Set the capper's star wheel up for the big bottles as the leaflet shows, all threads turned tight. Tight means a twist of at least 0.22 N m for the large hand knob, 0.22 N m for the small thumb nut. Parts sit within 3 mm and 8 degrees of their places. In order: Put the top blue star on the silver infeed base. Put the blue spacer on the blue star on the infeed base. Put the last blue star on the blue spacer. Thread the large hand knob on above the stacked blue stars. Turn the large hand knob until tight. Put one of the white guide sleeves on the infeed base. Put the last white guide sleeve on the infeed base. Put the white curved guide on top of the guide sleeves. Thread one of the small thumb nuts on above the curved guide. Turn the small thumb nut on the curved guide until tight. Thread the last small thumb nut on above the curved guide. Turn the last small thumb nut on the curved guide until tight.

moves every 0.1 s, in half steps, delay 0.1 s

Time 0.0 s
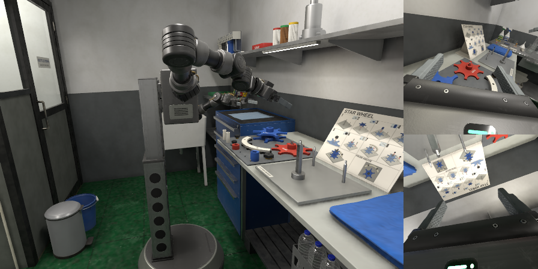C515 R586536502581550531473486595110e487482438 L584556652568507427427502432110e486581722

hold
R500496500 L500496500
R500484500e500484500 L500484500e500484500
R500470500e500468500 L500468500e500468500
R500454500e500454500 L500454500e500454500
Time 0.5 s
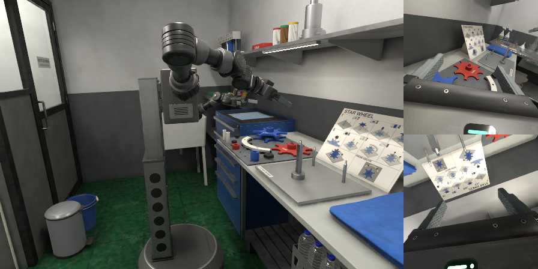C515 R586534502581549531473486595110e486481438 L584554652568507427427501432110e486580722

R498446500e498448502 L498446500e502450502
R498444500e496448503 L498444500e502450502
R500448500e498450502 L500448500e502450502
R500454500e500454500 L500454500e500454500
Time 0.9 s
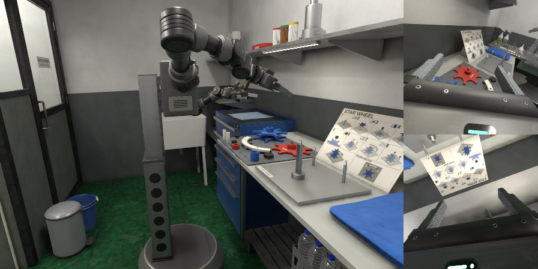C515 R586523502581550531473486595110e486471438 L584544652568507427427502432110e486571723

R500454500e500454500 L500456500e500454500
R500454500e500454500 L500456500e500456500
R500456500e500456500 L500456500e500456500
R500456500e502458500 L500456500e500456500
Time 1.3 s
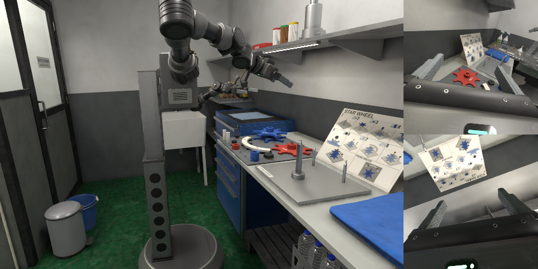C515 R586514502581550531473486595110e486462438 L584535652568507427427502432110e486561723

R500462500e502462498 L500462500e498458498
R500470500e505468495 L500472500e493464495
R500484500 L500484500
hold
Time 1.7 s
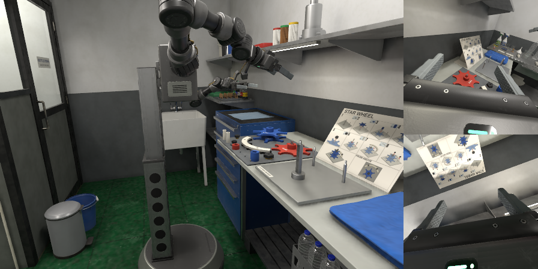C515 R586507502581550530473486595110e486454438 L584528652568507427427502432110e486553722

hold
hold
hold
hold
B500500503
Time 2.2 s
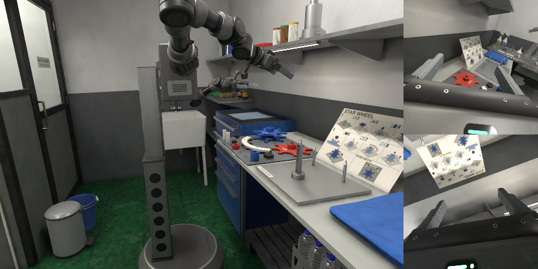C515 R586507502581550531473486595110e487453438 L584528652568507427427502432110e486552722

B499500512
B498500525
R501500504 L499500504 B496500540
B495500552
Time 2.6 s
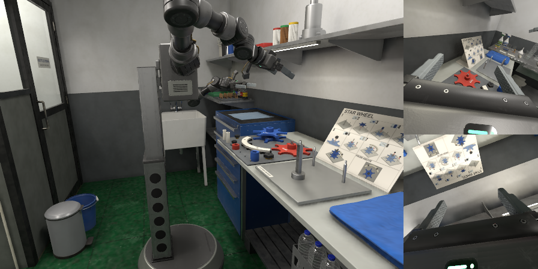C515 R588507506580549534469486594110e491453439 L582527656571507430430502429110e481552723

B494500562
R498498504 B494500569
R500498502 L498500502 B493500572
B493500574
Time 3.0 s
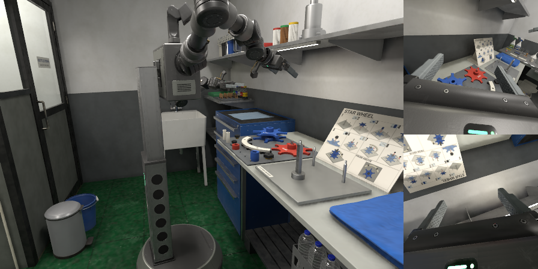C515 R598507530573550547453486587110e515453447 L565527677582507443443502418110e454552725

B494500572
B494500568
B494500562
B495500552
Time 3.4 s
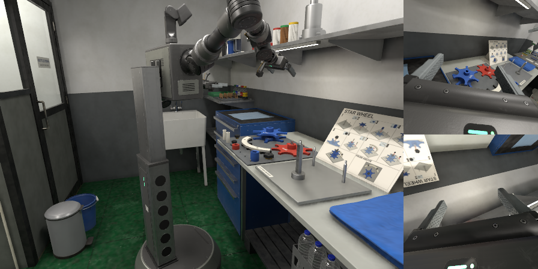C515 R605507561561550562436486575110e542453462 L540527697592507462462502407110e421552720

B496500540
R501500496 L501498496 B497500527
L503498497 B499500512
R500500494 L506498496
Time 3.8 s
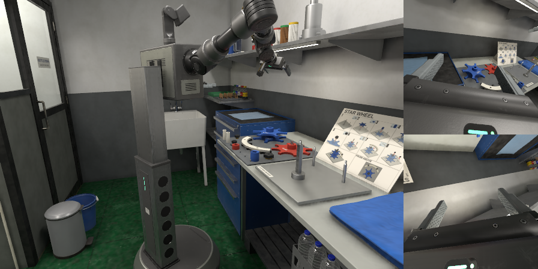C515 R605507580553550569426486566110e555453473 L524527707596507474474502403110e403552714

L505500498
hold
hold
hold
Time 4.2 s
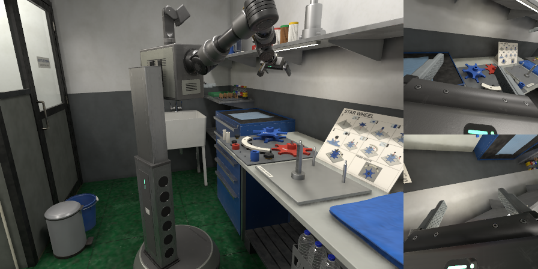C515 R605507580553550569426486566110e555453473 L524527706597507475475502403110e403552714

R499500502
hold
hold
hold
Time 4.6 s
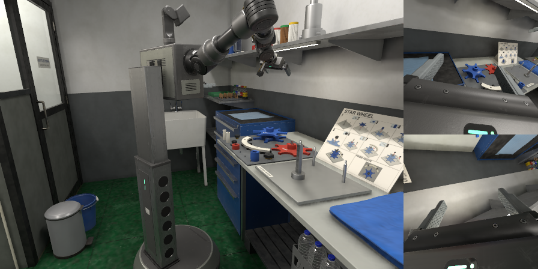C515 R605507580553549569426486566110e555453473 L524527706597507475475502403110e403552714

hold
R498512506499494497500
R499528513497488497500
R500546522498482495500
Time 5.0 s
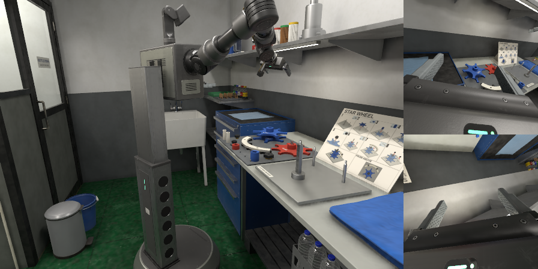C515 R605508581551549570424487564110e557457473 L524527706597507475475502403110e403552714

R500558526496476494500
R498568530494472493500
R497572532492472492500
R496576535492472492500
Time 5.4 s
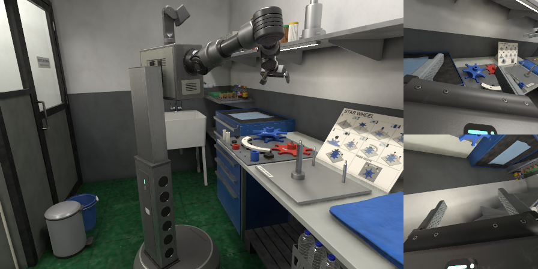C515 R605518585543550575416492553110e562467473 L524527706597507475475502403110e403552714

R498576540492476492493
R506572557492490494500
R514566574492506499489
R520550585493524501500
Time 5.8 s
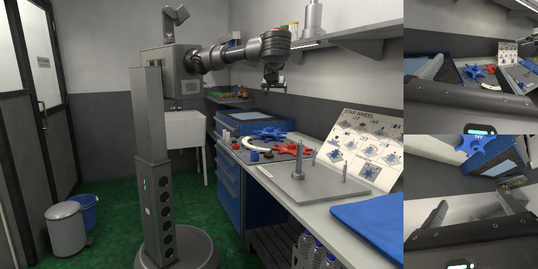C515 R605533594534552578409499540103e572486478 L524527706597507475475502403110e403552714

R523536588493534501493e576646637
R522530590493540501500
R521532589495540502495
R517544588494540504500e557542678
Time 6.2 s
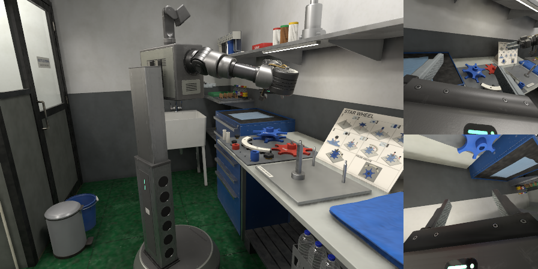C515 R609543610547556568418499557088e586515502 L524527706597507475475502403110e403552714

R514556584494538504500e546508672
R511566581495536502500e536486661
R507576575497534503497e522480647
R504582567496530505500e510484630
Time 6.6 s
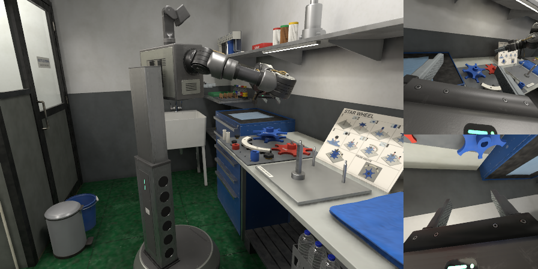C515 R612555630562560551437500578080e597519543 L524527706597507475475502403110e403552714

R502588562496528505500e500492617
R501592559496526505500e485512607
R498592556498524504500e474536587
R497590553498522504500e466552570
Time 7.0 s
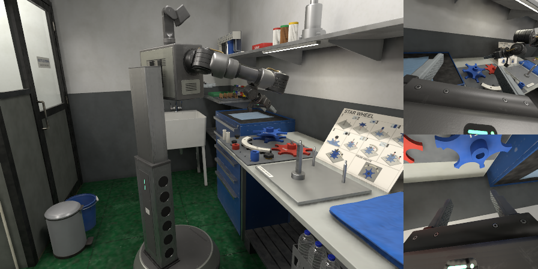C515 R612570642568562539450500587080e596519560 L524527707597507475475502403110e403552714

R497584549498520504500
R498564536500516504500
R497544523500510504500
R498522510
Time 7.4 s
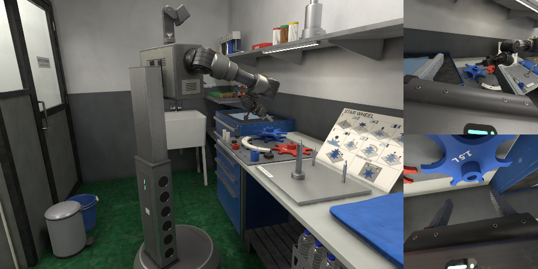C515 R612586652571564528463501593080e589527574 L524527706597507475475502403110e403552713

R499508502500502500500
hold
hold
hold
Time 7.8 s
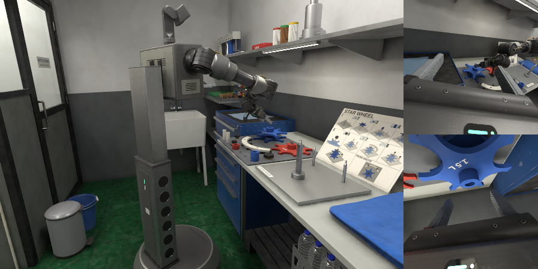C515 R611589653571565527465500594080e588528576 L524527706597507475475502403110e403552713

R509512504500500500494
R518524508499500502487
R526536511
R528542512502500501483
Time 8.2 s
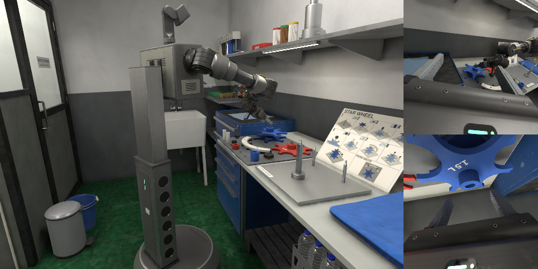C515 R613591654571565526465500594080e588527576 L524527706597507475475502403110e403552713

R524544510
R518540508502498501482
R511536505500498500500
R508528501
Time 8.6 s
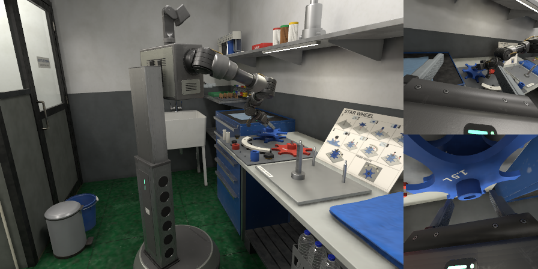C515 R618600656571565527465500594069e588526579 L524527706597507475475502403110e403552713

R504516502
R500506500
hold
R499500497500500500460
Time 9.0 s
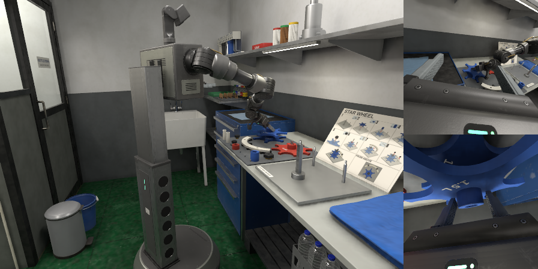C515 R619603657571565527464500593062e587526580 L524527706597507475475502403110e403552713

R501500498500500500460
R500500500500500500460
hold
R500500500500500500460
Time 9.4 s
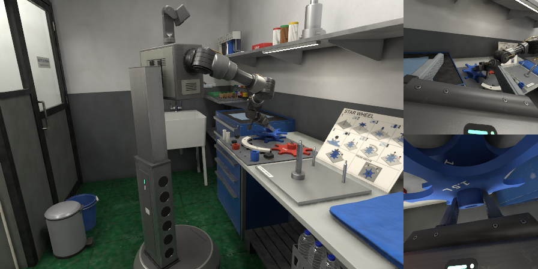C515 R619603657571565527464500593048e587526580 L524527706597507475475502403110e403552713

R500498500500500500490
R500498500500500500490
R500498500500500500490
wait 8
R498474499
R499450497
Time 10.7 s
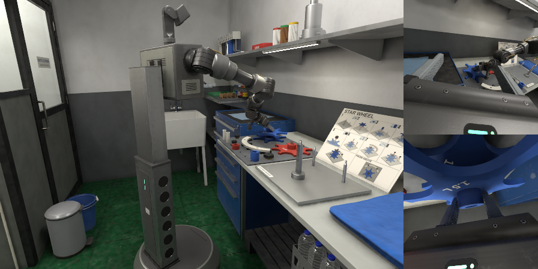C515 R619603657571565527464500593048e587526580 L524527706597507475475502403110e403552713

R501424494
R503414484
R509414463500498500500
R515424439500496500500
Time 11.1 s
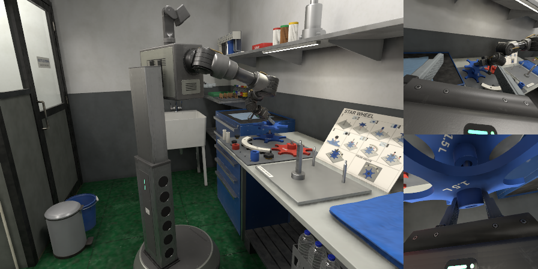C515 R619589655571565527464500593048e590523576 L524527706597507475475502403110e403552713

R522442414500496500500
R525456395500494500500e532466394
R527468385500494500500e528462379
R527470385500494500500e520460372
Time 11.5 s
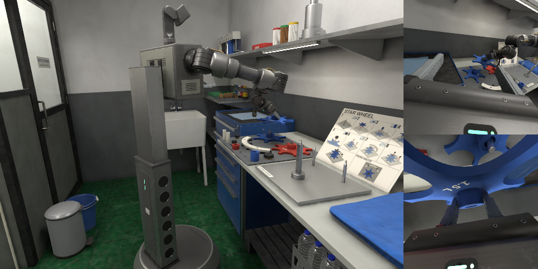C515 R623578637569565530461500592048e596518559 L524527706596507475475501403110e403552713

R525470387500494500500e510462365
R522470388500492500500e495462365
R518472386e487462366
R517472383
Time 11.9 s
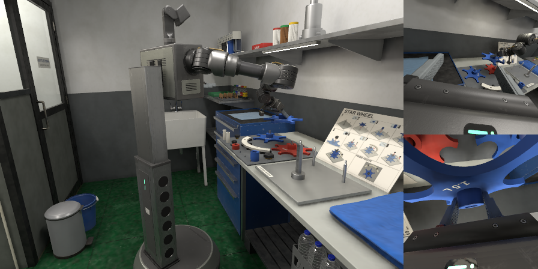C515 R628572615568566533456500590048e598511533 L524527706596507475475502403110e403552714

R512474385
R506476383
R500478383501504498500
R496478381501506498500
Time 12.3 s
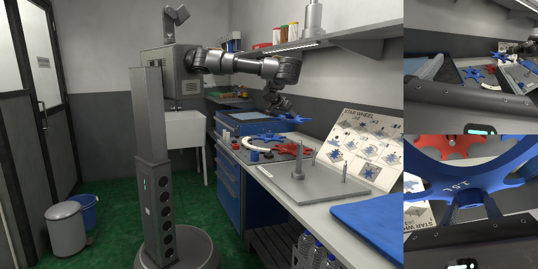C515 R630567589568565533457500590048e589502502 L524527706596507475475502403110e403552714

R492480381500510500500
R487482382500512500500
R481486381500514500500
R479488382500514500500
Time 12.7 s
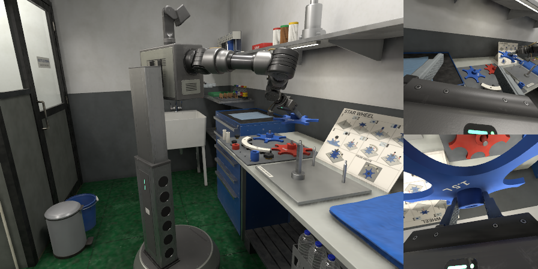C515 R629564568570565529463500593048e580497487 L524527706596507475475502403110e403552714

R475488381498516499500
R470490381498518499500
R467492384501520498500e420458438
R464492385500522500500
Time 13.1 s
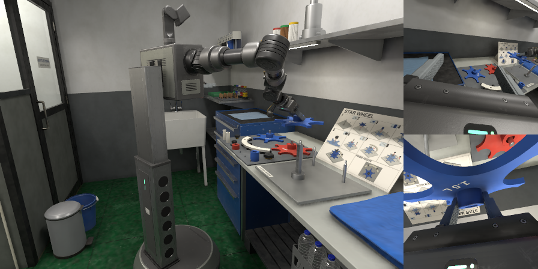C515 R623562541573565519475500597048e562485469 L524527706597507475475502403110e403552714

R463492384500522500500
R462494386500522500500
R461494383500522500500
R461492383500522500500
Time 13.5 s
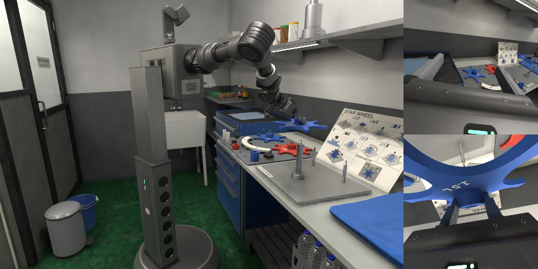C515 R615561518575565508490500600048e545477460 L524527706597507475475502403110e403552714

R461492383500522500500e408472471
R462496390499522497500e416482477
R468506408499518497500e434490482
R476518433500512500500e460504492
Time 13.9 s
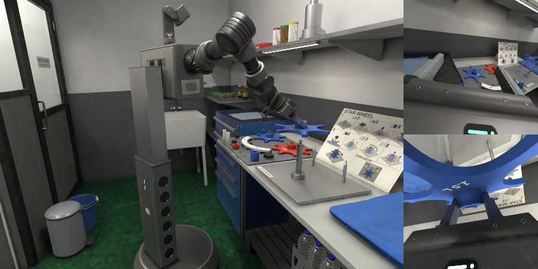C515 R609560498576565498503500600048e531473456 L524527706596507475475502403110e403552714

R489530465
R497534486
R500524500
hold
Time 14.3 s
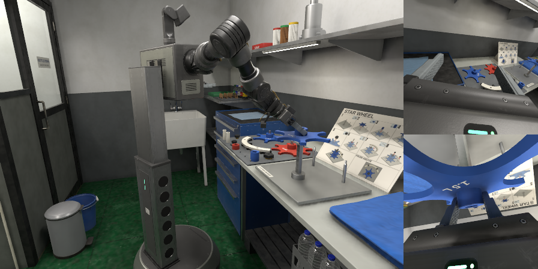C515 R607566491576565495507500600048e526475455 L524527706597507475475502403110e403552714

hold
hold
hold
hold
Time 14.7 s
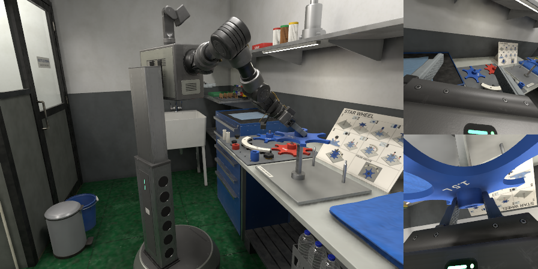C515 R606567492576565495507500600048e527476454 L524527706597507475475502403110e403552714

R501500503
hold
hold
hold
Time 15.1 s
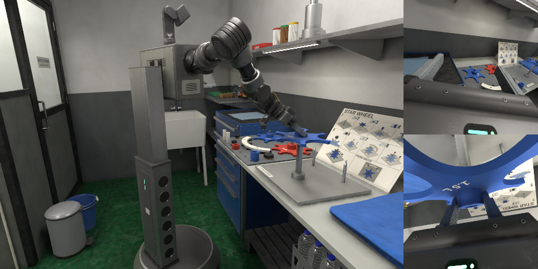C515 R607567492576565495507500600048e527476455 L524527706597507475475502403110e403552714

R499512502500502500500
R500526504
R501532503
R502526501
R500520500
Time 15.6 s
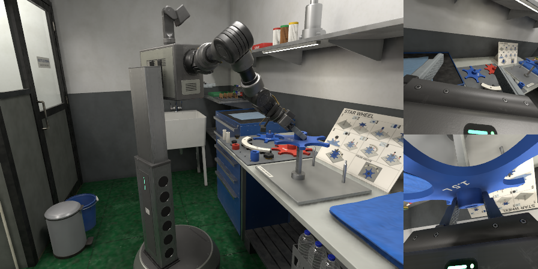C515 R607572492576565494508500600048e530481455 L524527706597507475475502403110e403552714

R497518501
R496528500
R497542501
R500548500e524538506 Le500500500
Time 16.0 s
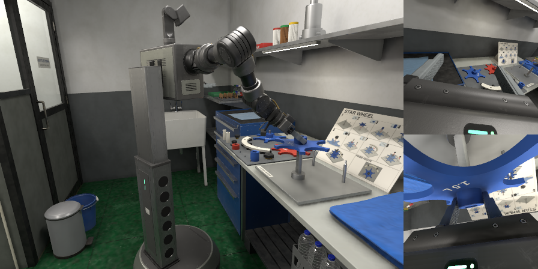C515 R607576492576565494508500600048e532484455 L524527706597507475475502403110e403552714

R500548500e535528510
R500544500498500499500e594504536
R498550499e644498566
R498562499e645518577
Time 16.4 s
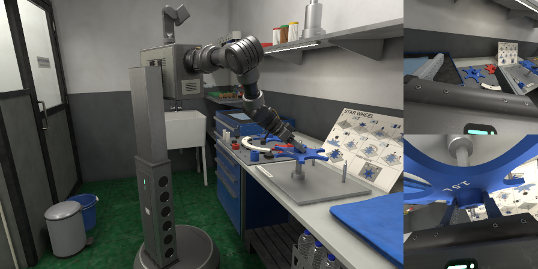C515 R607585492576565494508500600048e542488458 L524527706597507475475502403110e403552714

R500568500
R500564500
R497554501
R497544501
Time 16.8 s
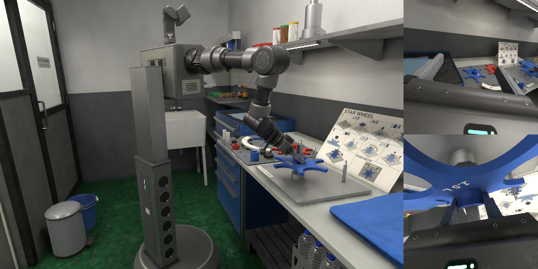C515 R607598492576565494507500600048e566495472 L524527706597507475475501403110e403552714

R497530501
R498518499e502516505
R498508499e497504497
hold
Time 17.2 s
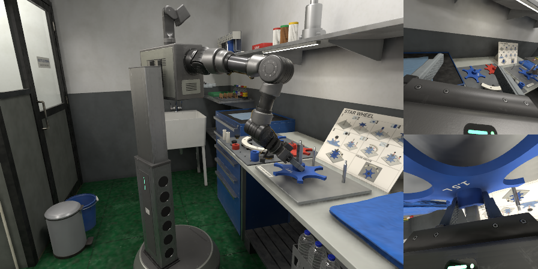C515 R607606492576565494508500600048e571502478 L524527706597507475475502403110e403552714

hold
hold
hold
R500498500500500500524
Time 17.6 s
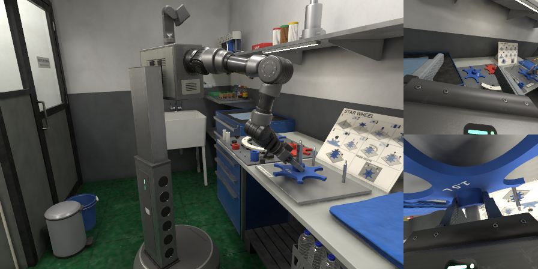C515 R607606492576565494508500600048e571502478 L524527706597507475475502403110e403552714

hold
hold
R498498499
hold
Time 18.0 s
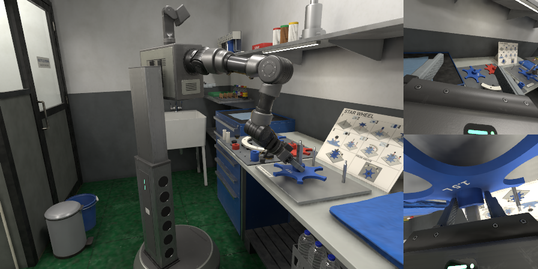C515 R607606492576565494508500600070e571502478 L524527706597507475475502403110e403552714

hold
hold
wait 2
R486482503
R470462505
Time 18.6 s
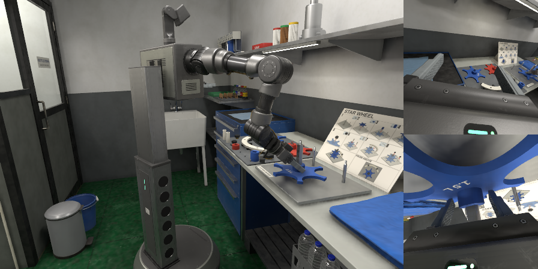C515 R607606492576565494508500600072e571502478 L524527706597507475475502403110e403552714

R449438508500498500500
R439426520500492500500
R446436551500472500500
R460460583500452500503
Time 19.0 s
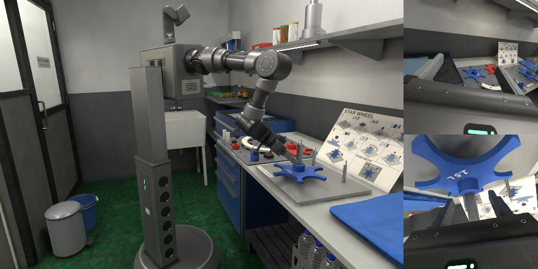C515 R598595494576565495506500600072e567497474 L524527706597507475475502403110e403552714

R471488609500438500500
R471506618499434502500
R460518620501436503500
R445520618501442503500e512530514
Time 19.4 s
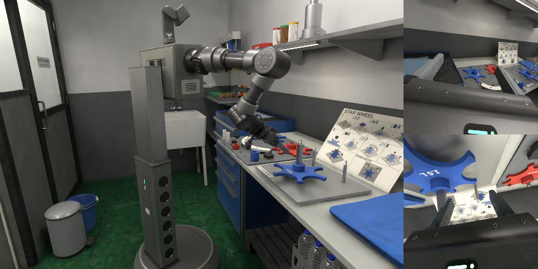C515 R591591513572566522470501595075e567496473 L524527706597507475475502403110e403552714

R431524612501450503500e507546514
R427526606499456502500
R422528601499458502500
R428526593500462500500
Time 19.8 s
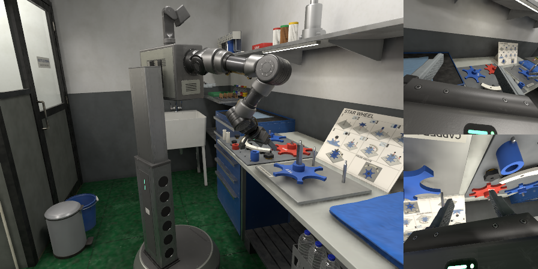C515 R579595534559567545439501579075e568504476 L524527706597507475475502403110e403552714

R447518569500472500500
R463512547501482503500
R481506524501490503500
R492502508500496500500
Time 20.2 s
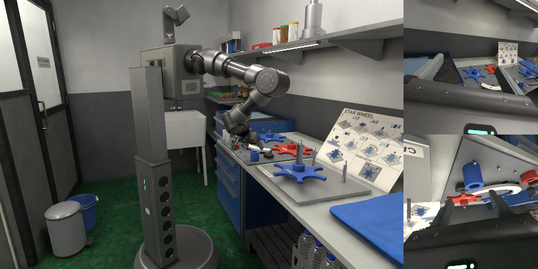C515 R568599549549568555425500566075e569514479 L524527706597507475475502403110e403552714

hold
hold
R500500500
R506510507500500500492
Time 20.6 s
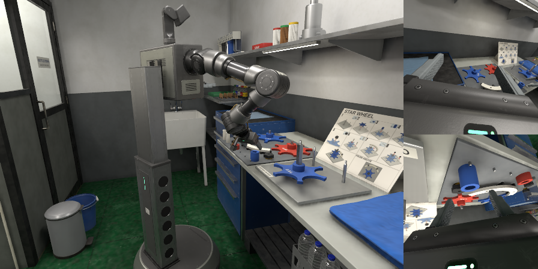C515 R567599550548568556423500564075e569515480 L524527706597507475475502403110e403552714

R514528517
R520544524500500500485
R519554526
R517554520499500502500
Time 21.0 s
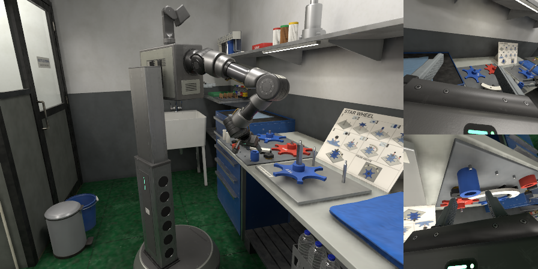C515 R570606554548567556423500564060e570518482 L524527706597507475475502403110e403552714

R512548514
R508532508
R503516503500500500500
R499504502500500500497
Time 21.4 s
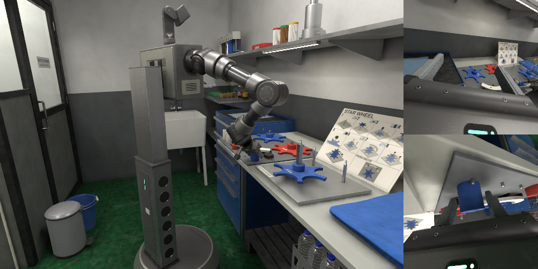C515 R572614556547568556423500564060e571524486 L524527706597507475475502403110e403552714

hold
R500498500500500500460
R500500500500500500460
R500500500500500500460
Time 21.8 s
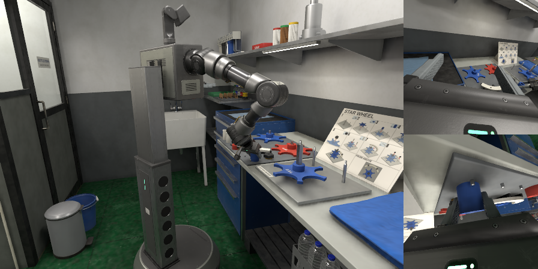C515 R572614556547568556423500564044e571525486 L524527706597507475475502403110e403552714

R500500500500500500490
R500500500500500500490e504500506
R500500500500500500490
hold
hold
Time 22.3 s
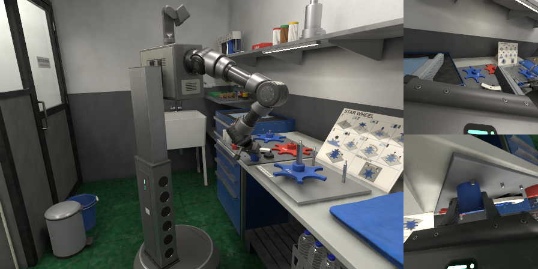C515 R572614557547568557423500564044e571525487 L524527706597507475475502403110e403552714

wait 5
R501500498
hold
hold
hold
R500480500
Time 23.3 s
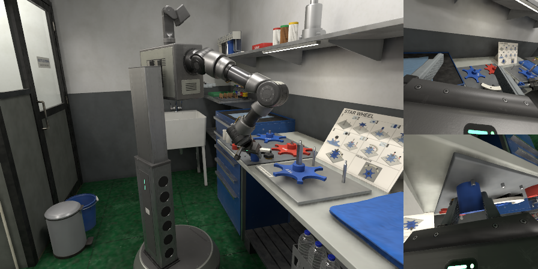C515 R572614556547568556423500564044e571524487 L524527706597507475475502403110e403552713

R501458498
R507432494500502500500
R515420489500506500500
R536418476503512499500
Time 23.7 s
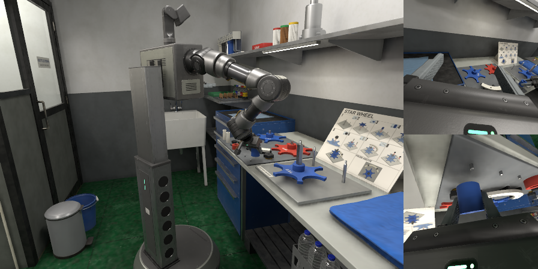C515 R573605555547568556424500565044e571519484 L524527706597507475475502403110e403552713

R555428463503518499500
R574442449500522500500
R586452441500526500500
R593458435500530500500
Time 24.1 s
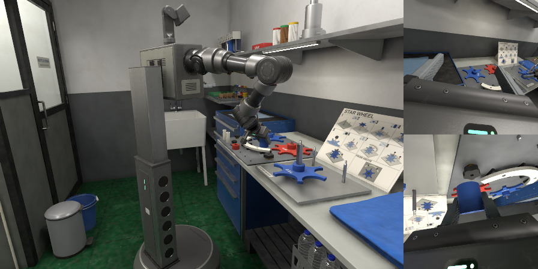C515 R584592548554568549433500574044e570502477 L524527706597507475475502403110e403552713

R592460433500530500500
R591460434500530500500
R589458434500530500500e468438478
R587458433500532500500e466450479
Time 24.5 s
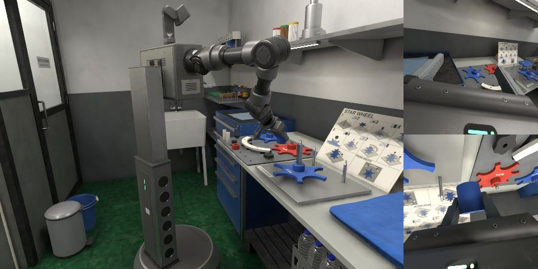C515 R603583534563568538449499586044e565486472 L524527706597507475475502403110e403552713

R586456430500532500500
R582456426498534499500
R577454422498536499500
R561454419500538500500
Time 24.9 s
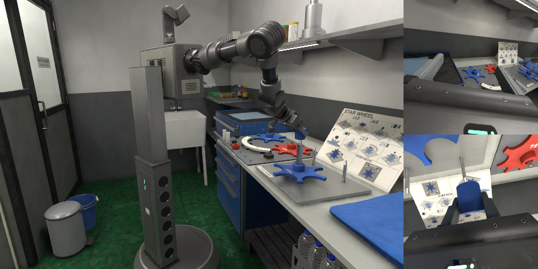C515 R620575520570568522470500595044e559477468 L524527706597507475475502403110e403552713

R540454417500538500500
R501458420500538500500
R463460423500538500500
R429468433500534500500
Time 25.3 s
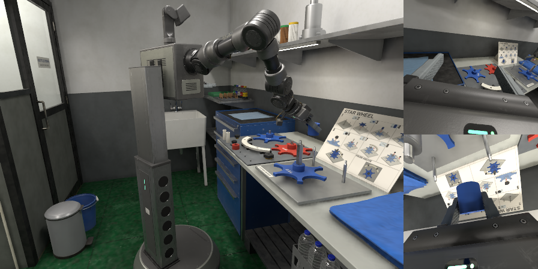C515 R625566504574568503496500600044e554469466 L524527706597507475475502403110e403552713

R415478444500528500500e455460489
R423494456500522500500e463480489
R442512467500518500500e479502489
R468528482e501520494
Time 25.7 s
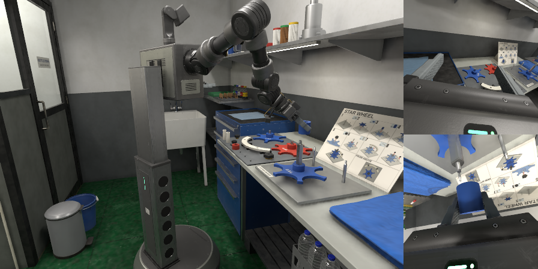C515 R610563493573567490515499599044e545461464 L524527706597507475475502403110e403552714

R490534493e510528496
R500524500e512522498
Re504508500
hold
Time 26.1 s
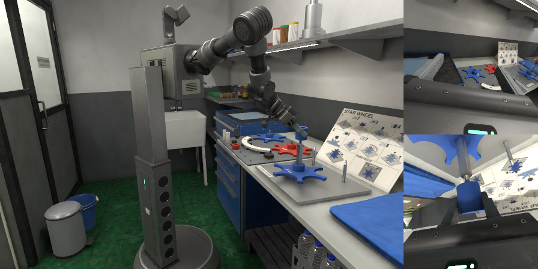C515 R608568492573567488517499598044e546466463 L524527706597507475475502403110e403552714

R497500501
hold
R500508500
R499522502499500502500
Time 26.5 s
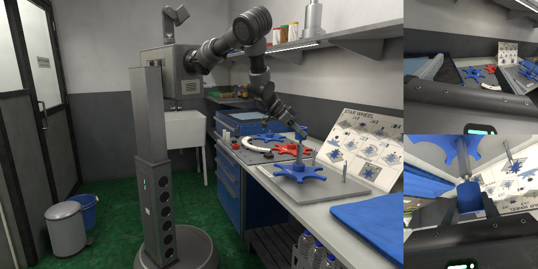C515 R607568492573567487517500598044e546466463 L524527706597507475475502403110e403552714

R499530502
R499526502
R499520502
R500516500
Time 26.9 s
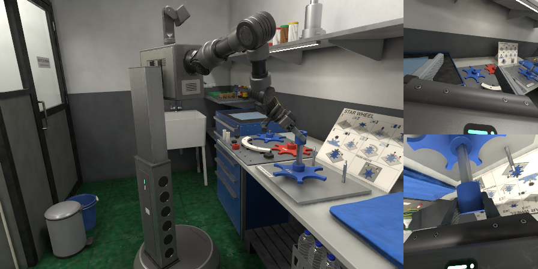C515 R607573492572568487517500598044e549470464 L524527706597507475475502403110e403552714

R500512500
R498506499
hold
hold
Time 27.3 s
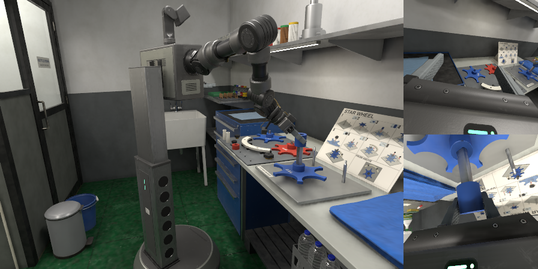C515 R607575492572568487517500598044e551472464 L524527706597507475475502403110e403552714

R500516500
R500534500
R500552500
R500558500
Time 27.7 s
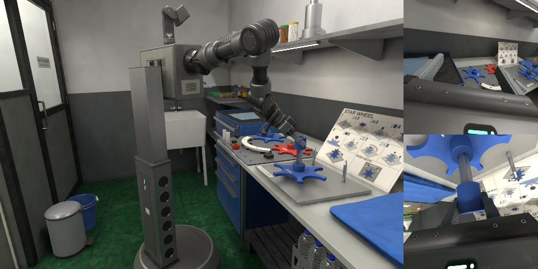C515 R607581492572568487517500599044e555477465 L524527706597507475475502403110e403552714

R498560499
R498558499
R497548501501500498500
R497538501
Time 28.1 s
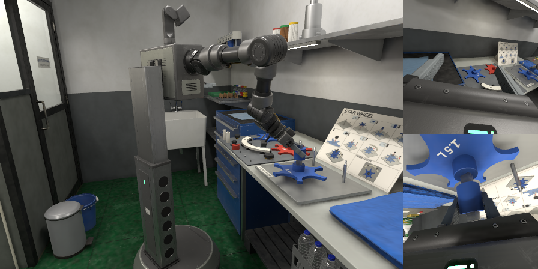C515 R607591492572568487517500599044e561485468 L524527706597507475475502403110e403552714

R498526499
R498518499
hold
hold
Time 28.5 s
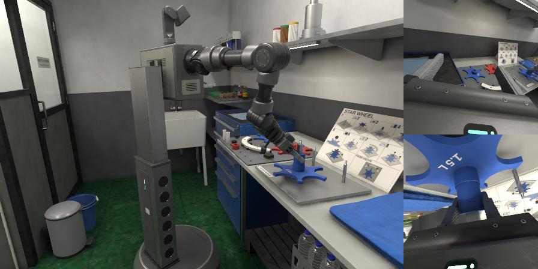C515 R607596492573567487517500598044e565491471 L524527706597507475475502403110e403552714

hold
hold
R500502500500500500524
R500500500
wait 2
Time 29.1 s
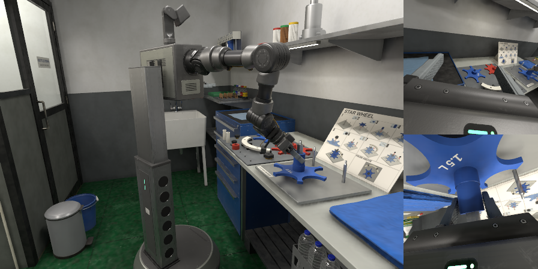C515 R607596492573567487517500598055e565491471 L524527706597507475475502403110e403552714

hold
hold
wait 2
R483486504
R466470507
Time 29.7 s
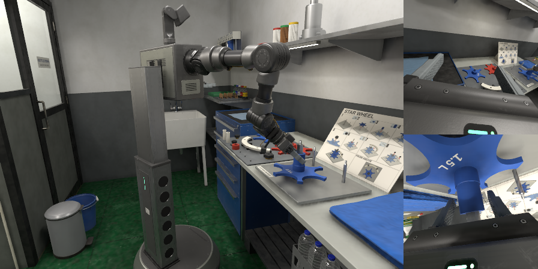C515 R607596492573567487517500598068e565491471 L524527706597507475475502403110e403552714

R446454520500496500500
R439446537500492500500
R460454568500482500500
R491472596498472499504
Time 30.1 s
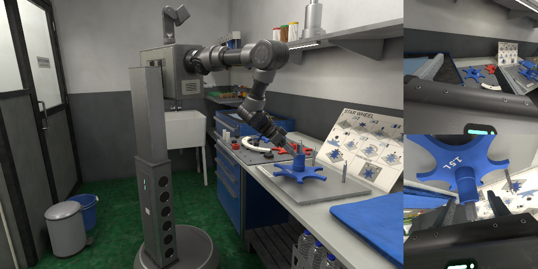C515 R598588496573568489515500599068e563489470 L524527706597507475475502403110e403552714

R519490614499464497500
R529500621501462498504
R533502621502462501500
R528500618502462501500
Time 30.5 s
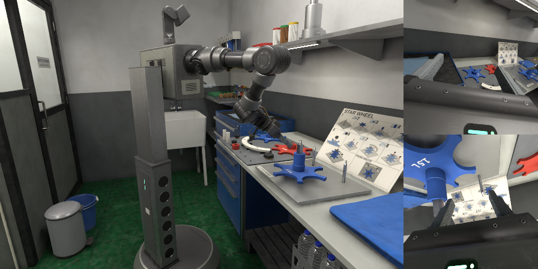C515 R600585520574567507490500599073e567494473 L524527706597507475475502403110e403552714

R527498620500462500500
R525500619500462500504
R526502618500462500500
R524504617501464503500
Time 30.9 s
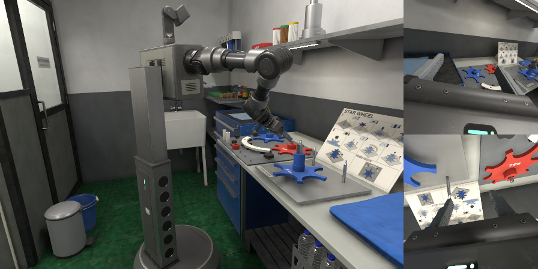C515 R605585541570567523468500595077e569496476 L524527706597507475475502403110e403552714

R521506618501466503500
R520506617500470500500
R515508617500470500500
R513510617499472502503
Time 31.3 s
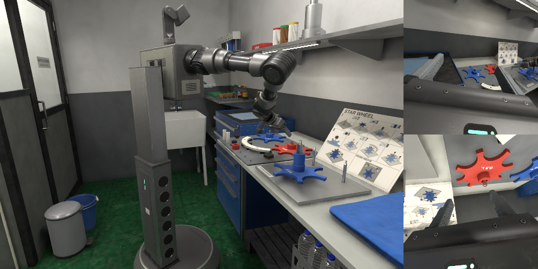C515 R610586567562567541445500583077e578503485 L524527706597507475475502403110e403552714

R513510617499474502500
R513512617500476500500
R509514617500478500500
R506516618500480500500
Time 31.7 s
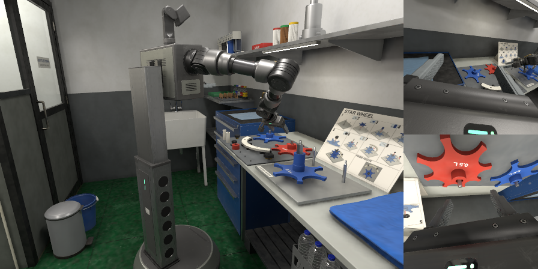C515 R613588588554568550432500574080e584508495 L524527706597507475475502403110e403552714

R505516615500482500500
R501518616499484502500
R500520613499486502500e528526597
R499520615500486500500e524524602
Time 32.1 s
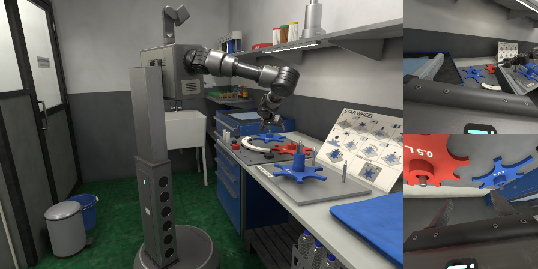C515 R614592611547568556423500564080e591515513 L524527706597507475475502403110e403552714

R500520613500486500500
R500520613500488500500
R499520608500488500500
R499518600500490500500
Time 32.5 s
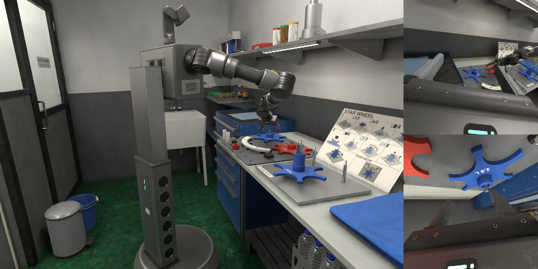C515 R614596634542568560418500557080e595521533 L524527706597507475475502403110e403552714

R500514576500492500500
R498508549500494500500
R499504523
hold
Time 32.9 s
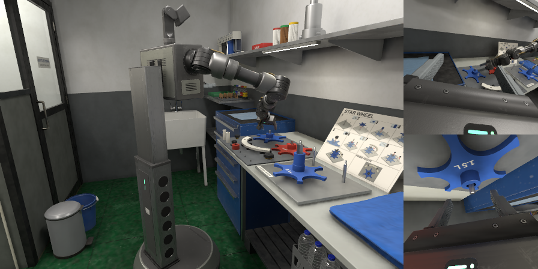C515 R614599650538568562414500552080e595524548 L524527707597507475475501403110e403552714

hold
hold
hold
R508518512500500500491
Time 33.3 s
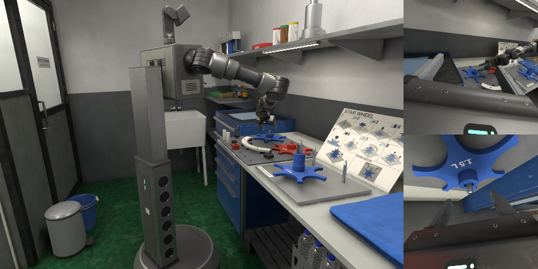C515 R614599651537568563414500551080e595524549 L524527706597507475475502403110e403552714

R516536524500500500484
R518552529
R517554527500500500490
R512550518
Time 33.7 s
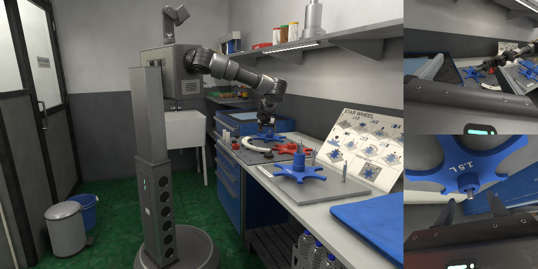C515 R616605655537568563414500551064e593528554 L524527706597507475475502403110e403552714

R506540511
R502524505
hold
hold
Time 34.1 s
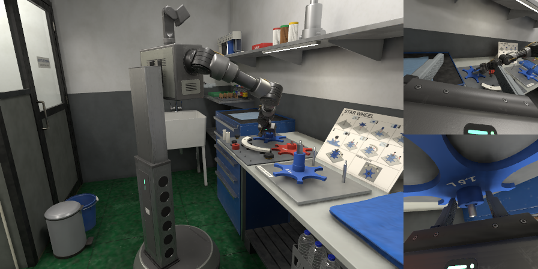C515 R618613658537568563414500551062e590533559 L524527706597507475475502403110e403552714

R500498500500500500460
R500498500500500500460
R500498500500500500460
R500500500500500500460
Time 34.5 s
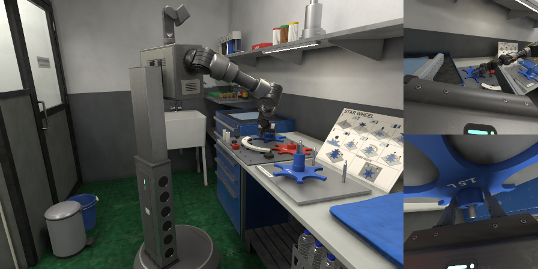C515 R618613658537568563414500551049e590533559 L524527706597507475475502403110e403552714

R500500500500500500490
R500500500500500500490
R500500500500500500490
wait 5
R501478498
R500454500
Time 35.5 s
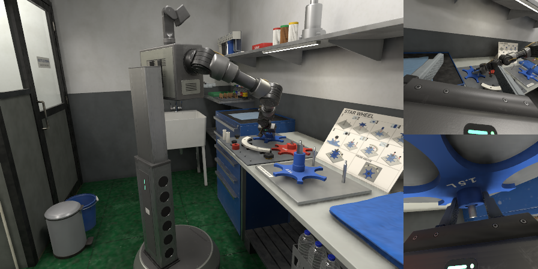C515 R618613658537568563414500551049e590533559 L524527706597507475475502403110e403552714

R502424501
R499410497e526446481
R501402492e526442474
R503404482500502500500e524442469
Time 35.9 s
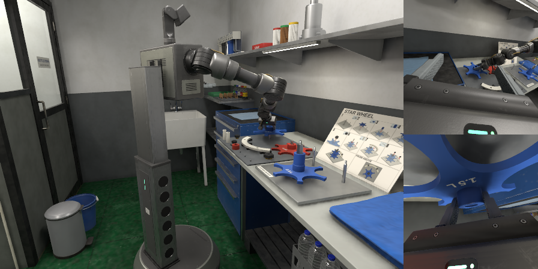C515 R618599657537568563414500551049e594526556 L524527706597507475475502403110e403552714

R510410461500504500500
R514416443500504500500
R519422421500506500500
R521430409500508500500
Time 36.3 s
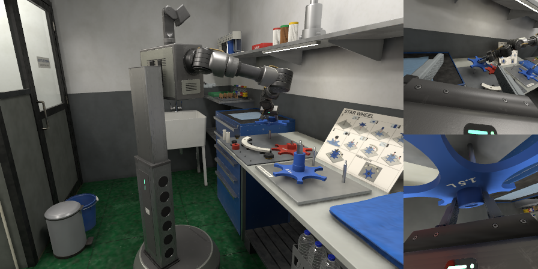C515 R620582649539568562415500553049e598515547 L524527707597507475475501403110e403552714

R523434401500510500500
R523436401500508500500
R523436399500508500500
R523436399500508500500
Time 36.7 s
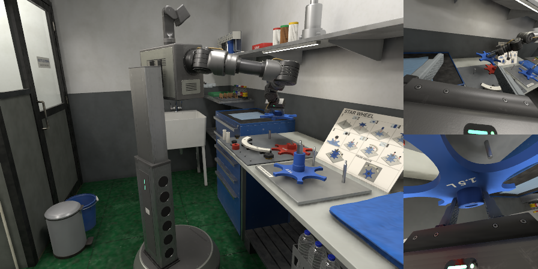C515 R624569630542569559419500558049e598506529 L524527706596507475475502403110e403552714

R522436398500510500500
R520440398500510500500
R517444394501512498500
R512450390500512500500
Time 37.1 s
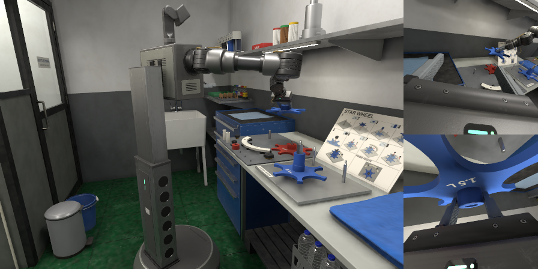C515 R629557610546568556423500563049e594498511 L524527706596507475475502403110e403552714

R507456388500514500500
R505462387500516500500
R500470383500518500500
R496474383500518500500
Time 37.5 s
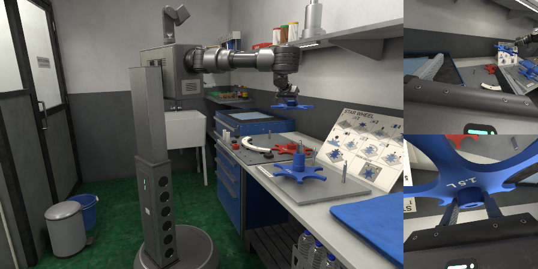C515 R630549588552568552429500571049e585493493 L524527706596507475475502403110e403552714

R488484380500518500500
R483492382500518500500
R481498381500520500500e413486424
R478502384500522500500e412492432
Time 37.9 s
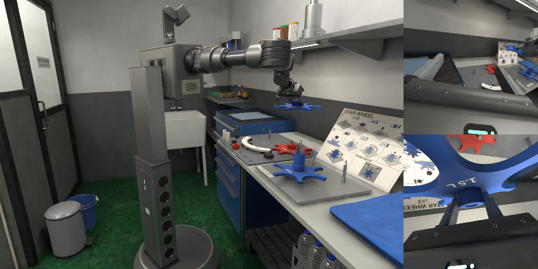C515 R628546564558568545439500579049e570489476 L524527706596507475475502403110e403552714

R473508386500522500500
R468514386500522500500
R465520387500522500500
R465522387500524500500
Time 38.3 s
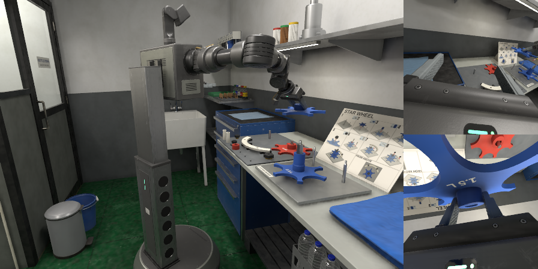C515 R622548541564568535451500587049e552487463 L524527706596507475475502403110e403552714

R464524387500524500500e399496461
R465524389500522500500e399502468
R464524391500522500500e403504474
R462524390500524500500e405506479
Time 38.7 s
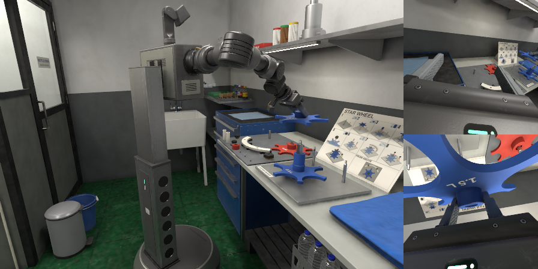C515 R614554516569568524468500595049e527485454 L524527706597507475475502403110e403552714

R462524390500524500500e407508484
R466526396500522500500e415512490
R475532422500516500500e441516495
R483540449498510499500e464522498
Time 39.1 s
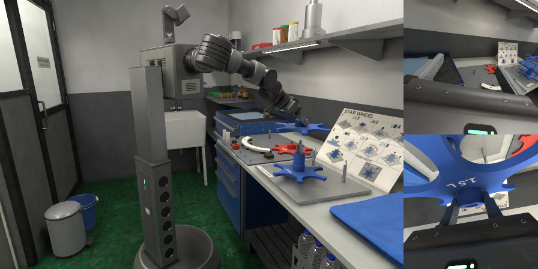C515 R608559497572568514481499598049e513487452 L524527706597507475475502403110e403552713

R491542476
R497536492500502500500
R500524500
hold
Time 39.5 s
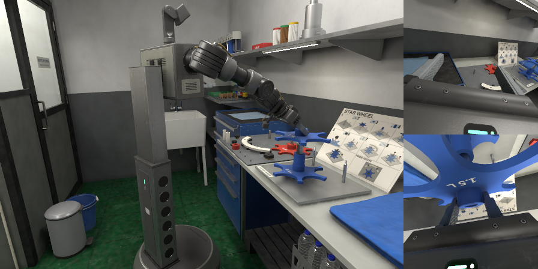C515 R607567492572568512484500599049e509492451 L524527706597507475475502403110e403552713

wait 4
R499498502
hold
hold
hold
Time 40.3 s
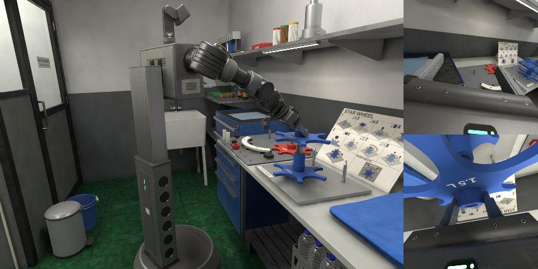C515 R607567493572568512484500599049e509493451 L524527706597507475475502403110e403552713

R497514501
R497528501
R499532502
R500526500
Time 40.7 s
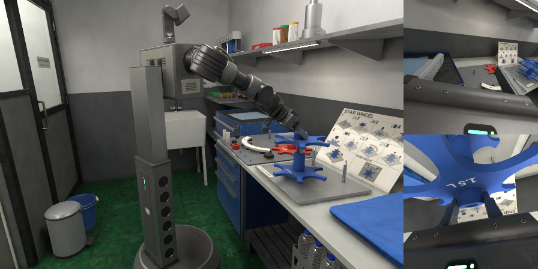C515 R607571493572568512484500599049e509495452 L524527706597507475475502403110e403552713

R500524500
R497526501
R497534501e497534503
R498540499
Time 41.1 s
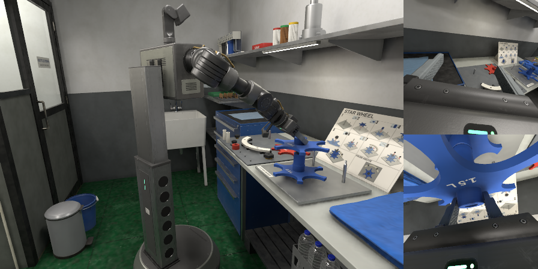C515 R607576493572568512484500599049e510499452 L524527706597507475475502403110e403552713

R498536499
R499522502
R497510501
hold
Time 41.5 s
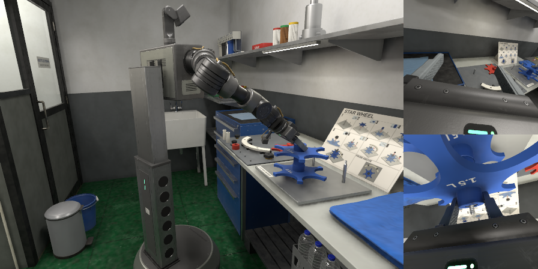C515 R607583493572568512484500599049e510505453 L524527706597507475475502403110e403552714

hold
R499500502
hold
R499500502500500500523
hold
R500498500
hold
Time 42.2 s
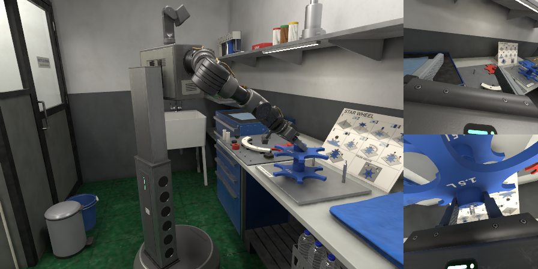C515 R607583493572568512484500599059e510505453 L524527706597507475475502403110e403552714

hold
hold
hold
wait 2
R491478501
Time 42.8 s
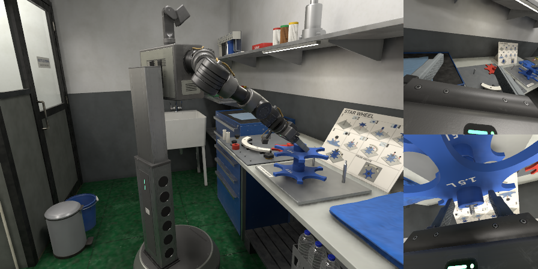C515 R607583493572568512484500599072e510505453 L524527706597507475475502403110e403552714

R483454499
R475426507498498504500
R476414520498492510504e503410493
R495436548497486518500
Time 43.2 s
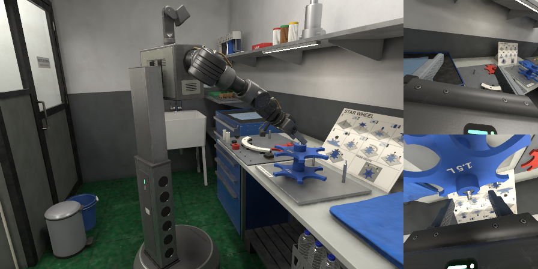C515 R603573493571569512483500599072e508497452 L524527706597507475475502403110e403552714

R517474572493480527508
R530504587490476533500
R532516592490476535503
R521524594488476532500
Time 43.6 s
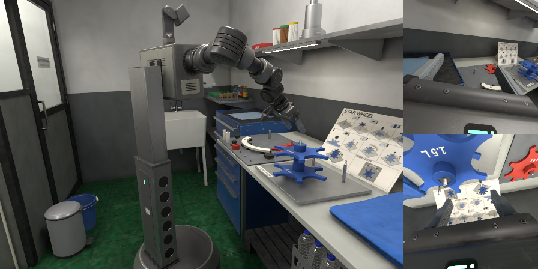C515 R606567508555582517470500595083e526482453 L524527706597507475475502403110e403552714

R507532595487478531500
R490544596487480531500
R479554600485480530500
R468564595486482529500
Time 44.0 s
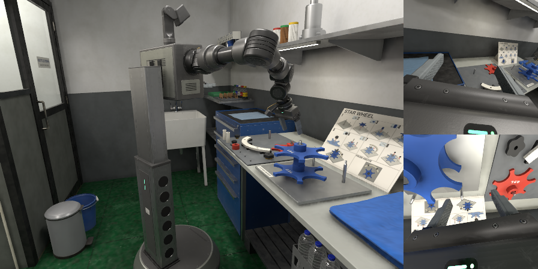C515 R606576529530594516454500589083e560486468 L524527706597507475475502403110e403552714

R461570592484484528500
R455570585485488524500
R451570584486488522500
R452568577486488522500e576552607
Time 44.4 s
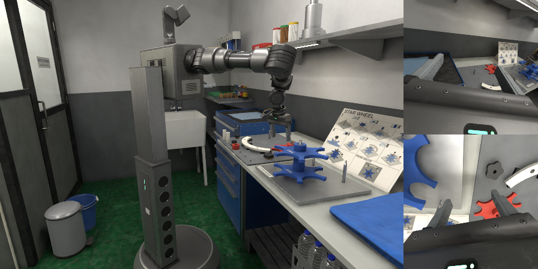C515 R598590547512599508446500584083e580497487 L524527706597507475475502403110e403552714

R453562574485488520500e567548607
R468546556489492515500e546534585
R475534539493496510500e528526557
R488516517496498505500e513516531
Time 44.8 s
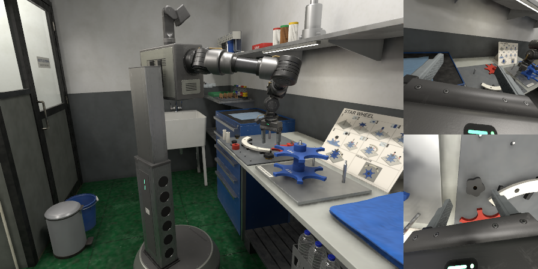C515 R591600558501600501441500581083e589503502 L524528707597507475475501403110e403552714

R493506506
hold
hold
hold
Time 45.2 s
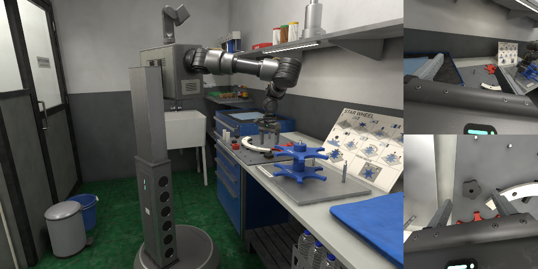C515 R590602560500600500440500580083e591506506 L524527706597507475475502403110e403552714

hold
hold
R501500498
hold
hold
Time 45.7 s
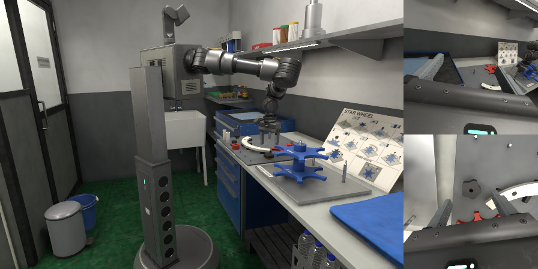C515 R590602560500600500440500580083e591505505 L524527706597507475475502403110e403552714

hold
R501520503500500500492
R501540503500500500486
R499554502
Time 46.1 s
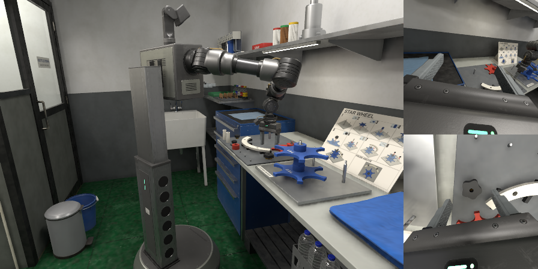C515 R590603560500600500440500580083e591506506 L524527706597507475475502403110e403552714

R501554503502500501484
R499550502
R500540500
R498522499
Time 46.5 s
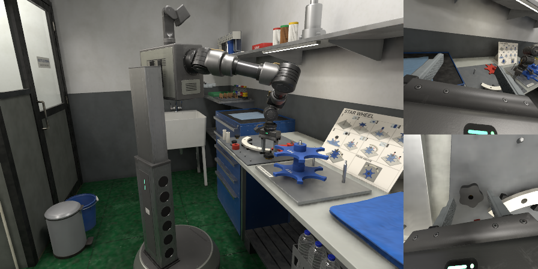C515 R590614560500600500440499580066e591512509 L524527706597507475475502403110e403552714

hold
R500500500
R500500500500500500460
R500500500500500500460
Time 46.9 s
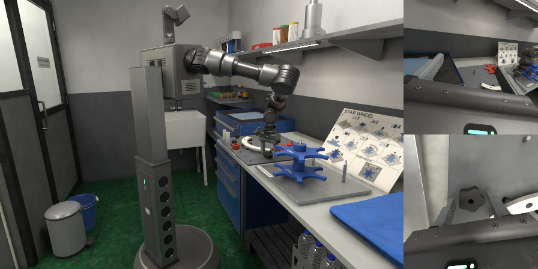C515 R590616560500600500440500580066e590513509 L524527706597507475475502403110e403552714

R500500500500500500460
R500500500500500500460
R500500500500500500490
R500500500500500500490
R500500500500500500490
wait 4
R500476500
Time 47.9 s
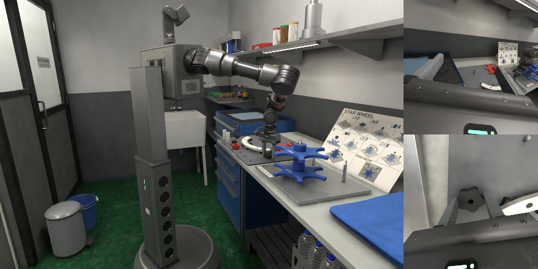C515 R590616560500600500440500580053e590513509 L524527706597507475475502403110e403552714

R499452497
R500426489500496500500
R499412478500490500500
R500404459500482500500
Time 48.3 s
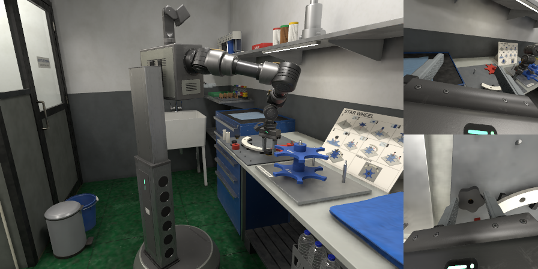C515 R590608559500600500440500580053e590509506 L524527706597507475475502403110e403552714

R500408439498474499500
R500412424498468499500
R502416414499464502500
R504420410499462502500
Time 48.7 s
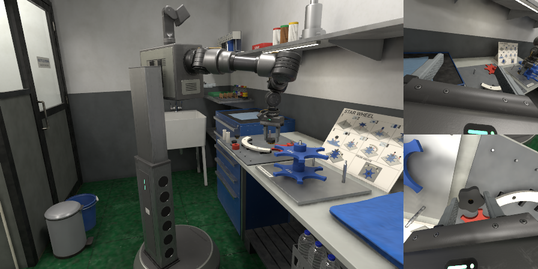C515 R590590549501600500427500569053e584498493 L524527706597507475475502403110e403552714

R507426407500460500500
R511436407500460500500
R515444409500458500500
R521454411500458500500
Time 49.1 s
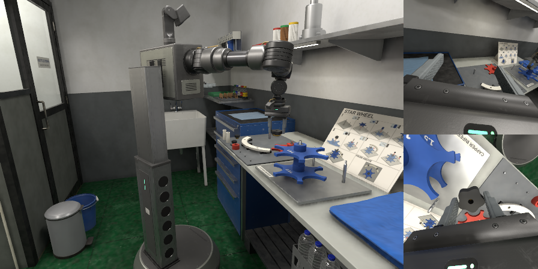C515 R592575530500600500412500547053e571490476 L524527706597507475475502403110e403552714

R527464411498458499500
R531472413498458499500e455462472
R532478414500458500500e463450480
R532480416500458500500e471448487
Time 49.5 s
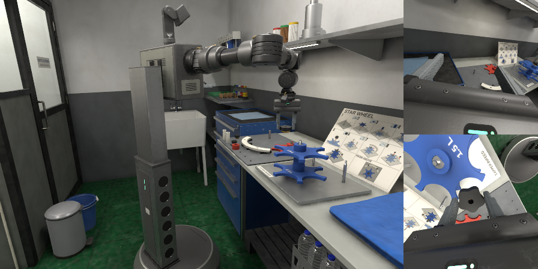C515 R597567512500600500402500519053e559484468 L524527706597507475475502403110e403552714

R533482418500460500500e479454493
R528496429499464497500e487462499
R521510446499472497500e495470502
R513526469498484499500e506482507
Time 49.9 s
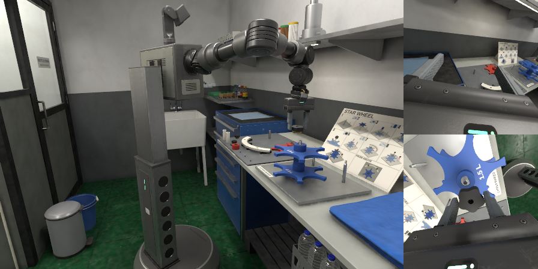C515 R603564496500600500400500492053e555475466 L524527706597507475475502403110e403552714

R505532489500494500500
R500526500
hold
hold
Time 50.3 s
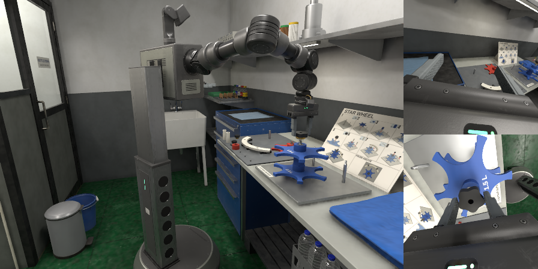C515 R604570492500600500401500485053e556473467 L524527706597507475475502403110e403552713

hold
hold
R502506501
R502514501
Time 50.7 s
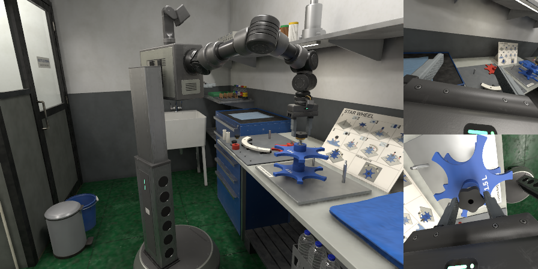C515 R604570492500600500401500485053e556473467 L524527706597507475475502403110e403552714

R502518501
R500516500
R500514500
R498514499
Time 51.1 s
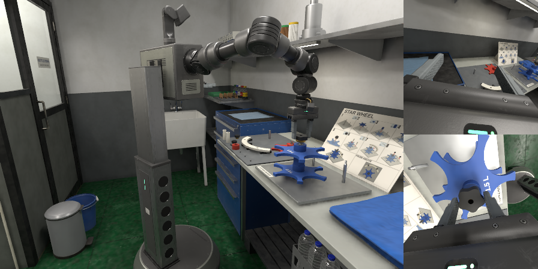C515 R605573492500600500401500485053e557474467 L524527706597507475475502403110e403552714

hold
R500502500498500499500
R500502500
hold
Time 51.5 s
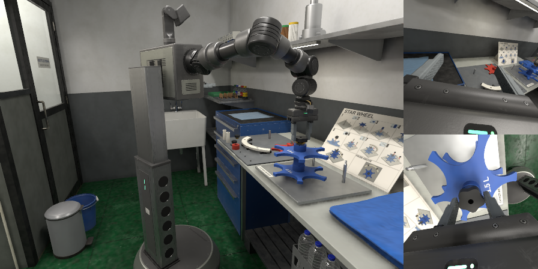C515 R605574492500600500401500485053e557474468 L524527706597507475475502403110e403552714

hold
R500502500500542500500
R500502500500586500500
R500502500500610500500
R500502500500614500500
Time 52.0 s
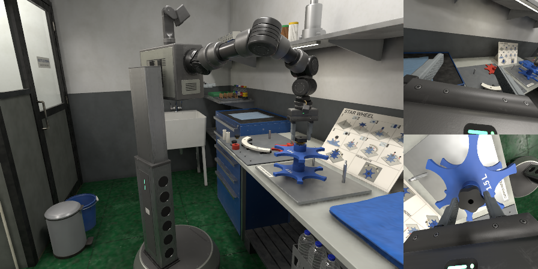C515 R604574492500600500402500521053e557475467 L524527706597507475475502403110e403552714

R500502500500614500500e497512497
R500502500500612500500
R500502500499612502500
R500502500499614502500
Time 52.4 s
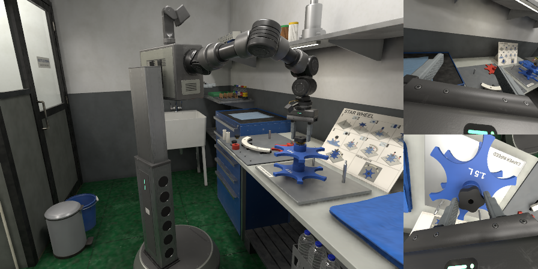C515 R604574492500600500438500578053e557476467 L524527706597507475475501403110e403552714

R500502500500614500500
R501502498500612500500
R501502498500612500500e497510497
R501502498500614500500
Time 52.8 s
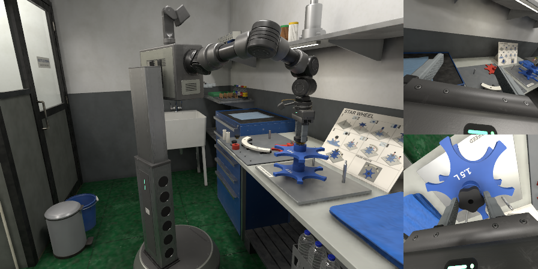C515 R604574493500600500520500598053e557477466 L524527706597507475475502403110e403552714

R501502498500612500500
R501502498500612500500
R501502498500612500500
R501502498500614500500e497514497
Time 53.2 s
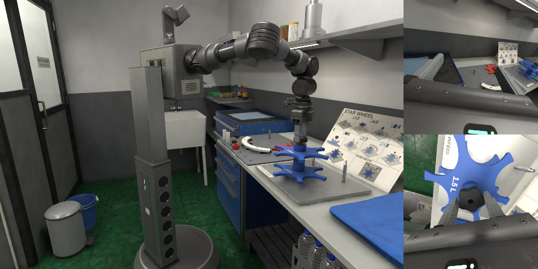C515 R604574493500600500577500564053e556478466 L524527706597507475475502403110e403552714

R501502498500614500500
R501502498500614500500
R501502498500614500500
R501502498500612500500
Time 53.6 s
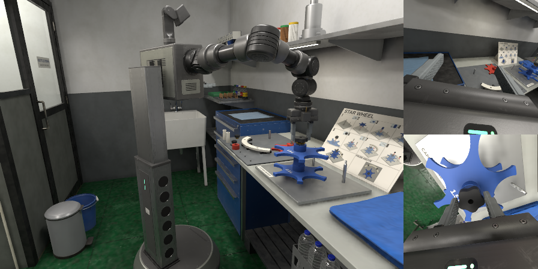C515 R605574493500600500600500491053e556480466 L524527706597507475475502403110e403552714

R501502498500612500500
R501502498500614500500
R501502498500612500500
R501502498500614500500e497510497
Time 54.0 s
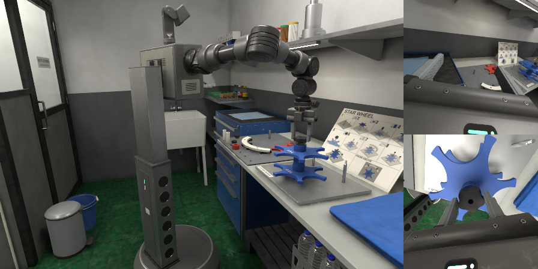C515 R605575493500600500565500424053e556481466 L524527706597507475475502403110e403552713

R500502500500614500500
R500502500500614500500
R500502500500612500500
R500502500500604500500
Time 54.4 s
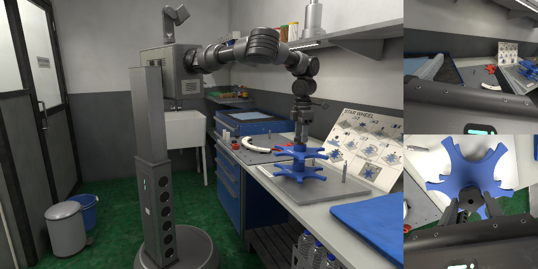C515 R605575493500600500492500400053e556482465 L524527706597507475475502403110e403552713

R500502500500570500500
R500502500500532500500
hold
hold
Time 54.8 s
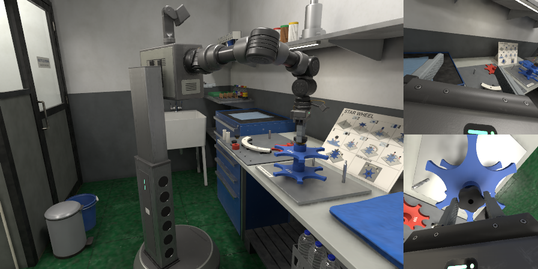C515 R605575492500600500445500416053e556482465 L524527706597507475475502403110e403552713

R500502500500498500511
hold
hold
hold
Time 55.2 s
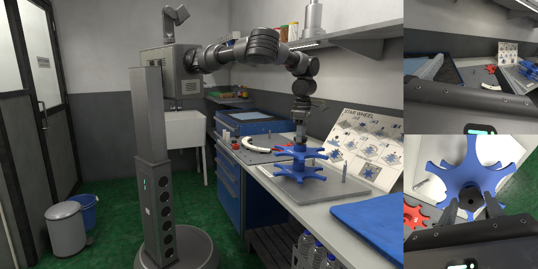C515 R605575492500600500445500416063e556482465 L524527706597507475475502403110e403552713

R500500500500492500500
R500500500500456500500e500504500
R500500500500414500500
R500500500500390500500
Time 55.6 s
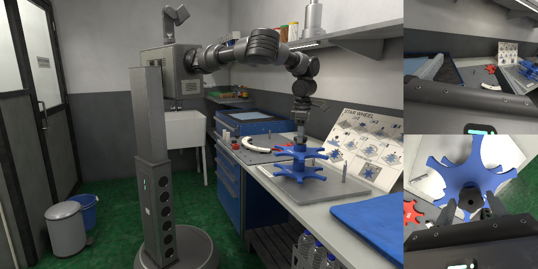C515 R605575492500600500462500407064e556482465 L524527706597507475475502403110e403552714

R498500499500382500500
R500500500502382501500
R500500500502382501500e500498500
R500498500500384500500
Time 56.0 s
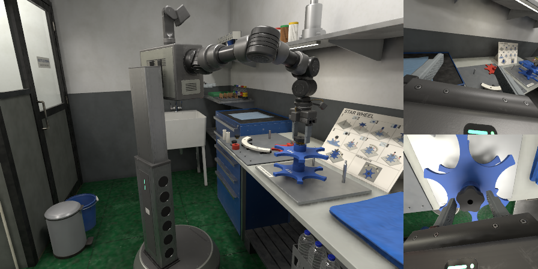C515 R605575492500600500540500409064e556481466 L524527706597507475475502403110e403552714

R499498502500384500500
R500500500500382500500
R500500500500382500500
R500500500501384498500e498496499
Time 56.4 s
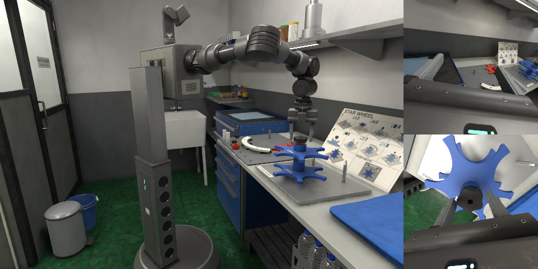C515 R605575492500600500597500476064e557480466 L524527706597507475475502403110e403552714

R500500500501384498500
R498500499500384500500
R498500499500382500500
R499500502500382500500e502500501
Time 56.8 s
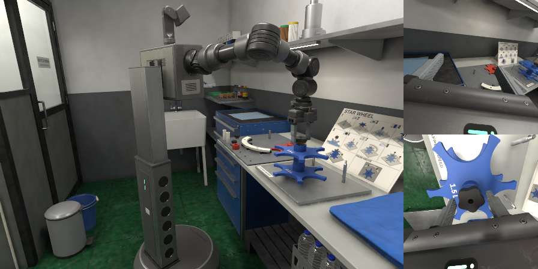C515 R604575492500600500590500544064e556479466 L524527706597507475475502403110e403552714

R500500500500384500500
R500500500500382500500
R500500500500382500500
R500498500500382500500
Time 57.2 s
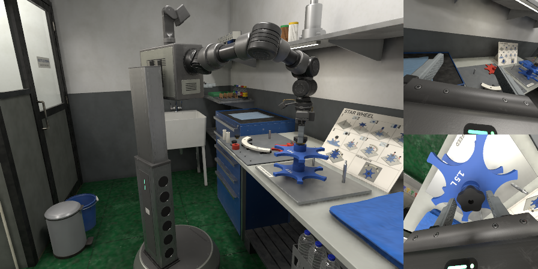C515 R604575492499600500530500595064e557478467 L524527706597507475475502403110e403552713

R500498500500382500500
R500500500500384500500e500500500
R500500500502384501500
R500500500502384501500
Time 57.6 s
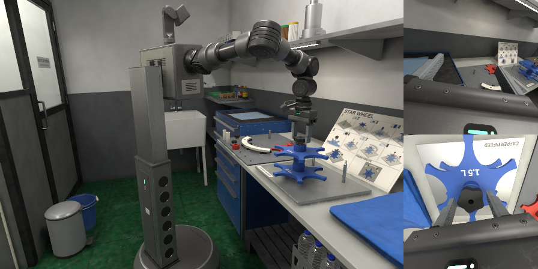C515 R605575492500600499452500588064e558477467 L524527706597507475475502403110e403552713

R498500499500384500500
R500500500501384498500
R500498500501382498500
R500498500500382500500e498496499
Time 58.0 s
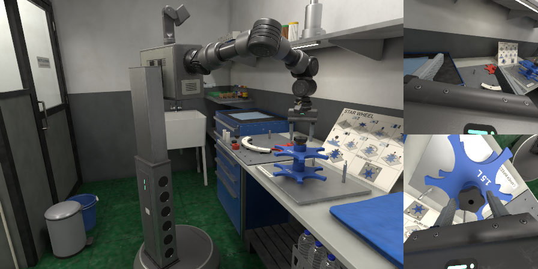C515 R605575492500600500401500516064e558475468 L524527706597507475475502403110e403552714

R499500502500390500500
R500502500500426500500
hold
R500500500
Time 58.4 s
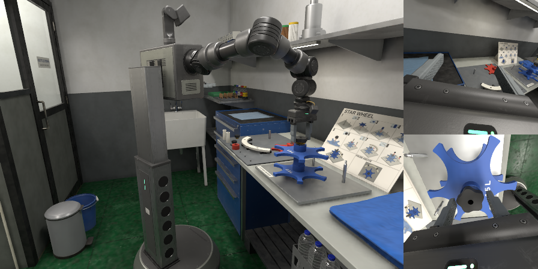C515 R604575492501600500406500465064e558474468 L524527706597507475475502403110e403552714

R500498500500500500460
R500498500500500500460
R500500500500500500460
R500500500500500500460
R500500500500500500490
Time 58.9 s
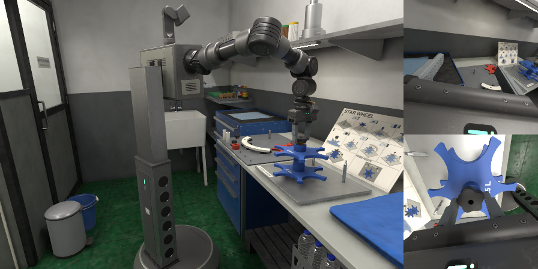C515 R605575492501600499407500464053e558474468 L524527706597507475475502403110e403552714

R500500500500500500490
R500500500500508500490
R500500500500546500500
R500500500500588500500
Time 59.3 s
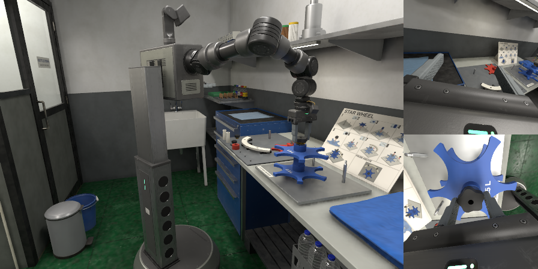C515 R605575492501600499405500468053e558474468 L524527706597507475475502403110e403552714

R500500500500612500500
R500500500500616500500
R500500500500618500500e499512497
R500500500500618500500
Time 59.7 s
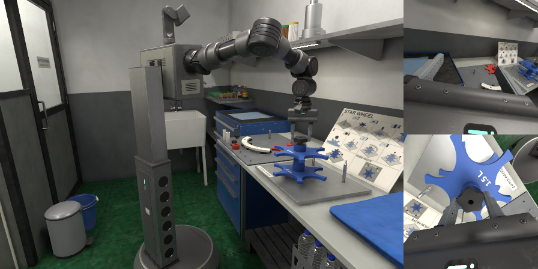C515 R604575492500600499409500542053e558475468 L524527706597507475475502403110e403552714

R500500500500618500500
R502500501500618500500
R502500501500616500500
R502500501500618500500e497510497
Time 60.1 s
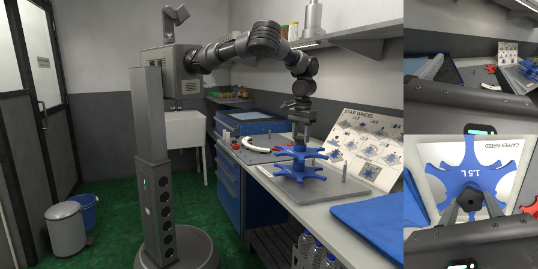C515 R604575492500600500468500595053e557477467 L524527706597507475475502403110e403552714

R503500499500620500500
R503500499500618500500
R503500499500618500500
R503500499500620500500
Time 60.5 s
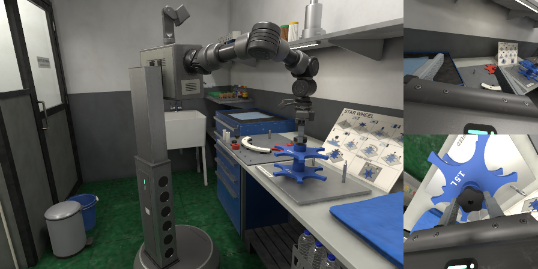C515 R604575493500600500546500589053e557478467 L524527706597507475475502403110e403552714

R501500498500618500500e495508496
R501500498500618500500
R501500498500618500500
R501500498500618500500
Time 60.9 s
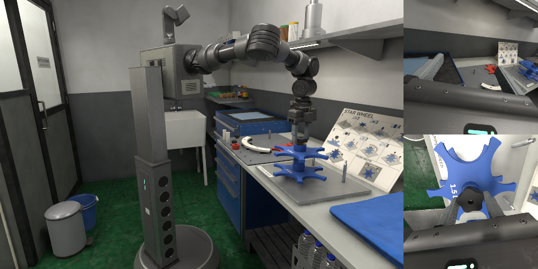C515 R604575493500600500598500517053e556479466 L524527706597507475475502403110e403552714

R501500498500618500500
R501500498500618500500e495508496
R499500497500618500500
R499500497500618500500
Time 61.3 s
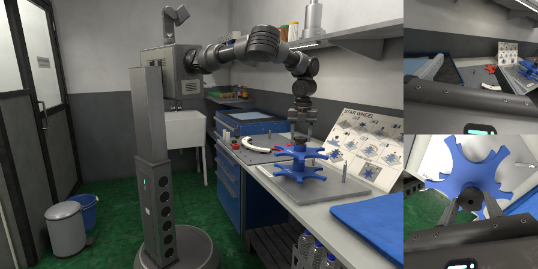C515 R605575493500600500580500440053e556481466 L524527706597507475475501403110e403552714

R499500497500618500500
R499500497500620500500
R499500497499620502500e499512497
R498500499499620502500
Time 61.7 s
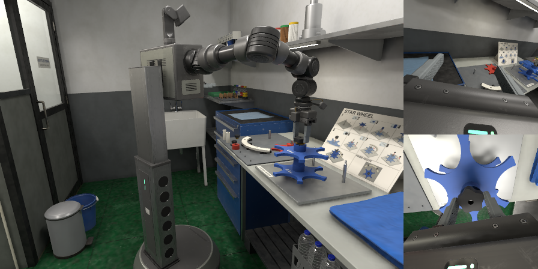C515 R605575493501600500522500402053e556481466 L524527706597507475475502403110e403552714

R498500499500618500500
R498500499500610500500
R498500499500572500500
R498500499500530500500
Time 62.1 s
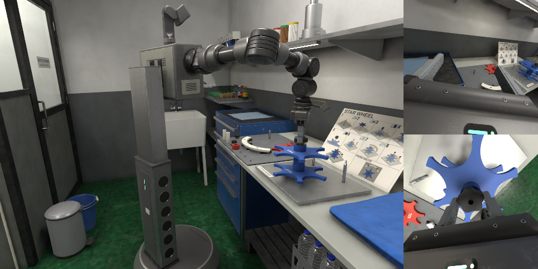C515 R605575492501600500448500415053e556483465 L524527706597507475475502403110e403552714

hold
hold
R498500499500500500511
hold
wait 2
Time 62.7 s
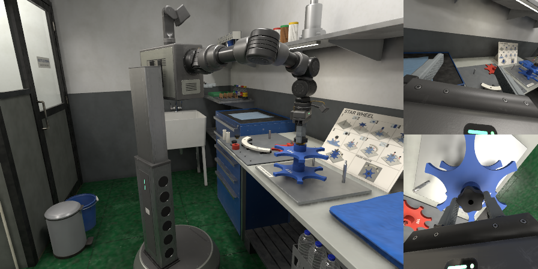C515 R605575492501600500442500418055e555483465 L524527706597507475475502403110e403552714

R500500500500494500500
R502500501500456500500
R501500503500414500500
R499500502500388500500e500500500
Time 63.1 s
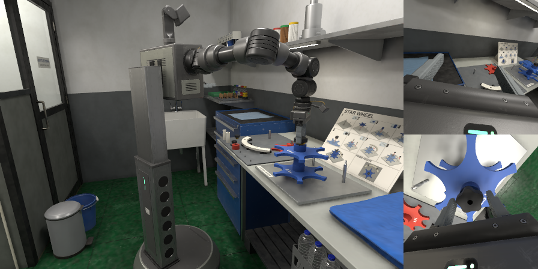C515 R605575492501600500451500413064e555482465 L524527706597507475475502403110e403552714

R500500500500382500500
R500498500500384500500
R500498500500384500500
R500500500500382500500
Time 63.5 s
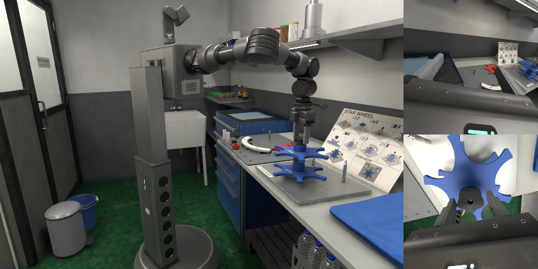C515 R605575492500600500527500404064e556482465 L524527706597507475475502403110e403552714

R500500500500382500500e502500501
R500500500500384500500
R500500500500384500500
R498500499500384500500
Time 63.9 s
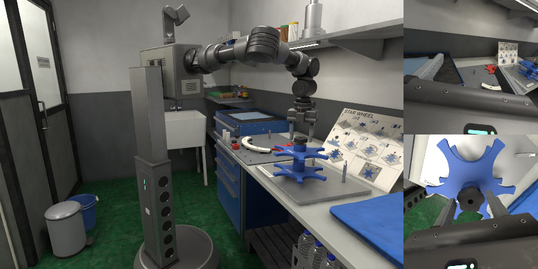C515 R605575493500600500588500453064e556481466 L524527706597507475475502403110e403552713

R500500500500382500500
R500500500500382500500
R500500500500382500500e500500500
R500500500500382500500
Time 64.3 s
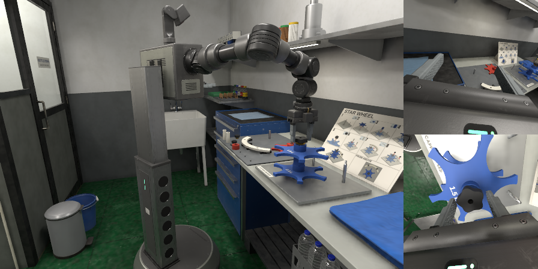C515 R605575492500600500595500531064e557479466 L524527706597507475475502403110e403552713

R500500500500382500500
R500498500500382500500
R499498502502382501500
R499500502502382501500
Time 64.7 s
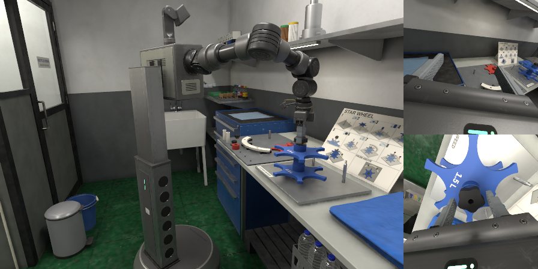C515 R605575492500600500543500590064e557478467 L524527706597507475475502403110e403552714

R500500500501380498500e498496499
R499500497501382498500
R501500498500384500500
R500500500500384500500
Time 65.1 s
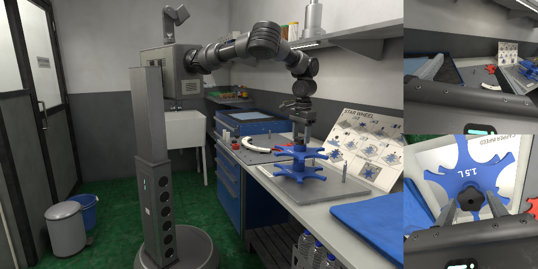C515 R605575492500600500464500593064e557477467 L524527706597507475475502403110e403552714

R499500502500384500500
R500498500500384500500e498496499
R500498500500382500500
R500500500500382500500
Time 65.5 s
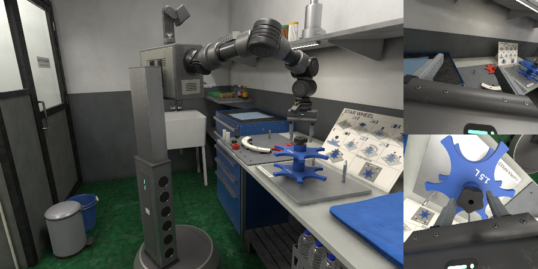C515 R605575492500600500404500530064e558476467 L524527706597507475475501403110e403552714

R498500499500390500500
R500500500500428500500
hold
hold
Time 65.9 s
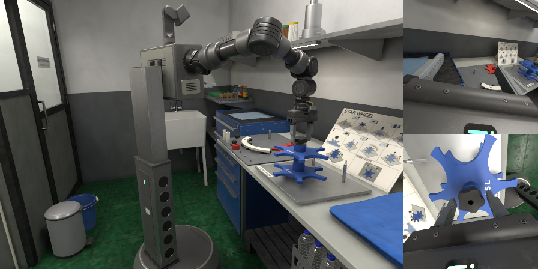C515 R605575492500600499405500470064e558474468 L524527706597507475475502403110e403552714

R500500500500500500460
R500500500500500500460
R500500500500500500460
R500500500500500500460
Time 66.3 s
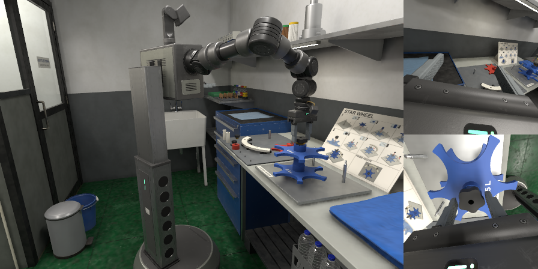C515 R605575492500600499405500468053e558474468 L524527706597507475475502403110e403552714

R500500500500508500490
R500500500500546500490
R500500500500588500490
R500500500500612500500e499512497
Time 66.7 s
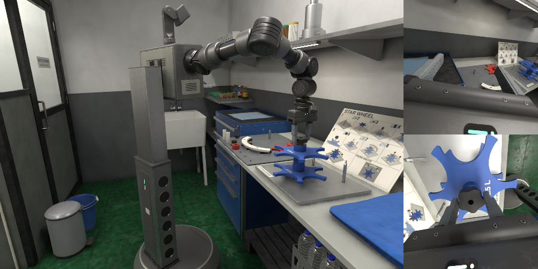C515 R605575492500600499402500478052e558474468 L524527706597507475475502403110e403552714

R500500500500616500500
R500500500500616500500
R500500500500618500500
R502500501500618500500
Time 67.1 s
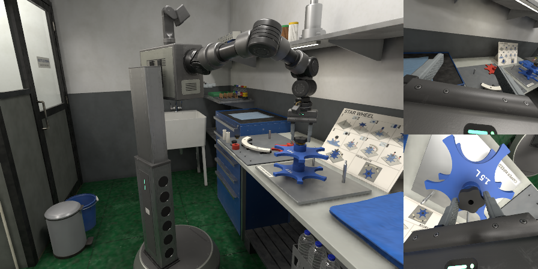C515 R604575492500600500415500553052e558476467 L524527706597507475475502403110e403552714

R502500501500618500500e497510497
R502500501500618500500
R502500501500618500500
R503500499500618500500
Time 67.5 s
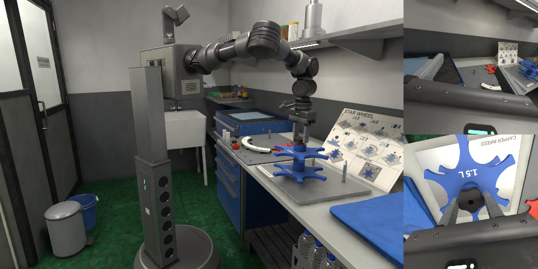C515 R604575492500600500480500598052e557477467 L524527706597507475475502403110e403552714

R503500499500616500500
R503500499500618500500e497510497
R501500498500618500500
R501500498500618500500
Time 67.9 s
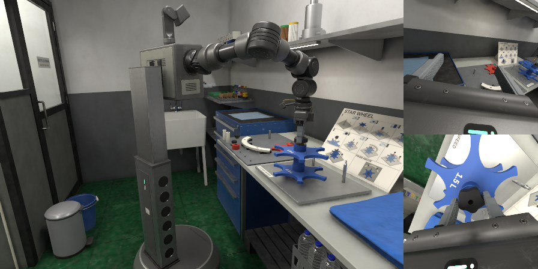C515 R604575493500600500557500582052e557478467 L524527707597507475475502403110e403552714

R501500498500616500500
R501500498500616500500
R501500498500618500500e495510496
R501500498500620500500
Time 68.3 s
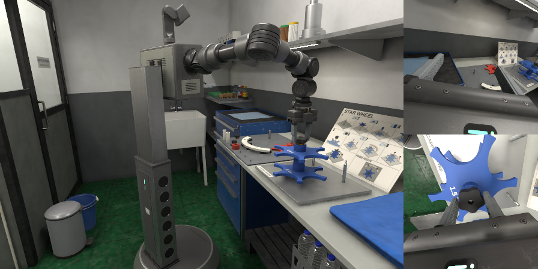C515 R604575493500600501600500506052e556480466 L524527706597507475475502403110e403552713

R501500498499618502500
R499500497499618502500
R499500497500618500500
R499500497499618502500
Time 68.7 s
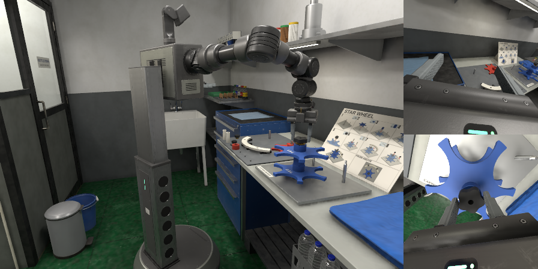C515 R605575493501600500579500439052e556481466 L524527706597507475475502403110e403552713

R499500497499616502500e499512497
R498500499500616500500
R498500499500616500500
R498500499500618500500
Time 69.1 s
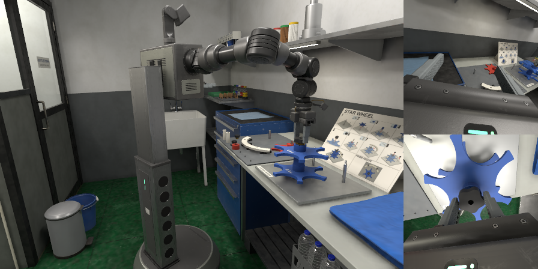C515 R605576493501600500511500401052e556482465 L524527706597507475475502403110e403552713

R498500499500612500500
R498500499500574500500
hold
R498500499500506500500
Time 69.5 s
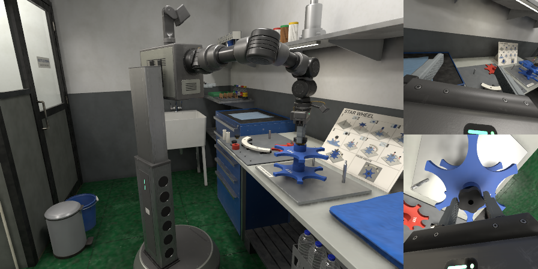C515 R605576492501600500444500417052e556483465 L524527706597507475475502403110e403552713

hold
hold
R498500499500500500512
hold
hold
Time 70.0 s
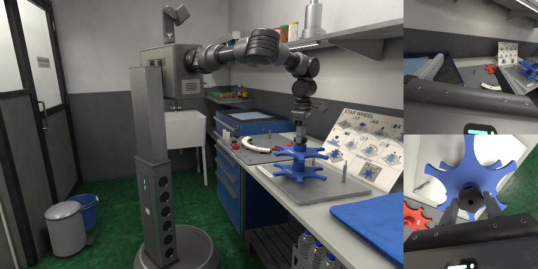C515 R605576492501600500441500419052e556483465 L524527706597507475475502403110e403552713

hold
R501500503500476500500
R501500503500432500500e500502500
R502500501500398500500
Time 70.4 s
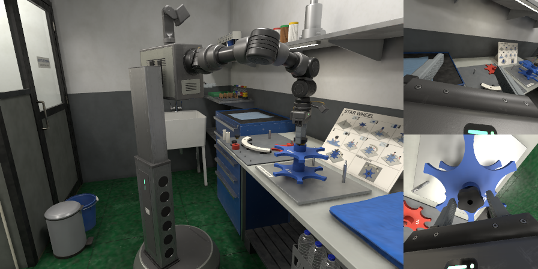C515 R604576492500600500445500416064e556482465 L524527706597507475475502403110e403552713

R500500500500386500500
R498498499500384500500
R500498500502384501500
R500500500500382500500e500496500
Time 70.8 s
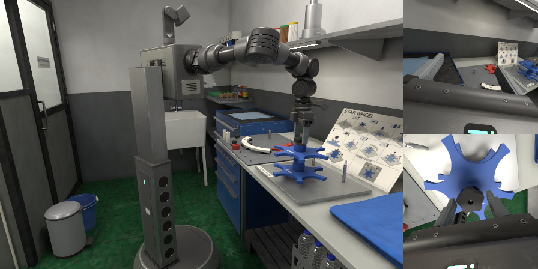C515 R605576492501600500515500401064e556482466 L524527706597507475475502403110e403552714

R500500500500382500500
R500500500500382500500
R500500500500382500500
R500500500500382500500e502498501
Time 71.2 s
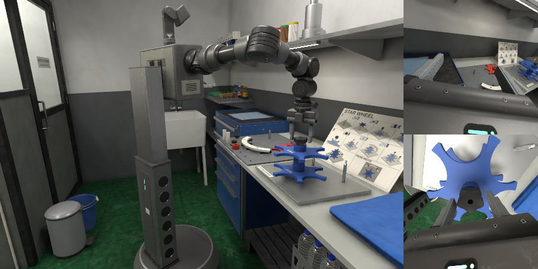C515 R605576492500600500582500443064e556480466 L524527706597507475475502403110e403552714

R500500500500382500500
R500500500500384500500
R500500500500384500500
R499500502500382500500e500498500
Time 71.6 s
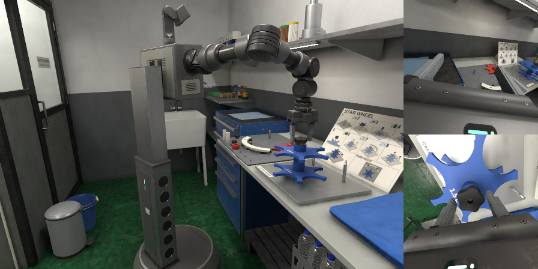C515 R605576492500600500598500520064e557480466 L524527706597507475475502403110e403552714

R498500499500382500500
R500498500500382500500
R498498499500382500500
R500500500502382501500
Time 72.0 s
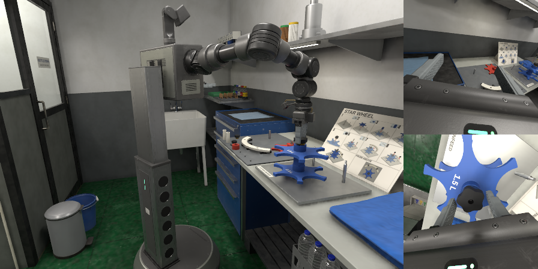C515 R605576492500600500553501585064e557479467 L524527706597507475475502403110e403552714

R500500500502384501500e500496500
R500500500500384500500
R500500500501384498500
R500500500500384500500
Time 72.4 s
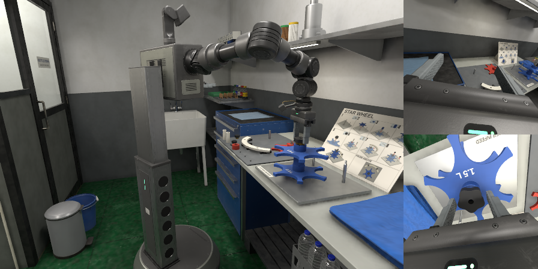C515 R605576492499600500475500597064e558478467 L524527706597507475475502403110e403552714

R500498500500382500500
R500500500500382500500e500498500
R500500500500382500500
R500500500502382501500
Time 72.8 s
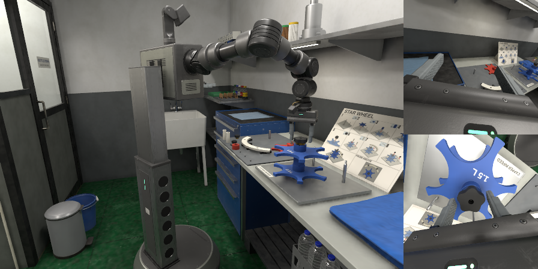C515 R605576492500600499413500549064e558476468 L524527706597507475475502403110e403552714

R498500499502382501500
R500498500500406500500
R500500500500450500500
hold
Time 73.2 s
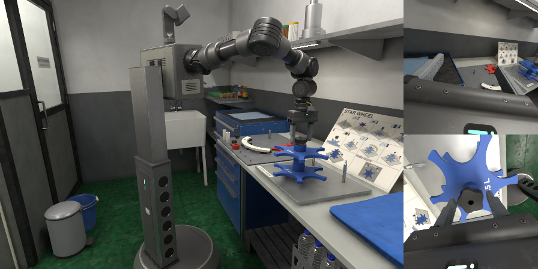C515 R605576492500600499404500472064e558474468 L524527706597507475475502403110e403552713

R500500500500498500500
R500500500500500500460
R500500500500500500460
R499500502500500500460
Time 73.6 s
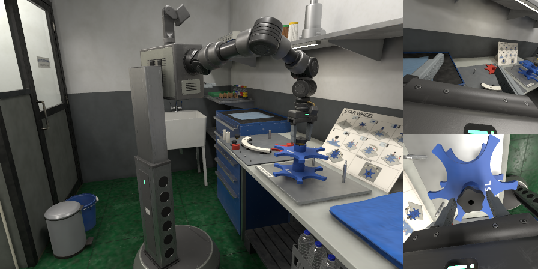C515 R605576492500600500405500469059e558474468 L524527706597507475475502403110e403552713

R499500502500500500460
R499500502500500500490
R499500502500500500490
R499500502500524500490
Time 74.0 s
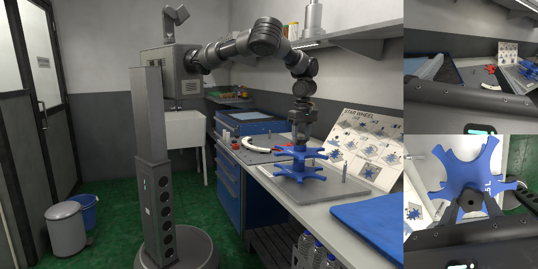C515 R605576492500600499405500469052e558474468 L524527706597507475475502403110e403552713

R499500502500568500500e497508497
R499500502500602500500
R499500502500616500500
R499500502500618500500
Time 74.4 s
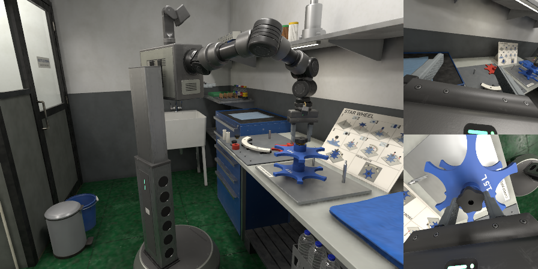C515 R604576492500600500401500517052e558475468 L524527706597507475475502403110e403552714

R502500501500616500500e497510497
R502500501498618499500
R502500501498618499500
R502500501500618500500
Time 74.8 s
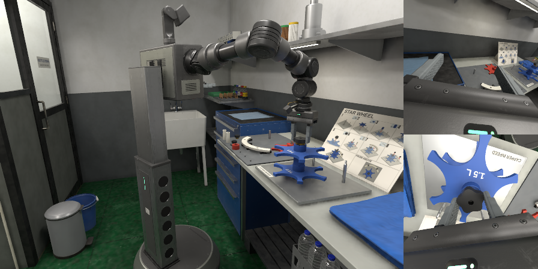C515 R604576492500600500444500583052e558477467 L524527706597507475475502403110e403552714

R502500501498618499500
R503500499498616499500e497510497
R503500499500616500500
R503500499499618502500
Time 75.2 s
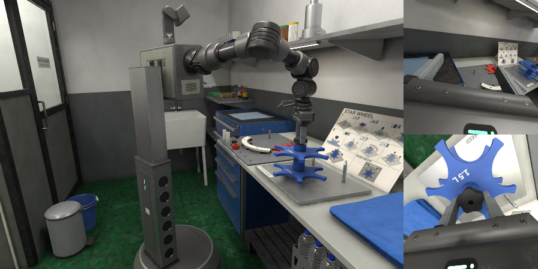C515 R604576493500600501520500598052e557478467 L524527706597507475475502403110e403552714

R503500499499620502500
R503500499497618501500
R502500496497618501500e497508497
R502500496497618501500
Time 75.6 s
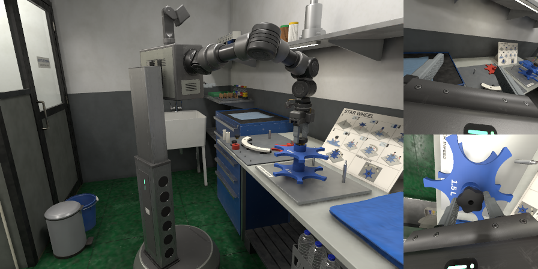C515 R604576493500600501590499544052e557479466 L524527706597507475475502403110e403552714

R502500496499618502500
R502500496499618502500
R501500498499618502500
R499500497499618502500e497510497
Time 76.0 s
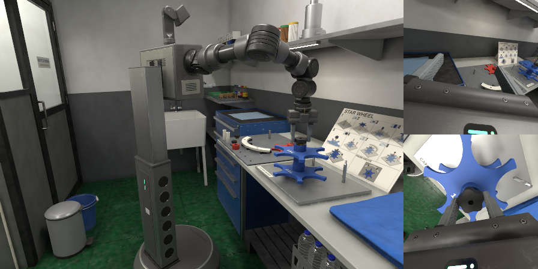C515 R605576493501600500594499466052e556480466 L524527706597507475475502403110e403552714

R499500497499618502500
R499500497501618503500
R499500497501618503500
R499500497502618501500
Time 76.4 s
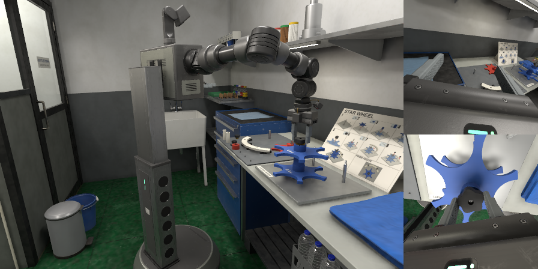C515 R605576493501600500549499413052e556481466 L524527706597507475475501403110e403552714

R498500499502618501500e500510500
R498500499502616501500
R498500499502618501500
R498500499502592501500
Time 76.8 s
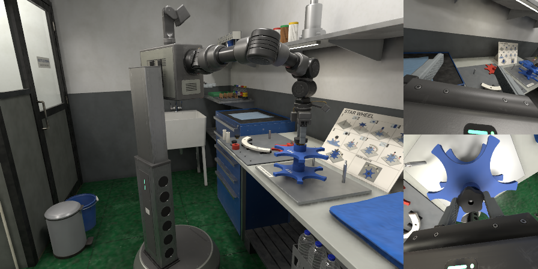C515 R605576492501600499471500404052e556483465 L524527706597507475475502403110e403552714

R498500499500552500500
hold
hold
hold
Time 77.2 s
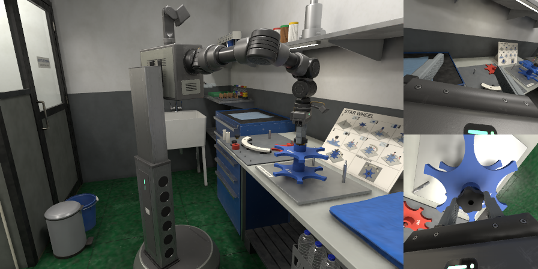C515 R605576492500600499441500419052e556483465 L524527706597507475475502403110e403552714

R497500501500500500512
hold
hold
hold
R500498500500476500500
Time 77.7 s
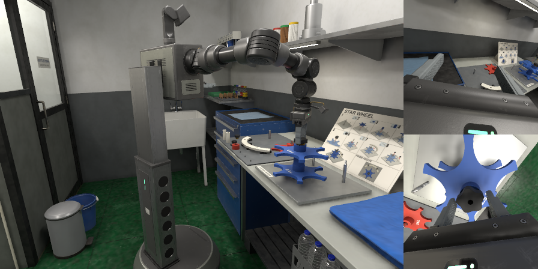C515 R604576492500600499441500419064e556483465 L524527706597507475475502403110e403552714

R502498501500434500500
R502500501502400501500e497500497
R500500500502388501500
R500500500500388500500
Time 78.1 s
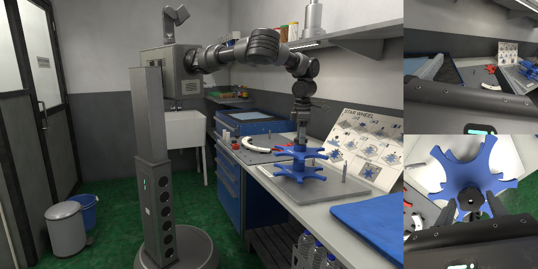C515 R605576492500600500485500401064e556482466 L524527706597507475475502403110e403552714

R500500500501386498500
R500500500500386500500
R500498500500386500500
R500500500500386500500e502500501
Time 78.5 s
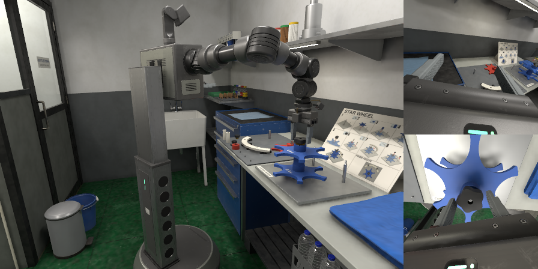C515 R605576492500600500559500419064e556481466 L524527706597507475475502403110e403552714

R500500500500384500500
R500500500501386498500
R498500499500386500500
R500498500500386500500
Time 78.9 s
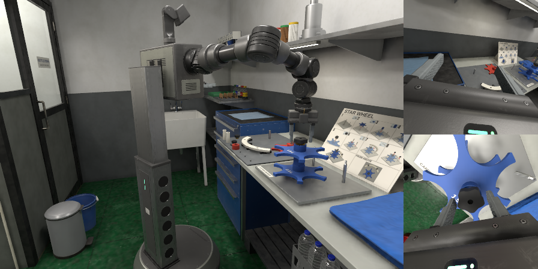C515 R605576492500600500599500485064e556480466 L524527706597507475475502403110e403552713

R500500500500386500500
R500500500500384500500e500498500
R500500500500386500500
R500500500500408500500
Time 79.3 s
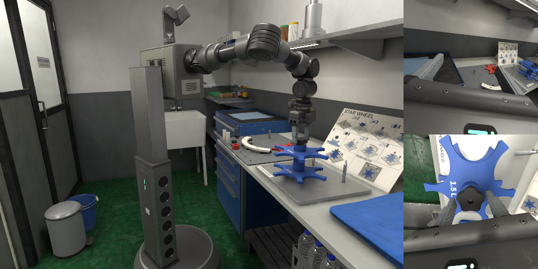C515 R605576492500600500581500559064e557479466 L524527706597507475475502403110e403552713

R498500499500452500500
hold
hold
R500500500500500500460
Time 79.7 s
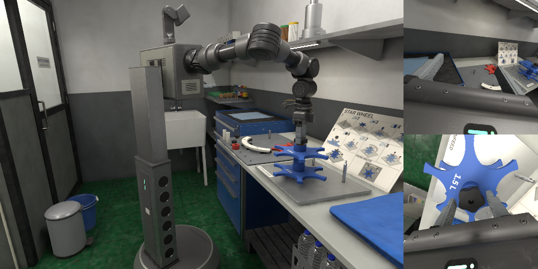C515 R604576492500600500558500581064e557479467 L524527706597507475475502403110e403552713

R500500500500500500460
R500500500500500500460
R500500500500500500460
R500498500500500500490
R500498500500500500490
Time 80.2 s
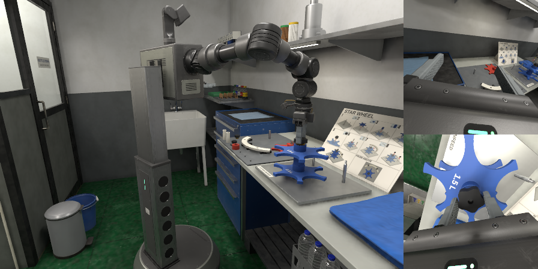C515 R605576492500600500558500581052e557479467 L524527706597507475475502403110e403552714

R500498500500522500490
R500500500500560500500
R500500500500592500500
R500500500500602500500e495508496
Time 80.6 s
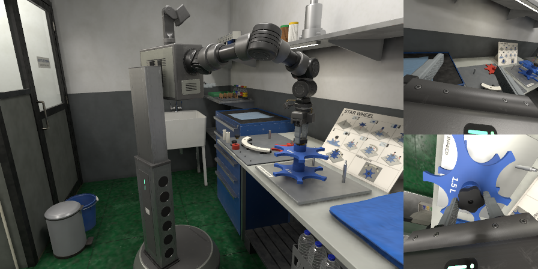C515 R605576492500600500577500564052e557479467 L524527706597507475475502403110e403552714

R500500500500604500500
R500500500500604500500
R500500500500604500500
R500500500500604500500
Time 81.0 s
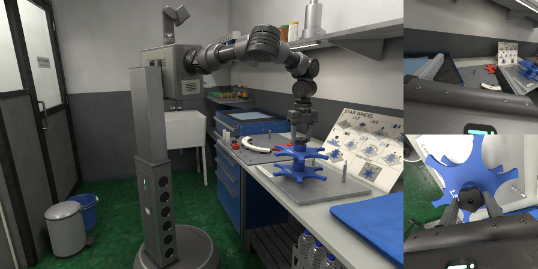C515 R605576492500600500600500498052e557480466 L524527706597507475475502403110e403552714

R500500500500604500500
R500500500500604500500e495508496
R500500500500604500500
R500500500500604500500
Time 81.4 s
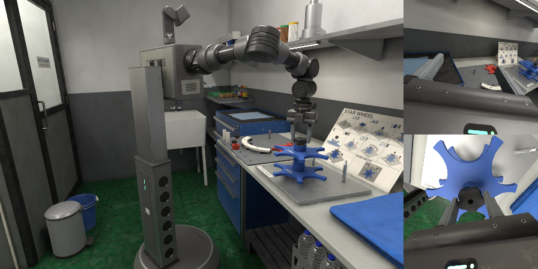C515 R604576492500600500567500426052e556481466 L524527706597507475475502403110e403552714

R500500500500598500500
R500500500500586500500
R500500500500576500500
R501500498500572500500
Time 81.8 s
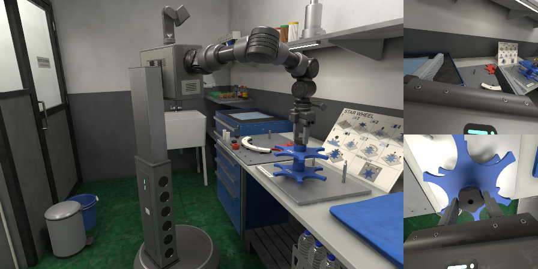C515 R604576493501600500513500401052e556481466 L524527706597507475475502403110e403552714

R501500498500558500500e500510500
R501500498500532500500
R501498498500512500500
hold
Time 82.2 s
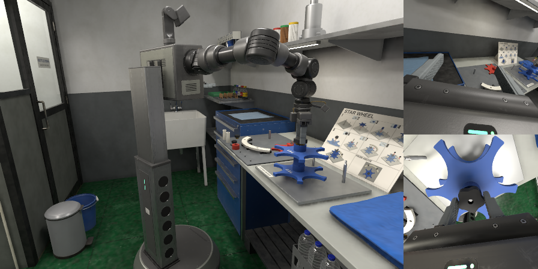C515 R604576493501600500488500401052e556483465 L524527706597507475475502403110e403552714

hold
R500500500500502500525
R500500500500500500500
hold
hold
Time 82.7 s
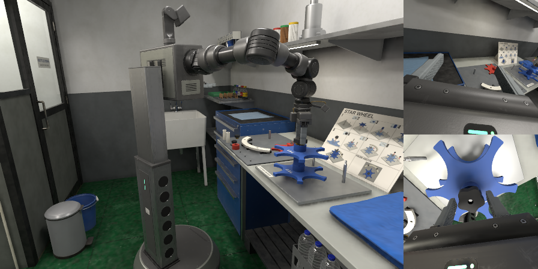C515 R604576492501600500487500401070e555483465 L524527706597507475475502403110e403552714

hold
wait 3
R498480499
R500460500
R509436510e499472502
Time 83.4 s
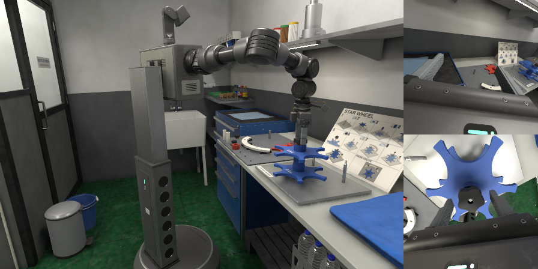C515 R604575492501600500487500401077e555482465 L524527706597507475475502403110e403552714

R516424524500502500500e512464512
R526434552e535472526
R526456576e549494534
R500480591500492500500e540496528
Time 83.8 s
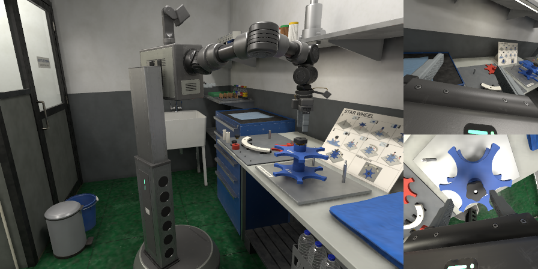C515 R607562497501600500486500401077e557477467 L524527706597507475475502403110e403552714

R466496590500484500500e525486522
R439502583500478500500e513476514
R423504574500474500500e510470513
R417506573500472500500e513474514
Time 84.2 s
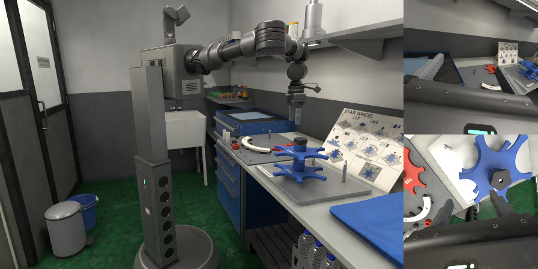C515 R603560515501600500495500400077e563475472 L524528706597507475475501403110e403552714

R420508570502474501500e518482519
R425508568502474501500e526498522
R431508560502476501500e528508525
R446506544502482501500e524514519
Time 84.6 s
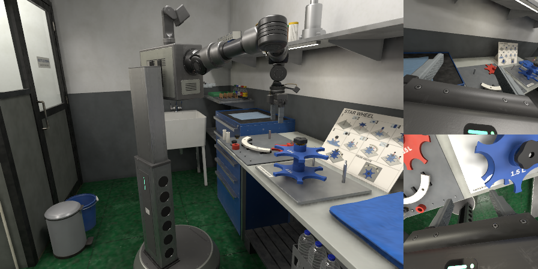C515 R587561529502600500513500401077e567471475 L524527706597507475475502403110e403552713

R461504529502490501500e518512514
R480500516500494500500e512504507
Re507502505
hold
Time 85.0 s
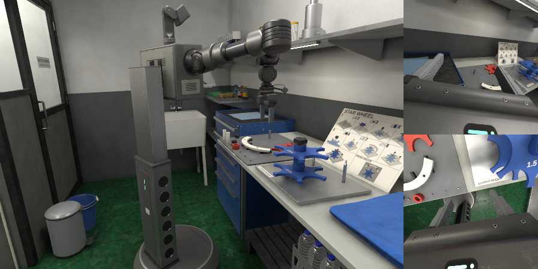C515 R579562535502600500522500403077e571474478 L524527706597507475475502403110e403552714

hold
hold
B500500498
B499500494
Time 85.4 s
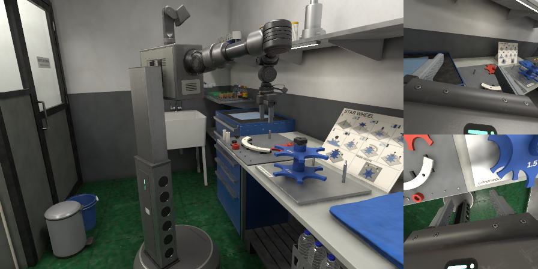C515 R579562535501600500523500403077e571474479 L524527706597507475475502403110e403552714

B497500487
B496500479
R500500496 B495500472
L501498496 B494500466
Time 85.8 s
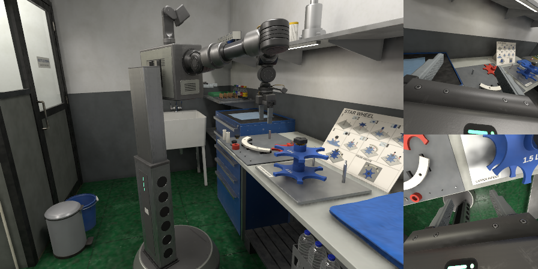C515 R576562530501600500519500402077e567474474 L527527703596507471471501404110e407552715

B493500459
L501500498 B491500453
B490500447
B489501443
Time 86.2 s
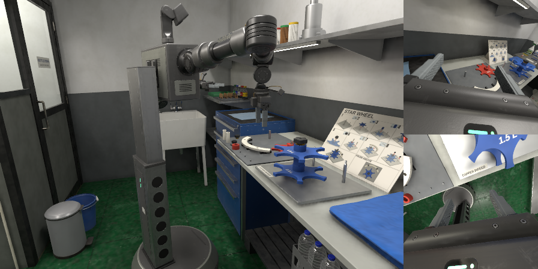C515 R567562514501600500508500400077e550473459 L539527691591507460460501408110e421552717

R496500497 B489501437
B488501432
B487501430
L500500500 B486501426
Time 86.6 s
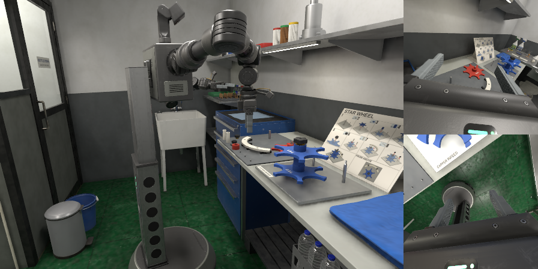C515 R547562490501600500489500401077e521473440 L553527670582507444443502418110e442552717

R498498500500502500500 B485501422
B485501420
B485501418
B485501416
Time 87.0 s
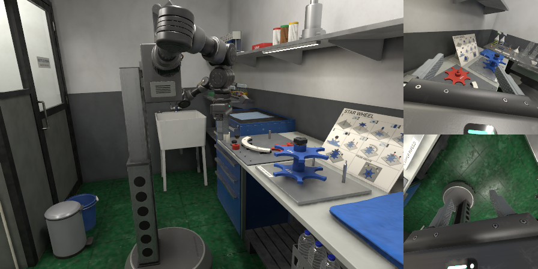C515 R517562467501600499465500406077e480473424 L565527640567507426426502433110e468552712

L500500500 B484501415
B484501415
B484501416
B485501416
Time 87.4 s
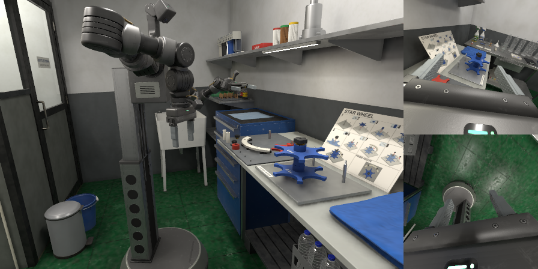C515 R480562450501600499443500418077e433473418 L570527606546507412411502454110e494552700

B485501417
B485501420
B486501424
B486501425
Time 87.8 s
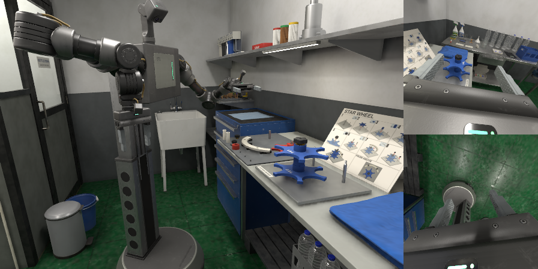C515 R436562443501600499423500437077e377473427 L565527568521507402402502480110e520552677

B487501430
B488501435
R501500501 B489501440
B489501444
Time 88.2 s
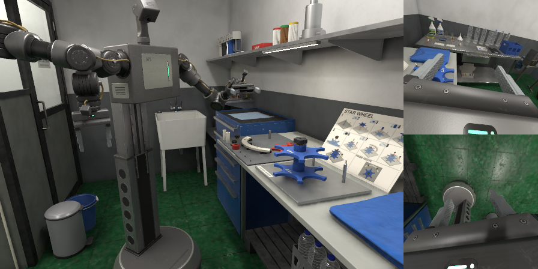C515 R406562446501600499412500452077e350473438 L556527545502507400400502498110e530552663

L503500502 B490501450
B492501456
B493501462
B494501468
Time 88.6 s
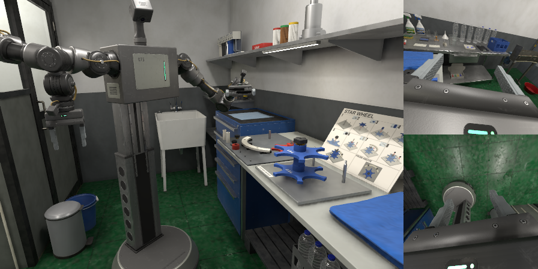C515 R382562452500600499406500466077e325473453 L545527527487507401401502513110e538552648

R503500499 L502502501 B495501475
B497501483
R503500499500498500500 L503500504 B498501490
B500501496
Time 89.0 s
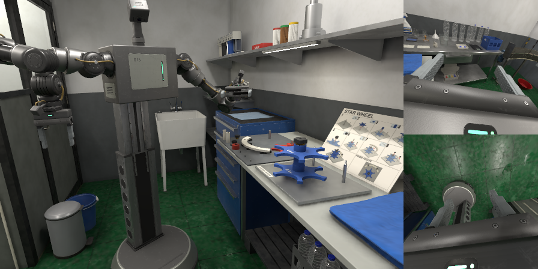C515 R370562456500600499404500474077e314473462 L539527519479507402402502521110e541552640

B506501498
B516501498
R504500497 B526500494
B536500490
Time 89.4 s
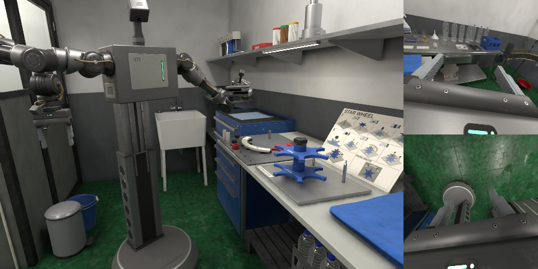C515 R371561455501600498404500473077e315474460 L540527517479507403402502521110e543552637

B545500488
B553500489
B558499487
B563499486
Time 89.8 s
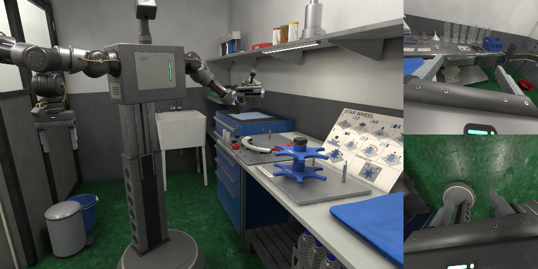C515 R382562442500600498403500475077e325474448 L552527500477507403403502523110e557552621

B566499487
B569499488
B569499487
B567499488
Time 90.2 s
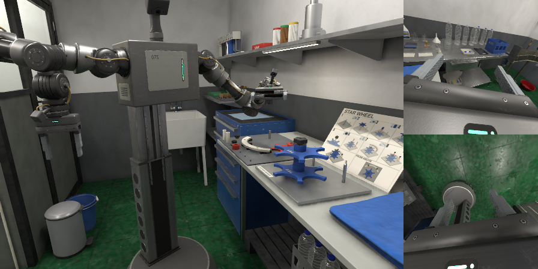C515 R396562422500600498402500478077e339474430 L568527475473507404404502527110e577552595

B563499489
B559499490
B552499491
B545499493
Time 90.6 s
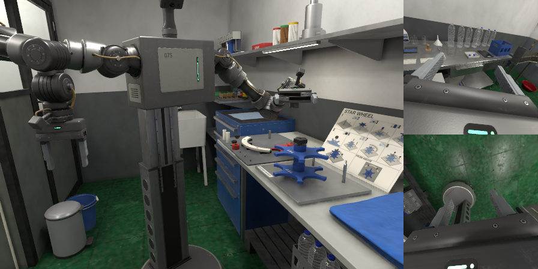C515 R409562402500600499402500482077e353474413 L583528449470507405405501530110e595552570

L497498503 B537499495
B526499497
B516499499
B506499502
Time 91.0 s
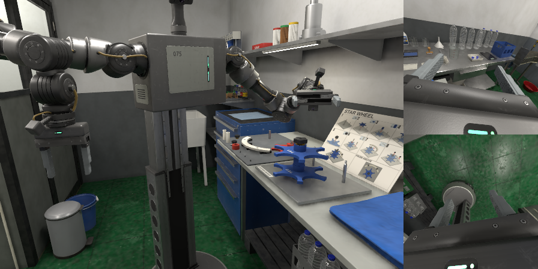C515 R417562389500600499401500484077e361474401 L592528432468507406405501532110e607552552

B501499508
B499499518
B499499529
R505500498 L506502500 B500499540
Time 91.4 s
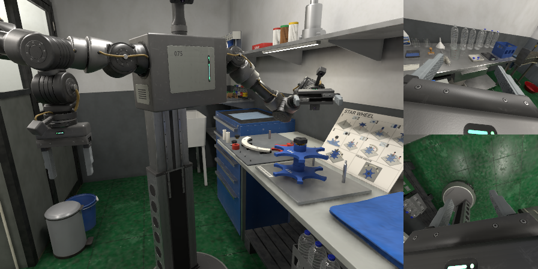C515 R420562388500600498402500482077e364474398 L593527435470507405405502530110e606552555

B500499549
R504500500 B500499557
B500499564
B500499571
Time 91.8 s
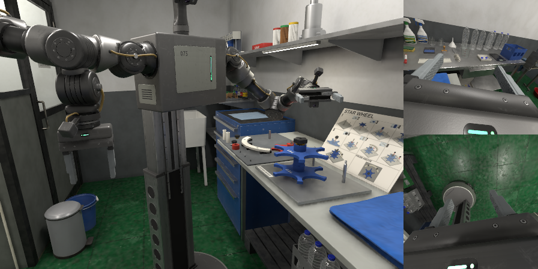C515 R442562381500600499406500466077e388474379 L605527456486507401401501514110e596552580

L501500503 B500499576
R503500499 B500499578
B500499579
B500499579
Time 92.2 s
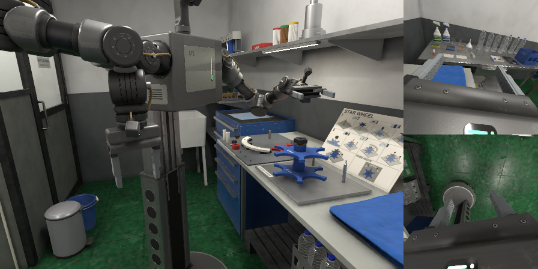C515 R468562377501600499415500448077e412475366 L614527483506507400400502494110e583552600

B501499577
B501499572
B501499568
B500499560
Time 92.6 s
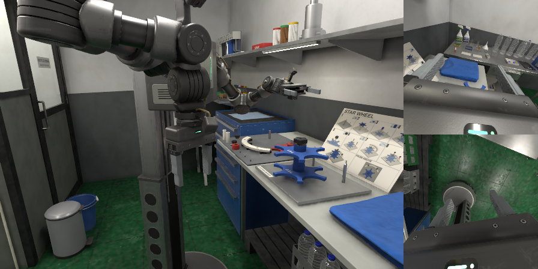C515 R500562379501600499429500430077e448475356 L617527516529507405404502471110e560552623

L499500498 B500499553
R497500499 B501499544
L498498496 B501499533
R499500498 B501499523
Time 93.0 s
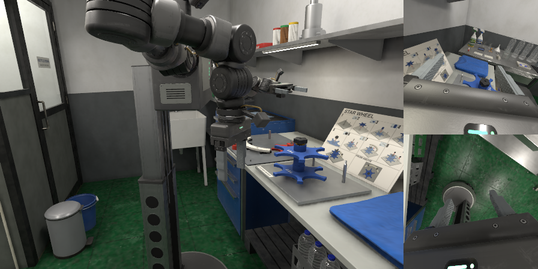C515 R523562386501600499442500418077e478475353 L614527541545507411411502455110e538552636

R499500498 B500499512
R497500499
L499500498
hold
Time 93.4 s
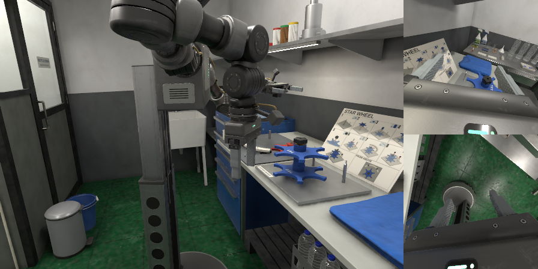C515 R527562387501600499445500416077e481474354 L613527545548507413412502452110e535552638

hold
hold
R500500500 L500500500
hold
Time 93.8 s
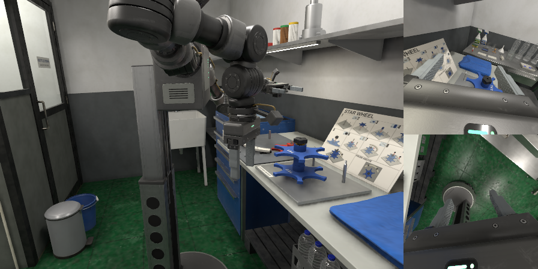C515 R527562387501600499445500416077e481474354 L614527545548507413412502452110e536552637

hold
hold
hold
B500500500
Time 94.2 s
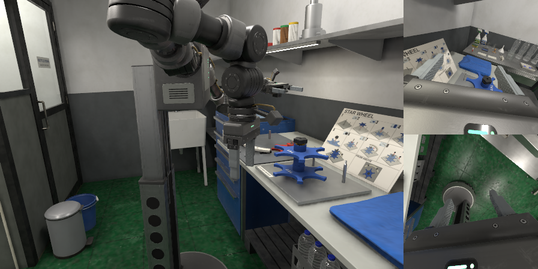C515 R527562387501600499445500416077e481474354 L613527545548507413412502452110e536552637

E509500
E532501
E565502
E599503
E625504
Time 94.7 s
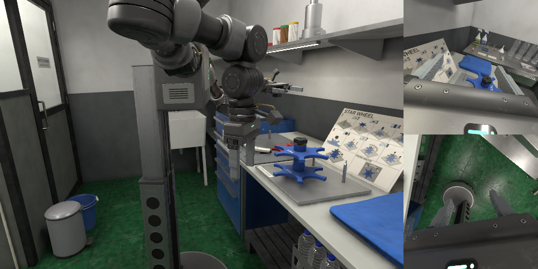C515 R527562387501600499445500416077e481474354 L613527545548507413412502452110e536552637

E637504
E635504
E618504
E589503
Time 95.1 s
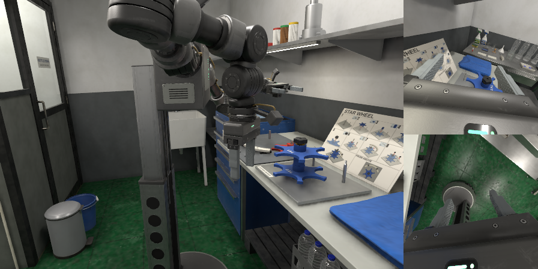C515 R527562387501600499445500416077e481474354 L613527545548507413412502452110e536552637

E553502
hold
hold
hold
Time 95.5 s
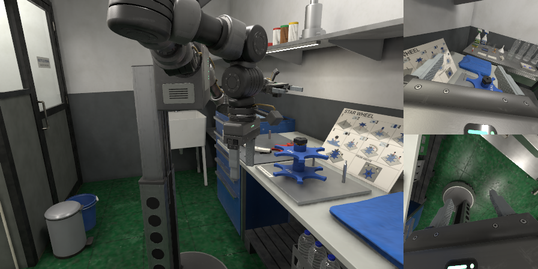C515 R527562387501600499445500416077e481474354 L613527545548507413412502452110e536552637

hold
hold
hold
L493512515505488503500
L486526534510476506500
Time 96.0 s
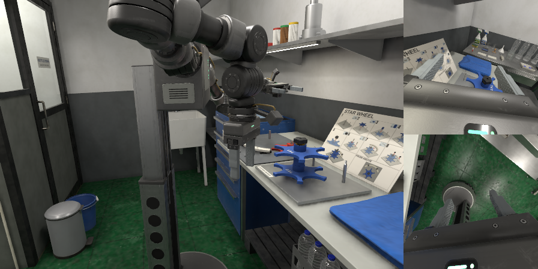C515 R527562387501600499445500416077e481474354 L613528545548507413413502452110e536552637

L474544555514460511500
L469554570516450515497
L471558586518444521500
L479554600518442524489
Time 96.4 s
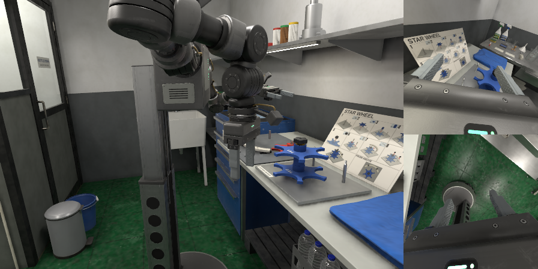C515 R527562387501600499445500416077e481474354 L609537556570520431430501429110e524552643

L496544614516442527500
L512536622515444529491
L521528630514446530500
L525524632511448531491
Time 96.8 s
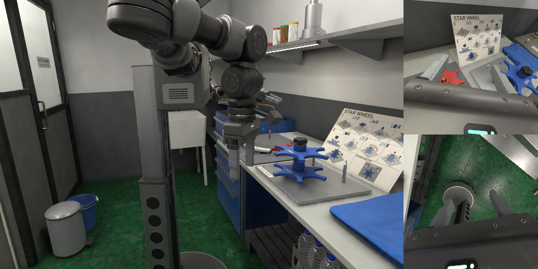C515 R527562387501600499445500416077e481474354 L609546582585543469466499406090e518537656

L524522634508450531500
L519522633506448532491
L510524632503446533500
L501526629500444533494e556436498
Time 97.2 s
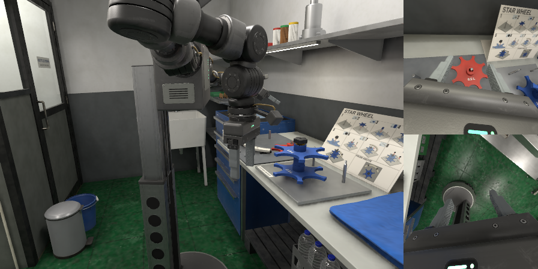C515 R527562387501600499445500416077e481474354 L612549604581559496496499400072e526518663

L491526606498450529500e546440499
L483524582497458524500e533436500
L479524567496462521495e526436500
L473524564494462520500e517434504
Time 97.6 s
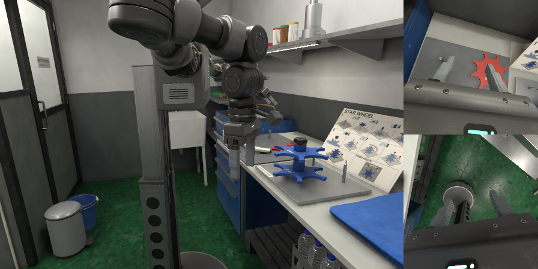C515 R527562387501600499445500416077e481474354 L610555626564574520531500405061e535502663

L467528559492462521500e511438502
L461530558490460520497e505448503
Re502500501 L447536561489454521500e501454503
Re502500501 L429544563485446524500e492462505
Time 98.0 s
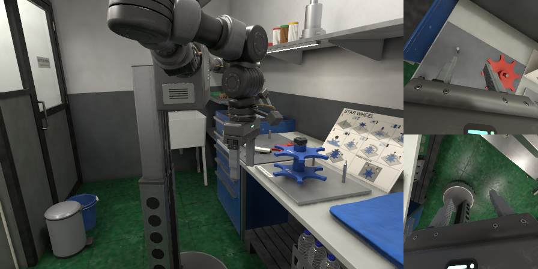C515 R527562387501600499445500416077e481474354 L604560636549582529553499415058e536493664

L414550561480442523500e480478509
L403554555479440522500e464496512
L394556546476440518500e452508519
L390556539476442515500
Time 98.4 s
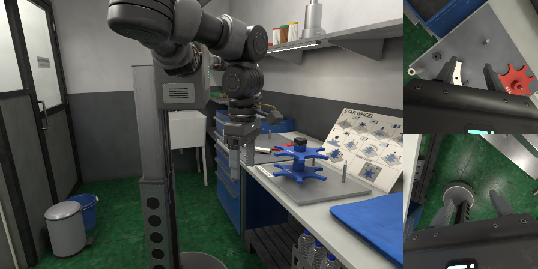C515 R527562387501600499445500416077e481474354 L584571649520593531585499447058e529489667

L390554531475444513500
L389554529476444511500
L391554525477446507500
L392554524475446503500
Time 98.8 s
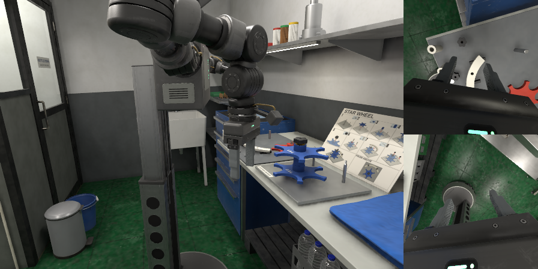C515 R527562387501600499445500416077e481474354 L562582655503598520599500483058e513492670

L395550523474446500500e387510506
L401548525477448499500e390514501
L419540519479456499500
L444528514485470498500
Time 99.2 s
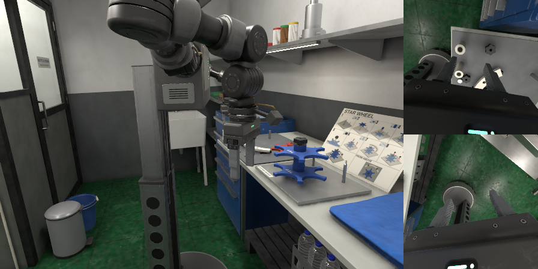C515 R527562387501600499445500416077e481474354 L544591659499600506599500515058e496493671

L469516508491482499500
hold
hold
hold
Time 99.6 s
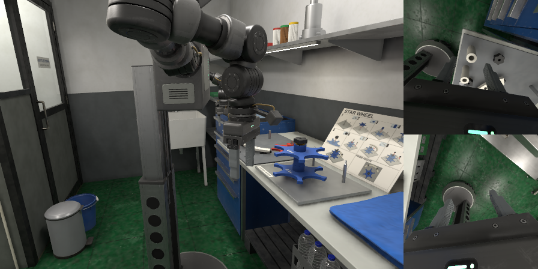C515 R527562387501600499445500416077e481474354 L538594661500600500596500526058e487494671

L500500500
L500504500501500498488
L500522500
L502540501500500500482
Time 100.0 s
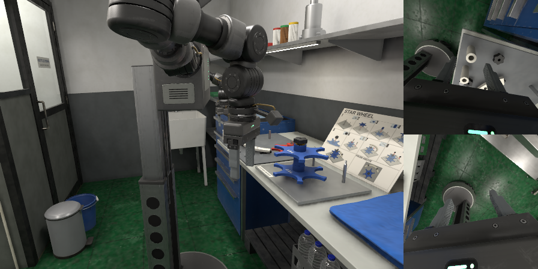C515 R527562387501600499445500416077e481474354 L538596661500600500596500526057e488494671

L502552501
L502554501500500500495e543494504
L501548503e543490504
L499536502e537490502
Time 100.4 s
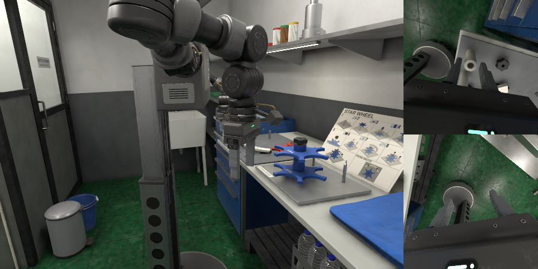C515 R527562387501600499445500416077e481474354 L539605661500600500596500526037e493494671

L498520499
hold
hold
L500498500500500500463
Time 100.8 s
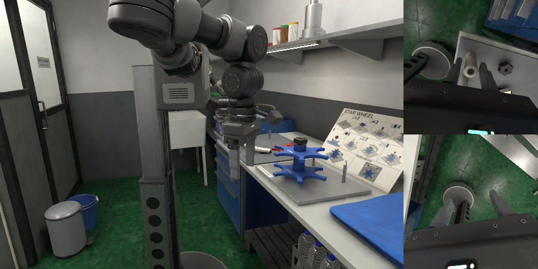C515 R527562387501600499445500416077e481474354 L538609661500600500596500526037e499493671

hold
hold
hold
hold
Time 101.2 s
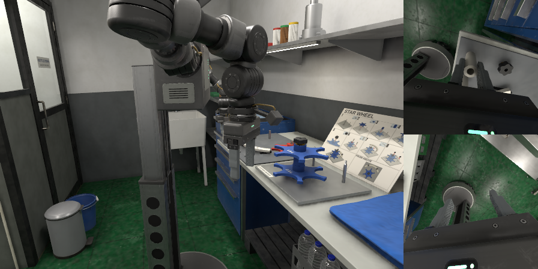C515 R527562387501600499445500416077e481474354 L538609661500600500596500526025e498493671

L500500500
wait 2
L500478500
L501454498
L503430495
L509416487500502500500
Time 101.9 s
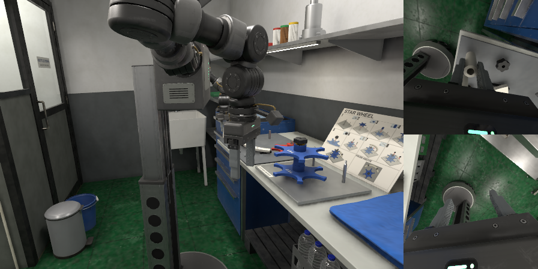C515 R527562387501600499445500416077e481474354 L539603661500600500596500526025e495492671

L523418467500504500500
L540432445500506500500
L556454424500506500500
L567472410499508502500
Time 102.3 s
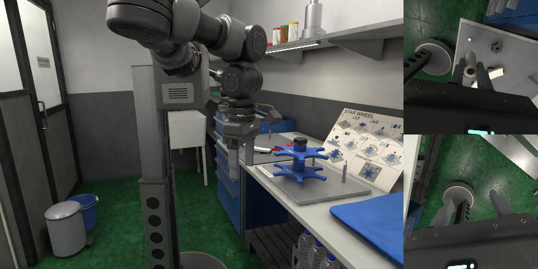C515 R527562387501600499445500416077e481474354 L544588653501600500597499524025e492490671

L569482404499508502500
L569484404500508500500
L569482404500508500500
L567482403500510500500
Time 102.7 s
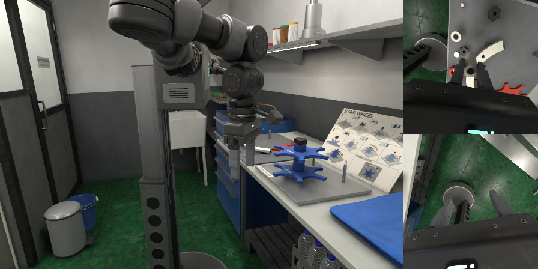C515 R527562387501600499445500416077e481474354 L558584634500600501598499519025e512491671

L566484404500510500500
L569484404498510499500e625496454
L568486406497512501500e620486446
Re502500501 L570484402498514499500e623470434
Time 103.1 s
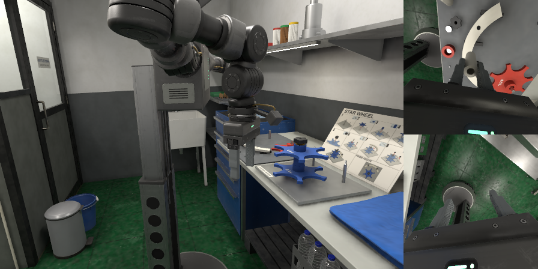C515 R527562387501600499445500416077e481474354 L573580613500600500599500511025e543491661

L567486403500516500500e618466423
L569486404500516500500e608470420
L569488404500518500500e599474412
L569488404500520500500e591472406
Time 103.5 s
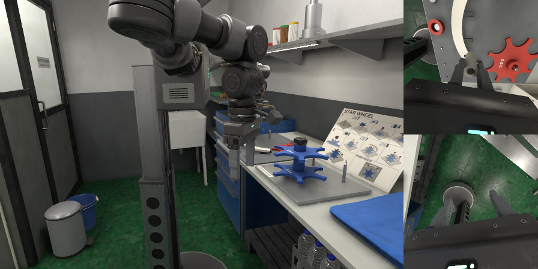C515 R527562387501600499445500416077e481474354 L585578596500600500600500501025e560487649

L568490406500522500500e581472407
L567488403498522499500
L567490403498524499500
L567494403500526500500
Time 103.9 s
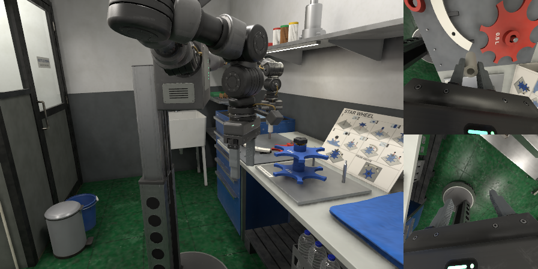C515 R527562387501600499445500416077e481473354 L598576577500600500599500486025e577482630

L569494404500528500500
L567494403500528500500
L567494403498530499500
L567494403499530497500
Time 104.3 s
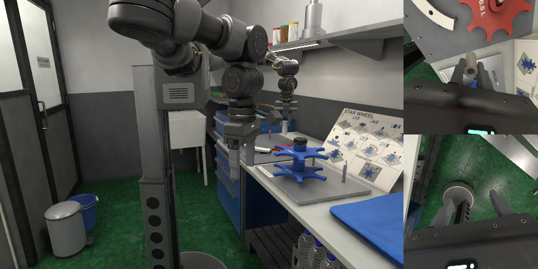C515 R527562387501600499445500416077e481474354 L613575555499600500594501465025e589481605

L568494406499530497500e526494386
L567494403500530500500e519492377
L569494404500530500500
L564498408498530499500
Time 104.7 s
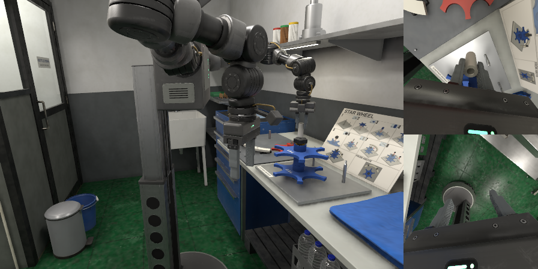C515 R527562387501600499445500416077e481474354 L625574538499600500586501448025e593480587

L554508423499524497500
L540520445499518497500
L522530474
L509534494500504500500
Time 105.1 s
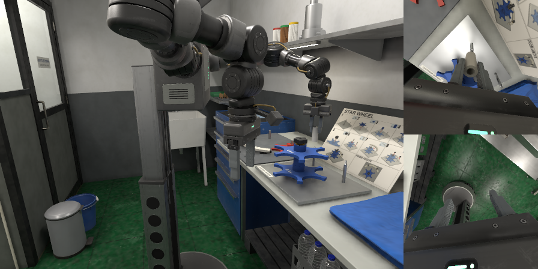C515 R527562387501600499445500416077e481474354 L635576524500600500576500435025e593483565

L501526503
hold
hold
hold
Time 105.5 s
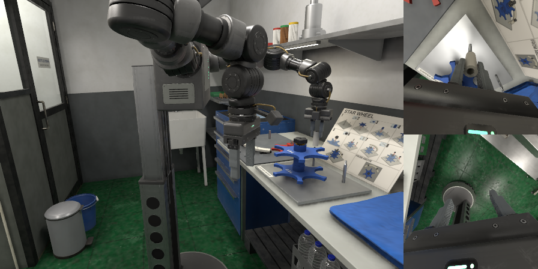C515 R527562387501600499445500416077e481474354 L635580524500600500576500435025e593487562

hold
hold
L499516502
L496530502501500498500
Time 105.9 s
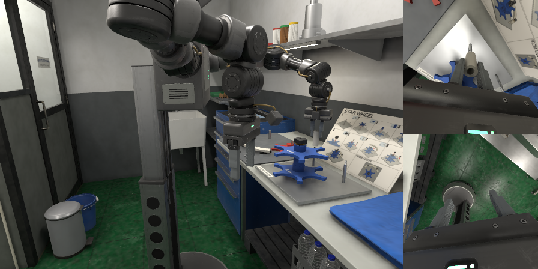C515 R527562387501600499445500416077e481474354 L635580524500600500576500435025e593487562

L496534502
L499528502
L500522500
L500522500
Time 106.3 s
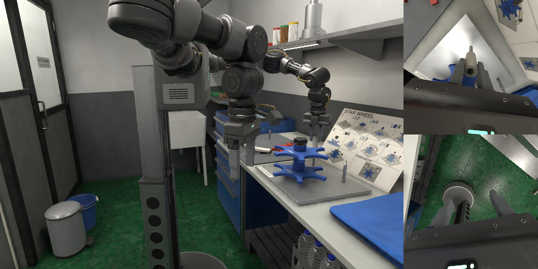C515 R527562387501600499445500416077e481474354 L635587524500600501576500435025e593492561

L500532500
L500548500
L500558500
L500564500
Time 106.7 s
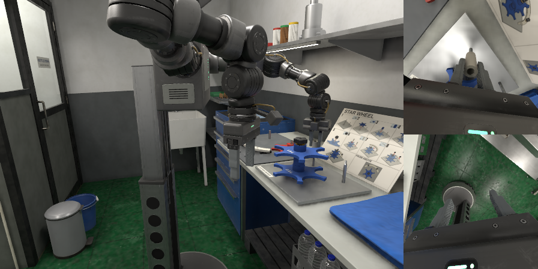C515 R527562387501600499445500416077e481474354 L635594524500600501576500435025e592496560

L500558500
L500548500
L499532502
L499520502
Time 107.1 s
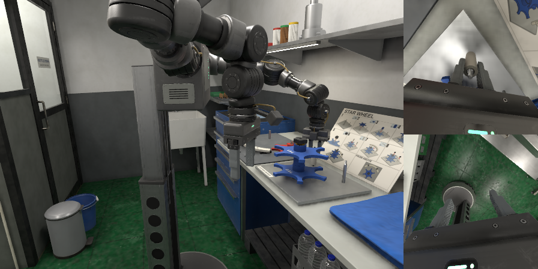C515 R527562387501600499445500416077e481474354 L635605524500600501576500435025e590505556

L500510500
hold
hold
hold
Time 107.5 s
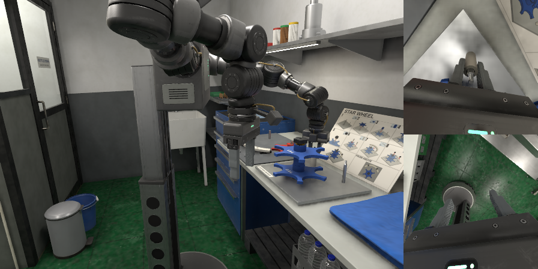C515 R527562387501600499445500416077e481474354 L635606524500600501576500435025e590507555

L500502500500500500523
L500500500
hold
hold
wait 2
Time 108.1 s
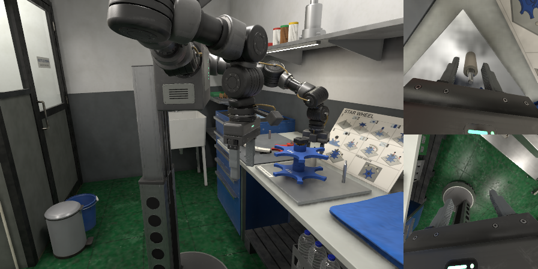C515 R527562387501600499445500416077e481474354 L635607524500600501576500435048e590507555

hold
hold
L500476500
L499450502
L489420510500496500500
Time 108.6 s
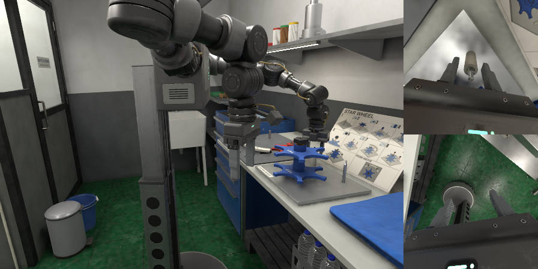C515 R527562387501600499445500416077e481474354 L635604524501600501576500435048e590506556

L474406522500494500504
L455406537500490500500
L435416553500486500506
L422428562500482500500e498440610
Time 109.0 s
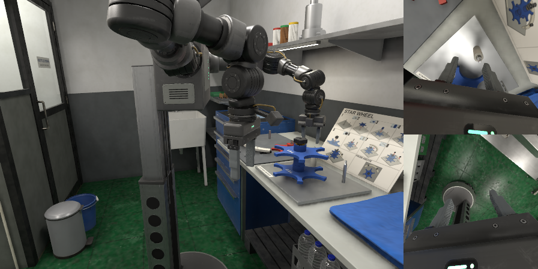C515 R527562387501600499445500416077e481474354 L627585530501600501580499440055e594490575

L419430564499482502503e492442602
L419434564501482503500e486434593
L418440569501484503500e479440589
L419442574501486503500
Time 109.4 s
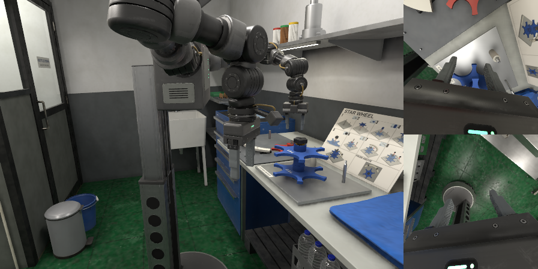C515 R527562387501600499445500416077e481474354 L613573541502600500586499449058e592480590

L422450581501488503500e468450591
L428458587501492503500e462448585
L436470585501494503503e460458581
L451480569
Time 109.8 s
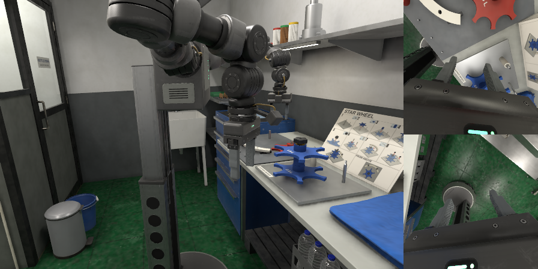C515 R527562387501600499445500416077e481473354 L599563557501600500589499455058e586469608

L467486548
L484494525
hold
hold
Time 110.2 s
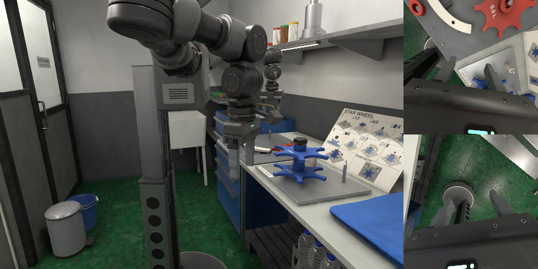C515 R527562387501600499445500416077e481474354 L593561566501600501590500456061e581466619

hold
hold
hold
hold
B499500498
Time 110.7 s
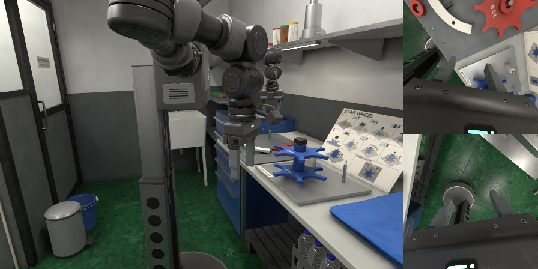C515 R527562387501600499445500416077e481474354 L593561565500600501590500456061e581466619

B496500491
B492500481
B488500470
R492500498 L493496496 B484501461
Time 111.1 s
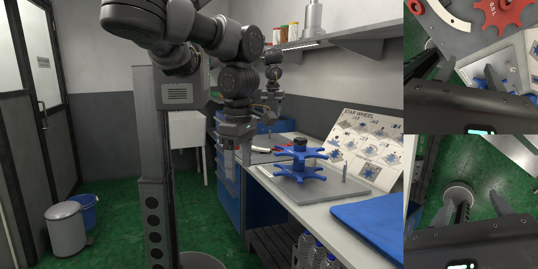C515 R523562386501600499443500418077e475474354 L593561563500600501589500454061e582466616

B480501452
B476501446
B473501439
R497498503 L499500502 B471502431
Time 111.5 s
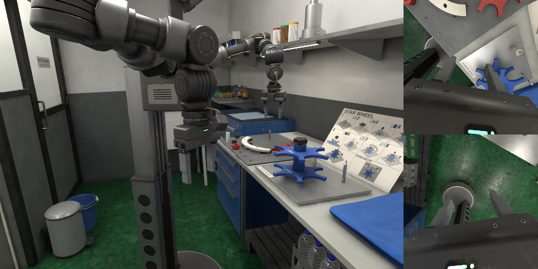C515 R496562382501600499432500426077e445473357 L590561547500600501582500442061e587466602

B469502426
L498498499 B467502424
B466503421
B465503418
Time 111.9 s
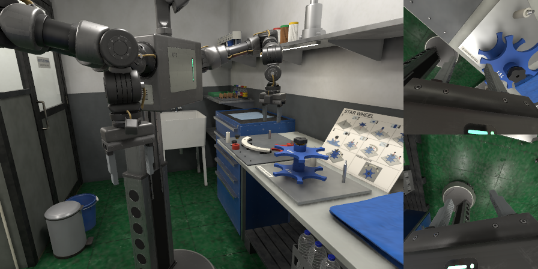C515 R448562384501600499416500445077e386472375 L580561521501600501565500424061e590466571

L500500500 B465503420
L500500502 B466503422
B467503422
B468502427
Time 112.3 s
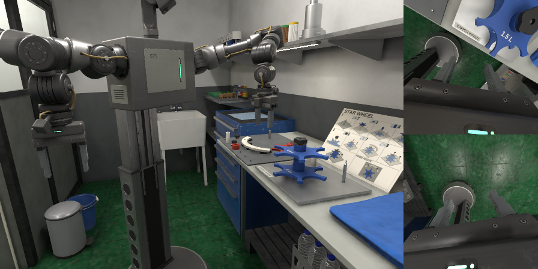C515 R408562396501600499407500464077e351472396 L566561501501600501547500412061e588466551

B470502434
B473502438
B476502444
R504500499 B480501453
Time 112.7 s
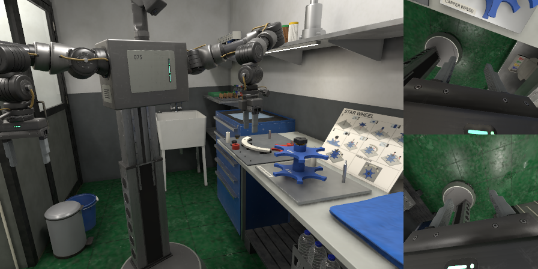C515 R368562418500600498401500487077e310472435 L546560484501600500525500403061e578466526

L504502501 B483501462
B487501470
B491501478
R504500498 B495501488
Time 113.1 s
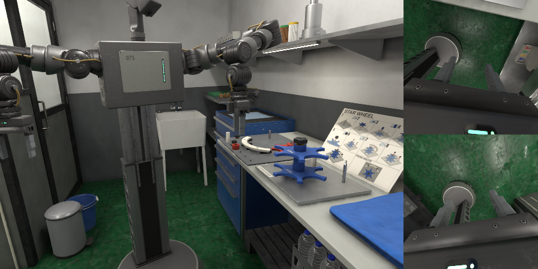C515 R353562430500600498400500497077e300473449 L537560478501600500515500401061e574466518

L503502501 B501501496
B510501501
B520501501
R506500493 B530501500
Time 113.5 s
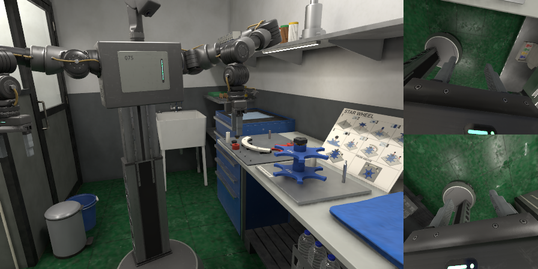C515 R352562430500600498400500498077e300473447 L537560477501600500514500401061e575466515

B540500500
L503502492 B548500501
B556500503
B561500505
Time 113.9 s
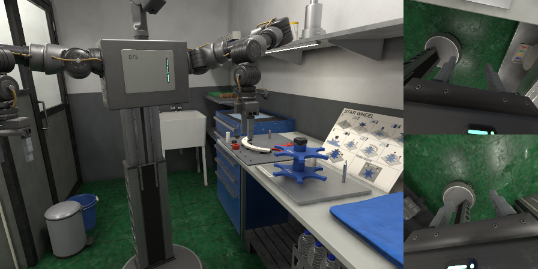C515 R361562416500600498400500497077e307474434 L545560464501600500515500401061e582466504

B566500506
B567500508
B568500508
B568500508
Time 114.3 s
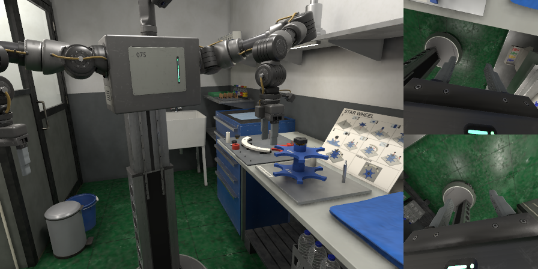C515 R377562390500600499400500495077e323474407 L560561441501600500517500402061e596466483

B565500508
B560501508
B554500507
B547500505
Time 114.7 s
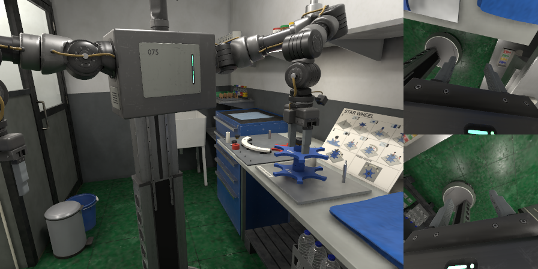C515 R395562363500600499400500493077e340474380 L576561420501600500520500402061e611466462

B539500504
B528500505
B518500503
B508500502
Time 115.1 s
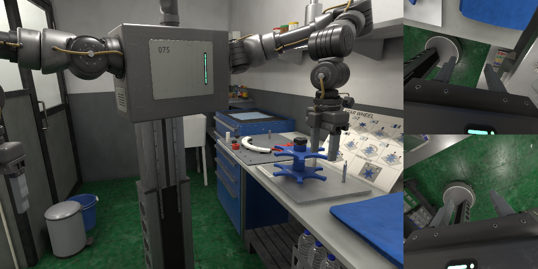C515 R406562348500600499400500491077e350474364 L586561406501600501521500402061e620466449

B501500506
B499500517
B500500530
R506500498 L504502501 B500500541
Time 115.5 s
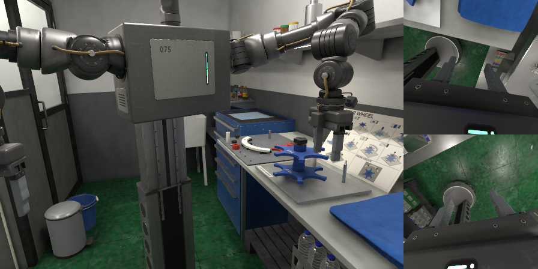C515 R408562346500600499401500490077e353474360 L587560407501600500523500403061e622466450

B500500550
L504502501 B500500559
R500498502 B500500566
B500500571
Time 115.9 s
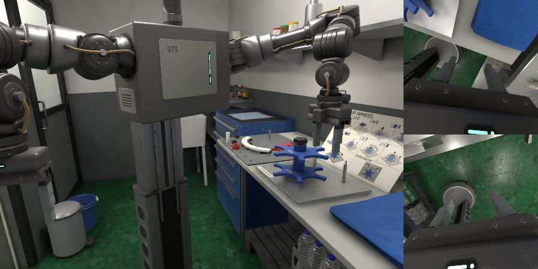C515 R427562337500600499403500475077e370474343 L596561424501600501537500407061e622466472

L498498504 B500500576
B500500578
B500500579
B500500576
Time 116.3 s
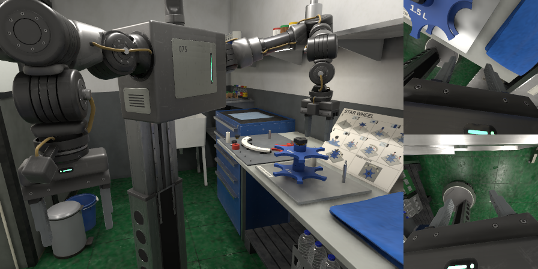C515 R457562330501600499411500454077e400475323 L601560453501600501557500418061e617466506

B500500574
B500500569
B500500561
B499500552
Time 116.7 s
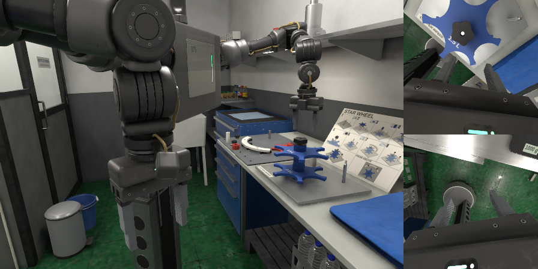C515 R488562330501600499423500436077e433475311 L601561482500600501573500432061e605466537

L501500498 B499500543
B500500533
R496500498 L499500497 B500500521
hold
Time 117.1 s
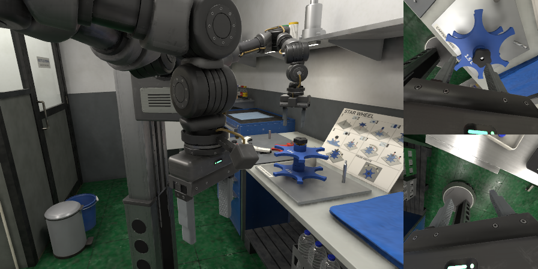C515 R506562333501600499433500426077e455475307 L598561499500600501582500443061e594466554

L500500496
R496500498
hold
hold
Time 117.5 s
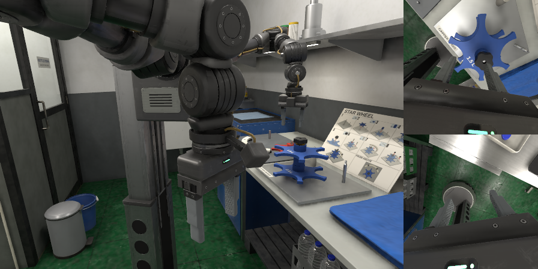C515 R507562333501600499434500425077e457474307 L597561500500600501583500444061e593467555

hold
L496516514500492500500
L491534524500484500500
L484558541500474500500
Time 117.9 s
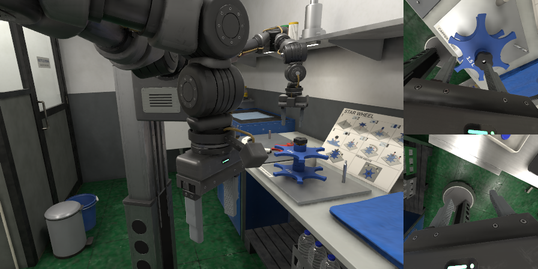C515 R507562333501600499434500425077e456473307 L597562501501600501584500445061e593467556

L480572553500468500500
L477582560500462500500
L475584564500460500500
L475580570500460500500e477556555
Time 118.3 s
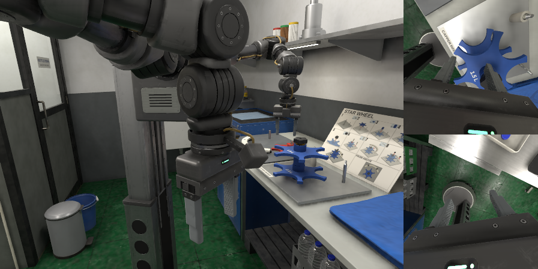C515 R507562333501600499434500425077e456473307 L594575510500600501593500464061e592478563

L475572579500464500500e466546570
L476546592498472499500
L478522606498480499497
L480506616500486500500
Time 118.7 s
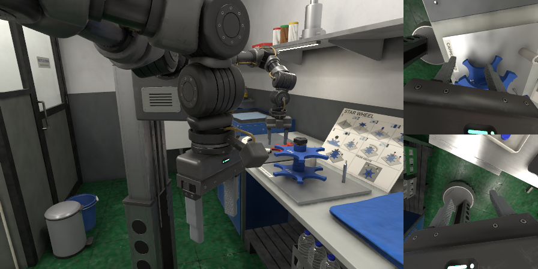C515 R507562333501600499434500425077e456473307 L589589526500600501599500487061e585487577

L481494614500490500500
L483490615500492500500
L483490615500492500500
L482492613501492498500
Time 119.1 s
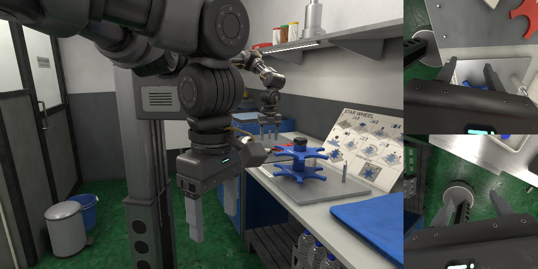C515 R507562333501600499434500425077e456473307 L585589549500600500600500496058e567488598

L479492614501490498500
L475494614502490501500
L473496613502490501500
L468498613500488500500
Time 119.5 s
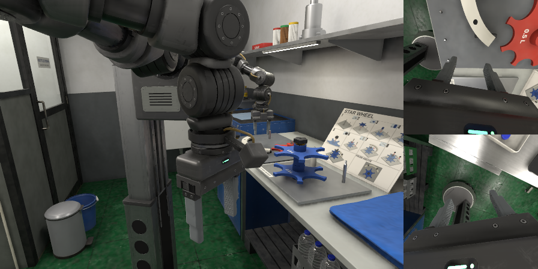C515 R507562333501600499434500425077e456473307 L581587571500600500600500502058e545490611

L464500609500486500500
L459502609500486500500
L454504606502486501500
L449508607502484501500
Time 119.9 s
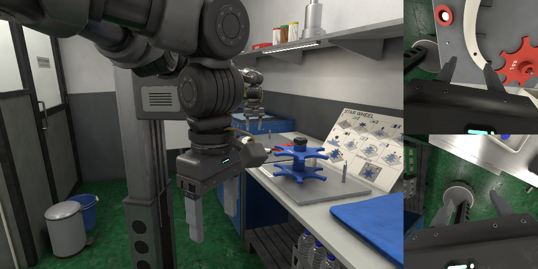C515 R507562333501600499434500425077e456473307 L574587593500600500599500511058e525493618

L445510600500482500500
L440512598501480498500
L434514597501480498500
L434516593500480500500
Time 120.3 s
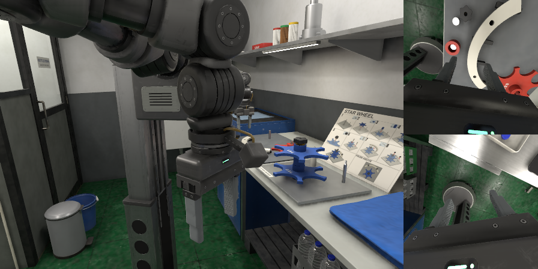C515 R507562333501600499434500425077e456473307 L563589614500600499597500523058e508494619

L434516591502480501500
L438516588502482501500
L441516581502484501500e468508498
L454512563500486500500e477510498
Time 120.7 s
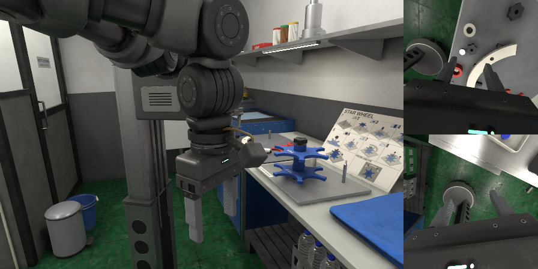C515 R507562333501600499434500425077e456473307 L548593635500600500593500537058e497494619

L468508542500490500500e486506498
L483502523
hold
hold
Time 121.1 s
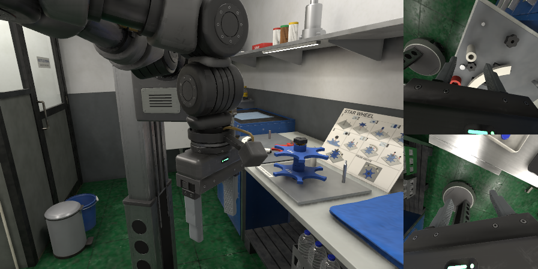C515 R507562333501600499434500425077e456473307 L542594643500600499591500542058e495495619

hold
hold
L500520500501500498489
L500540500501500498482
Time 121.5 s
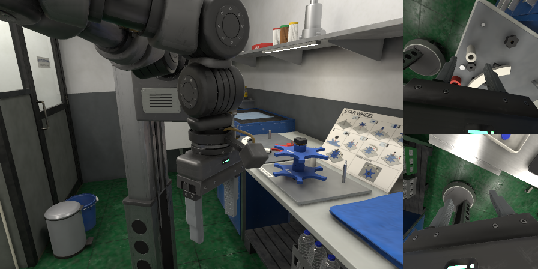C515 R507562333501600499434500425077e456473307 L543594642500600500591500542058e495495619

L500554500
L502554501500500500493
L502548501
L499538502
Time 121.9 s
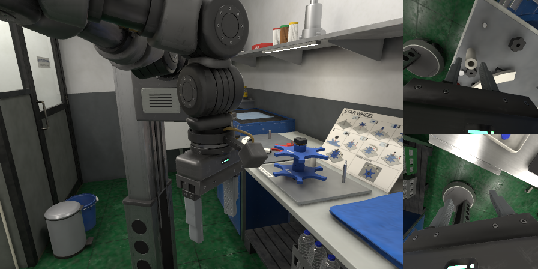C515 R507562333501600499434500425077e456473307 L543605642500600500591500542038e500499619

L500522500
hold
hold
L498500499500500500462
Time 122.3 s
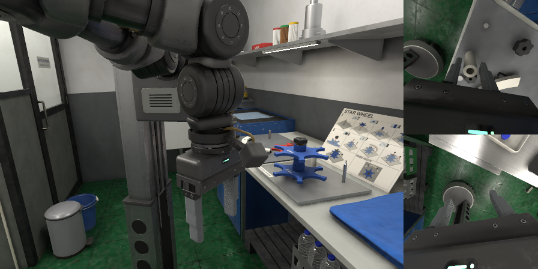C515 R507562333501600499434500425077e456473307 L543609643501600500591500542038e501500619

hold
L500500500
hold
hold
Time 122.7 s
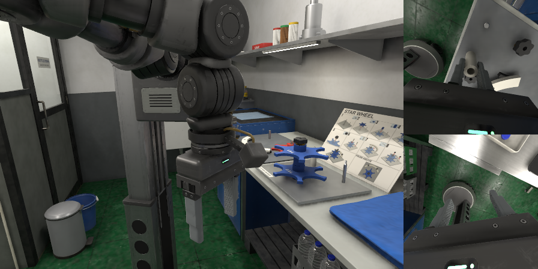C515 R507562333501600499434500425077e456473307 L543609642500600500591500542024e501500619

hold
L500476500
L501452498
L509428491500502500500e475478502
L520418480500506500500e478474499
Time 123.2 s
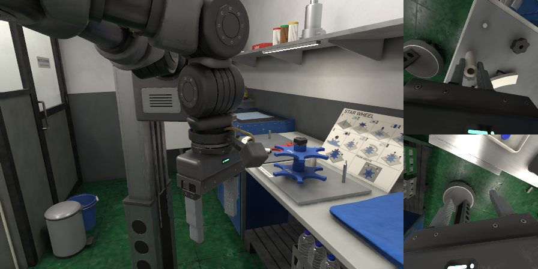C515 R507562333501600499434500425077e456473307 L543604643500600500591500542024e499498619

L544426461500514500500e503480503
L568446443500520500500e531484505
L583468428501524503500e554494503
L593476421499526502500e565498501
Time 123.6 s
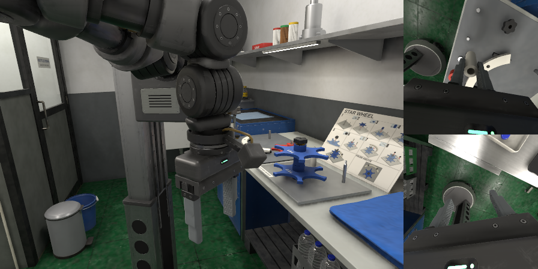C515 R506562333501600499434500425077e456474307 L550590636501600500594499535024e499494619

L594484420500528500500
L592486419500528500500
L591482421500528500500
L592484419498528499500
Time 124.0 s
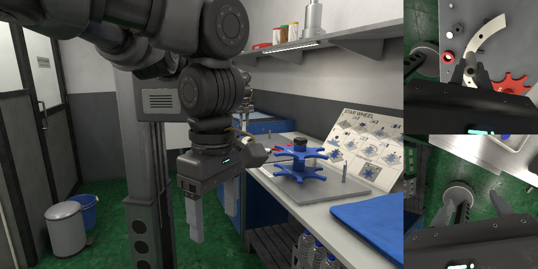C515 R507562333501600499434500425077e456473307 L569586620500600501599500517024e513493619

L591486421498528499500
L589484420500528500500
R500500500 L587484419500528500500
L586484416500530500500e599490466
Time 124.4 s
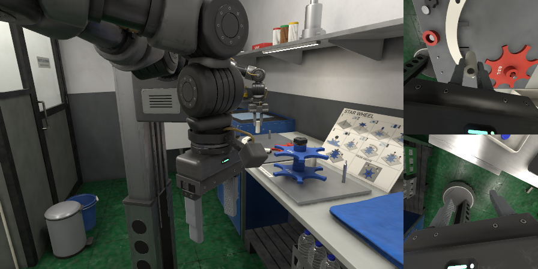C515 R507562333501600499434500425077e456473307 L587583604500600500600500497024e532492616

L584486413500532500500e600488460
L581486409500534500500e596488454
L575486407500536500500e589490448
L574486404500538500500e590488442
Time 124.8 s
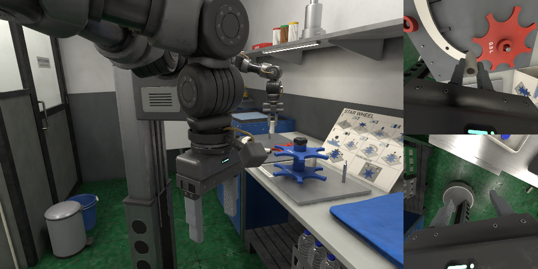C515 R507562333501600499434500425077e456473307 L604580587500600500597500476024e551490608

L570486400500540500500
L564488397500542500500e583484433
L561488394498544499500e580476426
L557490394498546499500
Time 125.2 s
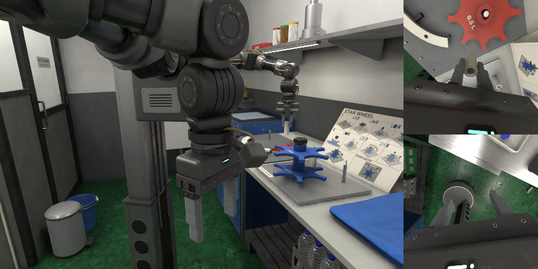C515 R507562333501600499434500425077e456473307 L618578567500600500587500450024e569488595

L552492390500548500500
L546492389500548500500
L541492385500550500500
L537492385499552497500
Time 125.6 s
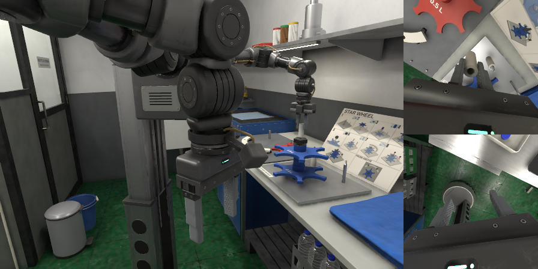C515 R507562333501600499434500425077e456473307 L628576545500600500566500425024e584485579

L533494383499554497500e548488403
L530494382500554500500
L528494381500554500500
L528494381500556500500
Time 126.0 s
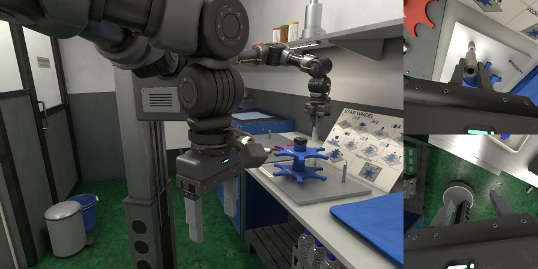C515 R507562333501600499434500425077e456473307 L635575522500600500534500406024e594483560

L526496380500556500500
L527496383500556500500
L527494383498554499500
L525496386498552499500
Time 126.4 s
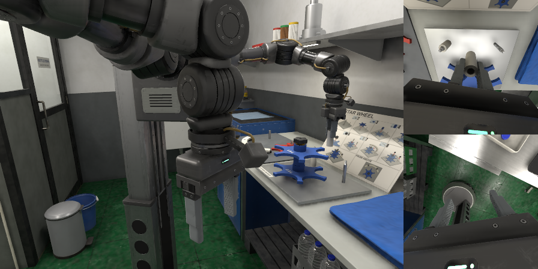C515 R507562333501600499434500425077e456473307 L641574498500600500496500400024e600482537

L522506404499544497500
L517520429501534498500
L510532463500518500500
L504536486
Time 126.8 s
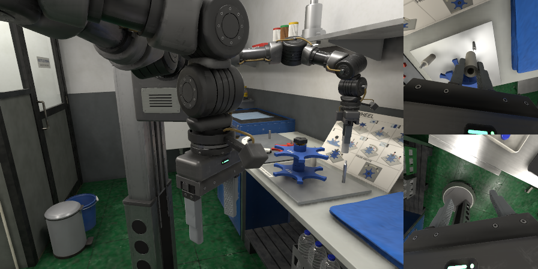C515 R507562333501600499434500425077e456473307 L645575479500600500466500406024e600484516

L502526501
L499510502
hold
hold
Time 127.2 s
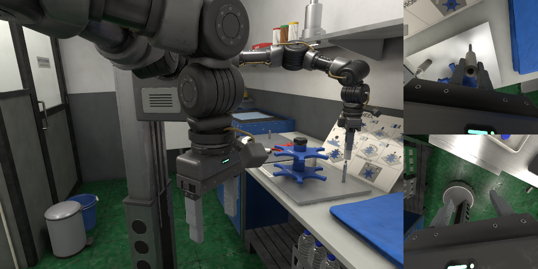C515 R507562333501600499434500425077e456473307 L646581477500600500463500407024e600488512

hold
hold
L498516504
L498530504
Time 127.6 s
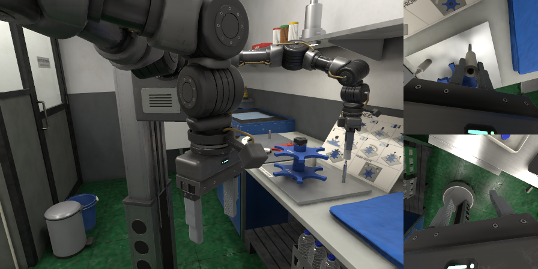C515 R507562333501600499434500425077e456473307 L646580477500600500463500407024e600488512

L498534504
L500528500
L500522500
L500522500
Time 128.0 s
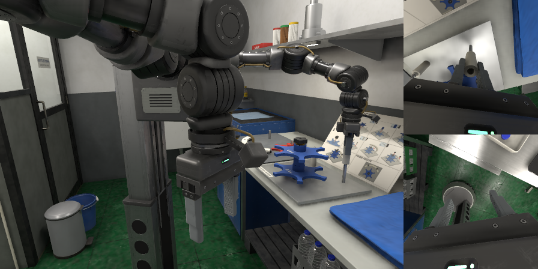C515 R507562333501600499434500425077e456473307 L645587477500600500464500407024e600493511

L499534502
L499548502
L500558500
L500564500
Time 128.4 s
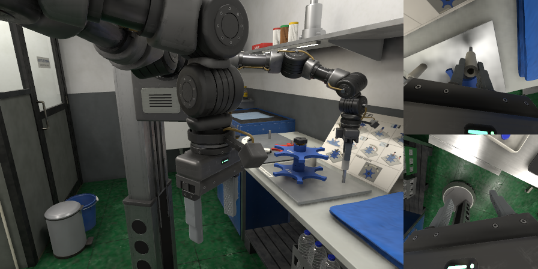C515 R507562333501600499434500425077e456473307 L645594478500600500464500407024e599499509

L500558500
L500546500
L500532500
L500522500
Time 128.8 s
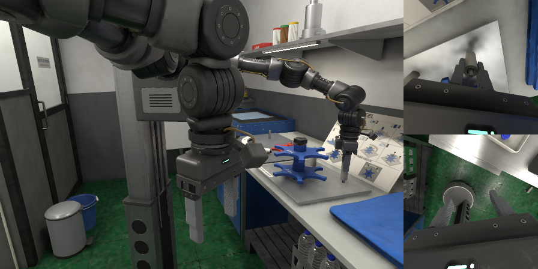C515 R507562333501600499434500425077e456473307 L645605477500600500463500407024e597507505

L500510500
hold
hold
L500502500500500500523
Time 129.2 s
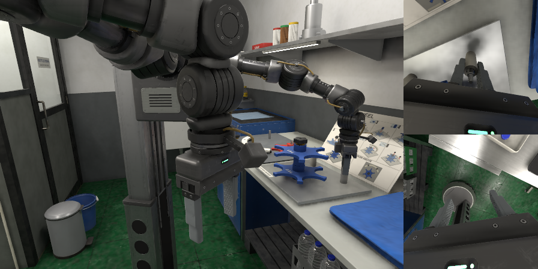C515 R507562333501600499434500425077e456473307 L645607477500600500464500407024e597508504

L500500500
hold
hold
hold
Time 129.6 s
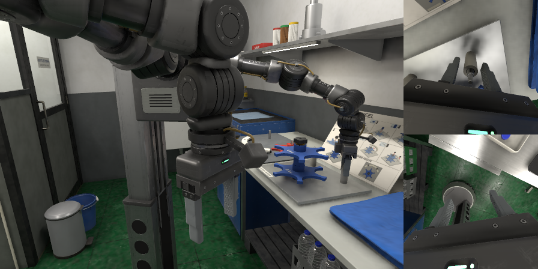C515 R507562333501600499434500425077e456473307 L645607477500600500463500407047e597508504

hold
hold
L502478501
L501452503
L500422504
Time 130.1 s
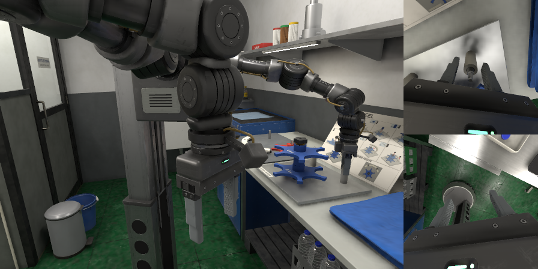C515 R507562333501600499434500425077e456473307 L646604477500600500464500407047e597507505

L496408514500494500503
L493414545500480500500
L489440578500464500506
L487470606499454502500
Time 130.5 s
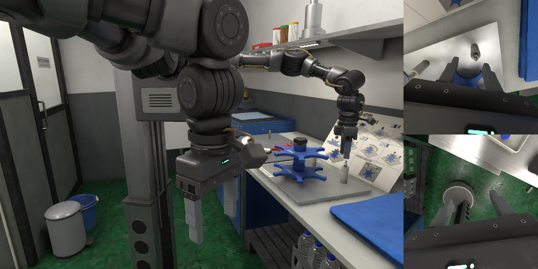C515 R507562333501600499434500425077e456473307 L645588483501600500472501404053e600494515

L486490617499450502500
L485498619499448502500
L484500618500446500505
L481500614500448500500
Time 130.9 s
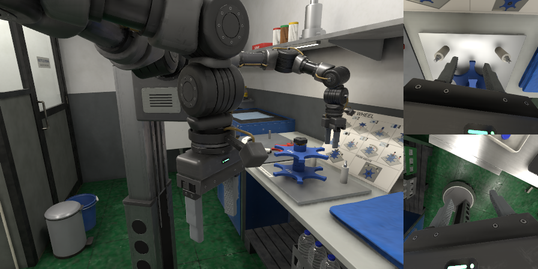C515 R507562333501600499434500425077e456473307 L642585506500600500507500400058e600491539

L479500614502448501500
L475502614501450503500e465500592
L470506614500450500504e461498594
L464506613500452500500
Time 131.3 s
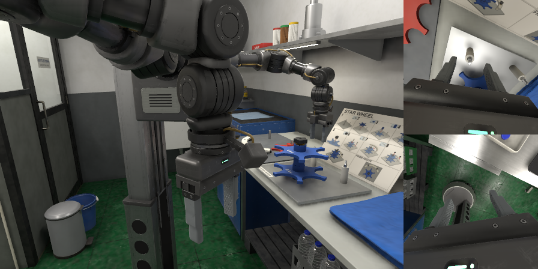C515 R507562333501600499434500425077e456473307 L638586528500600500541500409062e594492559

L457506608500454500500
L449508607500454500500
L442510603500456500500
L439512600500458500500
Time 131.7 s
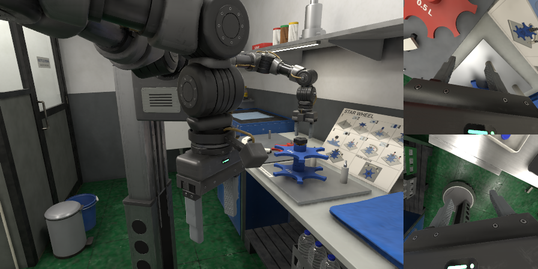C515 R507562333501600499434500425077e456473307 L629587550501600500569500427062e584492579

L436514596499460502503
L431514594499462502500
L426514589500464500500
L422516585500466500500
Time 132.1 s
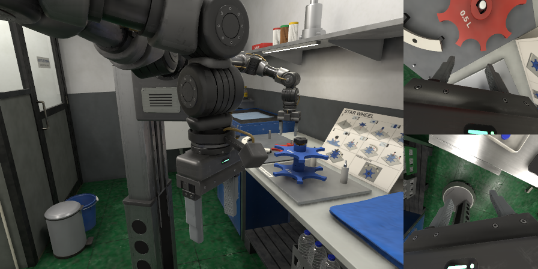C515 R507562333501600499434500425077e456473307 L616590569500600500586500449065e570494595

L419518582500468500500
L417518581500470500500
L415520580502470501500
L415518580500470500500
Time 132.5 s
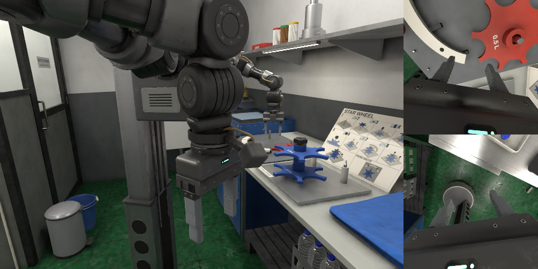C515 R507562333501600499434500425077e456473307 L599593586501600500595499469065e553495607

L416518578500470500500
L413518579499470502500
L415518576499472502500
L418518575500472500500e423490520
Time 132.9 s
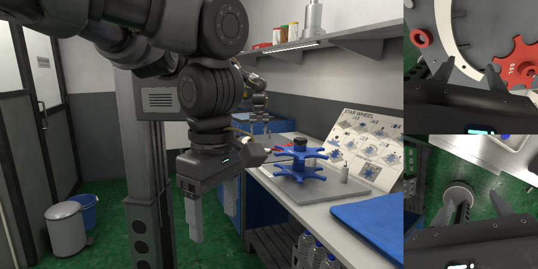C515 R507562333501600499434500425077e456473307 L582597602500600500599500489065e536493615

L425518569500474500500e430492514
L443512553500480500500e449498510
L461508537500486500500
L481504518
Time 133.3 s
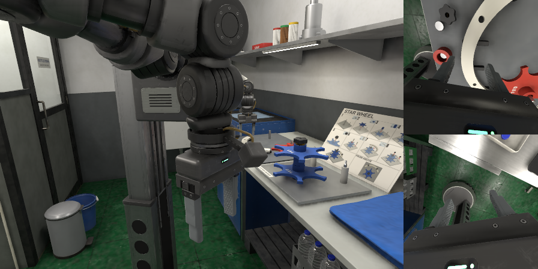C515 R507562333501600499434500425077e456473307 L569600614500600500600500505065e523492618

hold
hold
hold
L500500500
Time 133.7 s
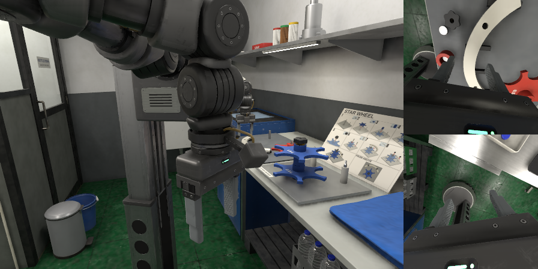C515 R507562333501600499434500425077e456473307 L567601616500600500600500507065e520491619

L499512502500500500490
L499532502
L500550500500500500483
L502558501
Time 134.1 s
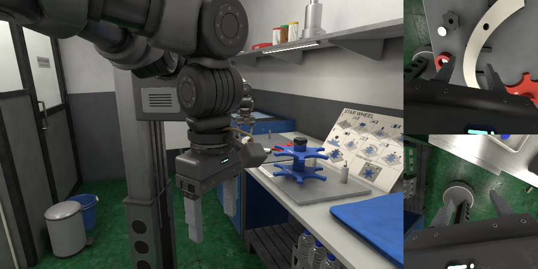C515 R507562333501600499434500425077e456473307 L567605616500600500600500507054e522492618

L502554501
L501546503
L498532499
L500516500
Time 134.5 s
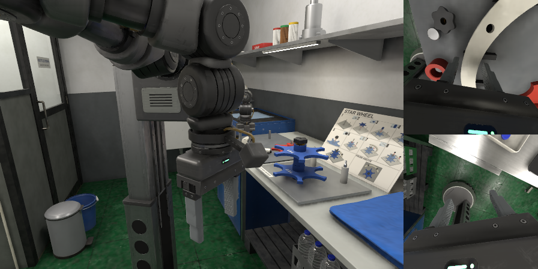C515 R507562333501600499434500425077e456473307 L567615616500600500600500507048e530494616

hold
hold
L500498500502500501460
L500498500500500500460
L500500500500500500460
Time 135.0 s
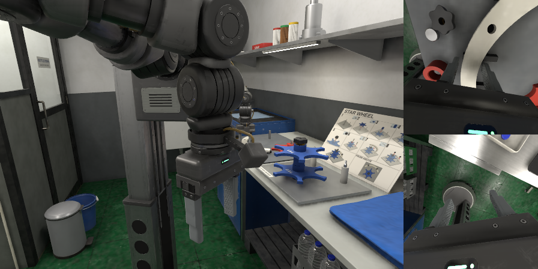C515 R507562333501600499434500425077e456473307 L567616616500600500600500507048e532495616

L500500500500500500463
hold
hold
hold
hold
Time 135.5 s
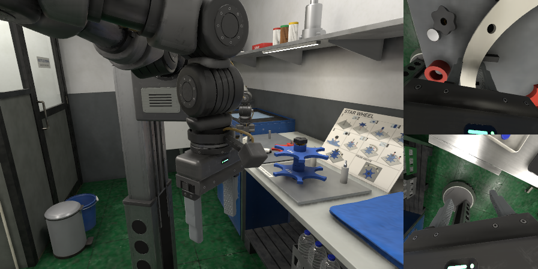C515 R507562333501600499434500425077e456473307 L567616616499600500600501507032e532495616

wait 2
L504478500
L505454498501502498500
L509432491500510500500
L516422479500520500500
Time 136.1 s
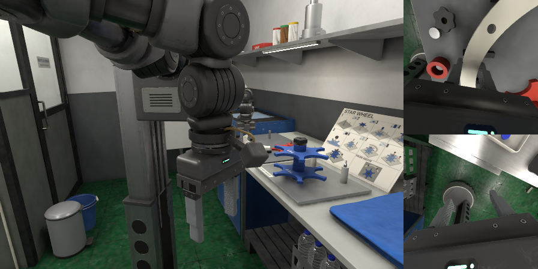C515 R507562333501600499434500425077e456473307 L568611616500600500600500506032e529494617

L541428459500536500500
L560446441500550500500
L574464430500560500500
L580474426500564500500
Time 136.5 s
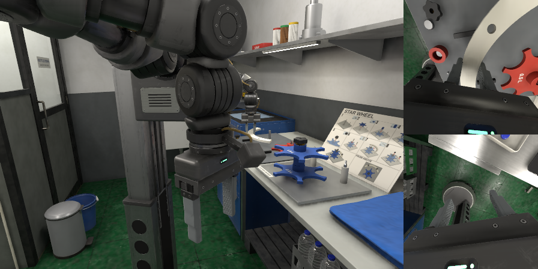C515 R506562333501600499434500425077e456473307 L576598607500600501598500479032e527492617

L580478426500564500500
L577476427500566500500
L575476427500564500500
L576476425500564500500
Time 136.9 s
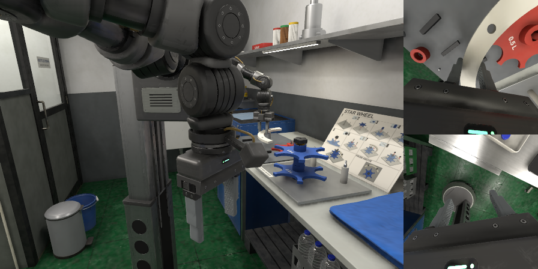C515 R507562333501600499434500425077e456473307 L592593593500600501578500438032e541494613

L577478423498564499500
L574480424500564500500
L571482422501564498500
L568482419499564497500
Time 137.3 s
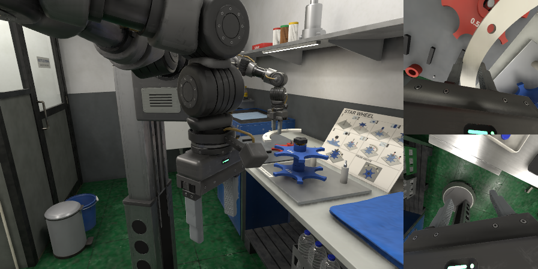C515 R507562333501600499434500425077e456473307 L607589577500600501543500410032e556495605

L564482417498566499500
L563484414500566500500e573490437
L561486414500564500500
L559488410500564500500
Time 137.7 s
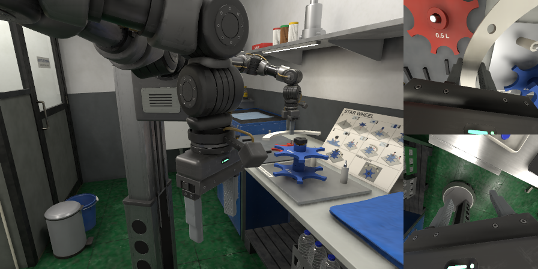C515 R507562333501600499434500425077e456473307 L620586561501600500499500400032e571495594

L553490408500564500500
L549492406498564499500
L547494403498564499500
L543496401500564500500
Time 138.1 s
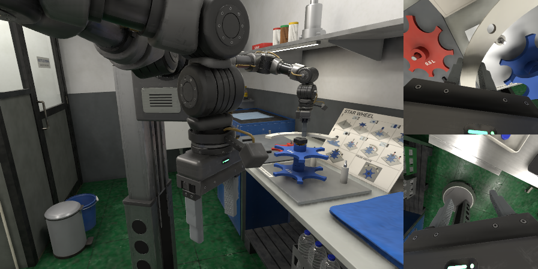C515 R507562333501600499434500425077e456473307 L632584540501600499451500413032e587493575

L540496397500566500500
L538498397500566500500
L537500394498564499500
L538500392498566499500
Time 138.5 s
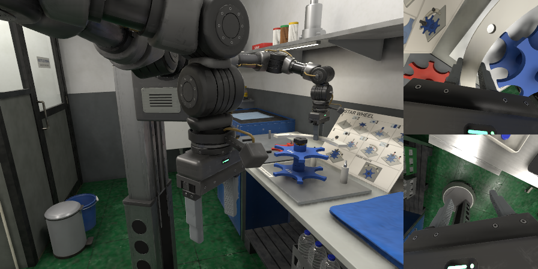C515 R507562333501600499434500425077e456473307 L639584522500600499421500439032e594493561

L537500396499564502500
L534500401500562500500
L527510418500550500500
L519522438498538499500
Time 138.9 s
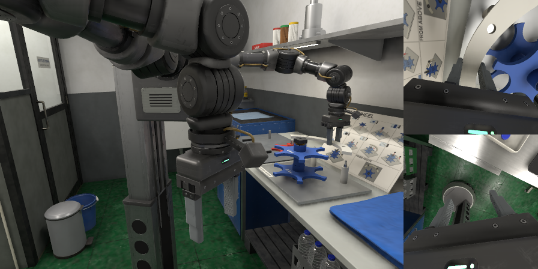C515 R507562333501600499434500425077e456473307 L646584501499600499402499478032e600492538

L510532469
L504534491500506500500
L500524504
L499510502
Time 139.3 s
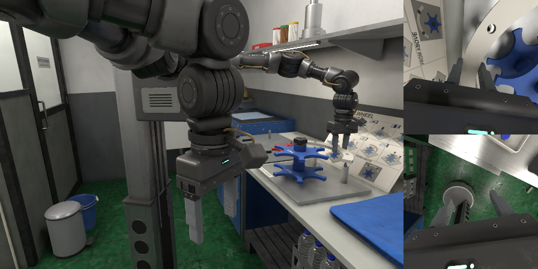C515 R507562333501600499434500425077e456473307 L648591495499600499400499490032e601496526

L500500500500500500500
hold
hold
L500506500501502498500
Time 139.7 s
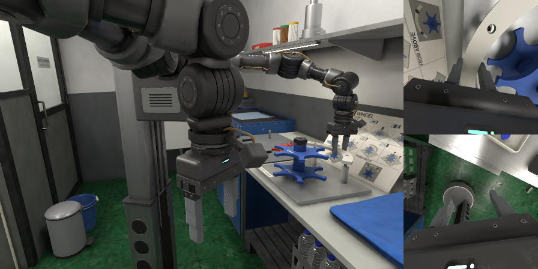C515 R507562333501600499434500425077e456473307 L648591495499600499400499491032e600497526

L500516500502504496500
L499526502502504496500
L497530501
L498528499
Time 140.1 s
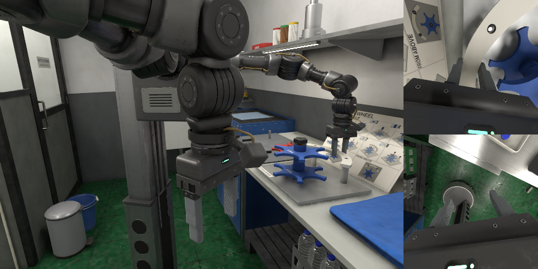C515 R507562333501600499434500425077e456473307 L648595495501600499400501493032e600499526

L500522500
L500518500
L500514500
L500508500
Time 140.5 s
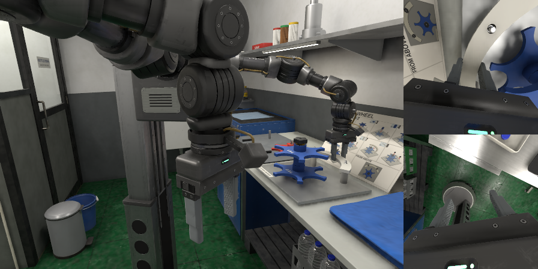C515 R507562333501600499434500425077e456473307 L648600495501600500400501493032e600502524

hold
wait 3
L500502500500500500524
hold
hold
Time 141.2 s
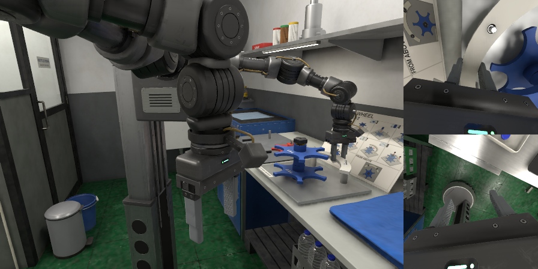C515 R507562333501600499434500425077e456473307 L648600495501600500400501493032e600503524

L500500500
hold
hold
hold
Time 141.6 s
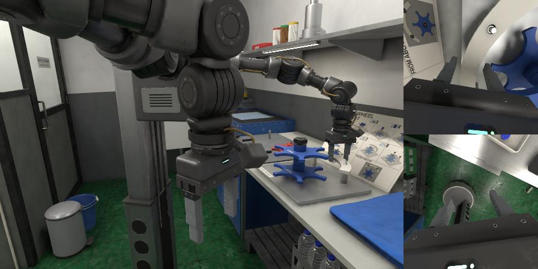C515 R507562333501600499434500425077e456473307 L648600495501600500400501493056e600503524

hold
L500478500
L500452500
L499420506500496500500
L494406519500490500500
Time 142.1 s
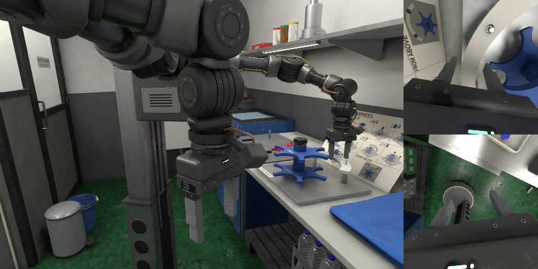C515 R507562333501600499434500425077e456473307 L648596495501600500400501493056e600500525

L484420550499470502500
L473452584499452502503
L467482606499438502500e483484615
L467496615500434500500e475488614
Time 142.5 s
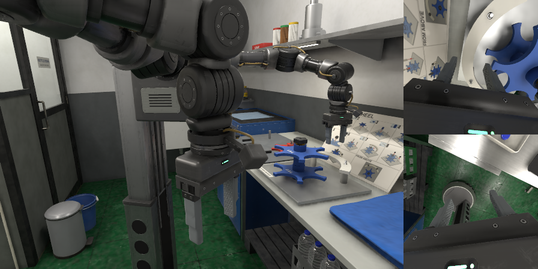C515 R507562333501600499434500425077e456473307 L644581507501600500405501469059e599490545

L466504614500432500500e466496608
L465506611501434503500
L463504611501432503500
L463504611500432500500
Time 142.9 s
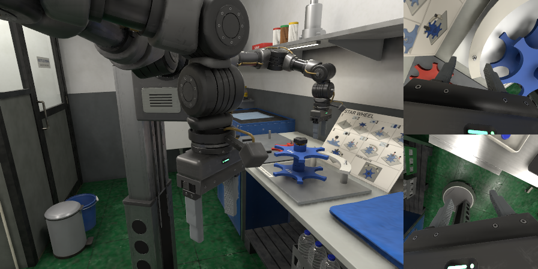C515 R507562333501600499434500425077e456473307 L638581527501600500425500434059e593489561

L465506611500434500500
L463506615500434500503
L461506614500432500500
L458508613500432500500
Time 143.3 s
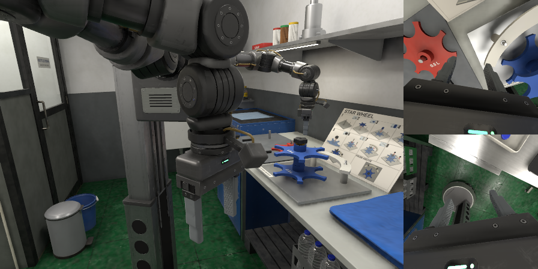C515 R507562333501600499434500425077e456473307 L631582549501600500463500407059e584491579

L457508610500434500500
L455510609500436500500
L453510608500436500500
L448512608502436501504
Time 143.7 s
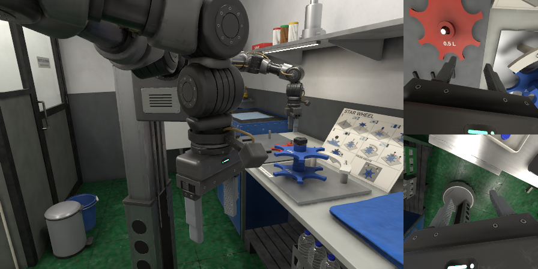C515 R507562333501600499434500425077e456473307 L623584571501600500508500400059e571493594

L447514608502436501500
L446514605500438500500
L444514604500440500500
L440516602500440500500
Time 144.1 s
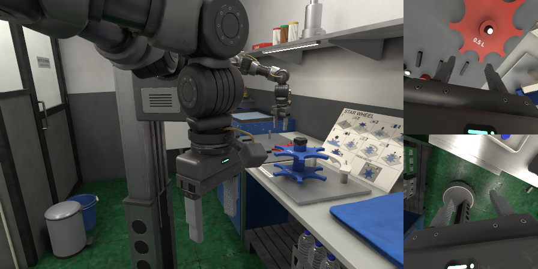C515 R507562333501600499434500425077e456473307 L611587595500600500555500416063e554494606

L437518601500440500500
L436518598500442500500
L434518597500442500500
L435518595500444500500
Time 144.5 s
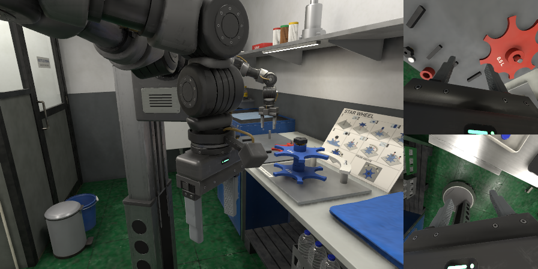C515 R507562333501600499434500425077e456473307 L598590615500600500584500446063e542494612

L432520596500444500500
L430522596500444500500
L429522593502444501500
L428520595502444501500
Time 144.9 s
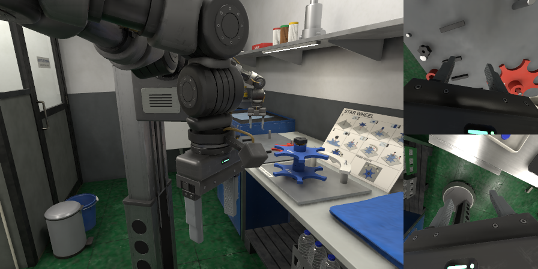C515 R507562333501600499434500425077e456473307 L586594632500600500597500477063e536494615

L429520593500446500500
L429520593500446500500
L433520590500448500500
L438518584502450501500
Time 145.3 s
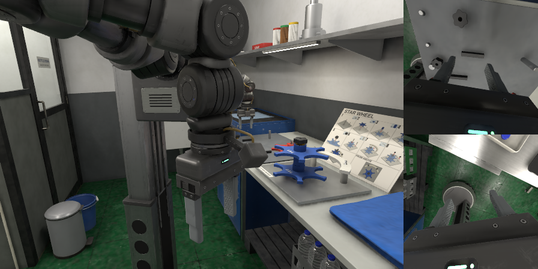C515 R507562333501600499434500425077e456473307 L570599653500600499598500520063e533495615

L453514564502462501500
L467510544502474501500
L483504523
L495502506500496500500
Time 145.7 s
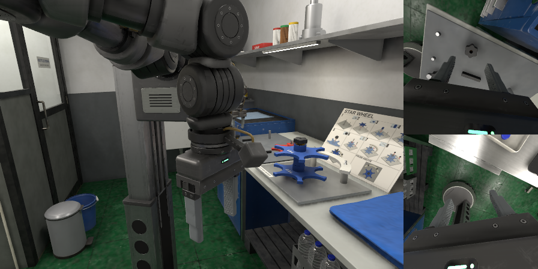C515 R507562333501600499434500425077e456473307 L562601664499600500591501542063e535498615

L500500500
hold
hold
L502520501501500498491
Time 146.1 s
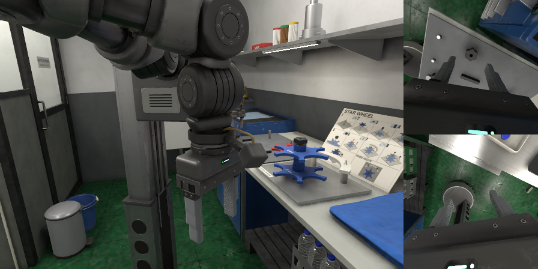C515 R507562333501600499434500425077e456473307 L561601665499600500590501543063e535498615

L504542500501498498484
L503556499
L502556501501500498491
L500550500501500498500
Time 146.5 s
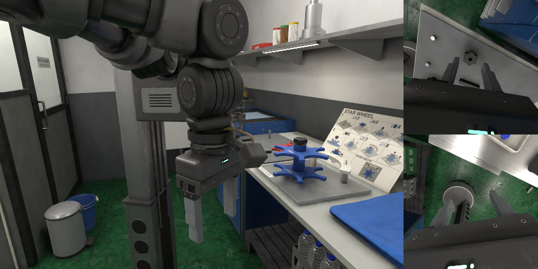C515 R507562333501600499434500425077e456473307 L562610665500600500590500544046e537503613

L498540499
L498524499
hold
hold
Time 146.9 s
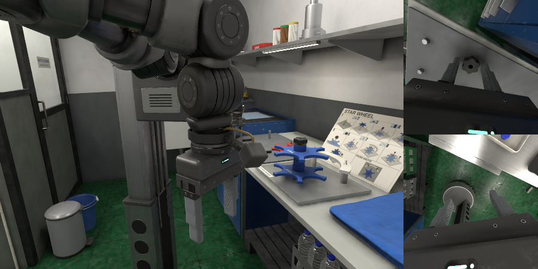C515 R507562333501600499434500425077e456473307 L562617665501600500590499544046e539511611

L500498500500500500460
L500498500500500500460
L500500500500500500460
L500500500500500500462
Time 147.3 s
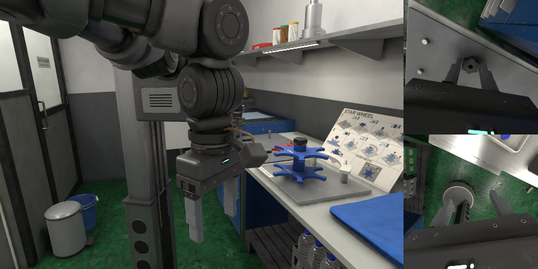C515 R507562333501600499434500425077e456473307 L562616665501600500590499544034e539511611

hold
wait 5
L500478500
L501454498
L507428490500496500500
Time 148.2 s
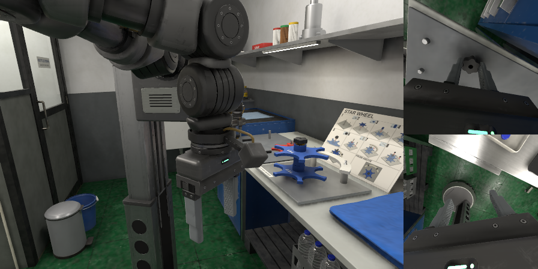C515 R507562333501600499434500425077e456473307 L562616665501600500590499544034e539509612

L511422470500490500500
L522430442499480502500
L533444418499474502500
L543460401499468502500
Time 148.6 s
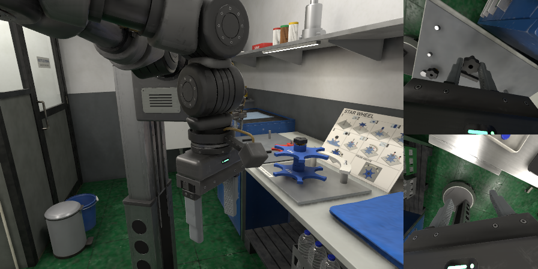C515 R507562333501600499434500425077e456473307 L565600658501600501585499552034e530493617

L547470396499466502500
L551476393497464501500
L552478392498464499500
L550478391498464499500
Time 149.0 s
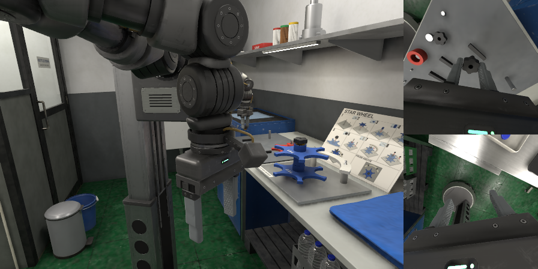C515 R507562333501600499434500425077e456473307 L573595640500600501573500569034e527490617

L549478393500466500500
L549478393499466502500
L551480393499466502500
L551482393497466501500
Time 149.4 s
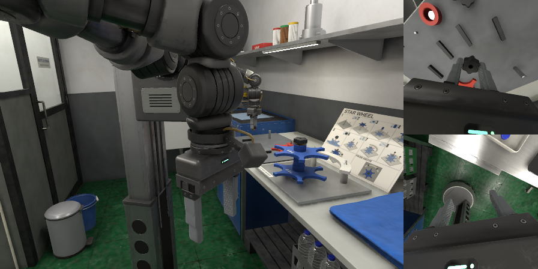C515 R507562333501600499434500425077e456473307 L584590616500600501552500586034e532491616

L553482394500468500500
L553484394500470500500
L553484394500472500500e569508474
L554486397498474499500e577506467
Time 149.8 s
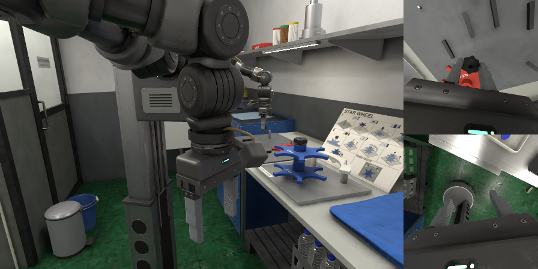C515 R507562333501600499434500425077e456473307 L594586595500600501532500595034e544494612

L556486396498474499500
L556490396499476502500
L557490394499476502500
L559492395500478500500e585496440
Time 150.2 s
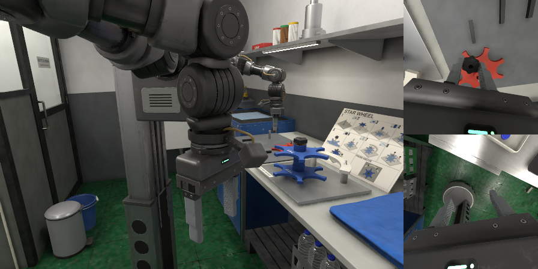C515 R507562333501600499434500425077e456473307 L605584574499600500515500599034e560495603

L559492395500478500500e589480431
L561492396500480500500e588476423
L560492398500482500500e580488420
L557494399498482499500e571490420
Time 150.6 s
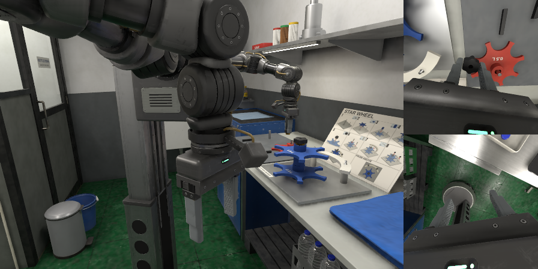C515 R507562333501600499434500425077e456473307 L616583556499600500502500600034e573492592

L560494398499480497500e568484412
L559494399501482498500
L557496403501482498500
L545510421500486500500
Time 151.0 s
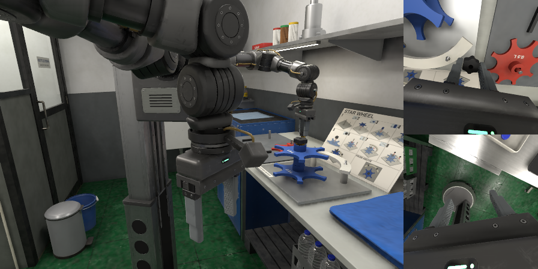C515 R507562333501600499434500425077e456473307 L628581536500600500489500599034e587490574

L532524444498490499500
L517534473
L506534492
L499524502
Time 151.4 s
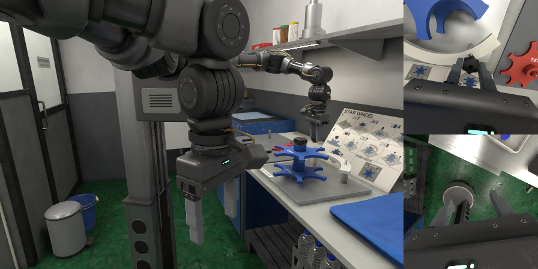C515 R507562333501600499434500425077e456473307 L635585523500600500482500598034e593493562

L499510502500500500500
hold
hold
hold
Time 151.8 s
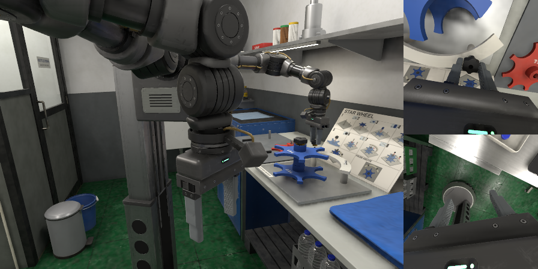C515 R507562333501600499434500425077e456473307 L635588524500600499482501598034e593495561

L500508500
L501516503503500499500
L501520503
L500516500
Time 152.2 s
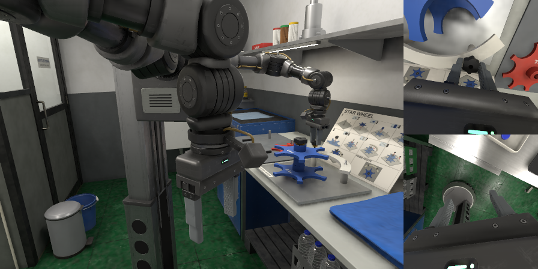C515 R507562333501600499434500425077e456473307 L635590524500600500482500598034e594496560

L501514498
L501512498
L499508497
hold
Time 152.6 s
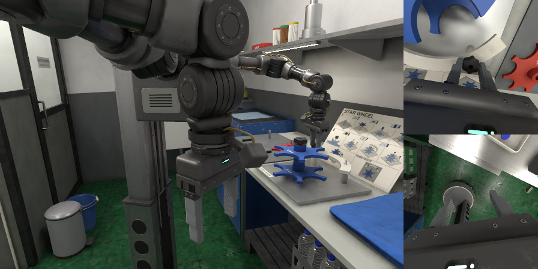C515 R507562333501600499434500425077e456473307 L635593524500600501482499598034e594498560

hold
L501506498497544501500e501488498
L501506498497586501500
L501506498500612500500
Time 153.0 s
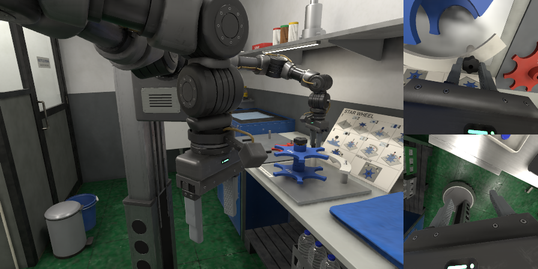C515 R507562333501600499434500425077e456473307 L635593524500600501500499600034e594496559

L501506498500614500500
L501506498499614502500
L501506498500616500500e504478491
L501506498500616500500
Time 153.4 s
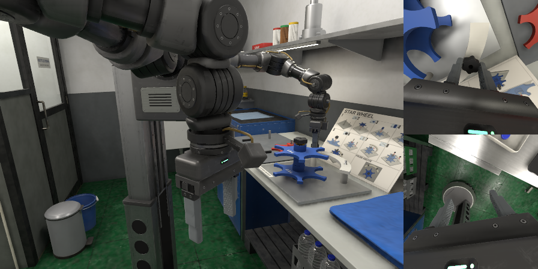C515 R507562333501600499434500425077e456473307 L635593524500600500562499578034e595494558

L501506498500616500500
L501506498499616502500
L501506498499616502500e503494493
L501506498500616500500e502506501
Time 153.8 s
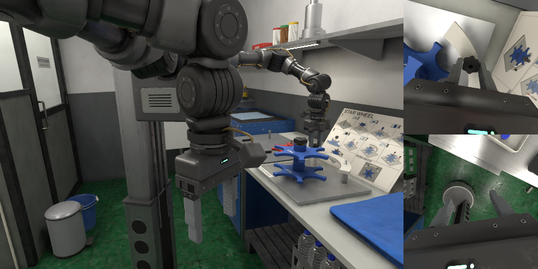C515 R507562333501600499434500425077e456473307 L635593524501600500599499511034e595489557

L501506498500616500500
L501506498500616500500e503502499
L501506498500616500500
Re502500501 L501506498500616500500e501504498
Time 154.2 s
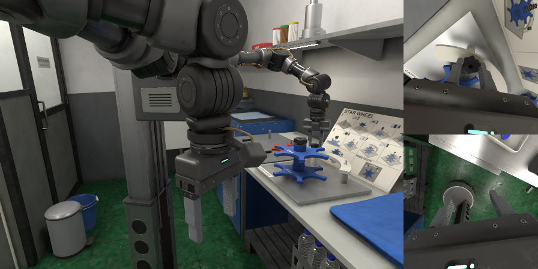C515 R507562333501600499434500425077e456473307 L635593524501600500578499438034e595489557

L501506498500616500500
Re499498502 L501506498500616500500e501506498
L501506498500616500500e502508501
L501506498500614500500
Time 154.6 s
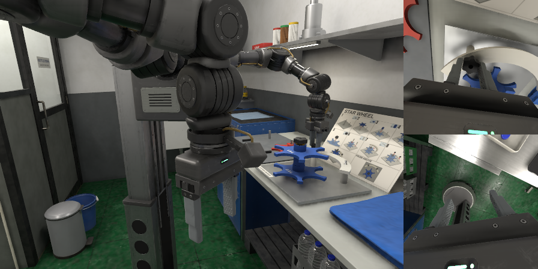C515 R507562333501600499434500425077e456473307 L635593524500600500501500400034e595489557

L501506498500616500500e501504498
L502506496500616500500
L502506496500616500500e501508498
L502506496500614500500
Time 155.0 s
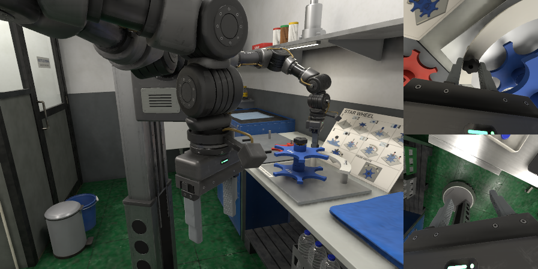C515 R507562333501600499434500425077e456473307 L635593524500600500437500422034e595489556

L502506496500614500500e503508499
L502506496500616500500e503508499
L502506496500616500500
L502506496500616500500
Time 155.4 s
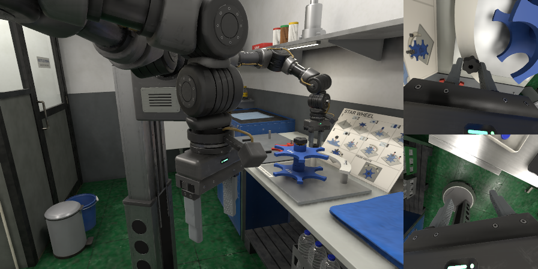C515 R507562333501600499434500425077e456473307 L635593524500600500401500489034e595489556

L502506496500608500500
L501506498500574500500
hold
hold
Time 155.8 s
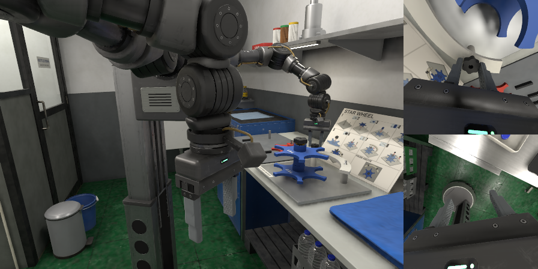C515 R507562333501600499434500425077e456473307 L635593524500600500416500554034e596486554

hold
L502500501
hold
hold
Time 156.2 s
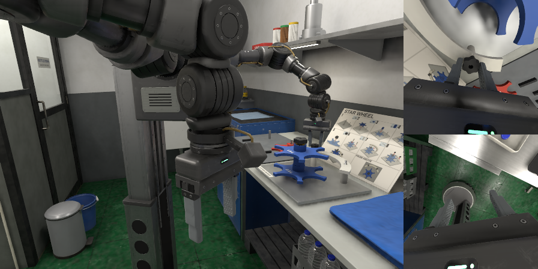C515 R507562333501600499434500425077e456473307 L635593524500600500417500556034e596486554

hold
L500500500
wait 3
L500500500500500500510
hold
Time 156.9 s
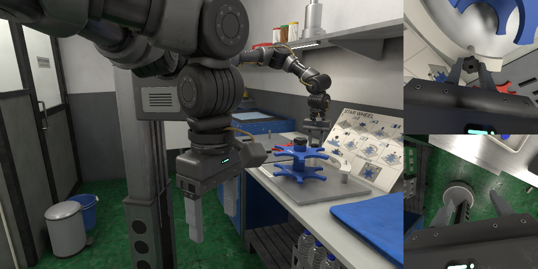C515 R507562333501600499434500425077e456473307 L635593524500600500417500556034e596486555

hold
hold
L500500500500490500500
L500504500500452500500
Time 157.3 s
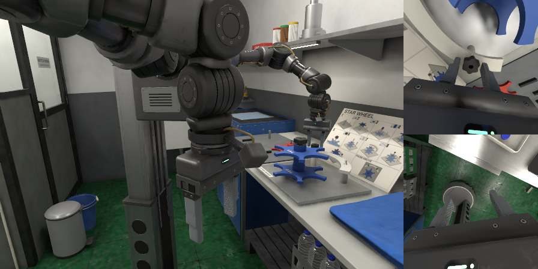C515 R507562333501600499434500425077e456473307 L635593524500600500417500556044e596486555

L499506497500412500500
L499504497500388500500
L500502500500382500500
L501500503500382500500
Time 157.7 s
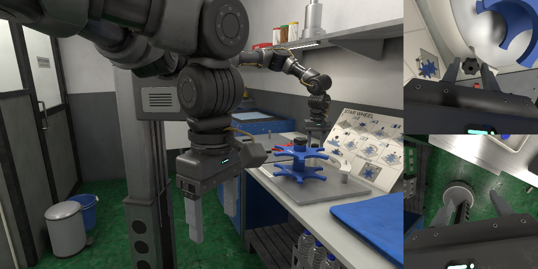C515 R507562333501600499434500425077e456473307 L635594523500600500401500511044e596490556

L500500500500384500500
L500500500500382500500
L500500500500382500500
L499500502500382500500
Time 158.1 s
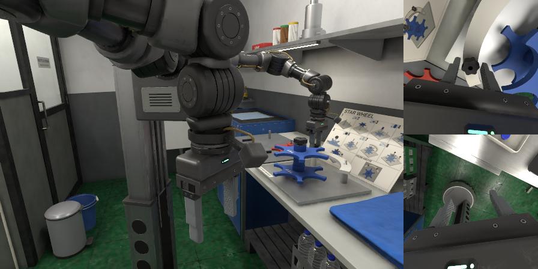C515 R507562333501600499434500425077e456473307 L635594524500600500424499435044e595495558

L500500500500382500500e498514505
L500500500500382500500
L500500500500382500500
L500500500502384501500
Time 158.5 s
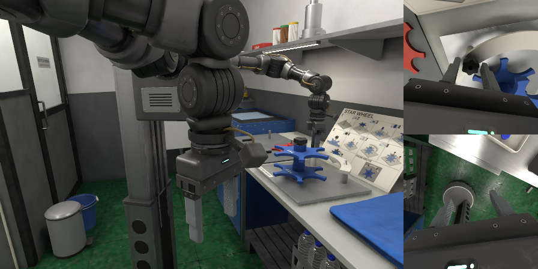C515 R507562333501600499434500425077e456473307 L635594524500600499495499400044e594498560

L499500502502384501500
L500500500500382500500
L500500500500384500500e496506505
L500500500500384500500
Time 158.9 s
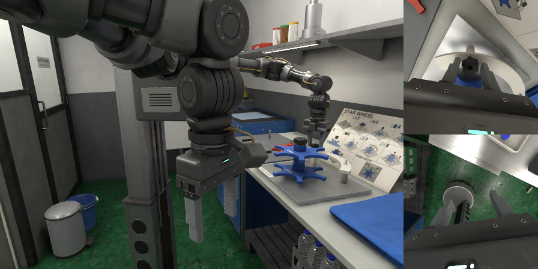C515 R507562333501600499434500425077e456473307 L635594524500600500569500427044e593503561

L500498500500382500500e503498497
L499500502500382500500e503496499
L500500500500384500500
L500500500500384500500e500498500
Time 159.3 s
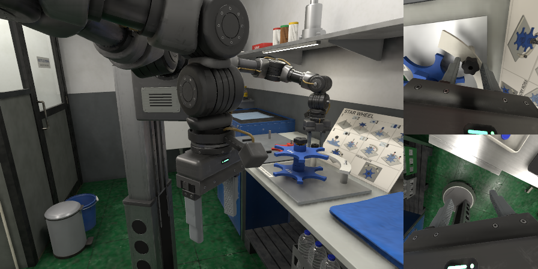C515 R507562333501600499434500425077e456473307 L635594524500600500600500499044e593502561

L499500502500382500500
L500498500500384500500e504496495
L497502501500384500500
L501500498500384500500e502494496
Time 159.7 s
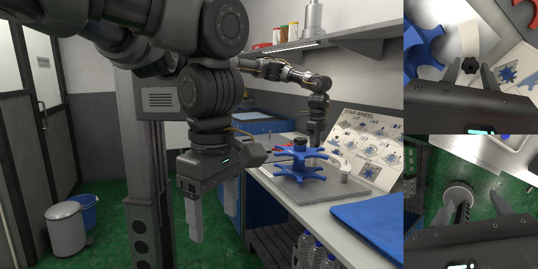C515 R507562333501600499434500425077e456473307 L635594524500600500563500578044e593503561

L499502502500392500500
L500498500500430500500
hold
hold
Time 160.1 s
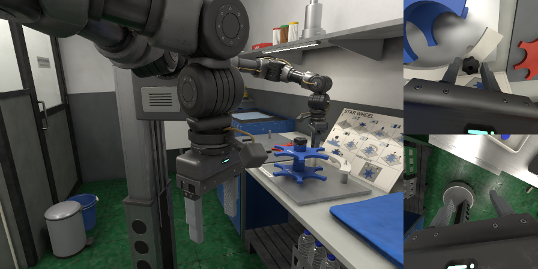C515 R507562333501600499434500425077e456473307 L635594524501600500508500600044e592503561

L500500500500500500460
L500500500500500500460
L500500500500500500460
L500500500500500500465
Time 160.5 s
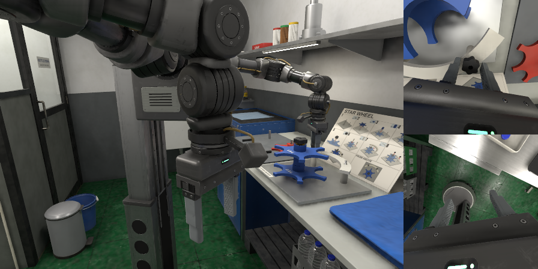C515 R507562333501600499434500425077e456473307 L635594524501600500507500600035e593503561

L499500502500512500500
L499500502499552502500
L499500502500592500500e505480498
L499500502500614500500
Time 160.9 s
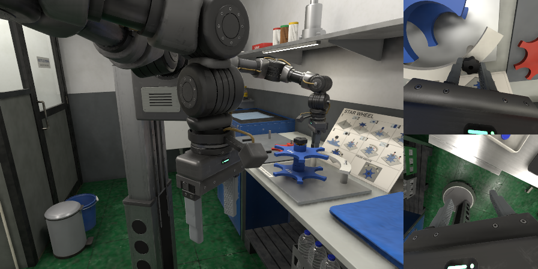C515 R507562333501600499434500425077e456473307 L635594524500600500520500598034e593503561

L499500502500620500500
L499502502500622500500
L499502502500622500500e505476494
L499502502500622500500
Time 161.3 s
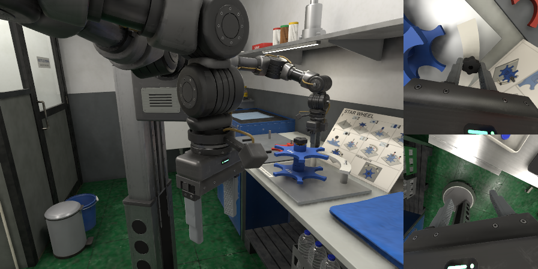C515 R507562333501600499434500425077e456473307 L635594524501600500590500544034e594497560

L499502502500620500500
L499502502500622500500
L501502503500612500500
L501502503500586500500e507482490
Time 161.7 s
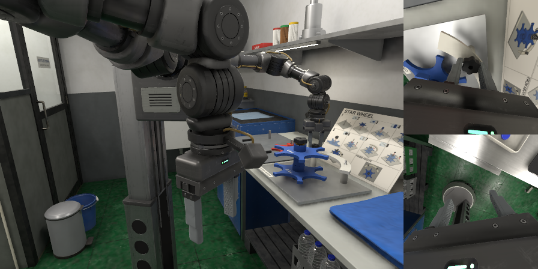C515 R507562333501600499434500425077e456473307 L635594524500600500596499473034e594494559

L501500503500558500500
L501500503500544500500
L501500503500540500500
L502500501500540500500
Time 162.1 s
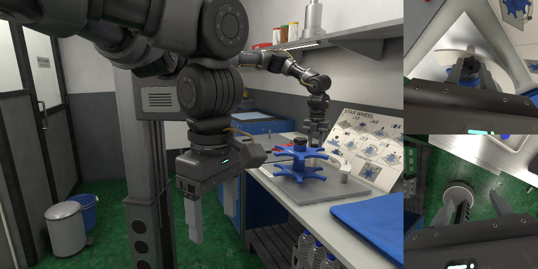C515 R507562333501600499434500425077e456473307 L635594524500600500573500431034e595491558

L502502501500546500500
L502502501500572500500
L502502501500600500500e502494495
L502502501500618500500e503502499
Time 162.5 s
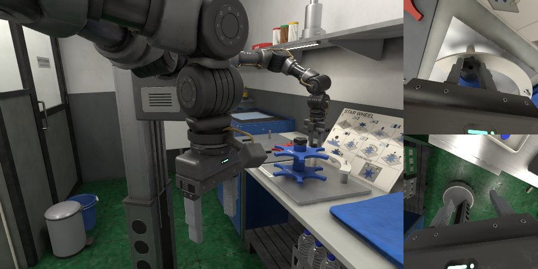C515 R507562333501600499434500425077e456473307 L635594524500600500544500410034e595490557

L502502501500620500500
Re498498499 L502502501500622500500e500502500
L502502501500622500500
L502502501500620500500e501502498
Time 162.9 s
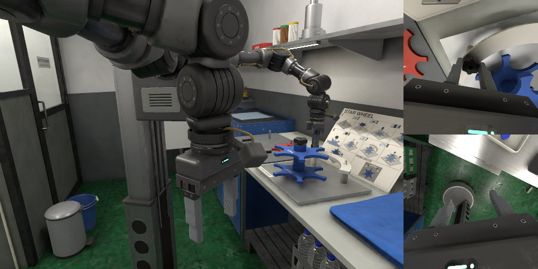C515 R507562333501600499434500425077e456473307 L635594524500600500465500406034e595489556

L502502501500620500500e503502499
L500502500500622500500
L500502500500620500500e501500498
L500502500500620500500e502502501
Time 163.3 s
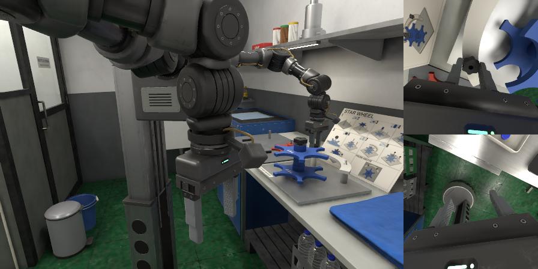C515 R507562333501600499434500425077e456473307 L635594524500600500407500463034e596489556

L500502500500620500500e499506502
L500502500500622500500
L500502500500610500500
L500502500500572500500
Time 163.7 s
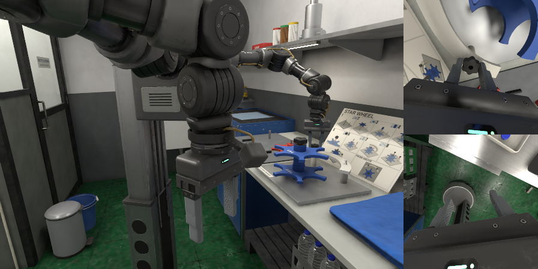C515 R507562333501600499434500425077e456473307 L635594524500600500410500543034e596489556

hold
hold
hold
L500502500500500500510
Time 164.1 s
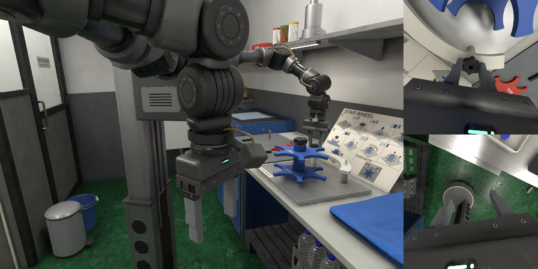C515 R507562333501600499434500425077e456473307 L635594524500600500428500569034e596487555

hold
hold
hold
L500498500500488500500
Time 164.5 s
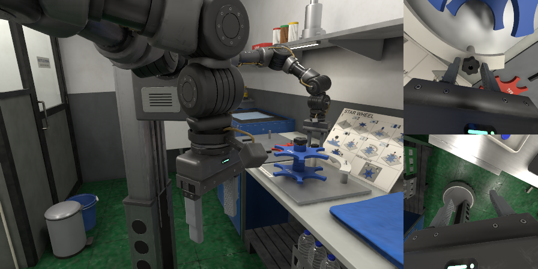C515 R507562333501600499434500425077e456473307 L635594524500600500428500569044e596487555

L500498500500450500500
L500500500500410500500
L499500502500388500500
L499500502500384500500
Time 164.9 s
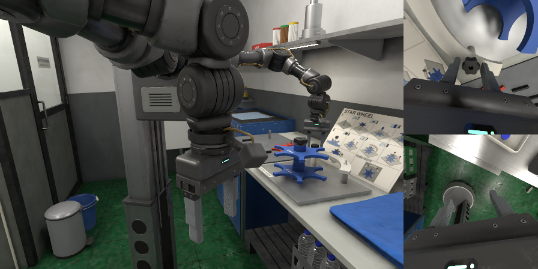C515 R507562333501600499434500425077e456473307 L635594524500600500403500525044e595490556

L499500502500384500500
L500500500500384500500
L500500500500382500500
L500500500500382500500
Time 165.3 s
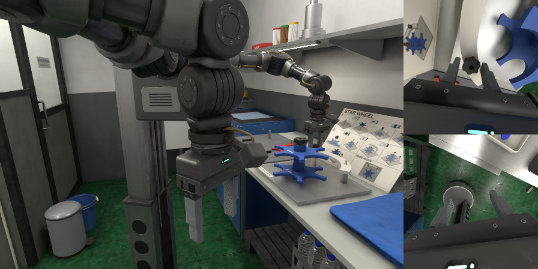C515 R507562333501600499434500425077e456473307 L635594524500600500410500457044e595494558

L500500500500384500500
L500500500500384500500
L500500500500382500500e498514504
L498500499500382500500
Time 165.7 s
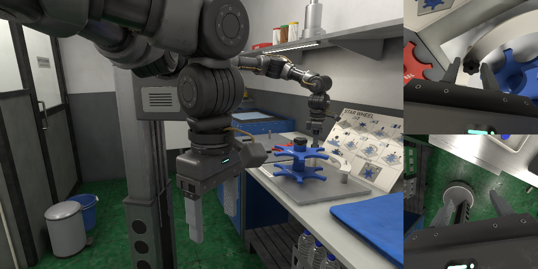C515 R507562333501600499434500425077e456473307 L635594524500600499469499405044e593499560

L500500500500384500500
L500500500500384500500
L499500502502384501500
L499500502502384501500e497504501
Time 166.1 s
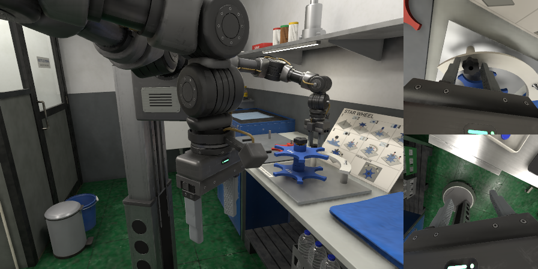C515 R507562333501600499434500425077e456473307 L635594524500600499547499412044e593502561

L500500500500384500500
L500500500500384500500e500496500
L500500500500382500500
L500500500500384500500e500496500
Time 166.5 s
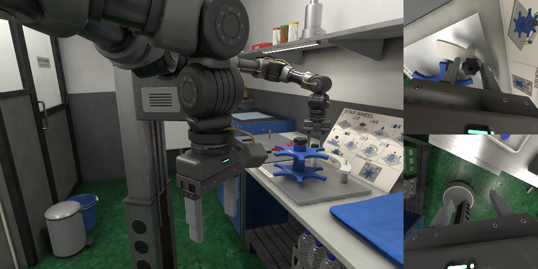C515 R507562333501600499434500425077e456473307 L635594524500600500596500473044e592503561

L500500500500384500500e503496497
L500500500500384500500
L500500500500382500500e501502498
L499500502500384500500e503496497
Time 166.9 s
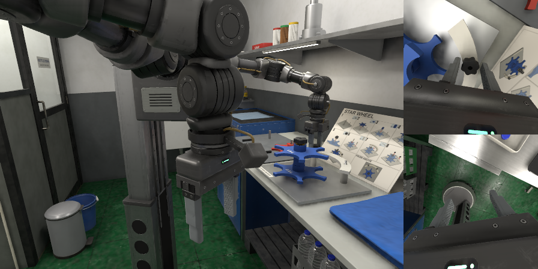C515 R507562333501600499434500425077e456473307 L635594524501600500586500550044e592503561

L500500500500384500500e504492495
L500500500500394500500
L500498500500430500500
hold
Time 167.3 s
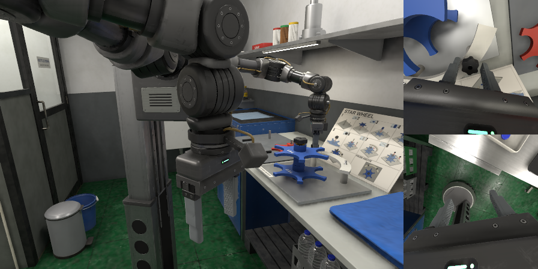C515 R507562333501600499434500425077e456473307 L635594524500600500529500596044e593503561

hold
L497502501500500500460
L497500501500500500460
L500500500500500500462
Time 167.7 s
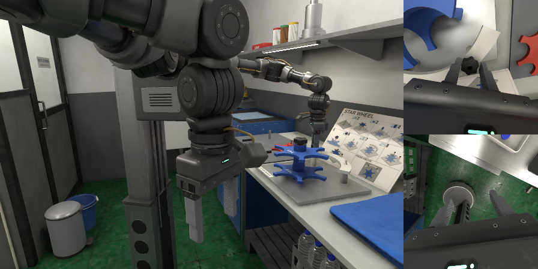C515 R507562333501600499434500425077e456473307 L635594524500600500523500597034e592503561

hold
L501500503500510500500
L501500503500550500500
L501500503500590500500
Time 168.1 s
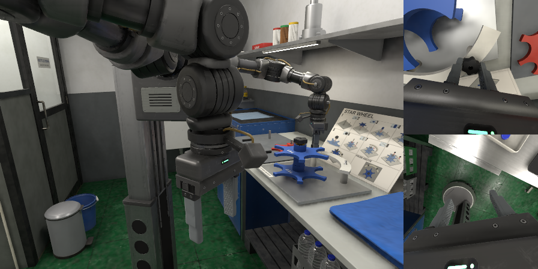C515 R507562333501600499434500425077e456473307 L635594524500600500535500594034e593503561

L501500503500612500500e503478499
L501500503500618500500
L501500503500618500500
L501500503500618500500
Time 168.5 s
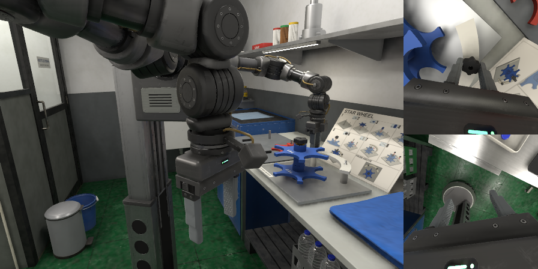C515 R507562333501600499434500425077e456473307 L635594524500600500586500551034e593500561

L501500503500618500500e505478494
L501500503500618500500
L501500503500618500500
L501500503500618500500e504474491
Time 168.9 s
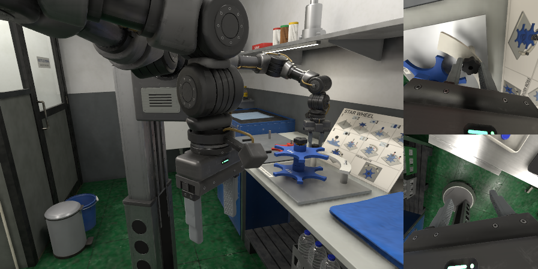C515 R507562333501600499434500425077e456473307 L635594524500600500596500473034e594496559

L501500503500616500500
L501500503500618500500
L501500503500618500500
L498500504500618500500
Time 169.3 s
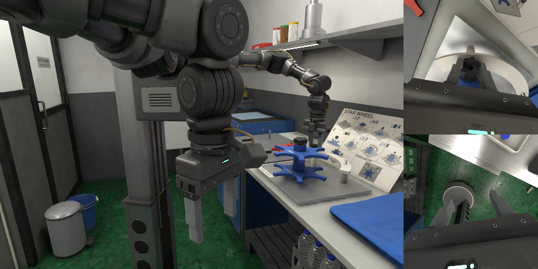C515 R507562333501600499434500425077e456473307 L635594524500600500548500412034e595492558

L498500504500618500500e500490496
L498500504500618500500e502498501
L499500502500618500500e500502500
Re502500501 L499500502500616500500e500502500
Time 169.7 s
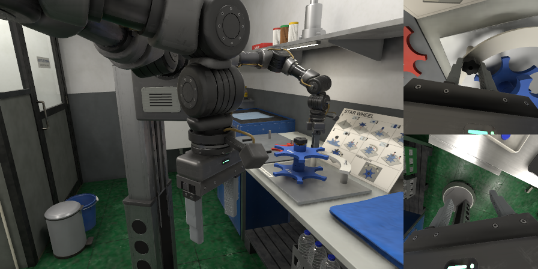C515 R507562333501600499434500425077e456473307 L635594524500600500470500405034e595490557

L501500503500618500500
L500500504500618500500e499496497
L500500504500618500500e501502503
L500500504500618500500
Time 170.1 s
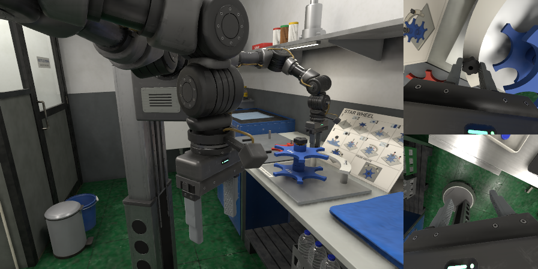C515 R507562333501600499434500425077e456473307 L635594524500600500410500456034e596489556

L500500504500616500500e499502502
L500500504500616500500
L500500504500618500500
L500500504500608500500
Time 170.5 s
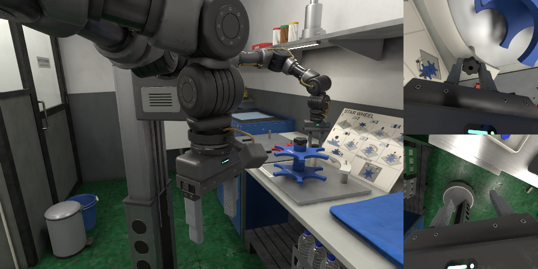C515 R507562333501600499434500425077e456473307 L635594524500600500406500533034e596489556

L500500504500568500500
L500500504500528500500
hold
hold
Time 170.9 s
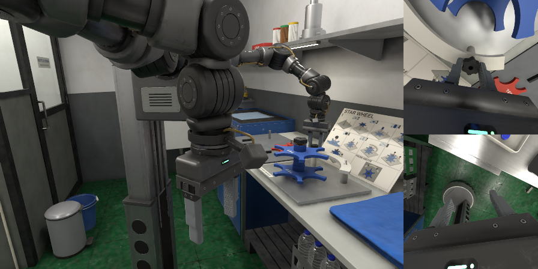C515 R507562333501600499434500425077e456473307 L635594524500600500427500568034e596487555

L499500502500500500500
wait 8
L500500500500500500510
hold
hold
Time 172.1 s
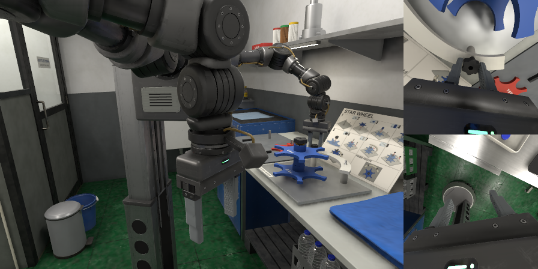C515 R507562333501600499434500425077e456473307 L635594524500600500427500569043e596487554

hold
L500500500500486500500
L499500502500444500500
L499500502500406500500
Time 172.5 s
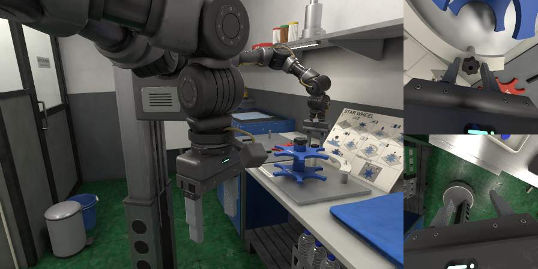C515 R507562333501600499434500425077e457473307 L635594524500600500423500563044e596487554

L501500503500386500500
L501500503500382500500
L499500502500382500500
L498500499500384500500
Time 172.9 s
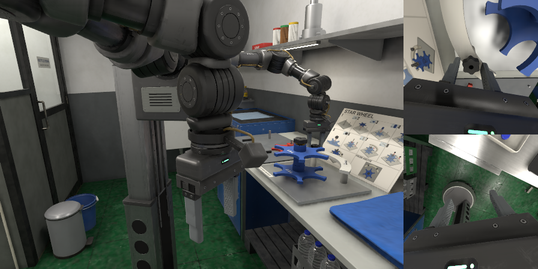C515 R507562333501600499434500425077e456473307 L635594524500600500400500492044e595491557

L500500500500384500500
L500500500500384500500
L500500500500384500500
L500500500500384500500
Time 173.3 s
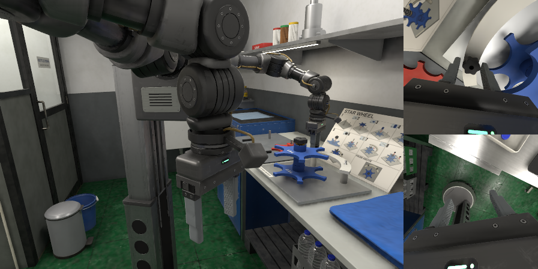C515 R507562333501600499434500425077e456473307 L635594524500600500445500417044e594497560

L500500500500384500500e498516504
L500500500500384500500
L500500500500382500500
L500500500500382500500
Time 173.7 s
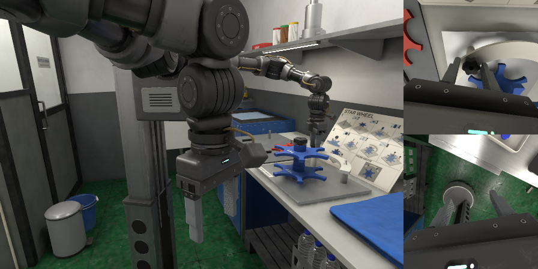C515 R507562333501600499434500425077e456473307 L635594524500600500512500401044e593500560

L500500500500382500500
L500500500500384500500e501508498
L499500502500384500500e503500497
L500500500500382500500
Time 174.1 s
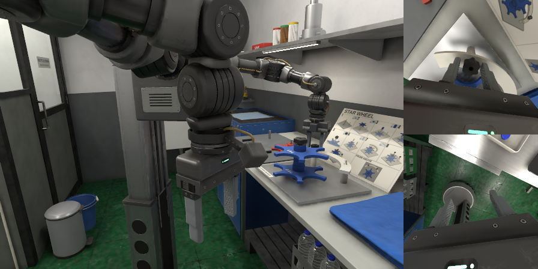C515 R507562333501600499434500425077e456473307 L635594524500600500580500440044e592503561

L500500500500384500500e500500500
L498500499500384500500
L500500500500384500500e504492495
L500500500500382500500
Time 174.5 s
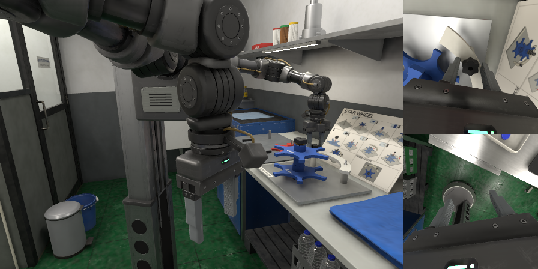C515 R507562333501600499434500425077e456473307 L635594524501600500599499516044e592504561

L500498500500384500500e501496498
L498500499500382500500
L500500500500384500500e501494498
L500502500500396500500
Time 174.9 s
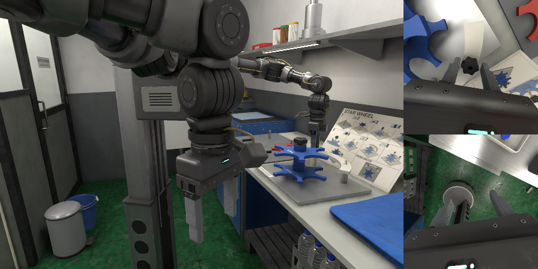C515 R507562333501600499434500425077e457473307 L635594524501600500557499582044e592503561

L500498500500436500500
hold
L499500502
L499500502500500500460
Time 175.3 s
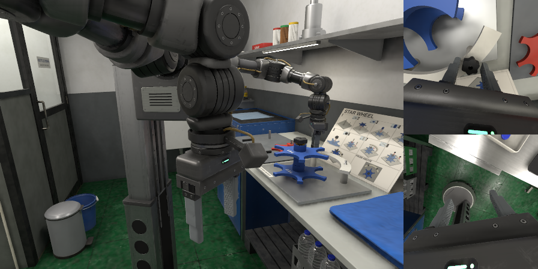C515 R507562333501600499434500425077e456473307 L635594524500600501522499598044e592504561

L499500502500500500460
L500500500500500500460
L501500503500500500490
L501500503500514500490
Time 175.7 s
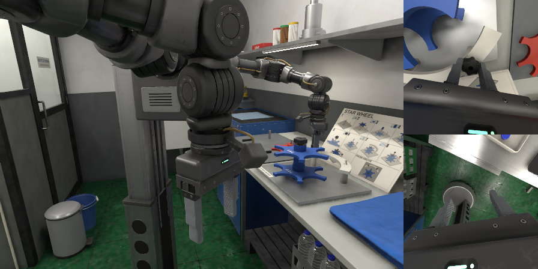C515 R507562333501600499434500425077e456473307 L635594524500600500522500598034e592504561

L501500503500554500490e503484499
L501500503500594500500
L501500503500614500500
L501500503500618500500
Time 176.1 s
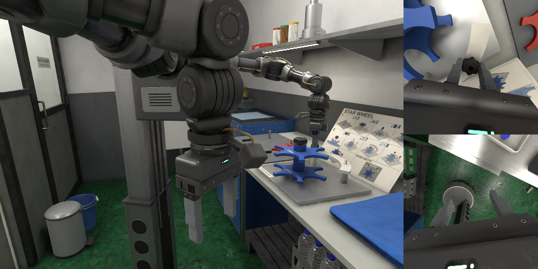C515 R507562333501600499434500425077e456473307 L635594524500600500567500574034e593501560

L501500503500618500500
L501500503500618500500e505472494
L501500503500618500500
L501500503500620500500
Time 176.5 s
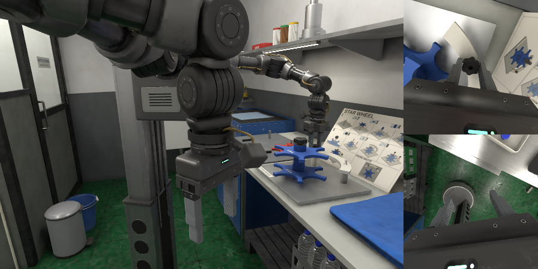C515 R507562333501600499434500425077e456473307 L635594524500600500600500502034e594496559

L499500502500618500500
L499500502500618500500
L499500502500618500500
L499500502500618500500e508476488
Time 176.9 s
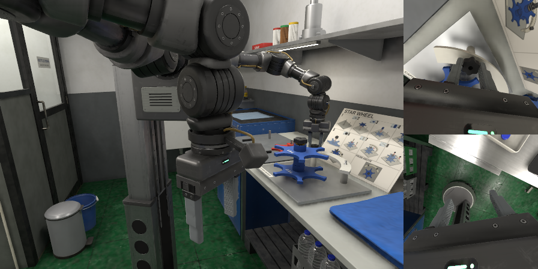C515 R507562333501600499434500425077e456473307 L635594524500600500578500437034e594494559

L499500502500618500500
L499500502500618500500e505488494
L499500502500618500500e500500500
L499500502500618500500
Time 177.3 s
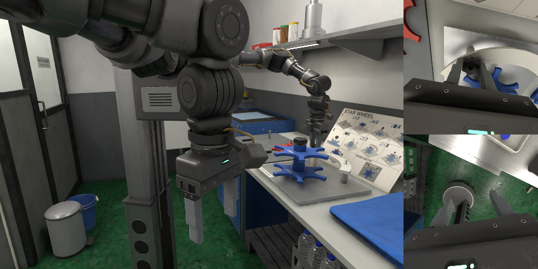C515 R507562333501600499434500425077e457473307 L635594524500600500498500400034e595490557

L499500502500618500500e503500499
L499500502500616500500
L498500504500616500500e501502503
L498500504500616500500e501502503
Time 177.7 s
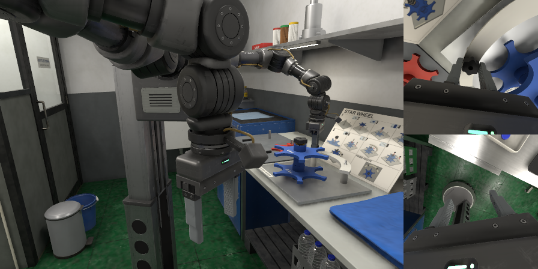C515 R507562333501600499434500425077e456473307 L635595524500600500434500425034e595490556

L498500504500618500500e501502503
L498500504500618500500e502500501
L500500504500618500500
L501500503500618500500
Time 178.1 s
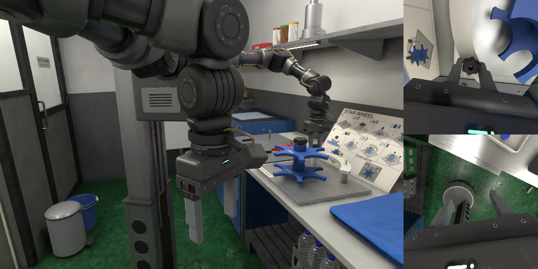C515 R507562333501600499434500425077e456473307 L635595524500600500400500496034e596490556

L501500503500618500500
L501500503500604500500
L501500503500564500500
hold
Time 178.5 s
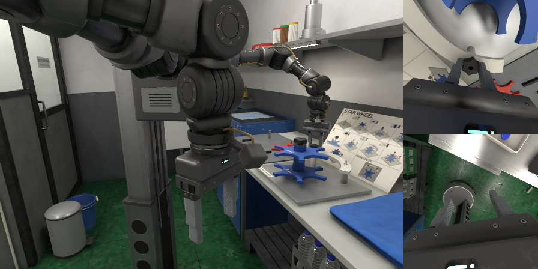C515 R507562333501600499434500425077e456473307 L635595524500600500424500565034e596487554

hold
hold
L500500504500500500510
hold
hold
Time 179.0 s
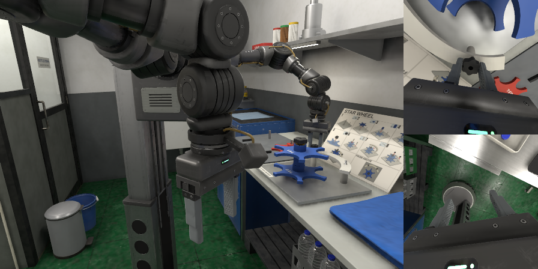C515 R507562333501600499434500425077e456473307 L635595524500600500427500569039e596486554

hold
L501500498500486500500
L499500497500446500500
L498500499500406500500
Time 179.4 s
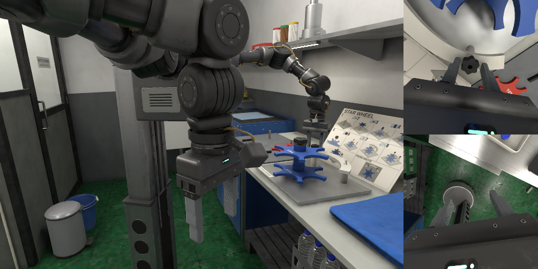C515 R507562333501600499434500425077e456473307 L635595524500600500425500567044e596486554

L499500502500386500500
L502500501500382500500
L500500500500384500500
L500500500500384500500
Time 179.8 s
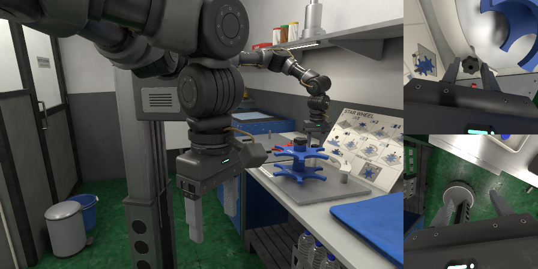C515 R507562333501600499434500425077e456473307 L635595524500600500400500502044e595490556

L500500500500384500500
L500500500500384500500
L500500500500384500500
L500500500500382500500
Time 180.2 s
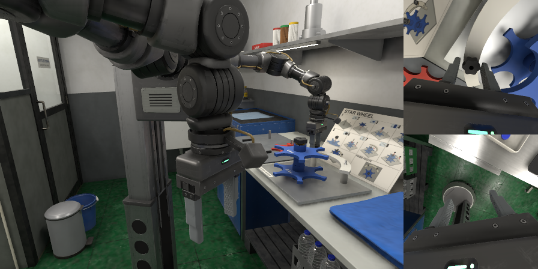C515 R507562333501600499434500425077e456473307 L635595524500600500429500430044e594495559

L500500500500382500500
L500500500500384500500
L498500499500384500500
L500500500500384500500
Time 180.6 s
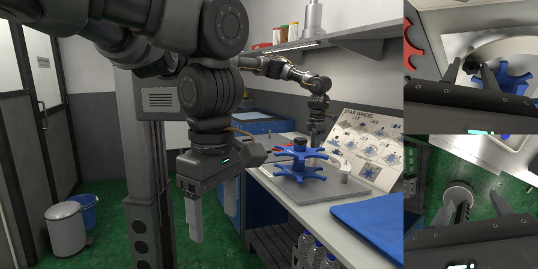C515 R507562333501600499434500425077e456473307 L635595524500600499502499400044e593500560

L500500500500384500500e497514501
L499500502500382500500
L500500500500382500500e501502498
L500502500499382502500
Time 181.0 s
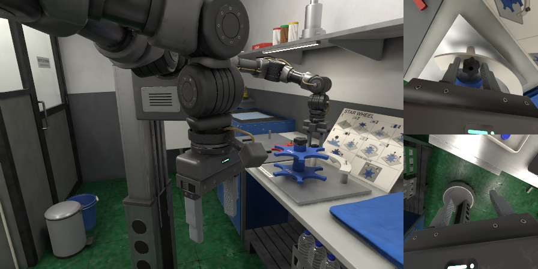C515 R507562333501600499434500425077e456473307 L635594524501600500573499432044e592503561

L501500498500384500500e501498498
L500500500500384500500
L500498500500384500500e503496497
L497500501499384502500e500496500
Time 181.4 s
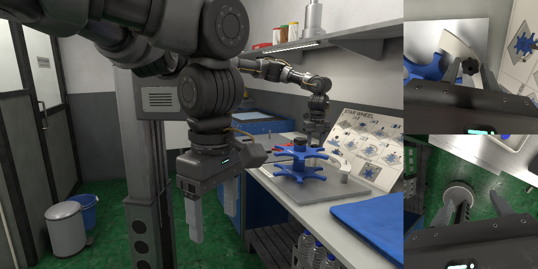C515 R507562333501600499434500425077e456473307 L635595524501600500599499515044e592504561

L500498500500382500500e504494495
L500500500500382500500e500496500
L500500500500384500500
L499500502500398500500e503498497
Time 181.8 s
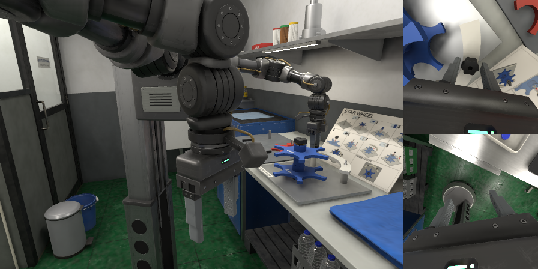C515 R507562333501600499434500425077e456473307 L635595524501600500557500582044e592503561

L499500502500436500500
hold
hold
L500500500500500500460
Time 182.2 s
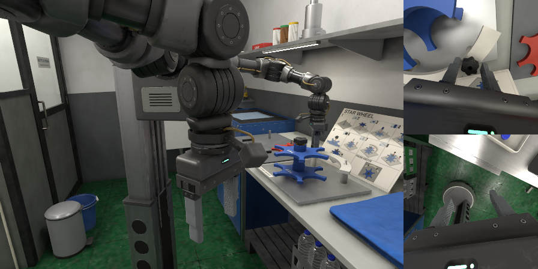C515 R507562333501600499434500425077e456473307 L635595524500600500522500597044e593503561

L500500500500500500460
L500500500500500500460
L501498503500500500465
hold
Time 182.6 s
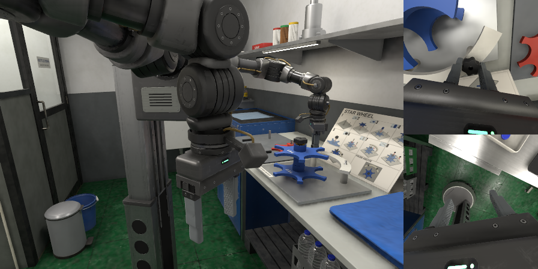C515 R507562333501600499434500425077e456473307 L635595524500600500522500597034e593503561

hold
L501498503500514500500
L501500503500552500500
L501500503500590500500
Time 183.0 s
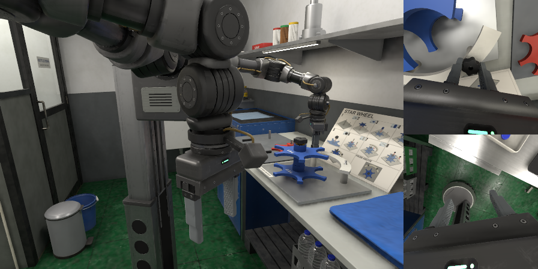C515 R507562333501600499434500425077e456473307 L635595524500600500535500594034e593503561

L501500503500610500500e503478497
L501500503500614500500
L501500503500614500500
L501500503500612500500
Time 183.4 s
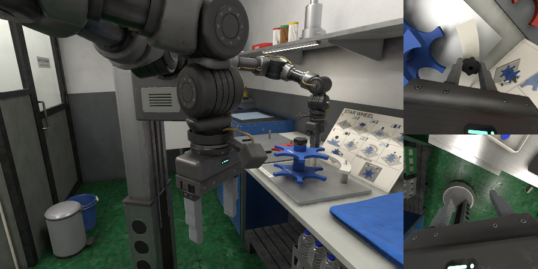C515 R507562333501600499434500425077e456473307 L635595524500600500585500552034e593500560

L501500503500614500500
L501500503500614500500e507474490
L501500503500614500500
L499500502500614500500
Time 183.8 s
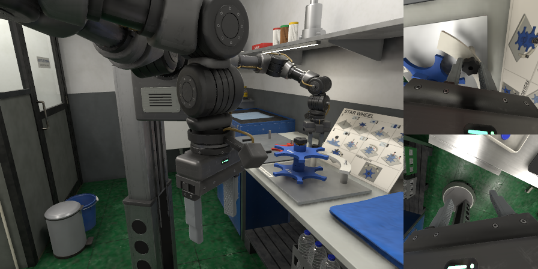C515 R507562333501600499434500425077e456473307 L635595524500600500598500478034e594496559

L499500502500614500500
L499500502500612500500
L499500502500614500500
L499500502500612500500
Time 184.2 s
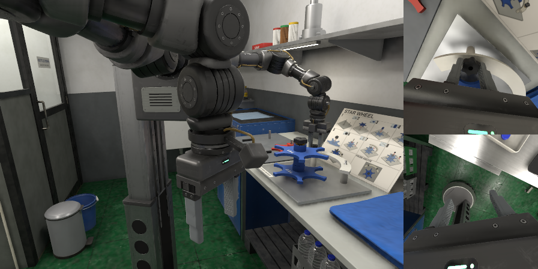C515 R507562333501600499434500425077e456473307 L635595524500600500554500416034e595492557

L499500502500612500500e499496497
L499500502500612500500
L499500502500612500500e499504502
L499500502500610500500
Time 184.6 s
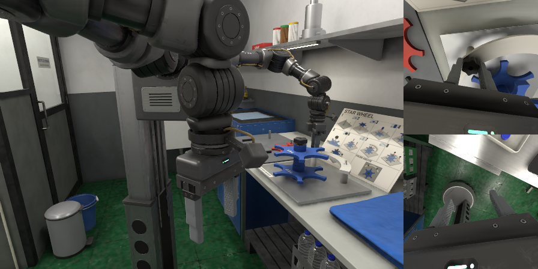C515 R507562333501600499434500425077e456473307 L635595524500600500480500402034e596490556

L499500502500594500500e498506504
L499500502500582500500
L499500502500574500500
L498500504500564500500e503494499
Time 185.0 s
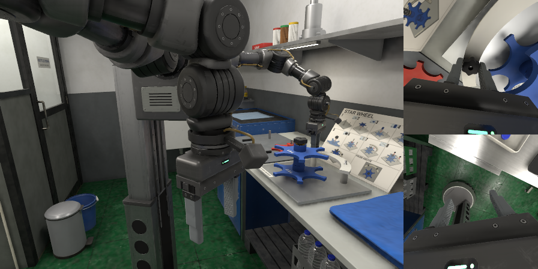C515 R507562333501600499434500425077e457473307 L635595524500600500426500433034e595491556

L498500504499540502500
hold
hold
L501500503500502500500
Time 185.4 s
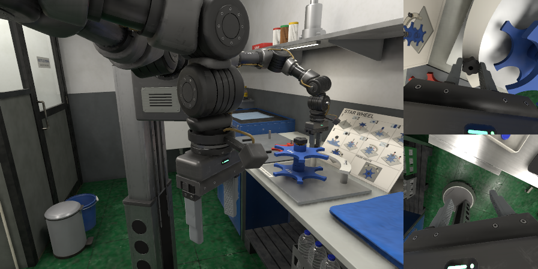C515 R507562333501600499434500425077e456473307 L635595524500600500412500452034e596490556

L501500503500502500522
L501500503500500500500
L501502503
L502502501
hold
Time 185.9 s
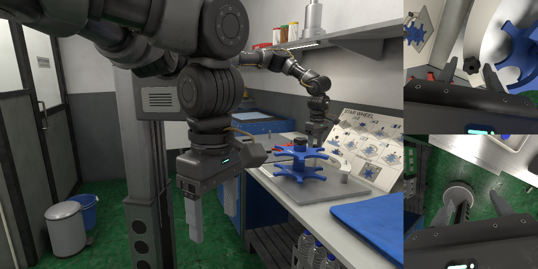C515 R507562333501600499434500425077e456473307 L635595524500600500413500451056e596490556

hold
L499500497500498500500
L500500500
hold
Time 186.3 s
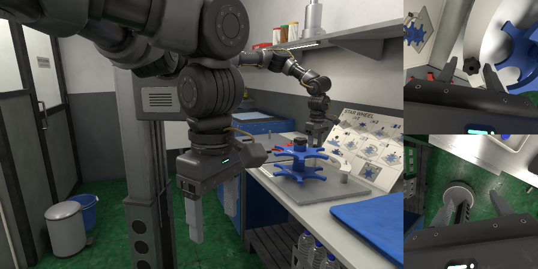C515 R507562333501600499434500425077e457473307 L635595524500600500413500451056e596490556

hold
hold
hold
L497476501
L493454506500496500500
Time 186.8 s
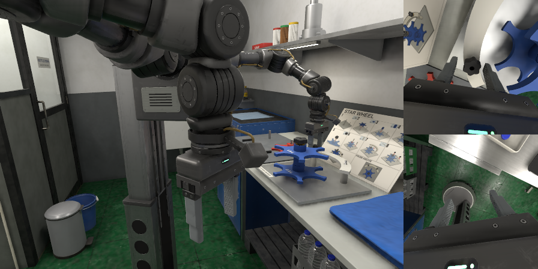C515 R507562333501600499434500425077e456473307 L635595524500600500413500451056e596490556

L477442522500486500500
L456450544500474500503
L440468560500466500500
L434488567500462500500
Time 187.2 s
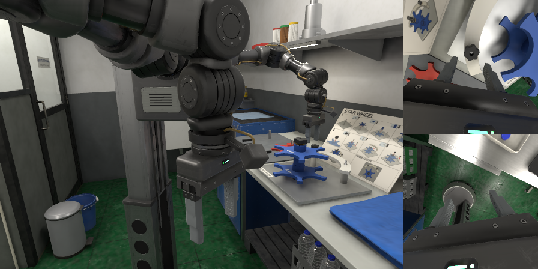C515 R507562333501600499434500425077e456473307 L629585530500600500420500441058e590483569

L432500568500460500500
L432500568500458500500
L432500568499458502500
L432500568501458503500
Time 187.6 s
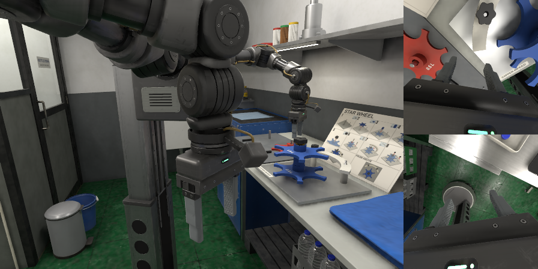C515 R507562333501600499434500425077e456473307 L617584542501600500436500423059e582484581

L429502569501460503503
L432504568500460500500
L433506570500460500500
L434506573500458500500
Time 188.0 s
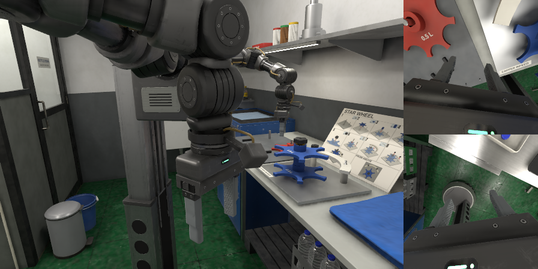C515 R507562333501600499434500425077e456473307 L604585555500600500461500408062e569486596

L435508576500460500500
L434510578500460500500
L435512580502460501500
L436514583501458503500
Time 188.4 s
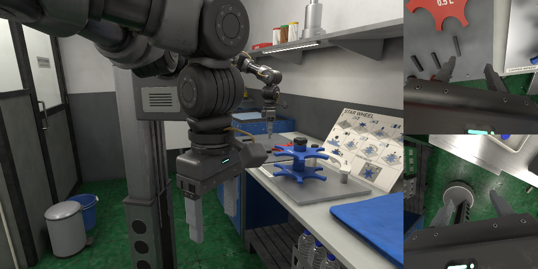C515 R507562333501600499434500425077e456473307 L589586572500600500492500400062e547490610

L440516585500458500500
L438518588500458500503
L440520589500460500500
L440522593500460500500
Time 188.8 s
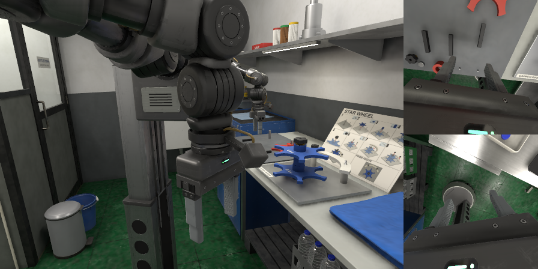C515 R507562333501600499434500425077e456473307 L578589587500600500517500401062e532493616

L442526594500460500500
L441528596502458501500
L443528597502458501500e429510505
L443528597500460500500e439510503
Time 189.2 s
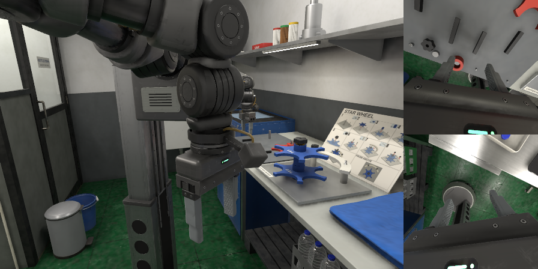C515 R507562333501600499434500425077e456473307 L566594606500600499544500410065e515494619

L445528591500462500500e447510500
L450524585502464501500
L461518566502472501500
L475512546501480498500
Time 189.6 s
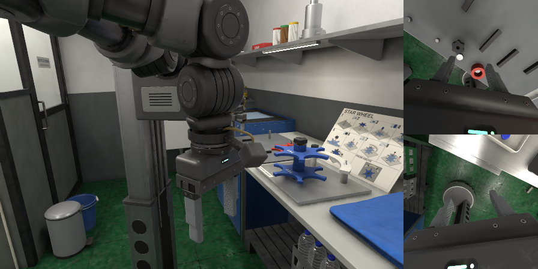C515 R507562333501600499434500425077e456473307 L555600625500600499567500425065e505496619

L487506523
hold
L500500500
hold
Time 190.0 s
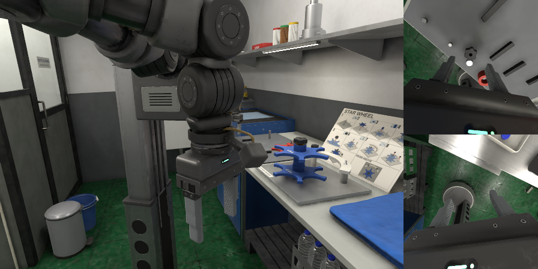C515 R507562333501600499434500425077e457473307 L552601631501600500573499432065e503497619

L500500500
L500510500499500502490
L500530500
L502548501502498501483
L502558501502498501500
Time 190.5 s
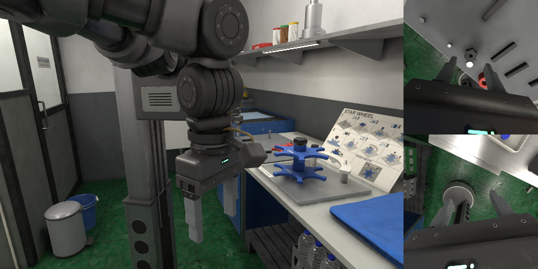C515 R507562333501600499434500425077e456473307 L552607631500600500573500432048e506497619

L502554501
L501544503e558488498
L499530502e556478497
L498516499e537484497
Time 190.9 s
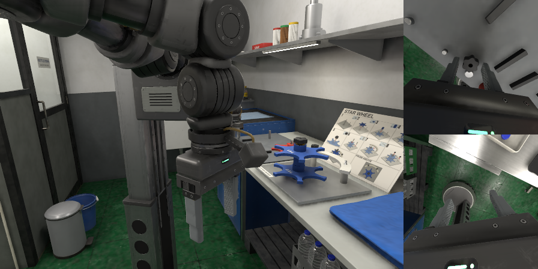C515 R507562333501600499434500425077e457473307 L552615631499600500574500432048e514497619

hold
hold
L498500499500500500460
L500500500500500500460
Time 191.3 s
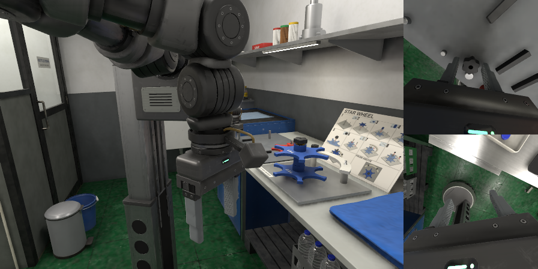C515 R507562333501600499434500425077e456473307 L552617631499600500574500432048e519496619

L501500498500500500460
L501498498500500500466
hold
L499500502
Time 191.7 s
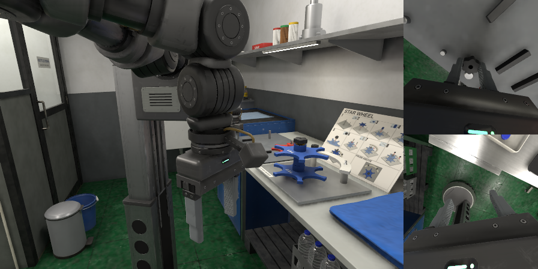C515 R507562333501600499434500425077e456473307 L552616631499600500574500432034e519496619

hold
hold
hold
L501476498
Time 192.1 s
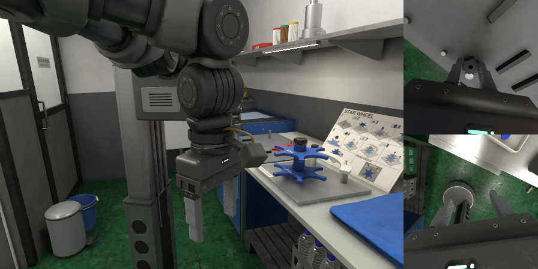C515 R507562333501600499434500425077e456473307 L552617631499600500574500432034e519496619

L502452496e464480506
L501426492500502500500e457466507
L507416479500504500500
L523420455500508500500
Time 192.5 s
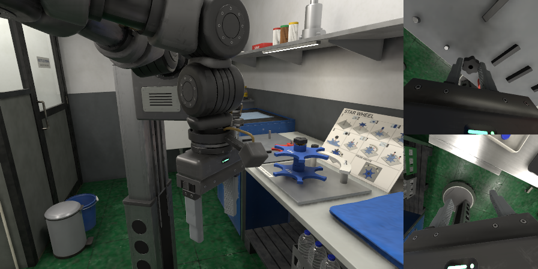C515 R507562333501600499434500425077e457473307 L552606630500600500573500432034e513492619

L539432430500512500500
L550450409499516502500
L555464400499518502500
L556472396499520502500
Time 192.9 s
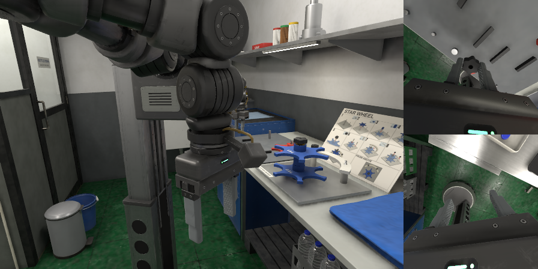C515 R507562333501600499434500425077e457473307 L560594616500600500567500426034e510489620

L555472393500520500500
L555472393498518499500
L555470393498518499500
L556472396500518500500
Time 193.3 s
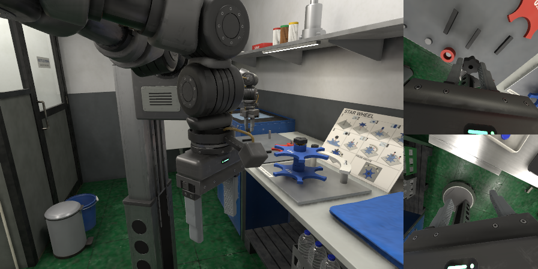C515 R507562333501600499434500425077e457473307 L571588595500600500557500418034e522490618

L556474396500520500500
L557476394499522502500
L559478395499522502500
L561480396500524500500e606500451
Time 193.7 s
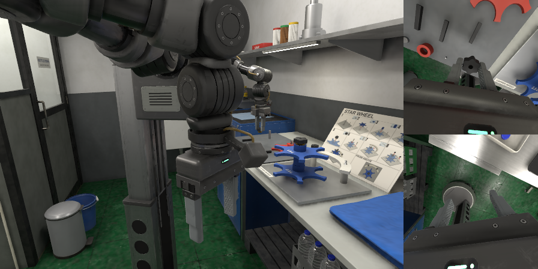C515 R507562333501600499434500425077e457473307 L582583574500600500544500410034e540492613

L561482396500524500500e605494442
L561482396498526499500e605486434
Re499500502 L562486398498526499500e602476426
L562488397500528500500e599474418
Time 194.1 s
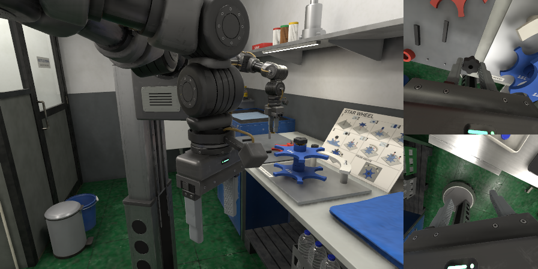C515 R507562333501600499434500425077e457473307 L596579550500600500526500403034e566489598

L564488397500530500500e594468404
L564490397500530500500e584470407
L567494401498530499500e573480402
L568496399498532499500
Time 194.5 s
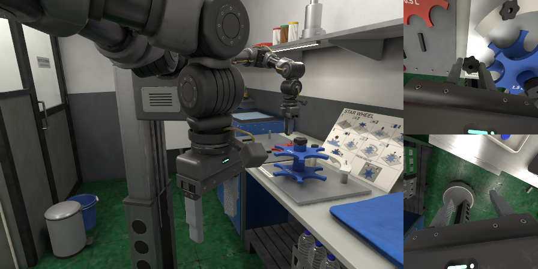C515 R507562333501600499434500425077e456473307 L608577532499600500508500400034e580485584

L568498399498534499500
L567498401501534498500
L567500401501534498500
L568502399501534498500
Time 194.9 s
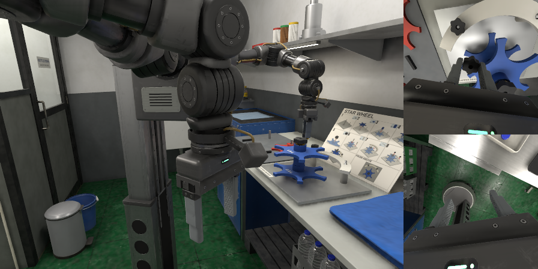C515 R507562333501600499434500425077e456473307 L621577512499600500485500401034e593484563

L568502399498536499500
L568502399498536499500
L569502402498534499500
L565504406501532498500
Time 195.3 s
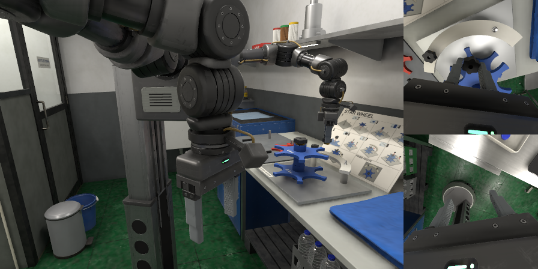C515 R507562333501600499434500425077e457473307 L635578492499600500461499408034e600484539

L557510418501530498500
L538526445501520498500
L522542471499512497500
L510548492
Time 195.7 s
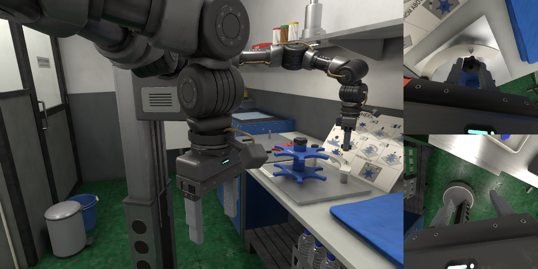C515 R507562333501600499434500425077e456473307 L645582477500600500445500417034e600490513

L504544502
L501526503
L499512502
hold
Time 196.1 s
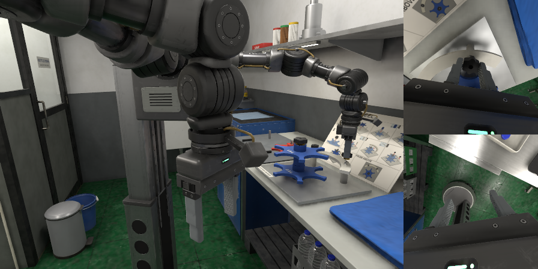C515 R507562333501600499434500425077e456473307 L646588477500600500444500417034e600494511

hold
hold
L498506504
L498512505501500503500
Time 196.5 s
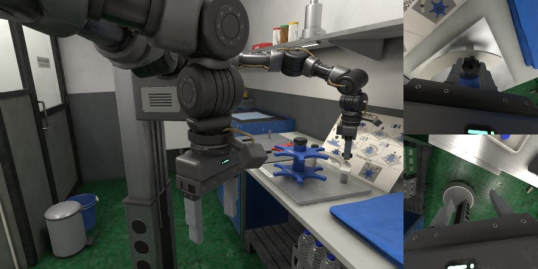C515 R507562333501600499434500425077e456473307 L645588477500600500444500417034e600494511

L498516505
L499516502
L498514499
L498514499
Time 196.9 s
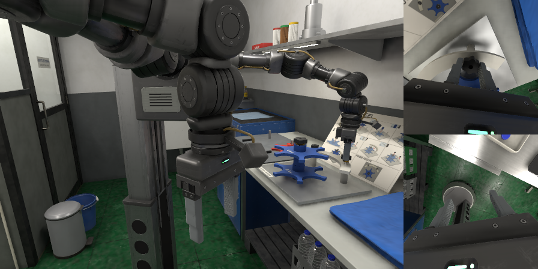C515 R507562333501600499434500425077e456473307 L645592478499600500444500417034e599496510

hold
hold
hold
L497502501500538500500
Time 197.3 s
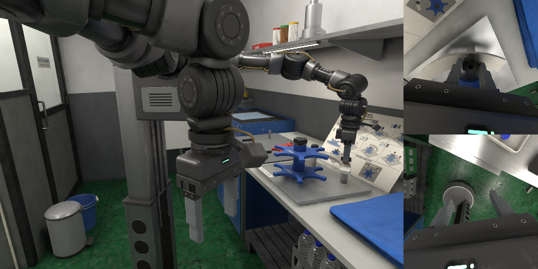C515 R507562333501600499434500425077e456473307 L645593477500600500444500417034e599497509

L497502501500576500500
L497502501500598500500
L497502501499598502500e498494499
L497502501499600502500e500502500
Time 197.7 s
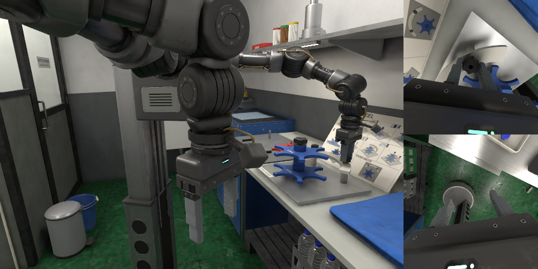C515 R507562333501600499434500425077e456473307 L645593478500600501412500453034e599495509

L497502501499600502500e499506502
L497502501500602500500e500504504
L497502501500600500500
L497502501499600502500
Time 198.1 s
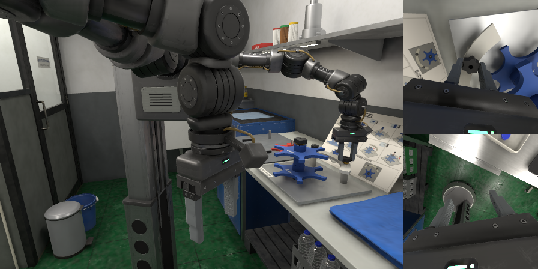C515 R507562333501600499434500425077e456473307 L645593478501600501402500519034e599495509

L497502501499594502500
L497502501500564500500
hold
hold
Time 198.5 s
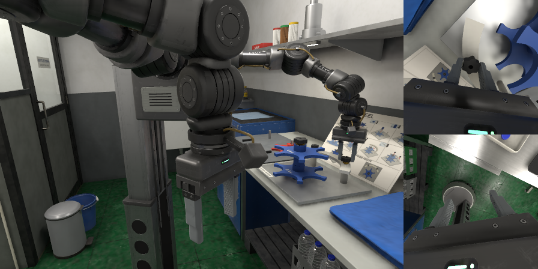C515 R507562333501600499434500425077e456473307 L646593477501600500424500566034e599492509

hold
L499500502
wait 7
L500500500500500500510
hold
hold
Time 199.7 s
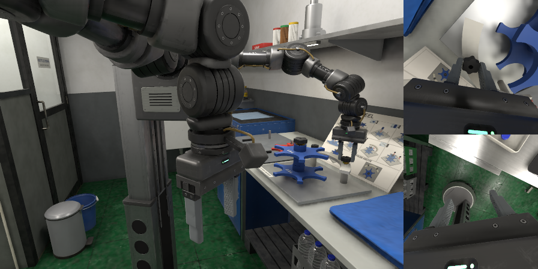C515 R507562333501600499434500425077e456473307 L646593478501600500425500566037e599492509

hold
hold
L500500500500472500500
L497500501499430502500
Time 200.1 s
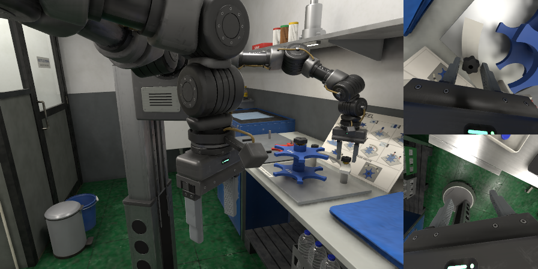C515 R507562333501600499434500425077e457473307 L646593478501600500424500565044e599492509

L497502501499398502500
L499502502500386500500
L500500500500384500500
L499500502502384501500
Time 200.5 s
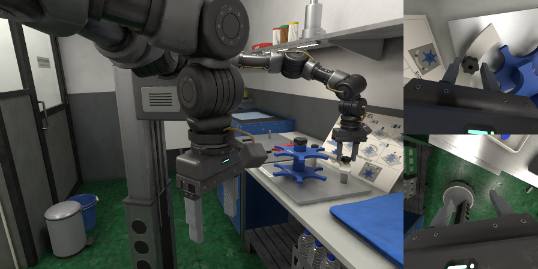C515 R507562333501600499434500425077e457473307 L645593478500600500400500502044e599496510

L498500499500384500500
L498500499500384500500
L500500500500384500500
L500500500500382500500
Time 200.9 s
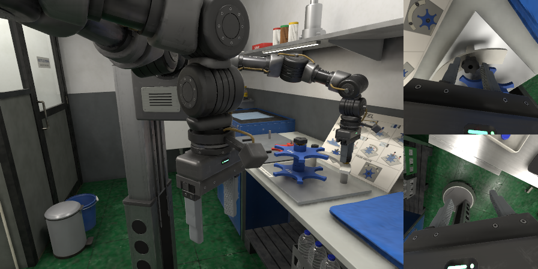C515 R507562333501600499434500425077e457473307 L645593478500600500429500429044e599501510

L500500500500384500500e500510500
L500500500500384500500
L500500500502382501500e499498497
L500500500500384500500
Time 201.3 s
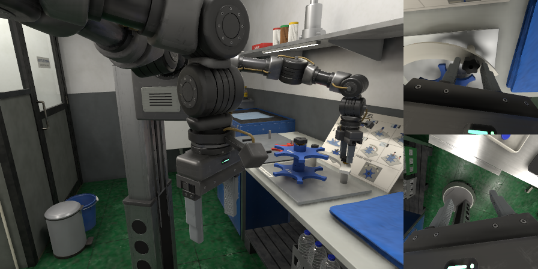C515 R507562333501600499434500425077e456473307 L645593477500600500502500400044e599503510

L500498500500384500500e501496503
L499500502500384500500
L500500500500382500500e499498502
L499502502500382500500e503498503
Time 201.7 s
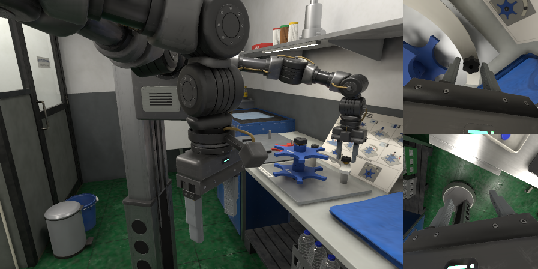C515 R507562333501600499434500425077e457473307 L645593477500600499573500432044e599503511

L502498501500384500500
L500498500500384500500e503500499
L498500499500384500500e503498499
L500500500500384500500e500496500
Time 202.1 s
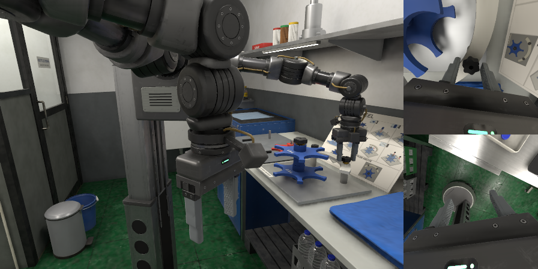C515 R507562333501600499434500425077e456473307 L645593477501600500599499516044e599503511

L499500502500382500500
L499500502500382500500e500500500
L499500502500382500500e503498497
L500500500500382500500e498494499
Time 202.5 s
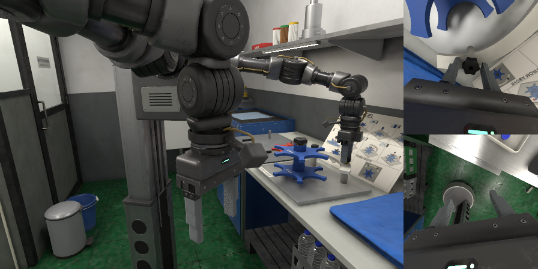C515 R507562333501600499434500425077e457473307 L645593478501600500557499582044e599503511

L500500500500410500500
L500498500500456500500
hold
L500500500500498500460
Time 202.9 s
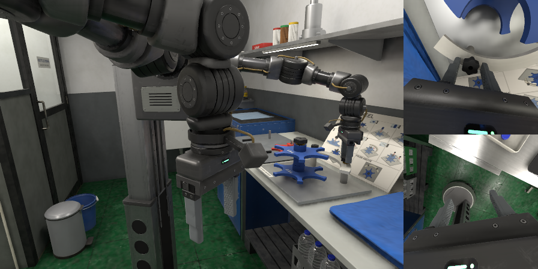C515 R507562333501600499434500425077e457473307 L645593477501600500520499598044e599503510

L500500500500500500460
L500500500500500500460
L500500500500500500460
hold
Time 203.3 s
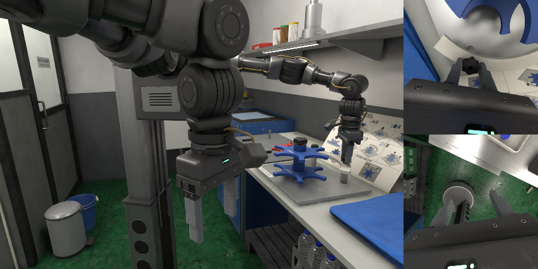C515 R507562333501600499434500425077e457473307 L645593477501600500520499598034e599504510

L500500500500530500500
L500500500500574500500
L500500500500608500500e502476505
L500500500500620500500
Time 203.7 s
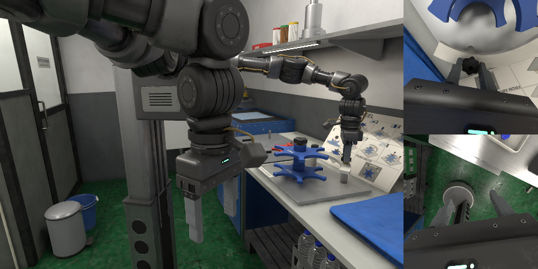C515 R507562333501600499434500425077e457473307 L645593478501600500549499587034e599503510

L500500500500622500500
L500500500500622500500
L498500499499620502500
L498500499499622502500
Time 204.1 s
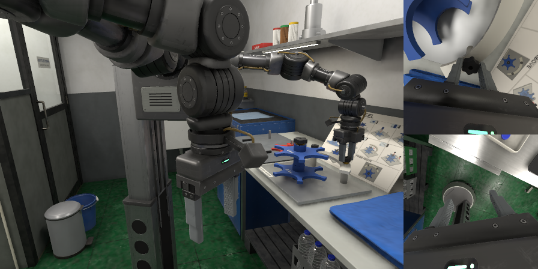C515 R507562333501600499434500425077e457473307 L645593478501600500598499522034e599498511

L498500499500620500500e501488498
L498500499500622500500e501496498
L498500499499620502500e500506496
L496500498500622500500
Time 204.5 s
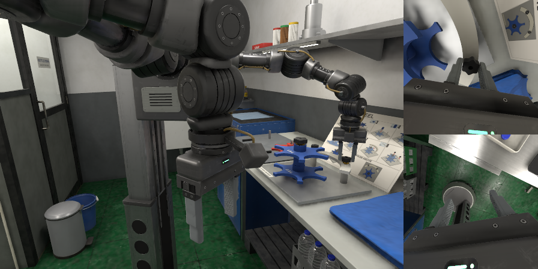C515 R507562333501600499434500425077e456473307 L646593478500600499582499442034e600495510

L496500500500622500500e500502500
L496500500502622501500e501502494
L496500500500622500500e500506500
L496500500500622500500
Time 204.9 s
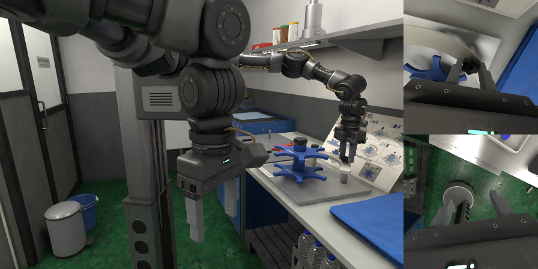C515 R507562333501600499434500425077e457473307 L646593477500600500512500401034e599495510

L496500500502622501500e499502493
L495500502502622501500e502504496
L497500503500622500500e501506503
L497500503500620500500e501502503
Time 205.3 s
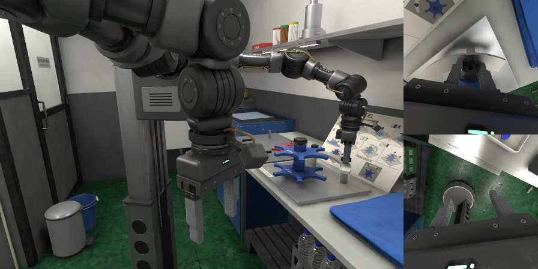C515 R507562333501600499434500425077e457473307 L646593477500600500434500425034e599496509

L497500503502620501500e497500497
L497500503500622500500e502500501
L497500503500620500500e501500503
L498500504500620500500
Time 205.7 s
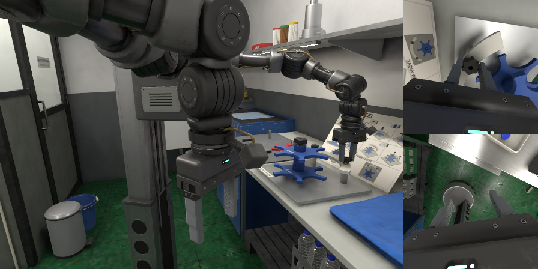C515 R507562333501600499434500425077e456473307 L645593477500600500400500498034e599496509

L498500504500622500500
L498500504500620500500
L498500504500590500500
L499500502500548500500
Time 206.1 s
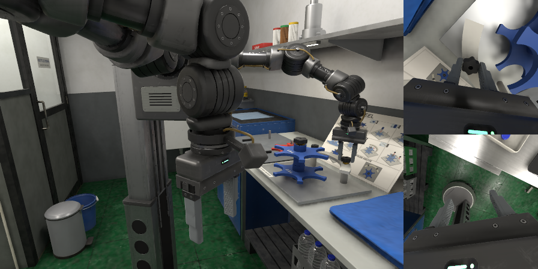C515 R507562333501600499434500425077e456473307 L645593477500600500430500571034e599493508

hold
hold
hold
L499500502500500500510
hold
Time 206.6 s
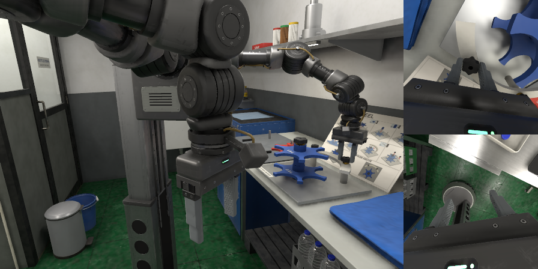C515 R507562333501600499434500425077e457473307 L645593477500600500439500579034e599491508

hold
hold
L499500502500490500500
L500500500500450500500
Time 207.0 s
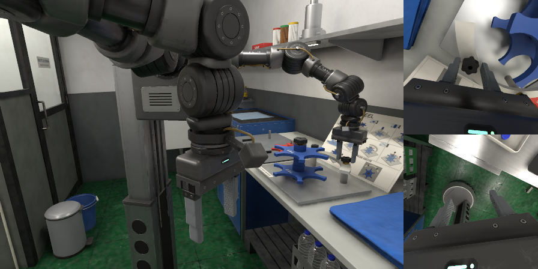C515 R507562333501600499434500425077e457473307 L645593478500600500439500579044e599491508

L500500500500410500500
L500500500500386500500
L500500500500384500500
L502500501500384500500
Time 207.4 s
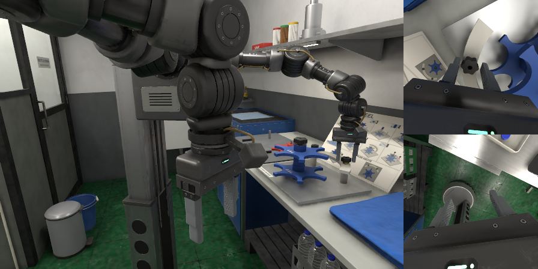C515 R507562333501600499434500425077e457473307 L645594477500600500405500530044e599494509

L501500503502384501500
L500500500502384501500
L498500499500384500500
L498500499501384498500
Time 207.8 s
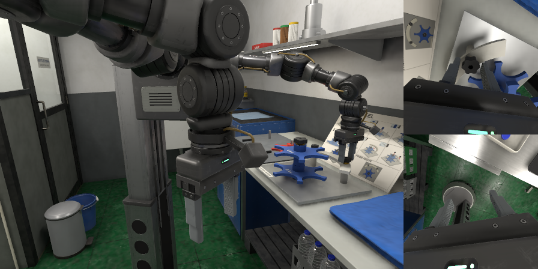C515 R507562333501600499434500425077e457473307 L645593477499600500417499444044e599500509

L499500502500384500500
L500500500500382500500
L500500500500382500500e500506500
L500500500502384501500
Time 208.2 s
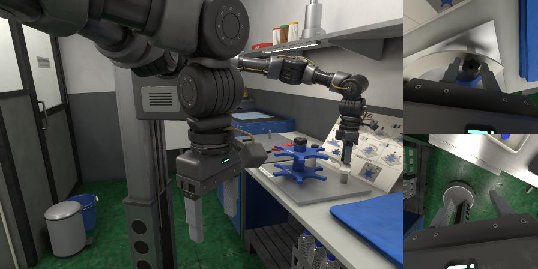C515 R507562333501600499434500425077e457473307 L645594478499600500474499404044e598503510

L500498500500384500500e503496503
L498500499500382500500
L500498500500384500500e502496505
L499500502500382500500e503498503
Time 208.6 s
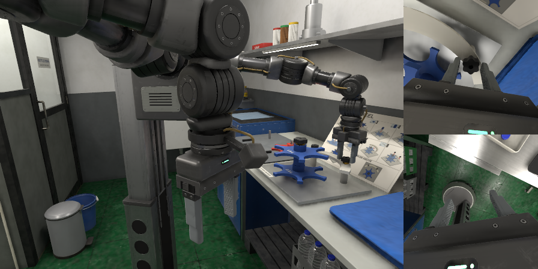C515 R507562333501600499434500425077e457473307 L645593477500600499551500414044e599504510

L501500503500384500500
L500500500500384500500e502500501
L500500500500384500500
L500500500500382500500e501496503
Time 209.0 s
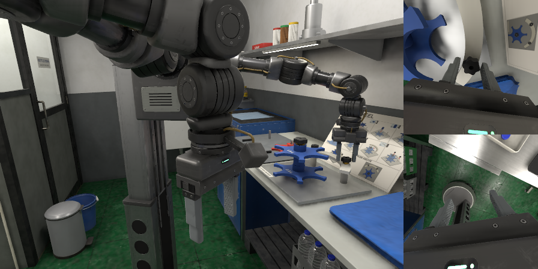C515 R507562333501600499434500425077e457473307 L645593477500600499597500477044e599504511

L499500502500382500500
L500500500500382500500e501498498
L499500502500382500500e500498500
L500500500500384500500e502494496
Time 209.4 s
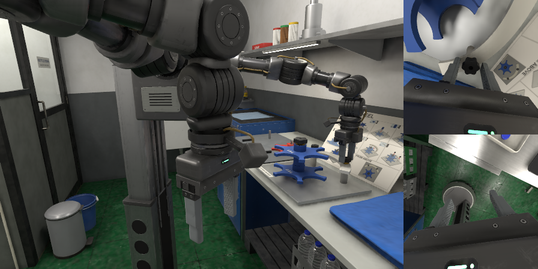C515 R507562333501600499434500425077e457473307 L645594477501600500584500554044e599504511

L499500502500392500500
L498500499499432502500
hold
L500500500500496500500
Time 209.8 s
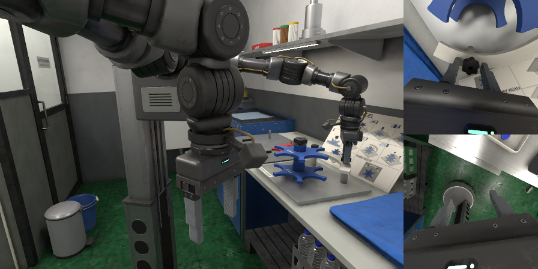C515 R507562333501600499434500425077e456473307 L645593477500600500538500592044e599504511

L499500502500500500460
L500500500500500500460
L500500500500500500460
L500500500500500500466
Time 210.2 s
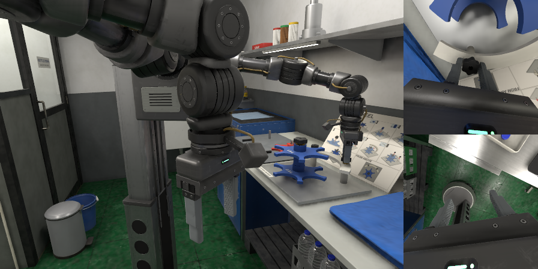C515 R507562333501600499434500425077e456473307 L645593478500600500538500593034e598504510

L500500500500510500500
L500500500500550500500
L500500500500590500500
L500500500500612500500
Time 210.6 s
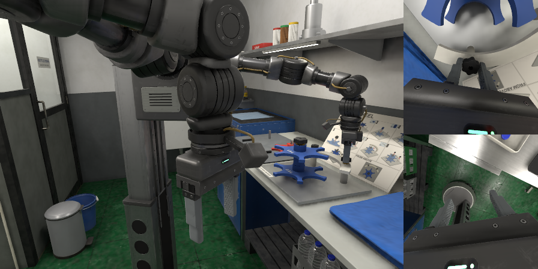C515 R507562333501600499434500425077e457473307 L645593478500600500556500583034e599504511

L500500500500618500500e502474501
L500500500500618500500
L498500499500618500500
L498500499500618500500
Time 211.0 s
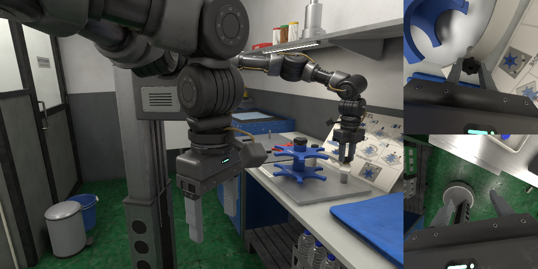C515 R507562333501600499434500425077e457473307 L645594478500600500600500507034e599498510

L498500499500618500500
L498500499500618500500e499490497
L496500498500618500500
L496500498499618502500e500500496
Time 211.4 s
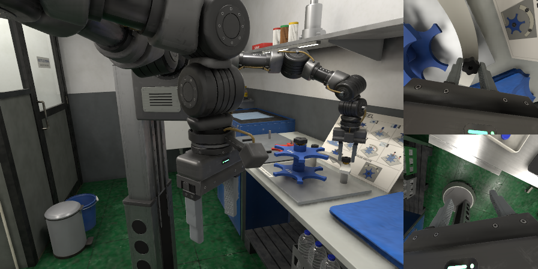C515 R507562333501600499434500425077e457473307 L646594478500600500580500440034e599496510

L496500498499618502500e497504497
L496500500500618500500e499502502
L496500500500618500500e499502502
L496500500499616502500e498506499
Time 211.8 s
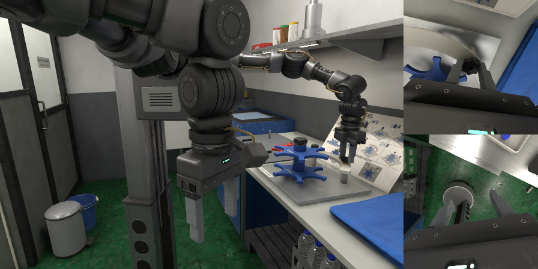C515 R507562333501600499434500425077e456473307 L646594477500600500501500400034e599496509

L495500502499616502500e500504500
L495500502500618500500e500502500
L495500502500618500500
L497500503500616500500e502500501
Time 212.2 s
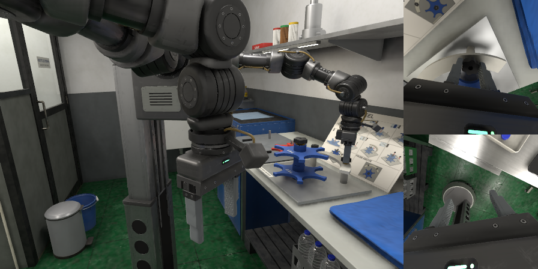C515 R507562333501600499434500425077e456473307 L646594477500600500436500423034e599496509

L497500503502618501500e497506501
L497500503502618501500
L497500503500618500500e501500503
L498500504500618500500
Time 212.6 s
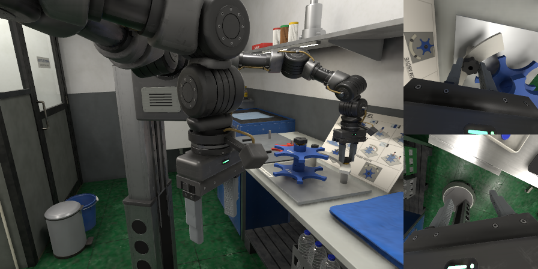C515 R507562333501600499434500425077e456473307 L645594477500600500400500505034e599495509

L498500504502616501500e500492496
L498500504500618500500
L498500504500606500500
L498500504502570501500
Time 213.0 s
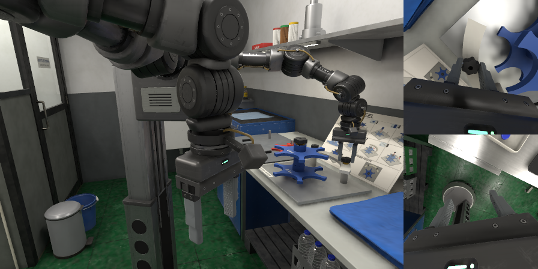C515 R507562333501600499434500425077e456473307 L645594477500600500426500568034e599494509

hold
hold
hold
L501500503500498500510
hold
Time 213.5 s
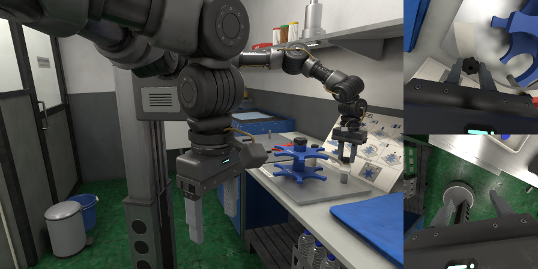C515 R507562333501600499434500425077e456473307 L645594477500600500442500582034e599492508

hold
hold
L500500500500490500500
L498500499500452500500
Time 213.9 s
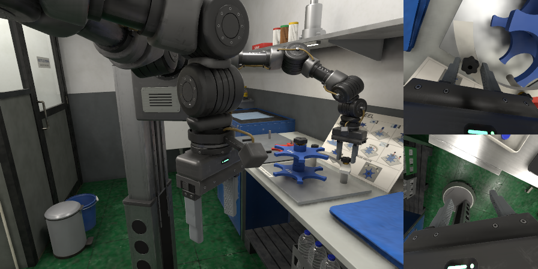C515 R507562333501600499434500425077e456473307 L645594478500600500442500581044e599492508

L500500500500410500500
L500498500500386500500
L499500502500384500500
L499500502502384501500
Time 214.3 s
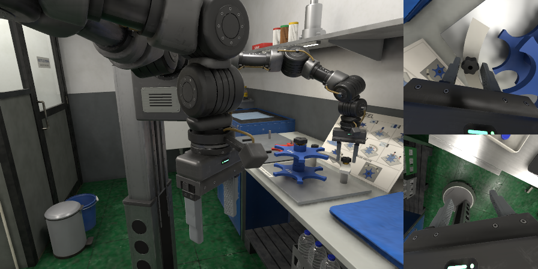C515 R507562333501600499434500425077e456473307 L645594477500600500406500534044e599496510

L500500500502382501500
L501500498500382500500
L500500500500384500500
L499500502500384500500
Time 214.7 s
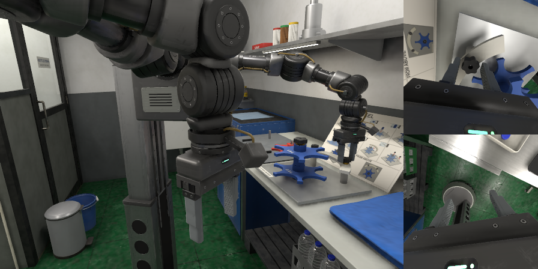C515 R507562333501600499434500425077e456473307 L645594477499600500406500465044e599500509

L499500502500384500500
L500500500500384500500
L500500500500384500500e500504500
L500500500502382501500
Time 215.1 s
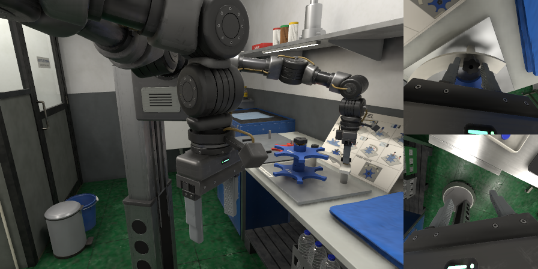C515 R507562333501600499434500425077e456473307 L645594478499600500460499408044e598504510

L500500500502384501500e499496497
L498502499500384500500
L500498500501382498500e503496508
L499498502500382500500e502496505
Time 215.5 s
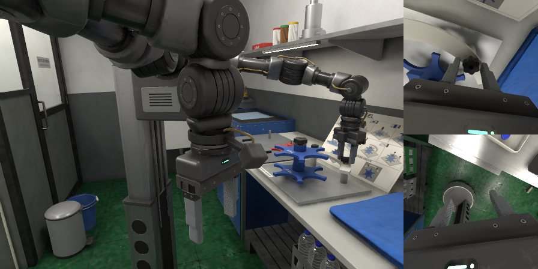C515 R507562333501600499434500425077e456473307 L645594477499600500538500408044e598504510

L500500500500384500500
L500500500500384500500e499504502
L500500500500384500500e502498501
L500500500500382500500e501494503
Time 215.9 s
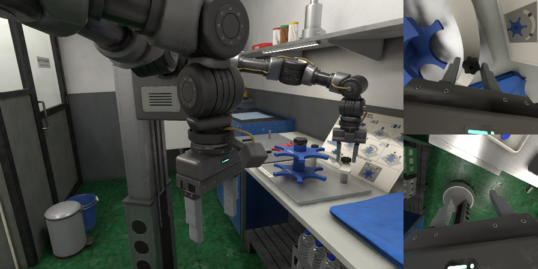C515 R507562333501600499434500425077e457473307 L645594477500600499597500474044e599504511

L499500502500384500500
L499500502500382500500e503502499
L499500502500382500500e503500499
L500500500500384500500e501496498
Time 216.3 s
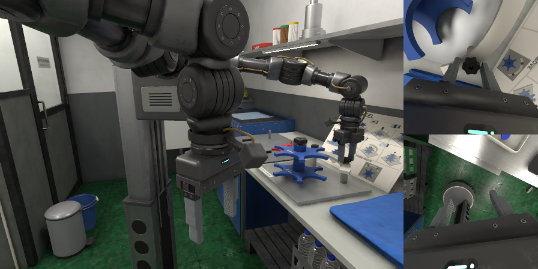C515 R507562333501600499434500425077e457473307 L645594478501600500590500543044e599504511

L500500500500394500500
L500500500500432500500
L500500500500472500500
hold
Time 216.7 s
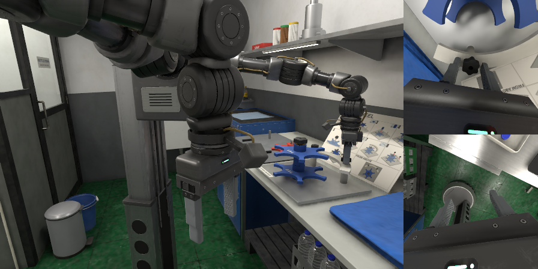C515 R507562333501600499434500425077e456473307 L645594477501600500542500591044e598505510

L499500502500500500460
L499500502500500500460
L499500502500500500460
hold
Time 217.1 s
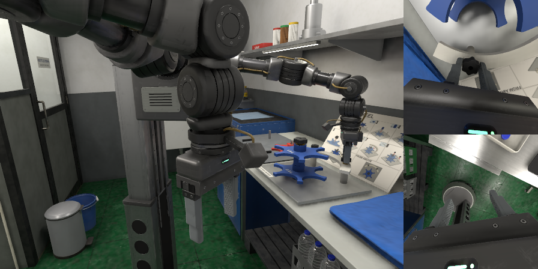C515 R507562333501600499434500425077e456473307 L645594477501600500541500591034e598505511

L500500500500512500500
L500500500500550500500
L500500500500588500500
L500500500500612500500e504476502
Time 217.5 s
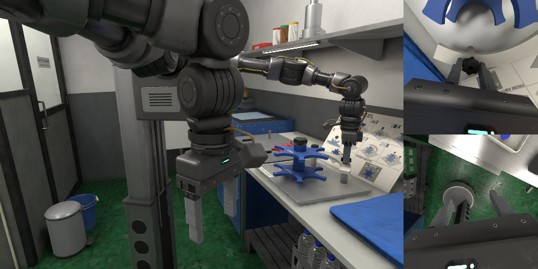C515 R507562333501600499434500425077e456473307 L645594478501600500552499585034e598504511

L500500500500616500500
L498500499500616500500
L498500499500616500500
L498500499499618502500
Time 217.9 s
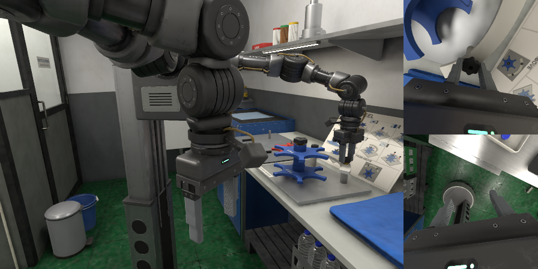C515 R507562333501600499434500425077e457473307 L645594478501600500597499524034e599500511

L498500499500616500500
L498500499500616500500
L498500499500616500500e502496496
L496500500500616500500
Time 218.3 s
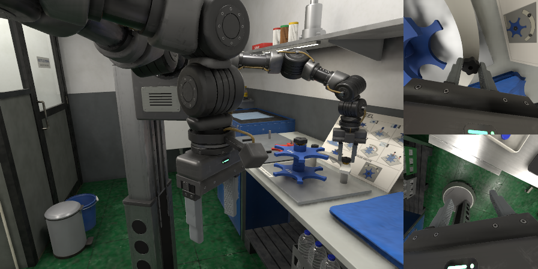C515 R507562333501600499434500425077e457473307 L646594478500600499579499438034e599496510

L496500500500616500500e500502500
L496500500500616500500e501504498
L496500500500618500500e502504496
L496500500500616500500e502502496
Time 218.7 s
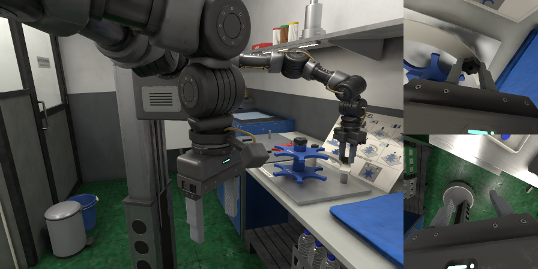C515 R507562333501600499434500425077e457473307 L646594477500600499520500402034e599496510

L496500500500616500500e501504498
L497500501500616500500e498502499
L497500503500616500500e500498500
L497500503500616500500e499500502
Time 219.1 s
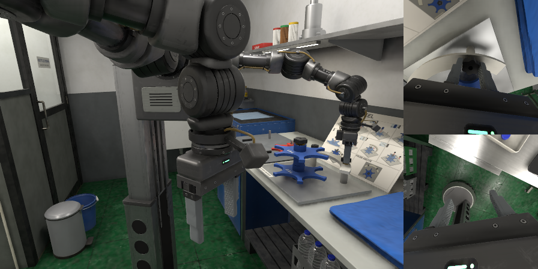C515 R507562333501600499434500425077e456473307 L646594477499600500443500418034e599496509

L497500503500616500500e501504503
L497500503500616500500
L497500503500616500500e502500501
L498500504500616500500
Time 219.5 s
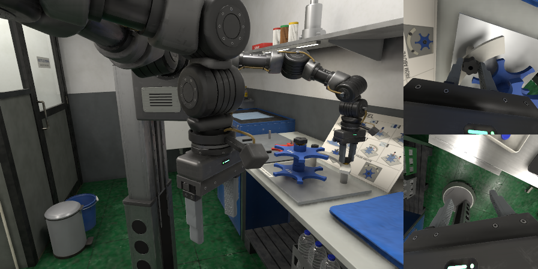C515 R507562333501600499434500425077e456473307 L645594477500600500400500493034e599496509

L498500504500618500500e498494504
L498500504500618500500
L499500502500606500500
L499500502500568500500
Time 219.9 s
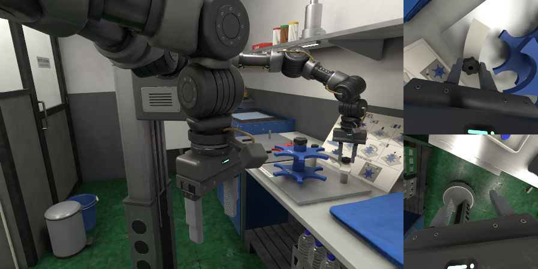C515 R507562333501600499434500425077e456473307 L645594477500600501420500560034e599494508

hold
hold
L499500502500500500510
hold
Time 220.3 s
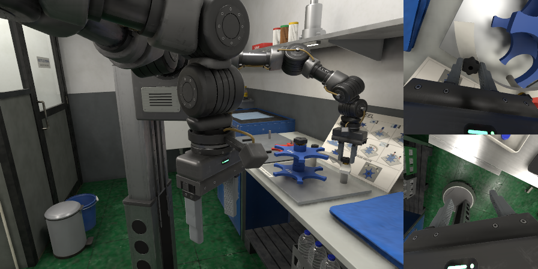C515 R507562333501600499434500425077e457473307 L645594477500600501441500581034e599492508

hold
hold
L500498500500498500500
L500500500500470500500
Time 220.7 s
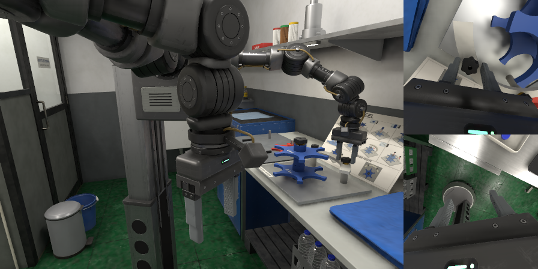C515 R507562333501600499434500425077e457473307 L645594478500600501441500581044e599492508

L500500500500428500500
L500500500500396500500
L500500500500386500500
L502500501500384500500
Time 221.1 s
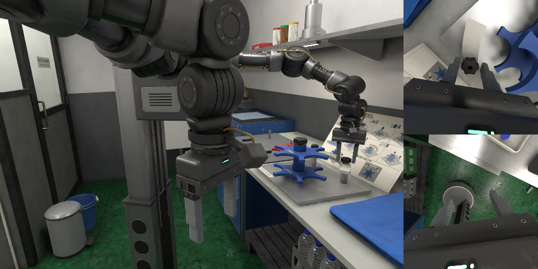C515 R507562333501600499434500425077e457473307 L645594477500600501414500551044e599495509

L499500502500384500500
L500500500500382500500
L499500502500382500500
L500500500500384500500
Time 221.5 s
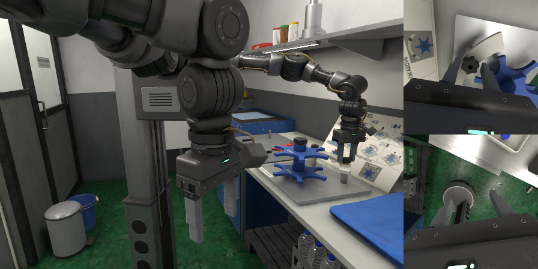C515 R507562333501600499434500425077e456473307 L645594477499600500404499473044e599500509

L499500502502382501500
L500500500502384501500
L498500499500384500500e502508501
L500500500501384498500e501500507
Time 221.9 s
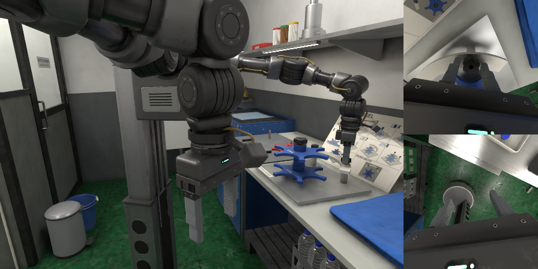C515 R507562333501600499434500425077e456473307 L645594478499600500453500412044e598504509

L500500500501382498500e501498507
L500500500500382500500e502500501
L500498500500384500500e503498499
L500500500500384500500
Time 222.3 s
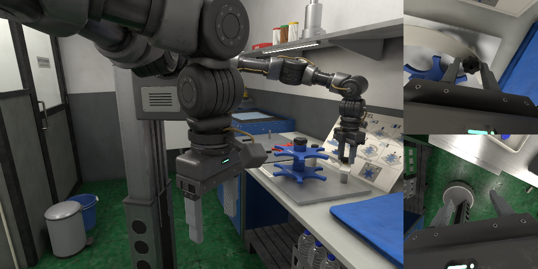C515 R507562333501600499434500425077e457473307 L645594477500600500531500405044e598504510

L500500500500384500500e501498503
L499500502500382500500
L499498502500382500500e504496502
L499500502500382500500
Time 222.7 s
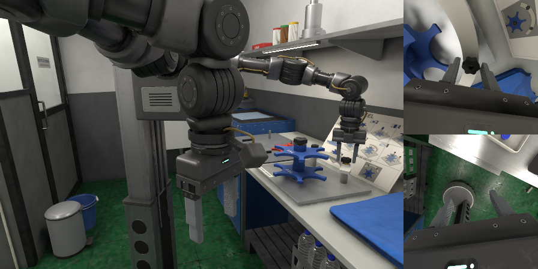C515 R507562333501600499434500425077e457473307 L645594477500600500590500456044e598504510

L500500500500384500500e500498500
L500502500500384500500
L500500500500384500500e500496500
L499500502500384500500
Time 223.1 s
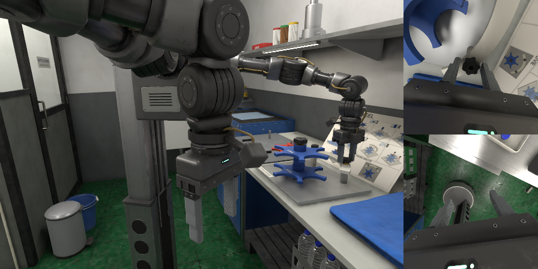C515 R507562333501600499434500425077e457473307 L645594477501600500594499534044e598505511

L500498500500384500500e497496501
L499500502500410500500
L500500500500454500500
hold
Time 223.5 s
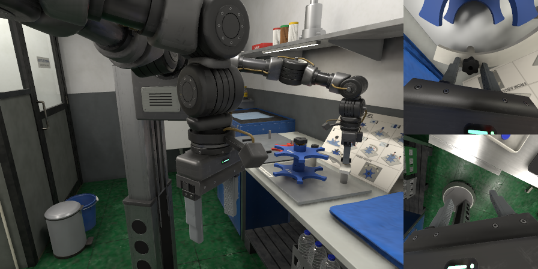C515 R507562333501600499434500425077e457473307 L645594478501600500545499589044e598504510

L500500500500500500460
L500500500500502500460
L499500502500500500460
hold
hold
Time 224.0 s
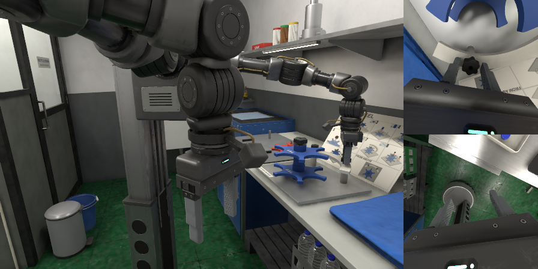C515 R507562333501600499434500425077e457473307 L645594477501600500540499592044e598505510

L500500500
L500500500500500500465
hold
hold
L500500500500528500500
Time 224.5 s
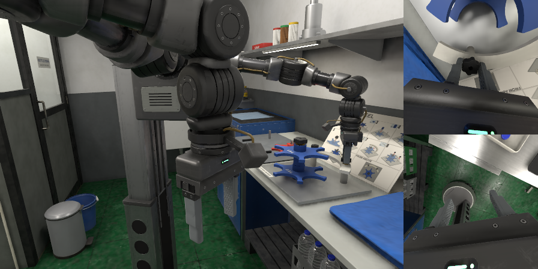C515 R507562333501600499434500425077e457473307 L645594478501600500540500592034e598505510

L500500500500572500500
L500500500500604500500e504478502
L500500500500616500500
L500500500500618500500
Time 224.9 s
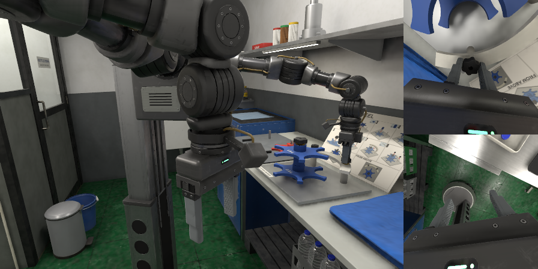C515 R507562333501600499434500425077e457473307 L645594478501600500573500569034e599503511

L498500499500616500500
L498500499500616500500
L498500499500616500500
L498500499500618500500
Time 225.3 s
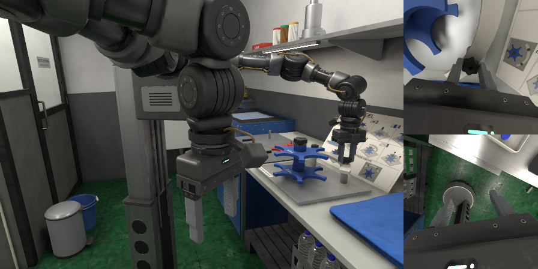C515 R507562333501600499434500425077e457473307 L645594478501600500600499496034e599499511

L498500499500618500500e502490495
L496500498500618500500e501498498
L496500498500616500500e501504498
L496500500500616500500e500504500
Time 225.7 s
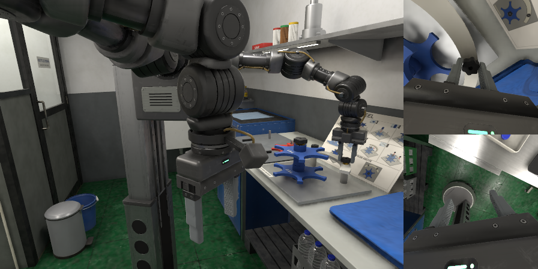C515 R507562333501600499434500425077e457473307 L646594478500600499566500425034e599496510

L496500500500616500500
L496500500500616500500e501500498
L496500500500616500500e500506500
L495500502500616500500e499508502
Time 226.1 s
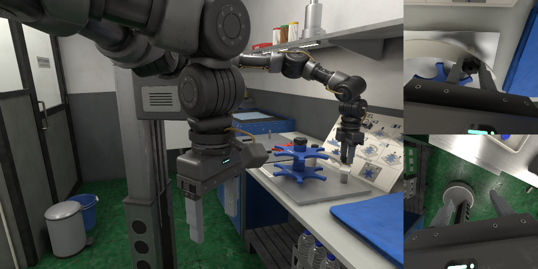C515 R507562333501600499434500425077e456473307 L646594477500600500482500402034e599496509

L495500502500618500500
L497500503500616500500e503498497
L497500503500616500500e501504503
L497500503500616500500e500504504
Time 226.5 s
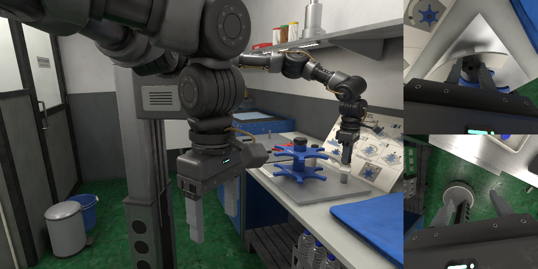C515 R507562333501600499434500425077e457473307 L646594477500600500422500437034e599496508

L497500503500616500500e501502503
L497500503500616500500e502500501
L498500504500616500500
L498500504500616500500
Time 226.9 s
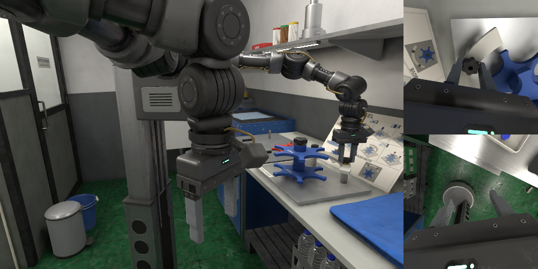C515 R507562333501600499434500425077e456473307 L645594477500600500401500512034e599497509

L498500504500616500500
L498500504500590500500
L498500504500546500500
hold
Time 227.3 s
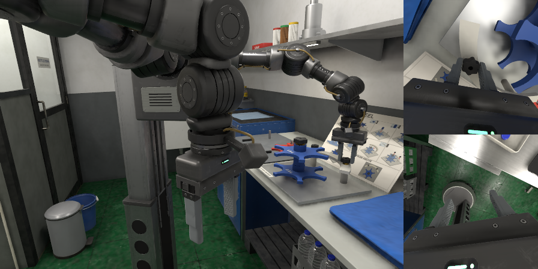C515 R507562333501600499434500425077e456473307 L645594477500600500435500576034e599492508

hold
L499500502500500500500
hold
hold
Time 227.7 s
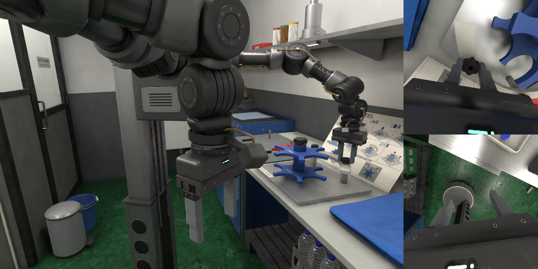C515 R507562333501600499434500425077e456473307 L645594477500600500441500580034e599492508

hold
hold
L499500502500498500510
hold
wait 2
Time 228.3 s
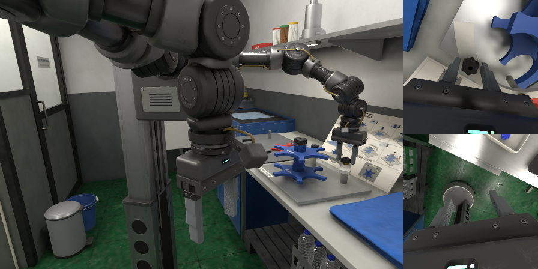C515 R507562333501600499434500425077e457473307 L645595477500600500441500580044e599492508

L500498500500478500500
L502500501500438500500
L502500501500404500500
L500500500500388500500
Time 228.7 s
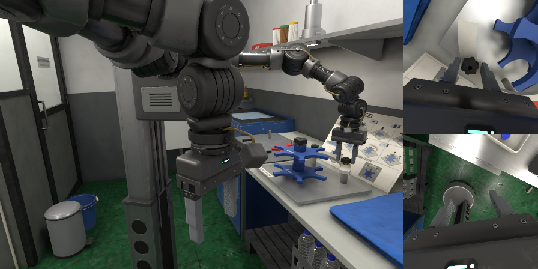C515 R507562333501600499434500425077e457473307 L645594477500600500427500569044e599493508

L500500500500386500500
L499500502500386500500
L499500502500386500500
L500500500500386500500
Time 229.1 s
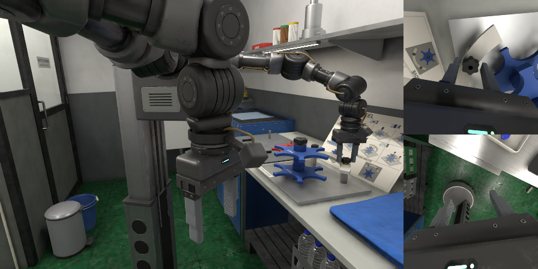C515 R507562333501600499434500425077e456473307 L645594477500600500400500498044e599498509

L500500500502386501500
L500500500502386501500
L498500499500386500500
L500500500500388500500
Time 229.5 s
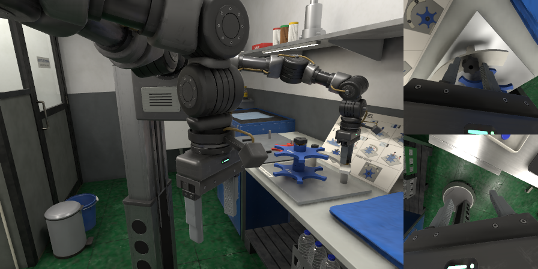C515 R507562333501600499434500425077e456473307 L645594477499600500439500421044e598503509

L499500502500388500500e501508503
L500500500500386500500
L500500500500386500500e503498503
L500500500502386501500
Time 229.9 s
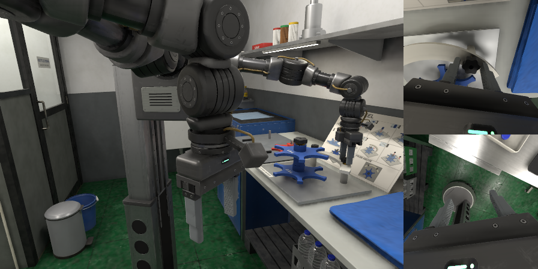C515 R507562333501600499434500425077e456473307 L645594478500600499502499400044e598505510

L500500500502406501500e498494499
L498500499500448500500
L499500502500482500500
L499498502500498500500
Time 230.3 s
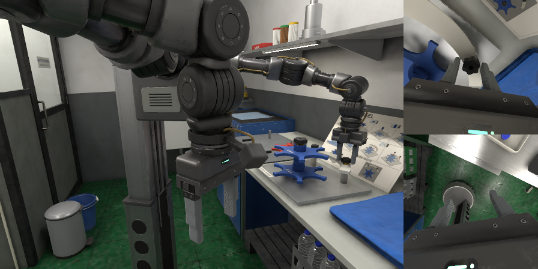C515 R507562333501600499434500425077e456473307 L645594477500600499560500420044e598504510

L500500500500500500460
L500500500500502500460
L500500500500500500460
L497500501500500500490
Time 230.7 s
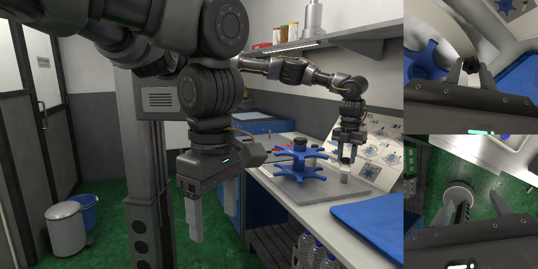C515 R507562333501600499434500425077e456473307 L645594477500600499560500420034e598504510

L499500502500520500490
L499500502500562500490
L499500502500598500500
L499500502500612500500
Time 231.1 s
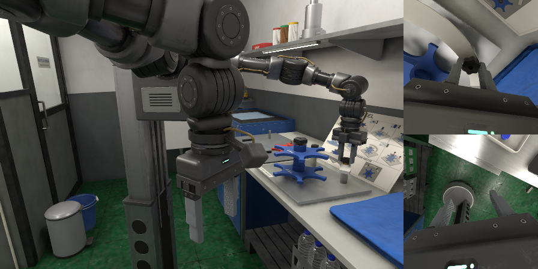C515 R507562333501600499434500425077e456473307 L645594477500600499546500411033e599503510

L499500502500614500500
L499500502500614500500
L499500502500614500500
L499500502500614500500
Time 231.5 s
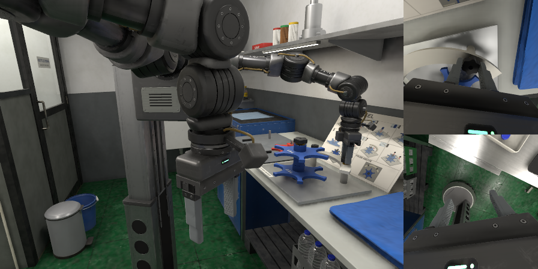C515 R507562333501600499434500425077e456473307 L645594477499600500470500405033e599500509

L497500501500614500500e501486498
L497500501500614500500e499494502
L497500501500606500500e498500504
L497500501500594500500
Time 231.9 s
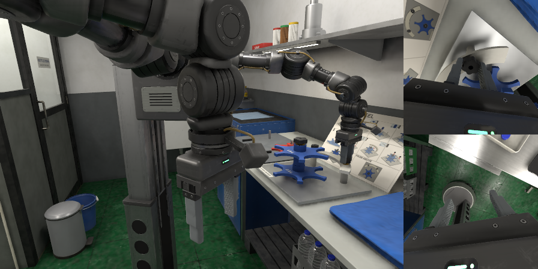C515 R507562333501600499434500425077e457473307 L645594477500600500412500453033e599497509

L497500501500580500500e499500502
L497500501500574500500
L497500501500560500500e501506503
L497500501500534500500
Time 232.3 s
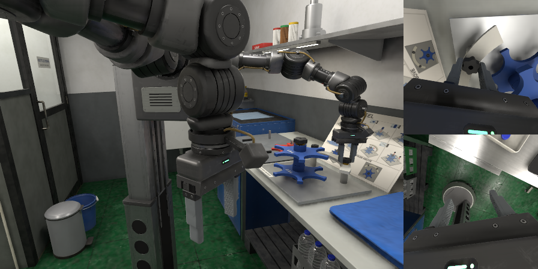C515 R507562333501600499434500425077e457473307 L645595478500600501401500517033e599496509

hold
hold
L497500501500500500522
L498502499
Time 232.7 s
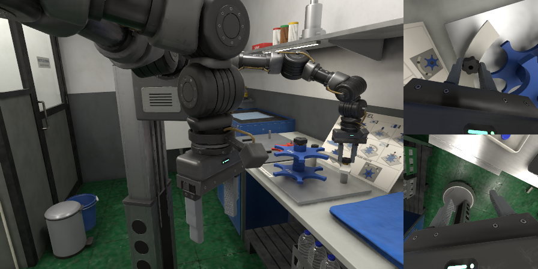C515 R507562333501600499434500425077e457473307 L646595478500600501403500525034e599497509

hold
hold
hold
hold
L500498500502498501500
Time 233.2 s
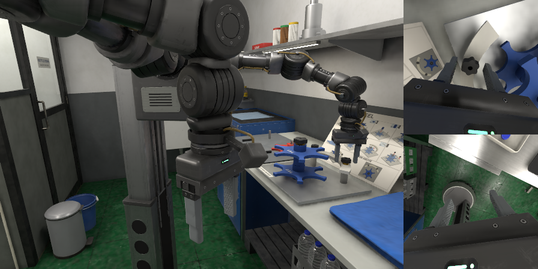C515 R507562333501600499434500425077e456473307 L645595477500600501403500525056e599497509

hold
hold
hold
L500482500
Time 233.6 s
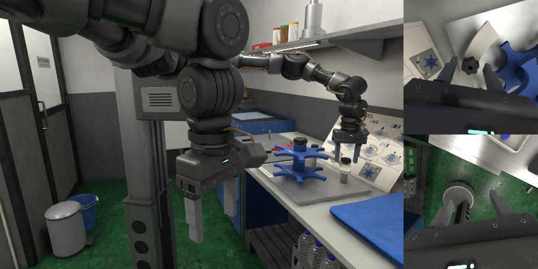C515 R507562333501600499434500425077e456473307 L645595477500600502403499524056e599497508

L497460501498500499500
L485434500494496499500
L466422498491490500503
L442422493486484502500
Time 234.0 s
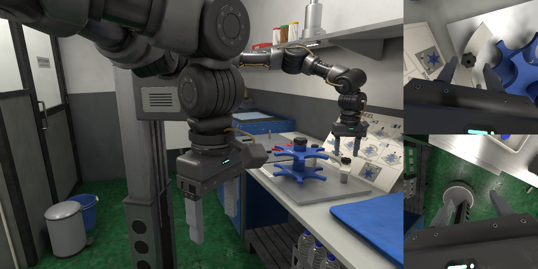C515 R507562333501600499434500425077e456473307 L643586477500600499402500522056e600492512

L420430488480478504500
L409442487476474504500
L408446485474472504500
L409452483472472503500
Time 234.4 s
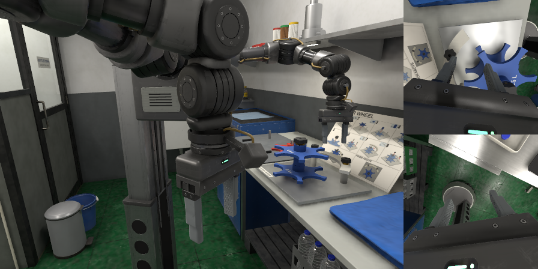C515 R507562333501600499434500425077e456473307 L628572475500599486400501507059e600482532

L411456479471474500500
L414464476471474500500
L416468473471474500500
L420474472470476497500
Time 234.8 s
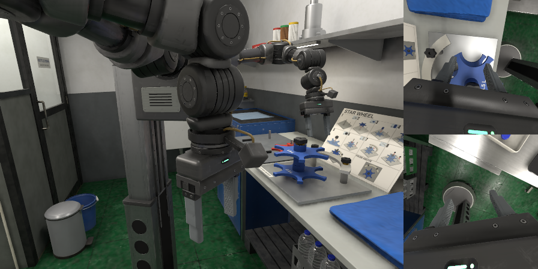C515 R507562333501600499434500425077e456473307 L609563470506594466401501486059e597484553

L426478470471476496500e488512536
L432482471474478495500e494516523
L441484471476482496500e499518511
L457488478480486495500
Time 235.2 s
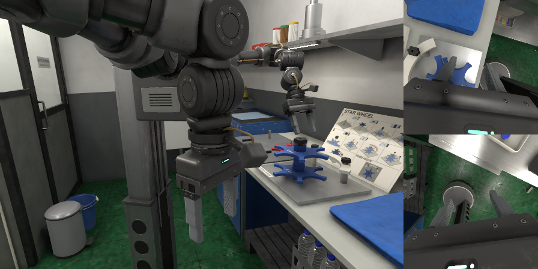C515 R507561333501600499434500425077e457472307 L595558464516585450404501471059e595487558

L471498487488490497500
L485494493
L495498498498498499500
L500500500
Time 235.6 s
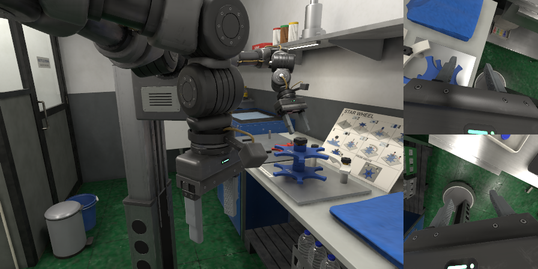C515 R507562333501600499434500425077e457473307 L591558462520582447406501466059e595488557

hold
hold
hold
hold
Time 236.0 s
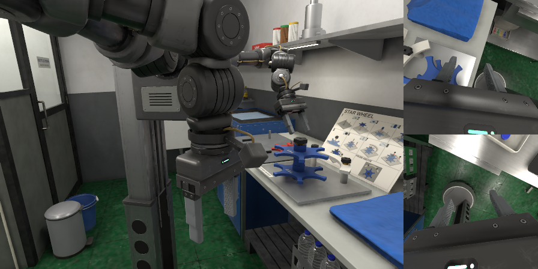C515 R507562333501600499434500425077e457473307 L591558462520582447406501466059e595488557

hold
hold
hold
hold
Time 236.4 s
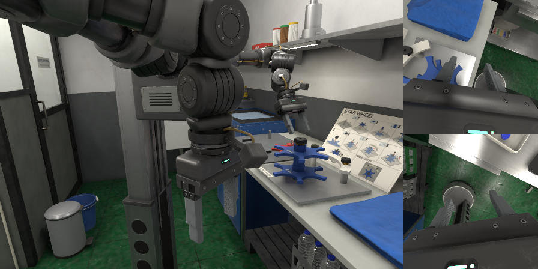C515 R507562333501600499434500425077e457473307 L591558462520582447406501466059e595488557

done
